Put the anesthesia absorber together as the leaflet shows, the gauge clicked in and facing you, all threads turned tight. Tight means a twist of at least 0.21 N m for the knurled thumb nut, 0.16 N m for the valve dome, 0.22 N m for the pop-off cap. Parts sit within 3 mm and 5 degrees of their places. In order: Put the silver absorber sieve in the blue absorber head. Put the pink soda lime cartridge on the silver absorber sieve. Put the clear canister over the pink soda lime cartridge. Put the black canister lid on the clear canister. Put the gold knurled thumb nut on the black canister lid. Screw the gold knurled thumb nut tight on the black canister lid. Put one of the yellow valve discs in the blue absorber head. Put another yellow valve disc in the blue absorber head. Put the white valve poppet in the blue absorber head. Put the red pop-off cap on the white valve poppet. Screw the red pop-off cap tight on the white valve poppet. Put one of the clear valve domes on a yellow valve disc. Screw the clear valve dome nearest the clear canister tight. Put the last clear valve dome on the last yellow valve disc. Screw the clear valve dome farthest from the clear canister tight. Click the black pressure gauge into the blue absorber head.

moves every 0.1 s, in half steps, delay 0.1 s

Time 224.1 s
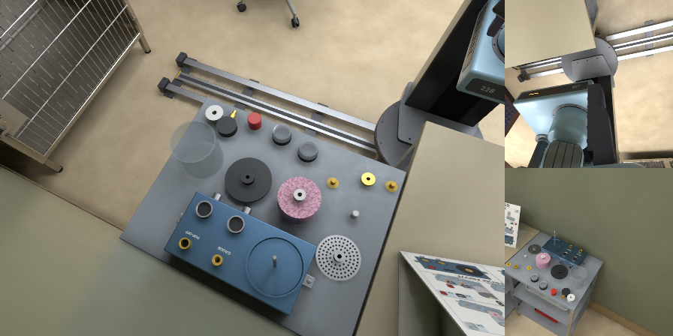C567 R579595341502599490412507547072e644520387

hold
B500498500
B500492500
B500483500
B500474500
B500466500
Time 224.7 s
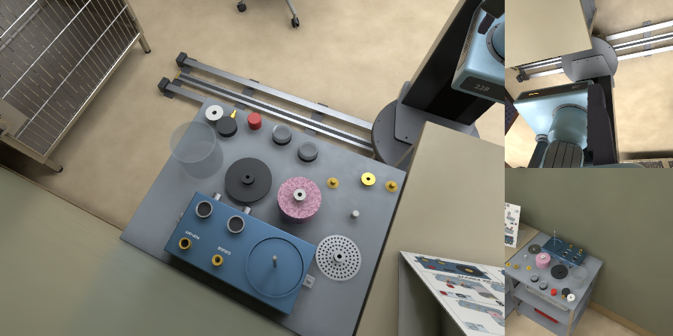C567 R573595343502599490412507547072e638520390

B500459500
B500453500
B500446500
B500442500
B500438500
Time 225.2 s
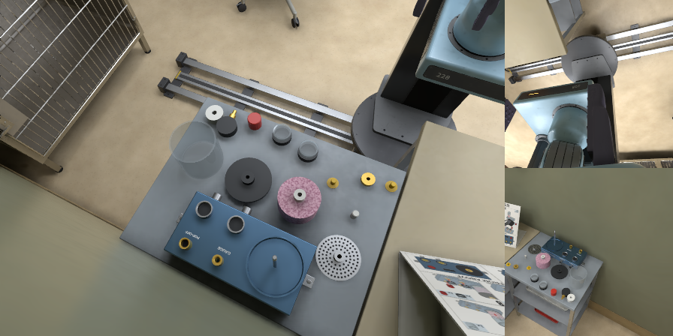C567 R549595355502599490412507547072e614520401

B500435499
B500433499
B500432500
B500433500
B500434500
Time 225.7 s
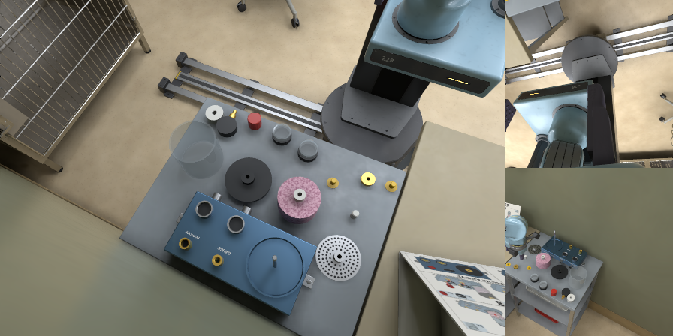C567 R516595371502599490412507547072e581520417

B500437500
B500440500
B500443500
B500449500
B500456500
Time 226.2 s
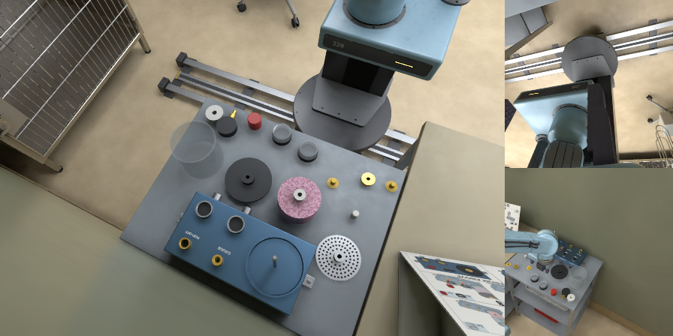C567 R487595385503599490412507547072e552520431

B500463500
B500471500
B500478500
B500486500
hold
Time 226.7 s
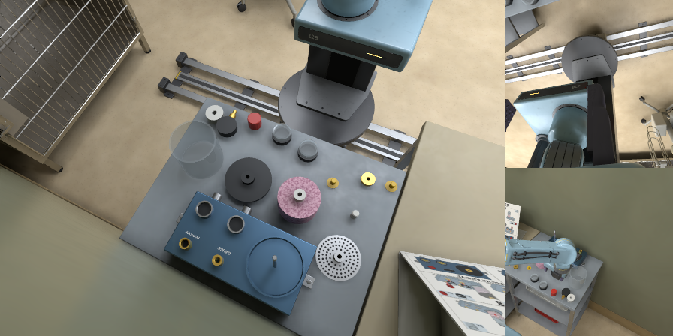C567 R473595391503599490412507547072e538520438

hold
hold
hold
hold
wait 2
R498502499500498500500
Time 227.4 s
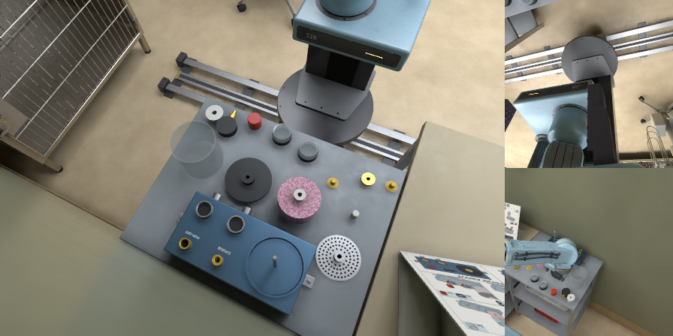C567 R473595391502599490412507547072e538520438

R497502498501494503500
R494504498502490504500
R491506499503486507500
R488508497503482507500
R489510495504476508500
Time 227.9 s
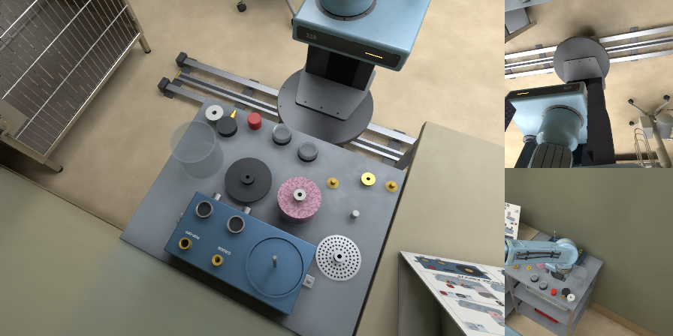C567 R471597391499600492407502538072e537520437

R484512494505472511500
R483512493504468512500
R479512491507464512500
R479514488508462513500e493504481
R476516486509456516500e496504478
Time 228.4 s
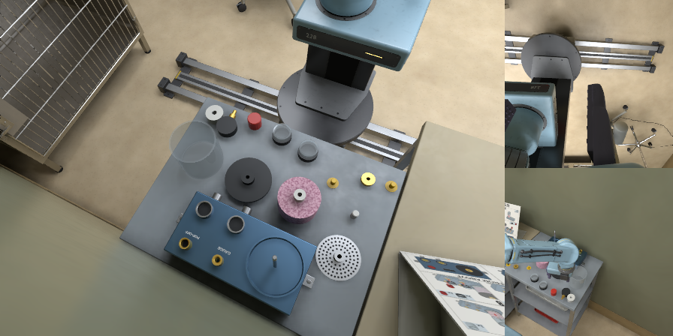C567 R466600389490599496401491507072e535521433

R477516484511452517500e494504479
R475516483514448519500e493504478
R476516479515444517500e494504477
R475514476517442518500e495504475
R472514474518438519500e496506473
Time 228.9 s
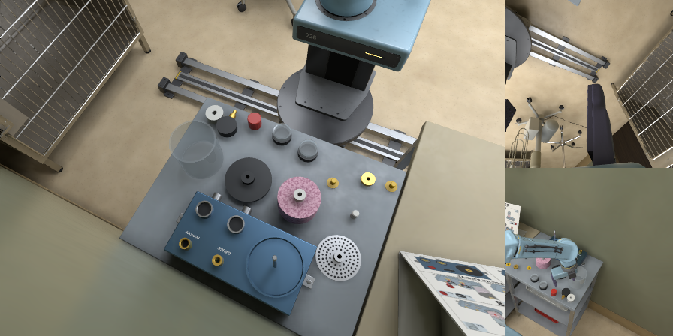C567 R460604383475597500413478456072e533522427

R475512469520434521500e498506470
R477510466523432520500e499506468
R479510460526430522500e502508468
R479510455528428523500e504510464
R483508453529426524500e507510464
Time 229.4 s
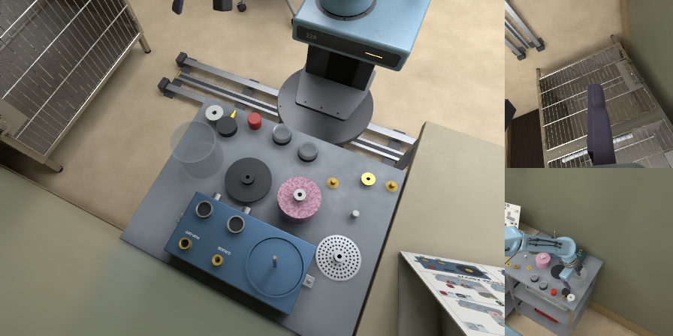C567 R453607373456590499464482408072e533524418

R488504449532424524500e512508464
R492504444534422525500e514510464
R497502440536422526500e517510463
R501500438539422528500e520510463
R507498435541420529500e524512463
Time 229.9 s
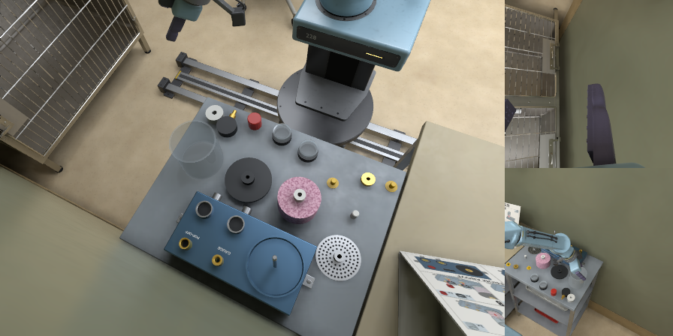C567 R451608358440579489537515408072e537527408

R513498430541420532500e529512464
R520496430541422532500e530512465
R527496431543422533500e535512466
R532494430543422536500e538514468
R538494429542424538500e539514471
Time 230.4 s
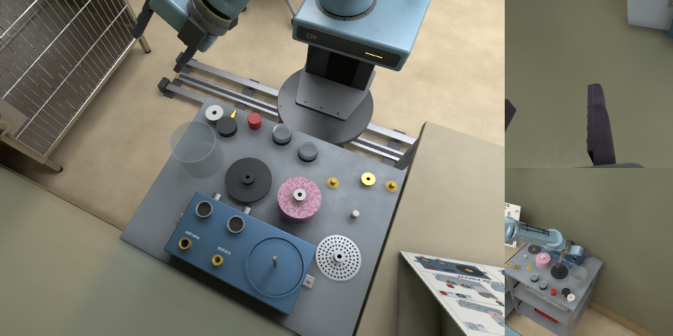C567 R457607338433567470574560470072e545530399

R545494429542424538500e542514473
R550494432541426539500
R555492436540428541500
R560494439540430541500
R564494444537432542500
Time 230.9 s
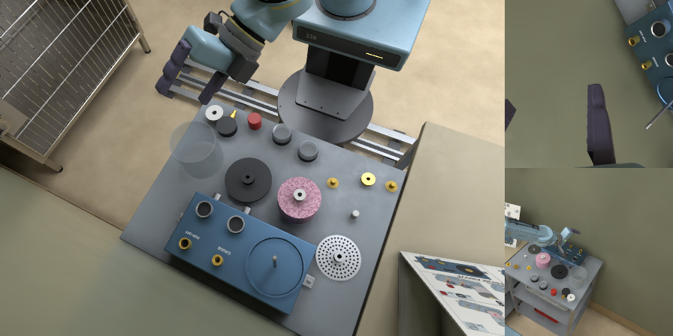C567 R472606320438559449541580543072e557534393

R567496446534434542500e550516483
R568496452533436541500
R568496456532438543500
R569498462528442540500
R571498466527446539500e540510498
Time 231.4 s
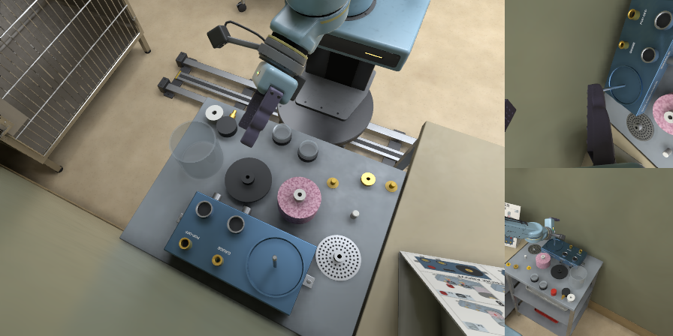C567 R491605307451555433474564572072e570538389

R567498472525448538500e534506503
R564498476522450536500e535510502
R562500479521454533500e536512500
R559500484519458532500e534510503
R555500486516460530500e531508504
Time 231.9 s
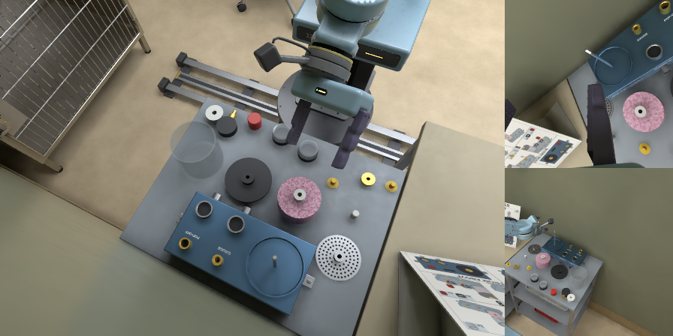C567 R508604301465556425426532559072e580541390

R548500489514464526500e527508503
R544500491512468522500
R539500495510474521500
R534500496509476518500
R528500497507480514500
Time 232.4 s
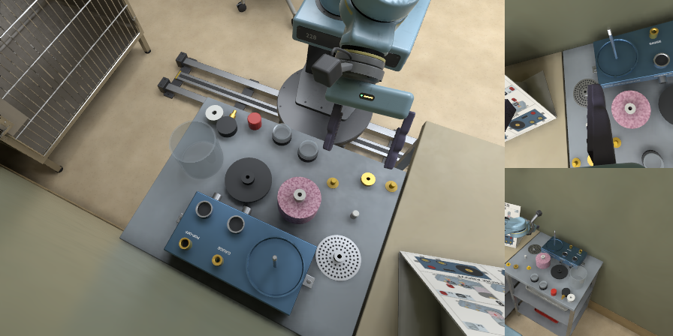C567 R520604299474558423407508537072e586542392

R521500497505484511500
R517502499503488509500e514508500
R510500499503494507500
R506500499501498503500
hold
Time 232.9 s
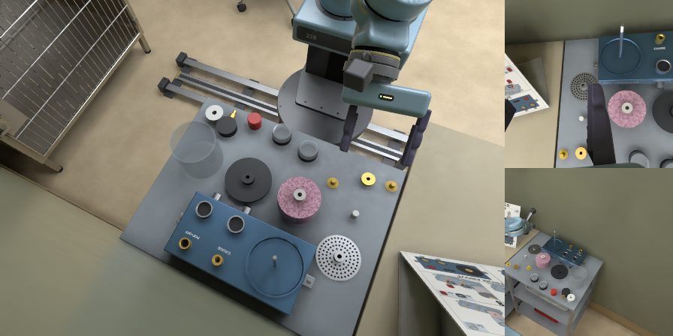C567 R524604299477559422404500528072e589543392

hold
hold
R500520493503496499466
R501542484508490498500
R502566472513486499500
R503584466514482500500
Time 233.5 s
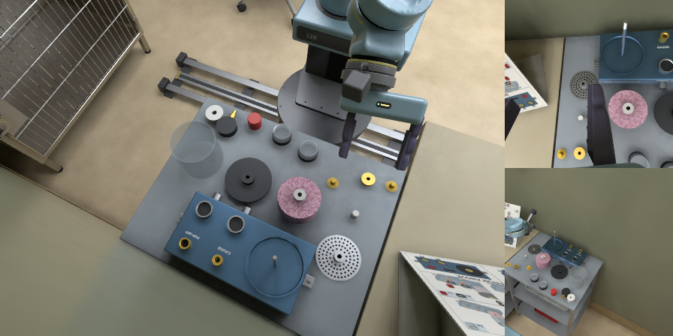C567 R524610296481562424403499524056e587547386

R504600462516480498500e484556427
R503602459517478499500e479562426
R503604459517478499500e473564429
R504604462517478499500e469566434
R504604462518478498500e467572437
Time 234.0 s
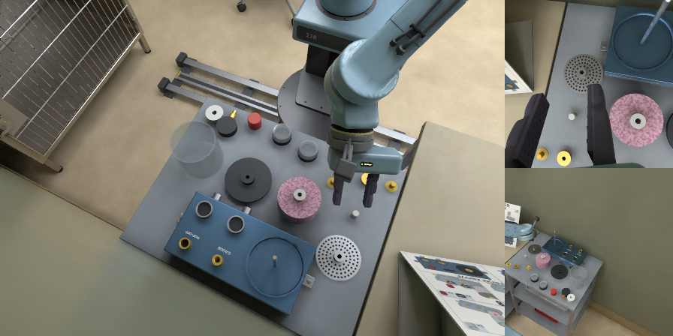C567 R525638286495573432400498504038e581563367

R504602462518478498500e467574442
R503594463516480498500e467572449
R502584468513482499500
R502564475510486499500
R501542484507490500500
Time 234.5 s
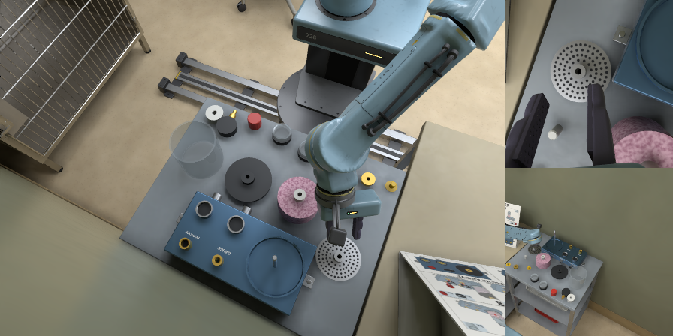C567 R526663276508583444401500486038e572582354

R502520494
hold
R500498500
hold
R501502498
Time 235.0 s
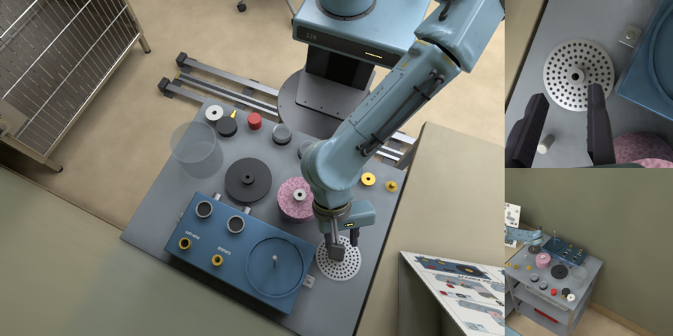C567 R526667274510584446402500482038e571584353

R503516495
R505530489
R507544483
R509548482
R508546488
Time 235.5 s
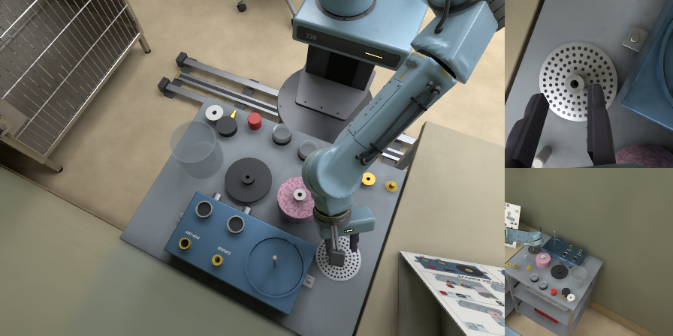C567 R527674272509584446402500483038e571591350

R504536493
R506528499
R507520500
R504510501
hold
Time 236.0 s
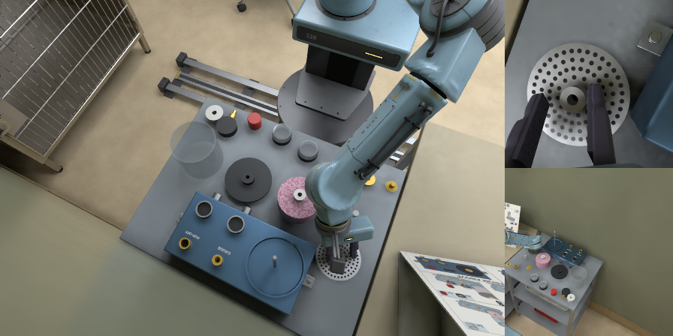C567 R529683271509584446402500483038e571596349

hold
R500500500500500500478
hold
hold
hold
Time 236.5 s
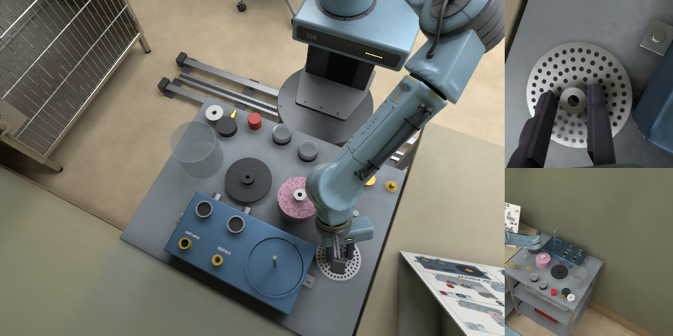C567 R529683271509584446402500483021e571596349

hold
hold
R500496500500500500492
R501480503
R501464510500502500500e509474508
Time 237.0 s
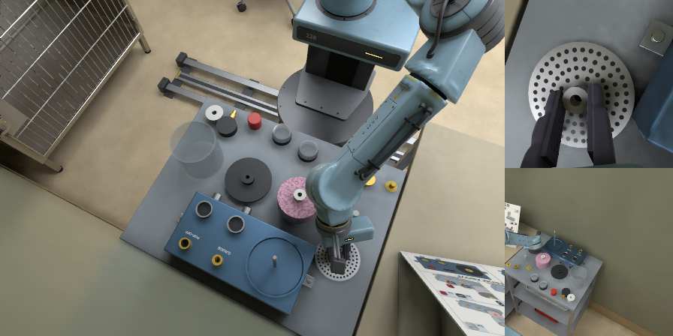C567 R529681271509584446402500483021e571594349

R503460535501506498500e524460518
R502460559501512498500
R483442561500516500500
R466428544500518500500
R448420523502520501500
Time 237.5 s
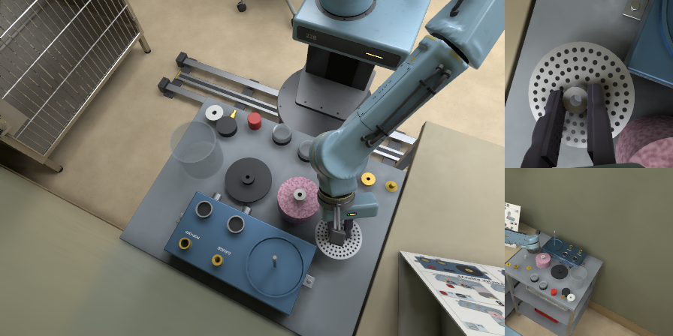C567 R526667283504584445400501494021e576580356

R442416504502518501500
R438416495500518500500e478466512
R438418492500518500500
R440418489500516500500
R438420485500516500500
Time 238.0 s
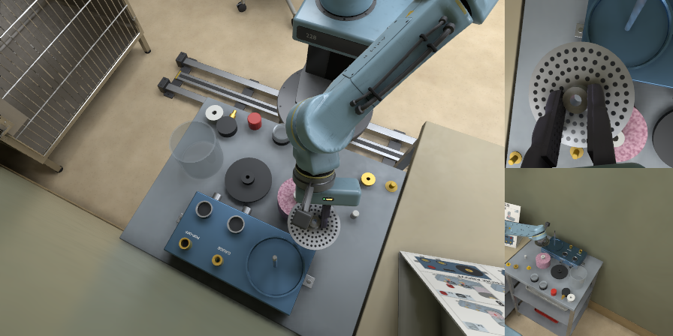C567 R510644282495584446401500510021e569570360

R436424474499518502500
R441436458499518502500
R453462445500518500500
R466488436500514500500
R479510448499510502500
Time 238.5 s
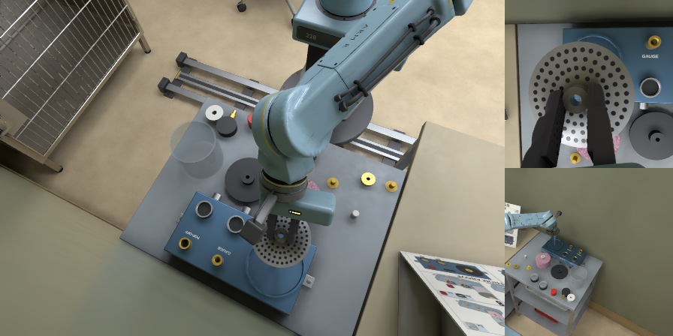C567 R495631270486584448403500526021e558574355

R490518472
R498512489498502499500
hold
hold
hold
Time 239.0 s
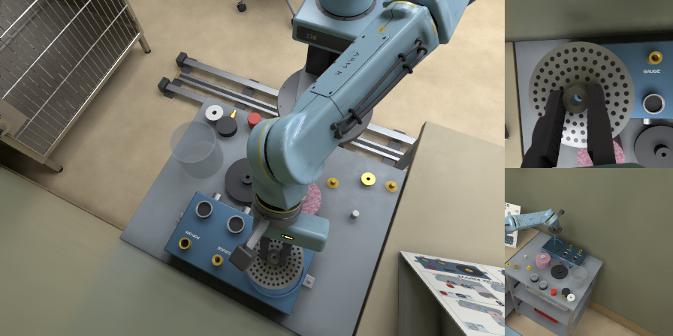C567 R494633266484584448404500529021e556578353

hold
R500506500
R501510498
R501512498
R502508501
R502508501
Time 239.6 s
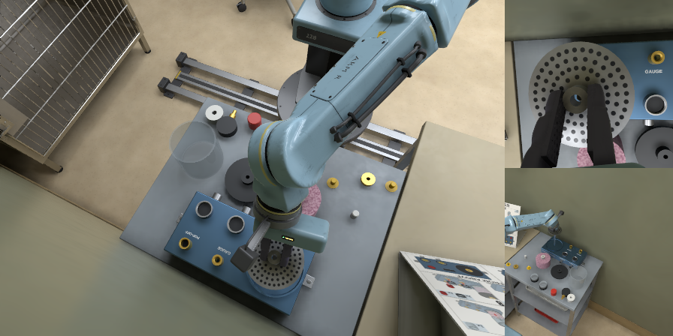C567 R494636266484584448404500528021e556579353

R500508500
hold
hold
hold
R500518500
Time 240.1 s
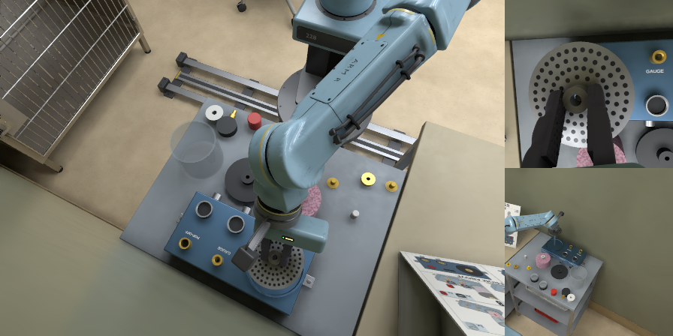C567 R494637266485584448404500528021e556579353

R500538500
R500554500e506530487
R500558500
R500562500
R500562500
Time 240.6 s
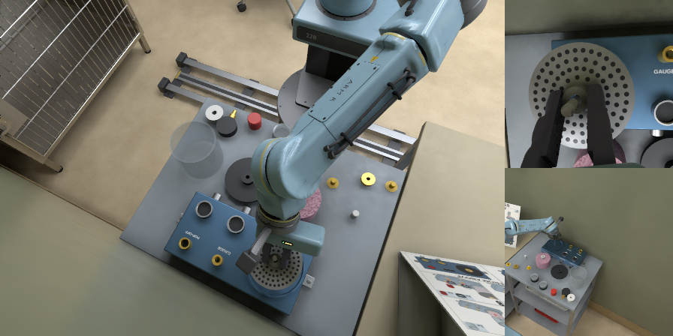C567 R494650266485584448404500528021e557586350

R500562500
R500562500
R500560500
R500556500
R500540500
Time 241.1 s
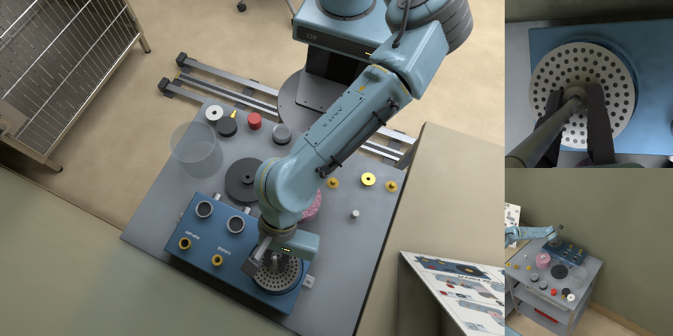C567 R494667266485584448404500529021e556595347

R500526500
R502516501
R500514500
hold
R500502500
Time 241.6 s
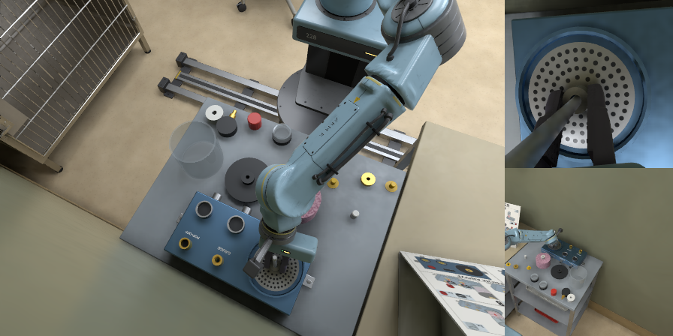C567 R494672266485584448404500528021e556598346

hold
hold
R500502500500500500521
hold
hold
hold
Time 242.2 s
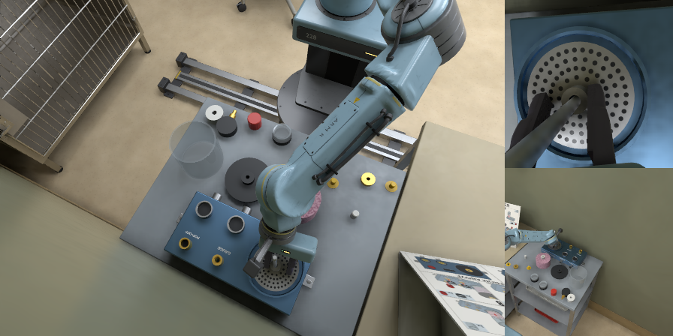C567 R494672266484584447404500528042e556598346

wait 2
R499494502
R498484506
R500472522
R508462542
R519458565497500501500e544436524
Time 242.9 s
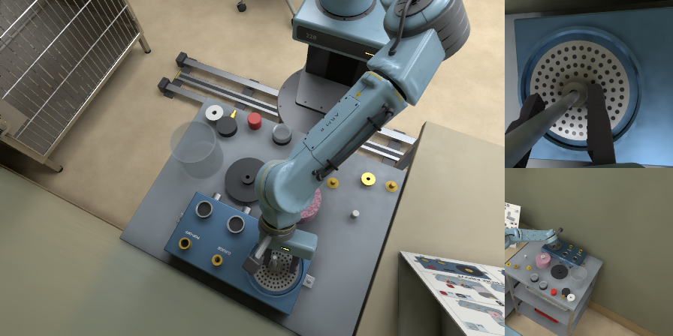C567 R494668270484584447404500528042e559591348

R527462585e554430531
R529468596497502501500e554428538
R530468599496502502500e549430542
R529470596e544438542
R528470591497500501500e540444541
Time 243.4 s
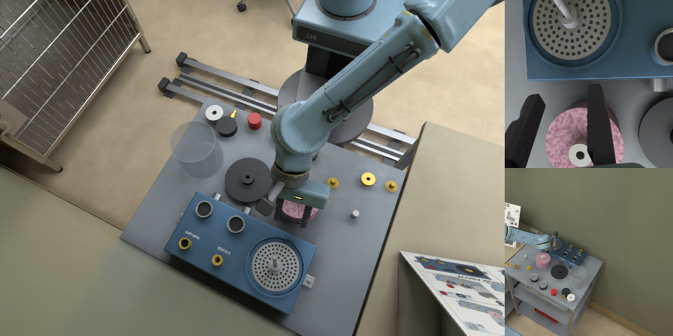C567 R502658293483581444404500529042e572572359

R522476572497500501500e531458533
R515484553497502501500
R508492532
R504498512
hold
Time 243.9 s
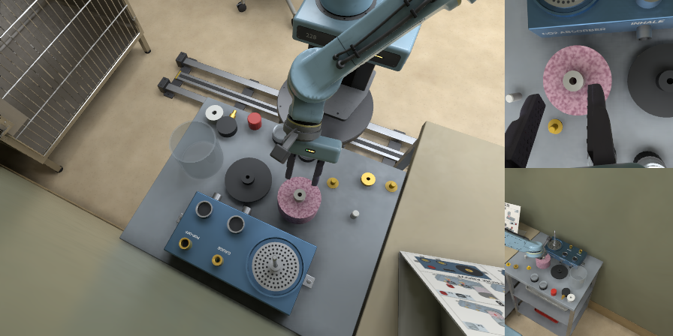C567 R506653308483580443404500529042e577565364

R500500500
hold
R501508496
R502522487
R499536480
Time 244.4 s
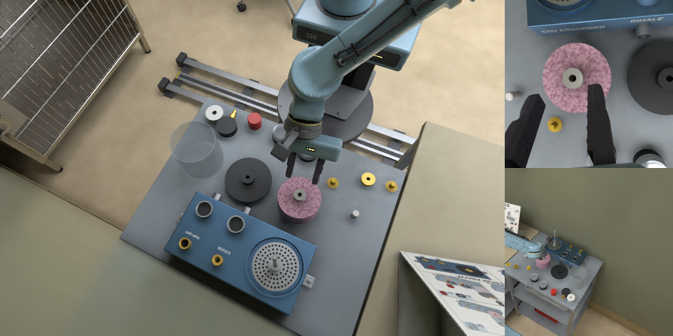C567 R506654308483580443404500530042e577567363

R499548476
R500548478
R503542488
R503530495
R505524496
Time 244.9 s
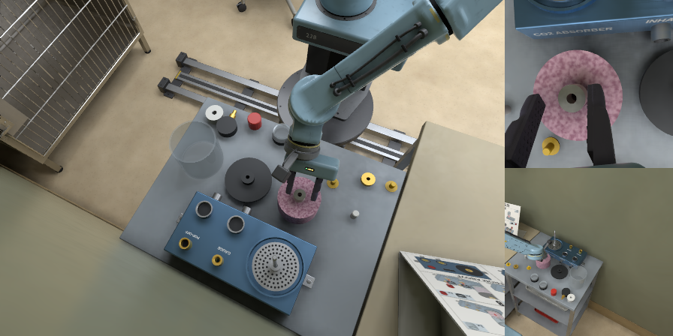C567 R507665303483580443405500530042e576576358

R504514498
R503506499
hold
hold
hold
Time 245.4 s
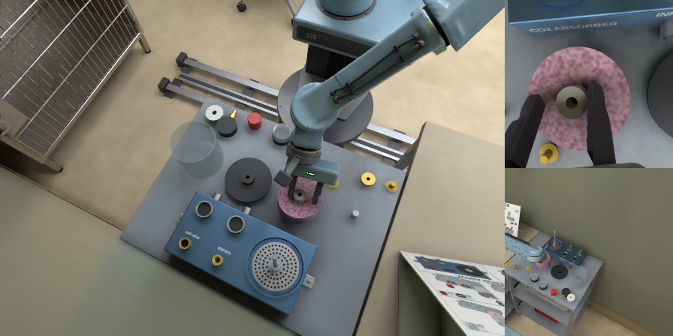C567 R507668302483580443404500530042e577578357

R499500502500500500460
R500500500500500500460
R500498500500500500460
R500498500500500500467
hold
hold
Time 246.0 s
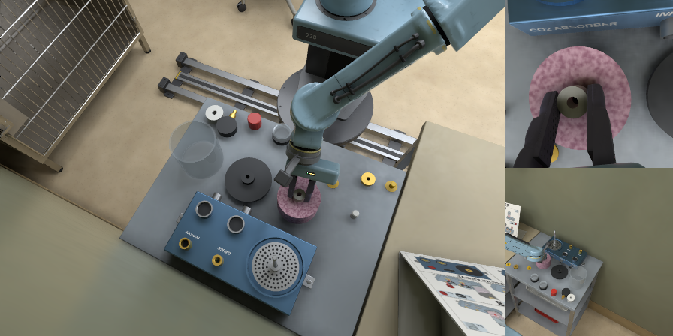C567 R507668302483580443404500530025e577578357

R500488500
R500470500e505484511
R499444494
R494418487
R492402480
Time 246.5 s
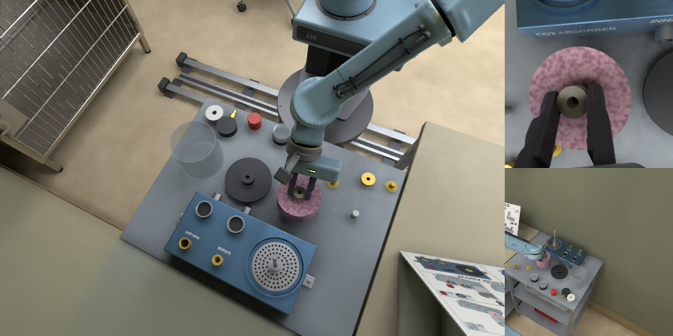C567 R507660301483580443404500529025e577571361

R491394477e488444533
R491394474
R490394472500498500500
R487398465
R483406453e481488504
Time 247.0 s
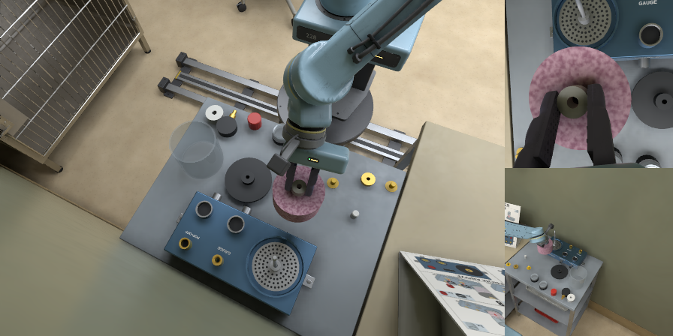C567 R504632295483581443404500529025e573558369

R476424436e472512484
R468446418e456530466
R465468412e445544456
R467484413
R473498429
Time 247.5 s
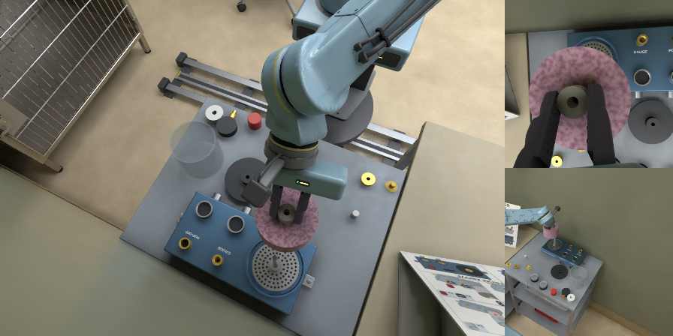C567 R497617275483581444404500529025e561566360

R484512456
R493514478
R498508492498498499500
hold
R502498501
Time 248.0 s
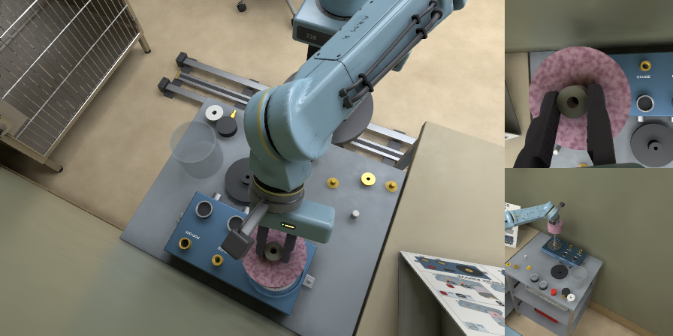C567 R493619266483581443404500528025e556572357

hold
hold
R500504500
R502508501
R502510501
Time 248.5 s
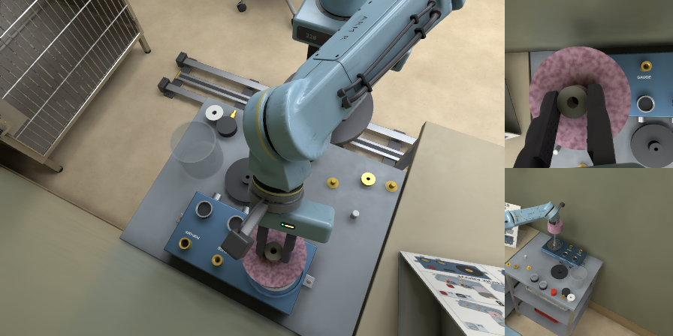C567 R493620266483581443404500528025e556572356

R502506501
R499506502
R499506502
hold
hold
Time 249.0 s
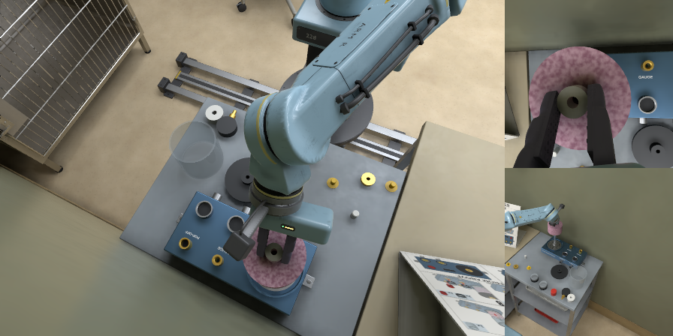C567 R493622266484581443404500528025e556573356

hold
hold
R500518500
R500538500
R500556500
R502560501
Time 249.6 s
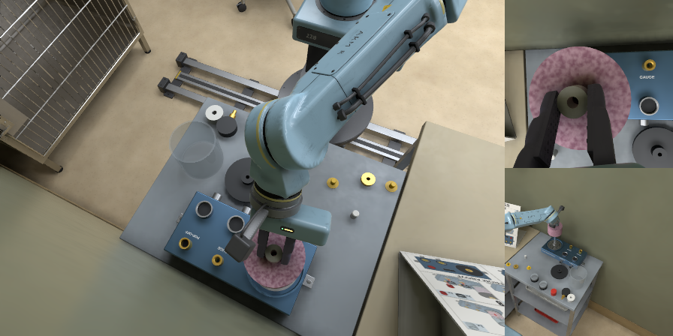C567 R493628266483581443404500528025e557575355

R502564501
R502564501
R501562503
R499558502
R499546502
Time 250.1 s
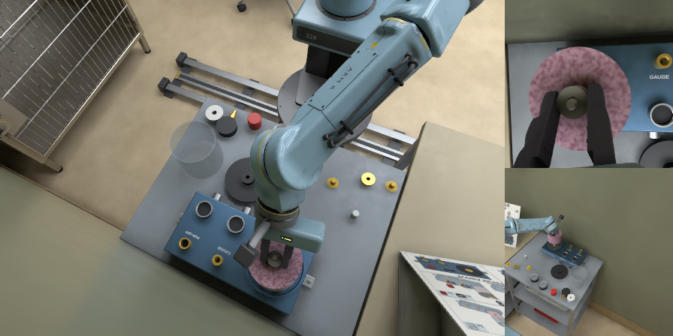C567 R493645266483581443404500528025e557583351

R500530500
R502516501
R502512501
hold
hold
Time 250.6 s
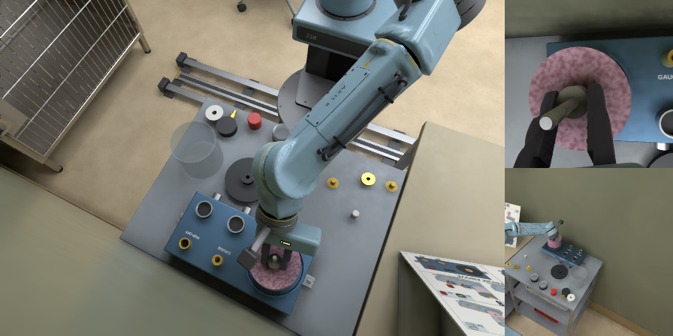C567 R493653266483580443404500528025e557585350

R500502500500500500512
hold
hold
hold
R499498502
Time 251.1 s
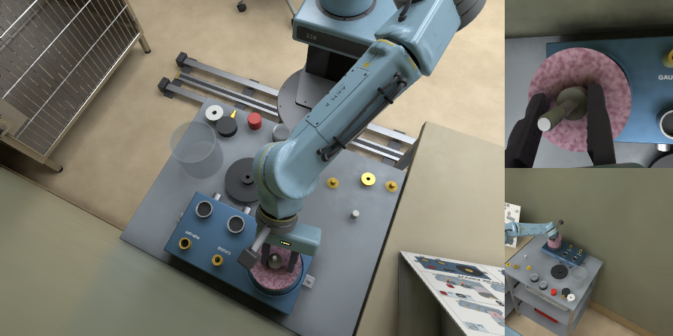C567 R493653266483580443404500528037e557585350

R499490504e506496502
R495480511500502500500e509490504
R485474533500510500500
R471476558500518500500
R460484579500528500500
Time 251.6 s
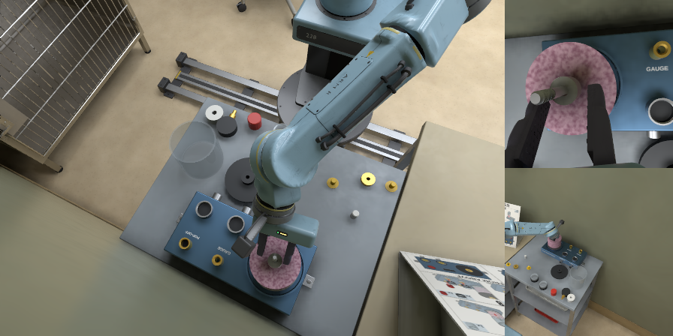C567 R490648273480580444406500535037e559580352

R452494590500534500500
R449498598502530501500
R450500601502524501500
R449500598500516500500e493472514
R449500598500510500500e482476512
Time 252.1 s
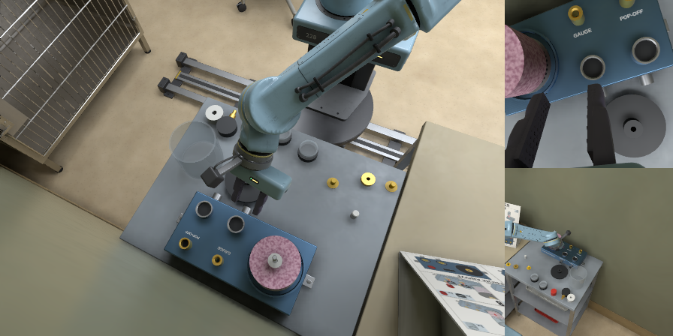C567 R477647299467580450417500556037e561571357

R448500600500508500500
R450498597500506500500
R453498592502506501500
R460500582502504501500
R468500563500504500500
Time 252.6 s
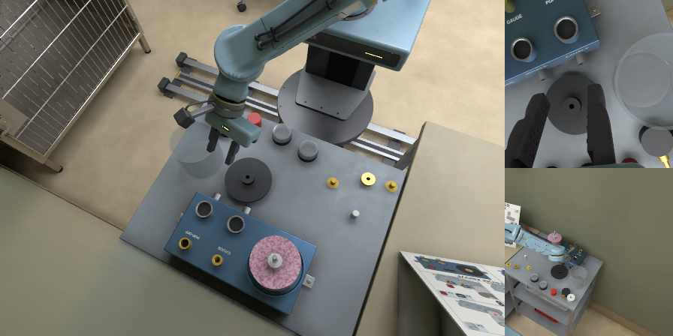C567 R464647325463580452420500561037e553565361

R477500542
R488500521
hold
hold
hold
hold
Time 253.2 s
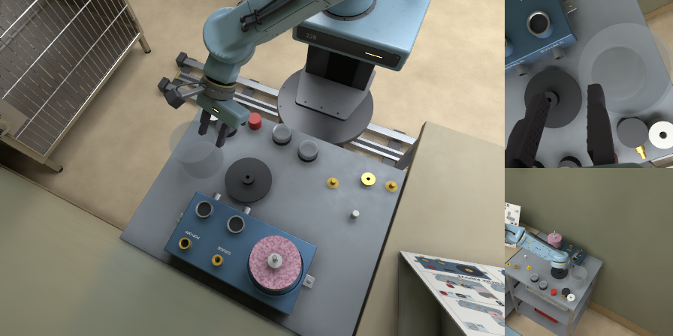C567 R461646330463580453421500562037e550563361

hold
R501500498
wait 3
R497516493500500500483e501518488
R496532485
R493544478
R493548478
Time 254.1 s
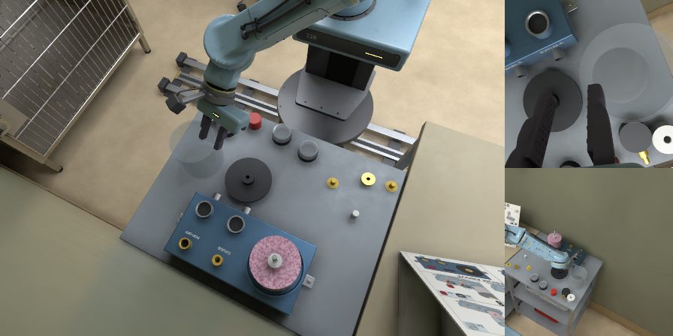C567 R461651328463580453421500561020e549569358

R497546483
R499536490
R502526497
R505520496
R504512498
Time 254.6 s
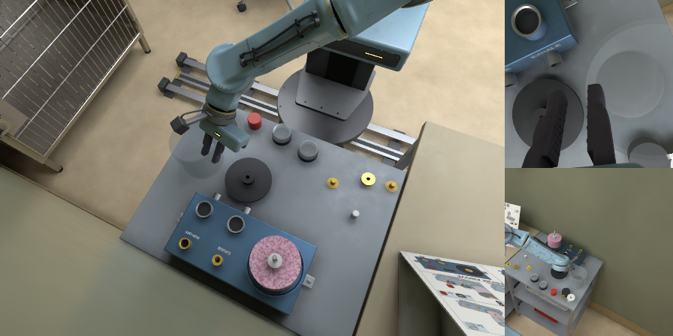C567 R460661325463580453421500562020e547576354

hold
hold
hold
R500498500500500500480
hold
hold
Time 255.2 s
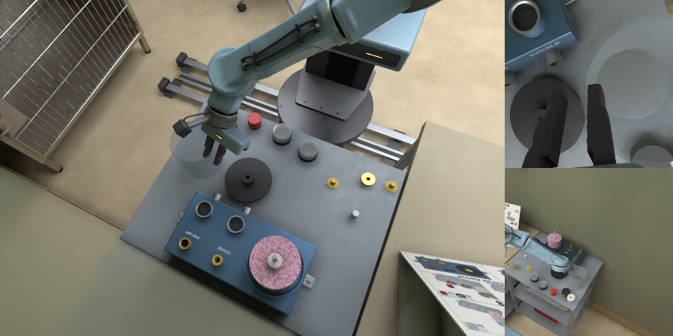C567 R460662324463580453421500561014e547576354

hold
hold
hold
R500490500
R501472498
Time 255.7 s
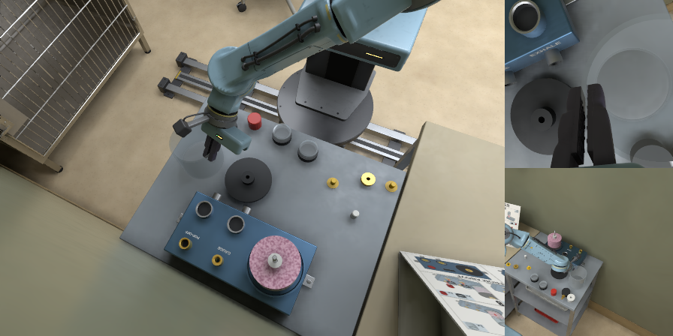C567 R460662324463580453421500561004e547575354

R507450490e516470516
R516432479500498500500e526460522
R525420469502496501500e530452527
R528412461502496501500e532452531
R532412456500494500500e532458531
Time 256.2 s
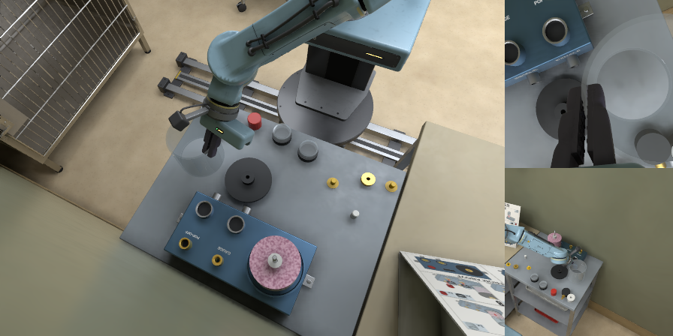C567 R464645319464580452420500560004e554564361

R532412456500494500500e532464528
R534412456500494500500e531470523
R539418449500494500500
R544430441499492502500
R552442433499490502500
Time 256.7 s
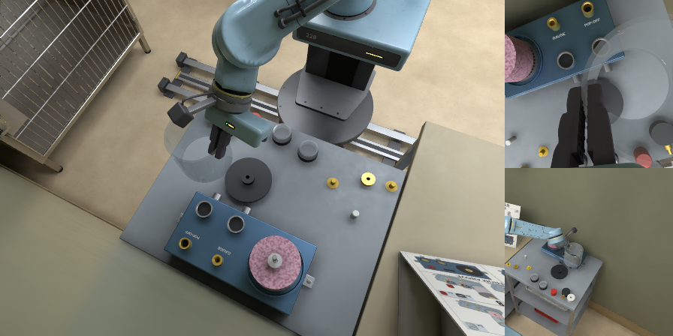C567 R474622306467580451417500556004e562557367

R557458425500488500500
R559474422500488500500
R562484418500486500500
R564486418499484502500
R564486418499484502500
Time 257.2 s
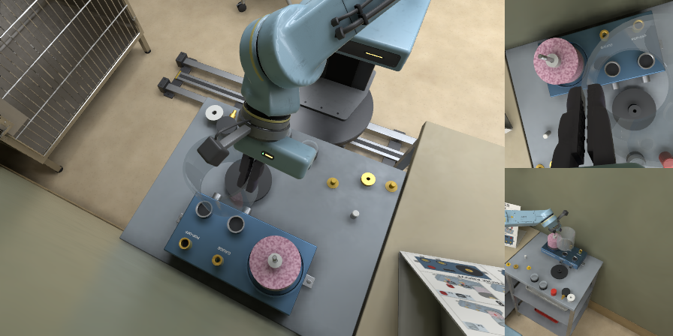C567 R490613285473580447411500546004e566561364

R564486418500482500500e501534477
R559488422500482500500e494534477
R555490428500484500500
R544498445500488500500
R528510466499490502500
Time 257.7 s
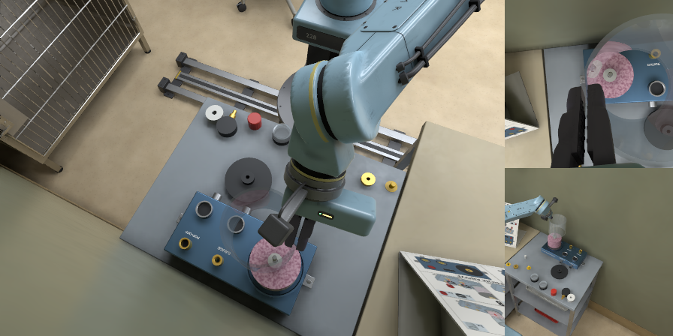C567 R506611264481581444405500532004e564569359

R511514483
R503506495
hold
hold
hold
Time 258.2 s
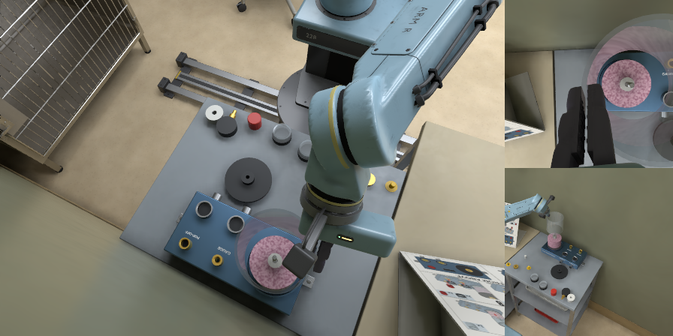C567 R509613261483580443404500528004e564571358

hold
hold
R499498502
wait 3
R499520502
R499542502
R498560499
R500562500
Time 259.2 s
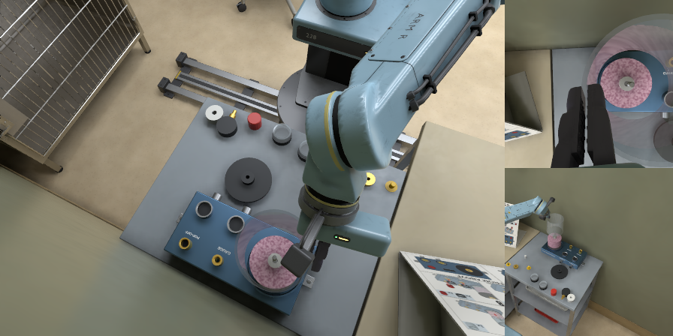C567 R509619261483580443404500528004e565573357

R499558502
R499550502
R500534500
R502522501
R502522501
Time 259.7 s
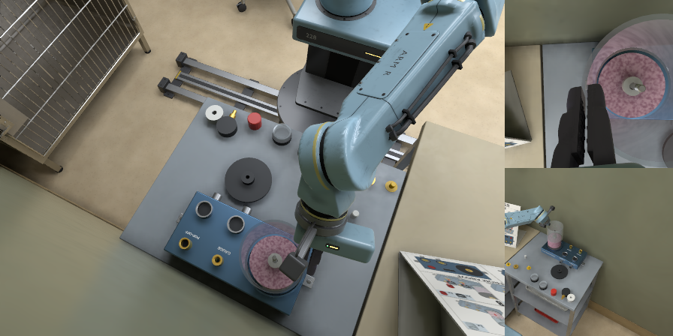C567 R508632261483580443404500528004e566578355

R500530500
R500542500
R499548502
R499552502
R500546500
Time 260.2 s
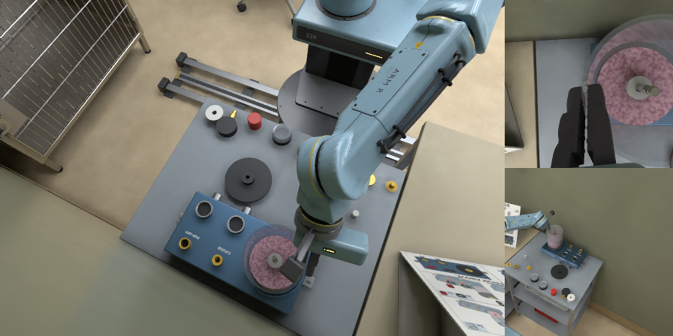C567 R508643261483580443404500528004e567582353

R502534501
R500522500
R499514502
R500512500
hold
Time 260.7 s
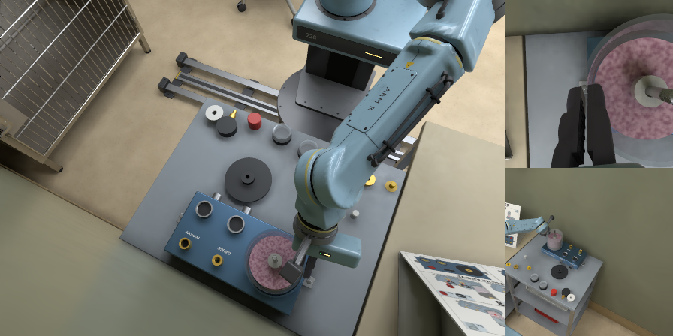C567 R508650261483580443404500528004e567586351

hold
hold
R500502500500500500540
R500502500500500500540
R500502500500500500540
R500500500500500500536
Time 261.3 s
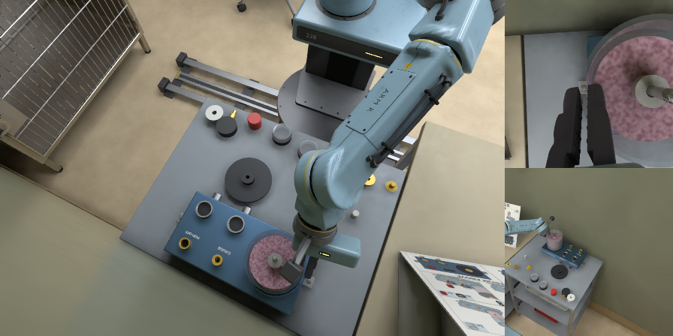C567 R508651261483580443404500528018e567586351

hold
hold
hold
hold
R499494502
R497484508
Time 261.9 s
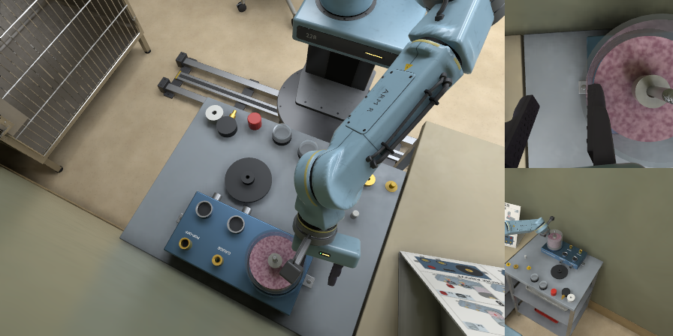C567 R508651261483580443404500528048e567585351

R491472521e508480510
R483464539500502500500
R473464562500504500500
R463466581500506500500
R453476592501508498500
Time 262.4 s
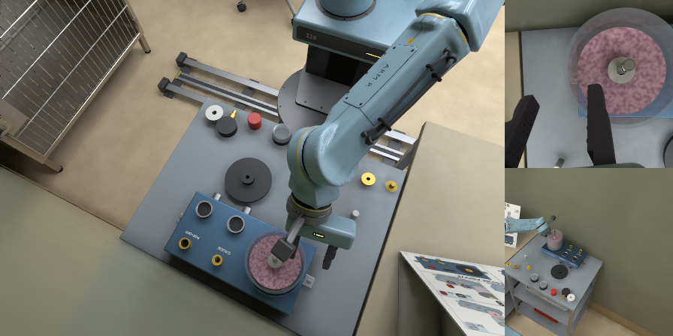C567 R504643272482580443405500530048e569574357

R451484595501508498500
R450492597502508501500
R451500599502508501500e490464522
R454514594500508500500e487476513
R455532590500510500500e481490504
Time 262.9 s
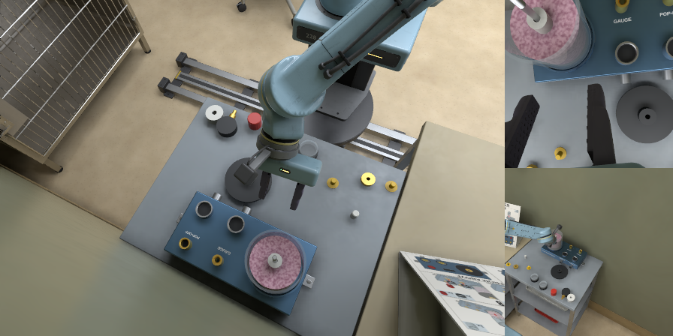C567 R491640298478580444407500537048e566562364

R456550584501510498500e477506492
R462568575503508499500
R468574565502506501500
R474572557500506500500
R476560547500506500500
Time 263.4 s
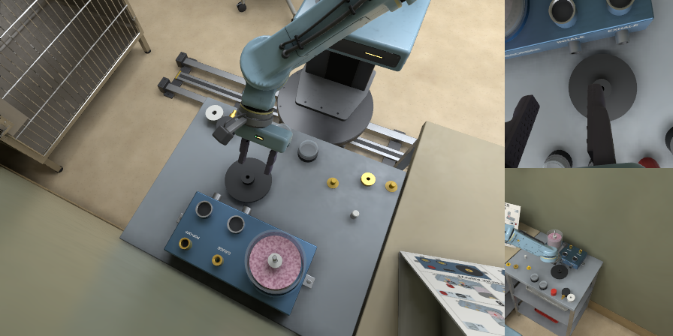C567 R481656319474580446410500544048e559568359

R482544534500504500500
R492526519500502500500
R497510508
R499502502
hold
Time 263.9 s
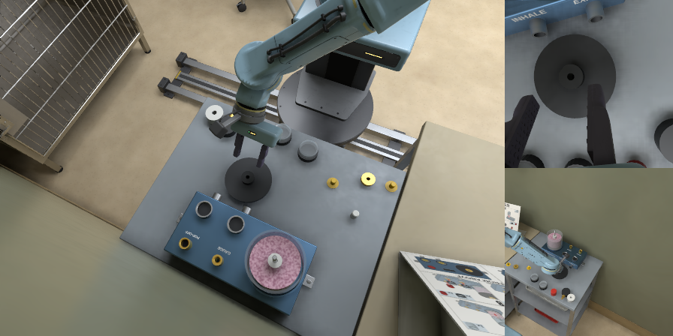C567 R477664326473580447411500546048e556572356

hold
hold
hold
R501500498
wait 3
R500516493
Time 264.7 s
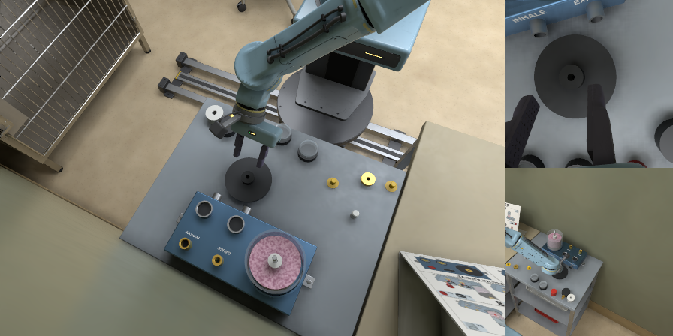C567 R478664325473580447411500546048e556572356

R498532484
R497544476
R497548476
R498546482e496544481
R499538490e501538484
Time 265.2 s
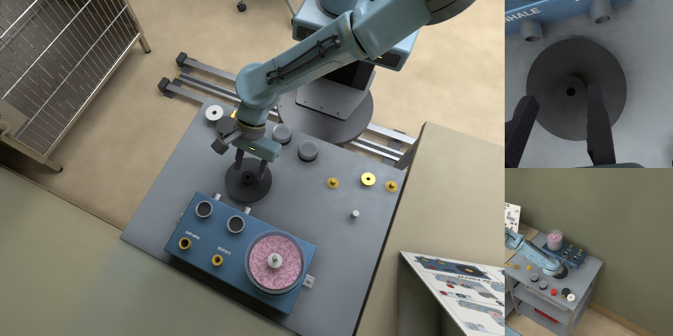C567 R477675320473580447411500546048e554582351

R503528495
R505518496
R504510498
hold
hold
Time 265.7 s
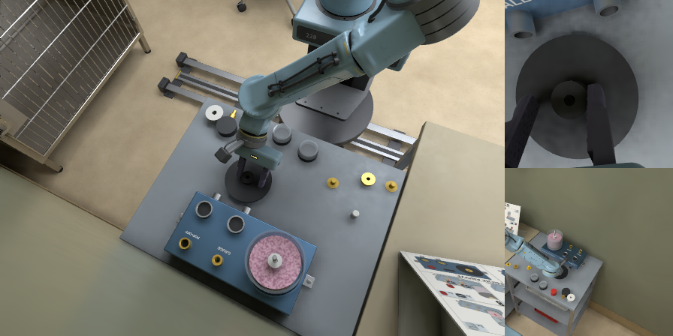C567 R478680319473580447411500546048e555587350

hold
R502500501500500500478
hold
hold
hold
hold
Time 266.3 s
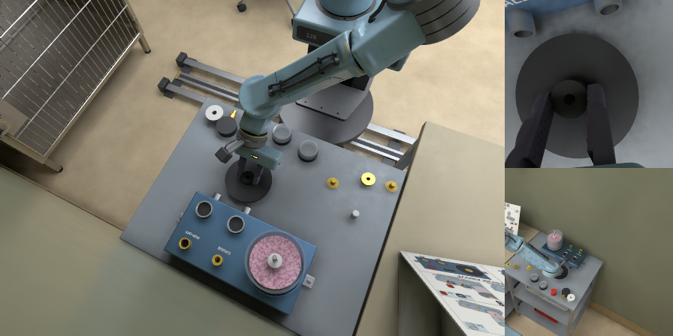C567 R478680319473580447411500546031e555587350

hold
R498488499
R498470499500500500490
R503446492
R506426480500498500500
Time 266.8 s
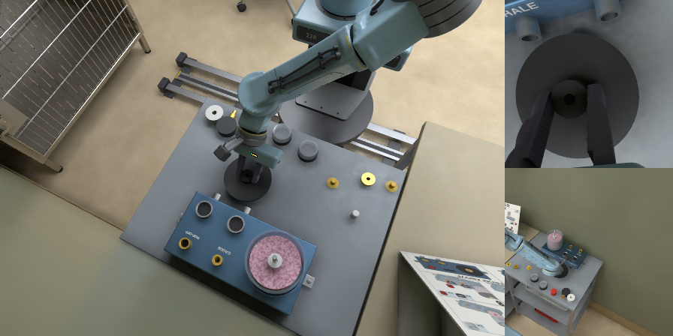C567 R478674319473580447411500546031e556581352

R508412469500494500500
R512406464500492500500e511438534
R512404460500492500500e514444533
R513406458500494500500e511448534
R513408451500494500500e510458528
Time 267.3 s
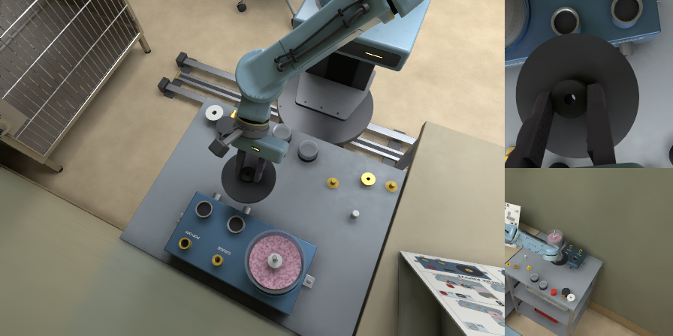C567 R481649309476581446409500540031e559565361

R517416439500492500500e508474520
R521432425500492500500e507492507
R526446414498492499500e503508495
R528462408498492499500
R528472403500492500500
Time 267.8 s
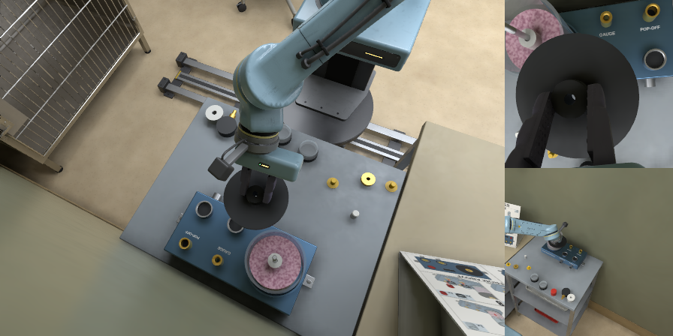C567 R487632288480581444406500534031e560564362

R529480406500492500500
R527484412497494501500
R519494431497496501500
R512508457500496500500
R507514478
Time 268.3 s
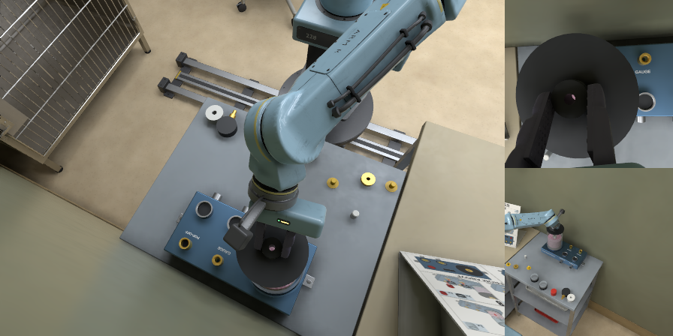C567 R493629268483581444404500529031e557574355

hold
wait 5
R499500502
hold
hold
hold
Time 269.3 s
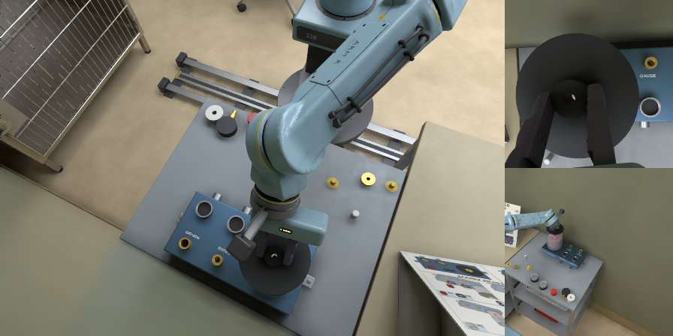C567 R493630267483581443404500529031e557575355

R500504500
R500510500
R500510500
R502508501
R502508501
R500508500
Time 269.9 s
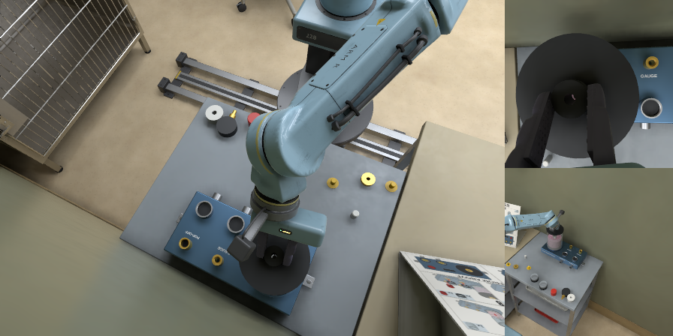C567 R493633267483581443404500529031e557576354

hold
hold
hold
R502512501
R502528501
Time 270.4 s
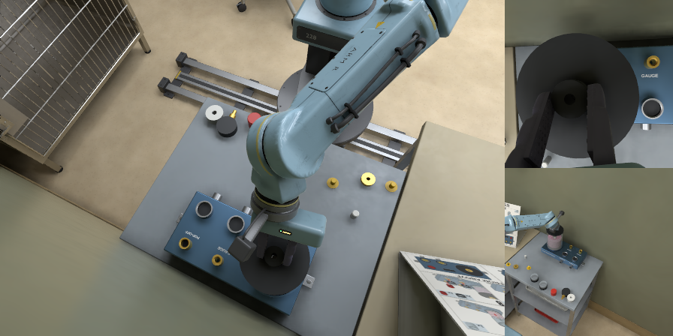C567 R493635267483581443404500529031e557576354

R500536500
R500534500
R499526502
R500518500
R500510500
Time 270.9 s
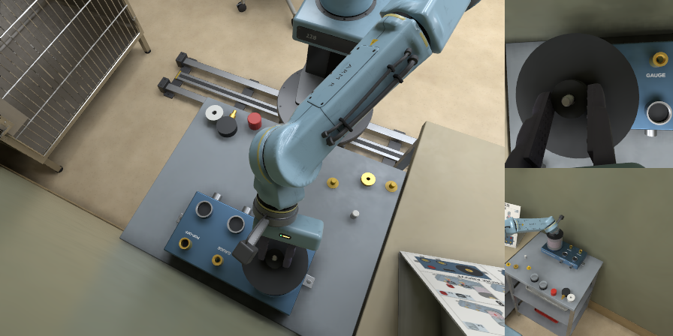C567 R493643267483581443404500528031e557580353

R500508500
R500504500
R500502500
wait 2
R500502500500500500517
hold
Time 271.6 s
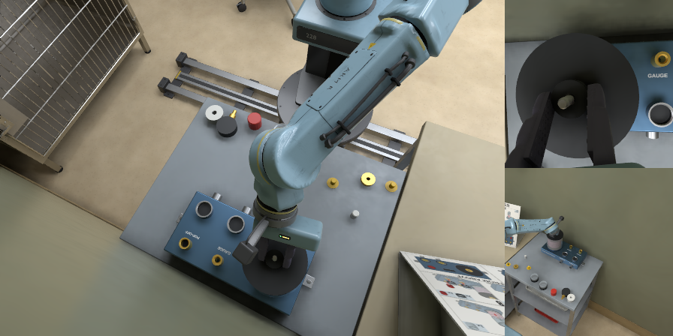C567 R493644267483580443404500528031e557580352

hold
hold
hold
hold
R499494502
R498484506
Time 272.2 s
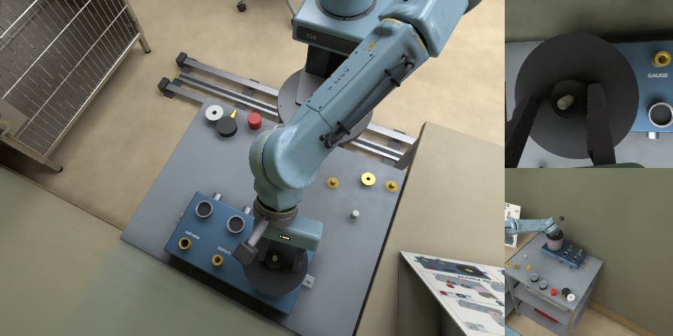C567 R493644267483581443404500528048e557580352

R508478517500496500500
R528478533504490501500e528466519
R552486549507484500500e543458526
R573496560509476501500e552452534
R583506567512472501500
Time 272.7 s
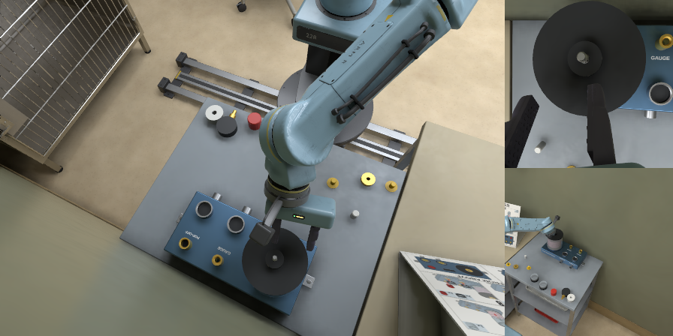C567 R503640277489583445401498517048e565570358

R586510569512472501500
R586514569512472501500
R584518568513472502500
R582528564514470500500
R579542565514468500500e538486523
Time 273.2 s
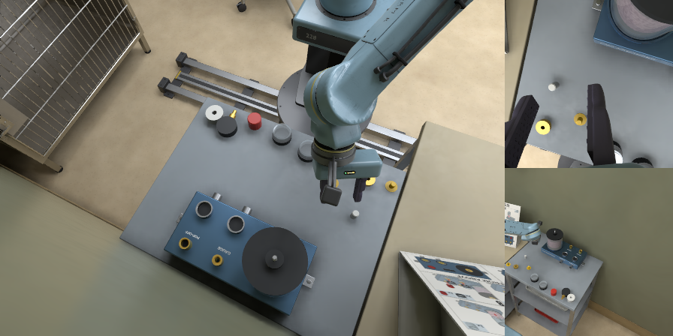C567 R526644296502588453401497489048e577559369

R573556560514470500500e537500513
R567568554513470502500e531512501
R557572548512472501500e525520495
R551572543510476499500
R540560534510480499500
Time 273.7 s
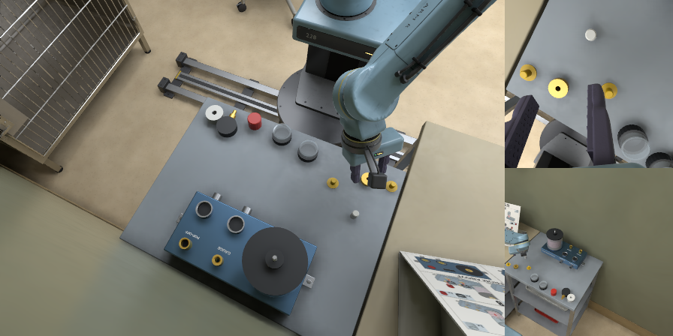C567 R543661310513593465407499463048e585563369

R528544523507484500500
R517526514503490499500
R507510507
hold
hold
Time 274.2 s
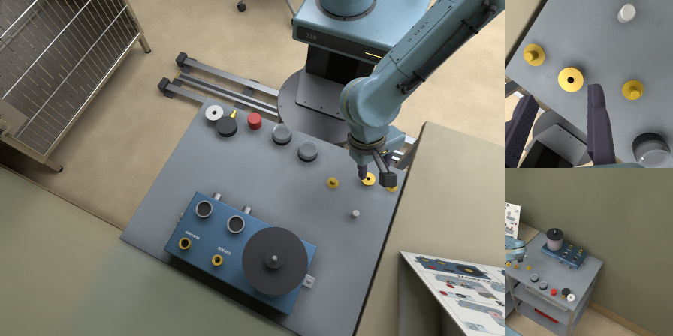C567 R547668313515594469410500456048e586565368

hold
R502516501
R504532501
R506546502
R508550503
R507546504
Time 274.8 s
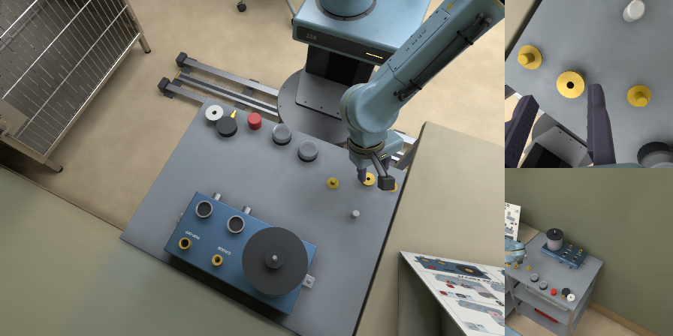C567 R548675314516594469410500456048e587571365

R503536502e509530487
R503526502
R506518502
R504508501
R502502501
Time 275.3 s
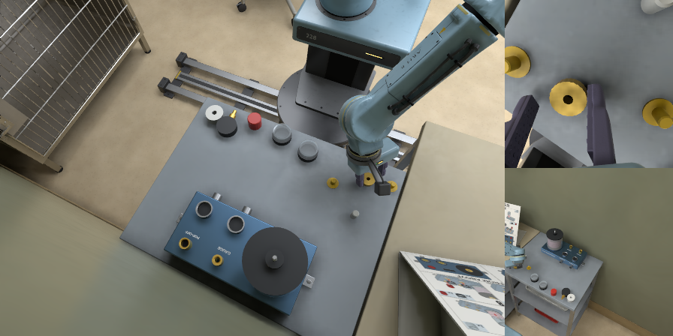C567 R550683314516594469410500456048e588576362

hold
hold
R500500500502500501460
R500500500502500501460
R500500500500500500460
R500500500500500500460
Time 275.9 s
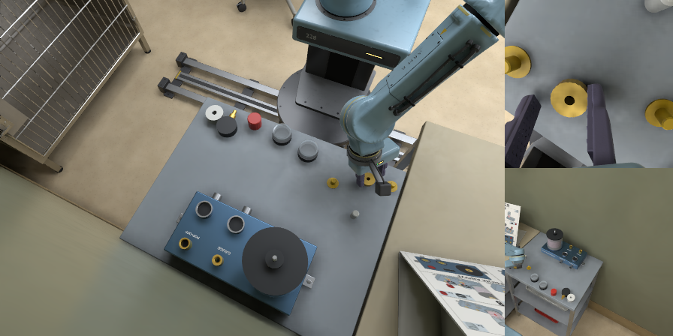C567 R550683314515594470410500456036e588576362

R500500500500500500469
hold
R498498499
R498482499
R495462497
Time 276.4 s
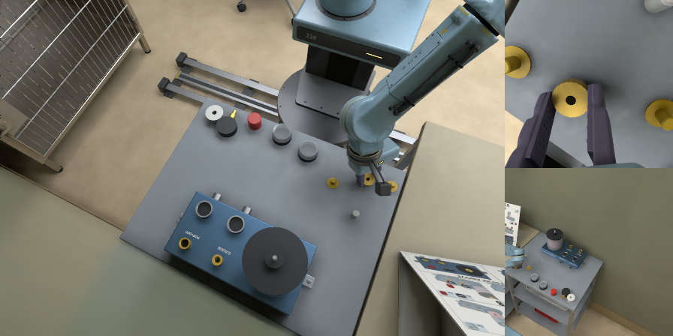C567 R550683314515594470410500456030e588575363

R482442483
R466432468500502500500
R453426459
R448426456e467478499
R444428451500502500500e463488494
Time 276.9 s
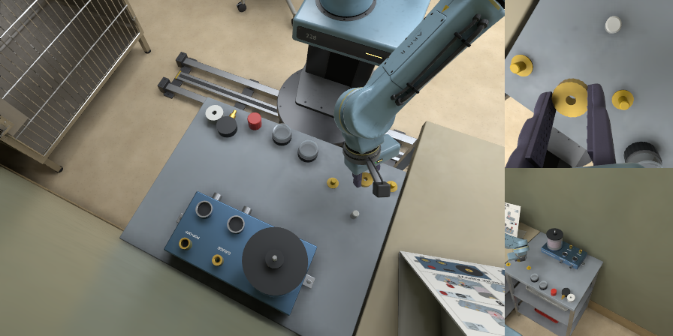C567 R542666307515594470410500457030e581566365

R443432448e458492491
R438438445e450498486
R433444441498502499500e444506480
R430452439
R429456436500502500500
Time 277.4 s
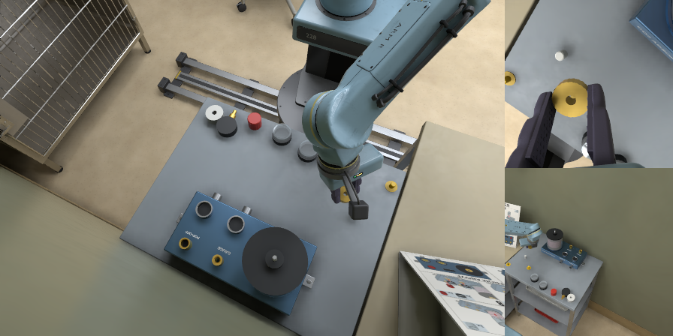C567 R525649292515594469409501458030e567567361

R429460436
R429462436
R432462440497502501500
R436464441
R445468449
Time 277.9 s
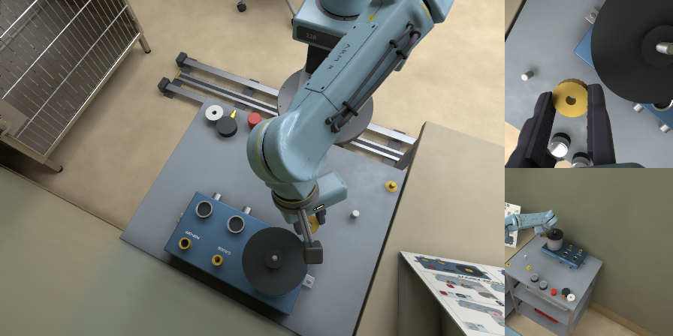C567 R505638276514594469408500460030e546576354

R451472455
R457480460
R469494470
R479508481
hold
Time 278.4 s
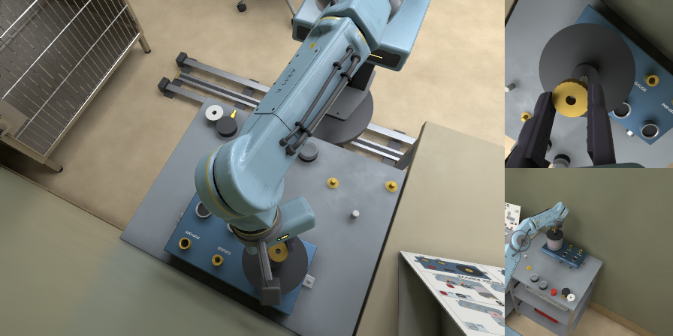C567 R494633266514594469408500460030e527588352

R498502496500502500500
hold
R500500500500500500500
hold
R502504501
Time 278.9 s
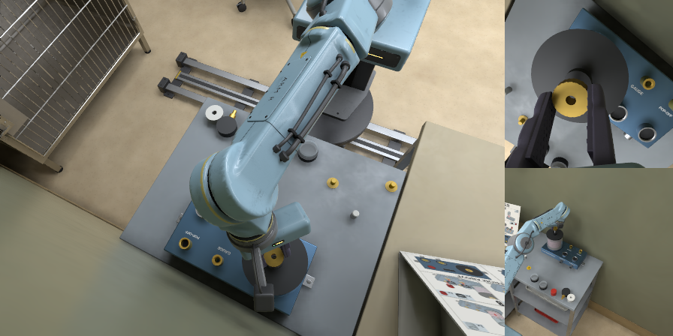C567 R493634265514594469408500461030e527589352

R502512501
R500512500
R501510498
R500508500
R500510500
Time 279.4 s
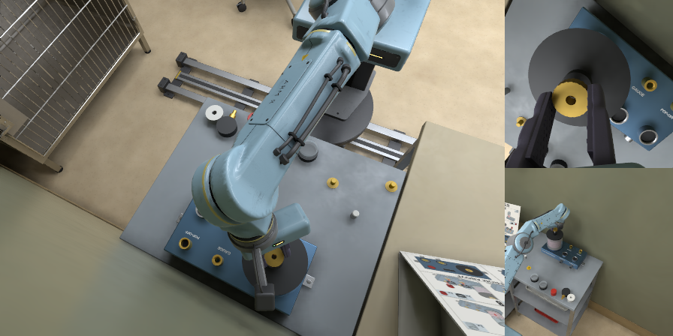C567 R493637265514594469408500460030e528589351

R500508500
R500508500
R500508500
R500508500
hold
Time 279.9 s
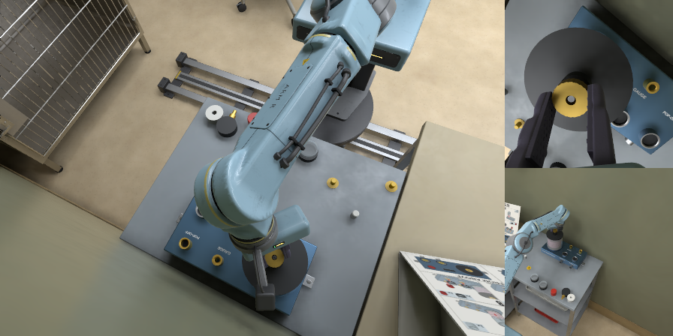C567 R494639265514594469408500460030e528590351

R500502500500500500500
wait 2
R498502503500524500500
R497502505500552500500
R497502508500574500500
R498502511500590500500
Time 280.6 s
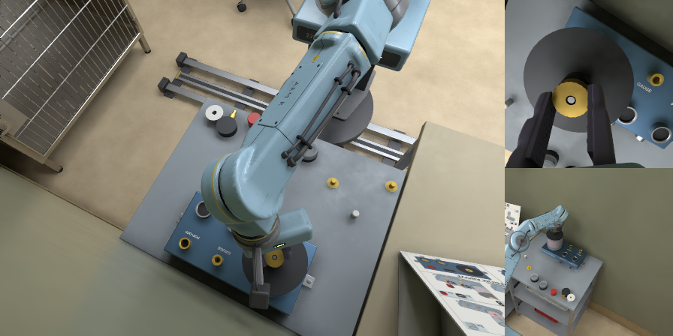C567 R493639266506594466401500485030e537586351

R499502512500592500500
R502502511500588500500
R503502509500584500500
R504502508500578500500
R506502506500574500500
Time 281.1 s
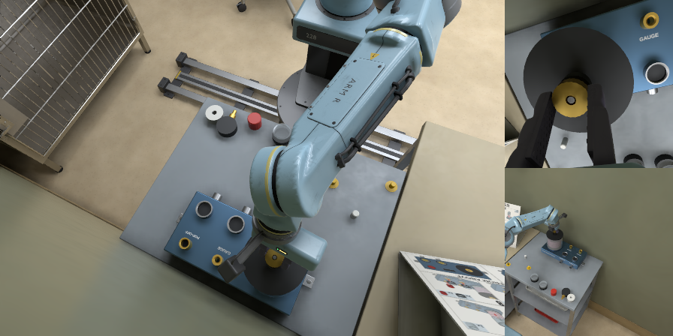C567 R494639269479594473421500562030e551587349

R506500506500570500500
R507500504500568500500
R508500503500566500500
R506500502500564500500
R504500501500550500500
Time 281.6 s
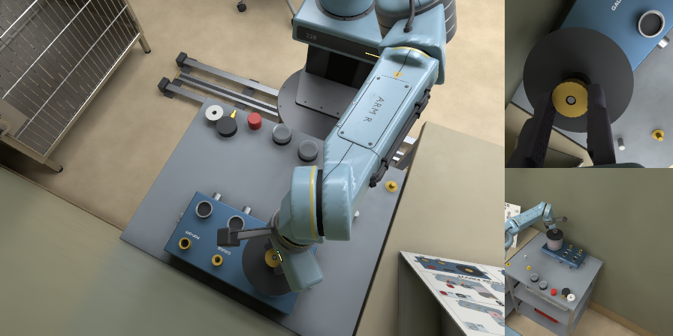C567 R495639270467594491474500597030e549594347

R503500499500528500500
hold
hold
R497500501500486500510
R493500503500470500500
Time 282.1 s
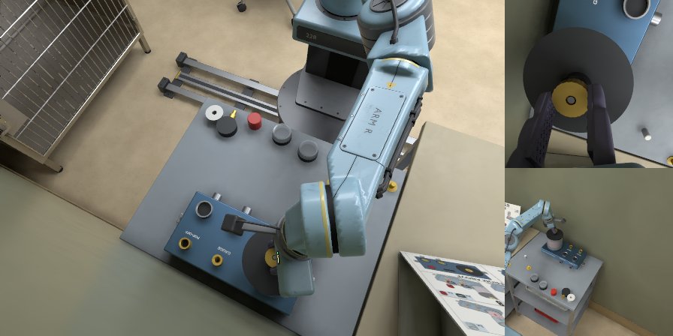C567 R496639270466594497490500600030e547595347

R492500502500452500500
R489500498500438500500e516454516
R492500494500432500500e498446518
R492500494500428500500
R494502491500426500500
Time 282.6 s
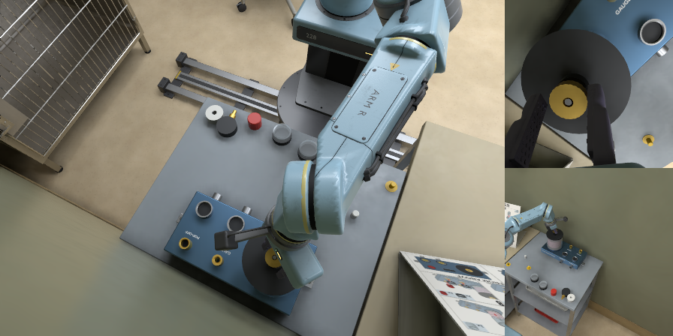C567 R493639270472594481442500582040e550585350

R494500491500426500500
R492500490500422500500
R496498488500416500500
R497500486500410500500
R501500484501402498500
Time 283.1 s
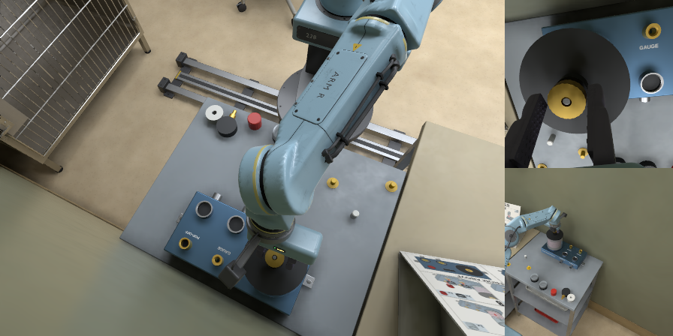C567 R492639267493594467402500521040e538581352

R501500484501406498500
R503502488498418499500
R503500492498444499500
R501500498500476500500
hold
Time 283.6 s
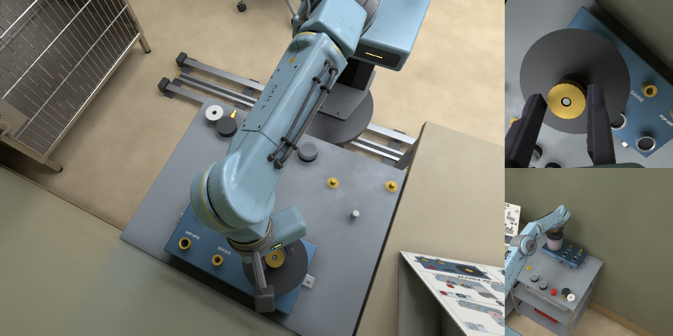C567 R493639264516594470412500453040e521592352

hold
hold
R502500501500500500460
R506500502500504500500
R504500505500526500500
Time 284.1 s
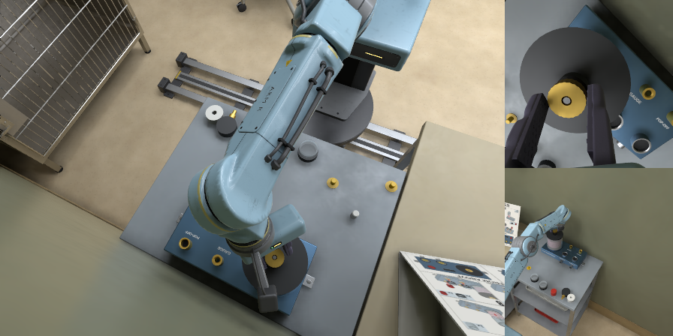C567 R493639264516594470412500453031e523590352

R498500506500552500500
R496500509500576500500
R497500512501592498500
R499500512501596498500
R501500513500592500500
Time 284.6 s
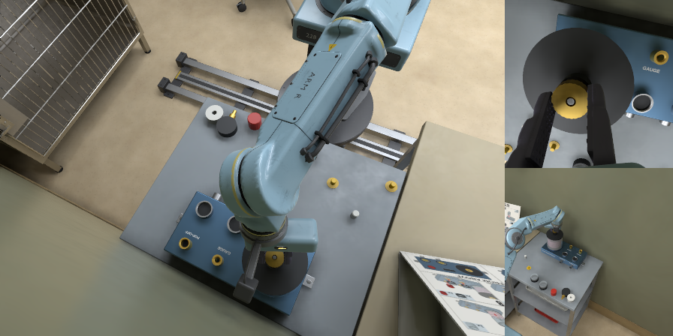C567 R493640267493594467402500521030e540581352

R502500511500584500500
R503500509500578500500
R506500509500576500500
R507500507500572500500
R507500504500568500500
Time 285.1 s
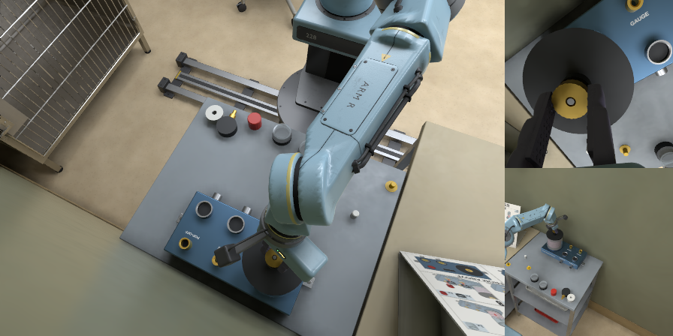C567 R494640269472594480442500581030e550586350

R507498504500566500500
R508498503500564500500
R508498503500560500500
R504498501500538500500
hold
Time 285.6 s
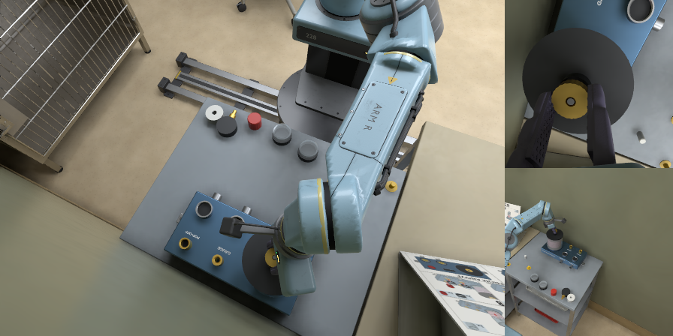C567 R496640270466594497491500600030e545594347

hold
hold
R499498502500486500510
R495498504500470500500
R492500502500452500500
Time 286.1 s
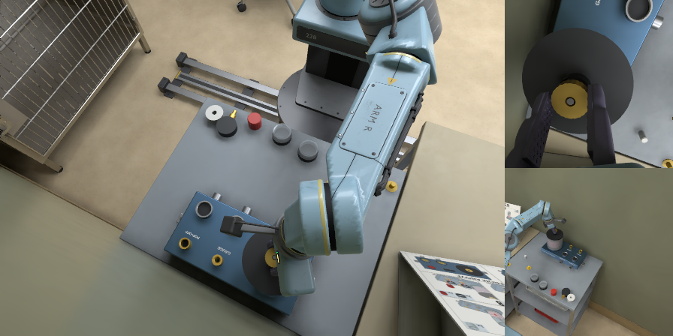C567 R495639271466594494481500598040e548592348

R491502496500438500500
R492500494500434500500
R493500493500432500500
R493500493500428500500
R493500493500426500500
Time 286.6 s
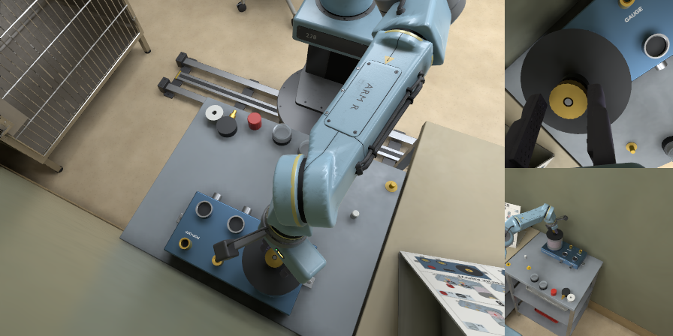C567 R493640269476594476428500569040e549584350

R495500489500422500500
R494500487501418498500
R496500485501410498500
R500500486500402500500
R503500485498402499500
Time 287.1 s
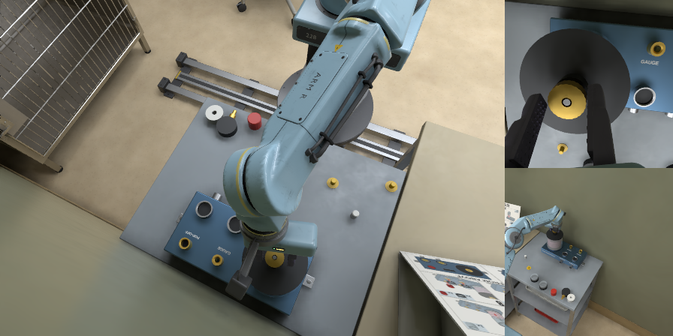C567 R492639266501594466400500495040e534583352

R503500488499416497500
R503500492500442500500
R502502497500472500500
hold
hold
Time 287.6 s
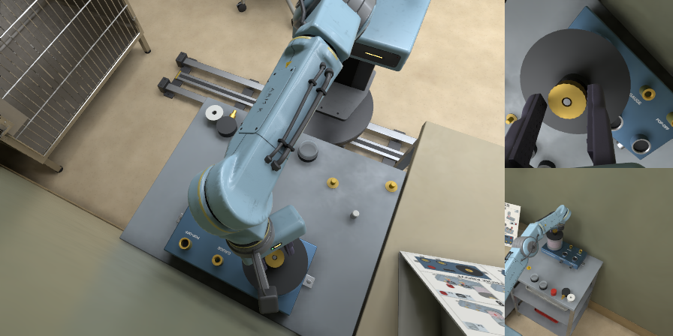C567 R493639264517594470412501452040e521592352

hold
R503500502500500500460
R505500503500504500500
R502500504500526500500
R498500506500554500500
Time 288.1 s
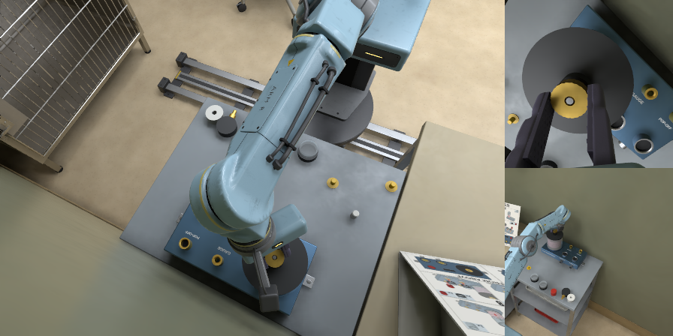C567 R493640265515594469409501459031e525589352

R498500511502578501500
R498500511502592501500e573462503
R499500512500594500500
R502500511500590500500
R503500509500584500500
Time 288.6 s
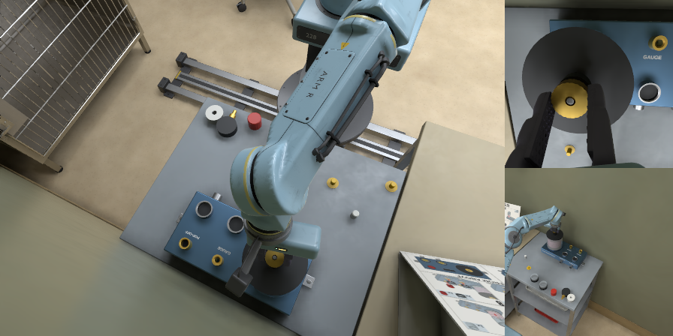C567 R493640268488594469407500537030e543581352

R504500508500578500500
R506500506500574500500
R506500506500572500500
R507498504499572502500
R507498504499570502500e501546484
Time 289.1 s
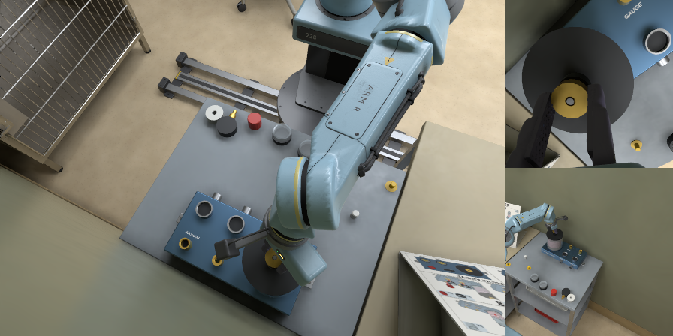C567 R495640270470594484453500588030e550587349

R508498503500564500500e484548484
R506498502500556500500
R503498499499536502500
hold
hold
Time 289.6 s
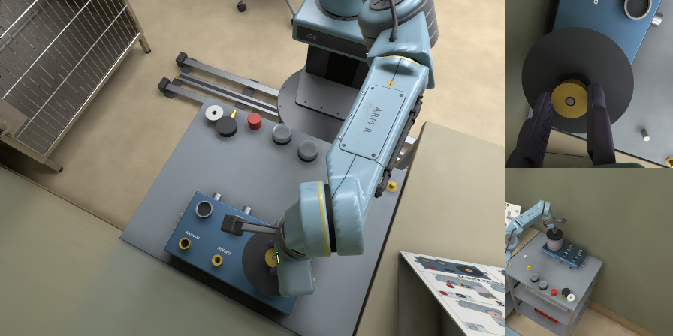C567 R496640271466594497491500600030e546595347

hold
R497498501500486500510
R493498503500470500500
R492500502499452502500e528460509
R492500497499438502500
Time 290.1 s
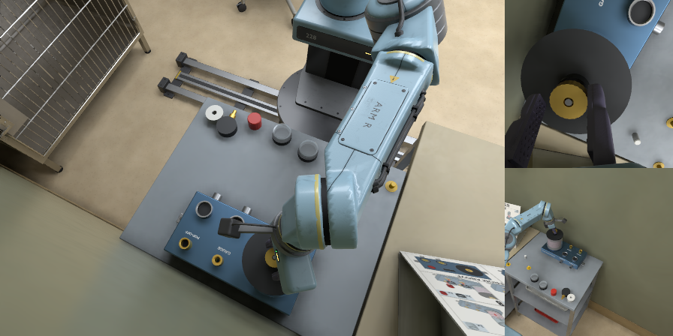C567 R495640271467594490471500596041e550591348

R493500496500432500500e503458514
R493502493500430500500
R491500492500428500500
R492500490500426500500
R493500488500420500500
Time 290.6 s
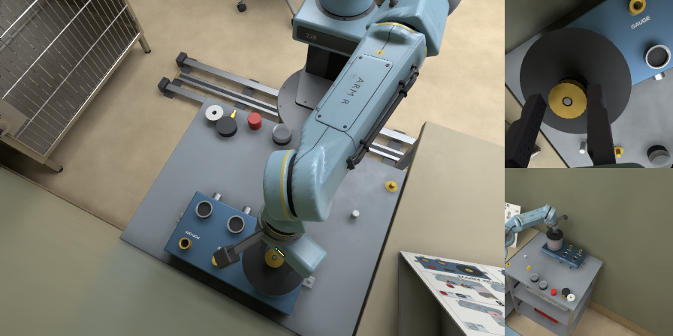C567 R493640269481594472418500557041e546582352

R496498488500416500500
R497500486500410500500
R501500484500402500500
R503500485501406498500
R503500488501420498500
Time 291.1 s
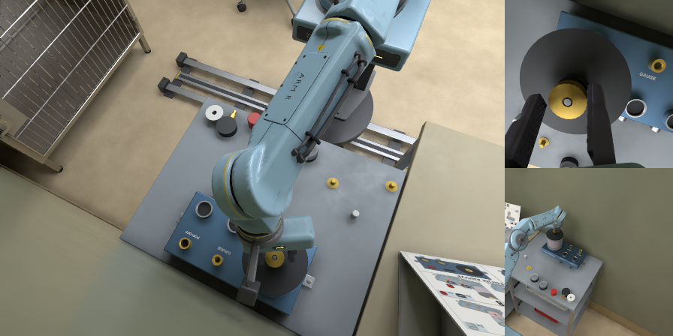C567 R493639265508594467403500476041e528585353

R500502493500444500500
R501502498500474500500
R503500499
hold
hold
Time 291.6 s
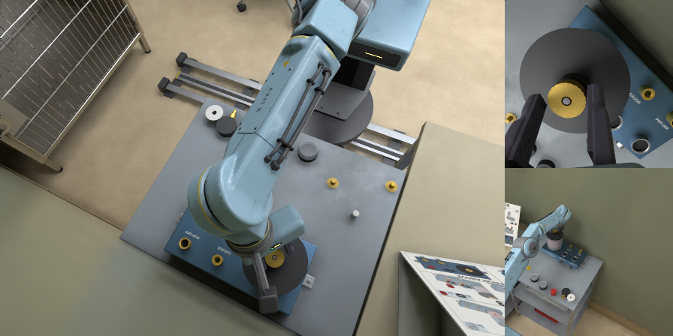C567 R493640264516594471412500452041e521592352

R503500502500500500460
R505500503500506500500
R502500504500528500500
R497500508500552500500
R498500511500576500500
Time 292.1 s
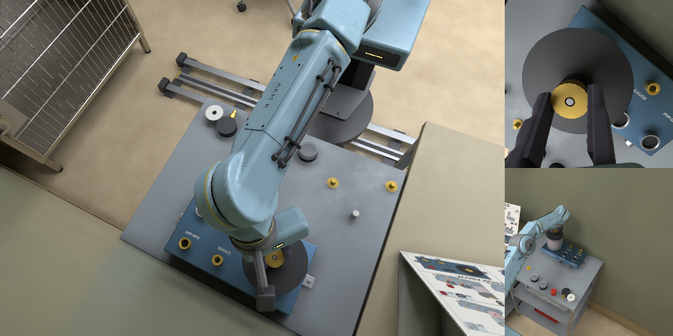C567 R493640265510594468405500470031e528586353

R497500512500592500500
R499500512500594500500
R501500513500590500500
R502500511500584500500
R504500508500580500500
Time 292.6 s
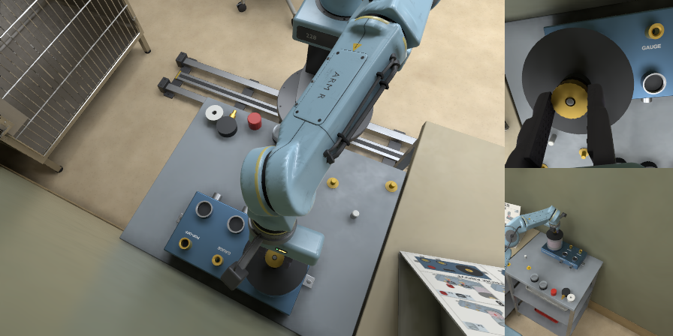C567 R493640268483594471414500550031e545581352

R506500509500576500500
R507500507500572500500
R507498504500570500500
R507498504500568500500e497546483
R508498503500564500500
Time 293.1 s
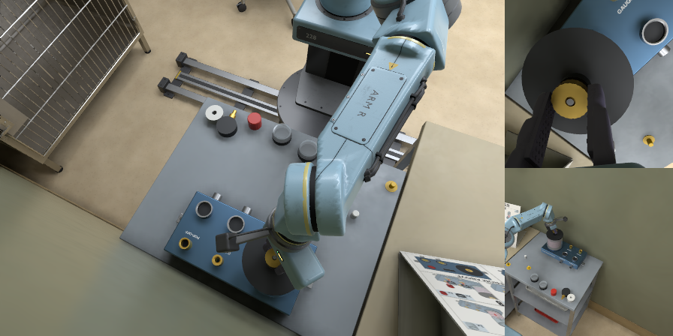C567 R495640270468594488464500593031e550590348

R507498500499558502500
R504498501499536502500
hold
hold
hold
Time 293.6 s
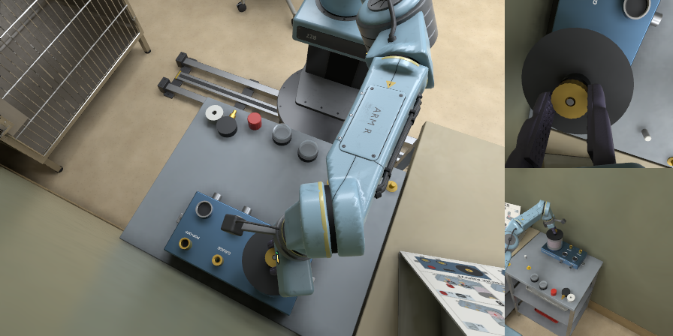C567 R496640271466594497491500600031e545595347

hold
hold
R501498496
R501496496
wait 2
R498496499500486500510
R494496501500470500509
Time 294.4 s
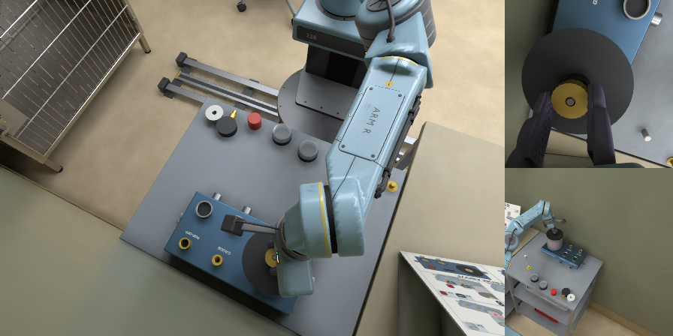C567 R496640271466594496488499599032e546595347

R493498500499452502500e528460509
R492500497500438500500
R492500494500432500500e503458514
R491502492500428500500
R493500493500428500500
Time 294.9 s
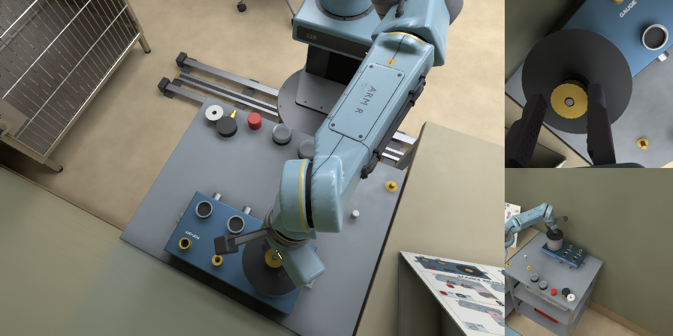C567 R494639269474594479437500577040e549584350

R493500493500426500500
R495500489500422500500
R494500487500416500500
R497500486501410498500
R501500484501402498500
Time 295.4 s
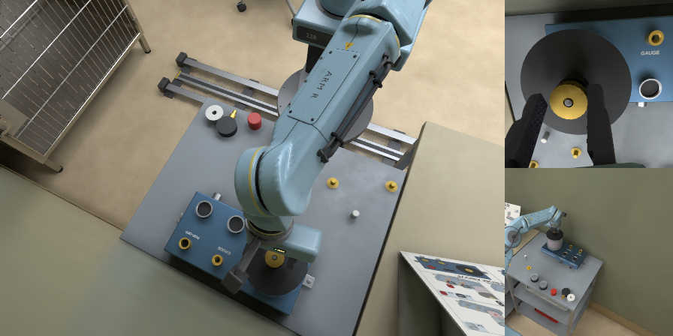C567 R492639266496594467401500512040e537581353

R501500484498404499500
R503500488498420499500
R504500493500444500500
R501502498500474500500
R500502500501494498500
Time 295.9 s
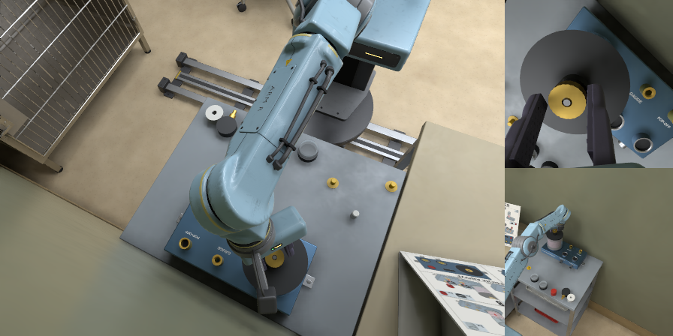C567 R493640264516594470412500452040e521592352

hold
hold
hold
hold
hold
hold
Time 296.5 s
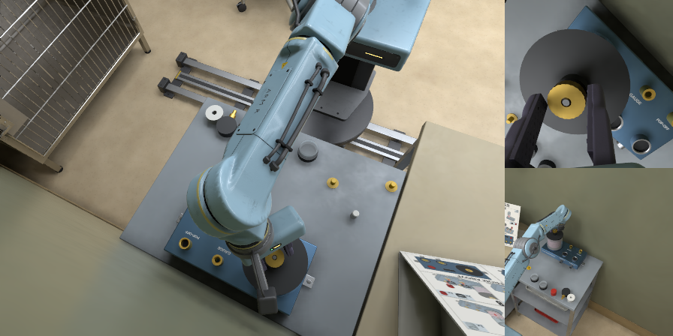C567 R493640264517594471412501452040e520593352

R499502502
hold
R500500500
hold
R500500500500500500460
R503500502
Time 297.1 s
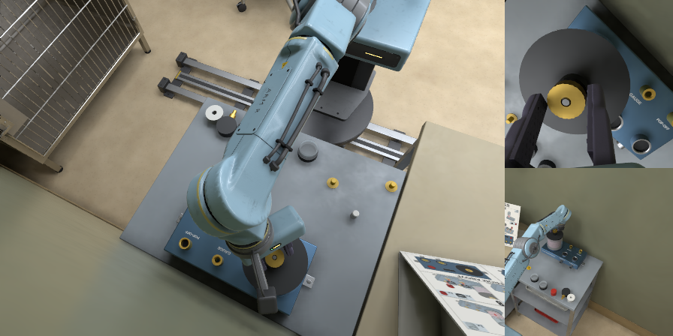C567 R493640264517594471412501452040e520593352

R505500503500502500500
R502500504500524500500
R497500505500550500500
R497500508499576502500
R498500511500592500500
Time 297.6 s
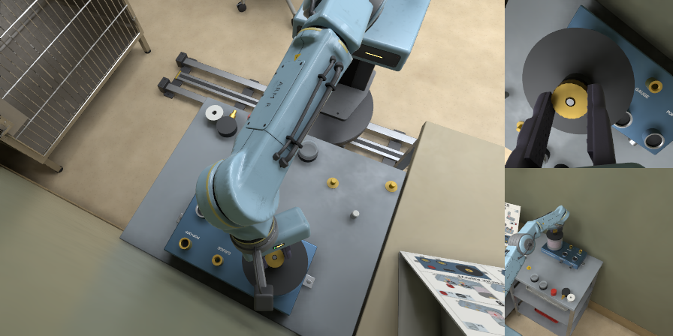C567 R493640265509594467403501476030e531583353

R499500512500594500500
R501500513500590500500
R502500511500584500500
R504500508500580500500
R506500509500576500500
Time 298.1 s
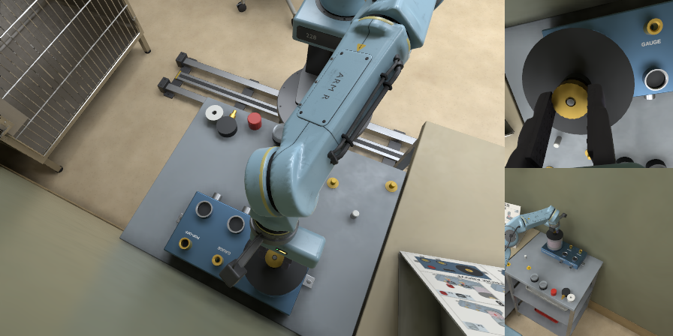C567 R493640268481594472417500555030e547582351

R507498507500574500500
R508498506500570500500
R508498503500568500500
R508498503500564500500
R509498501500560500500
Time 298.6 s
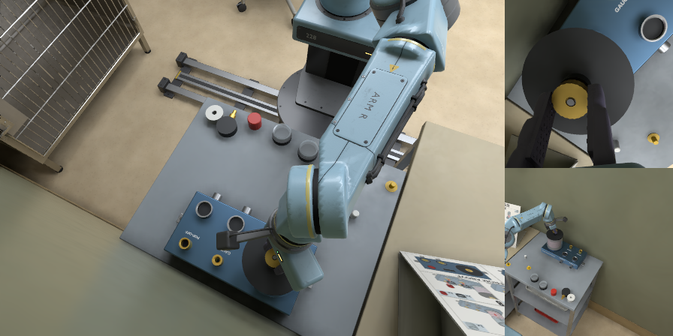C567 R495640270468594490469500595030e548591348

R504498501499538502500
hold
R501498498500502500500
hold
hold
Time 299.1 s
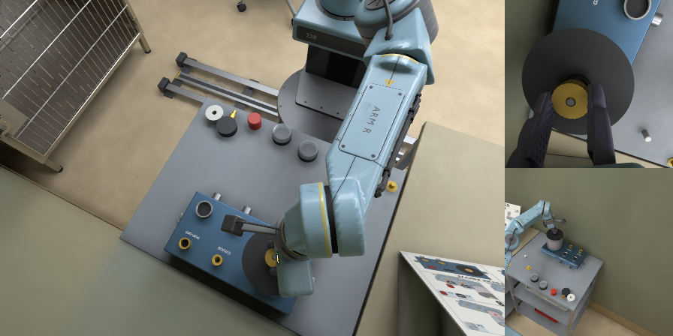C567 R496640270466594497492500600030e544594347

R499498502500486500510
R496498502500470500500
R493500500500452500500
R489502498500440500500
R491500496500434500500
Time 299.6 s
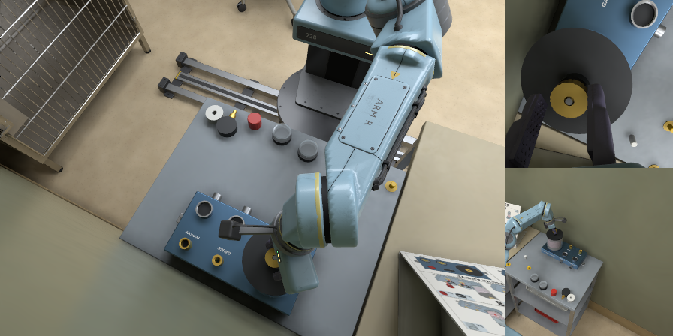C567 R495640270468594488465500594040e550588349

R493500493500432500500
R494500491500428500500
R493500493500426500500
R494500491500422500500
R496500488500416500500
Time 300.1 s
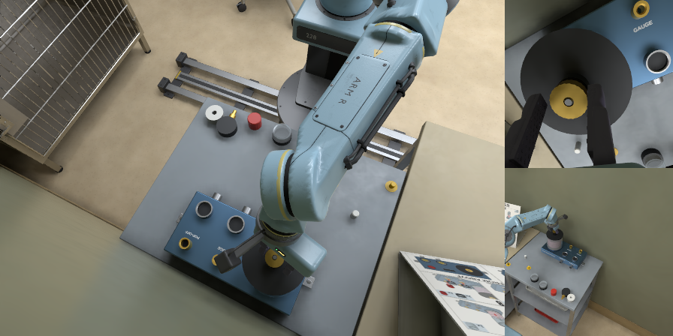C567 R493640269482594471415500552040e545581352

R497500486501410498500
R499500483501402498500
R501500484500404500500
R503500488498418499500
R503500492498440499500
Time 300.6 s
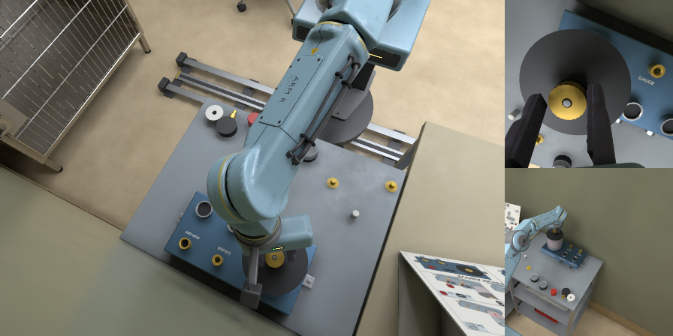C567 R493640265510594468405500470040e525588352

R501502498500472500500
hold
hold
R498500499501500498500
hold
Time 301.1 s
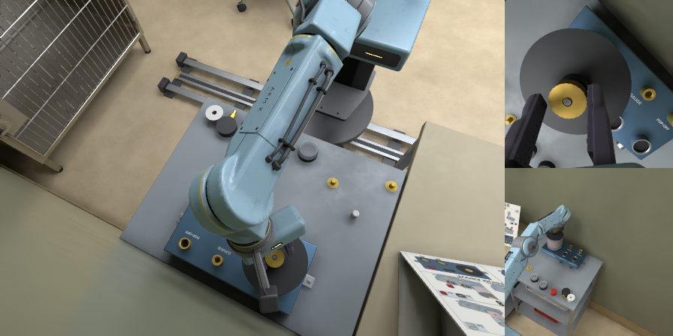C567 R493640264516594470412500452040e521592352

hold
hold
hold
R503502502500500500460
R505502503500504500500
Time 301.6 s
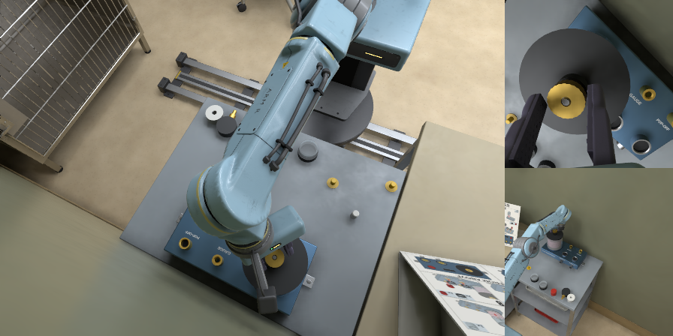C567 R493640264517594470412501452038e521592352

R504500505500526500500
R497498508500554500500
R498498511502576501500
R497498512502592501500
R499498512500594500500
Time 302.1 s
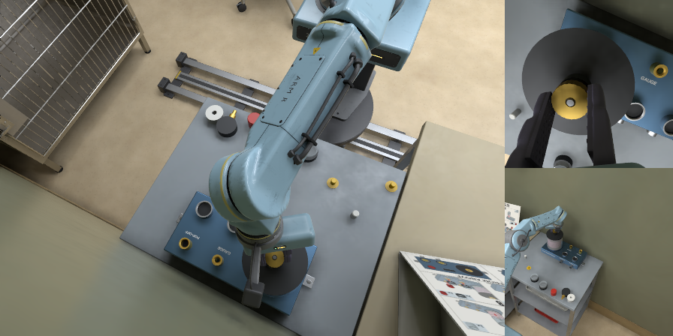C567 R493640266499594466400500503030e536582353

R501498513500592500500
R504498512500586500500
R506498509500580500500
R506498509500576500500
R507498507500572500500
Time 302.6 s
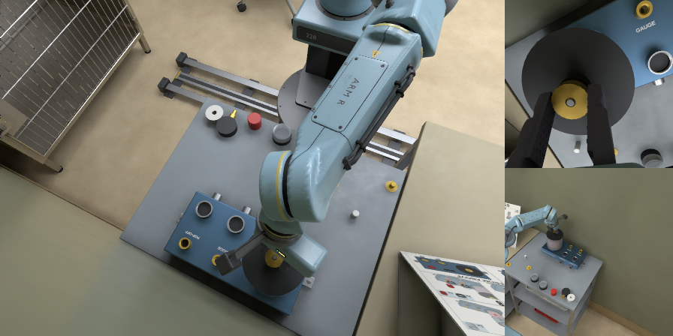C567 R494640269476594477431500573030e549584350

R508498506500570500500
R509498504500570500500e498546484
R508498503502566501500
R509498501501558503500
R504498501499534502500
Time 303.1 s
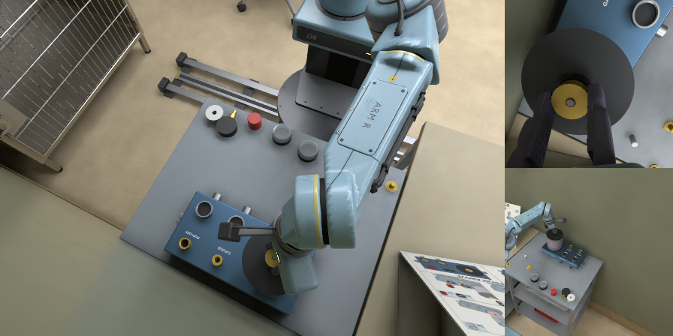C567 R496640270466594496486500599030e547594347

R503498499499512502500
hold
hold
R499498502500486500510
R496498502500470500500
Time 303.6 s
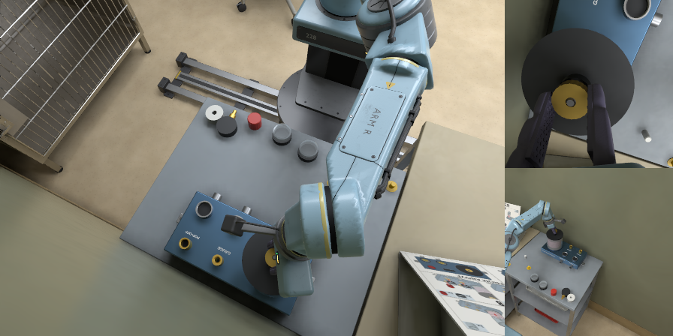C567 R496640270466594496488500599030e546595347

R493498503500452500500e527460511
R493498500500438500500
R492498497500432500500e504454515
R493502493500428500500
R491500492500428500500
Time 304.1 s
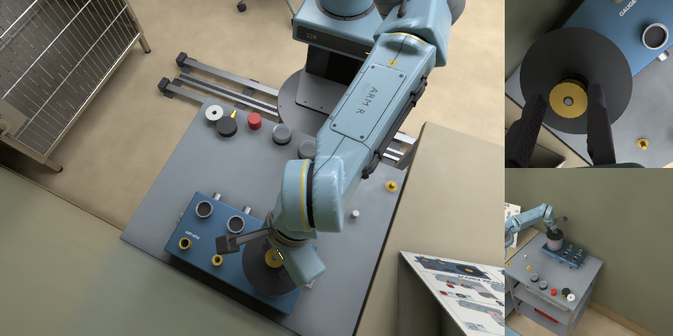C567 R494640270473594479437500577040e549584350

R492500490500426500500
R492500490501420498500
R493500488501416498500
R497500486500410500500
R501500484498402499500
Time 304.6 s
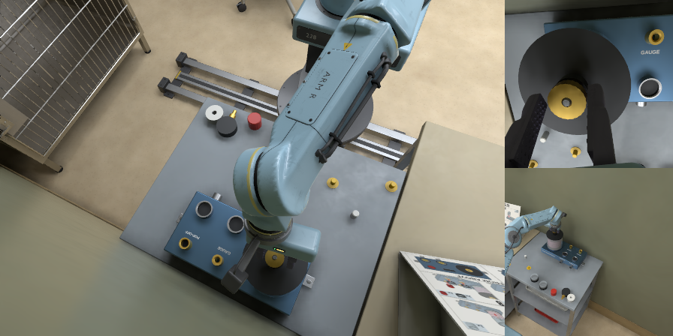C567 R492640267496594467401500512040e537581353

R503500485498404499500
R502500487500418500500
R503500492500444500500
R501502498501474498500
hold
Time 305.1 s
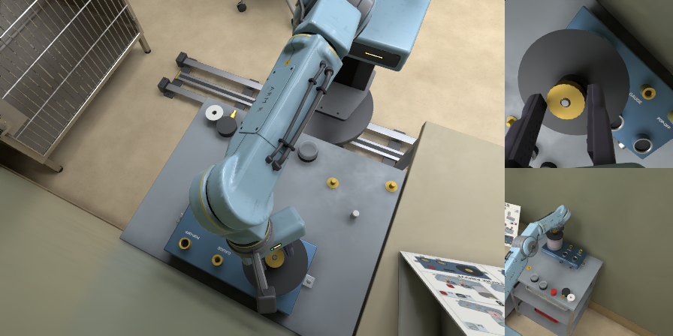C567 R493640264517594470412500452040e521592352

hold
hold
R503500502500502500460
R505500503500506500500
R504498505500526500500
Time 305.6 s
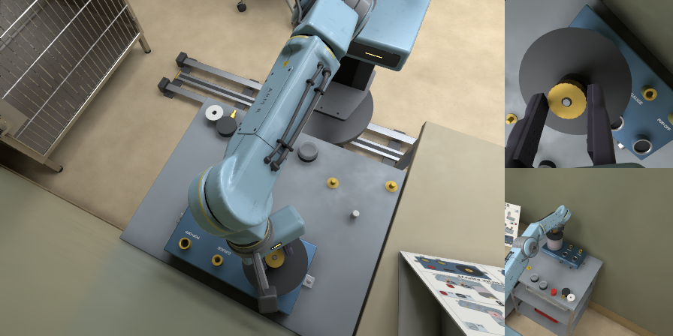C567 R493640264516594470411501454031e522591352

R498498506500552500500
R499498509500576500500
R498500511500592500500
R499498512500594500500
R502498511500590500500
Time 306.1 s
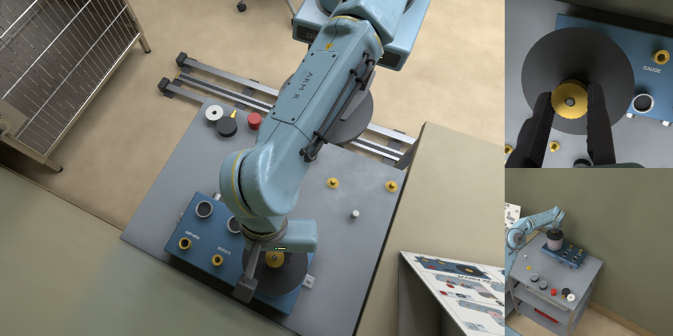C567 R493640267493594467402500521031e539580353

R503498509500584500500
R504498508500580500500
R506498506500576500500
R507498504500572500500
R508498503500570500500
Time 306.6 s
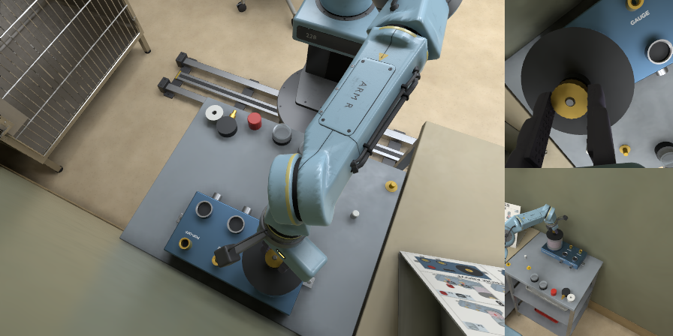C567 R494640269473594480441500581030e549585350

R508498503499570502500
R509498501499566502500
R507498500501558503500
R506498499499536502500
R501498498
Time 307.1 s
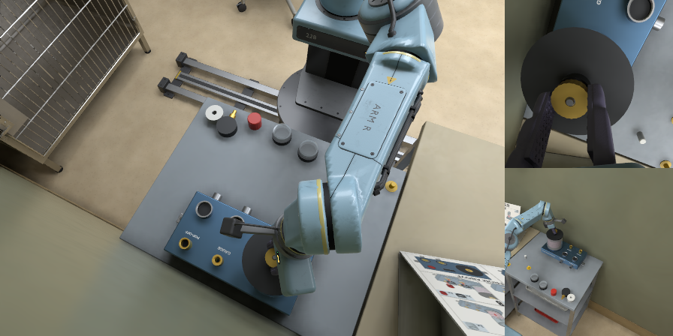C567 R496640271466594497490500600030e545594347

R501498498500502500500
hold
hold
R497498501500486500510
R496498502500470500509
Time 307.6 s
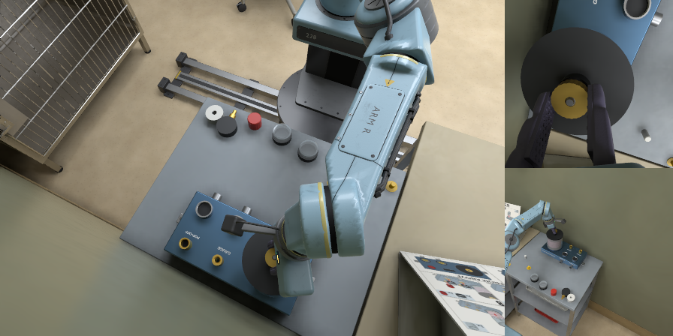C567 R496640270466594496487500599030e546593348

R492498502500452500500
R489500498500436500500e514456514
R489500495500430500500e499456516
R493500493500428500500e488462514
R494500491500426500500
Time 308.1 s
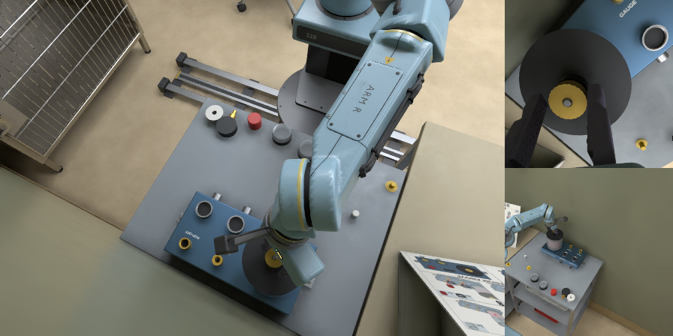C567 R493640270474594478436500577040e548583351

R492500490500426500500
R493500488500422500500
R496500488500416500500
R499500487500410500500
R500500486501400498500
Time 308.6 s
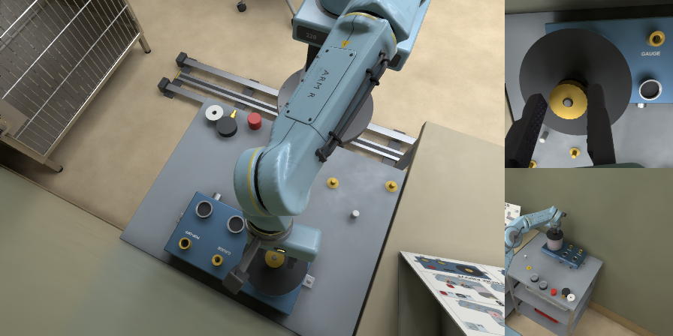C567 R492640267496594466401500511040e536580353

R501500484501406498500
R502500487498420499500
R504502493498448499500
R501502498500478500500
hold
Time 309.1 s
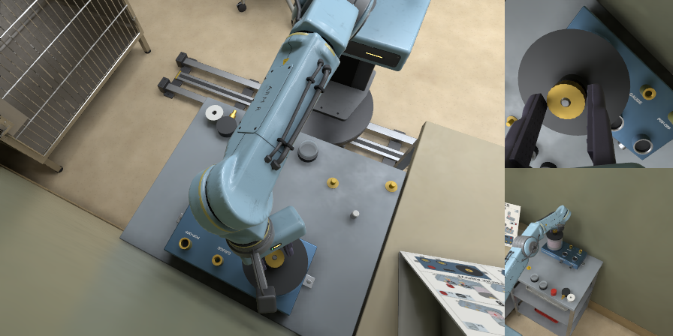C567 R493640264516594470412500452040e520591353

hold
R500500500501500498460
R503500502
R504500505500504500500
R501500506499526502500
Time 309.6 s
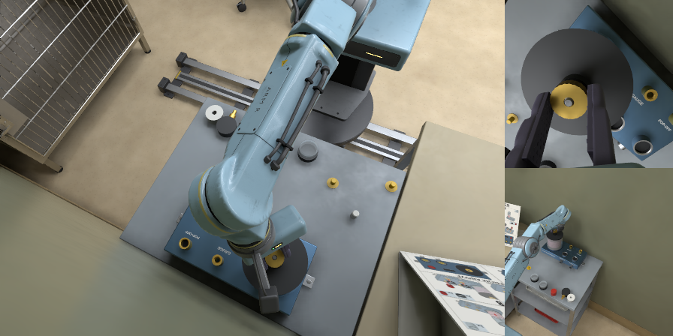C567 R494640264517594470412501453031e521590353

R497500508500552500500
R496500509502578501500
R497500512502592501500
R499500512500594500500
R501500513500592500500
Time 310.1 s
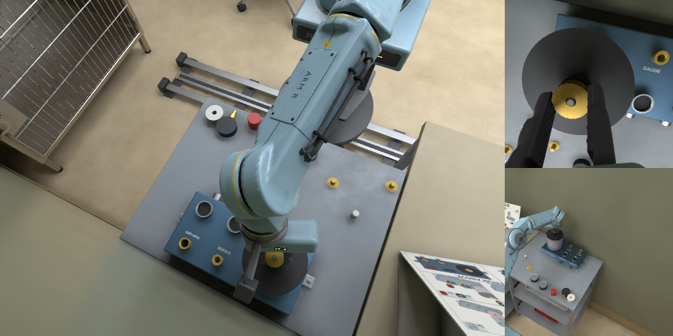C567 R493640267493594467402500520030e538580353

R504500512500588500500
R505500511500584500500e557534483
R506500509500580500500e549550480
R507500507500574500500
R508500506502570501500
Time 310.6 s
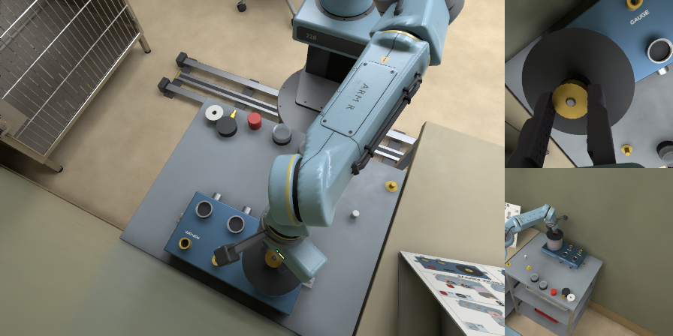C567 R494640269472594481444500583030e550588349

R509500504501566503500
R508500503501564503500
R508500503500556500500
R504500501500532500500
R503500499500512500500
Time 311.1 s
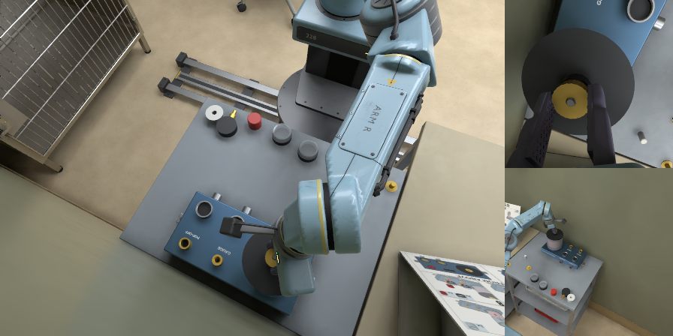C567 R496640270466594497490500600030e546595347

hold
hold
R499500502500486500510
R495500504500470500500
R492500502500450500500e526460512
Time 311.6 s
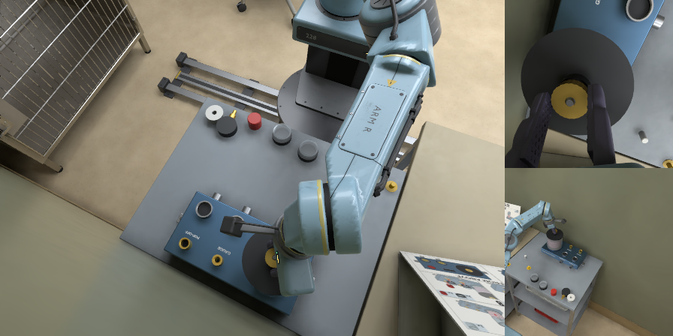C567 R495640271467594494481500598040e548593348

R489500498500436500500e508446517
R492500494500430500500e492446519
R493500493500426500500e482456517
R491500492500424500500
R492498490500422500500
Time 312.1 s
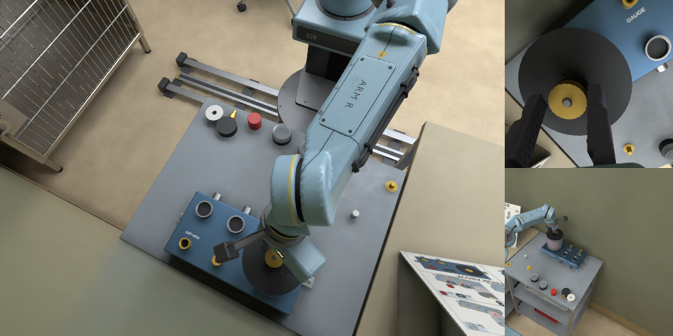C567 R493640269477594475425500566040e546581352

R493500488500418500500
R497500486500416500500
R498500484500410500500
R501500484498400499500
R502500487498406499500
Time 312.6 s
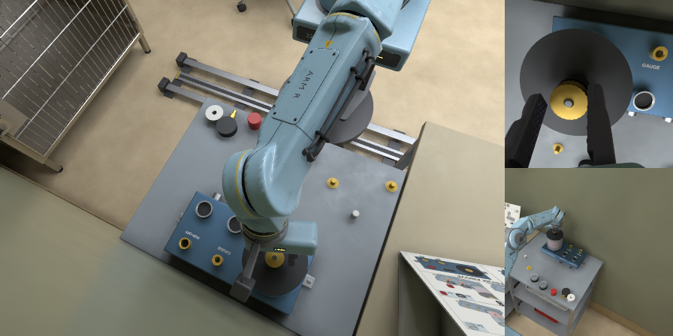C567 R492640265504594466401500489040e530582354

R502500489501422498500
R504500493501450498500
R498504499500482500500
R502500501
hold
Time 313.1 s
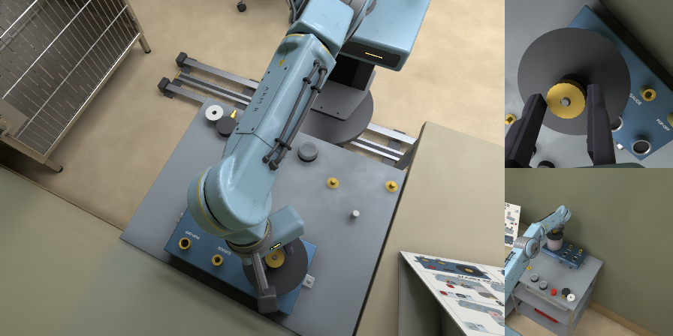C567 R493640264517594470412500452040e520591353

R500500500500500500460
R502500501
R505500503500502500500
R501500503500520500500
R497500505500544500500
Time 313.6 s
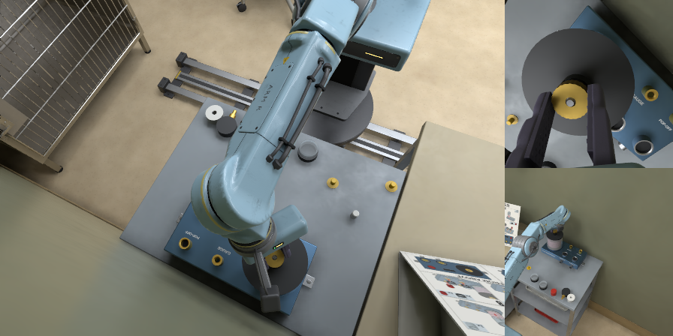C567 R494640264515594469410500457030e522588353

R496500509502570501500
R497500512502588501500
R498500513500596500500
R501500513500590500500
R504500512500586500500
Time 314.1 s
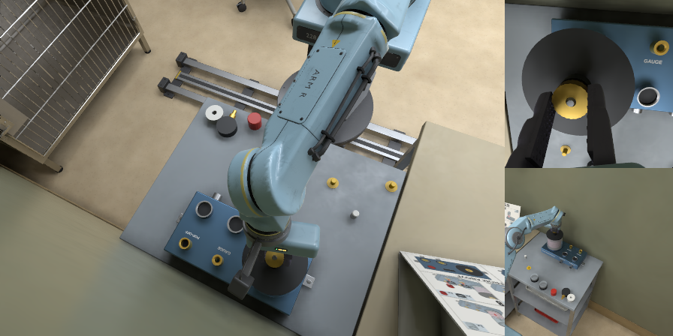C567 R493640267489594468405500532030e540579353

R505500511500584500500
R505500511500582500500e551540481
R507500507500576500500e540550479
R508500506502570501500
R508500506502566501500
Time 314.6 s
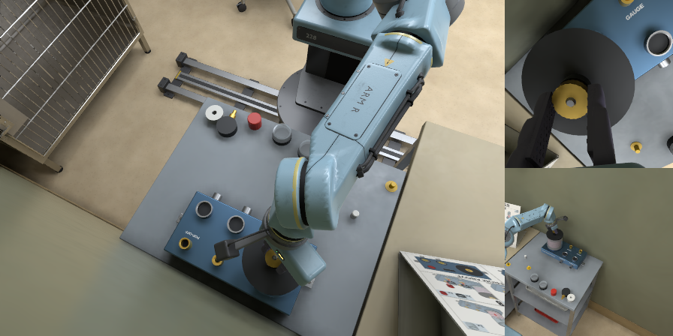C567 R494640270471594483451500587030e550588349

R509500504502564501500
R509500501502560501500
R506500502502540501500
hold
hold
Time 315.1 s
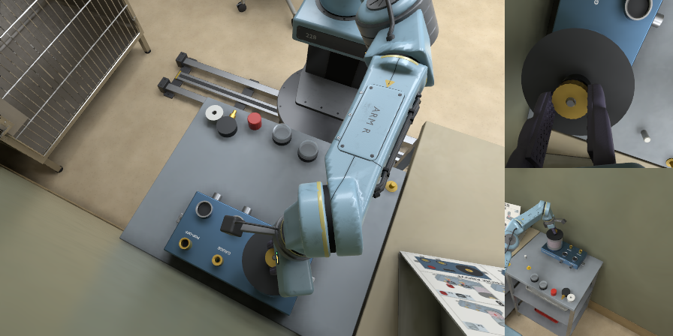C567 R496640270466594497491500600030e545595347

R499500502500486500510
R496500502500470500500
R493500503500452500500e525462509
R491500499500438500500e512452515
R491498496500432500500e499454516
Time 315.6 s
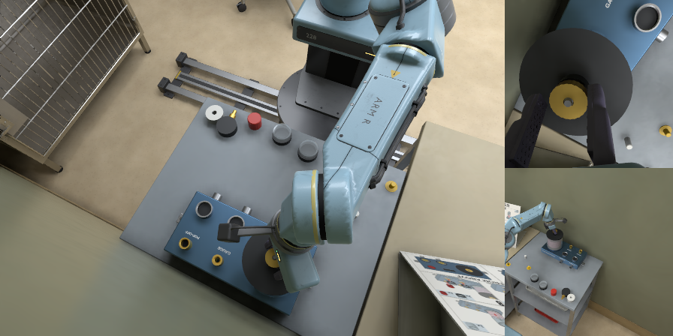C567 R494640271469594486459500591040e549587349

R493500493500430500500e488464514
R494500491500428500500
R492500490500426500500
R493500488500420500500
R496500488500416500500
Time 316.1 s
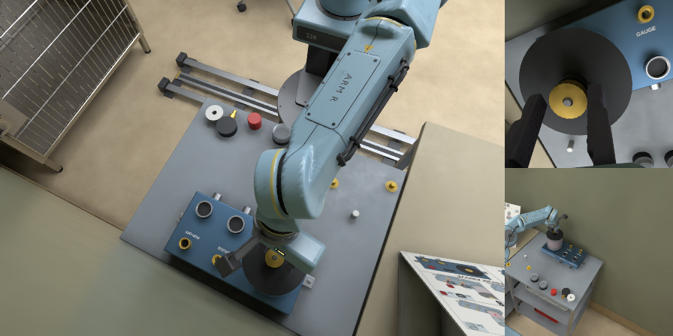C567 R492640268485594470410500544040e543580352

R497500486500410500500
R500500486500402500500
R503502485500404500500
R503500488501418498500
R503502492501446498500
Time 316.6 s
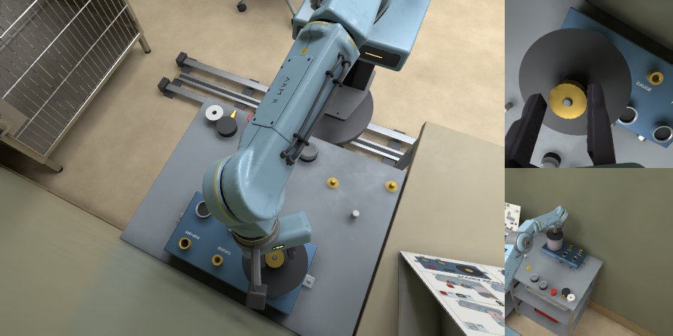C567 R493640264513594469407500462040e523588353

R499502497500476500500
hold
hold
hold
R503500502500500500460
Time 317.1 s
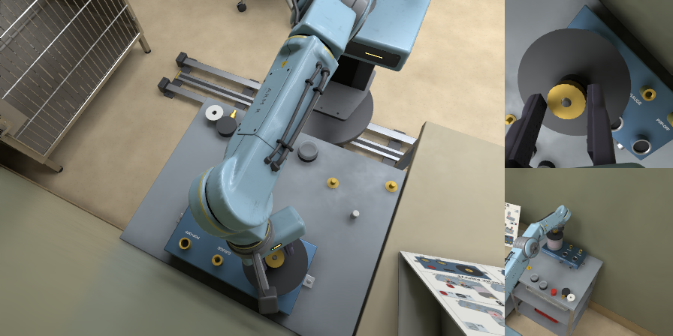C567 R493640264516594471412500452040e520592353

R505500503500504500500
R504498505500526500500
R498500506500552500500
R498500511500578500500
R499500512500592500500
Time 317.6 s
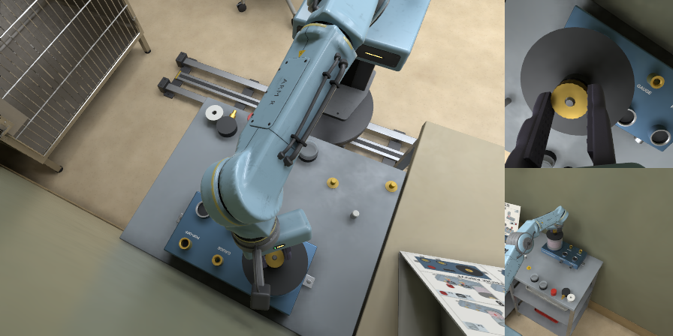C567 R493640266505594467401500486031e530582353

R499500512500594500500
R502500511500590500500
R503500509500586500500
R504500508500580500500e552528487
R507498507500576500500e543536486
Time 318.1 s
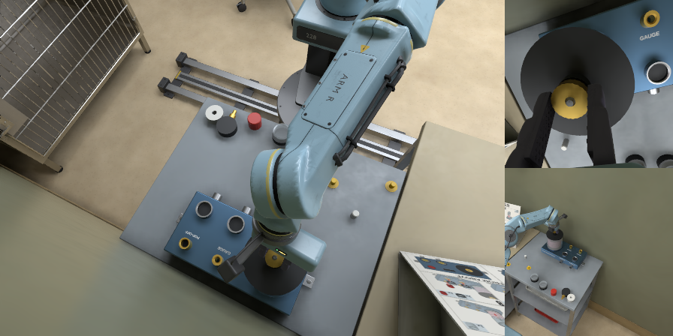C567 R493640269479594474422500562030e547583351

R508498506499572502500
R507498504499572502500
R508498503500570500500
R508498503500566500500
R507498500501558503500
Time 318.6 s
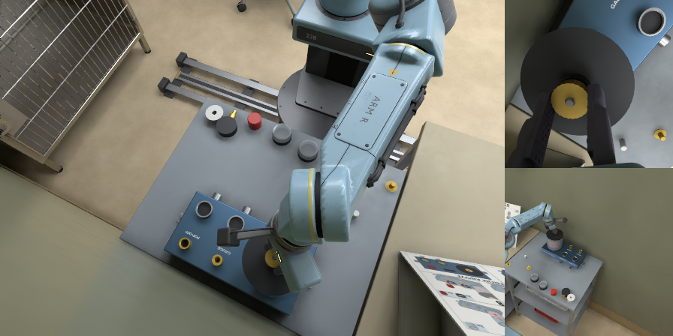C567 R495640270467594492476500597030e548592348

R504498501501536503500
hold
hold
hold
R499498502500486500510
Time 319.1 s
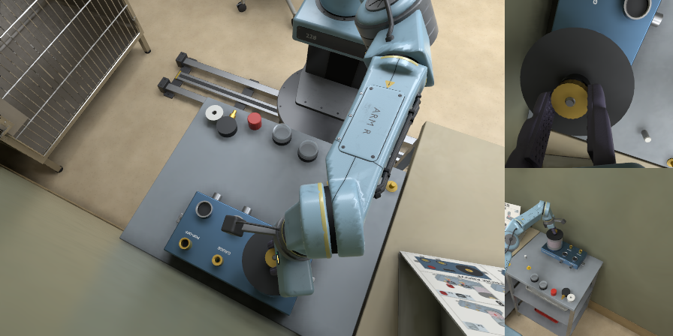C567 R496640271466594497491500600030e545595347

R496498502500470500500
R492498502500454500500
R489502498500440500500e512454515
R491500496500432500500
R493500493500428500500
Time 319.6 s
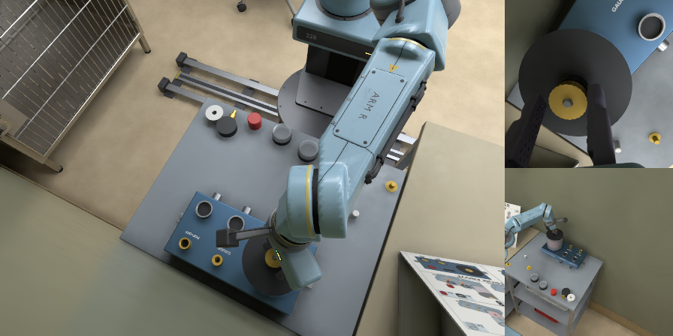C567 R494640270471594483448500585041e549585350

R494502491500426500500
R492500490500426500500
R493498488500422500500
R496500488500416500500
R497500486498410499500
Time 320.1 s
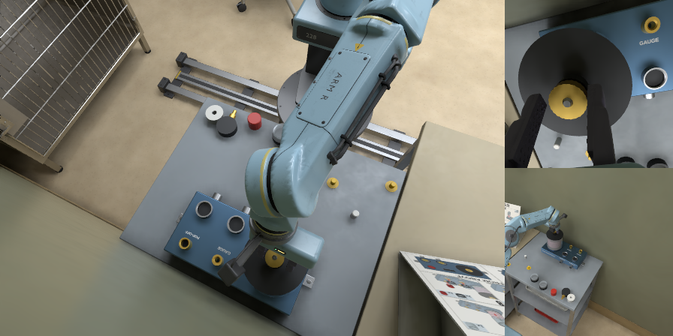C567 R492640267490594468404500529041e540580353

R500500486501402498500
R500502486501404498500
R503500488500418500500
R503500492500444500500
R502502497500474500500
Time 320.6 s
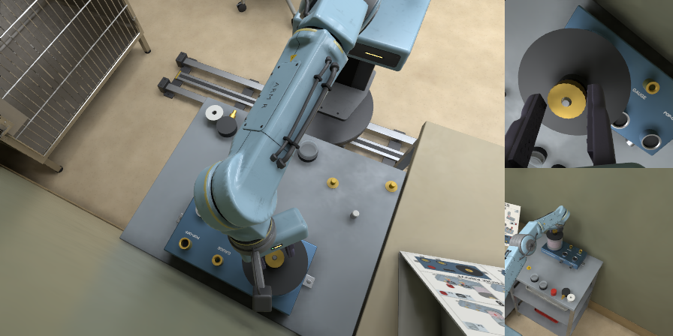C567 R493640264515594470411500455041e521591353

hold
hold
hold
R503500502500502500460
R505500503500506500500
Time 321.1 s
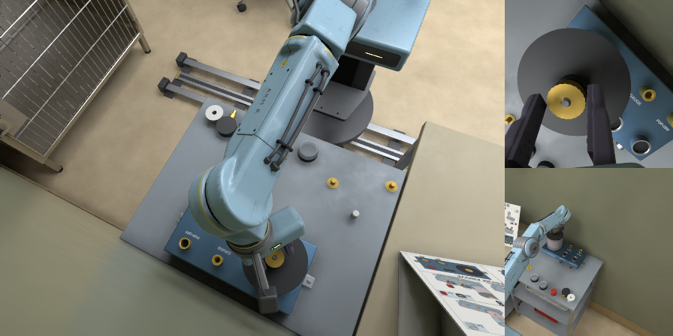C567 R493640264516594470412500452040e521591353

R504498505500526500500
R498500506500552500500
R498500511500576500500
R498500513501592498500
R501500513500596500500
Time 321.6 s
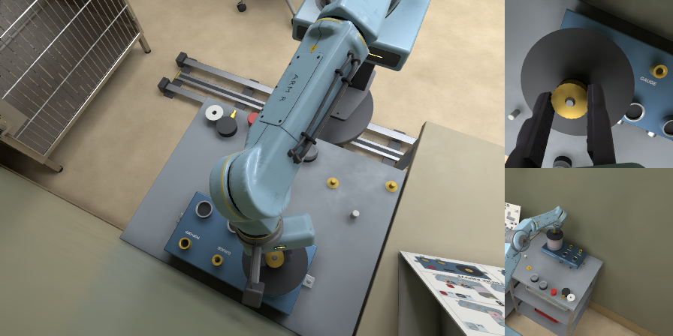C567 R493640266499594466400500504031e535581353

R502500511500590500500
R505500511500584500500
R506500509500580500500e552528487
R506500509500576500500e542536484
R507500507500572500500
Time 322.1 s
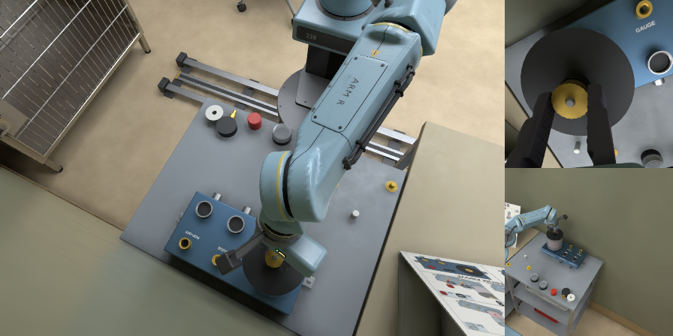C567 R494640269476594477431500573031e549584350

R508500506500572500500
R509500504500570500500
R509500501500566500500
R509500501502558501500
R504500501501534503500
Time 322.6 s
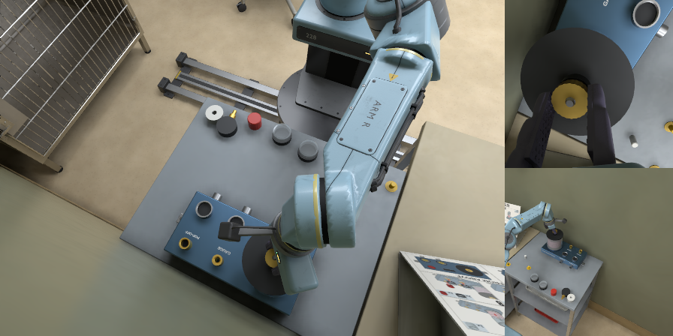C567 R496640270467594495486500599031e546594347

R503500499499512502500
R501500498
hold
R501500498500498500510
R499500502500486500509
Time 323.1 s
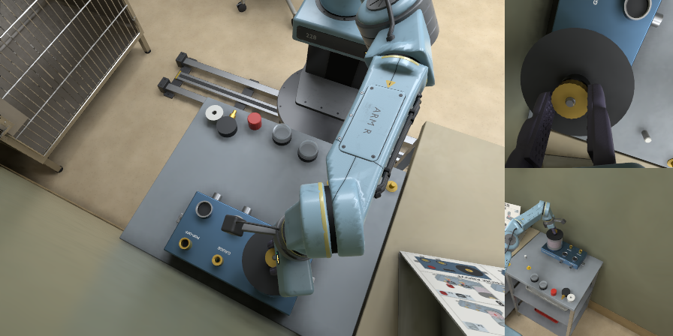C567 R496640271466594497491500600033e545595347

R496500502500472500500
R493500500500452500500
R489500498500436500500e506448516
R489498495500430500500e488442521
R491498492500428500500
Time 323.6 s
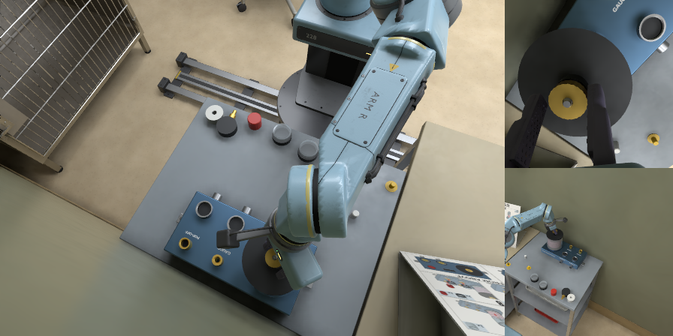C567 R494640270471594482447500585040e548584350

R492502490500424500500
R494500491498422499500
R494500491500420500500
R496500488500416500500
R498500484501408498500
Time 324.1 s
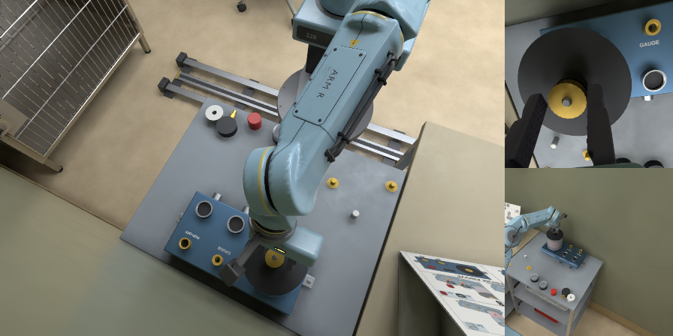C567 R492641267491594467404500527040e538579354

R499498483501398498500
R503500485500406500500
R503502488500422500500
R503500495500450500500
hold
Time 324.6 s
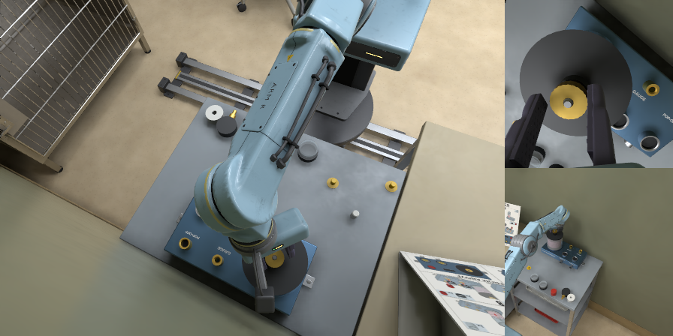C567 R493640264516594470411500454040e520591353

hold
hold
hold
R500500500
R500500500500500500460
R503500502
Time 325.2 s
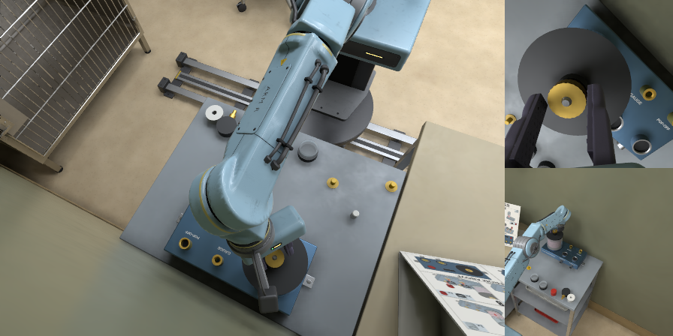C567 R493640264516594470412500452040e520591353

R505500503500508500500
R502500504500532500500
R498500506500556500500
R498500511500580500500
R498500511500594500500
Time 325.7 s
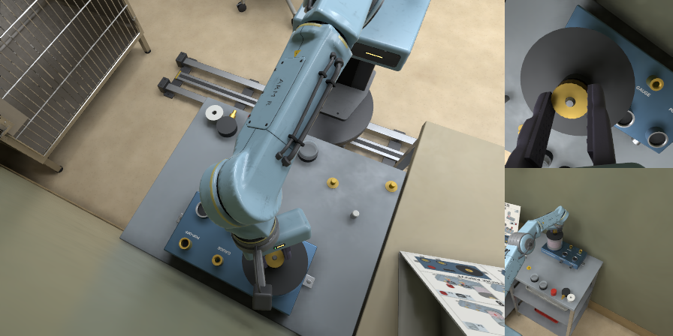C567 R493640265507594467402500480030e530581354

R499500512500594500500
R502500511500588500500
R503500509500586500500
R503500509500582500500e552532484
R504500508500580500500e547548481
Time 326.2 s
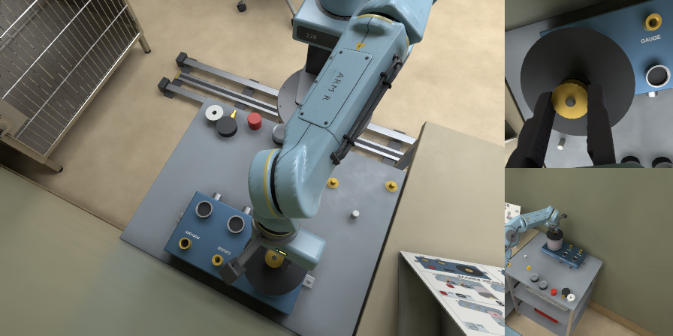C567 R493641268480594473420500560030e547582351

R506498506500574500500e532554481
R507498504499568502500e512546482
R508498503501564503500
R508498503501562503500
R506498502501552503500
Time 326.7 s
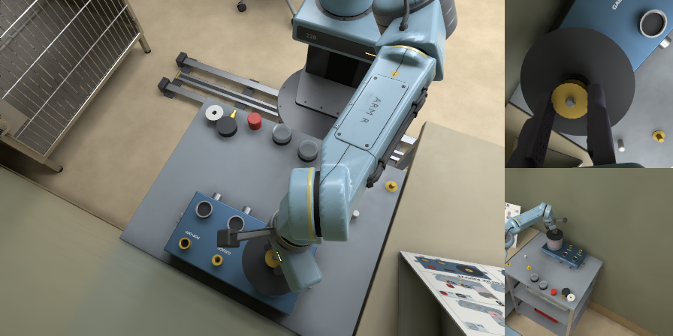C567 R495641270467594491474500596030e548593347

R503498499499528502500
hold
hold
hold
hold
R499498502500486500510
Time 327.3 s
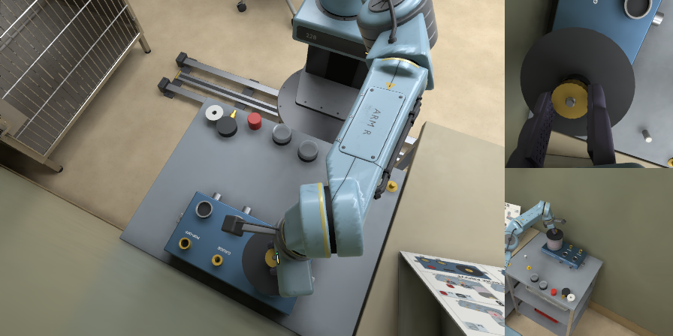C567 R496641270466594497491500600030e546596347

R495498504500470500500
R492498502500452500500e524462511
R491500496500436500500e508448517
R492502494500430500500e492446519
R493500493500428500500
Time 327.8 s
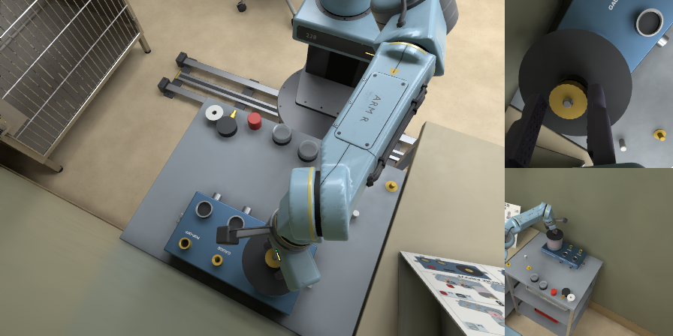C567 R494640270470594484453500588040e549585350

R491500492500426500500
R492500490500424500500
R495500489500422500500
R496500488498418499500
R497500486500408500500
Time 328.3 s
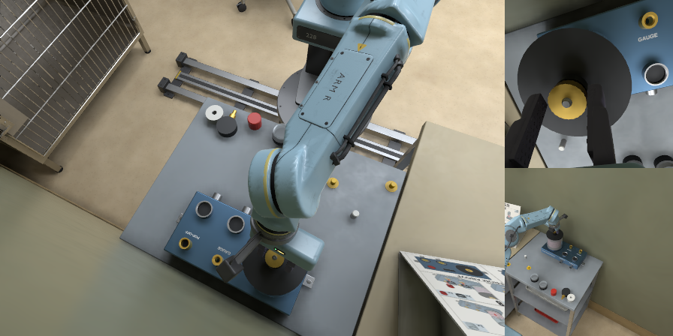C567 R492641268488594468407500536040e539579353

R501500484500400500500
R503500485500406500500
R503500488501420498500
R503502492501446498500
hold
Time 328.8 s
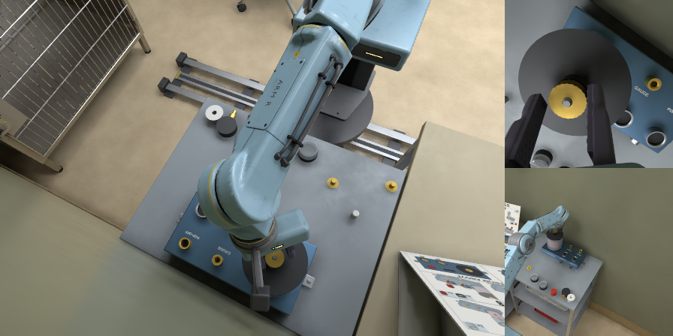C567 R493640264515594470410500457040e520591353

hold
R502498501500500500500
hold
R500500500500500500460
R502500501
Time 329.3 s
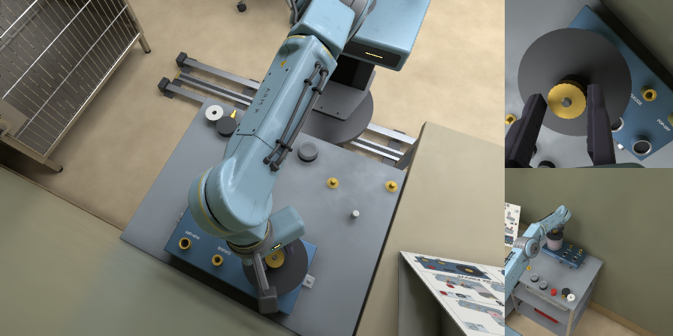C567 R493640264517594471412501452040e520592353

R503500502
R502500504500516500500
R498500506500540500500
R497500508500566500500
R497500512500584500500
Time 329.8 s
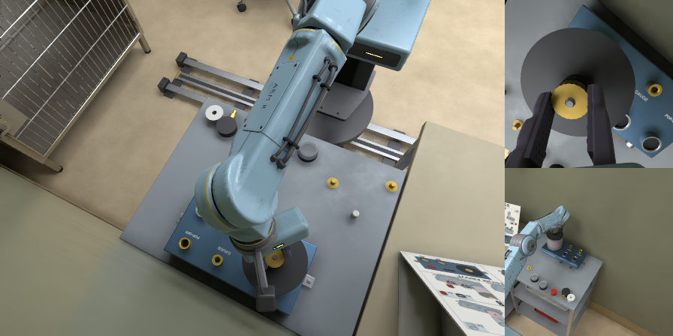C567 R493641265511594468404501470030e528584353

R498500513500592500500
R501498513502592501500
R502498511502588501500
R505498511500584500500
R505498511499580502500e552530484
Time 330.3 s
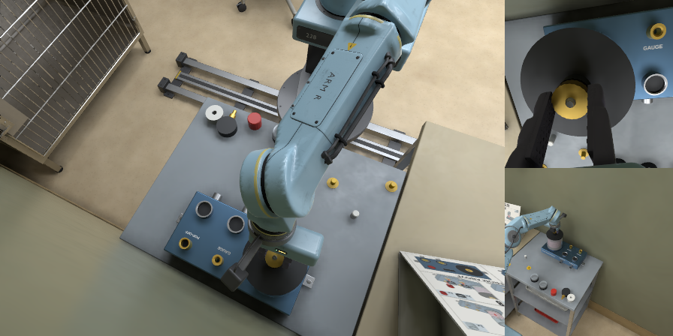C567 R493641268484594471413500550030e545581352

R506498509499576502500e548548479
R507498507500572500500e530556479
R508498506500568500500
R508498503501564503500
R508498503501554503500
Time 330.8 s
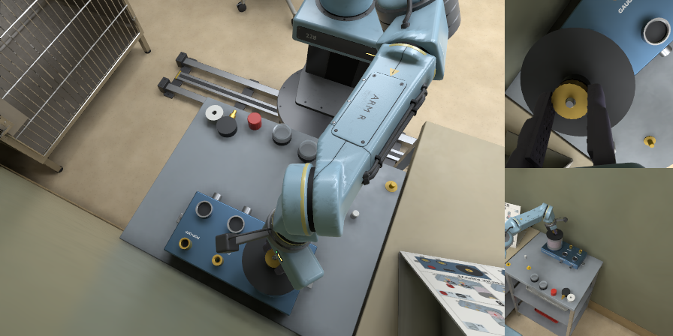C567 R495641270469594488464500593030e550593348

R504498501500532500500
hold
hold
R501498498500504500513
hold
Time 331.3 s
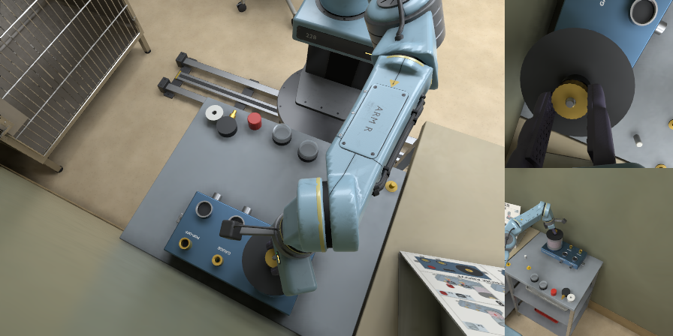C567 R495641270466594494481500598030e548595347

hold
hold
hold
R503492499
R505484503498498499500
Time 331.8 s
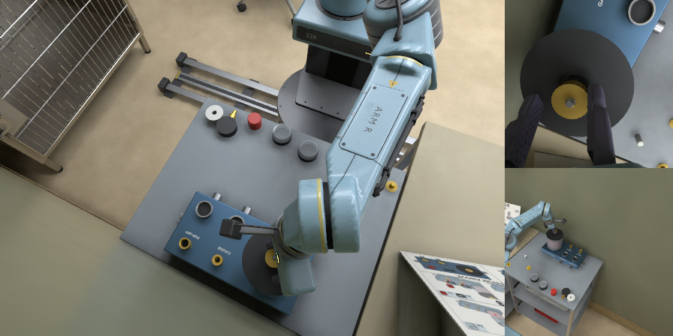C567 R495640270466594495483499599043e548594347

R519482515498496499500
R536490529499492502500
R554506538499488502500
R563520547499486502500
R567532552498484503500
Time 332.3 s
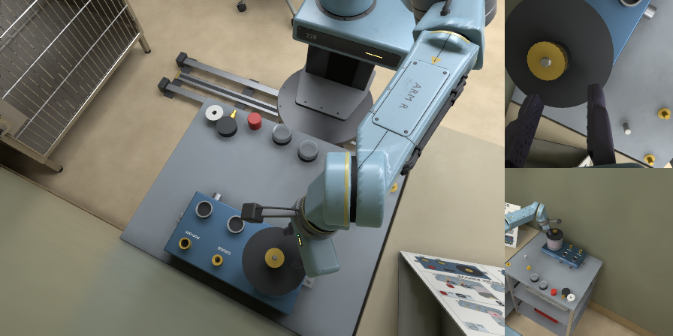C567 R506640278466594490475501597043e568586352

R574536554496480502500
R578538557496472502500
R575536557497466505500
R576536555496460507500
R575538553494454506500
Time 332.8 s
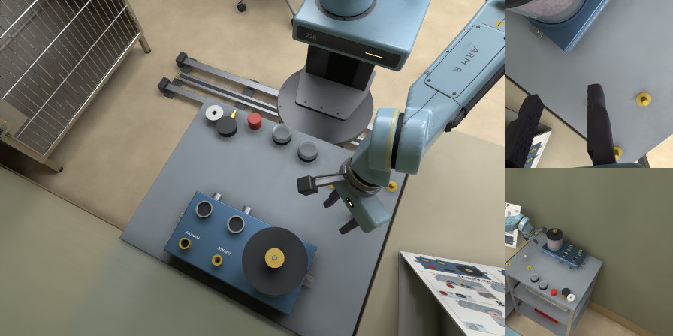C567 R527650293467592477449504586043e594578364

R568534550492454504500e535446552
R555526539494460506500e510446543
R547522531494464506500e495452533
R542520528494464506500
R540518527495466504500e484460521
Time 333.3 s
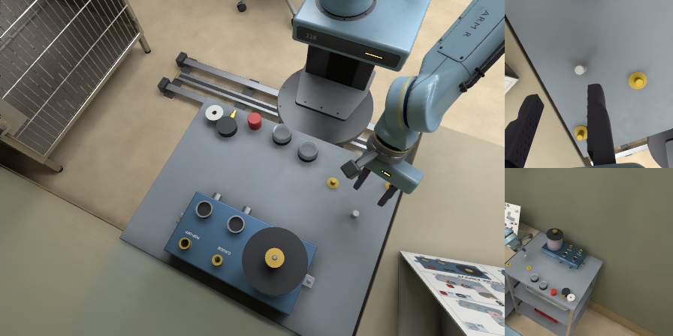C567 R542657304475588459420505560043e598564376

R537516524497466505500e499478516
R533516522497468505500e520500513
R533516522495468504500e528510512
R533516522495468504500e536516512
R542518528494460506500e548528515
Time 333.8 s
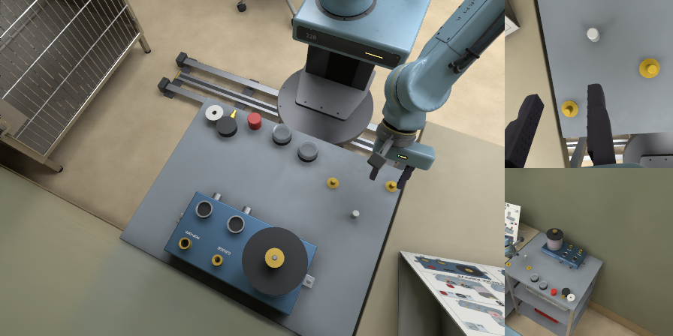C567 R552661310486585450406504534043e602563379

R554522534493448507500e549530516
R549520530493454507500e536524512
R533514522492466504500
R518508512496480502500
hold
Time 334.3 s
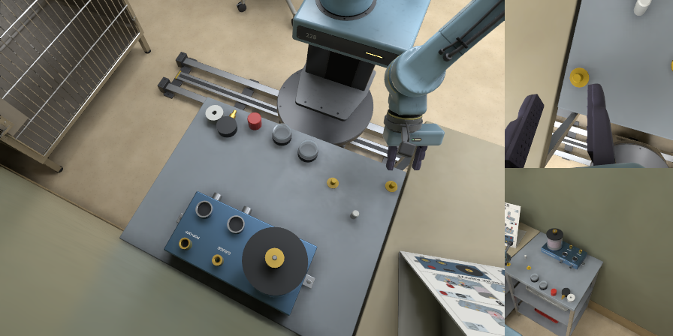C567 R562665317500582442400500499043e611569382

R500502500
hold
R500502500500500500485
R502512494
R506526487
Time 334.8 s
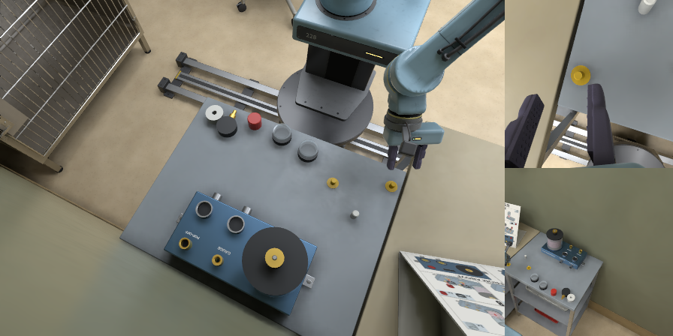C567 R562667316501582442400500499036e612570382

R508540481
R508550481
R508548484
R506538492
R505528496
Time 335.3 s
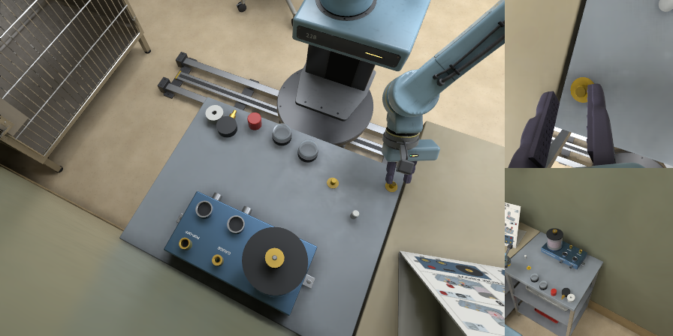C567 R565678312501582442400500499028e614581376

R506522499
R504512501
hold
hold
R500500500500500500481
hold
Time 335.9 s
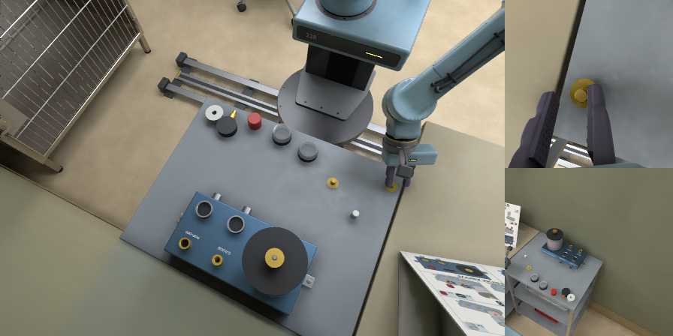C567 R565681312501582442400500499028e615584376

hold
hold
R498492499
R496476499500502500500
R479464496500506500500
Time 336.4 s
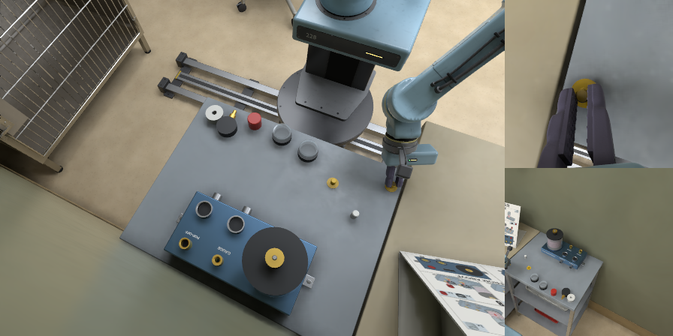C567 R565680312501582442400500499011e614582376

R447468486500512500500
R417476476501520498500e453488469
R402482473501524498500e448494463
R398482473500524500500e440494460
R395482473499522502500
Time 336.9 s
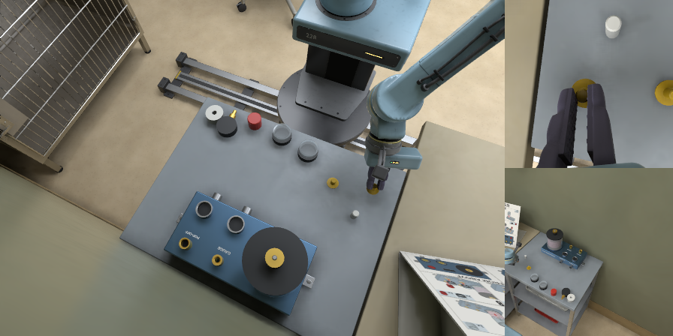C567 R546673307492582443401501515011e601577369

R396482472499518502500
R396484472500516500500
R396484472500514500500
R396482472500512500500
R396482472500510500500e425506472
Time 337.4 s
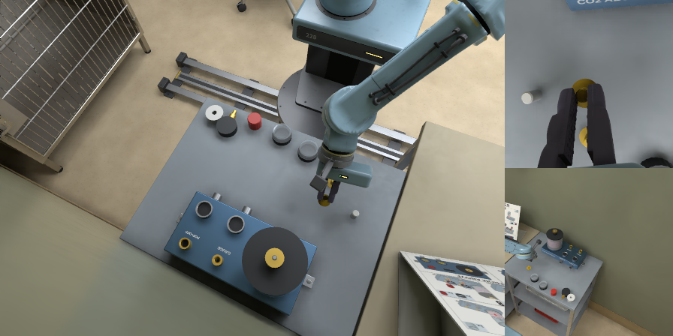C567 R518668300483582445405500530011e581576359

R396482472500510500500e428510474
R398482473500510500500e426510477
R398482473500508500500e423514478
R401486475500508500500
R408486475500508500500
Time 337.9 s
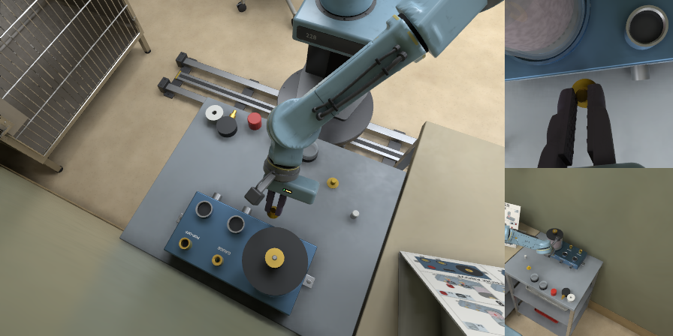C567 R490663292478582447408500539011e561580353

R423492478499506502500
R450506486
R474514492500502500500
R489508498
hold
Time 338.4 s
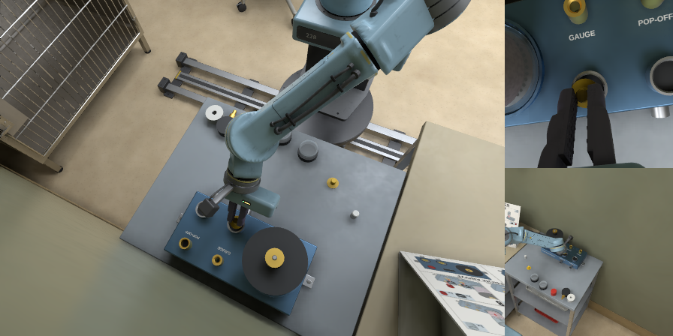C567 R475664288476582448410500543011e551584350

hold
hold
R501506498
R501512498
R500512500
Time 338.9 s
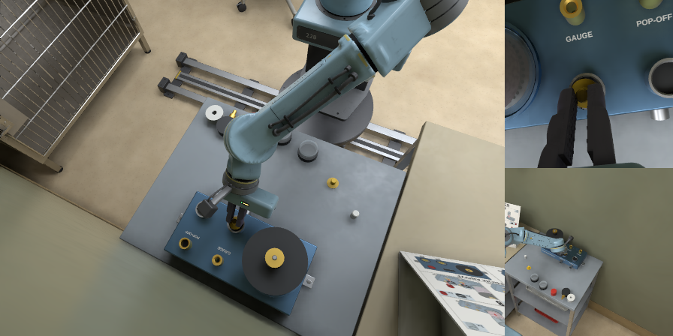C567 R475665288476582448410500543011e551585350

R500508500
R500508500
R500510500
R500508500
R500508500
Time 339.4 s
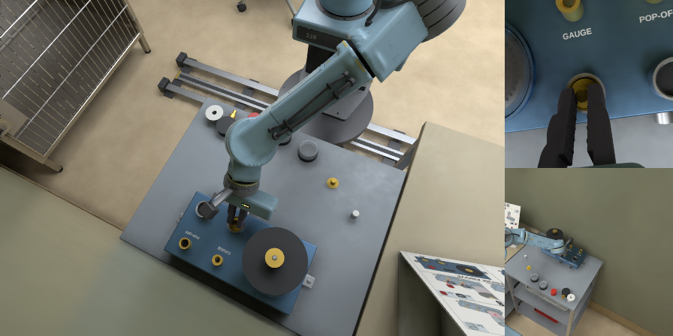C567 R475668288475582448410500543011e550586350

hold
hold
R500502500501500498517
hold
hold
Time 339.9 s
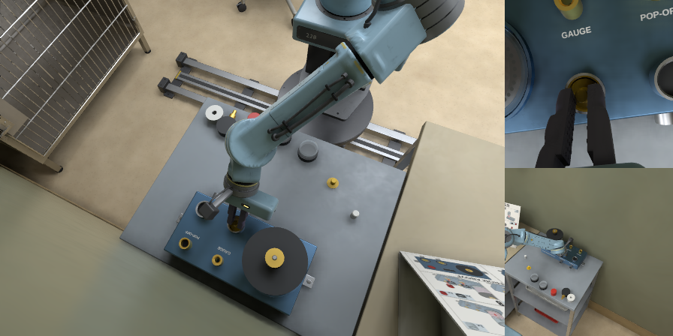C567 R475668288476582449410500543022e550587349

hold
R500498500
R498490503
R501482510
R517476521500496500500
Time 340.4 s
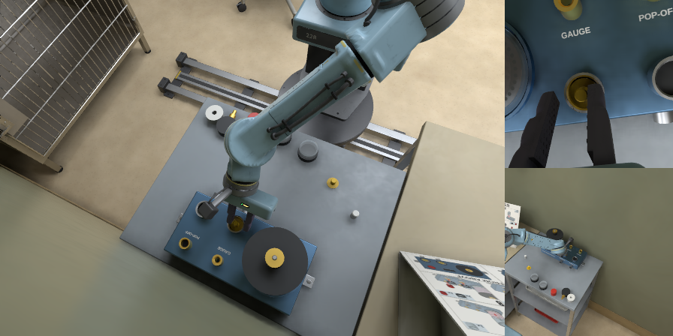C567 R475666289476582449410500543028e550585350

R539476528500494500500
R563486539500492500500e555466518
R579500548500490500500
R588506549500490500500
R589506550500490500500
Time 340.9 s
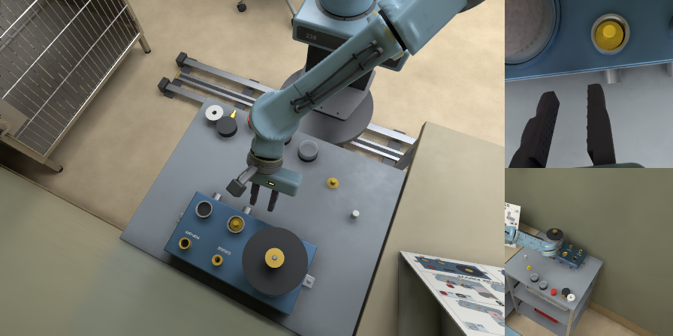C567 R492664300480582446406500535028e564576355

R589506550500488500500
R589506550500488500500e569482527
R588506549500488500500
R588506549502490501500
R578504545500490500500
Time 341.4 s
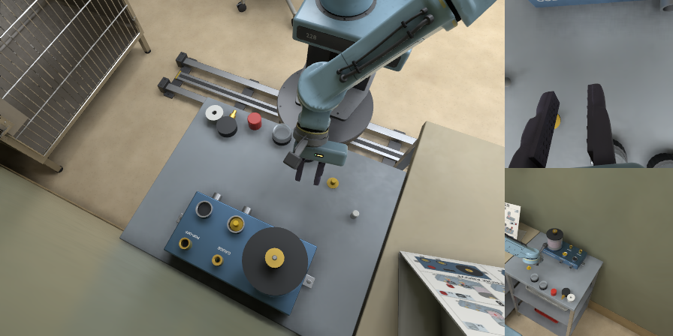C567 R517665313486582444403500525028e583570363

R570504539500490500500
R552504530
R536502522501496498500
R517502511
hold
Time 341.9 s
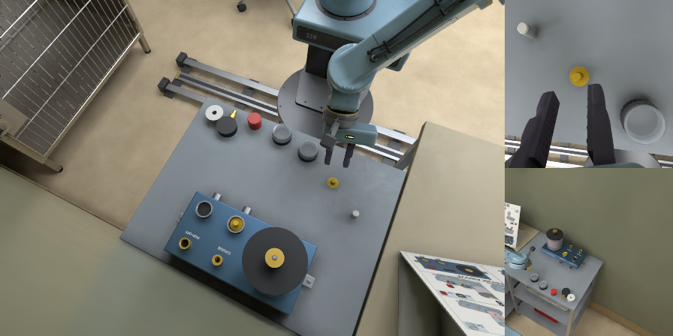C567 R529666321489582444402501519028e591568369

hold
R500500500
R501502498
R503514492
R503530485
R503544478e509548475
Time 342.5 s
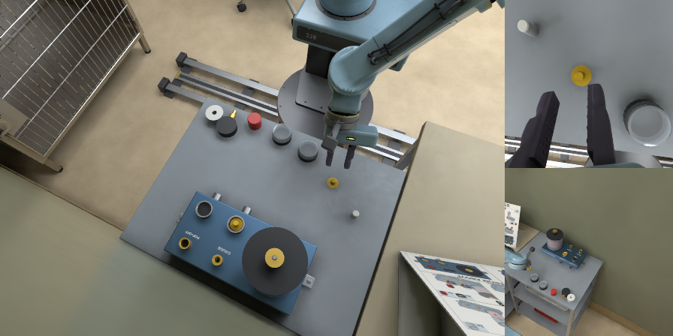C567 R530669319489582444402501519028e591571367

R503550478
R504546483
R503536492
R507526497
R506520499
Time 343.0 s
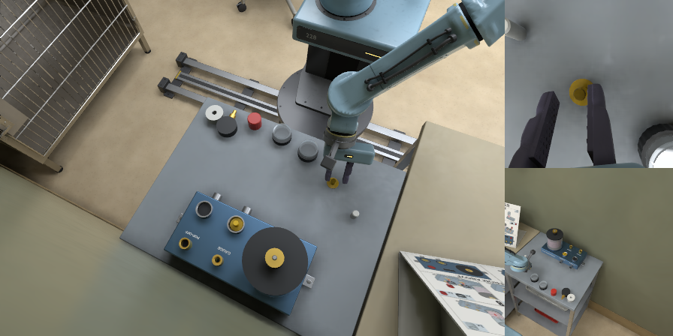C567 R531680315489582444402501520028e593582362

R504510501
hold
hold
hold
R500500500500500500482
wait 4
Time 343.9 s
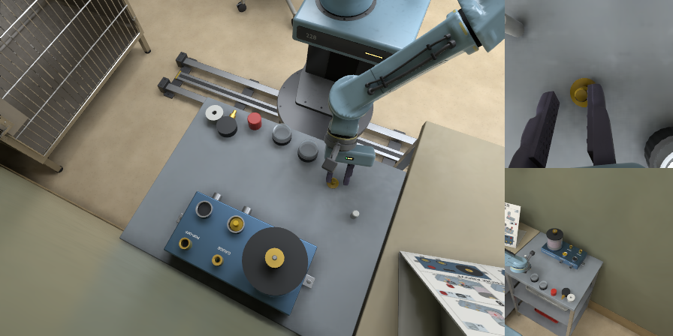C567 R531681315489582444402501519028e593583361

hold
hold
hold
R500500500500500500497
hold
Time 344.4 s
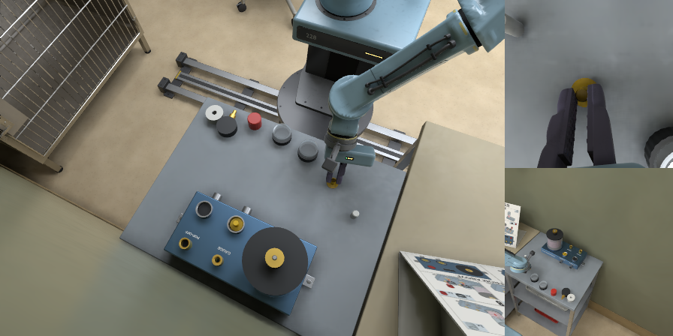C567 R531681316489582444402501519011e593583361

R498498499
R497482498
R489466498
R462466492500506500500
R432472483500510500500
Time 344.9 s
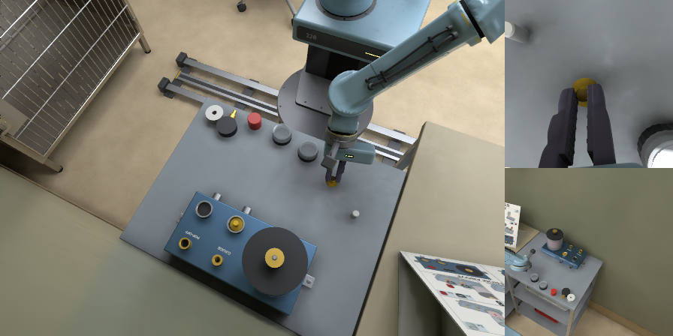C567 R528676315488582444402501521010e590578362

R412478477500512500500
R406478476500512500500
R402480473500514500500e433500477
R401480475500514500500e434504480
R400480477500514500500e430504482
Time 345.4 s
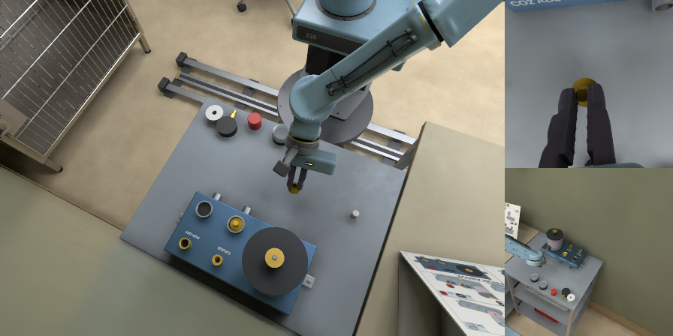C567 R502670308482582446406500533010e572577356

R403480476500514500500
R401480475500514500500
R403480476500514500500
R403480476500514500500
R403480476499512502500
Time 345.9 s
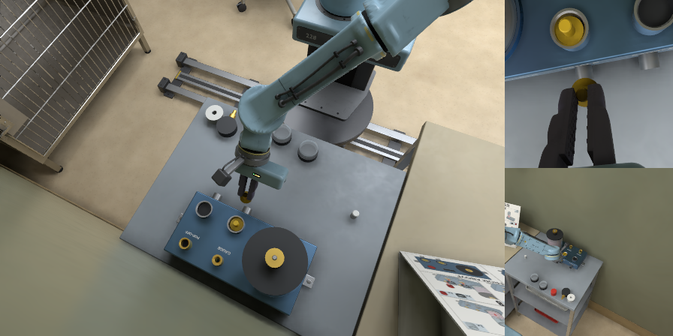C567 R475665301475582449411501545010e552578353

R412484477499512502500e442524490
R422488480500512500500e449528490
R445500485
R468512493500504500500
R489512498
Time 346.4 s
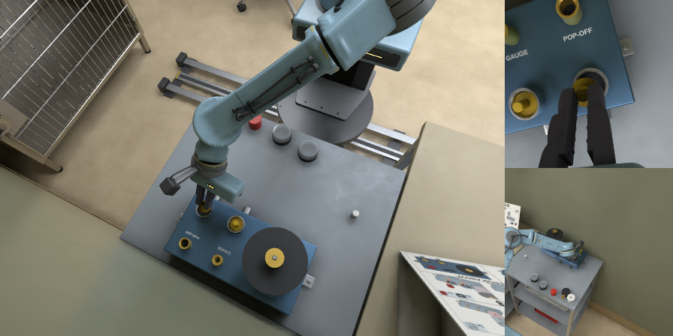C567 R457663297471582452415500552010e539584351

hold
R500500500
hold
hold
R500504500
R500510500501500498500
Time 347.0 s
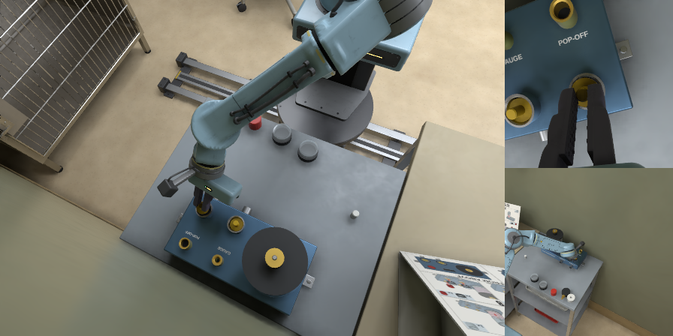C567 R457664297470582452415500553010e539585351

R500512500
R500510500501500498500
R502508501
R500508500
R500510500
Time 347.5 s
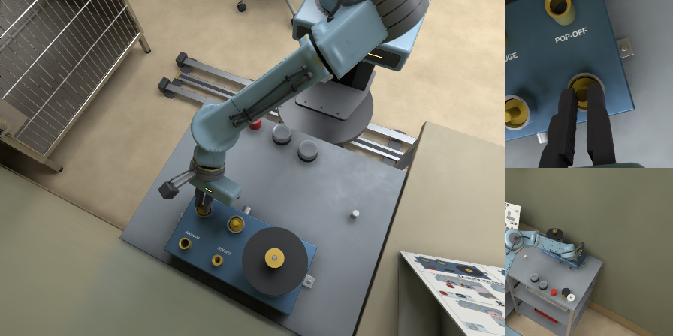C567 R457667297471583452415501553010e538587350

R500510500
hold
hold
R500502500500500500520
hold
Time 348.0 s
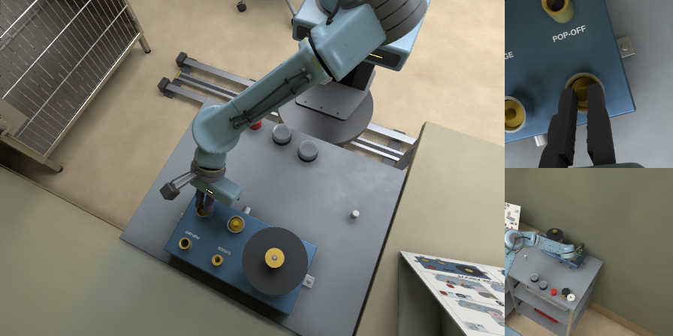C567 R457668297471583452415501553010e538587350

hold
hold
hold
hold
R501494503
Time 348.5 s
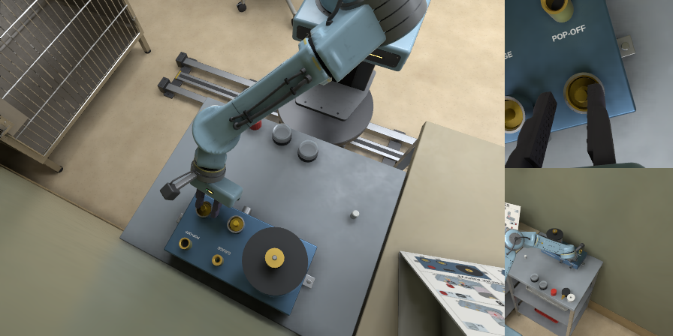C567 R457668297471583452415501553031e538587350

R498484506
R513476509500498500500
R542476509
R572480507500496500500
R593492504500494500500
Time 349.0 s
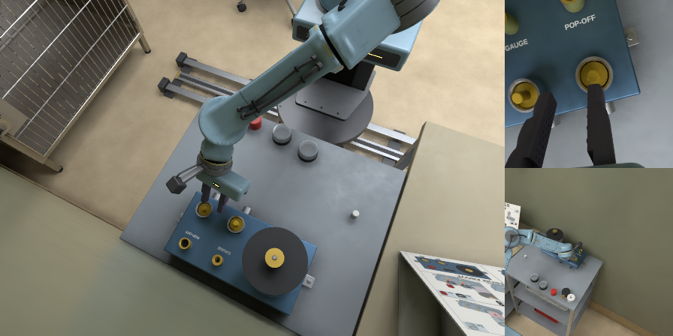C567 R465663299472583451414501551031e545581352

R603500504500494500500e584478510
R609502503499492502500e588484513
R609502503499490502500e583482517
R609502503500488500500e578482520
R610502501500484500500
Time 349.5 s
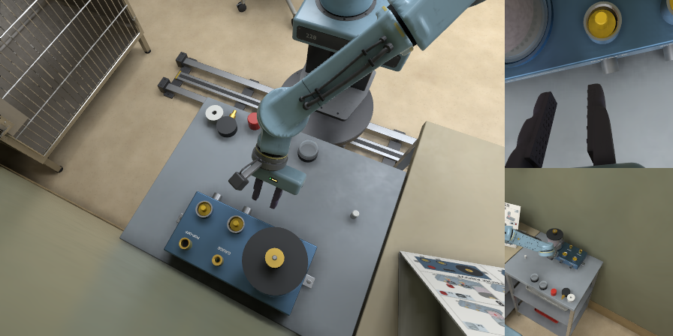C567 R495663300476582448410501543031e568575356

R610504501497482501500
R610502501497480501500
R611502502497476501500
R607502502497476501500e568496528
R600502502497478501500
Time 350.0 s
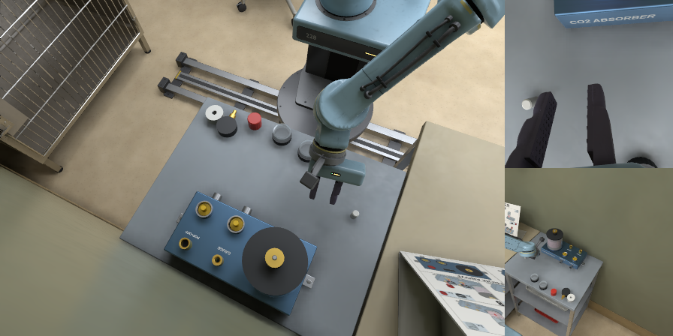C567 R525664300486581442403501524031e587572364

R581502501499480502500
R557502502499484502500
R533502501
R514500500500496500500
R503500499
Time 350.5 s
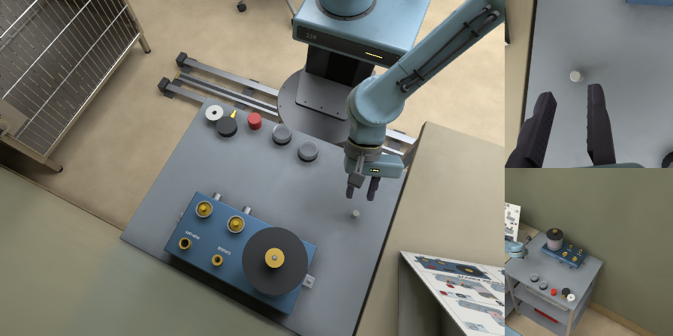C567 R539664300492580440401500513031e594572368

hold
R500500500
R501508496
R502522489
R503538481
R505546474
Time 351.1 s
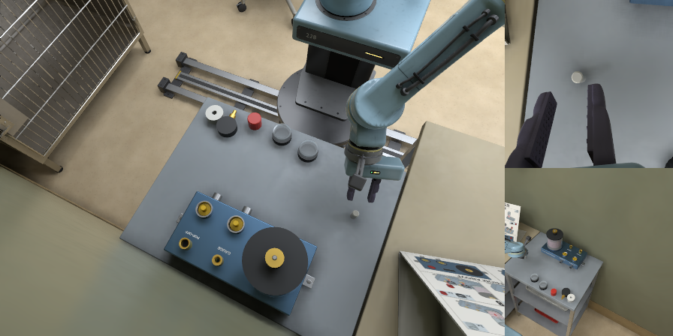C567 R539667299492580441401500512031e594576365

R506548477
R506542487
R503532495
R506524499
R506514499
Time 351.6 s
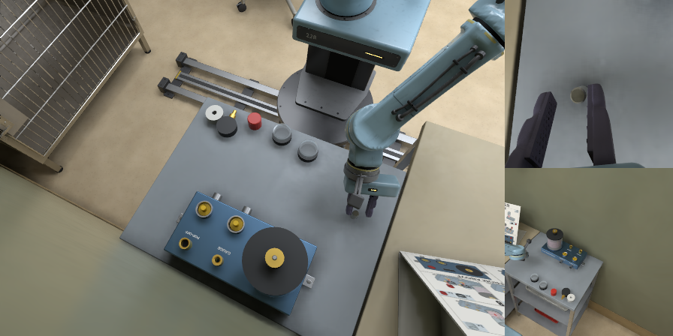C567 R540678295492580441401500513031e595585361

R503506499
hold
hold
R500498500500500500482
hold
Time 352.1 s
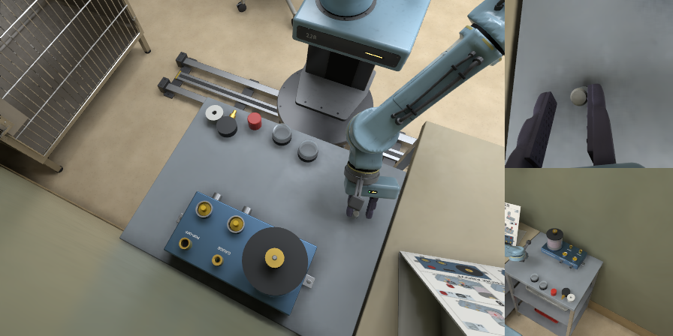C567 R541680295492580440401500512028e595585361

R500500500
hold
R500500500500500500497
hold
R500498500
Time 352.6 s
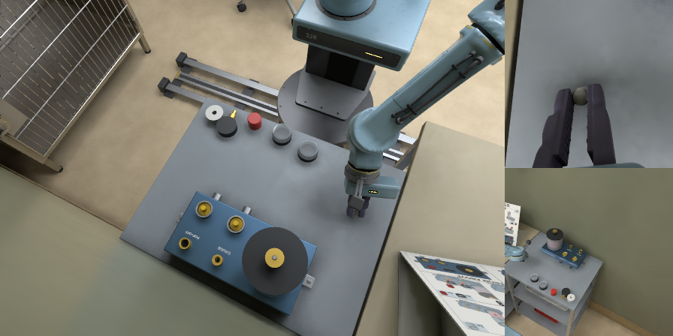C567 R541679295492580440401500512014e595585361

R497482501e503490507
R491464499500504500500
R469450496500512500500
R442444490500518500500
R422442487500522500500
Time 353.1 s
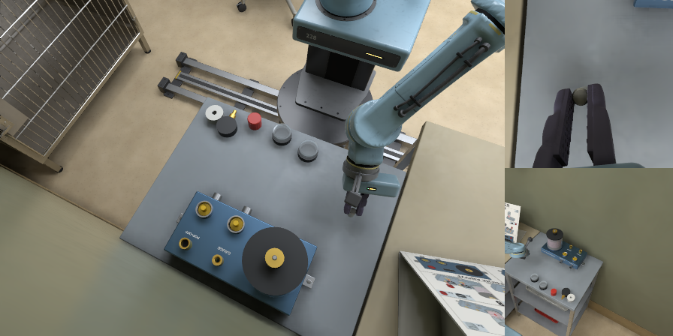C567 R534669294488580441402500520014e591578363

R416442485500526500500
R408446487500526500500e447470493
R406454490500522500500e446480491
R403466493500518500500e444490487
R400474498500516500500
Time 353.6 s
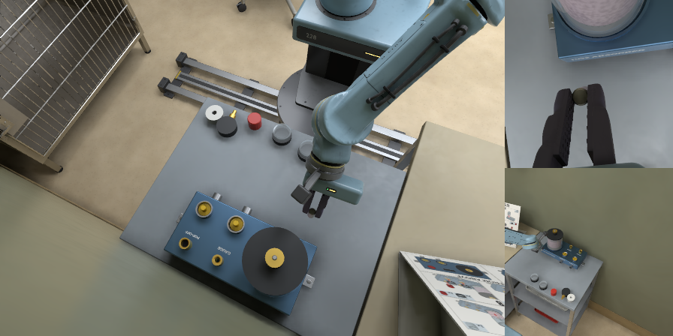C567 R509656291476580445409500541014e576571361

R397484503500512500500
R395492502500508500500
R396500498500504500500
R397504492500504500500
R397508485500504500500e427540476
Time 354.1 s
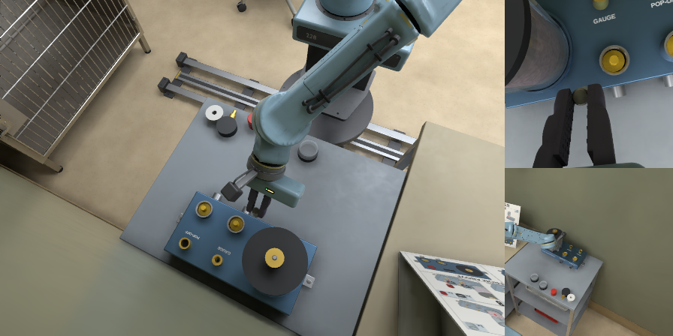C567 R480654290471580448412500548014e556574355

R401510475500504500500
R403510465499504502500
R406510461499504502500
R415512462
R427514466500502500500
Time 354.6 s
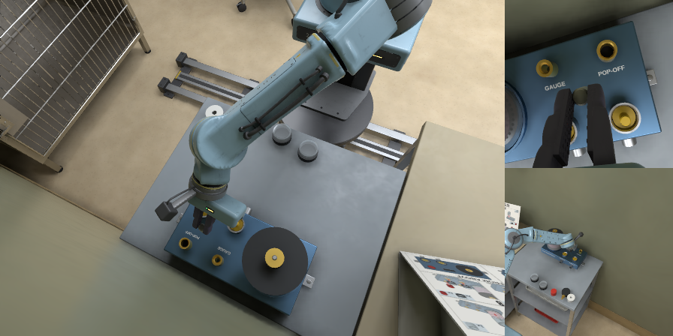C567 R455658282469580449414499551014e535588350

R450518474
R474522485
R490514493
hold
hold
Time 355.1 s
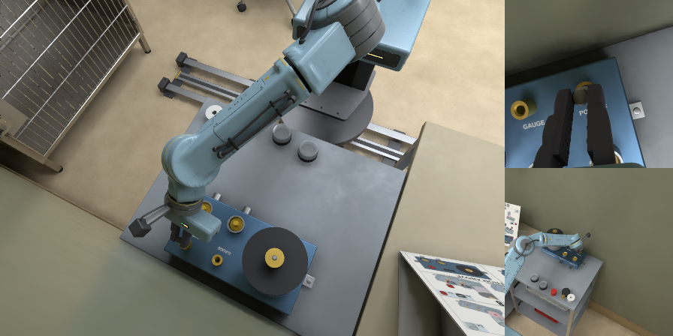C567 R447661278469580449414499551014e526596350

hold
hold
R500506500
R500512500501500498500
R500514500
R500510500
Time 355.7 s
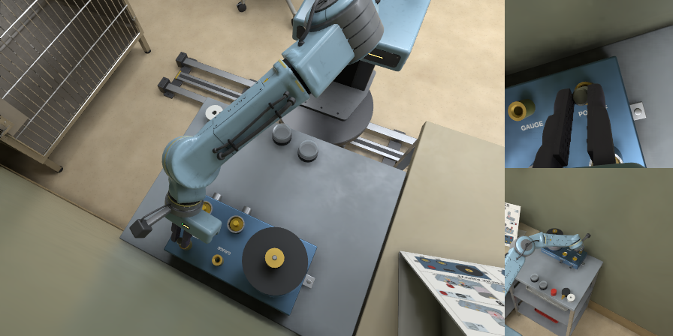C567 R447663278470581449414500551014e526597349

R501510498
R501510498
R500510500
R502508501
R500510500
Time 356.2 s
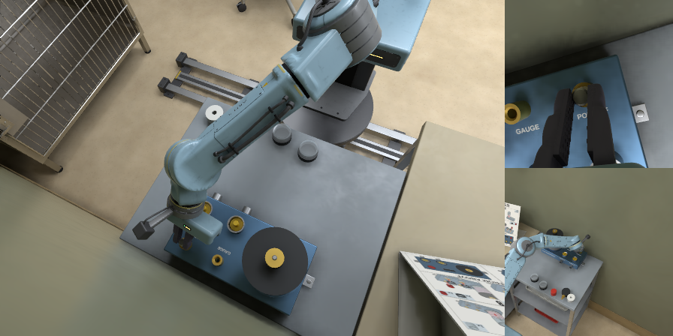C567 R447666278470581449414500551014e526598349

R500508500
R500506500
hold
hold
R500504500500500500538
hold
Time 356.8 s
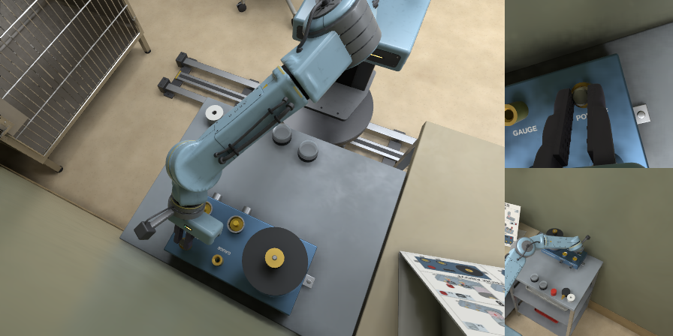C567 R447667278469580449414500551014e526599349

hold
hold
hold
hold
R501494503
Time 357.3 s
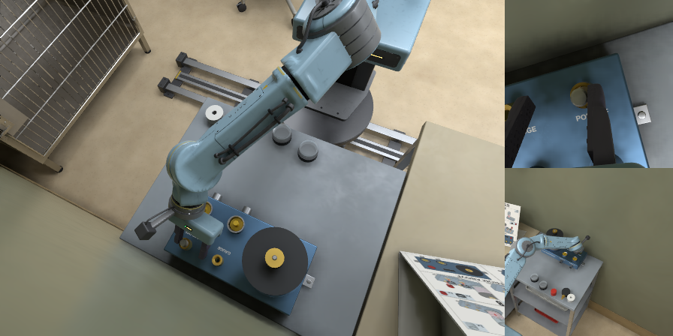C567 R447667278469580449414500551052e526599349

R498486506
R503478521
R511474541500498500500
R523480563500496500500
R529494582501494498500e533436515
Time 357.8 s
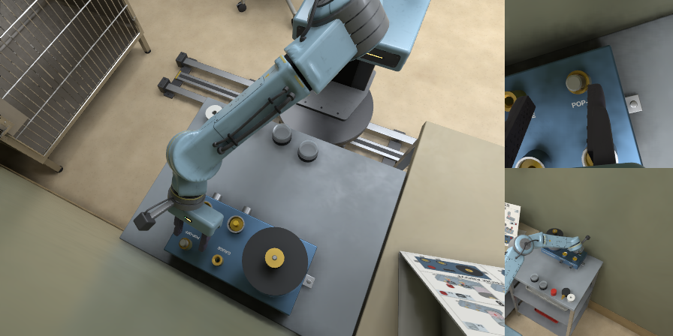C567 R449662285470580448413500550052e530589351

R534504593503492499500e532440517
R536504598502490501500e526442519
R536504598500488500500e517448521
R533506599501486498500e510456521
R534506597501482498500e504462519
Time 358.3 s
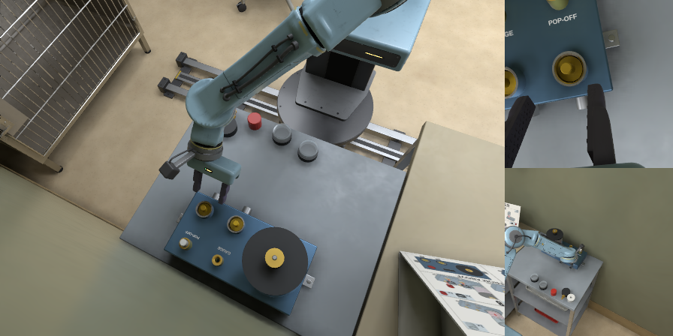C567 R458663310475580446409500542052e536574356

R536506598503478499500
R536506598503476499500
R537506596501472498500
R537504596501470498500
R536506598501468498500
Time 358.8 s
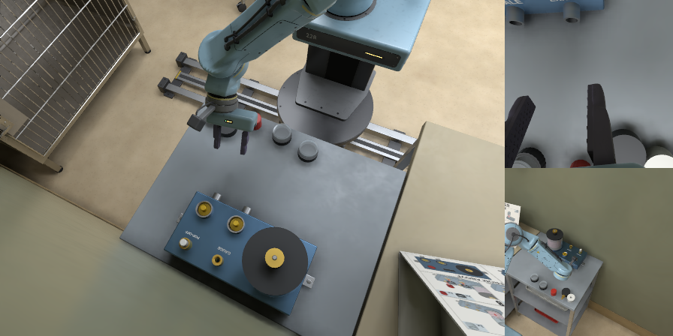C567 R468664337488581443402500521052e533565362

R534506593501466498500e470490513
R532504586503468499500
R527504568503474499500
R517504550501480498500
R509502530501488498500
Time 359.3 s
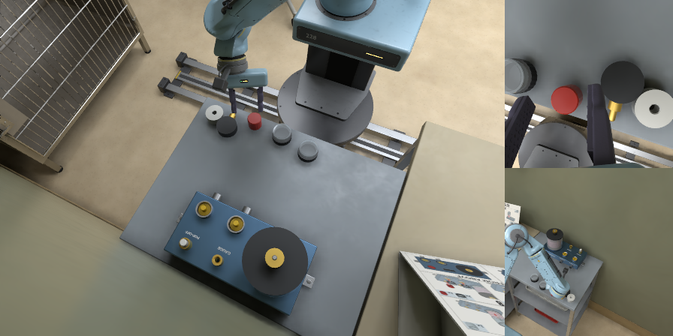C567 R477665359503582443400500494052e525563365

hold
R501500503
hold
hold
R504516493
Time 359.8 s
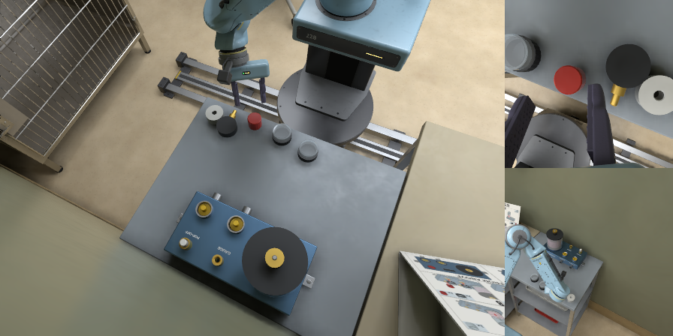C567 R478665361506582443400500490052e524563366

R507532486
R509544479
R511550481
R509546487
R506538492
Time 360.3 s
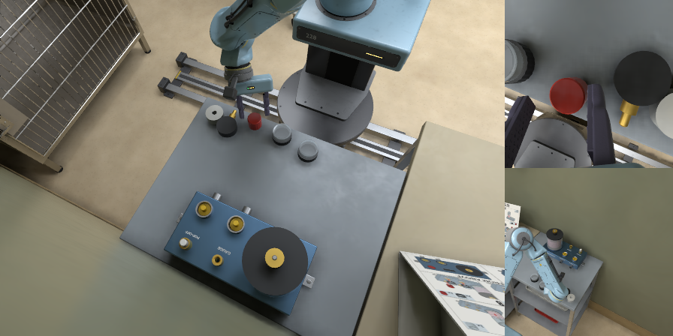C567 R480676357506582443400500490052e523572360

R504526498
R507520500e501520488
hold
hold
hold
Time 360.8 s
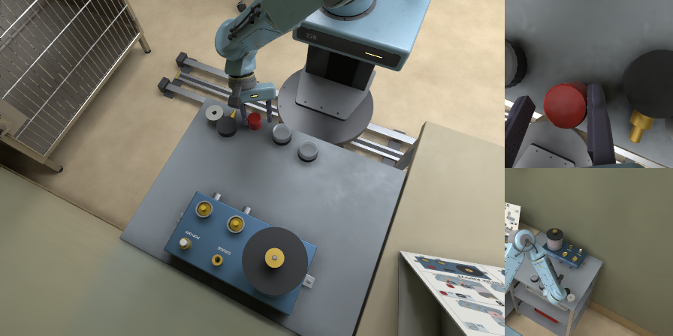C567 R481681357506582443400500490052e523576358

R500500500500500500481
hold
hold
hold
R500500500500500500495
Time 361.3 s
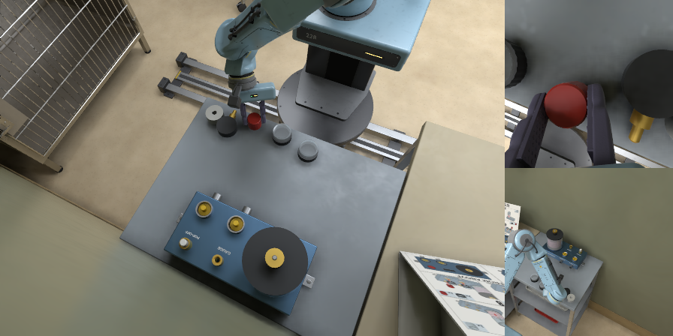C567 R481681357506582443400500490035e523576358

hold
R500498500
R498482499
R496464492
R485452468500504500500
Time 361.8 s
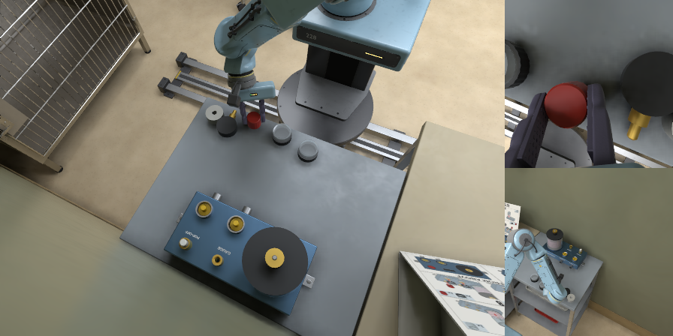C567 R481677356506582443400500490035e524573360

R474450442500506500500
R468450426500508500500
R463450418500510500500e528482504
R459458413500510500500e520496499
R459464410499510502500e511504495
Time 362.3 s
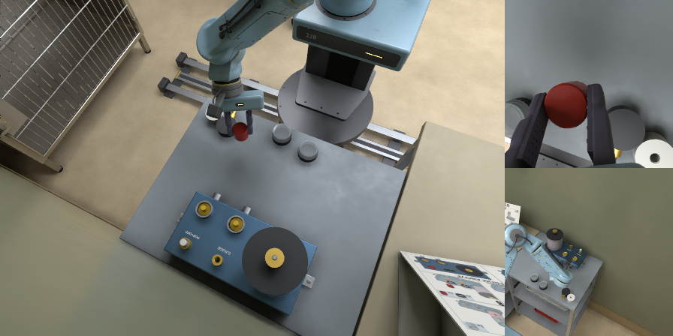C567 R471664336502582443400501498035e531566362

R458472407499510502500e501514491
R458480405500510500500e493524486
R456488404500508500500e486536481
R458492405499508502500
R457494406499510502500
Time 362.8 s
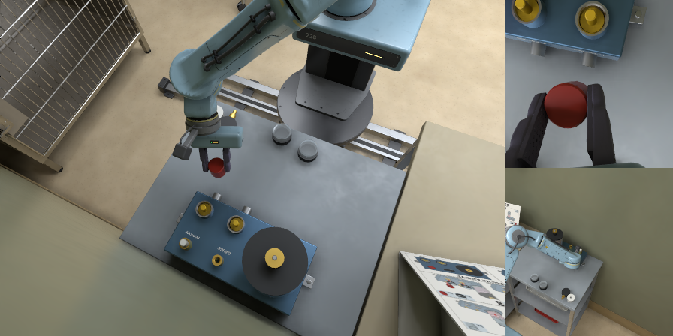C567 R460659310496582443400500507035e529573358

R455494405498510499500
R455494405498510499500
R455494405500510500500
R459496413499508502500
R463500425499506502500
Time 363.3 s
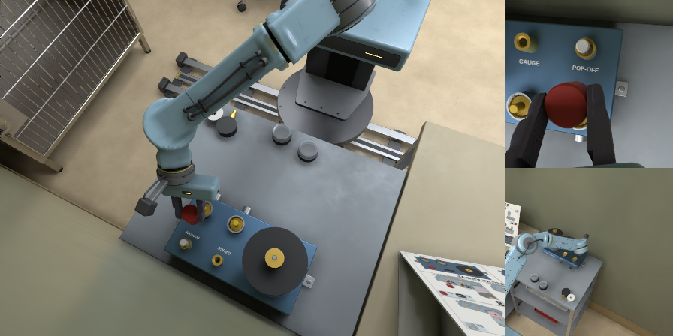C567 R448657285491582444401500516035e519589354

R475510447500504500500
R486520471498504499500
R492514490
R497506498500500500500
hold
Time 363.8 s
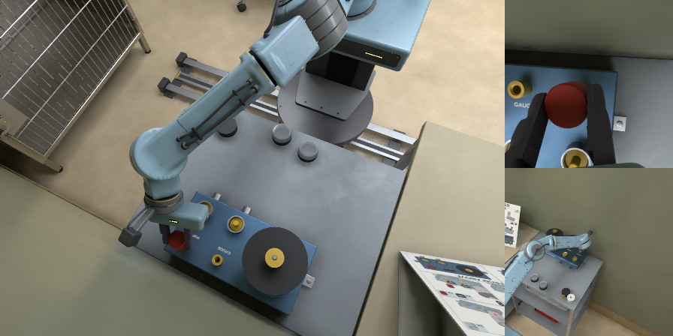C567 R444659277490582444402500519035e513598354

hold
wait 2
R500506500
R500510500
R500512500
R500510500
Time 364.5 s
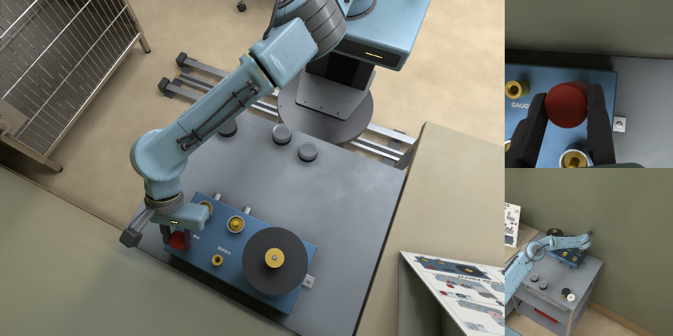C567 R444661277490582444402500518035e513599353

R500510500
R500512500
R500518500
R500522500
R500520500
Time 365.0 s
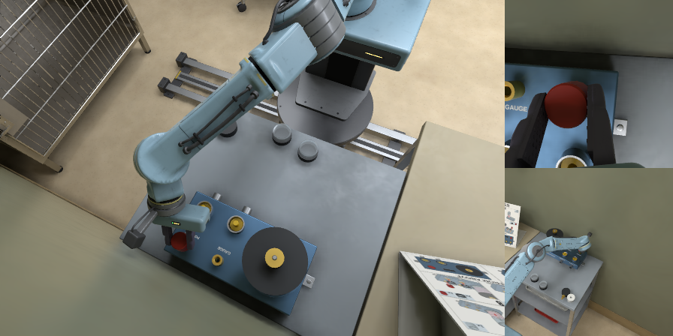C567 R444664277490582444402500518035e513601353

R500514500
hold
R500502500503500499500
hold
hold
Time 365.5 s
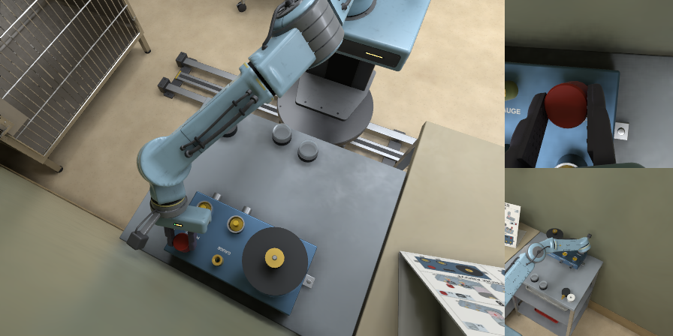C567 R444667277490582444402500518035e512602353

R499502504500524500490
R500502507500548500500
R501502510500560500500e564508476
R501502510500564500500e566520477
R502502508500564500500
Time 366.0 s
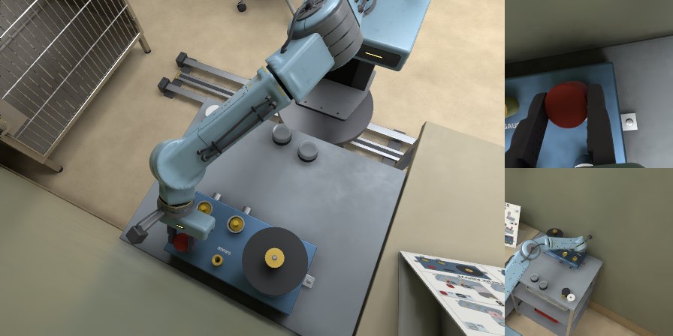C567 R444667279471582451414500551035e525603348

R502502508500560500500
R503502507500556500500
R503502507500554500500
R504502505500552500500
R504502505500552500500
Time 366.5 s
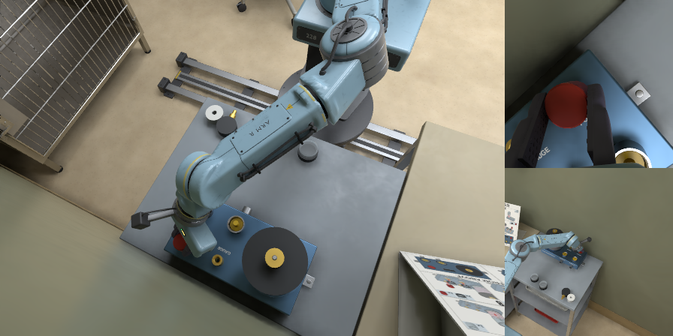C567 R445667281450582473452500588035e534612345

R506502506500552500500
R507502504500552500500
R505502503500550500500
R505502503500544500500
R502502501500528500500
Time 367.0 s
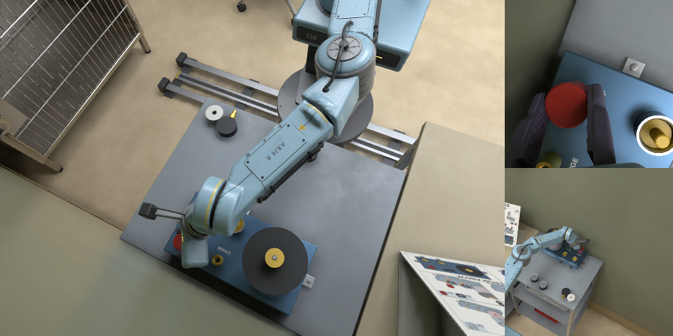C567 R447667282443582498496500600035e527619346

hold
hold
hold
R496502502500488500510
R495500504500474500509
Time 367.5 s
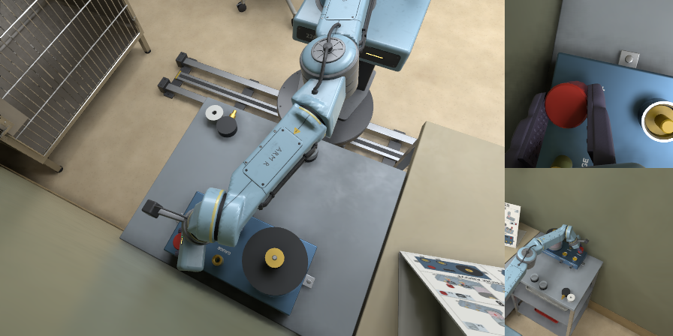C567 R447667282443582502503500600035e526619347

R492500502500460500500e543468493
R492498497500450500500e528450497
R493500496500448500500e511442502
R492500494500446500500e488432511
R492502494500444500500e463426519
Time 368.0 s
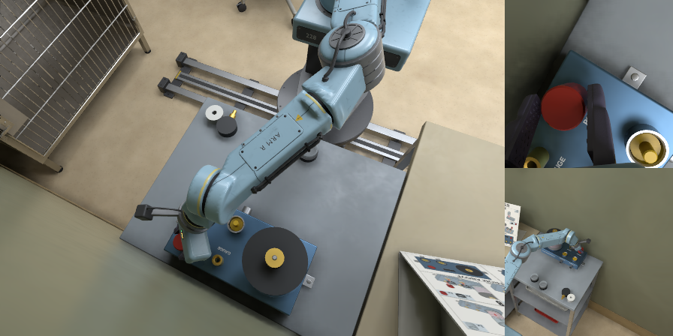C567 R445667282448583479463500593044e531606347

R494500491500442500500e445428526
R497498491500442500500e437440530
R495500489500442500500e430456533
R497500491500440500500
R498500489500438500500
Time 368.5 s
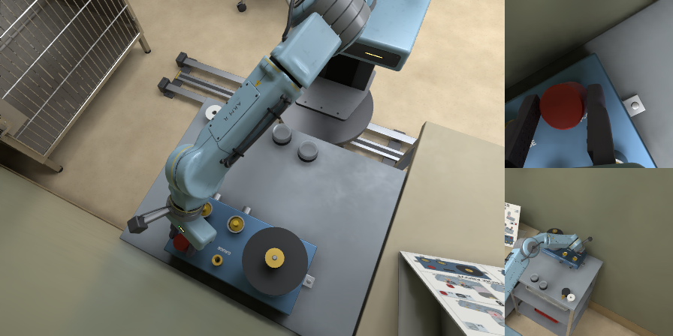C567 R444667280466583455421500561044e514592355

R498498489500438500500
R498498489501440498500
R498500492501460498500
R499502497498484499500
hold
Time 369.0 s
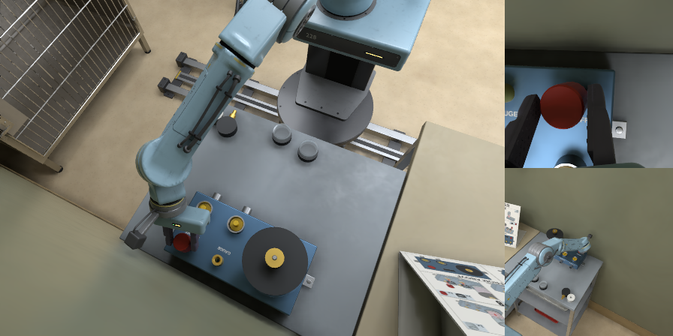C567 R443667277489583445402500519044e501594361

R499500502
hold
hold
R503500499500500500460
R506500499500504500460
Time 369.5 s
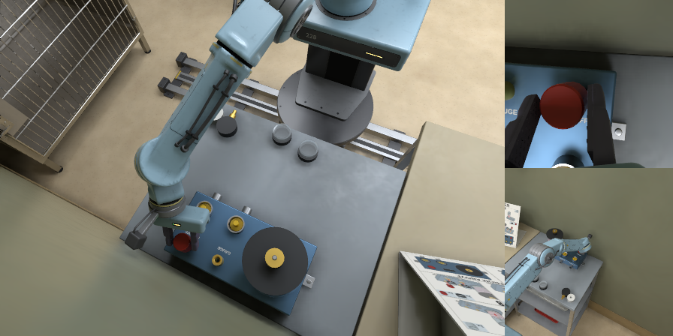C567 R443667277490582444402500518044e501594361

R506500502500524500460
R500500507502546501464
R501502510503556499500
R501502510501560498500
R501502510500562500500
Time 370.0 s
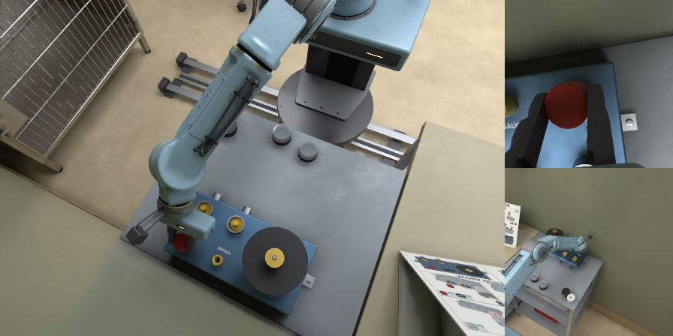C567 R444667278472583451413500549034e514592355

R502502508500560500500
R502502508500556500500e568554466
R503500507500554500500
R506500506500554500500
R506500506500552500500
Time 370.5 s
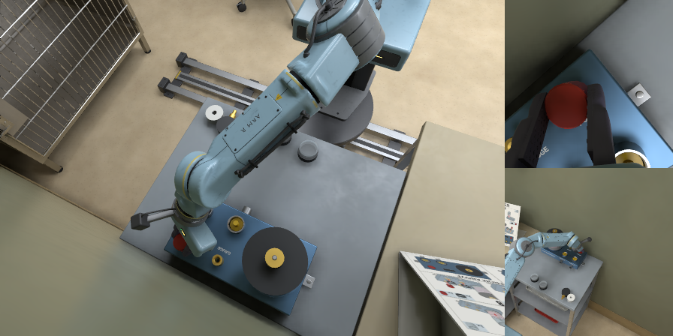C567 R445667281451583472450500587034e530604347

R506500506500552500500
R506500506499552502500
R505500503499550502500e474552499
R505500503500546500500
R503500502500530500500
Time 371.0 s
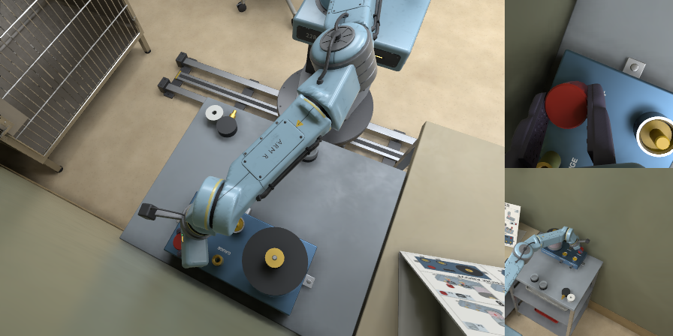C567 R447667282444583498496500600034e526616347

hold
hold
hold
R496500502500488500510
R495500504499474502500
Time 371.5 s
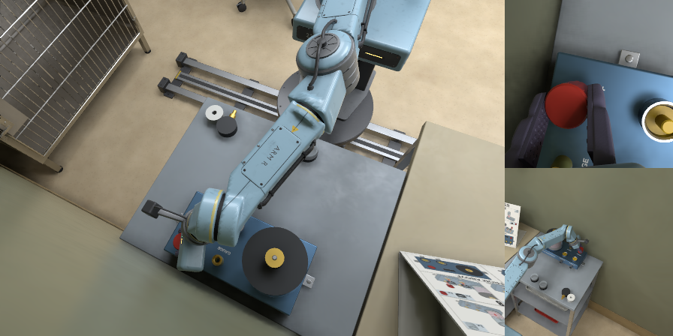C567 R447667282444583502504500600034e525616347

R491500503501460503500
R492500497500448500500e523444501
R491500496500444500500e496424509
R494500494500442500500e476422518
R496500492500442500500e461432522
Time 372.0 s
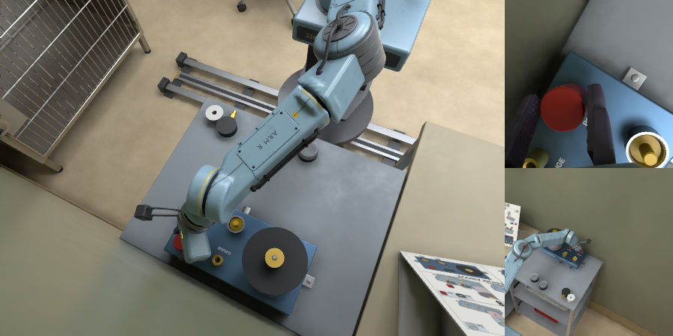C567 R445667282448582478462500592044e528601348

R494500491500444500500e449446526
R494500491500444500500
R495500489501440498500
R495498489501438498500
R495498489500438500500
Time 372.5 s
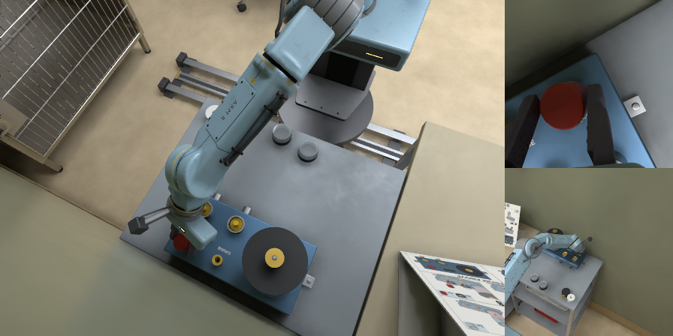C567 R444667280467583455419500559044e511591356

R496498488500438500500
R499500490498444499500
R499502494498464499500
hold
hold
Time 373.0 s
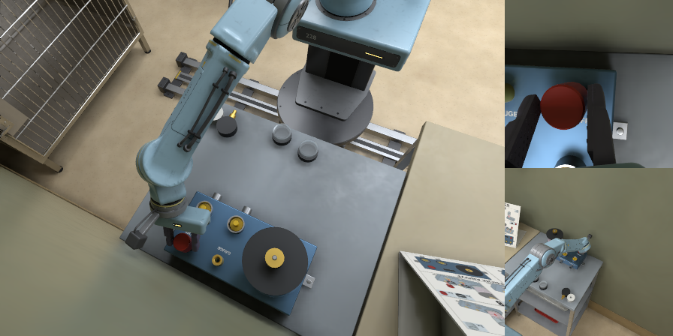C567 R443667277490582444402500519044e498593362

hold
hold
hold
R503500499500500500460
R506500499500504500460
R505500503500522500460
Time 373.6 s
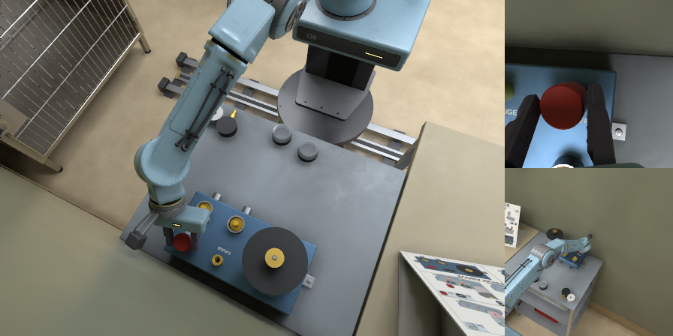C567 R444667277490582444402500519038e499593362

R500500507500544500464
R501502510503558499500
R502502511503564499500
R502502511500564500500
R503502509500560500500
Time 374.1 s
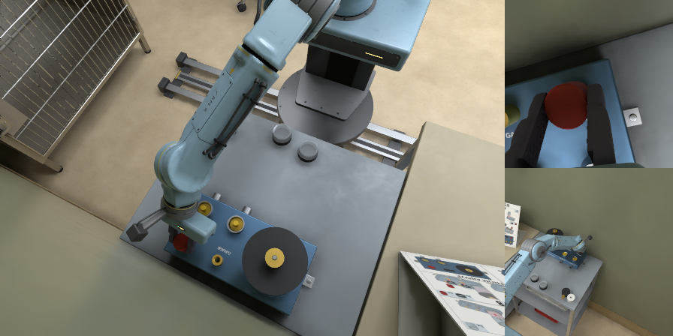C567 R444667279466583455420500560034e517592354

R503502509500560500500
R504500508500558500500
R504500508500558500500e548570474
R506500506500558500500e530580479
R506500506502556501500e506570492
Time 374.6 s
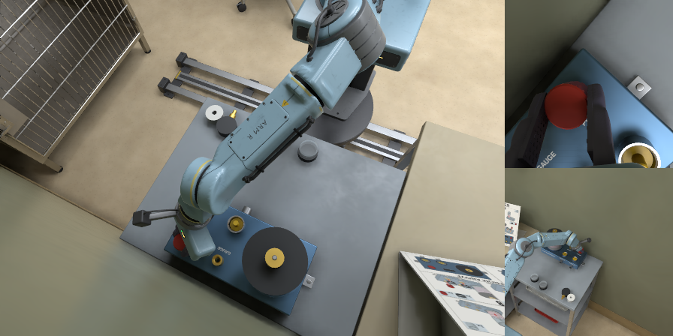C567 R446667281448583479464500593034e531608346

R507500504501552503500e484552499
R505500503501550503500e458544506
R503500502502536501500
R502500501500518500500
hold
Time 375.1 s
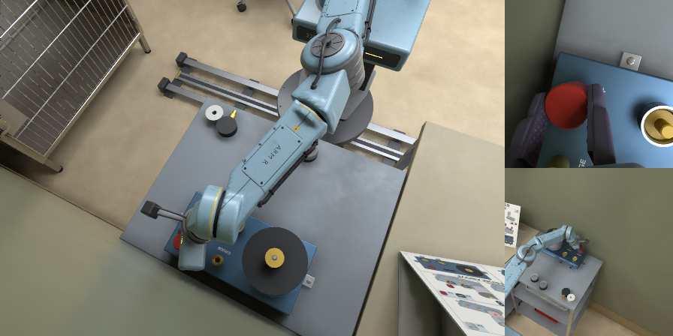C567 R447667282444583502504500600034e523617347

hold
R497500501500486500510
R495500504500472500509
R493500503500460500500e545464494
R491500499500452500500e523448501
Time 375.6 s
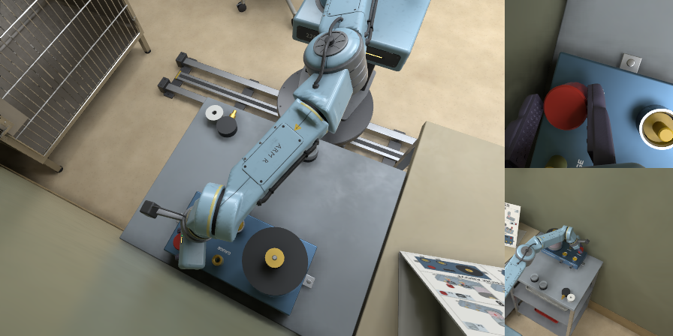C567 R447667283444583495491500600044e530613346

R491500496500448500500e497436508
R494500494500446500500e484436513
R494500494500444500500e472442517
R494500491500444500500e457450522
R491500492500446500500e441454528
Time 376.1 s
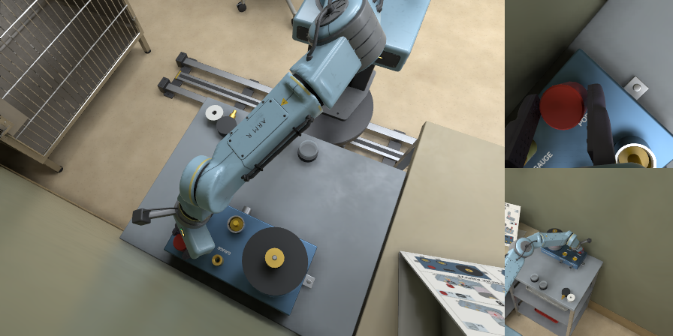C567 R445667281453583469444500583044e524597350

R494500491500442500500
R498498489500438500500
R498498489500438500500
R498498489500438500500
R498498489500440500500
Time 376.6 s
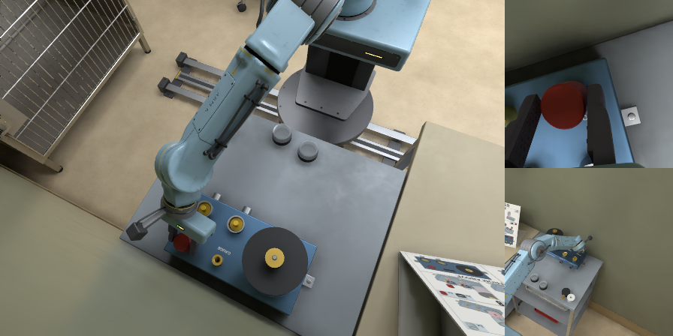C567 R444667278476583449409500542044e505591359

R498500492498458499500
hold
hold
hold
hold
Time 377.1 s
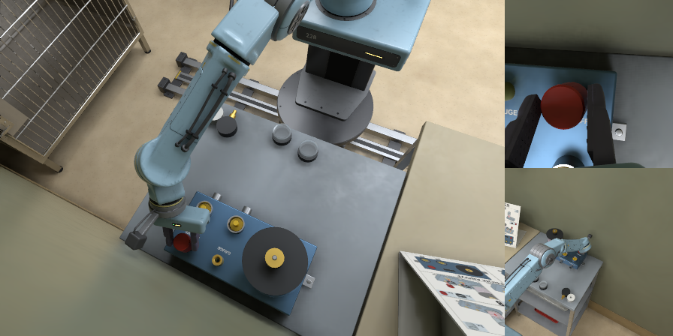C567 R443667277490582444402500519044e499593362

hold
R503500499500500500460
R506500499502504501460
R505500503502522501460
R503502507500544500500
R501502510500558500500
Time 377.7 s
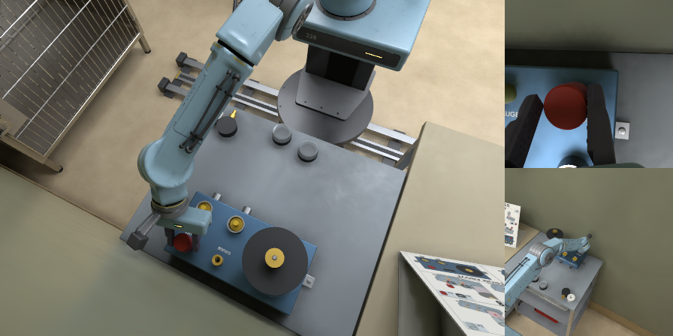C567 R444667278483583446405500530043e505591359

R502500511500562500460
R502500511500564500500
R503500509500562500500
R503500509500560500500
R504500508500558500500e560564471
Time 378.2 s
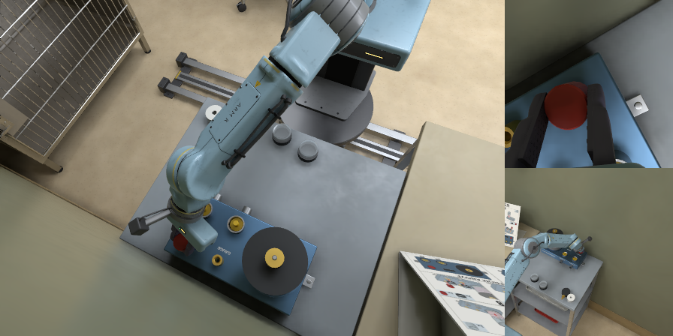C567 R445667280457583464436500577034e525597350

R504498508500556500500e545572475
R506498506500554500500e523562487
R506498506499552502500e503550492
R507498504499550502500
R507498504500550500500
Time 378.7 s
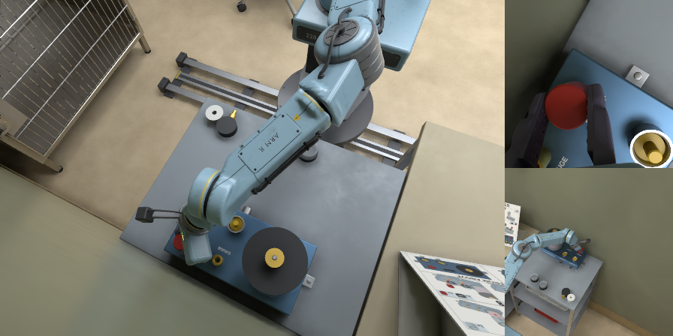C567 R446667282445583490481500598034e529613346

R505498503500540500500
R503498502501522503500
hold
hold
hold
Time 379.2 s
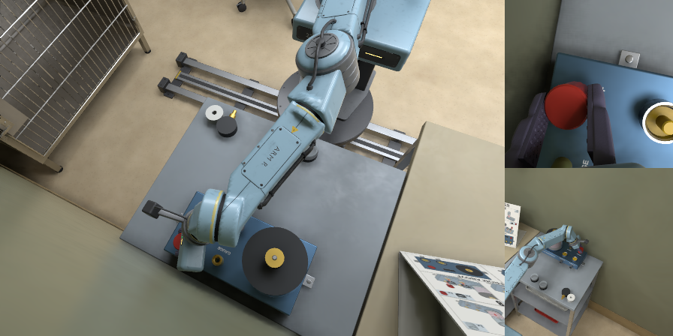C567 R447667282443582503505500600034e523617347

hold
R499500502500486500510
R495498504500472500500
R493498503500460500500
R491500499500452500500e522450500
R492502494500448500500e499438509
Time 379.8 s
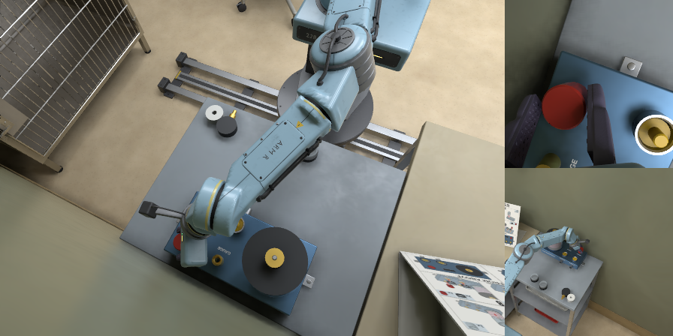C567 R446667283445583490482500598044e530609346

R493500493500446500500e481436514
R493500493500446500500
R496500492500444500500
R494500491500444500500
R494500491500442500500
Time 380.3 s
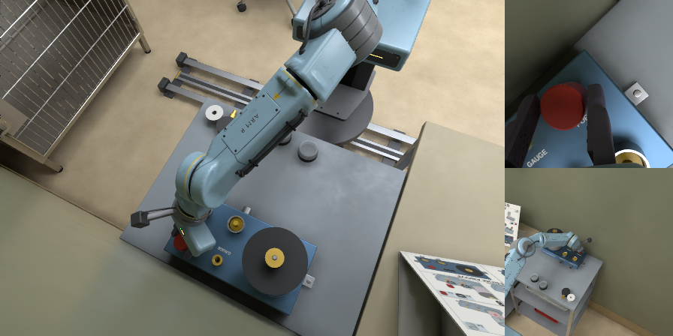C567 R444667281457583464436500577044e522595351

R495500489500438500500
R495500489500436500500
R498498489500436500500
R498498489500440500500
R500498493498460499500
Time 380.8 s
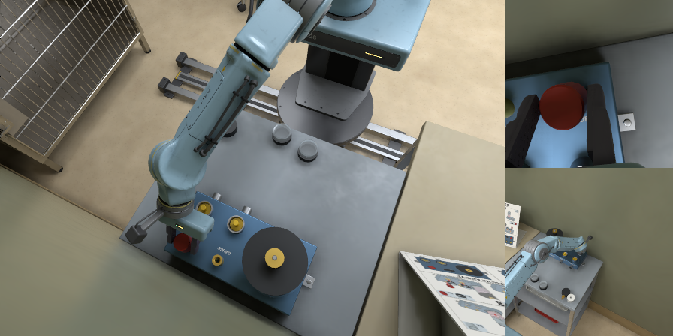C567 R444667278483583446405500530044e502592360

R499502497498484499500
hold
R500502500
R499500502501500498460
R503500499501500498460
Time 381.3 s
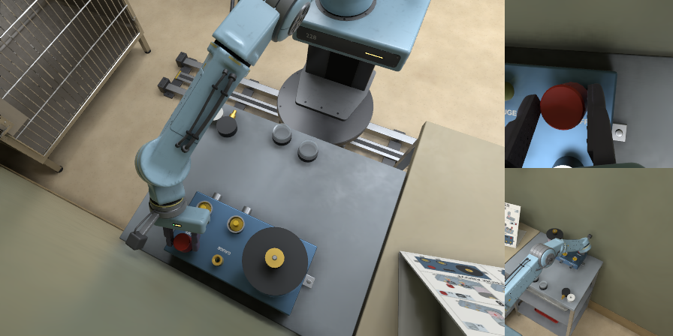C567 R443667277490582444402500518044e500594361

R506500499502502501460
R503500502502520501463
R500502507500542500500
R501502510500556500500
R501502510502562501500
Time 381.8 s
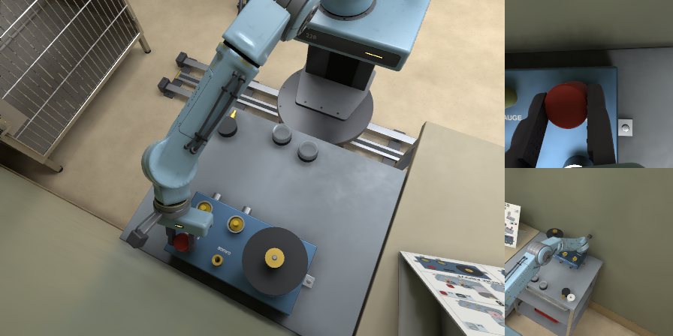C567 R444667278479583448407501538034e508591358

R502502511502564501500
R503502509500562500500
R503502509500560500500
R503502509502558501500e560560471
R504500508502556501500e548572474
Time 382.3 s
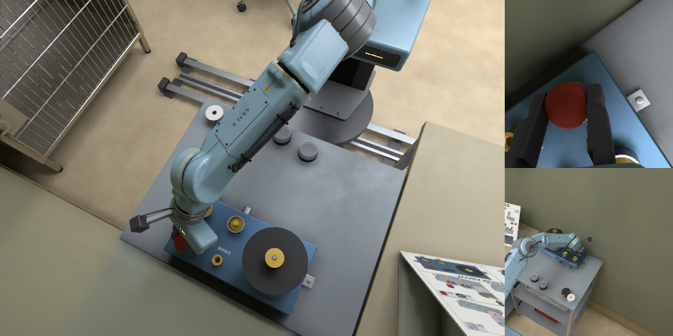C567 R445667280454583468443500582034e527600348

R506500506502554501500e527570482
R506500506502552501500
R506500506502552501500
R505500503502550501500
R505500503502544501500
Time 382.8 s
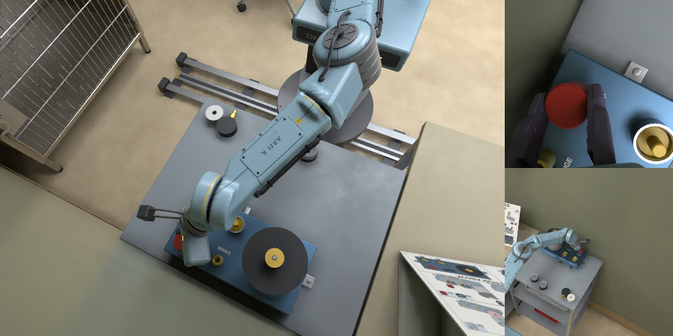C567 R447667282444583494489500599034e528614346

R503500502502526501500
hold
hold
R499500502502498501510
R496500502500488500500
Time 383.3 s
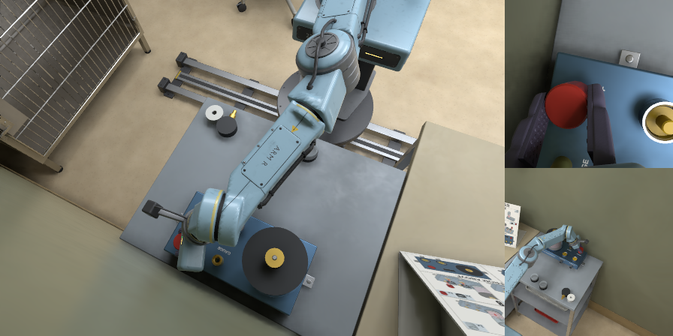C567 R447667282444583502505500600034e524617347

R495500504500474500500
R494500501502460501500
R492500497502452501500e523450501
R491500496500448500500e502436508
R493500496500444500500e486432514
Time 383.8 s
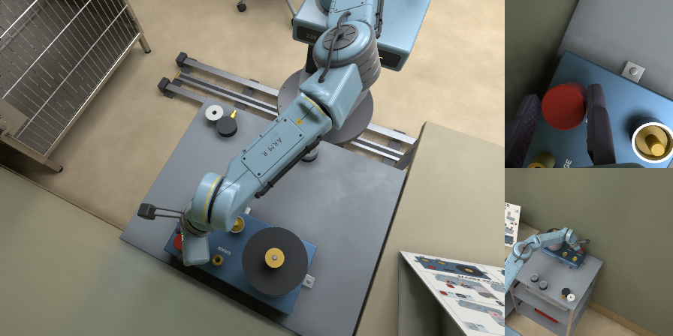C567 R446667282446583485473500596044e530606347

R494502494500444500500
R494500491500444500500
R493500493500444500500
R494500491500442500500
R495498489500440500500
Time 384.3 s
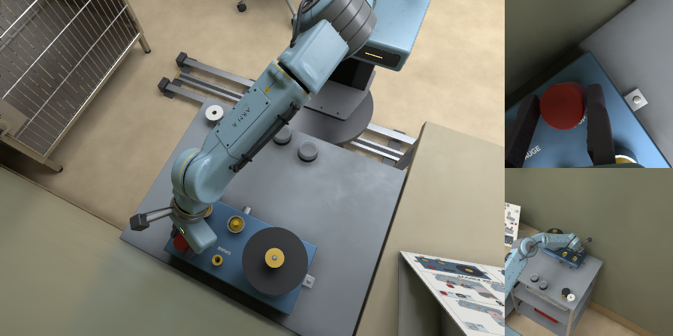C567 R444668280461583460428500570044e518593353

R496498488501438498500
R498500489501436498500
R498498489498440499500
R500498493498460499500
R499500497500482500500
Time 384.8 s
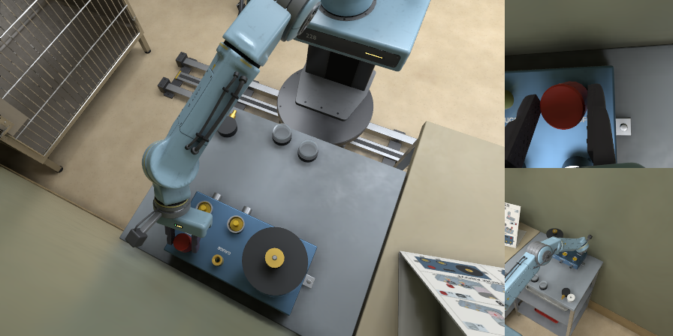C567 R443667277488582445402500522044e500593361

hold
hold
R503502499500502500460
R506502499500506500460
R505500503500524500460
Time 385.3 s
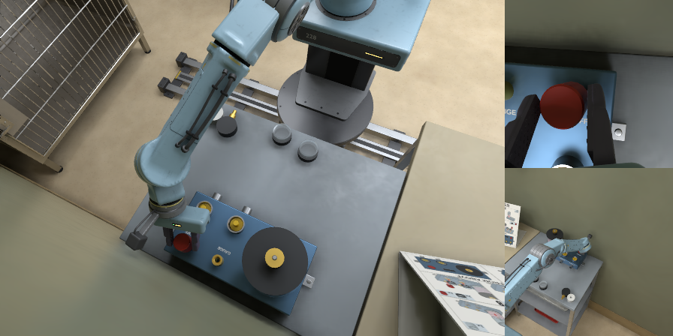C567 R444667277489582444402500519041e500593361

R502500508500544500464
R501500510501556498500
R502502511501562498500
R502500511500564500500
R502500511500562500500
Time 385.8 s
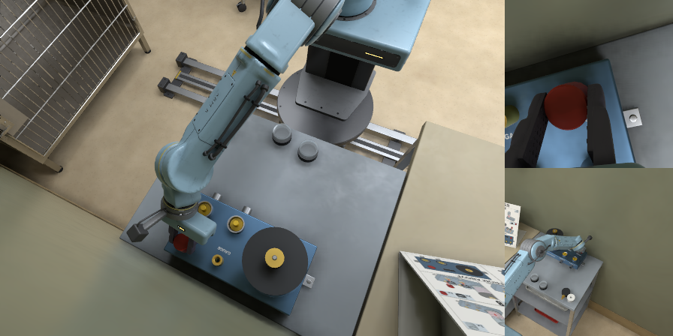C567 R444667279466583455420500560035e518593353

R503500509500560500500
R505500511500558500500e559560469
R504500508500556500500e544570477
R507498507500554500500e526568483
R507498507500554500500e503554492
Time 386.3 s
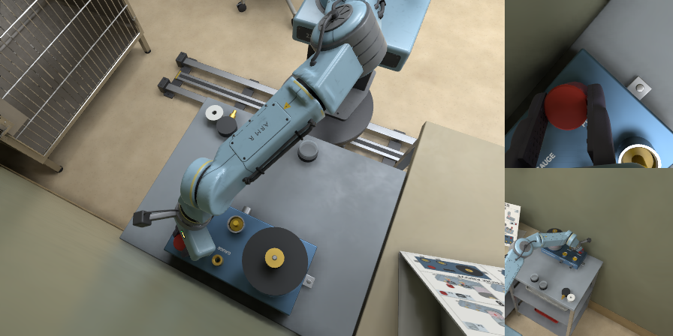C567 R446668281448583479463500593035e531609346

R507498504500552500500e480542501
R507498504500548500500e465540506
R505498503499538502500e457532510
R503498502499522502500
hold
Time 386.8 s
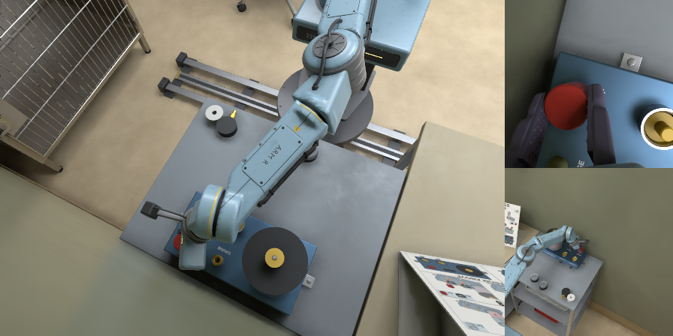C567 R447668282444583502504500600035e523618347

hold
hold
R499498502500488500510
R495498504500472500509
R493498503499458502500e542454492
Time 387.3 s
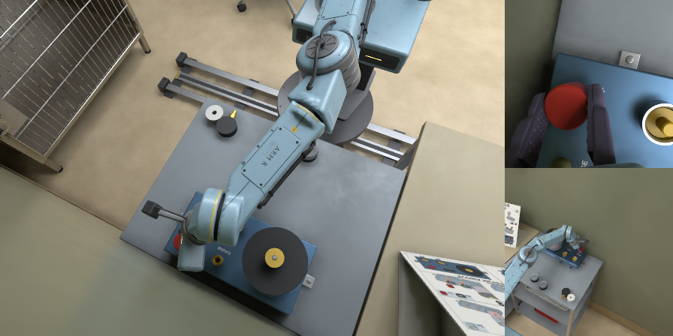C567 R447667283444583500499500600040e527615347

R492502497499450502500e522444500
R492502494500446500500e500444507
R492500494500446500500e487446513
R493500493500444500500
R494500491500444500500
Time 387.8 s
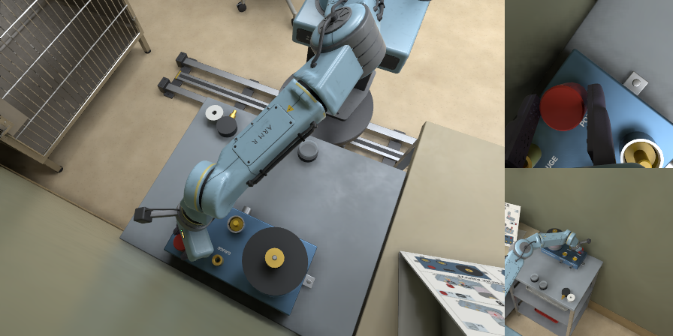C567 R445667282450583473453500588044e527600349

R493500493500444500500
R494500491500442500500
R496500488500440500500
R496500488500436500500
R498498489500436500500
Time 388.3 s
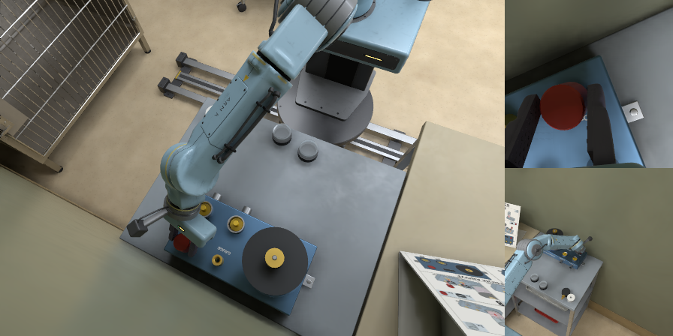C567 R444668279471583452414500551044e509592358

R499498490501440498500
R500500493501462498500
hold
hold
hold
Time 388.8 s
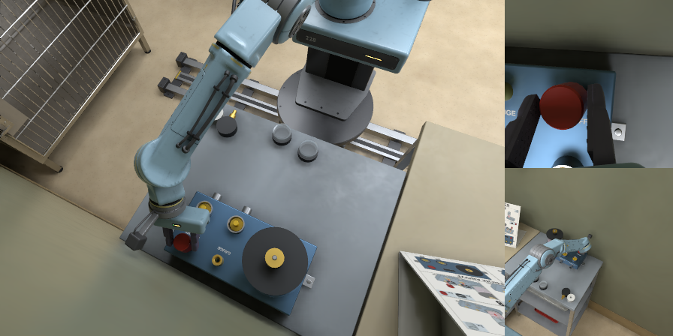C567 R443667277490583445402500519044e500595361

hold
hold
R503502499500500500460
R507502500500504500460
R505500503500522500460
R500500507500544500465
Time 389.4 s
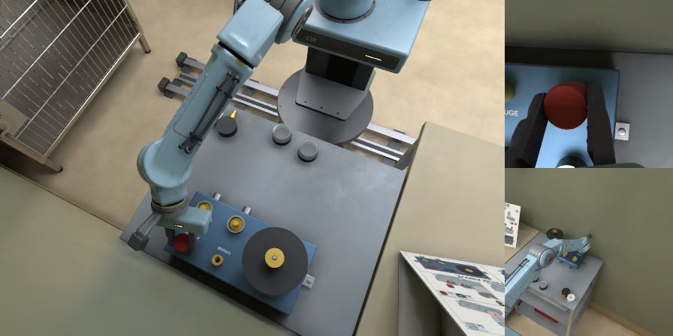C567 R444668277486583446403500525035e503594360

R501500510500558500500
R501500510500562500500
R502500511500564500500
R503500509500562500500
R503500509500560500500
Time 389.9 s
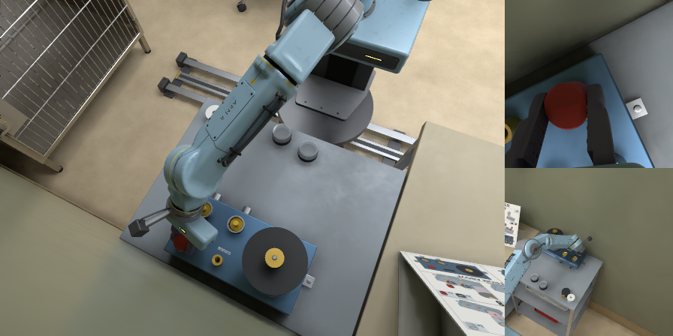C567 R445668280459583462432500573034e522596351

R503498509500558500500e558560471
R504498508500556500500e545570475
R506498506499554502500e524566482
R506498506499552502500e499552490
R506498506499552502500e481542497
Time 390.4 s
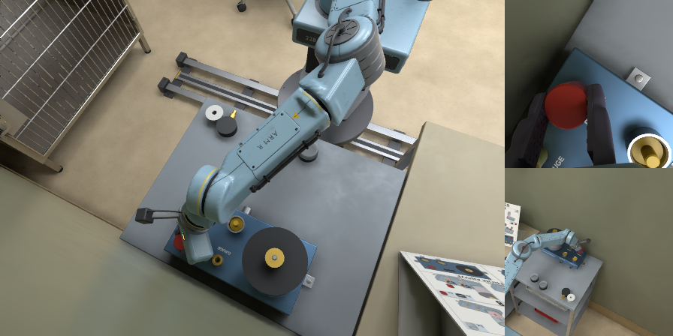C567 R446668282446583487477500597034e531612346

R505498503501548503500e465538506
R505498503501540503500
R502498501499522502500
hold
hold
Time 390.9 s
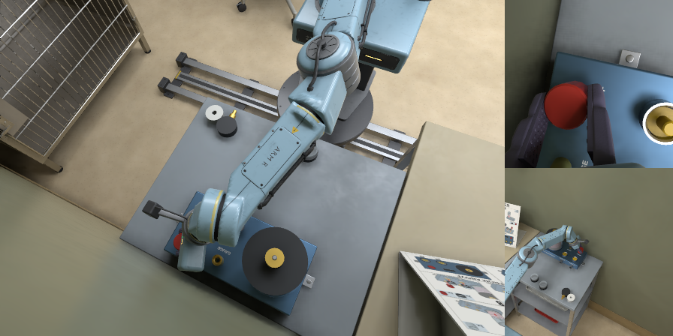C567 R447668282444583503505500600034e523618347

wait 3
R497496501
hold
hold
R496496502500488500510
R492496504500474500500
R491496503499460502500
R492500497499450502500e526444501
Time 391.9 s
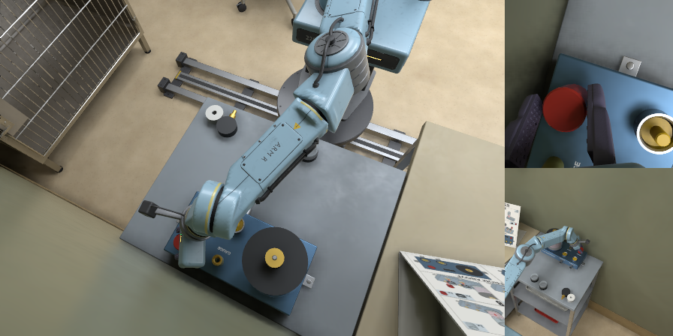C567 R446667283444583492487500599044e529613346

R494502494500446500500e499434509
R494500494500444500500e486436514
R494500494500444500500e471442519
R494500491500444500500
R491500492500444500500
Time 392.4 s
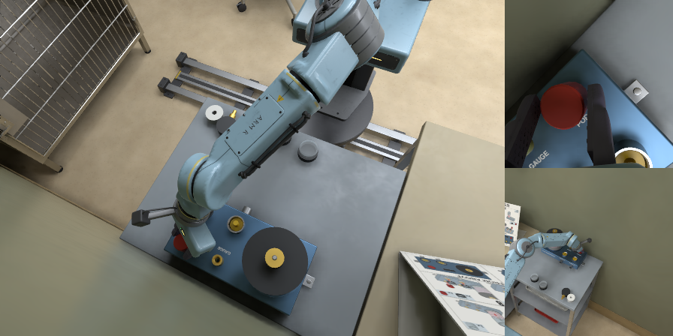C567 R444667281455583466440500580044e524598350

R495500489500442500500
R498500489500438500500
R498500489501438498500
R496498488500438500500
R498498489500440500500
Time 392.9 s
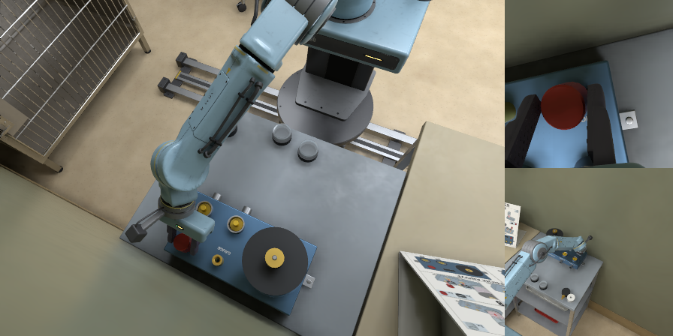C567 R443667278480582447406500535044e505592359

R499500494500460500500
hold
hold
hold
hold
R500502500
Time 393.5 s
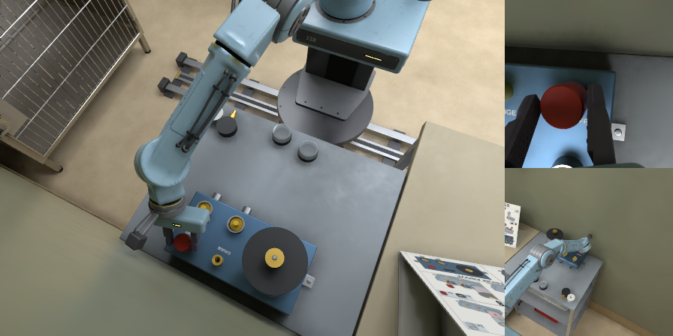C567 R443667277490582444402500518044e500595362

R500504500
hold
hold
hold
R504500501500500500460
R507500500500504500460
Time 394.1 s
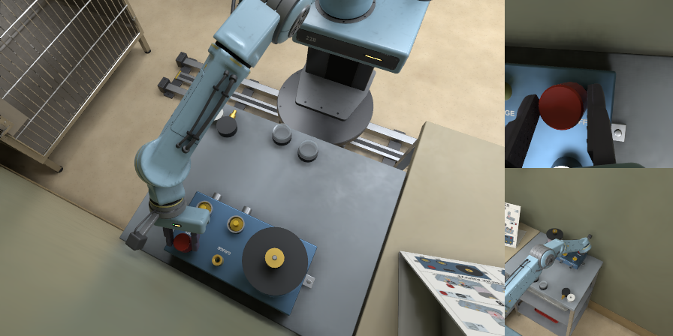C567 R443668277490582444402500518044e500595362

R505500503500524500460
R500500507501544498463
R501502510501558498500
R501502510500562500500
R501502510500564500500
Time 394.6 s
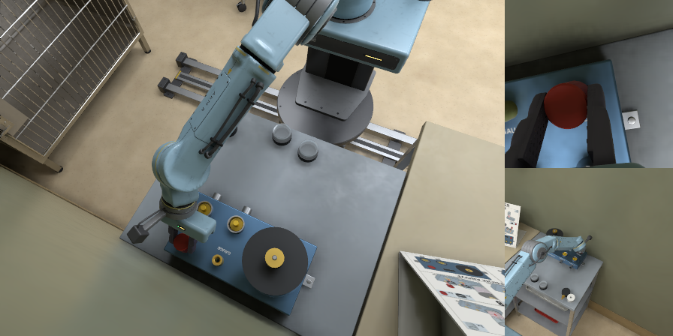C567 R444668279469583453417500555034e514593355

R501502510500562500500
R502500508500560500500
R503500509500558500500e559562469
R503500507499558502500e547574473
R504500508499556502500
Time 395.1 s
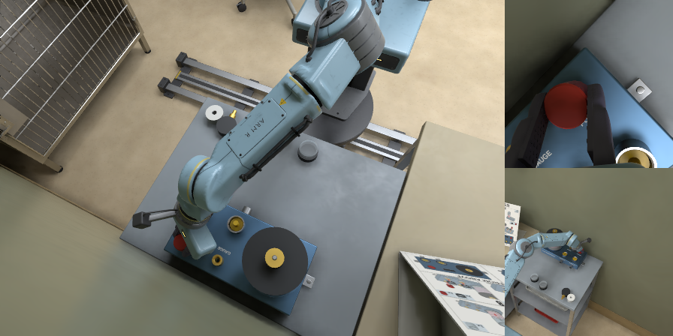C567 R446668281449583477458500591034e530606347

R504500505501552503500
R504500505501550503500
R504498505499550502500
R503500502500542500500
R501500503502522501500
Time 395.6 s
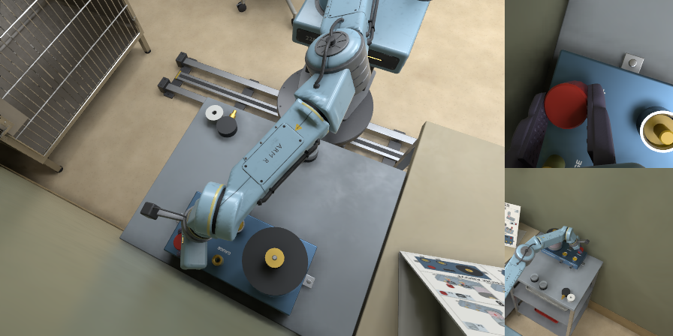C567 R447668282444583501502500600034e524617347

hold
hold
R496500502500488500510
R494500506500474500500
R492498502502460501500
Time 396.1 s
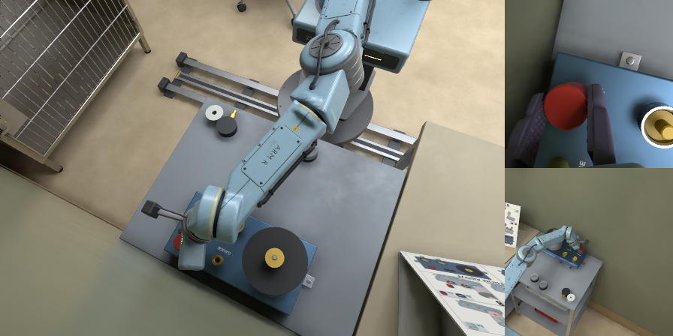C567 R447668283444583497496500600045e527615347

R491500499501448503500e523446498
R491500496499444502500e503434507
R494500494500446500500e484438513
R494500491500444500500
R494500491501444498500
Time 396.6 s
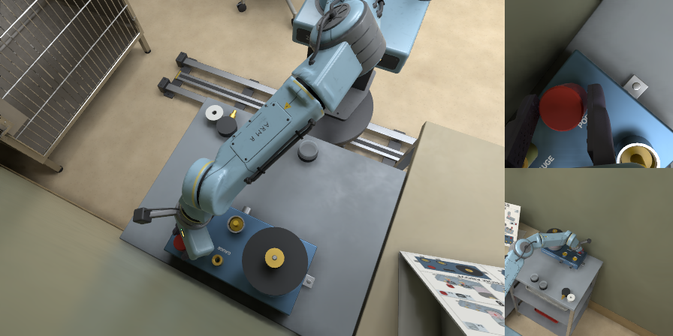C567 R445668281452582470448500585045e527600349

R494500494501444498500
R494502491500442500500
R495500489500438500500
R496500488500438500500
R498496489498438499500
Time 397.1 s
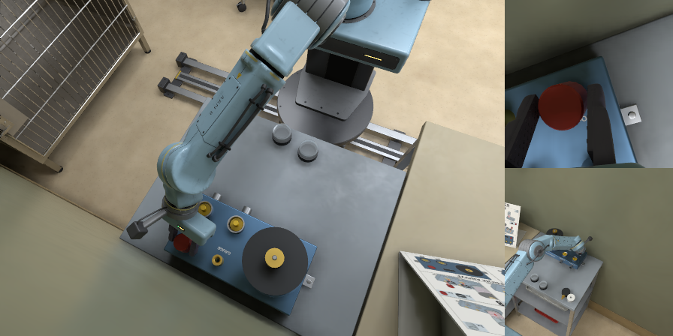C567 R443668279474583450411500546045e509592358

R499498490498440499500
R499500494500462500500
R499502497500486500500
hold
hold
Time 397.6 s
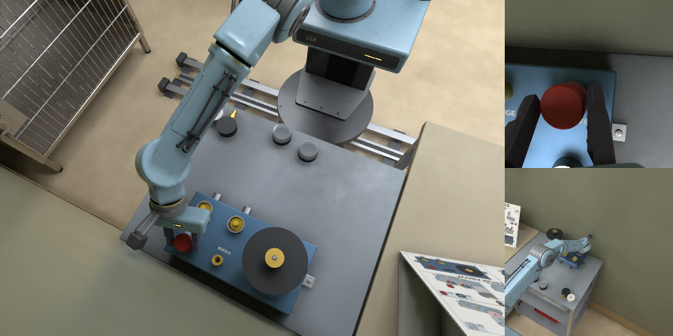C567 R443667277490582444402500518044e500595362

R503502499501500498460
R507500500501504498460
R505500503500524500460
R501500506502544501463
R501500510502558501500
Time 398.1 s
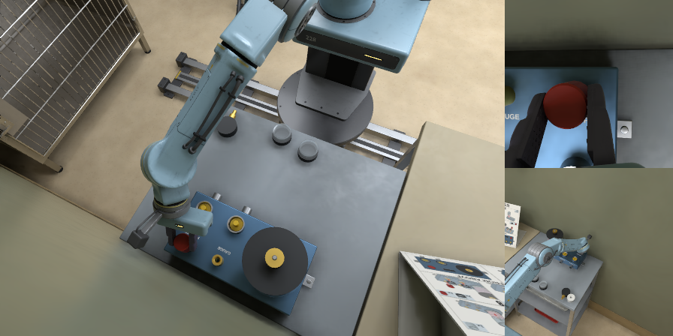C567 R444668278481583447406501535035e505593359

R501500510500562500500
R501500510500564500500
R502500508502562501500
R503500509502560501500
R503500509501558503500e562562469
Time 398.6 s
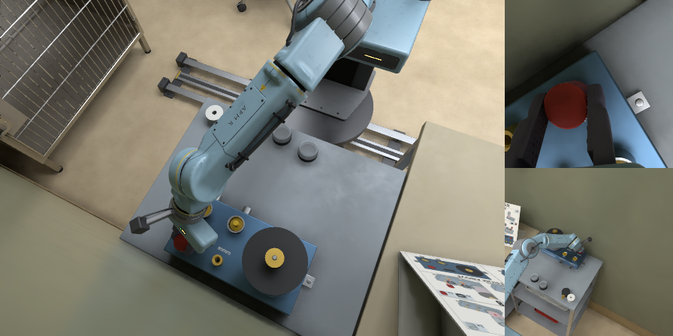C567 R445668280456583466440500580035e525598350

R503500507501556503500e548574474
R504498505501554503500
R504498505501554503500
R504498505501552503500
R504498505501550503500
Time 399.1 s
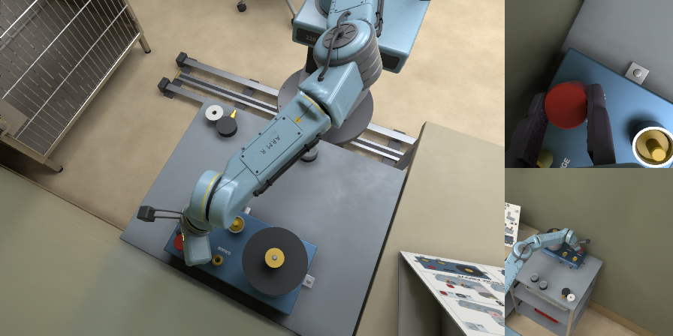C567 R447668282445583492486500599035e529613346

R503498502502542501500
R501498503502522501500
hold
hold
R496500502502488501510
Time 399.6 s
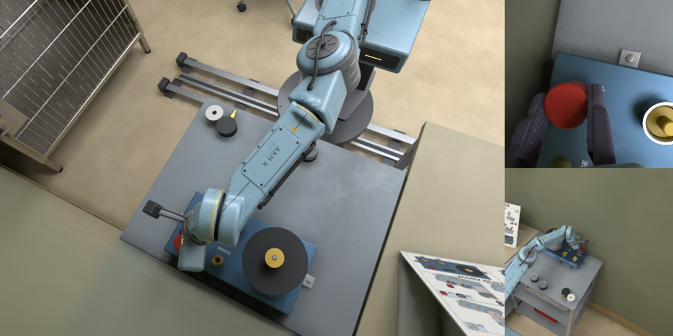C567 R448668282444583502504500600035e523618347

R492498504502474501509
R491498503502460501500
R491500499500450500500e523448501
R493502496500446500500e502436508
R493500496500444500500e486434514
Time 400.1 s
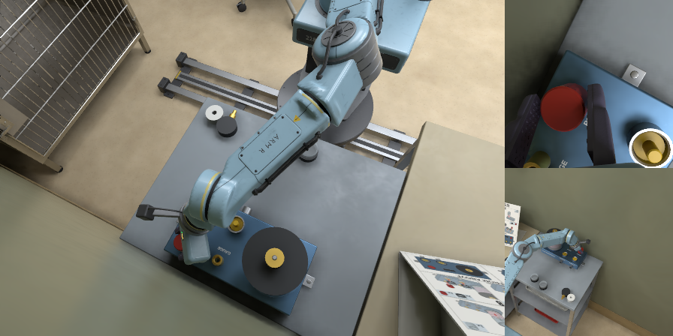C567 R445668282447583482467500594044e530607347

R493500493500444500500e471444519
R494500491500444500500e456450523
R494500491500444500500e442454529
R496500492500442500500
R495500489500440500500
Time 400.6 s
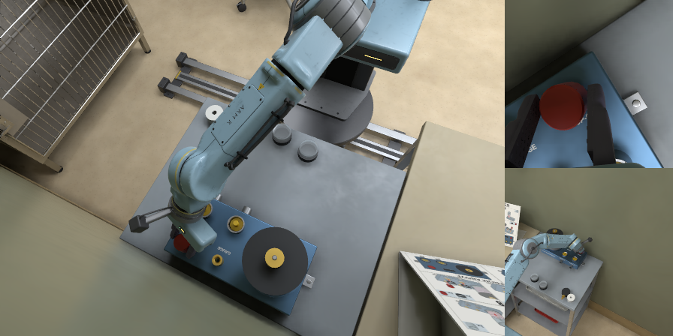C567 R444668280463583457424500565044e517594354

R495500489500438500500
R498498489500436500500
R499498490500440500500
R500500493499462497500
R499502497499484497500
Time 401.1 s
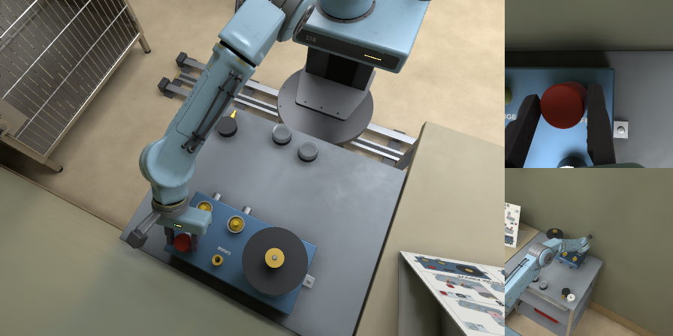C567 R443668277489582445402500520044e500594362

hold
R500500500500500500500
R500500500500502500460
R503500499500500500460
R506500499500502500460
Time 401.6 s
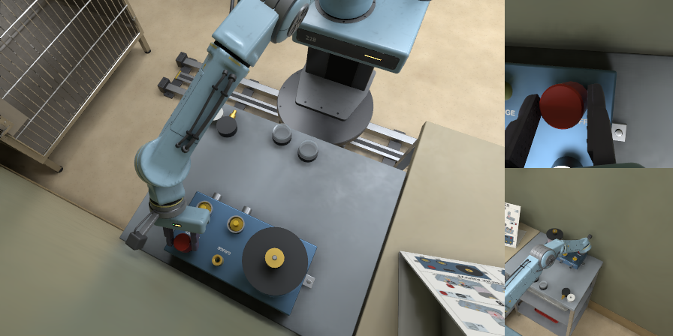C567 R444668277490582444402501518037e499595362

R502500504502522501463
R500502507502544501500
R501502510500558500500
R501502510500562500500
R501502510502564501500
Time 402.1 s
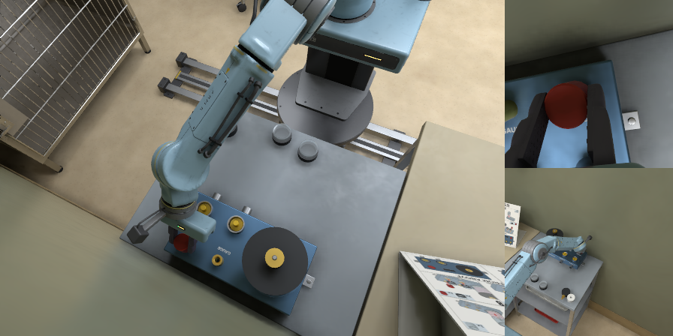C567 R444668279470583453416501554034e513592356

R502502511502562501500
R502502511500560500500
R503502509502558501500e562564469
R504500508502558501500
R506500506501554503500
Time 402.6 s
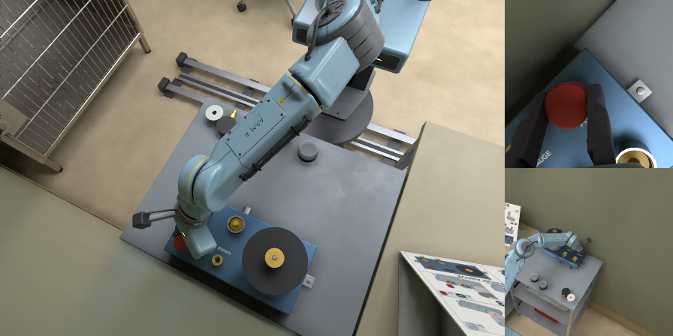C567 R446668281450583476457500590034e529605347

R506500506501554503500
R504500505501552503500
R504500505501550503500
R503500502502542501500
R501500503502524501500
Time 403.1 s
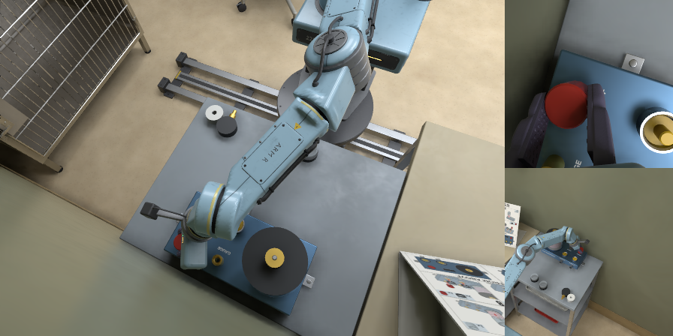C567 R447668282444583501502500600034e524617347

R499500502
hold
hold
R496500502502488501510
R494500506502472501500
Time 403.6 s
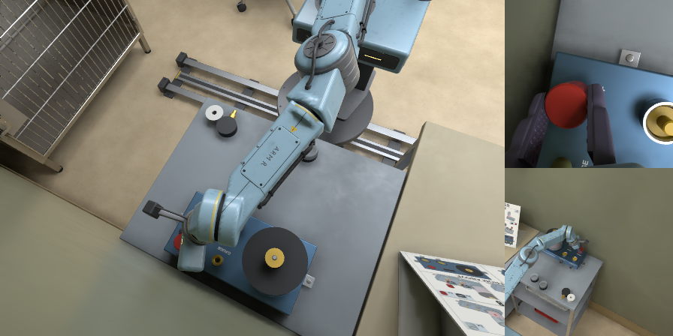C567 R447668282444583501501500600035e524617347

R491500503501460503500
R492500497499450502500e522446500
R492500494500444500500
R493500496500444500500
R494502494500446500500
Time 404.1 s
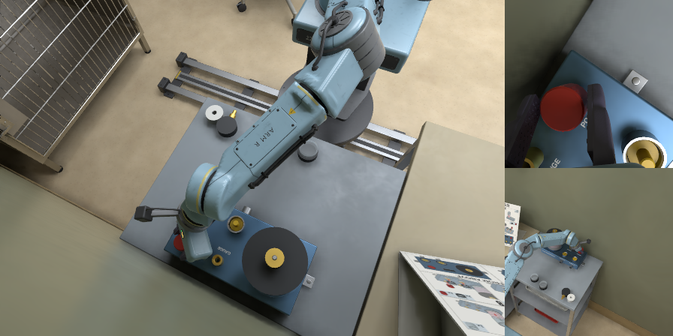C567 R445668282449582476457500590044e529603348

R494500491500444500500
R493500493501444498500
R494500491501442498500
R496500488500438500500
R496498488500436500500
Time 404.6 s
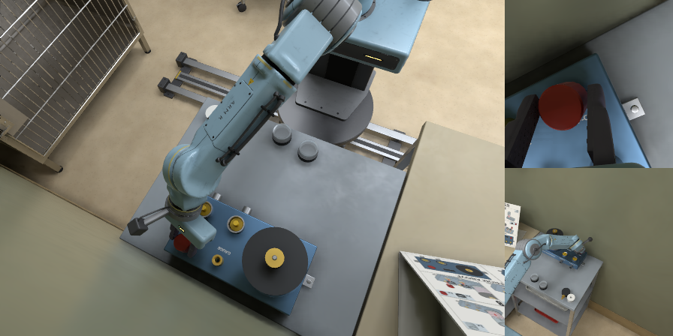C567 R444668279469583453417500556044e513593355

R498498489500438500500
R499498490500442500500
R500500493500462500500
R499500497498484499500
hold
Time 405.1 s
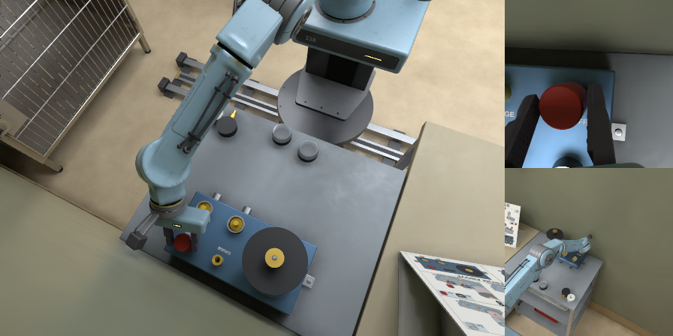C567 R443668277490582444402500519044e500595361

hold
R503502499502500501460
R507502500502504501460
R505502503500524500460
R500500507500546500464
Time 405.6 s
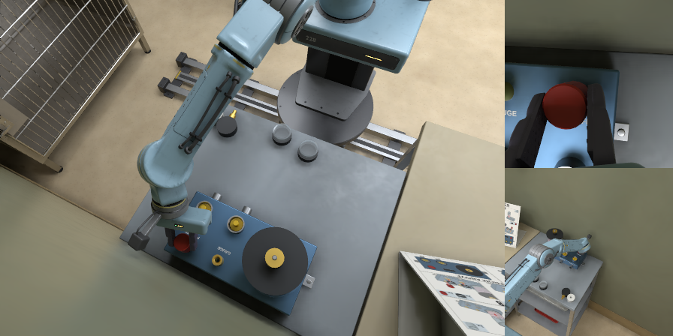C567 R444668277486583445403500526035e503594360

R501500510500558500500
R501500510500562500500
R501500510500562500500
R502500511500562500500
R503500509500560500500
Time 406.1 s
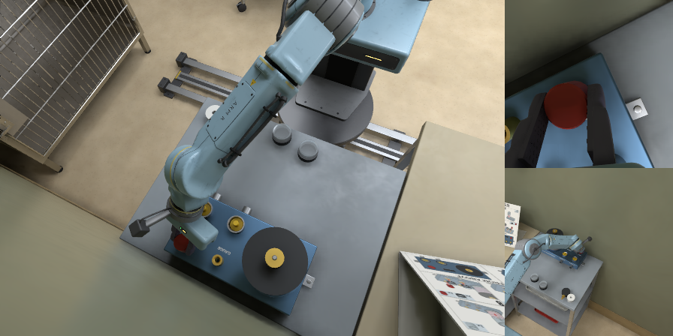C567 R445668280459583461431500573034e522596351

R503500509500560500500e556562470
R503498507500556500500e540570476
R503498507499554502500
R504498505501554503500
R504498505501552503500
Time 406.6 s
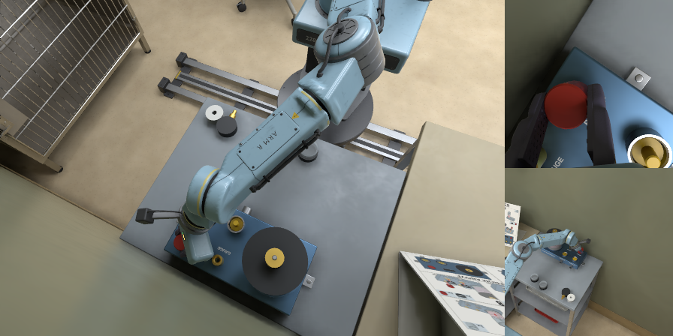C567 R446668282446583487477500597034e530612346

R504498505499548502500
R503498502499540502500
R501498503501522503500
hold
hold
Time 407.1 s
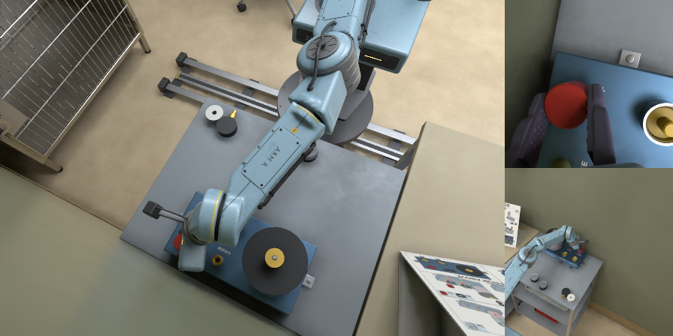C567 R447668282444583503504500600034e524618347

R496498502500488500510
R494498506500474500500
R491498503499460502500
R492500497499450502500e526446501
R492500494500446500500e499436509
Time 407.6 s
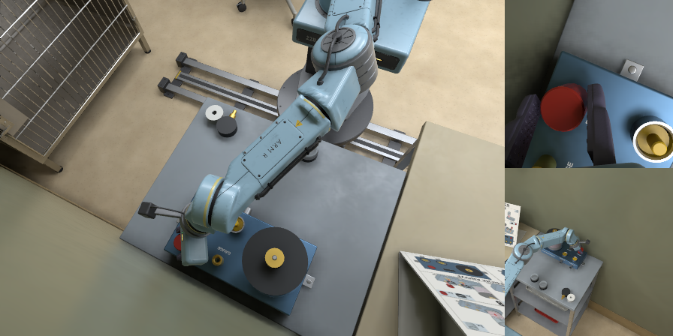C567 R446668283445582487477500597045e530610346

R493500496500446500500e481436514
R493502493502444501500
R494500491500444500500
R494500491500444500500
R496500492500442500500
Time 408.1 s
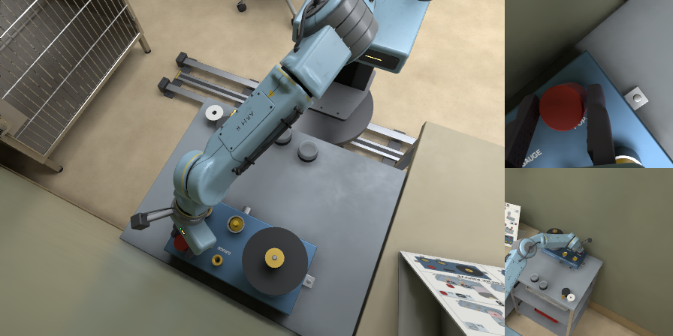C567 R444668281459582461432500573045e521596352

R497500491501438498500
R496500488501438498500
R496498488500438500500
R499500490498442499500
R499500494498462499500
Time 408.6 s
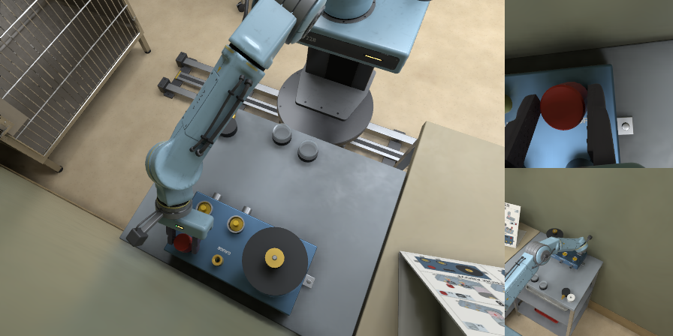C567 R443668278486582445403500525045e502594361

R499500497500484500500
hold
hold
R502502501500500500460
R504500501500504500460
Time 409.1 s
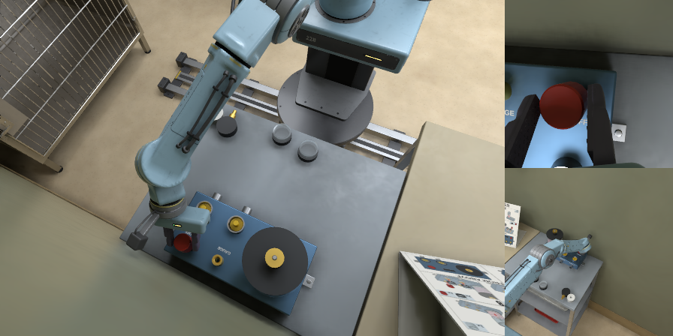C567 R443668277490582444402500518044e500595362

R505500503500524500460
R501500506500546500463
R499500509501558498500
R501502510501564498500
R501500510500564500500
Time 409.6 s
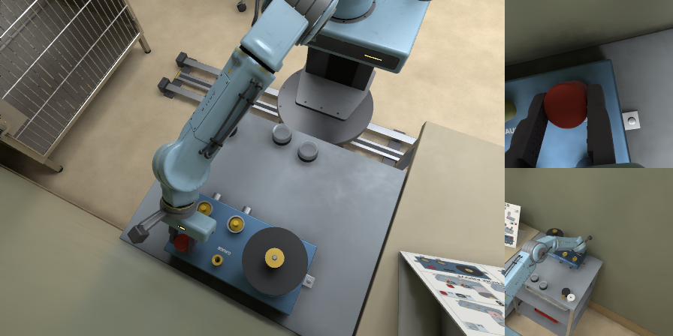C567 R444668279469583453417500555035e514593355

R502500508500562500500
R502500508500560500500
R502500508500558500500e559564469
R503500507500558500500
R504498505499556502500e524570482
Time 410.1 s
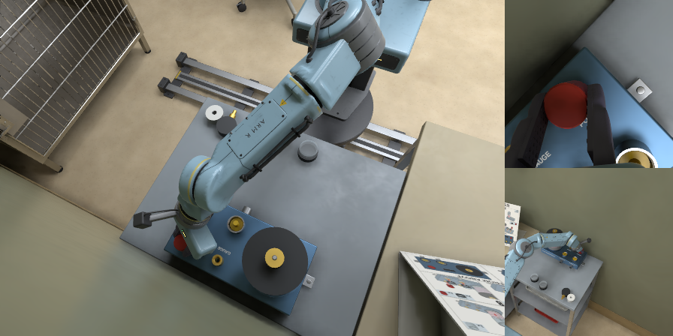C567 R446668281449583476458500591035e530606347

R504498505501554503500
R504498505501552503500
R504498505501550503500
R502498504501542503500
R501498503501524503500
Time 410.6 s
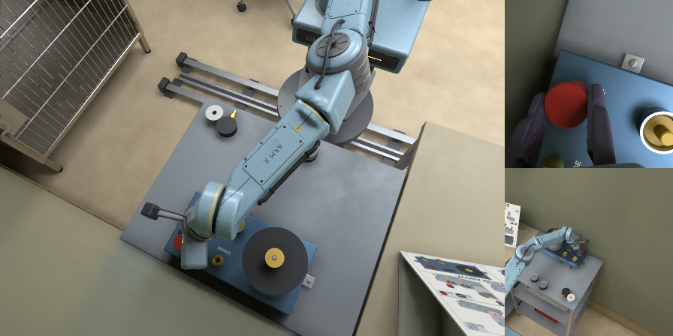C567 R447668282444583501501500600035e525618347

hold
hold
R496500502502488501510
R492498504502474501509
R491498503499460502500e542460492
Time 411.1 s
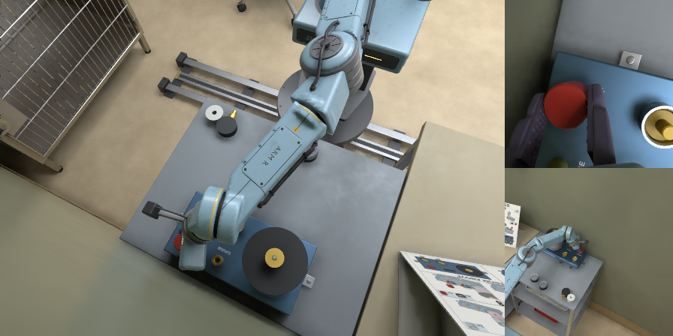C567 R447668283444583498495499600044e527616347

R491500499499450502500e524442499
R493502496500446500500e500438507
R493500493500444500500e484440513
R493498493500444500500e469444518
R496500492500444500500e456448523
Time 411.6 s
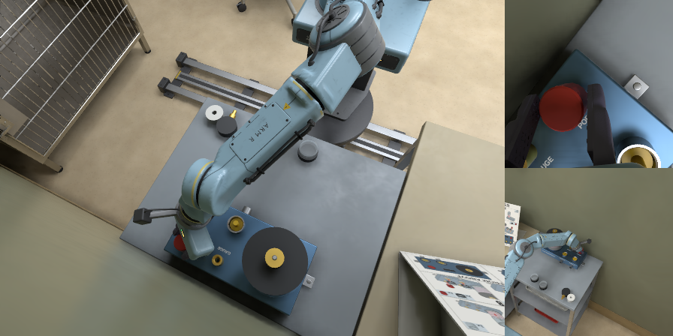C567 R445668281452583471448500585044e527601349

R493502493500444500500e442454529
R494500491500442500500e430462533
R495498489500440500500e422472537
R498500489500438500500
R498498489500436500500
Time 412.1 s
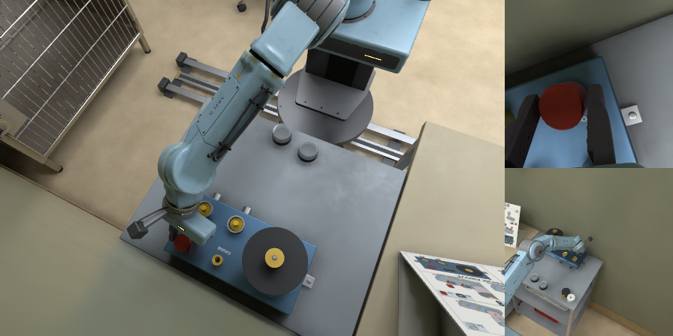C567 R444668279474583450411500546044e509592358

R498498489500440500500
R497500493500462500500
hold
hold
hold
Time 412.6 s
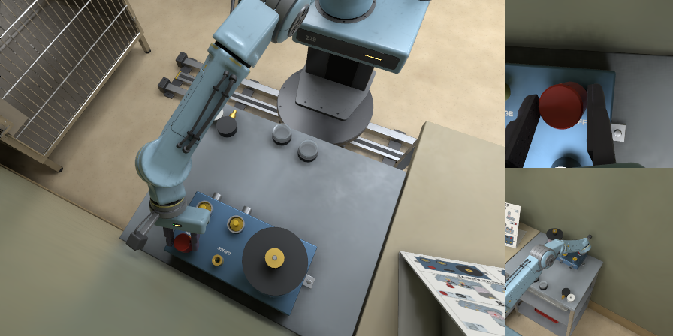C567 R443668277489582444402500519044e500595362

R503502499501500498460
R507500500501502498460
R506500502500522500460
R501500506500546500463
R499500509500558500500
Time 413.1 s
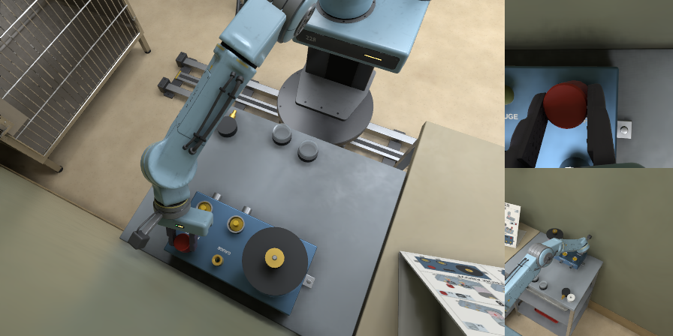C567 R444668278481583447406500534035e505593359

R501500510500564500500
R501500510500564500500
R502500508500562500500
R502500508500560500500
R502500508499558502500e562564469
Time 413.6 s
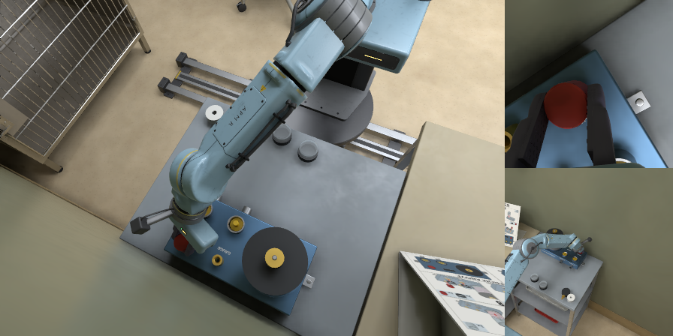C567 R445668280456583466440500580034e525599350

R503498507499558502500e548576472
R503498507501556503500
R504498505501554503500
R504498505501552503500
R504498505501550503500
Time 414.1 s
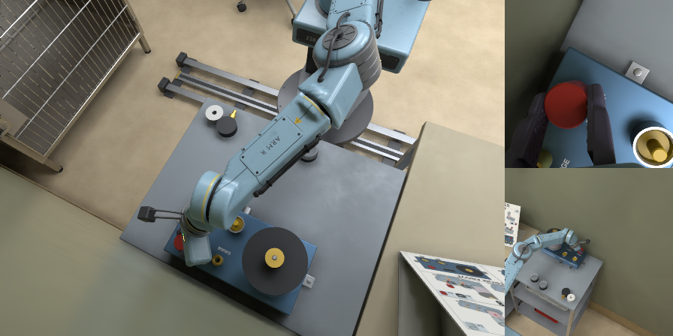C567 R447668282445583492486500599034e529614346

R502498504501540503500
R501498503501522503500
hold
R497498501
hold
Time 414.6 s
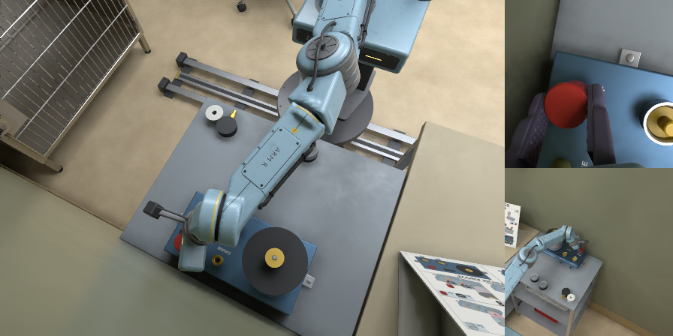C567 R448668282444583503505500600034e523618347

hold
R495498504502488501510
R492498504502474501500
R489498505501460503500
R488498504501450503500e526444498
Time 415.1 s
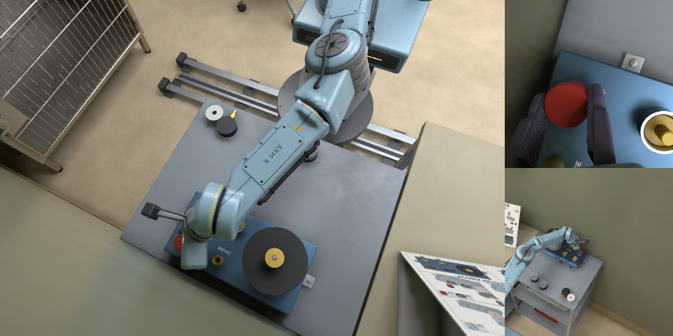C567 R447668282444583492486500599034e530614346

R487498501500446500500e501430510
R488500499500446500500e483434515
R488500499500446500500
R496500492500444500500
R496500492500444500500
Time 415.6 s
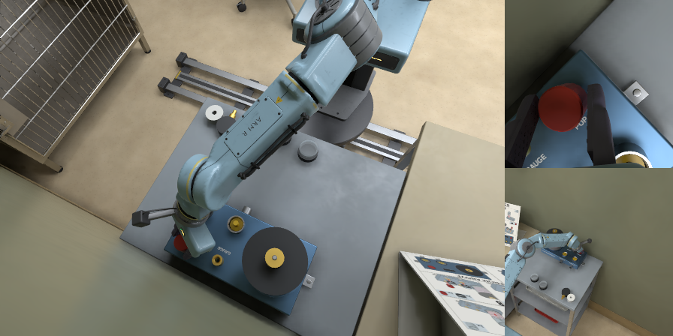C567 R444668281455583466440500580044e524598350

R494500491500442500500
R495498489501440498500
R498500489501438498500
R499498487498438499500
R498498489498440499500
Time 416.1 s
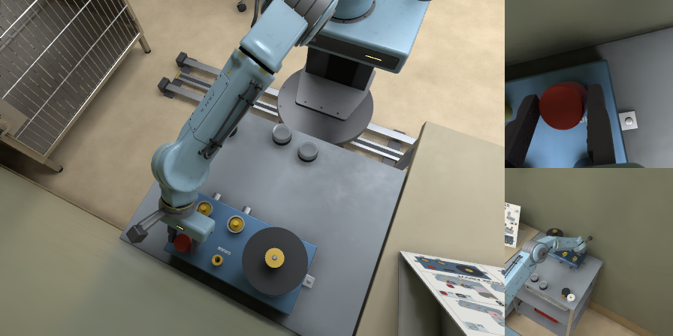C567 R444668278480583447406500535044e505593359

R499500494498462499500
R499502497500486500500
R503500499
hold
hold
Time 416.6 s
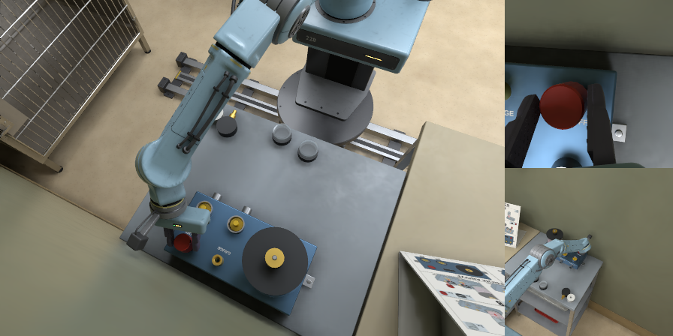C567 R443668277490583445402500518044e500595362

R503500499500500500460
R506500499500504500460
R503500502500526500460
R500500507500550500464
R499502509500560500500
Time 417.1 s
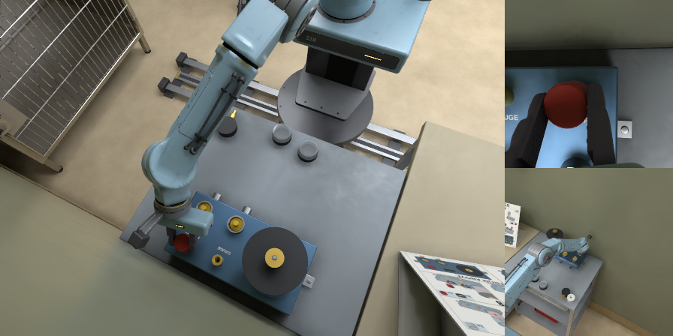C567 R444668278480583447407500536035e506593359

R501502510500562500500
R501500510500562500500
R502500508500560500500
R502500508500560500500
R502500508500558500500e555562472
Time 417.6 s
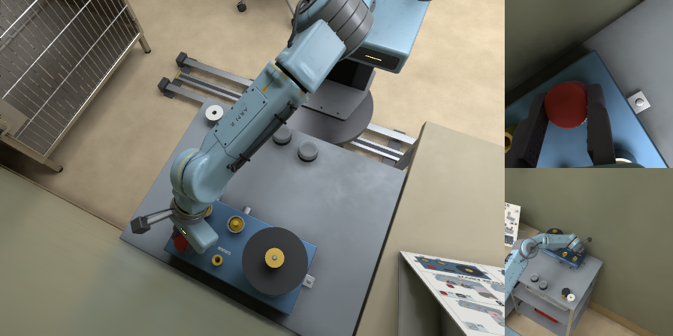C567 R445668280455583467441500580034e525599350

R502500508500558500500e543574476
R503498507499558502500e527578482
R503498507501552503500
R501498503501532503500e496538499
hold
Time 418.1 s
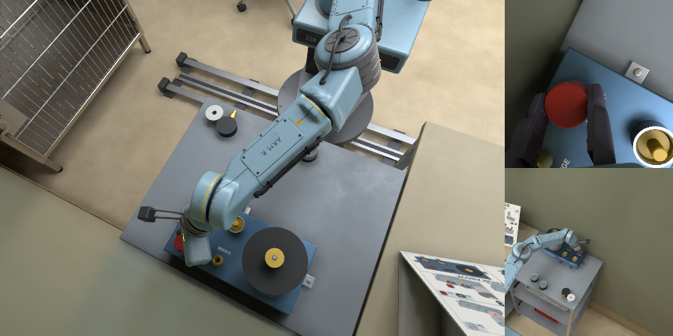C567 R447668282445583489481500598034e531615346

hold
R496498502501500503510
R495498504501490503500
R495500504500478500500
R493502500500462500500e504460505
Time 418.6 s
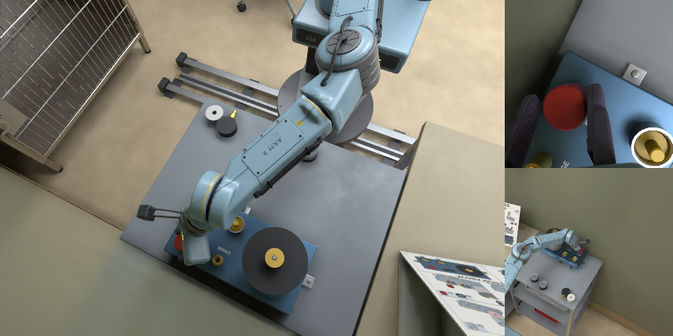C567 R446668282446583485474500596044e532613346

R491500496500450500500e485440512
R492502494500444500500e463432519
R494502491500444500500e446434527
R495500489500442500500
R497498491500442500500
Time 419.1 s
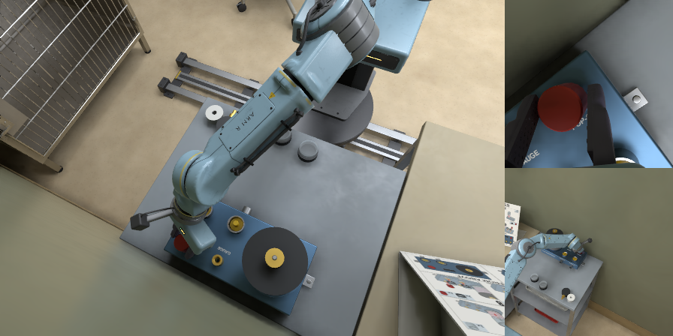C567 R444669280460583461430500571044e522597351

R497498491500444500500
R497498491498450499500
R499500494500468500500
R499500497500488500500
hold
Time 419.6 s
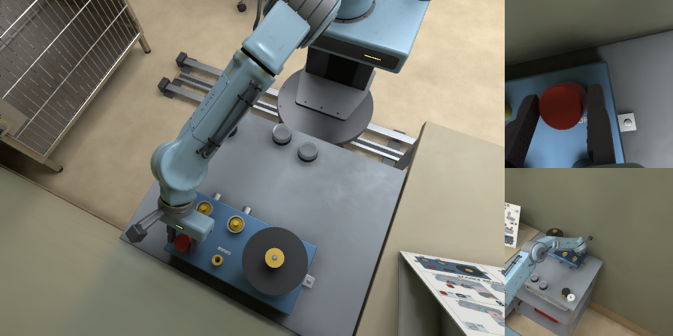C567 R444668278475582449410500543044e510593357

R499500502
R500500500501500498460
R503500499500500500460
R504500498500504500460
R502500504500526500464
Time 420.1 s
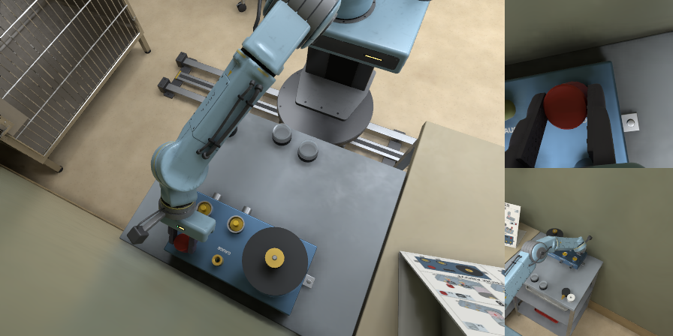C567 R444668278476583449410500544035e510593357

R502500508500548500500
R502502511500560500500
R502500511500562500500e579550461
R503500509500562500500e575568463
R503500509502564501500e558578471
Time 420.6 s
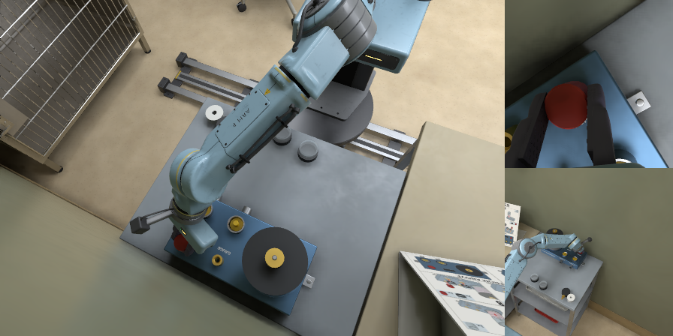C567 R445668280456583466440500580034e527602348

R504498508501562503500e540578479
R504500508499544502500e522552488
R502500504
R501500503500508500500
hold
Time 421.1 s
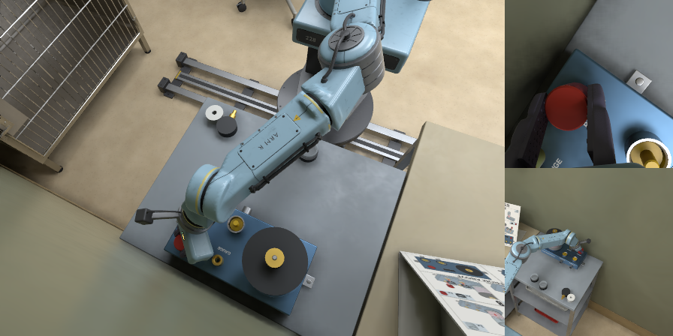C567 R446668281447582480465500594035e532613346

hold
hold
hold
R503500502500518500500
R506500506500532500500
R507500504500538500500
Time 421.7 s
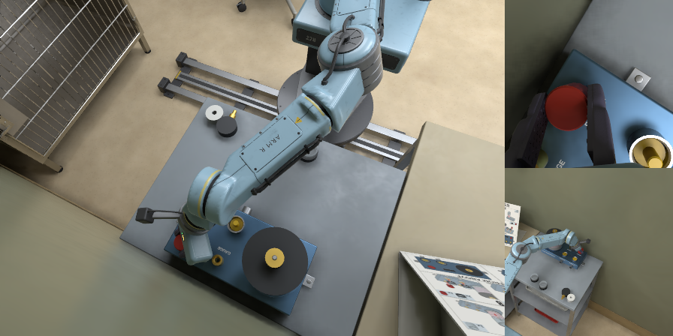C567 R446668282445582486476500597035e532615346

R507500504500536500500
R507500504500524500500
hold
hold
hold
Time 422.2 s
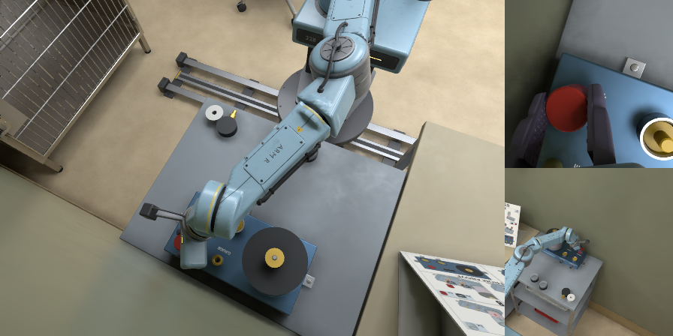C567 R446668282443582495492500600034e529618346

R502500504501490498510
R498500506501476498500
R495500504500458500500e523456498
R492498494500448500500e500436507
R492500494500444500500e477424516
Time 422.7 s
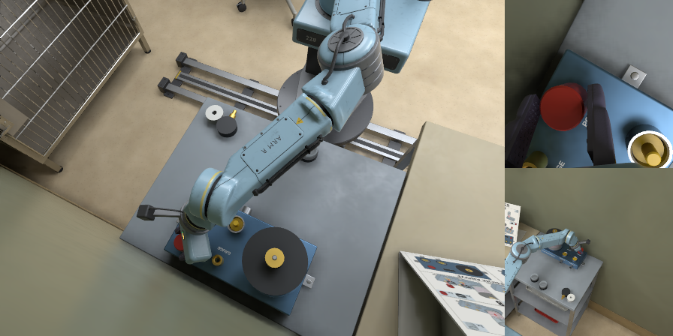C567 R445668282447582481465500594044e532609346

R493500493500442500500e458426523
R497500491501442498500e443438527
R495500489501444498500e434452531
R494500491498444499500e433464532
R495498489498442499500
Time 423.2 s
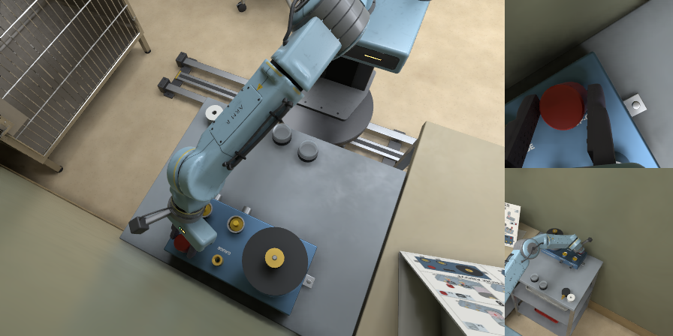C567 R444668280465583456422500563044e517594354

R497498491500450500500
R498498496500472500500
R501500498500490500500
hold
hold
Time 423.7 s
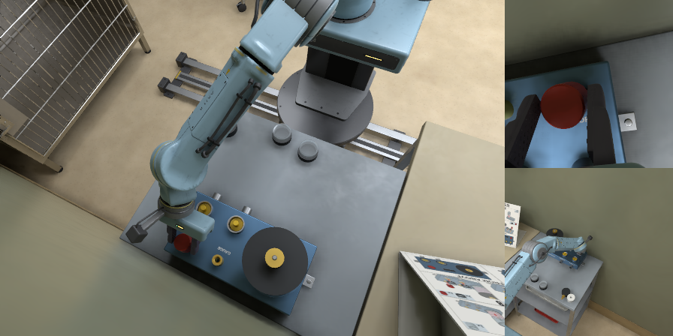C567 R444668279476583449410500543044e509593357

R503500499500500500460
R506500499500504500460
R504502501501524498460
R503502507501546498462
R503502509500558500500
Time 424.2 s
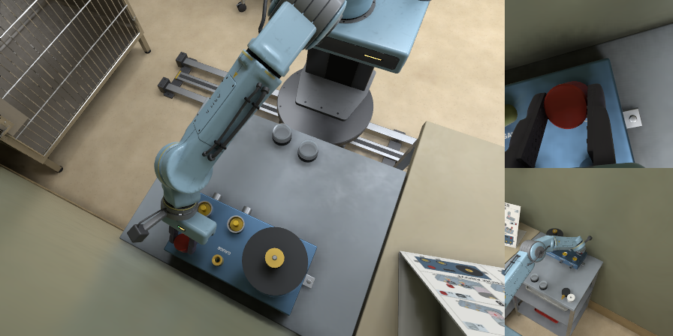C567 R444668279468583454418500558036e515594354

R504502512500560500500
R502502508500560500500e567556468
R501500506500560500500e556572470
R503500507499562502500e543578476
R503500507499548502500
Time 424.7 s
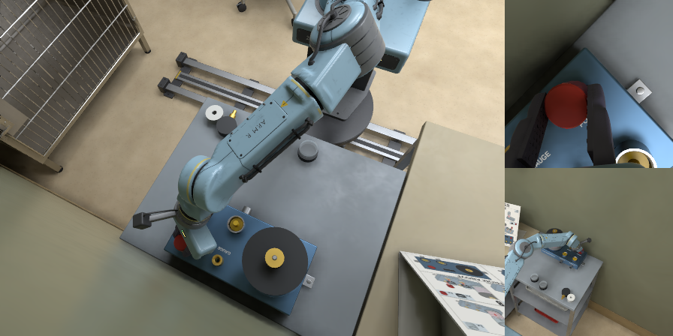C567 R445668281449583476457500590035e531608347

R502500504
hold
hold
R501500503500506500512
hold
hold
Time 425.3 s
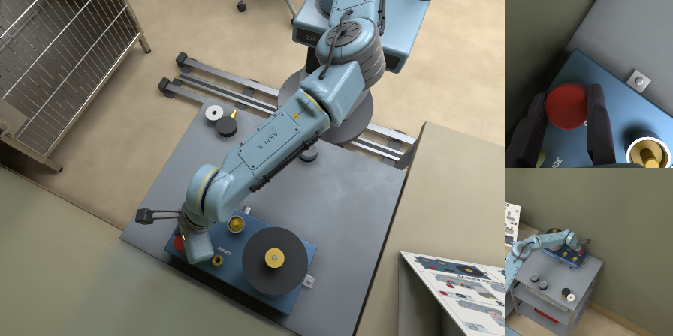C567 R446668282447583481466500594040e532611346

R500500500
R500498500500500500500
R502488504
R509476511501494498500
R526468522509478494500
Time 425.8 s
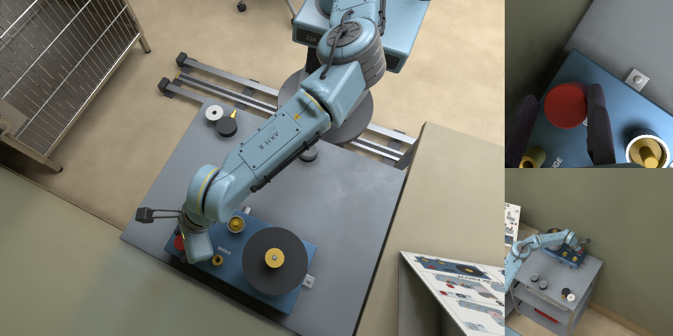C567 R446666282447583481466500594047e533608346

R546470533518460488500
R563476539526446483500
R572482548528436480500
R582486557529432478500
R589488564529434481500
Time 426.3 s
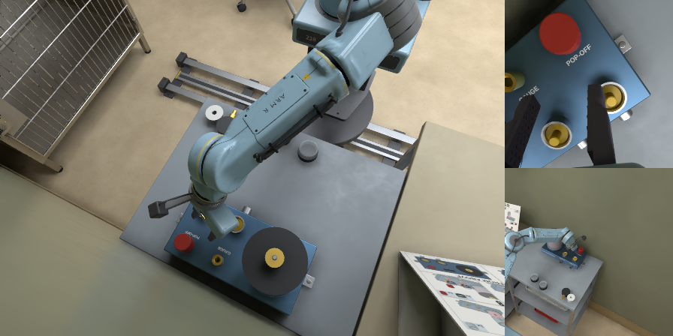C567 R461660293468592479428491569047e540584352

R593494566527442482500
R593498569523452484500
R590504570519460486500
R590512570517464489500
R589522569517468489500
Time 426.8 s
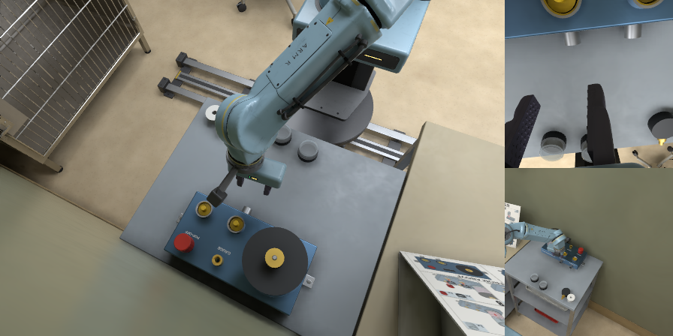C567 R486659310490599488404493526047e550568360

R587528565516470491500
R578532559513472492500
R568532553511476491500
R548526539509484494500
R533518527507490497500
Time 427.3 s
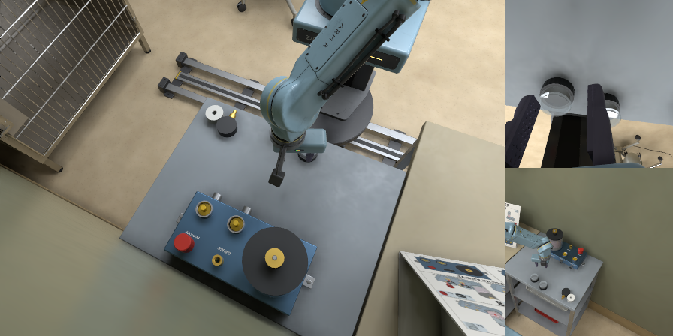C567 R507667326499600498400499500047e558562364

R516508513
R505502503501498498500
hold
hold
R503516509500500500519
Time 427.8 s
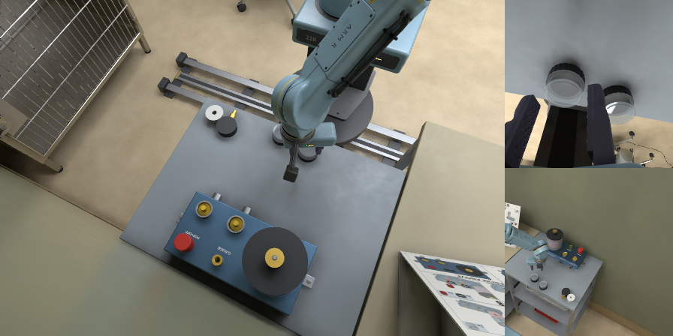C567 R510668329500600500400500496047e559562364

R504532519
R506542528
R506546531
R508546524
R506538513
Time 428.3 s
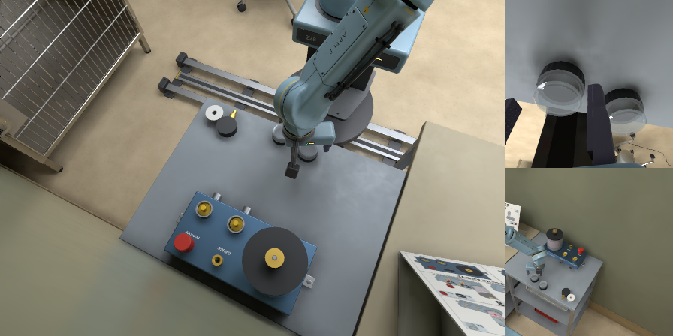C567 R511678335500600500400500496066e557565362

R507528504
R506520502
R503512499
R500504500
hold
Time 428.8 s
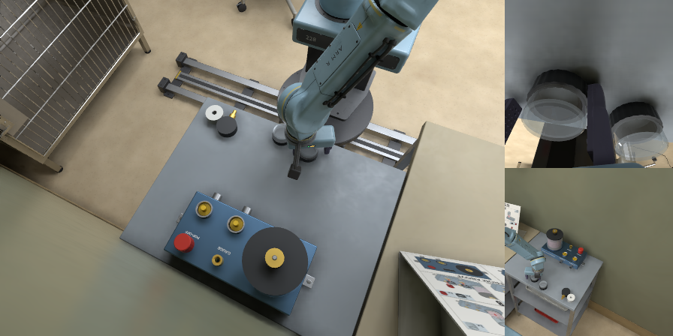C567 R512684336500600500400500496066e556568360

hold
hold
R500500500500500500481
hold
hold
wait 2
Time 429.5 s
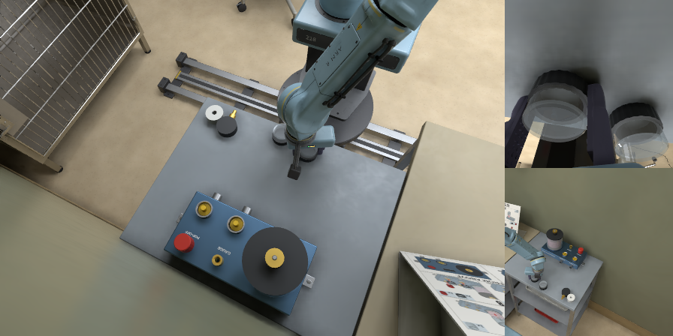C567 R512684336501600500400501496049e556568360

R500500500500500500496
hold
hold
R500496500
R498478499
R494458494500498500500
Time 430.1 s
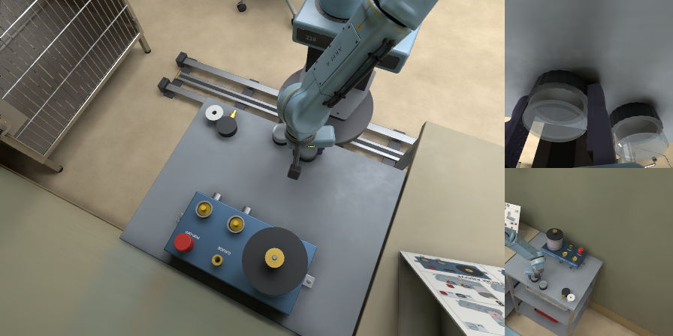C567 R512683336501600500400501496049e556567361

R481440475500490500500
R465432455500482500500
R452428442500478500500
R447432436500476500500
R441444427500476500500
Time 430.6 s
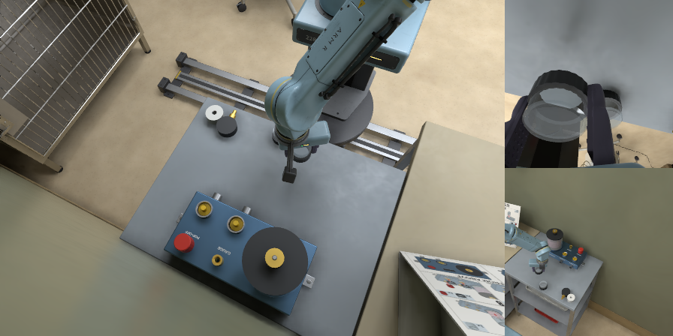C567 R504666326501600500402501482049e553562364

R435462421500476500500
R431480416500474500500
R432494414500474500500
R438504420499478502500
R442506425497480501500
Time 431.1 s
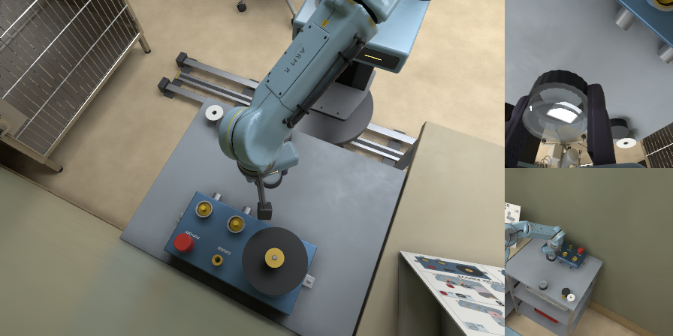C567 R486658304500600501408501460049e536576356

R448508434498482499500
R456508444498484499500
R461510450497486501500
R468512457499488502500
R475522469500492500500
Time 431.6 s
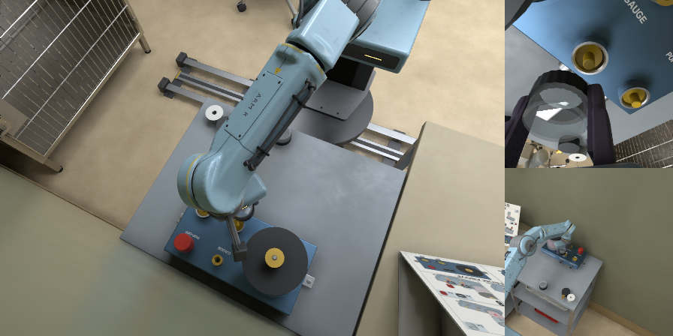C567 R473661288500600501416501446049e519596352

R486522481
R496510492498498499500
hold
hold
hold
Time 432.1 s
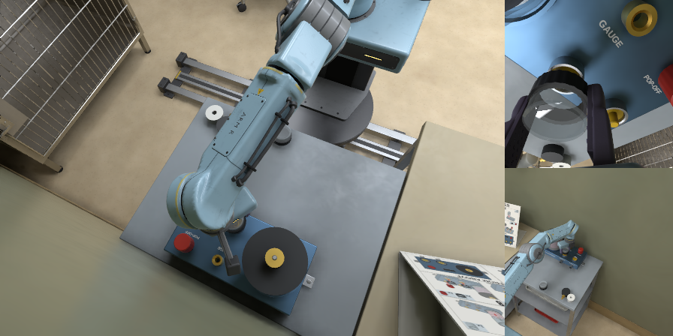C567 R471664285501600500417501444049e515602352

R500500500
hold
R500506500
R500512500502500501500
R501512498
R501510498
R500510500
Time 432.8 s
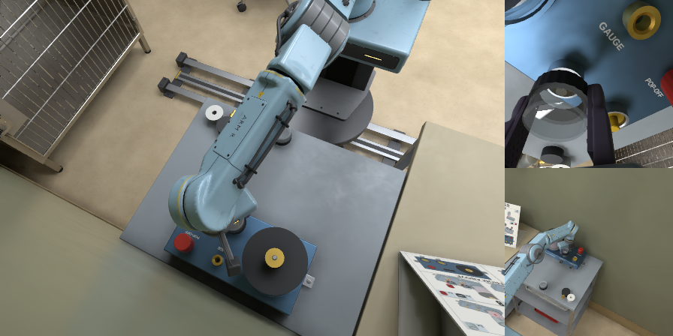C567 R471666285500600501417501444049e515604352

R499510502
R499510502
R500510500
R500510500
R500508500
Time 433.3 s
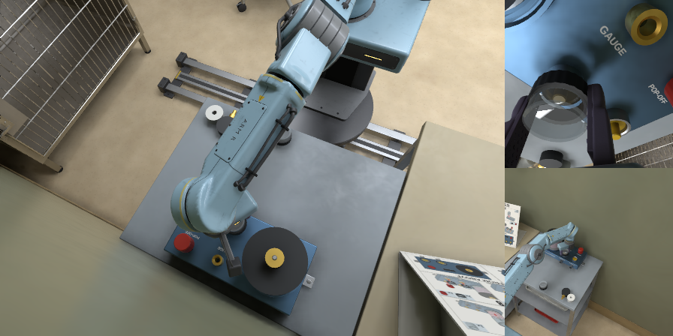C567 R471669285500600501417501444049e515605352

R500508500
R501510498
R500506500
hold
hold
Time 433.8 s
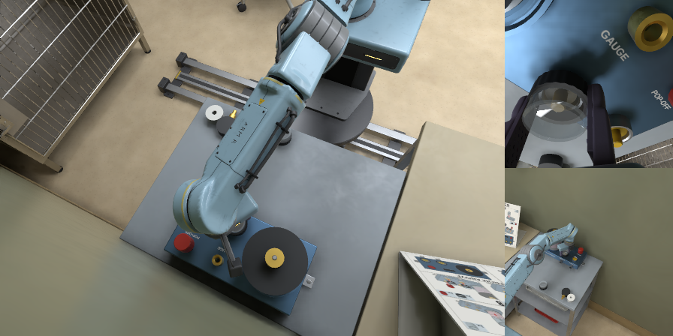C567 R471670285500600501417501444049e515606352

R497502505500528500504
R495502511500560500500
R496502517500586500500
R497502519500600500500
R502502523500606500500
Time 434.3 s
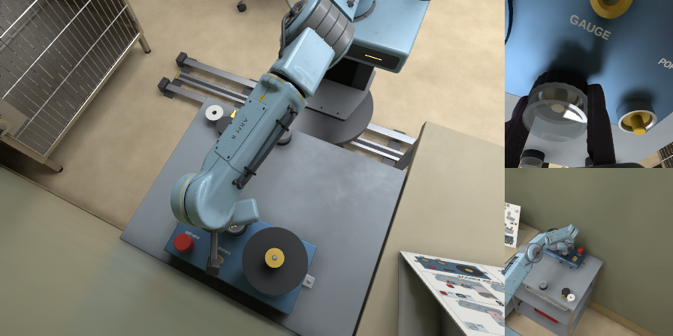C567 R470671288501600501400501499048e518602351

R504502522500610500500
R511502519502608501500
R513502516502608501500
R517502514500608500500
R519502511502610501500
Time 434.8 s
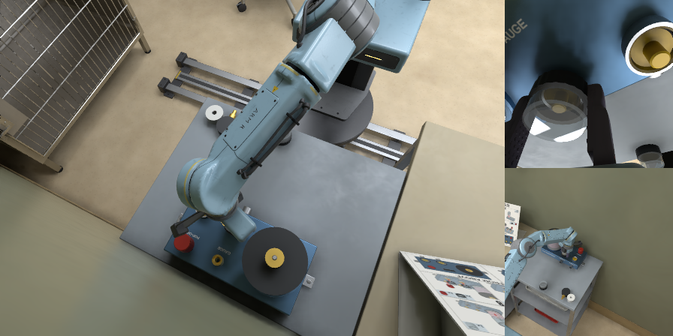C567 R473671293501600500447501585048e526596350

R520502506502606501500
R521502502502602501500
R521502497502602501500
R519502493502600501500
R517502489500596500500
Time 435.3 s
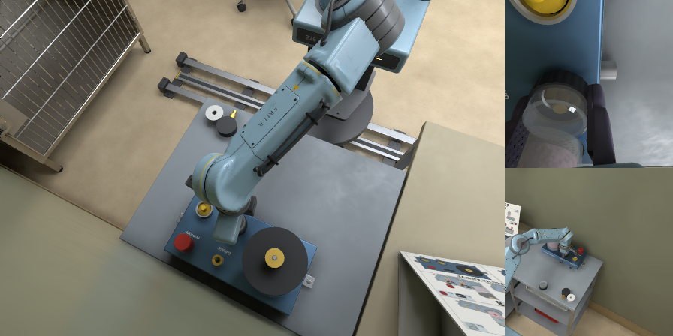C567 R479671294500600500541500591048e534595349

R515502488501592498500
R512502486501588498500
R509502487500578500500
R505502489501560498500
R502502494501530498500
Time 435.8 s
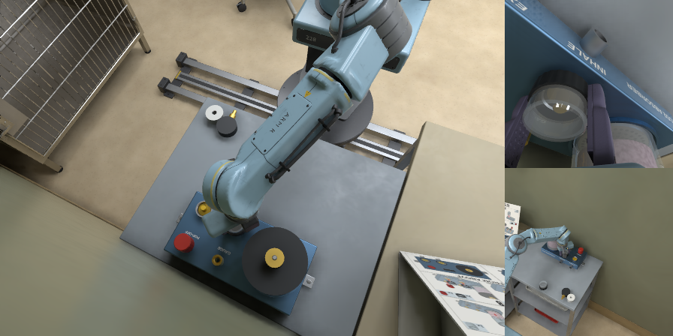C567 R482671290500600500592500539048e536597348

hold
hold
R502502504500486500510
R502502508500468500500
R496500514501442498500
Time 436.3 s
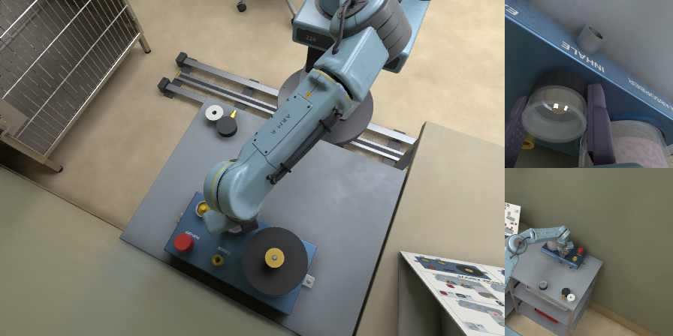C567 R482671291499600500589501546059e537597348

R489498517501420498500
R484500516500410500500
R483502511500408500500
R480500508500406500500
R477498506500402500500
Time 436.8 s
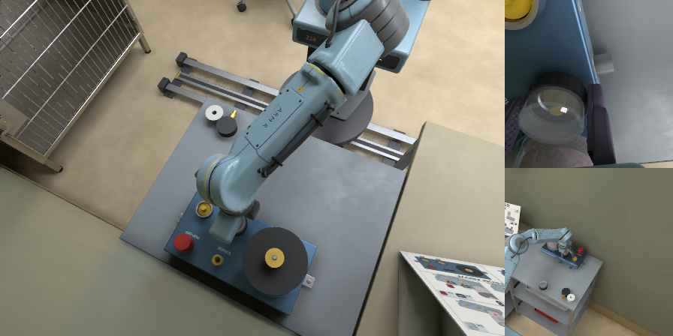C567 R478671295500600500527500596059e533595349

R477500502500398500500
R476500496500396500500
R476500493500394500500
R477500487498390499500
R481502482499388497500
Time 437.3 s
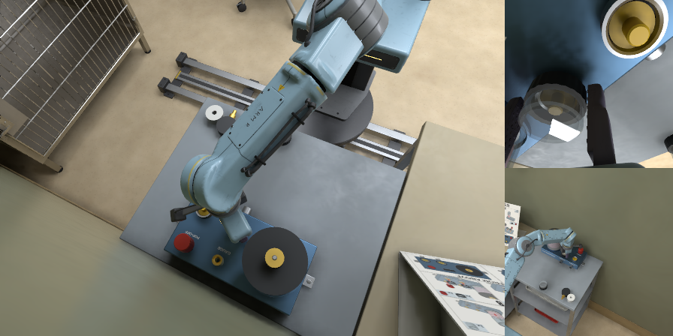C567 R472671293500600500434500575059e525596350

R486502478500388500500
R491500474500386500500
R496500473500388500500
R498502474500390500500
R506500477500402500500
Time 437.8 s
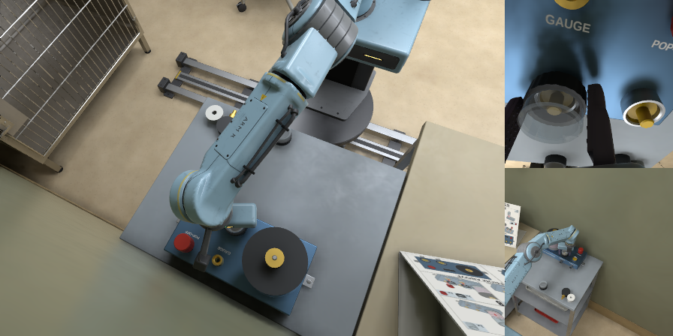C567 R469671287500600501402500479059e516604351

R507500483500422500500
R505500489500452500500
R502502497500482500500
R500500500
hold
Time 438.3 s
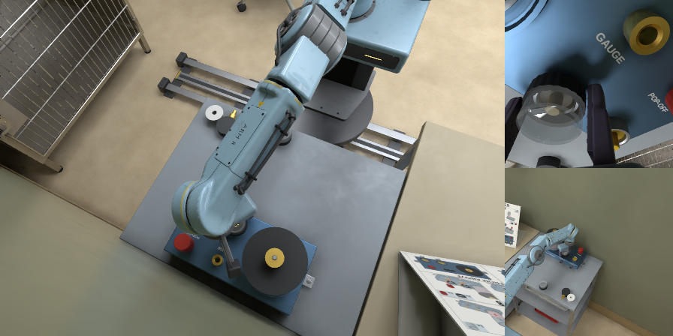C567 R470671284500600501418500443059e515607351

hold
hold
R503500502500500500487
R504500505500504500500
R502500508500528500500e503484499
R497500512500558500500
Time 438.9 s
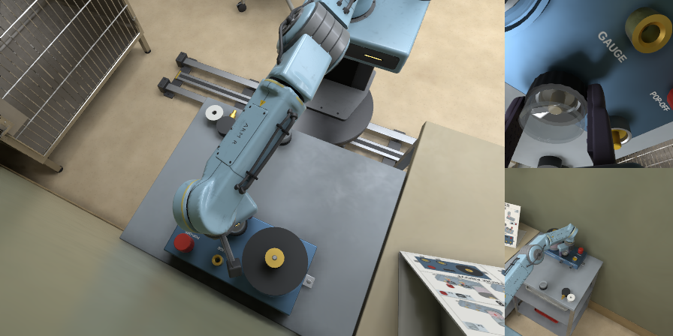C567 R471671285500600501415500447049e516605351

R496500517500584500494
R498500521500600500500
R503500521500606500500
R506500521500608500500
R509500518500608500500
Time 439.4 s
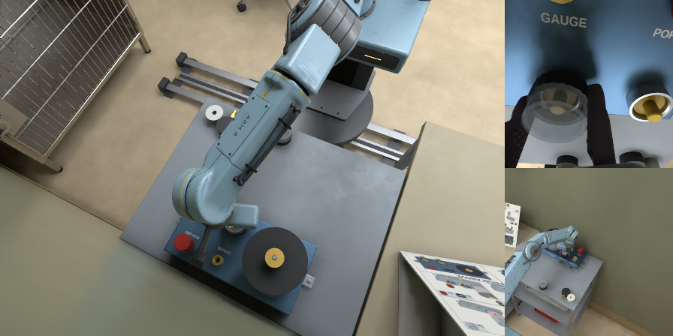C567 R470671290500600500404500529049e521599351

R513500516500608500500
R517500514500608500500
R519500511500608500500
R521500504500606500500
R521500502500604500500
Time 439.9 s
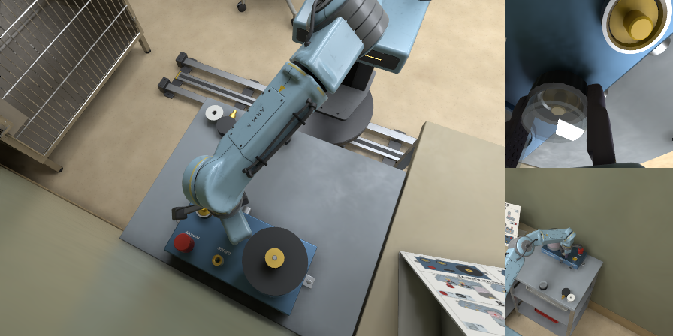C567 R475671294500600500475500597049e530595350

R519500496500600500500
R519500493500600500500
R517500489500600500500
R515500488500596500500
R512500486500588500500
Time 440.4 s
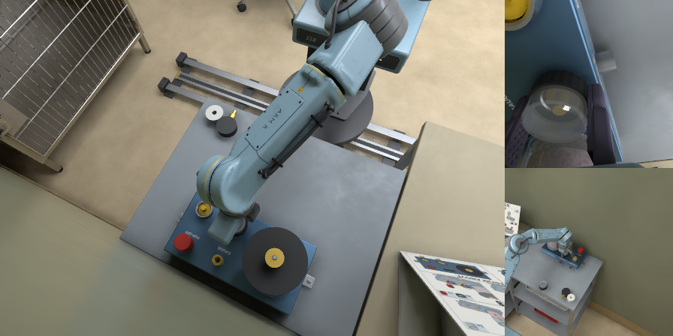C567 R480671293500600500564500577049e535596348

R509500487500580500500
R505500489500558500500
R501500496500528500500
hold
hold
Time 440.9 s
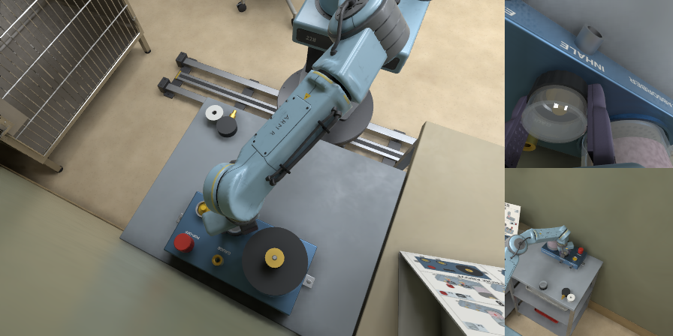C567 R482671290500600500594500535049e536598348

R501500506500486500510
R501500510500466500509
R496500514500442500500
R490500515500420500500
R486500514500410500500
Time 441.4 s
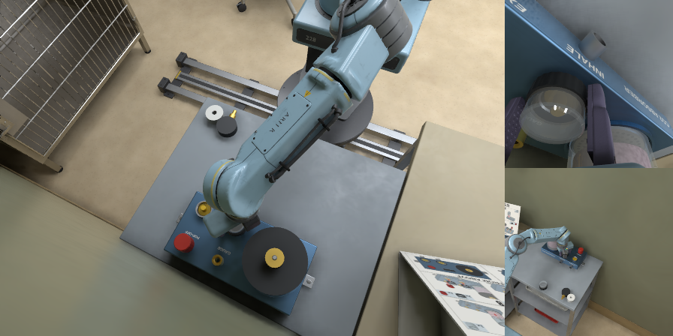C567 R481671292500600500577500563058e536596348

R484500513500408500500
R482500509500406500500
R477500506500402500500e469494506
R476500501500398500500
R474498495500396500500
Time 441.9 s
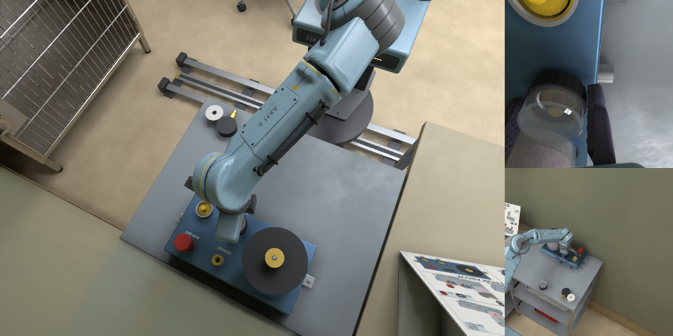C567 R476671295500600500499500600058e530594350

R477500492500392500500
R477502487500392500500
R481500482499390497500
R484500480501388498500
R489500476500386500500
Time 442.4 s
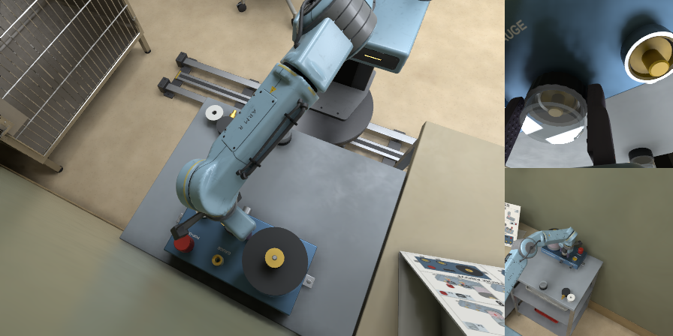C567 R470671292501600501414500552058e520599351

R496500473498386499500
R501502474500390500500
R503502478500402500500
R508500481500420500500
R504500491500452500500
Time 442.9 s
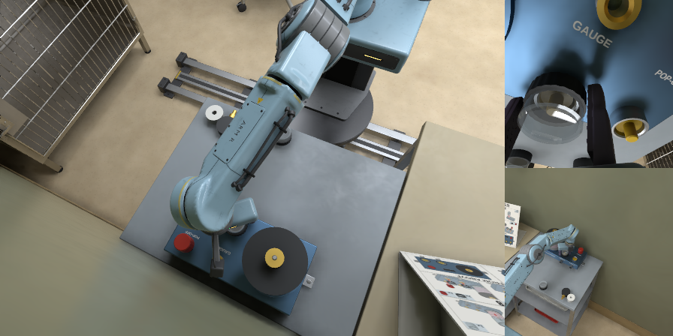C567 R470671285500600501410501456058e514607352

R502500497500482500500
hold
R500500500
R500500500500502500488
R503500502
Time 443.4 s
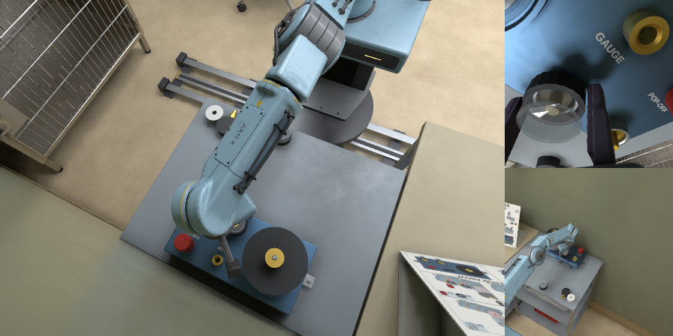C567 R470671284500600501417501444058e514607352

R505500503500502500500
R503500507500522500500
R495500511500552500495
R494500516500580500500
R496500521500598500500
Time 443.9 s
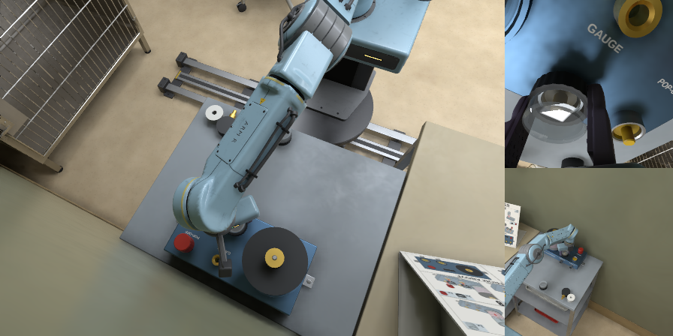C567 R470671287500600501403501476048e516604351

R500500522500606500500
R504500522500608500500
R510500521500608500500
R514500519500608500500e527474499
R516500516500608500500
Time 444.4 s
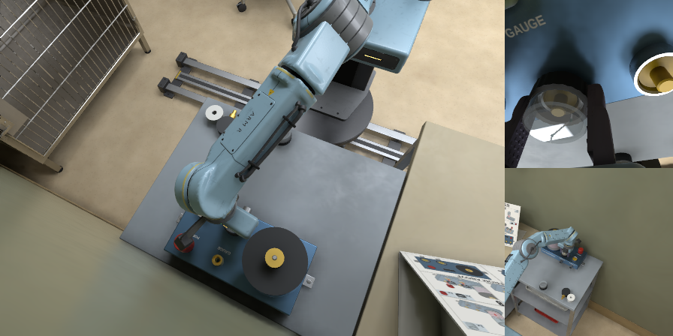C567 R472671292501600500428500570048e524597351

R520500513500608500500
R522500507500606500500
R522500503500604500500
R523500498500602500500
R521500494500598500500
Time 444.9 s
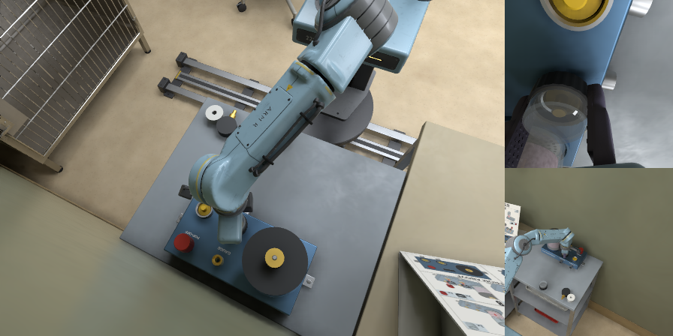C567 R477671294500600500520500598048e532595349

R518500491500596500500
R516500487500596500500
R514500486500592500500e517518492
R510500485500582500500e511522491
R506500487500562500500
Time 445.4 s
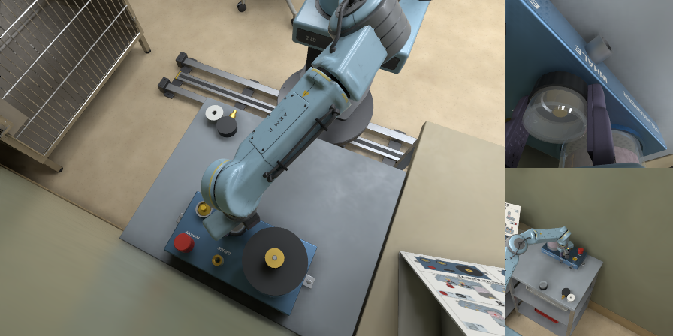C567 R481672291500600500587500549048e536598348

R503500492500534500500
hold
hold
R502500504500484500510
R502500508500466500500
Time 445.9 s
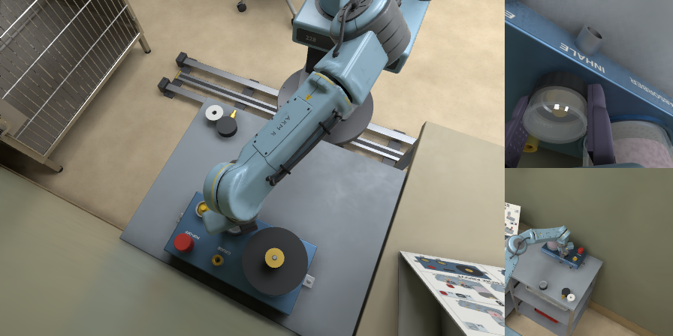C567 R482672291500600500592501539049e537598348

R498500513501442498500
R490500515500420500500e488480507
R483500515500410500500e486484507
R482498512500408500500e484490506
R480502508500406500500
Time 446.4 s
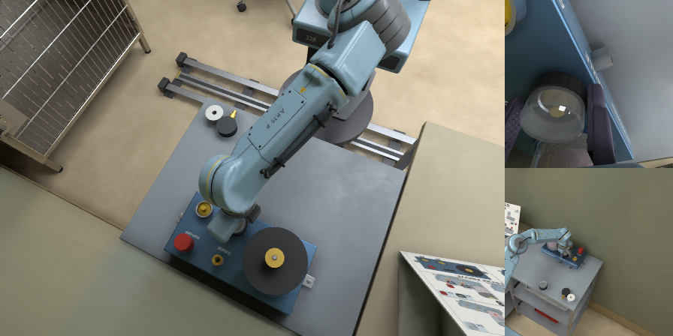C567 R479672294500600500544500590058e534595349

R477500506500402500500
R477498502500400500500
R476500496500394500500
R476500493500392500500
R477500487500390500500
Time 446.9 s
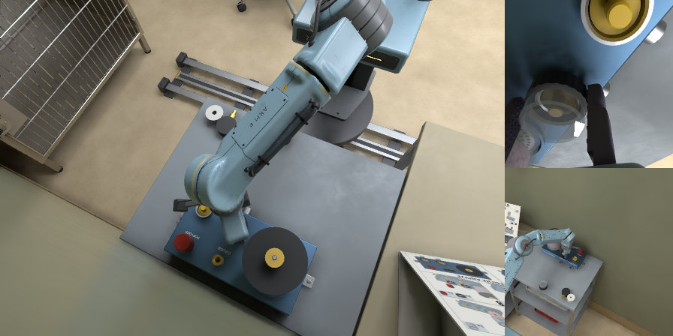C567 R473672294500600500451500587058e527596350

R481500482498388499500
R484502480501390498500
R489502476500388500500
R496500473500388500500
R501500474500388500500
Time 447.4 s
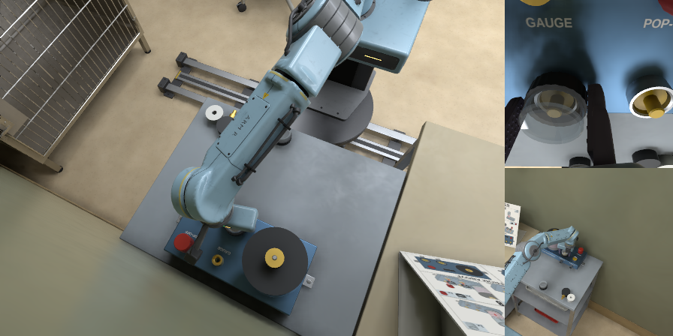C567 R469672288500600501400500501058e518603351

R504500476500400500500
R507500483500422500500
R505500489500452500500
hold
hold
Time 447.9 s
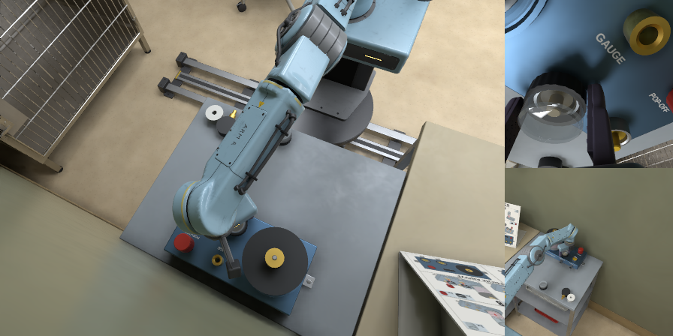C567 R470672284500600501418500443058e514608351

hold
R503500502500500500487
R504500505500504500500
R502498508500528500500
R495500511500558500500
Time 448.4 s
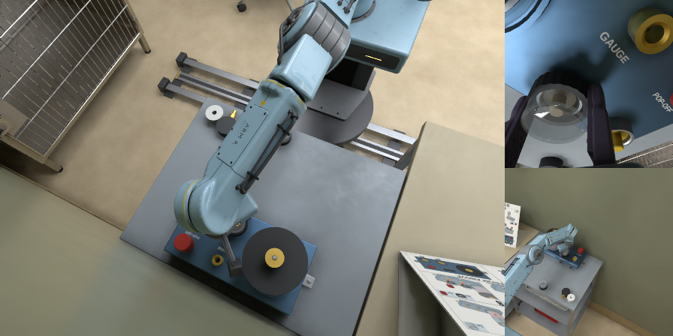C567 R471672285500600501413500451049e516606351

R496500517500584500500
R498500521500600500494
R503500521500606500500
R506500521500608500500
R511500519500608500500
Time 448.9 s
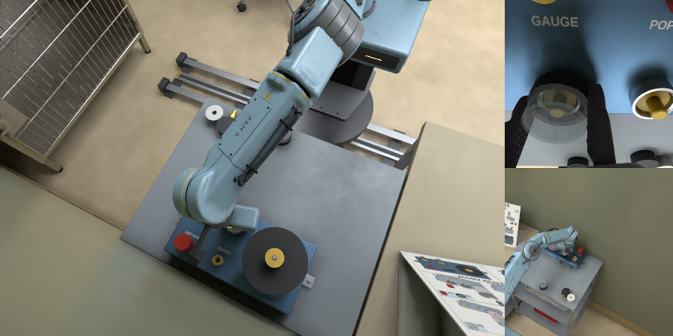C567 R470672291500600501408500539049e521600351

R515500517500608500500
R517500514500610500500
R519500511500608500500
R521500504500606500500
R522500500500604500500
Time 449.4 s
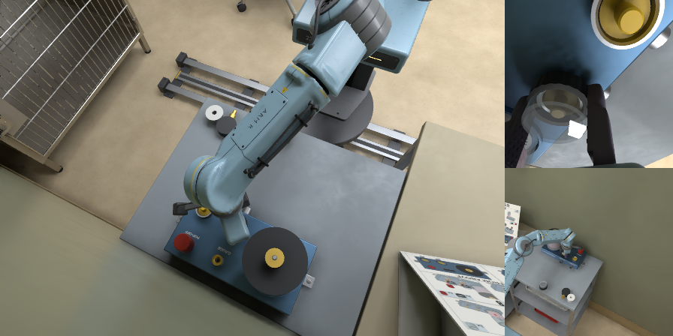C567 R475672294501600500485500599049e530596349

R521500497500600500500
R519500493500596500500
R517500489500594500500
R515500488500592500500
R512500486500588500500
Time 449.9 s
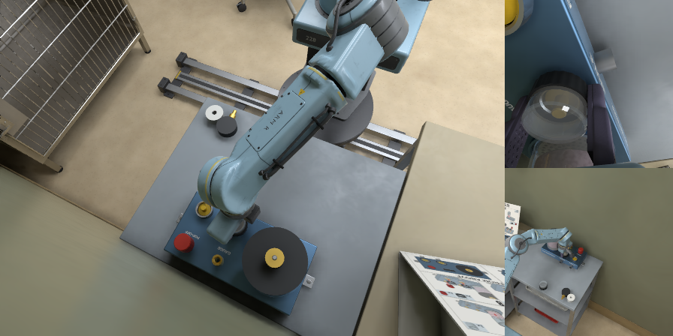C567 R480672293500600500569500573049e535597348

R509500487500578500500
R506500487500562500500
R503498492500534500500
hold
hold
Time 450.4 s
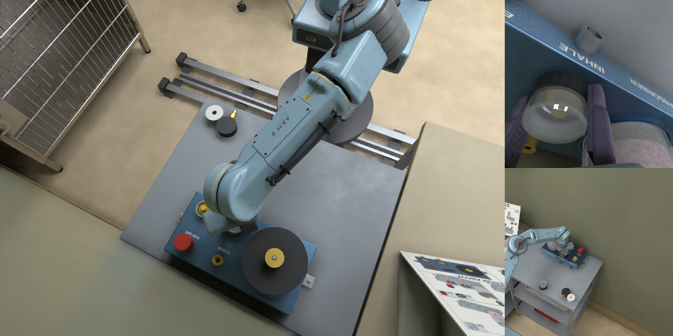C567 R482672290500600500594500535049e536599348

R501498503500484500510
R502498508500466500509
R497500515500442500500
R489502517500420500500
R483500515500410500500
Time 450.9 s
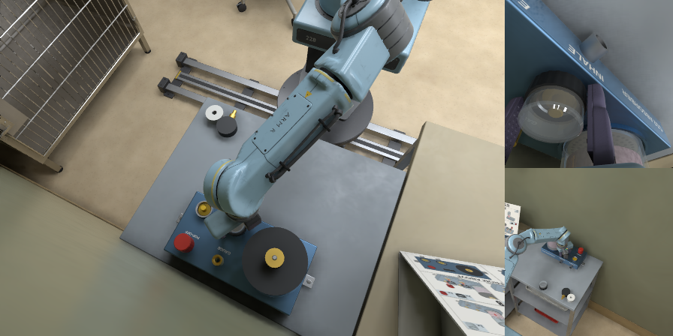C567 R481672293500600500572500570058e536597348

R482500512500408500500
R482500509500404500500
R478500504500402500500
R474500502500398500500
R476500496500396500500
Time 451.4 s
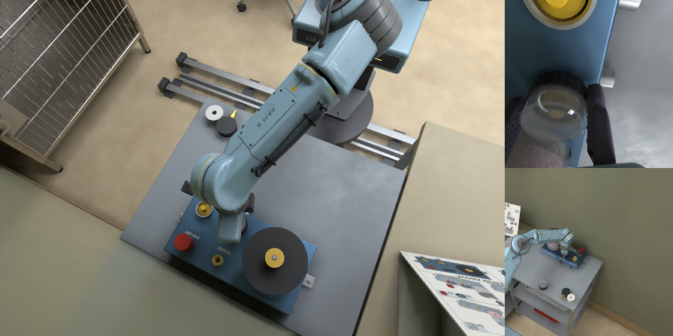C567 R475672295500600500489500599058e531596349

R476500493500394500500e461504508
R479500488500390500500
R481500482500390500500
R486502478500388500500
R489502476501388498500
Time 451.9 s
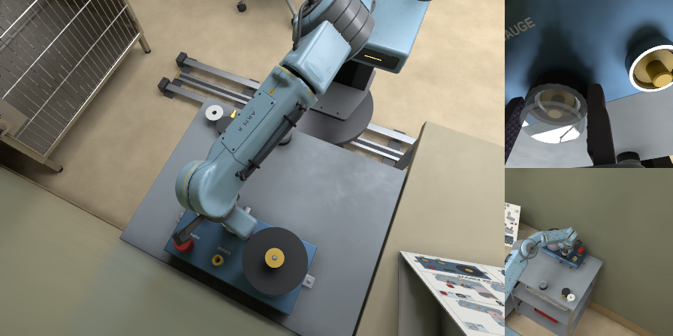C567 R470672291500600501409500541058e521599351

R496498473501388498500
R499500473498388499500
R503500478498402499500
R507502483500420500500
R505500489500452500500
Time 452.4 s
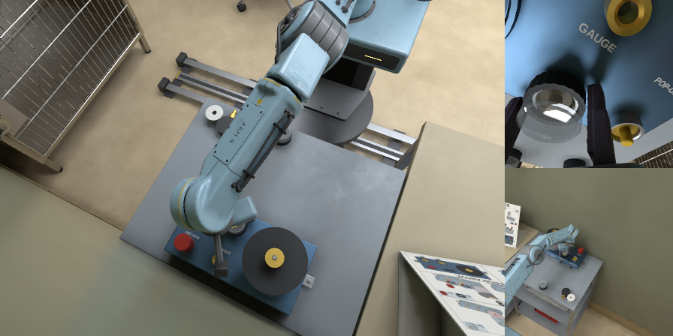C567 R470672285500600501413501451058e514607352

R502500497500482500500
hold
hold
hold
hold
R503500502500500500487
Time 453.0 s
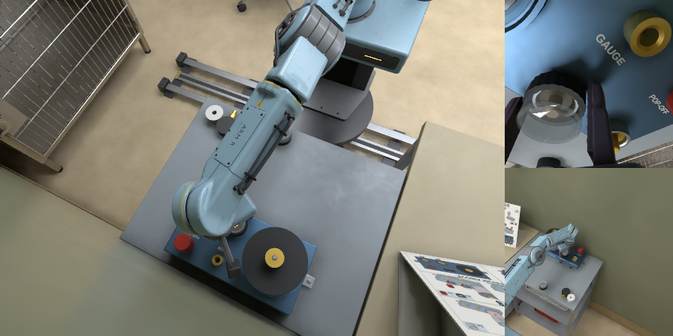C567 R470672284500600501417501444058e514608352

R504500505500504500500
R502500508500528500500
R495500511500558500500
R496500517500584500500
R497500519500600500495
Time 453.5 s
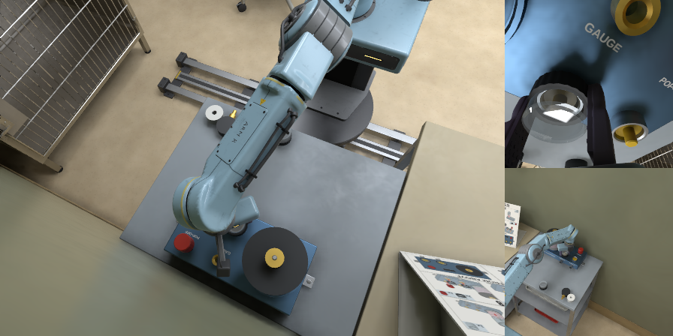C567 R470672287501600501402501479048e517604351

R502500523500606500500
R504500522500606500500
R510500521500608500500
R514500519502608501500
R517500514500610500500
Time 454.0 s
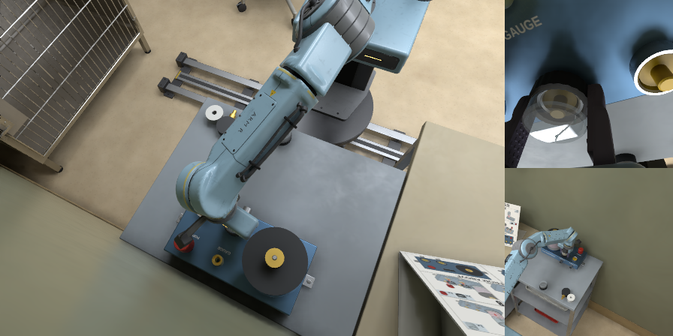C567 R472672292500600500431500572048e525598350

R519500511500608500500
R521500504500604500500
R522500503500606500500
R521500497501602498500
R521500494501600498500
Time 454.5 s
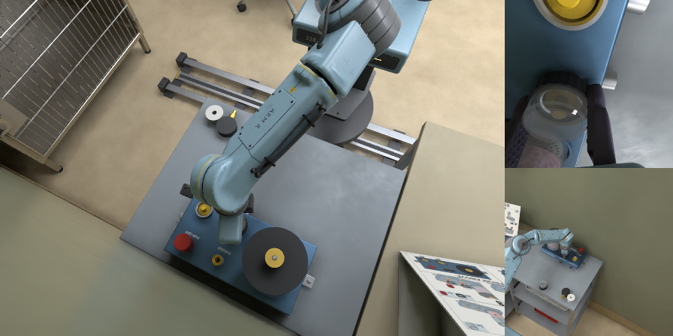C567 R477672294500600500523500597048e533596349

R518500491500596500500
R516500487500592500500
R513500484501588498500
R510500485500580500500
R506500487500560500500
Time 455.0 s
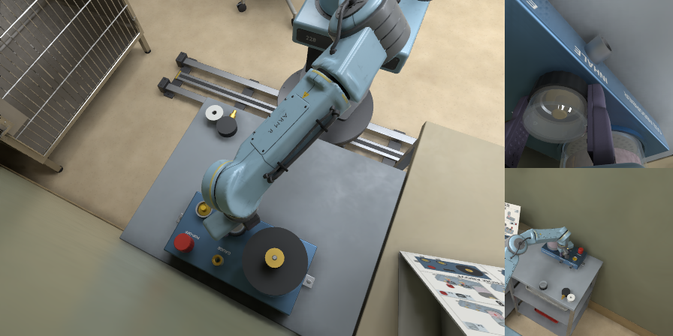C567 R481672291500600500588501548048e536598348

R503500492501530498500
hold
hold
R502500504500484500510
R502500508500466500500
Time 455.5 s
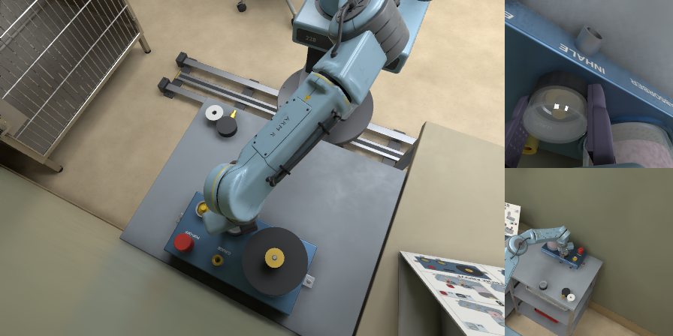C567 R482672290499600500592501539049e536598348

R498500513501440498500
R490500515501420498500
R483500515500410500500
R481500514500408500500
R481500511500406500500
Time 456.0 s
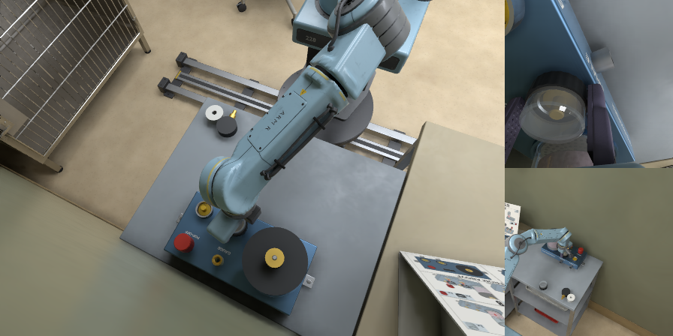C567 R479672294500600500544500590058e535596349

R478500504498402499500e469492506
R476500501498398499500
R475498498500394500500
R477500492500392500500
R478500486500392500500
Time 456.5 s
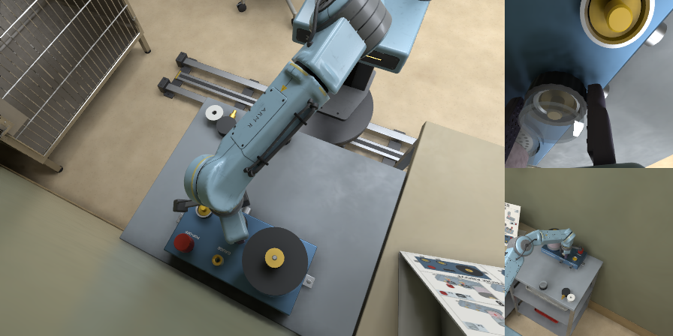C567 R473672294501600500451500587058e526596350

R479502484500390500500
R486502478500386500500
R489500476500388500500
R496500473498388499500
R501500474501388498500
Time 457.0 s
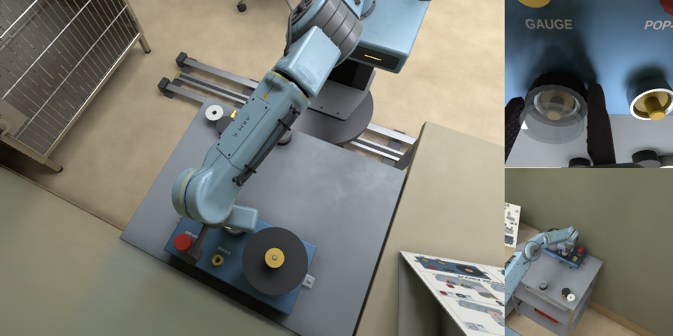C567 R469672288500600500400500501058e518603351

R504500476500400500500
R507500483500420500500
R505500489500452500500
R499502497500482500500
hold
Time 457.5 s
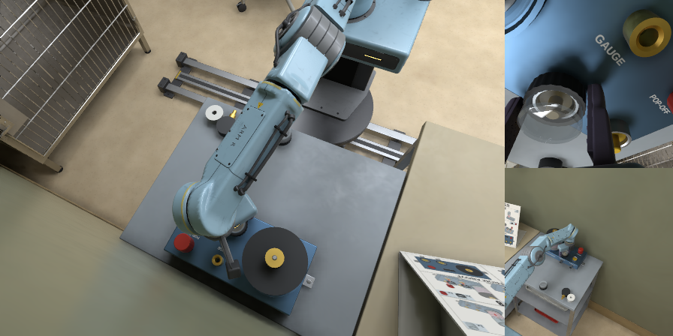C567 R470672284500600501417501443058e514608352

hold
hold
hold
R503500502500500500487
R505500503500504500500
R503498507500528500500
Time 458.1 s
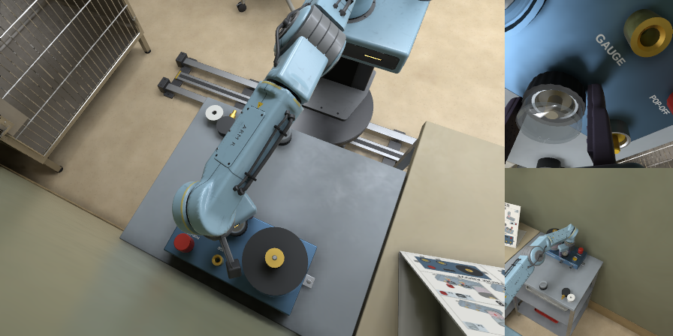C567 R470672284500600501417500444055e515607351

R497500512500554500500
R496500517500578500500
R497500519500596500500
R500500522500602500494
R506500521500602500500
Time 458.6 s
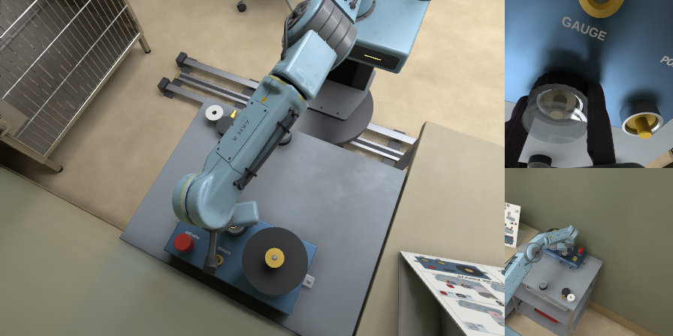C567 R470672288500600500400500506049e519602351

R509500518500604500500
R512500518500604500500
R516500516500604500500
R519500511500602500500
R522500507500602500500
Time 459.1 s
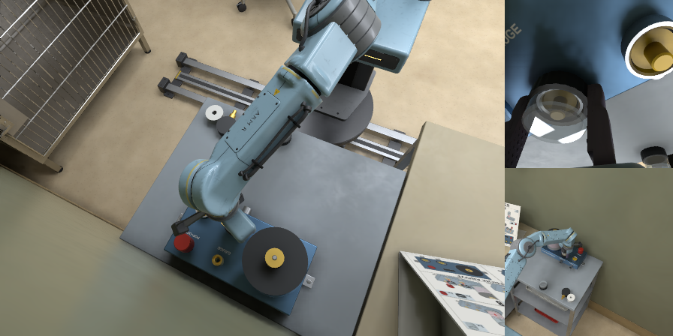C567 R473672293500600500449500586049e528597350

R522500503500600500500
R519500501500588500500
R516498498500570500500
R509500497500540500500
R504500498498518499500
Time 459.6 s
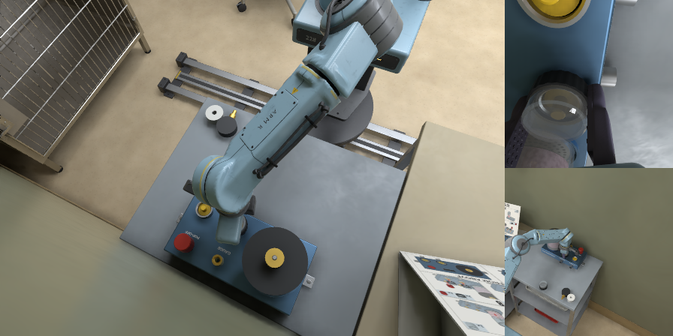C567 R478672294500600500522500598049e533596349

R501500498
R498500499500504500500
hold
hold
R500500500500504500517
hold
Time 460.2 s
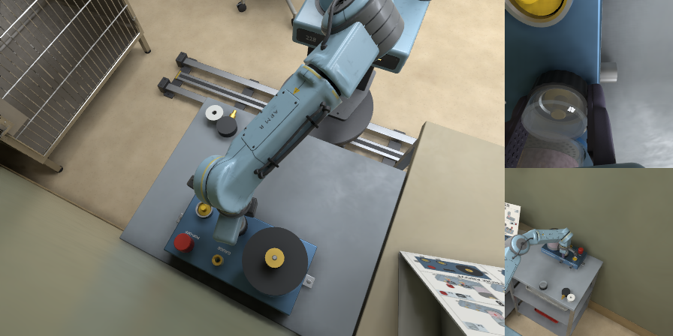C567 R478672294500600500525500597049e533596349

hold
hold
R498498499500500500500
R500490500
R501478506500498500500
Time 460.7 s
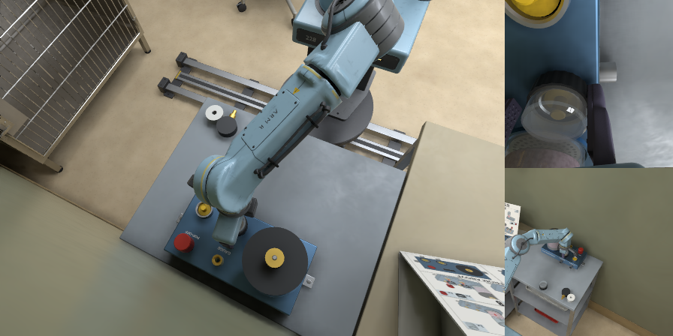C567 R478672294501600500526500596066e533596349

R503456509500486500500
R505442518500470500500e507444519
R511450538500450500500e515430524
R518466560500434500500e530426527
R524480572500430500500e536428529
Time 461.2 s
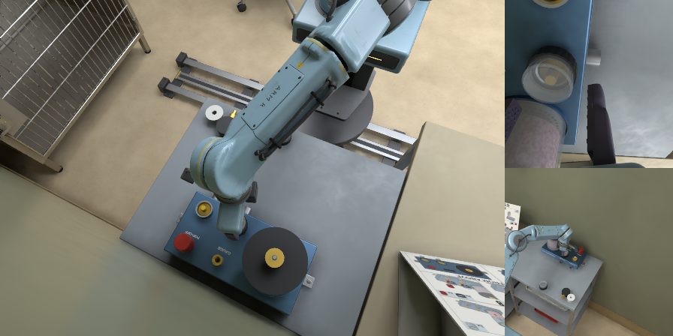C567 R479661301500600500498500600066e537581354

R526490577500430500500
R525496582500430500500
R527500585500428500500
R528500588500428500500
R527506585500426500500
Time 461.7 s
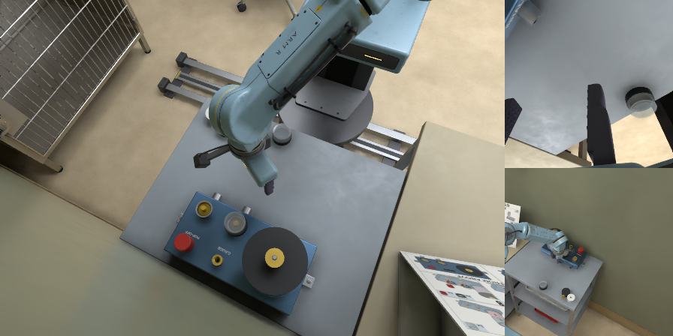C567 R487659322500600500437500577066e545563363

R526514580502424501500
R521526569502426501500
R515534553501434498500
R509536533501448498500
R505534518500464500500
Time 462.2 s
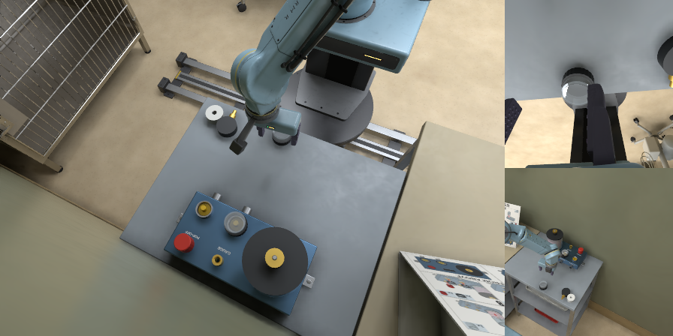C567 R493665341500600500403500523066e542556370

R503522507500482500500
R499508502500494500500
hold
hold
hold
hold
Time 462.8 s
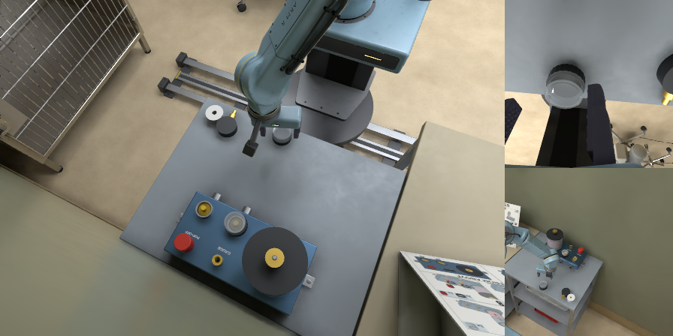C567 R493668342500600500401500510066e541556369

R501498498
hold
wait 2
R503514509
R508530520
R510544528
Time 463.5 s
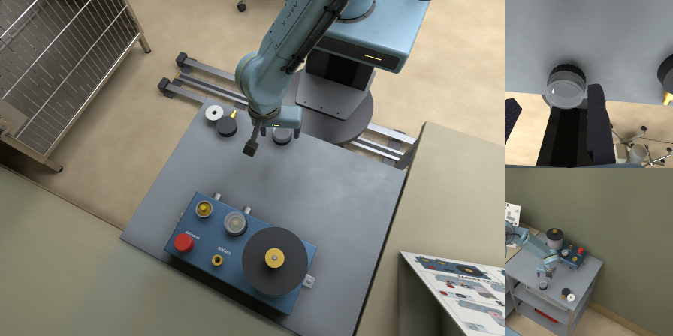C567 R494670343500600500401500510066e540557369

R509548530
R509544523
R508538513
R507530504
R504520501
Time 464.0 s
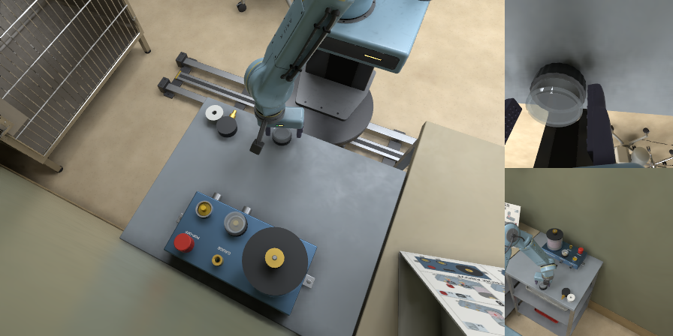C567 R496682349500600500401500510066e535561366

R503510499
hold
hold
hold
R500500500500500500481
hold
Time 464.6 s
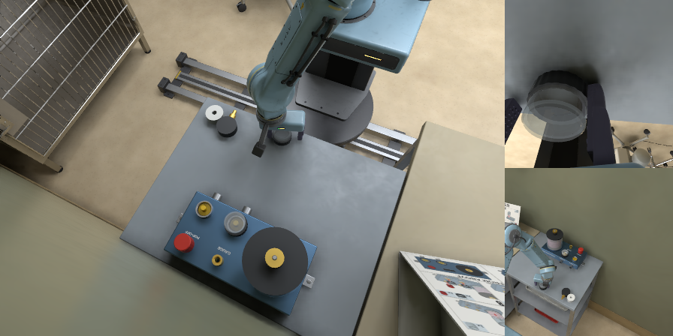C567 R497684349500600500401500510066e535562365

hold
hold
R500500500500500500496
hold
R501488498500498500500
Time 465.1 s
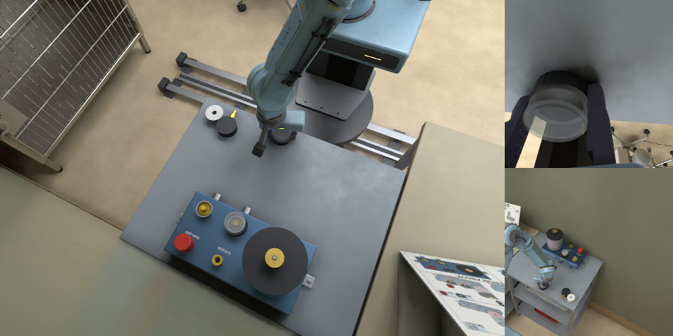C567 R497684349500600500401500510049e535562365

R499470494500494500500
R487460477500476500500
R467466449500446500500
R453472426500424500500
R447474414500414500500
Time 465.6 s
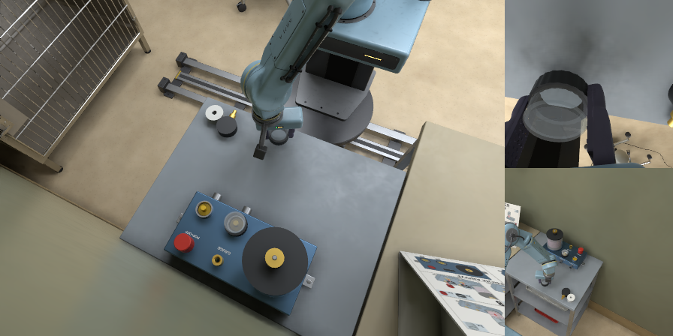C567 R492676341500600500402500482049e534561366

R445474413500410500500
R445474413500410500500
R447474414500410500500
R446474411500410500500
R447474414498412499500
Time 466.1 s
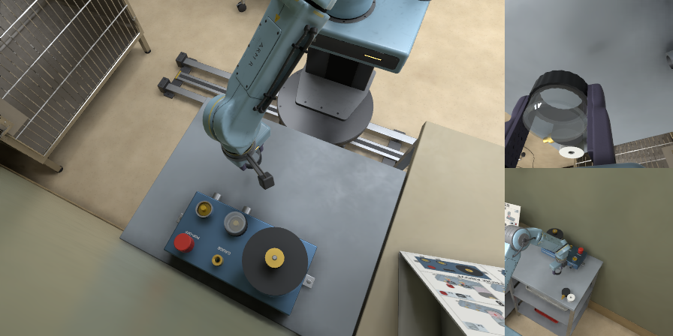C567 R477669318501600501449501414049e522570363

R449476418497416501500
R453478426497424501500e459562482
R463482437497436501500
R469486446499446502500
R471490454500454500500
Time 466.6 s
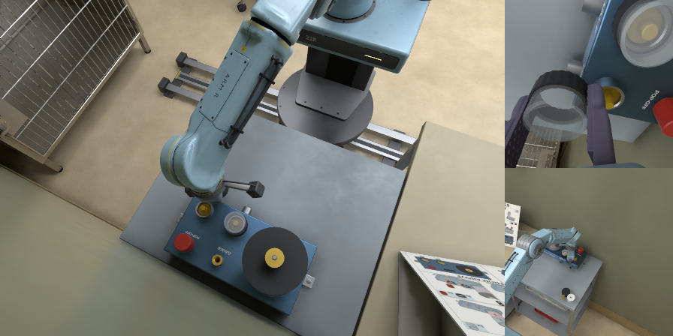C567 R465663298500600501517501402049e510587359

R478504464498464499500
R485512476498476499500
R493508488499488502500
hold
hold
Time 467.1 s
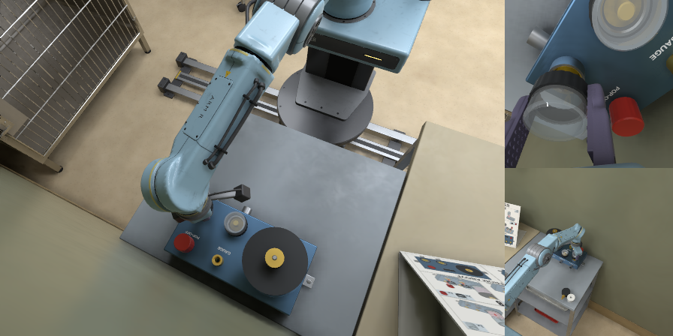C567 R460664291500600501541501409049e505598358

hold
R501506498
R501510498
R501512498
R500510500
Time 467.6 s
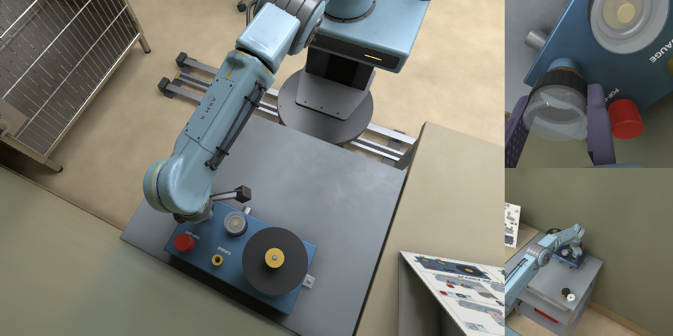C567 R460665291500600500541500409049e505599358

R500510500
R500510500
R500510500
R500510500
R500510500
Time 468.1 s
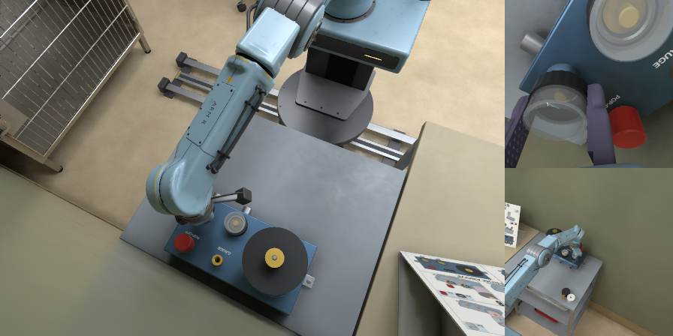C567 R461668291500600501541500409049e505600357

R500510500
R500508500
R500508500
R500506500
hold
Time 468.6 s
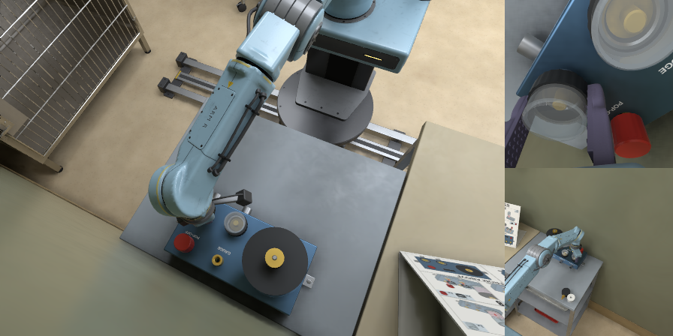C567 R460670291500600501541501409049e505601357

hold
R495502497500530500504
R489500495500562500500
R482500498498584499500e496532492
R481500499500596500500e500538493
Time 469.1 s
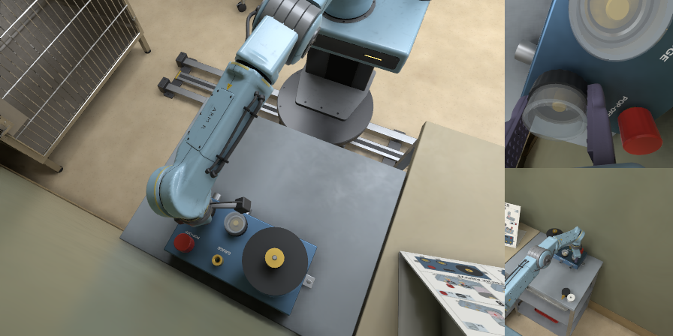C567 R459670291500600501512501401049e504605356

R481500504500600500500e493530496
R481500507500602500500
R483500511500606500500
R484500516500610500500
R488500518500612500500
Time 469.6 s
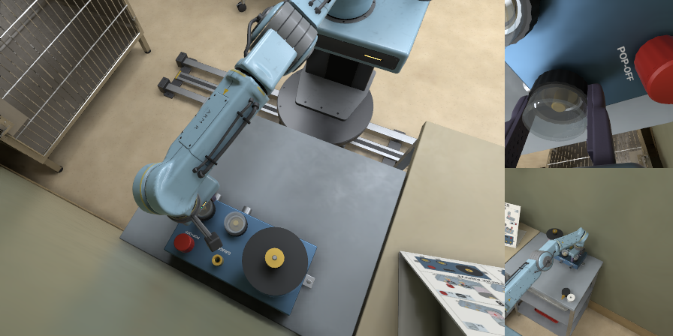C567 R453670293501600500425501434049e503608356

R491500521500612500500
R497500522500612500500
R503500521500614500500
R507500522500614500500
R511500519500612500500
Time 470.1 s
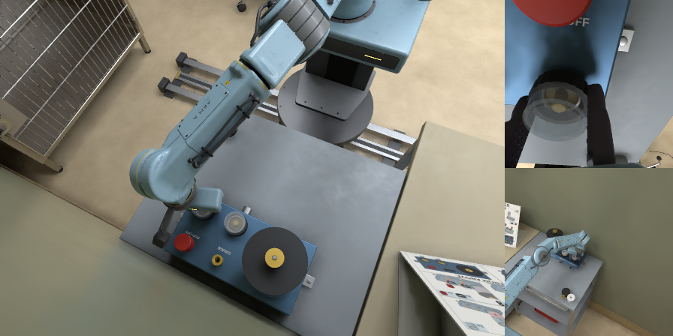C567 R452671299500600500405500532049e509601355

R516500516500614500500
R518500512500614500500
R521500509500610500500
R521500504500606500500
R522500500501602498500
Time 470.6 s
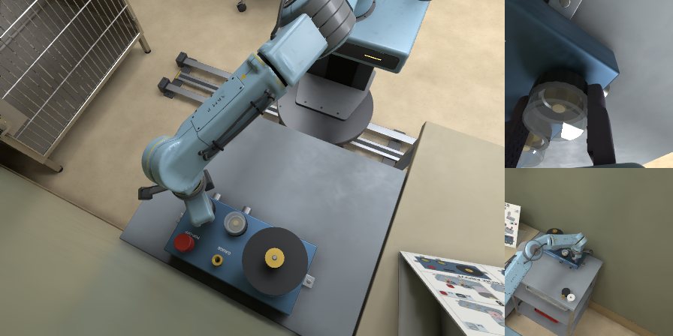C567 R457671303500600500481500598049e518596353

R521500494501600498500
R520500492500598500500
R517500489500594500500
R516500487500594500500
R512500486500586500500
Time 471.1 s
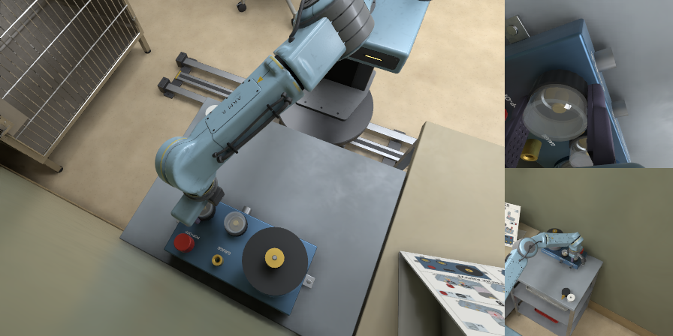C567 R462671301500600500566500575049e524597351

R509500487500576500500
R505500489500550500500
R503500495500520500500
R501500498
hold
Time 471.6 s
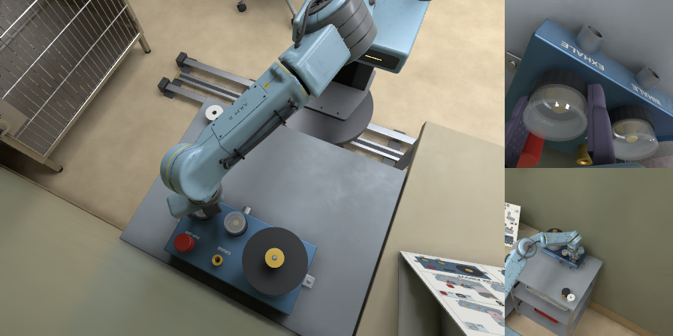C567 R464671299499600500593500536049e524598350

R500500500500500500510
R501500503500490500509
R503500507500474500500
R498500513500450500500e497482505
R490500515500426500500e487480508
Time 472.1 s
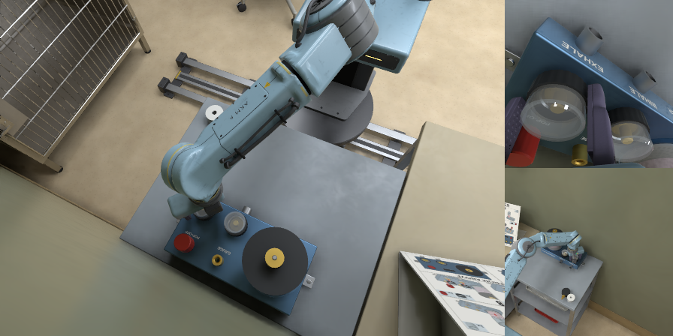C567 R464671300500600500587500549058e524596351

R483500518500412500500
R484502513500408500500
R481500511500404500500
R477498506500402500500
R476500501500400500500
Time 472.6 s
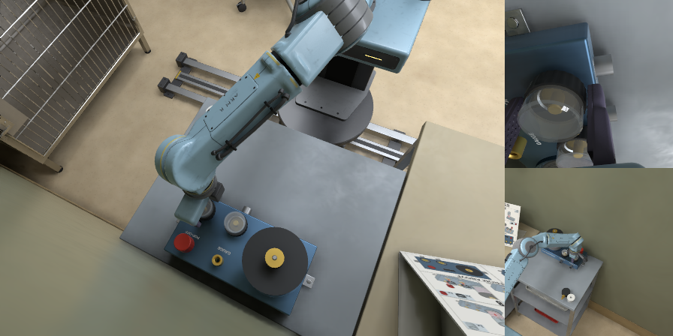C567 R460671304500600500522500598058e519594353

R473500497500396500500
R476502493500394500500
R477500487500390500500
R481500482500388500500
R486500478500386500500
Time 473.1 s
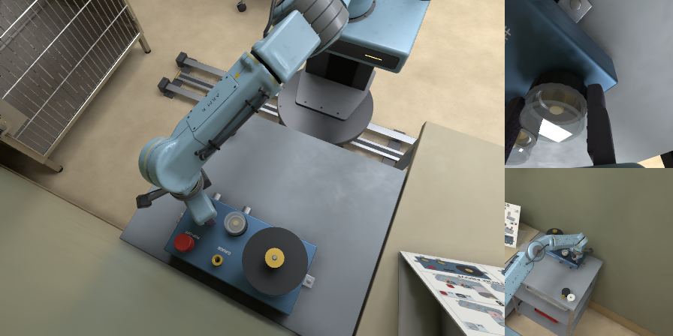C567 R453671301500600500430500571058e510598355

R489500476500386500500
R493500474501386498500
R499502473501388498500
R505502474498388499500
R511500476498388499500
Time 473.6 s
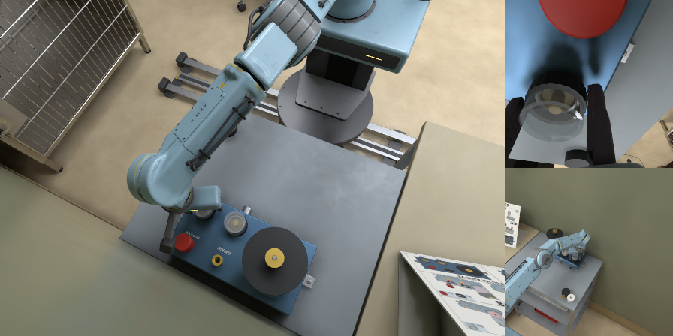C567 R451671295501600501404501472058e502609357

R516498479500388500500
R521500483500392500500
R522500488500398500500
R522500493500404500500
R522500496500408500500
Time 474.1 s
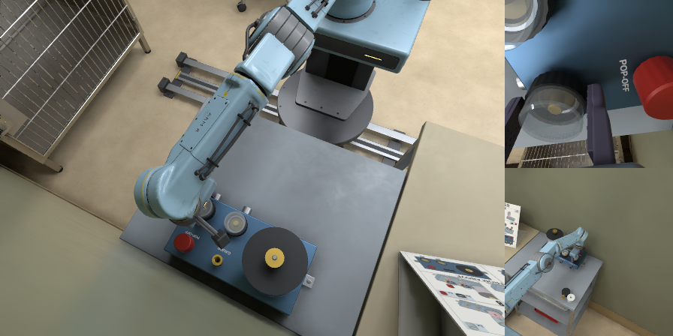C567 R456671290500600501472501404058e503611356

R522500500500412500500
R521500504500412500500e520460499
R520498506500414500500
R516498508500422500500
R513500509500436500500
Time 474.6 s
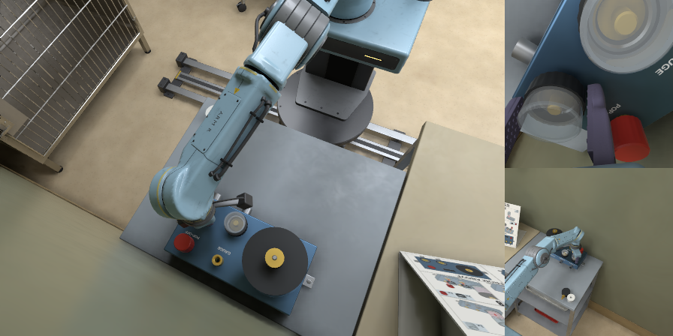C567 R462671291500600501552501415058e509601355

R507500504500464500500
R502500501
hold
hold
R497500501500500500487
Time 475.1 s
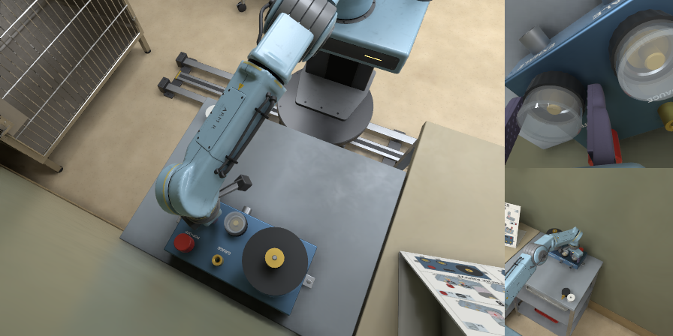C567 R463671292500600501570501429058e510599355

R495500504500506500500
R492500502500530500500
R490500493500556500500
R486500493500576500500e493532496
R483500493500584500494e492536497
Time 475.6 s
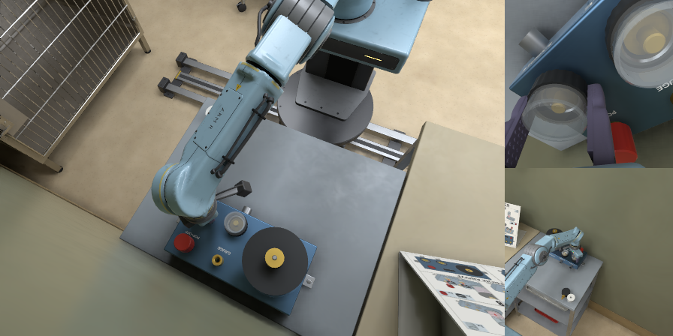C567 R461671291500600501547501412049e508603355

R483500496500590500500
R482500498500592500500
R482500502500594500500
R482500505500596500500
R482500509500600500500
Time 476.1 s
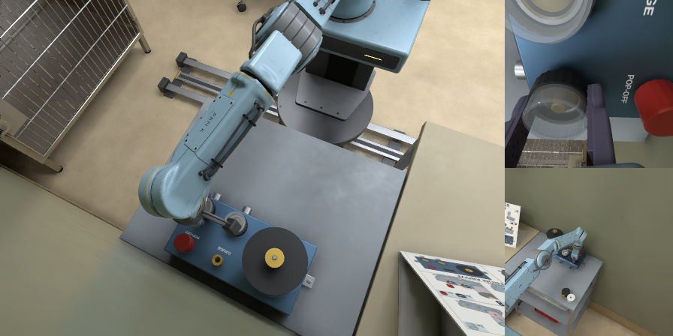C567 R456671291501600501464501407049e504610356

R484500513502602501500
R487500516502610501500
R491500518500612500500
R496500521500612500500
R500500522500610500500
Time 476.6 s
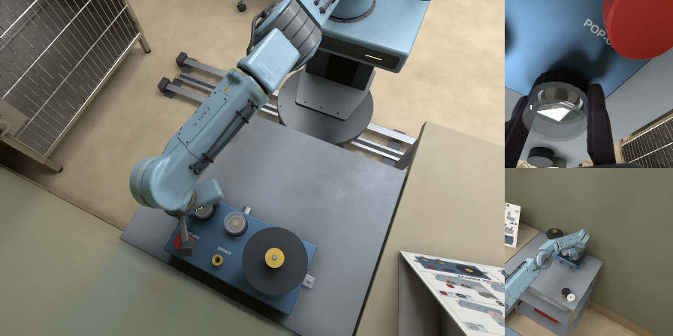C567 R452671296501600500402501480049e506605355

R504500522500612500500
R508500520500612500500
R512500518500612500500
R517500514500612500500
R519500511500610500500
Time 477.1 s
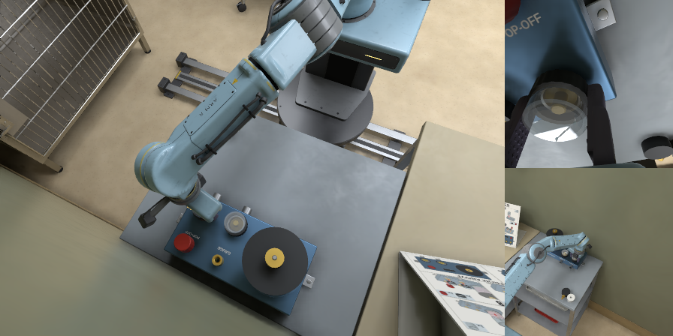C567 R454671301500600500433500574049e514599353

R522500507500610500500
R522500503500608500500
R521500497500604500500
R521500494500600500500
R518500491500598500500
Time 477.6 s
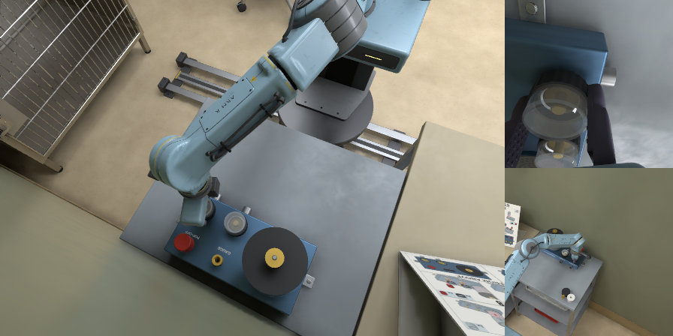C567 R460671303500600500526500596049e522597351

R515500488500594500500
R513500487500592500500
R512500486500582500500
R508500488500568500500
R503500492500538500500
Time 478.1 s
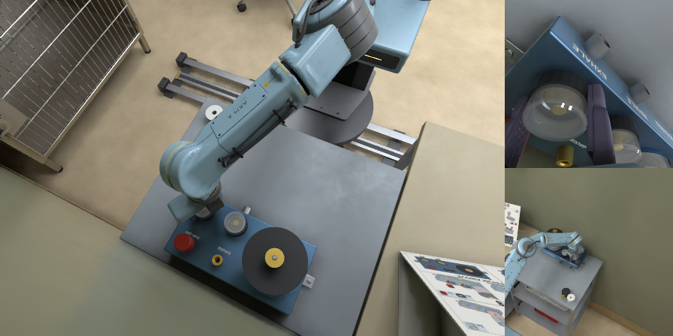C567 R463671300499600500589500546049e525599350

hold
R500500500500502500500
hold
hold
R502500504500484500510
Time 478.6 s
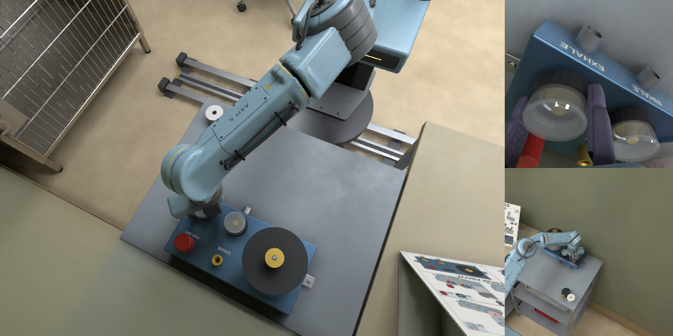C567 R464671299499600500593500536049e525599350

R503500509500466500509
R498500513501442498500e494482508
R489500517500420500500
R482500517500410500500
R482500512500408500500
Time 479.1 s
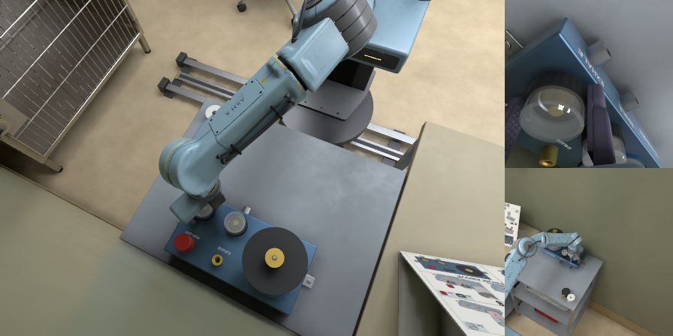C567 R462671302500600500557500582058e523595351

R479500510500406500500
R478500504500402500500
R477500499500398500500
R474500495500394500500
R474500492500392500500
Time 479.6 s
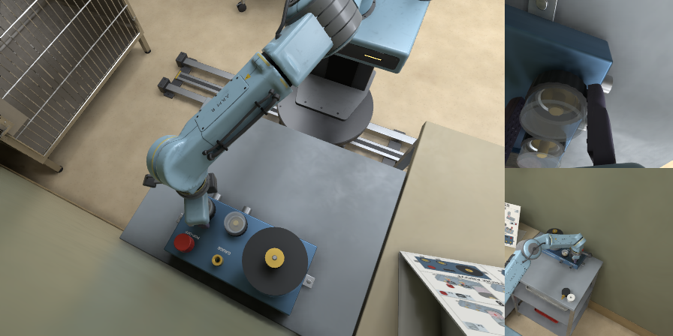C567 R456671303500600500468500595058e516596353

R478500486498390499500
R482500481498390499500
R486500478500388500500
R489502476500386500500
R496502473500386500500
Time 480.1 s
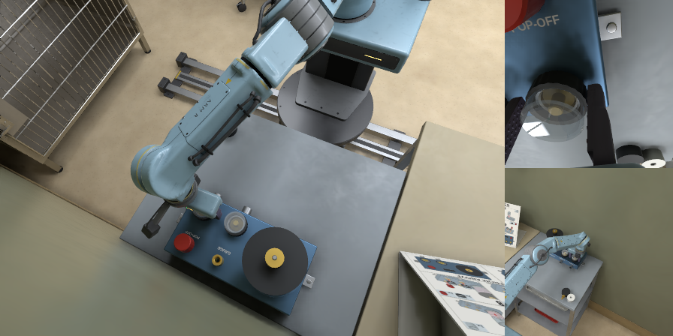C567 R451671298500600500402500519058e506603356

R502500472500386500500
R508500474500388500500
R513500477500388500500
R518500481500390500500
R520502484500396500500
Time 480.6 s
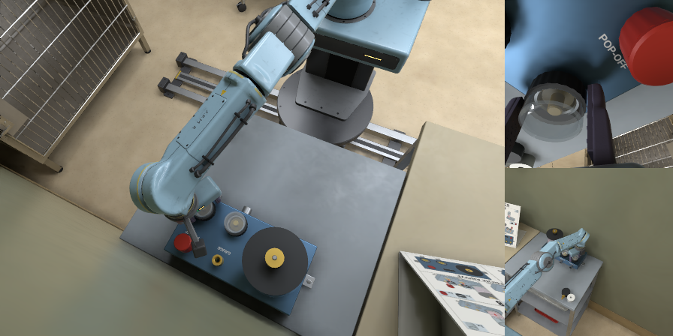C567 R454671292500600501436501423058e502612357

R522500488500402500500
R522498493500408500500
R521498497500412500500
R521500502500416500500
R521500504500416500500e519462496
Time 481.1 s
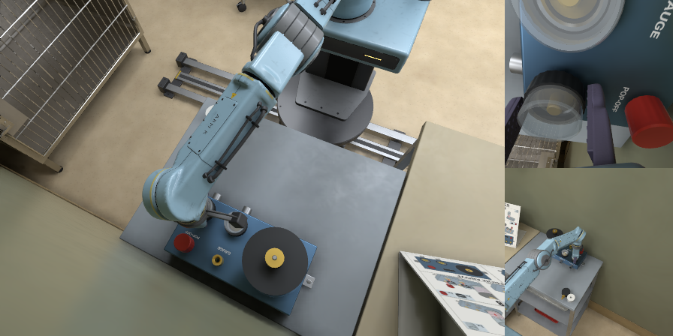C567 R459671290500600501517501401058e507608355

R517500507500418500500
R516500508500422500500
R513500509500438500500
R507498504500466500500
hold
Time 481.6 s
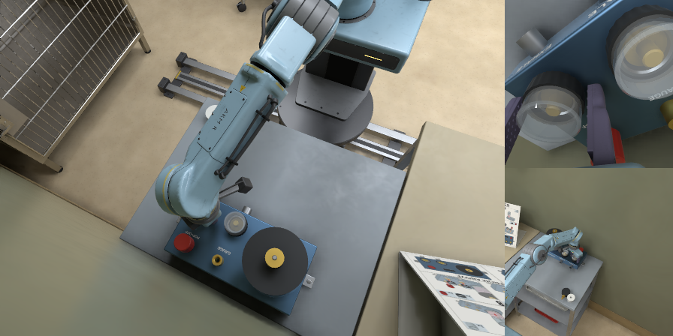C567 R463671292500600501570500428058e510600355

hold
hold
R498500503500500500487
R495500504500506500500
R491500499500530500500
R490500493500556500500
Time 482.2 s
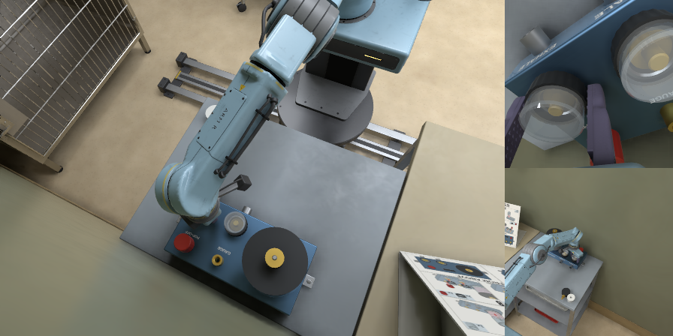C567 R462671292500600501567501425049e510601355

R486500493500576500500
R483500493500584500494
R482500495500588500500
R481500499500592500500
R482500502500592500500
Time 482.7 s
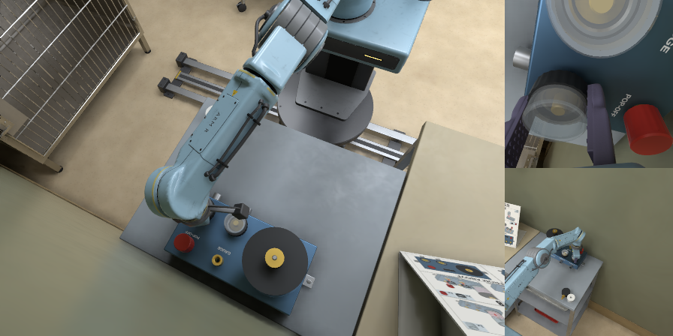C567 R458671291501600501498501400049e505608355

R482500505500594500500
R482500509500600500500
R484500513502604501500
R486500517502610501500
R489500519500612500500
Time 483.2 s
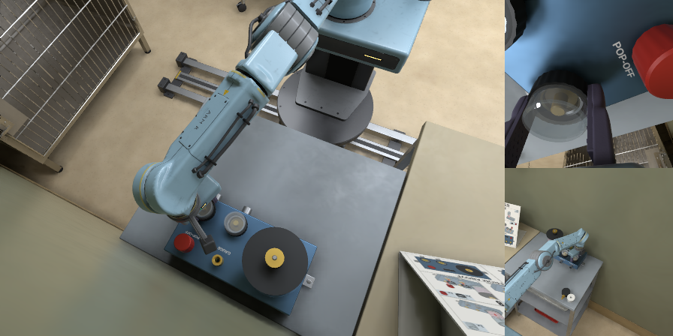C567 R453671293501600500419501442049e504608356

R496500521500612500500
R500500522500610500500
R504500522500610500500
R508500520500612500500
R514500519500612500500
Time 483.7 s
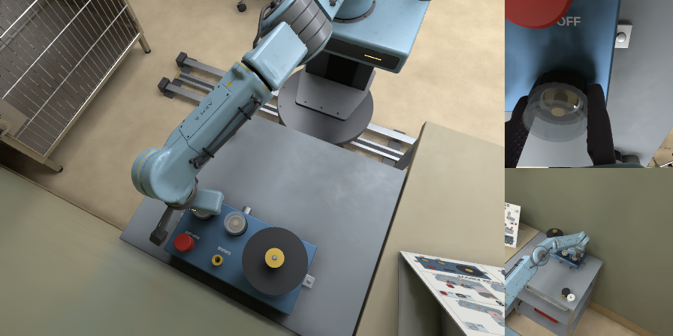C567 R452671299500600500409500541049e510601354

R517500514500610500500
R519500511500610500500
R522500507500610500500
R522500503500608500500
R523500498500602500500
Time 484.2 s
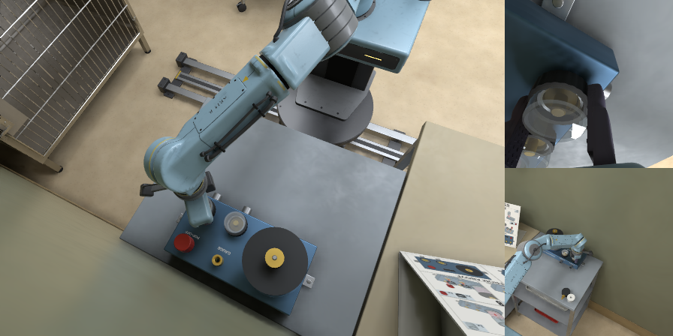C567 R457672303500600500489500599049e519597352

R521500494500598500500
R518500491500594500500
R518500488500594500500
R514500486500590500500
R512500486500580500500
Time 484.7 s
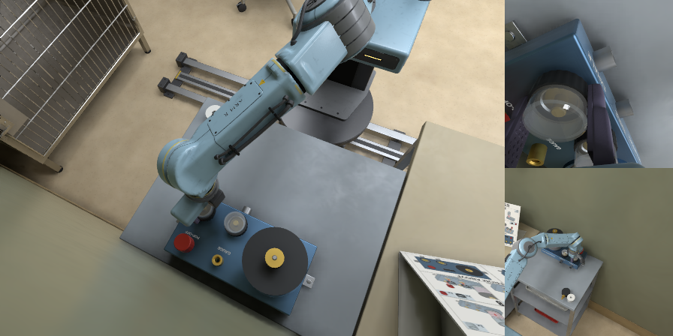C567 R462672301499600500572500569049e524598350

R508500488500566500500
R504500493500538500500
R502500497
R501500498500502500500
hold
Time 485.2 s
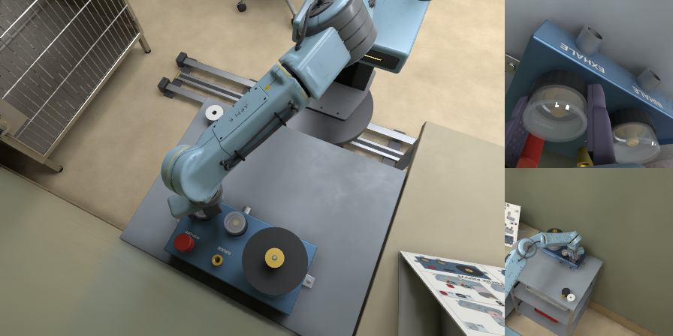C567 R464672299499600501593500536049e524599350

hold
R502500504500484500510
R503500509500466500509
R496500514500442500500e493480507
R487500516500420500500e484480509
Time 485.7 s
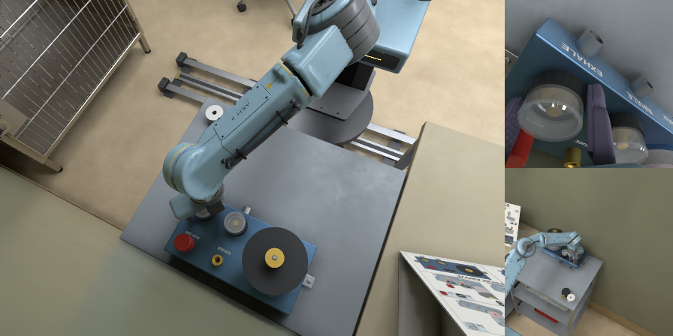C567 R464672301499600501582500558058e524597350

R482498517498410499500e483486508
R482500512500406500500
R479500510500404500500
R478500504500402500500
R476500501500398500500
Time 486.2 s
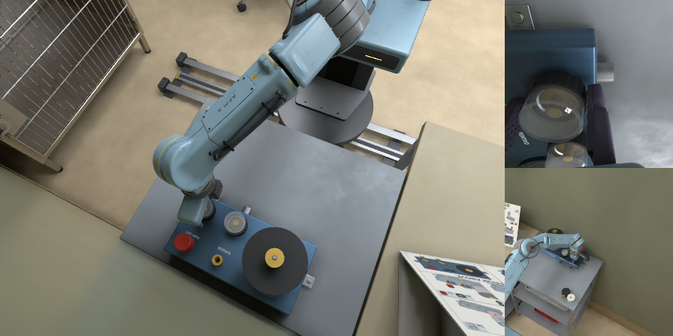C567 R459672304500600500507500600058e519595353

R474500495500396500500
R475500491500392500500
R478500486500390500500
R481502482500388500500
R486500478500386500500
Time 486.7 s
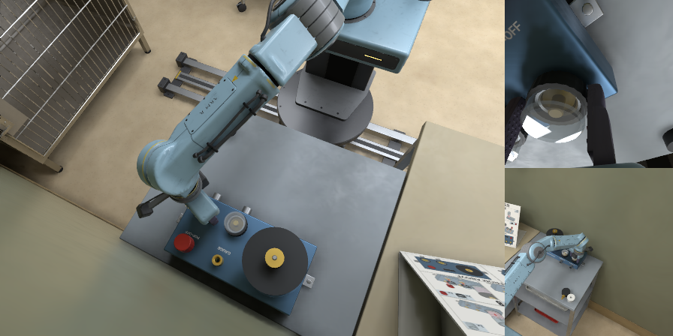C567 R452672301500600500419500558058e510600355

R491500474501386498500
R496500473501386498500
R501502474498386499500
R508500474498386499500
R514500476500388500500
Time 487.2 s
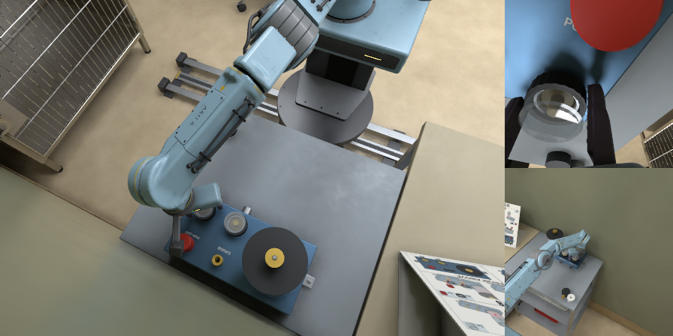C567 R452672294501600500410501456058e502610357

R518500481500390500500
R520500484500396500500
R522500488500400500500
R522502493500406500500
R523498498500408500500
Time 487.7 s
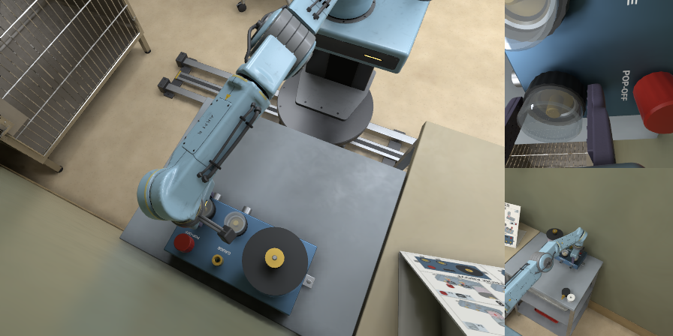C567 R457672290500600501485501401058e504611356

R521498502500412500500
R521500504500414500500e521460497
R517500507500418500500
R516500508500424500500
R514500507500442500500
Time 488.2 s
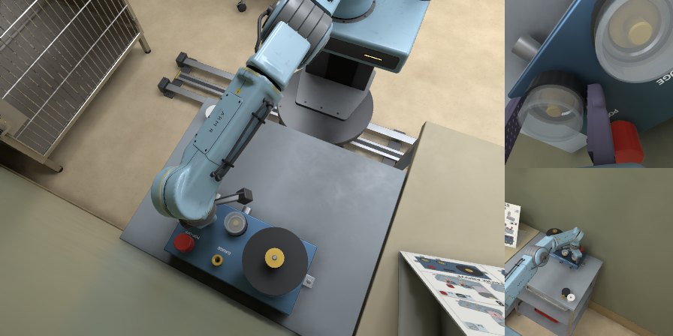C567 R462672291500600501559501420058e509602355

R507498504500470500500
R501500503500492500500
hold
hold
R496498502500500500487
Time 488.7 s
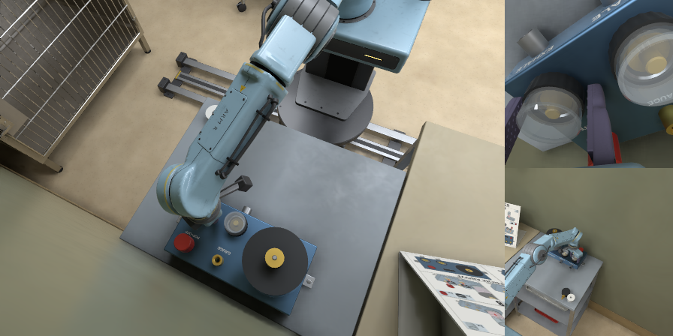C567 R463672292500600501570501428058e510600355

R492500504500504500500
R490500501500530500500
R489500495500558500500
R486500493500576500500e493532496
R483502493500584500500e491538496
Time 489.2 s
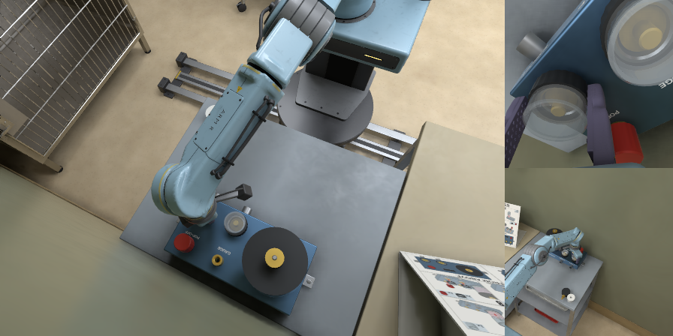C567 R460671291500600501539500408049e509604354

R482502495500588500500
R479502498500590500500
R480502501500592500495
R479502506500596500500
R480502508500602500500
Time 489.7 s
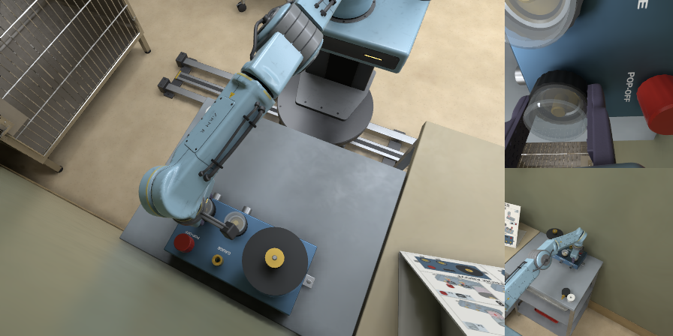C567 R455672291501600500455501411048e504610355

R483502515502604501500
R486502517500608500500
R488502521500612500500
R494502523500612500500
R499502523500612500500
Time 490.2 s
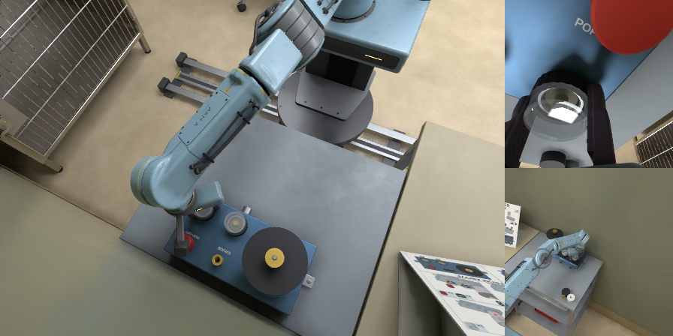C567 R452672296500600500400500491048e507606355

R503502524501612498500
R509502523501610498500
R513502521501612498500
R518500517501610498500
R520500513500610500500
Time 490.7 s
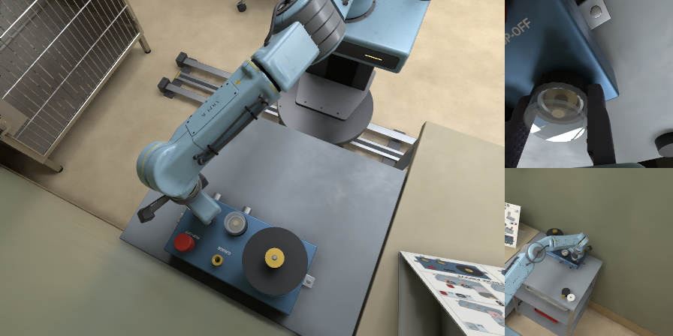C567 R454672302500600500443500582048e515599353

R522500507500606500500
R522500503501602498500
R520500499500592500500
R518500498500578500500
R512500496500552500500
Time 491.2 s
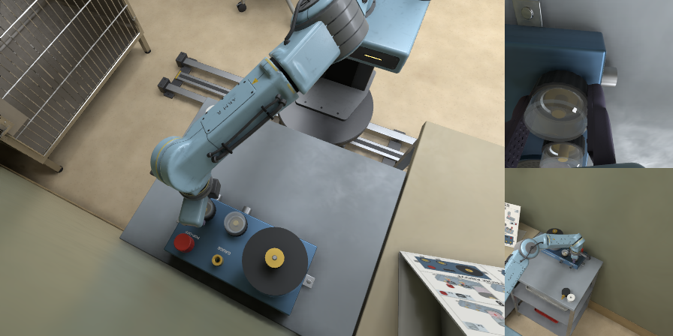C567 R460672303500600500528500596050e522597351

R505500496500522500496
R501500498498508499494
hold
R500500500500502500500
hold
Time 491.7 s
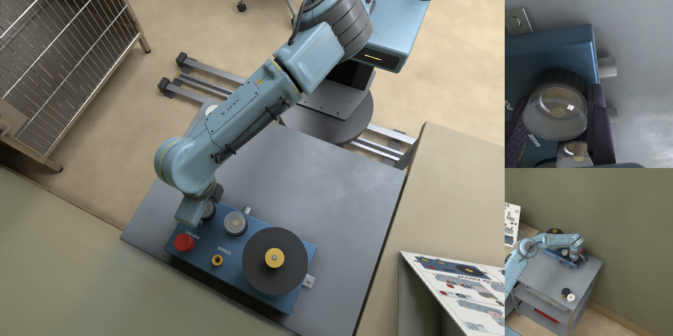C567 R460672302500600500537500593049e522598351

hold
R503500499500516500500
R505500496500530500500
R505500496500536500500
R506500494500534500500
R505500496500522500500
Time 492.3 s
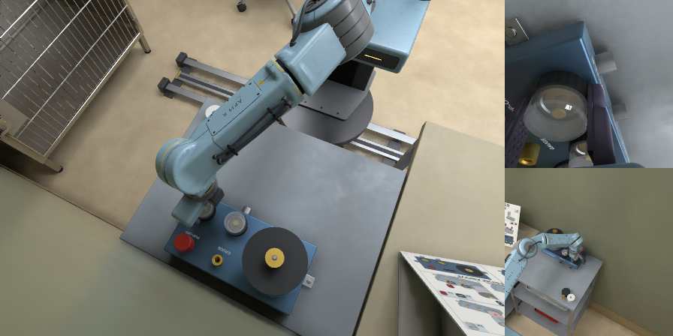C567 R461672302500600501556500583049e523598351

hold
hold
hold
R504500498498504499521
hold
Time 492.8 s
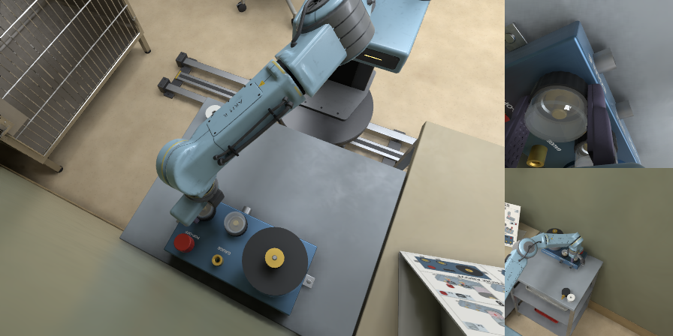C567 R461672302500600500559500580050e523598350

hold
R501500498500500500500
hold
hold
R500496500
R502486504
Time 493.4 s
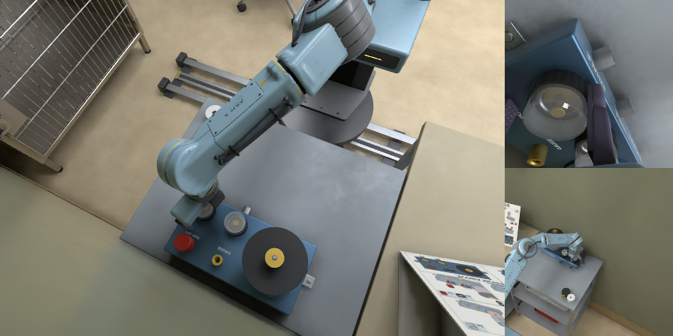C567 R462672302500600500560500580070e523598350

R505470511503504502500
R506454521508508506500
R508446532516514508500
R510444543521520512500
R512450547523524513500
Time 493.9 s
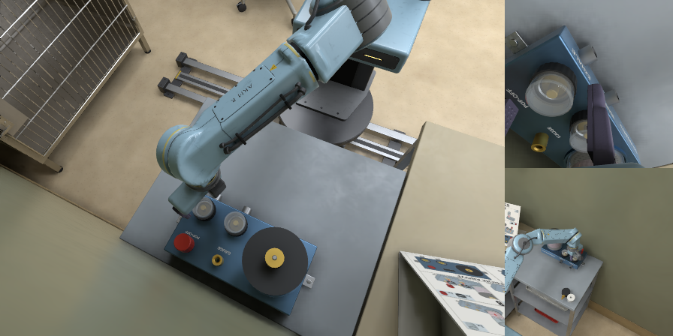C567 R464660308495599511568496573070e530590351

R513452549523524513500
R514460555526524512500
R514468558526524512500
R517478562524524514500
R519488565524524514500
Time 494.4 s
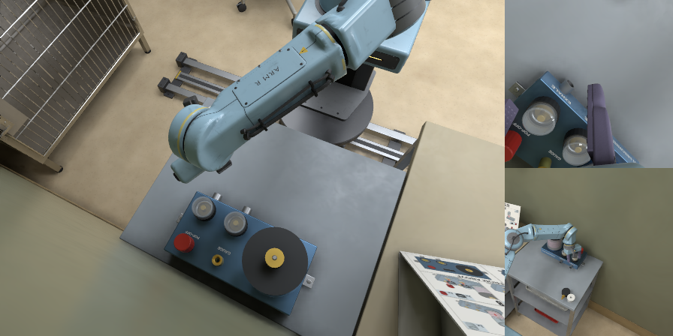C567 R468650323488593534584491554070e540586351

R522500565526524512500
R518514560526524512500
R517524557526524512500
R517534554526524512500
R514540550524524514500
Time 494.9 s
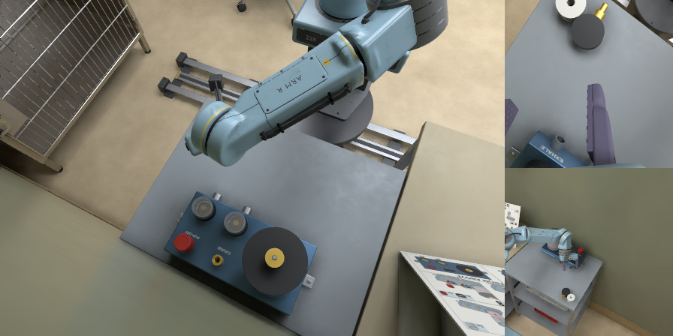C567 R473654340488581557595492531070e549592348

R514544548524524514500
R514546543524522511500
R513544538522520510500
R510538528518518509500
R508526520512512508500
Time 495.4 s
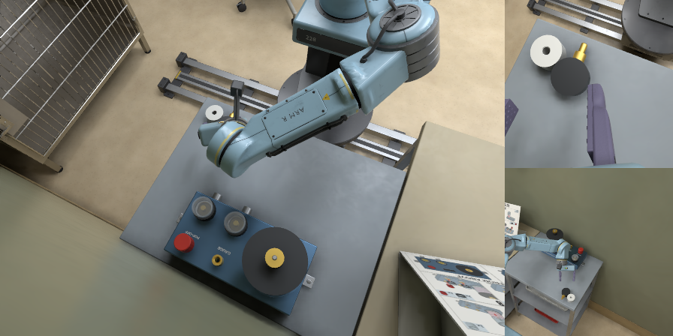C567 R476665351493566574599499511070e551605345

R504516512507506504500
R501506506
hold
hold
hold
R497514508
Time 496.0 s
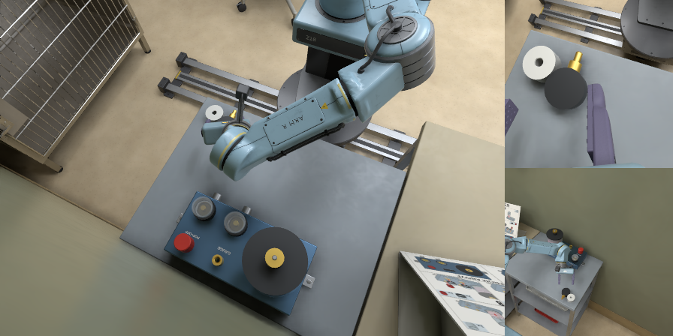C567 R477667352494564577600500508070e551608345

R494532516
R491546521
R491548521
R492544516
R494538508
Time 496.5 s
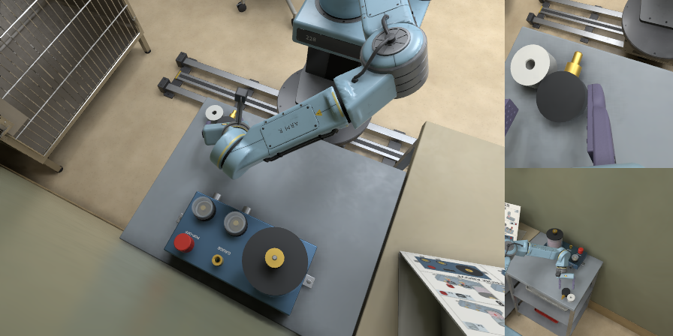C567 R475677357494564577600500508070e550615344

R495528504
R496520499
R496510499
hold
R500500500500502500500
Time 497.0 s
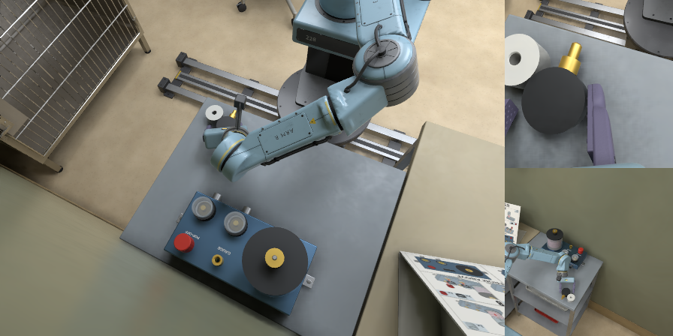C567 R474683357494564577600500508070e548618344

hold
hold
R500500500500500500460
R500500500500500500460
R500500500500500500460
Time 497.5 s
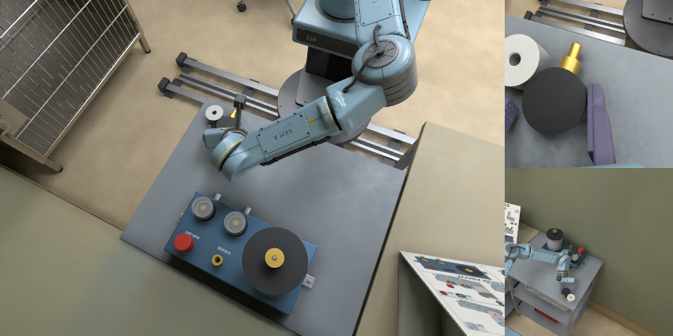C567 R474683357495564577600500507061e548618344

R500500500500500500460
R500500500500500500490
R500500500500500500490
R500496500500500500490
R500478500
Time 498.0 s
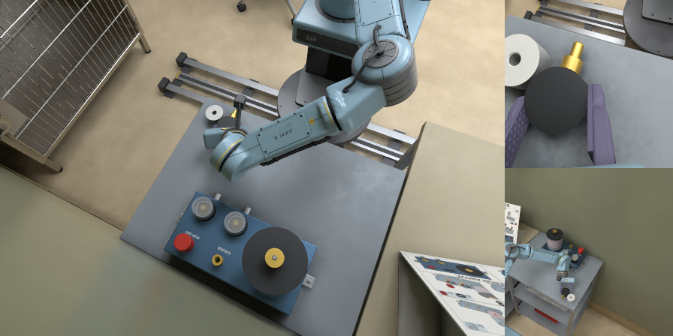C567 R474683357495564577600500507052e548618344

R500460500496498499500
R497456501486494500500
R495462504476490501500
R492470504468486501500
R493478503464486500500e518434512
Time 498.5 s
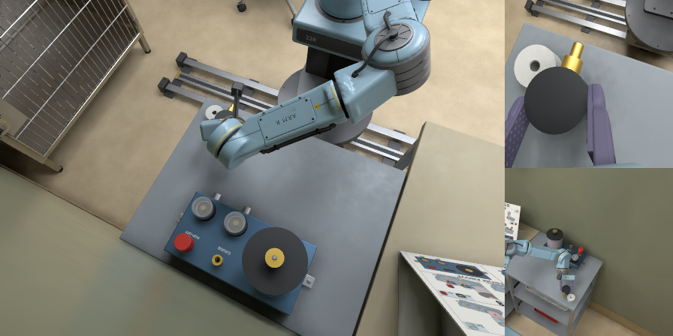C567 R473673358491574567599501513052e552606345

R493482503464486500500e512434515
R493484503466486501500
R493486503467486499500
R492488504465486498500
R494490506464488500500
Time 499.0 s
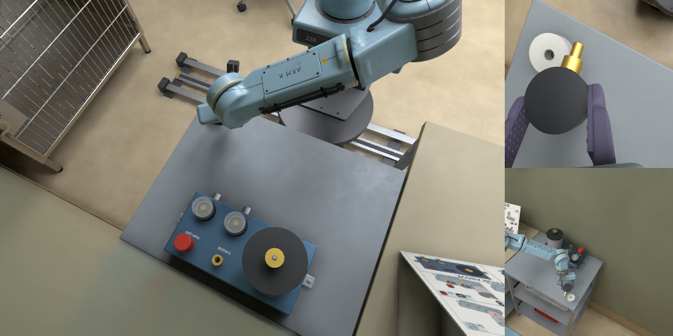C567 R471669359484591538597507525052e554589350

R494490506464488500500
R494492506464486500500
R491492506464486500500
R493494507464486500500
R492494509465486498500
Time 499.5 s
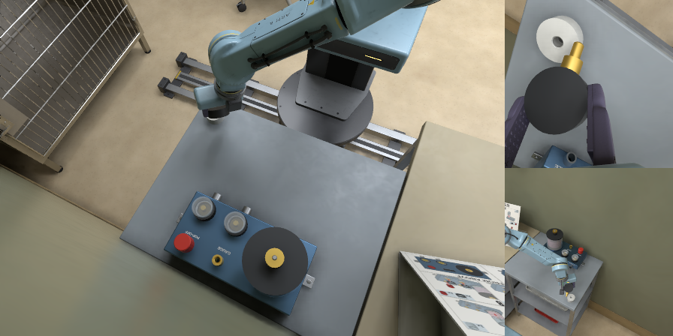C567 R469667360482598502593516532052e546570359

R492494509467486499500
R493496507464486500500e444458537
R492498509464486500500
R491498511465486498500
R491496511465484498500
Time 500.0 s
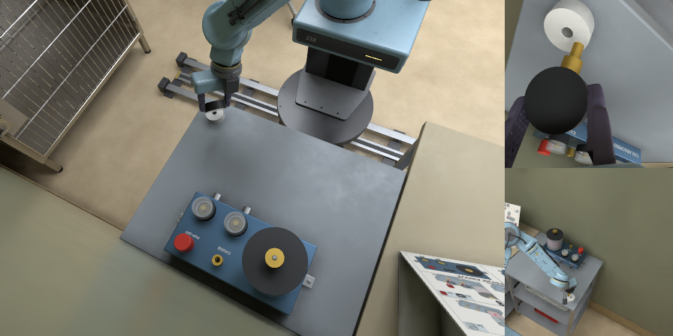C567 R467666363484593468589528537052e530560369

R492496509464484500500
R491498511464486500500
R491498513464488500500
R492502512467488499500e427516523
R493508510469488499500
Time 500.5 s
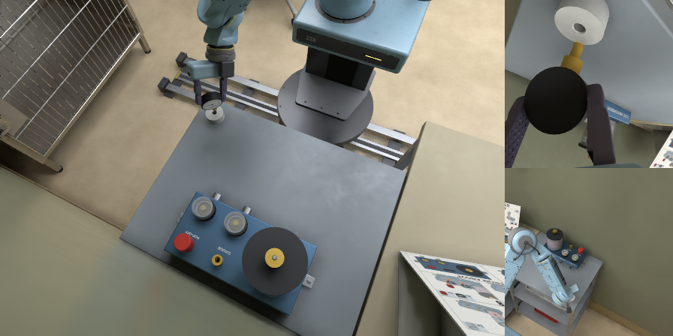C567 R465665366490578438584540537052e510560376

R496514507478490500500
R498516506486496500500
R501512503
hold
R500500500
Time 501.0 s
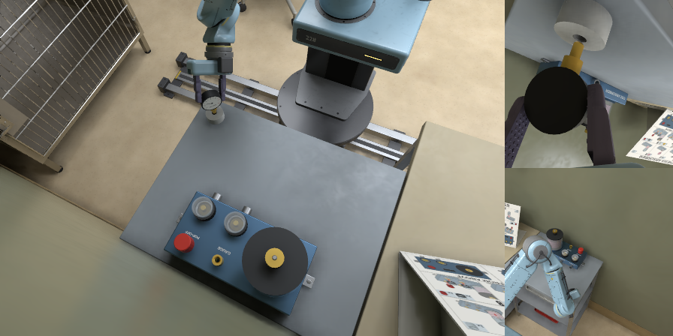C567 R464669367494568427582545535052e501564378

hold
hold
R500504500
R498508499501500498500
R498508499
R500510500
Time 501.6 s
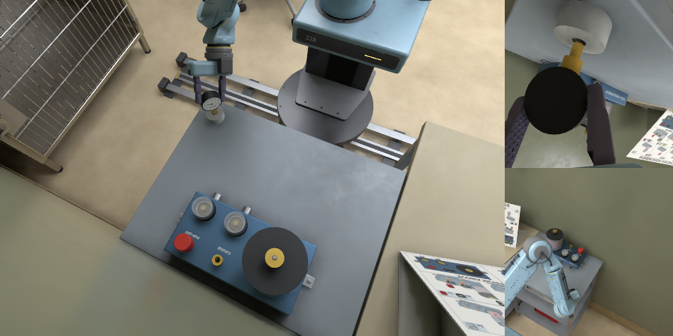C567 R464670367494568427582544535052e500565378

R502512501
R500512500
R500512500
R500512500
hold
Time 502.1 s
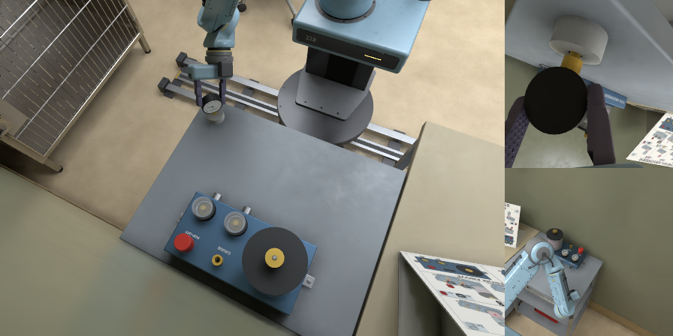C567 R464673367495568427582544535052e498568377

hold
hold
R500500500502500501520
hold
hold
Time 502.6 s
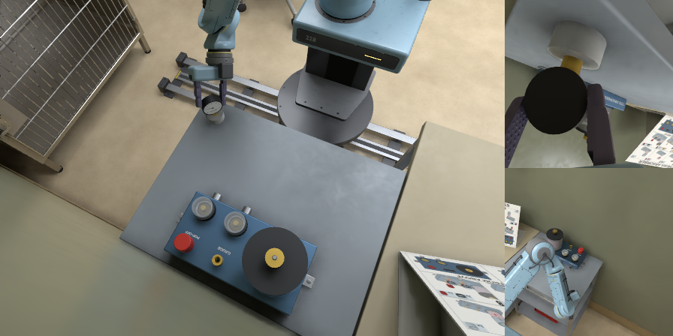C567 R464673367494569428582545536066e499568377

hold
hold
hold
R503502502
R507504504504500501500
R508504506512502501500
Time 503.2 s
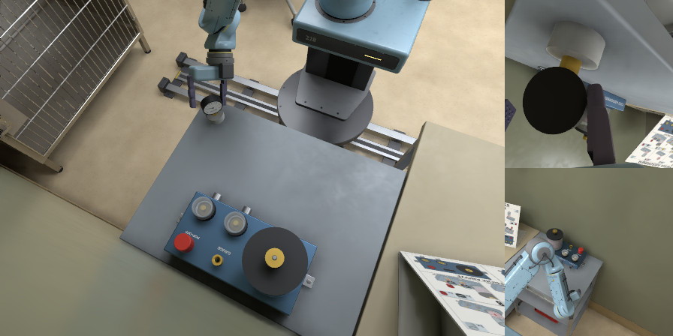C567 R464674368494570428582544536072e499568376

R508500506519504503500
R506498506527506503500e562490469
R504496505534508503500
R503496502537508506500
R501494503537508506500
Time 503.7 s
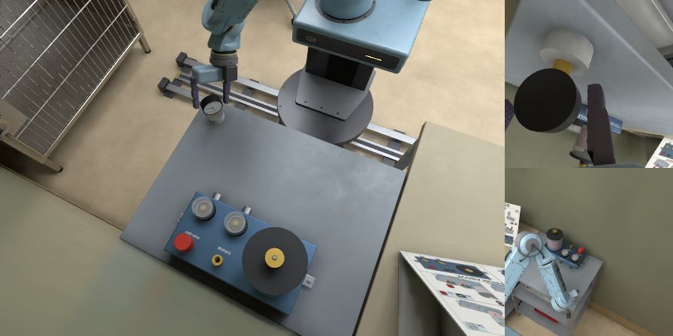C567 R466674369488585449583536542072e515565369

R501494503537508506500
R501496503537508506500
R502496501537508506500e565510474
R500496500537508506500
R501496498537508506500
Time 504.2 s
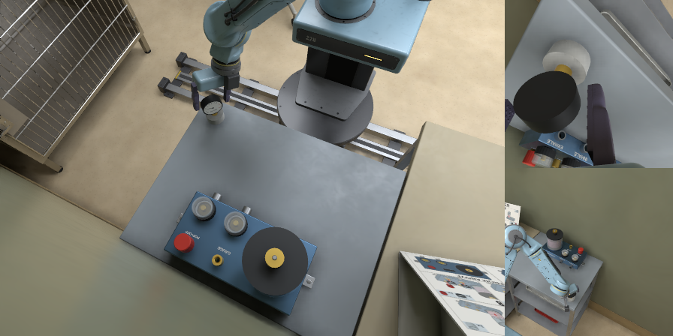C567 R466672369481597482585525546072e533566363

R500498500537508506500e558538467
R500498500537508506500
R502498501538510504500
R502500501538510504500
R500500500537508506500
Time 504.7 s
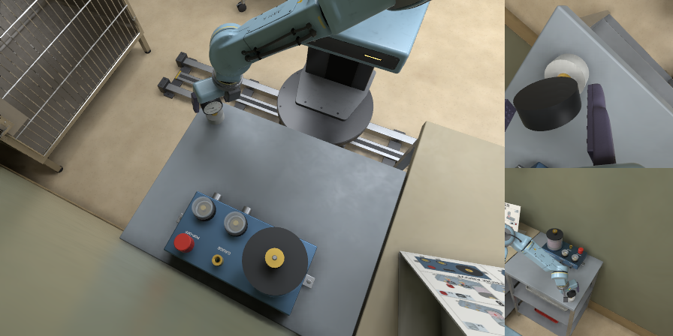C567 R466671370477596519588512545072e548580353

R500500500536508504500
R499500502536508504500
R497502501536508504500
R497500501533508505500
R496500499525506502500
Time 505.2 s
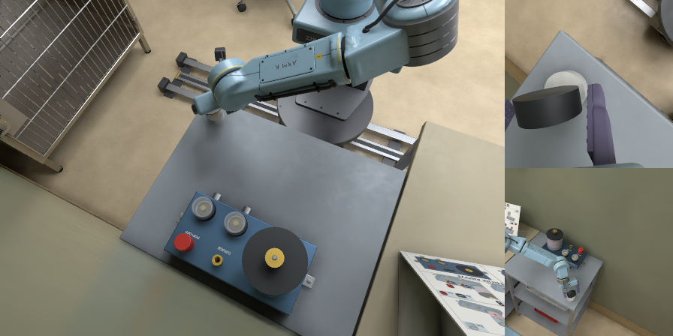C567 R466671370475583550591502541072e555599347

R491500499516504501500
R492502497509502501500
R497502498
hold
hold
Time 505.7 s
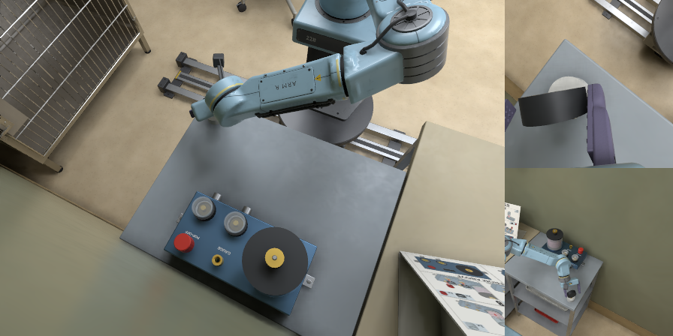C567 R464671369476578557592499540072e554604345

R498500499
hold
R498500499
hold
hold
R500500500500500500460
R500500500500500500460
R500500500500500500460
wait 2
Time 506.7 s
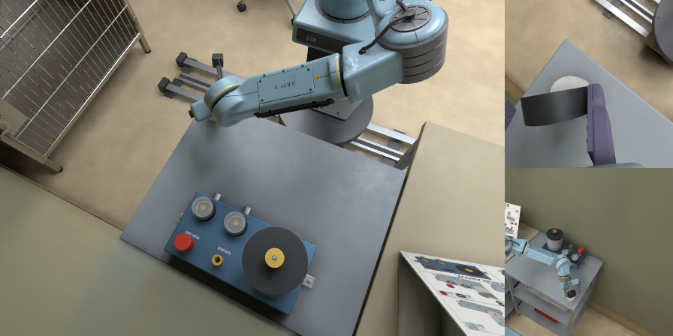C567 R464671369476579557592499540068e554604345

R500500500500500500460
R500500500500500500460
R500500500500500500490
R500496500500500500490
R500482500500500500490
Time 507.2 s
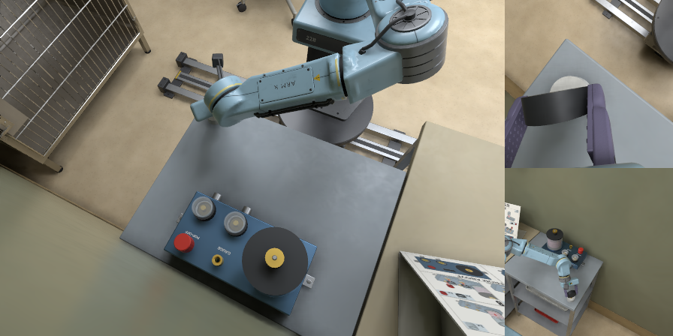C567 R464671369476579557592499540052e554604345

R499464497
R498450484500496500500
R498442470500492500500
R498440446500484500500
R496440423500478500500
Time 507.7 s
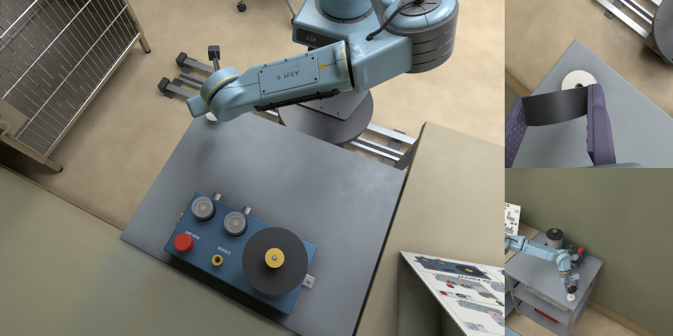C567 R464660364474579556590499544052e556597347

R493440409500472500500
R492446408500468500500
R492454401500460500500
R492466396500452500500
R492478396499444502500
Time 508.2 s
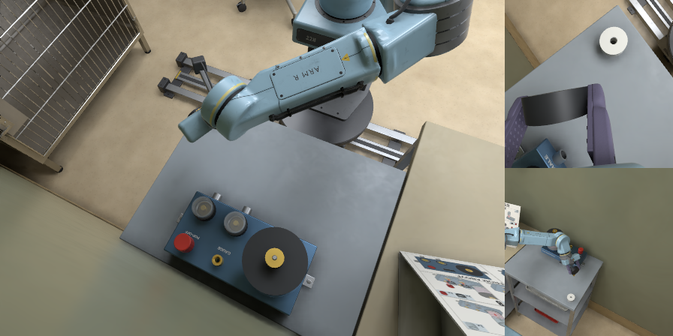C567 R462645339458579545572499569052e558592349

R493488399499440502500
R495494403500440500500
R494500407498440499500
R494506415498440499500
R494506419497438501500
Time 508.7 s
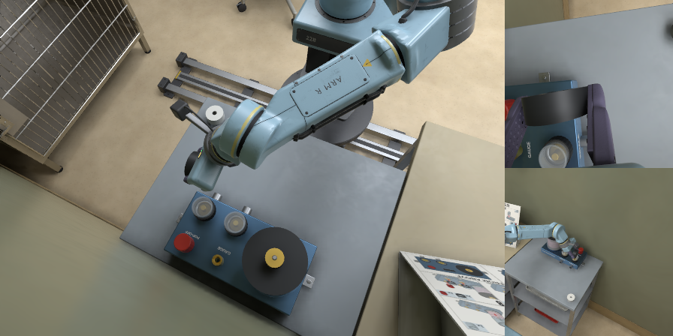C567 R460643313441579516525499597052e558590349

R496510423499438502500
R497510428500440500500
R499512432498440499500
R499514437498440499500
R499516440498438499500
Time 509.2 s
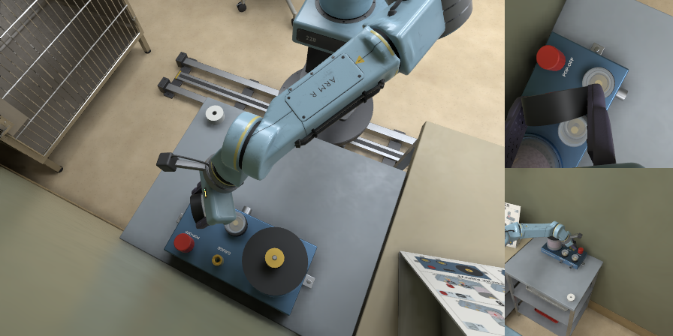C567 R460645293442579481468499595052e551584351

R500518442498440499500
R502516443498440499500e418468522
R503518445500440500500e410476524
R502516451500444500500e412490521
R503518456498450499500e420504516
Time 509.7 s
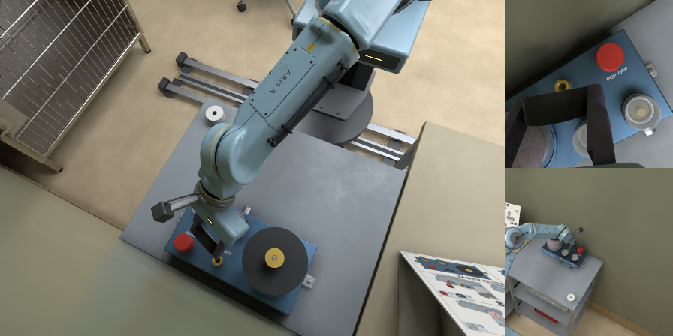C567 R460650277460579454423499564052e530578356

R502522468498464499500
R502524482498478499500
R503518492
R498506499500496500500
hold
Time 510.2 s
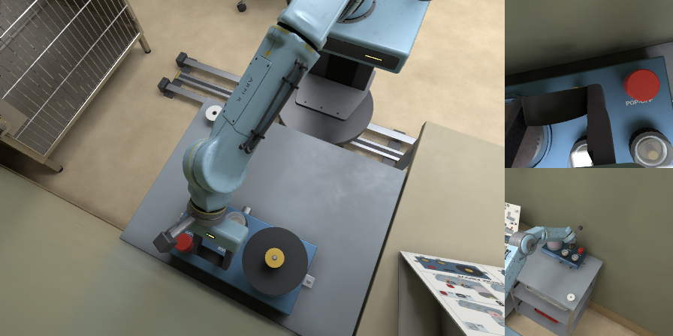C567 R461654271473579445410500544052e521581357

hold
R500508500
R500514500498500499500
R499514502
R499510502
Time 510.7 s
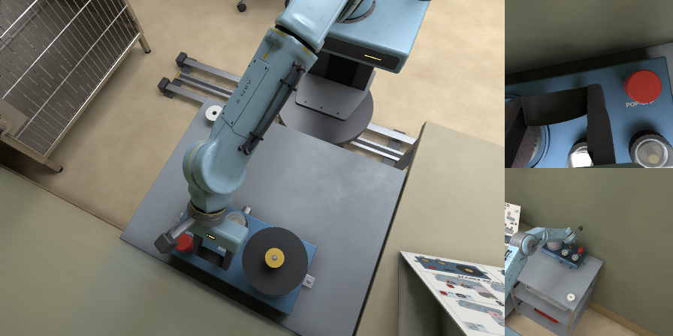C567 R460656271473579444410500543052e520582357

R500512500
R501516498
R500518500
R500520500
R502518501
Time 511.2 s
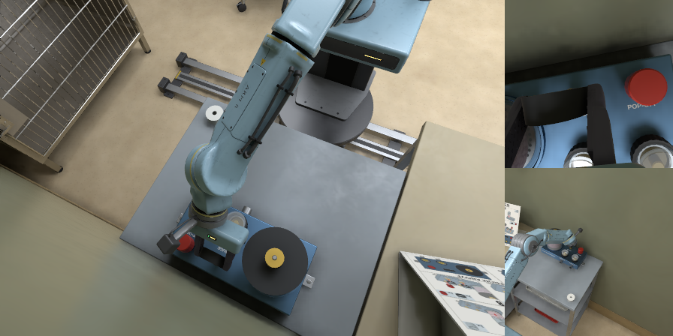C567 R460660271473579444410500543052e519584357

R500520500
R500528500
R500534500
R500534500
R500532500
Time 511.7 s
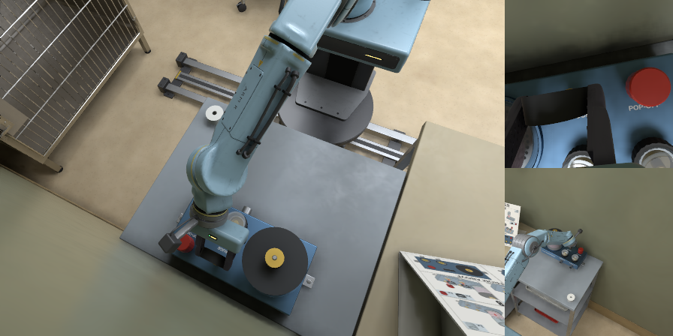C567 R460661271474578443410501543052e519584357

R500524500
R500512500
R500502500
R500494500
R500492500
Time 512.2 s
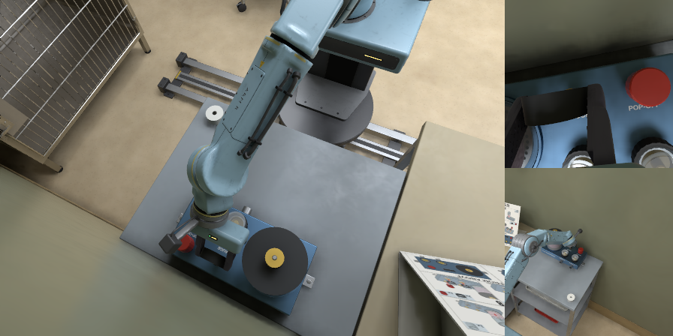C567 R460661271473578443410500543052e520584357

hold
hold
R500492500501500498519
hold
hold
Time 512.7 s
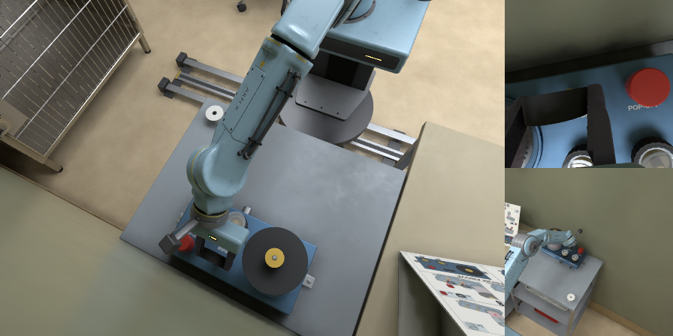C567 R460660271473578444410500543061e520583357

hold
hold
hold
R504496501
R502486504
R502468516
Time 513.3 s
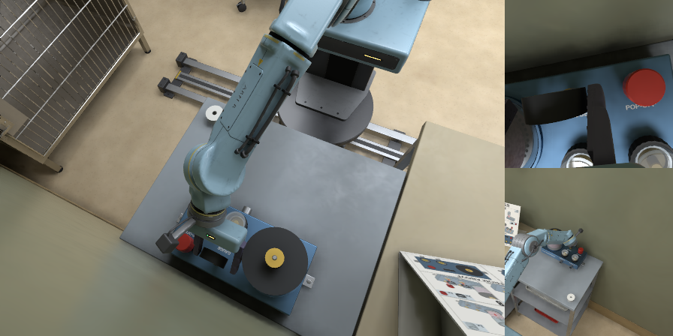C567 R460659271474579444410500543071e519582357

R502448533
R502434552
R499430567
R508426570
R527424568
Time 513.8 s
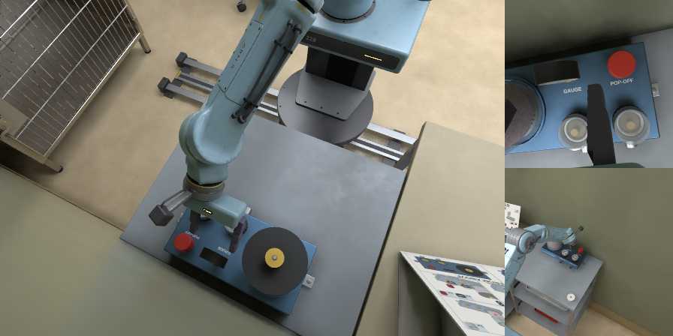C567 R460644283474578444410500543071e522563368

R543428558
R550434548
R546448535
R537464524
R520480513
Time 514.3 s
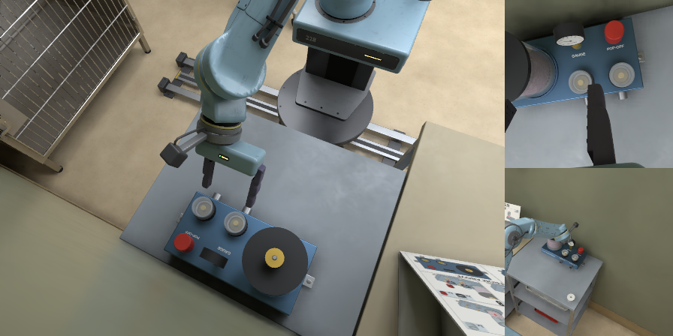C567 R472626297474578444410500543071e533547380

R508492506
hold
hold
hold
hold
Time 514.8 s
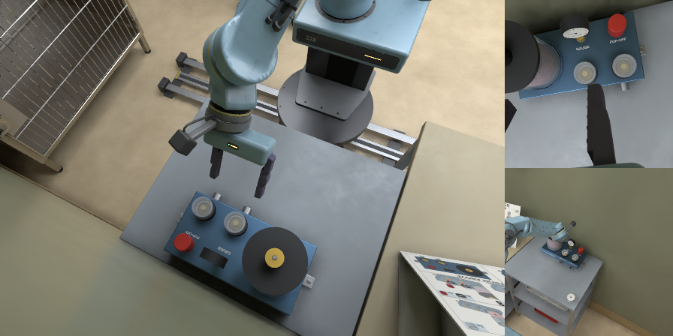C567 R473625298474579444410500543071e534546381

hold
hold
hold
hold
hold
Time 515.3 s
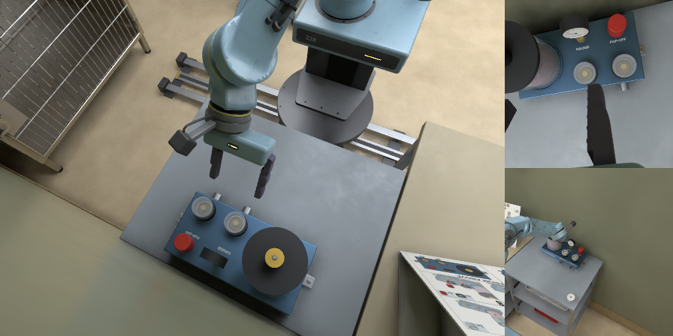C567 R473625298474579444410500543071e534546381

done
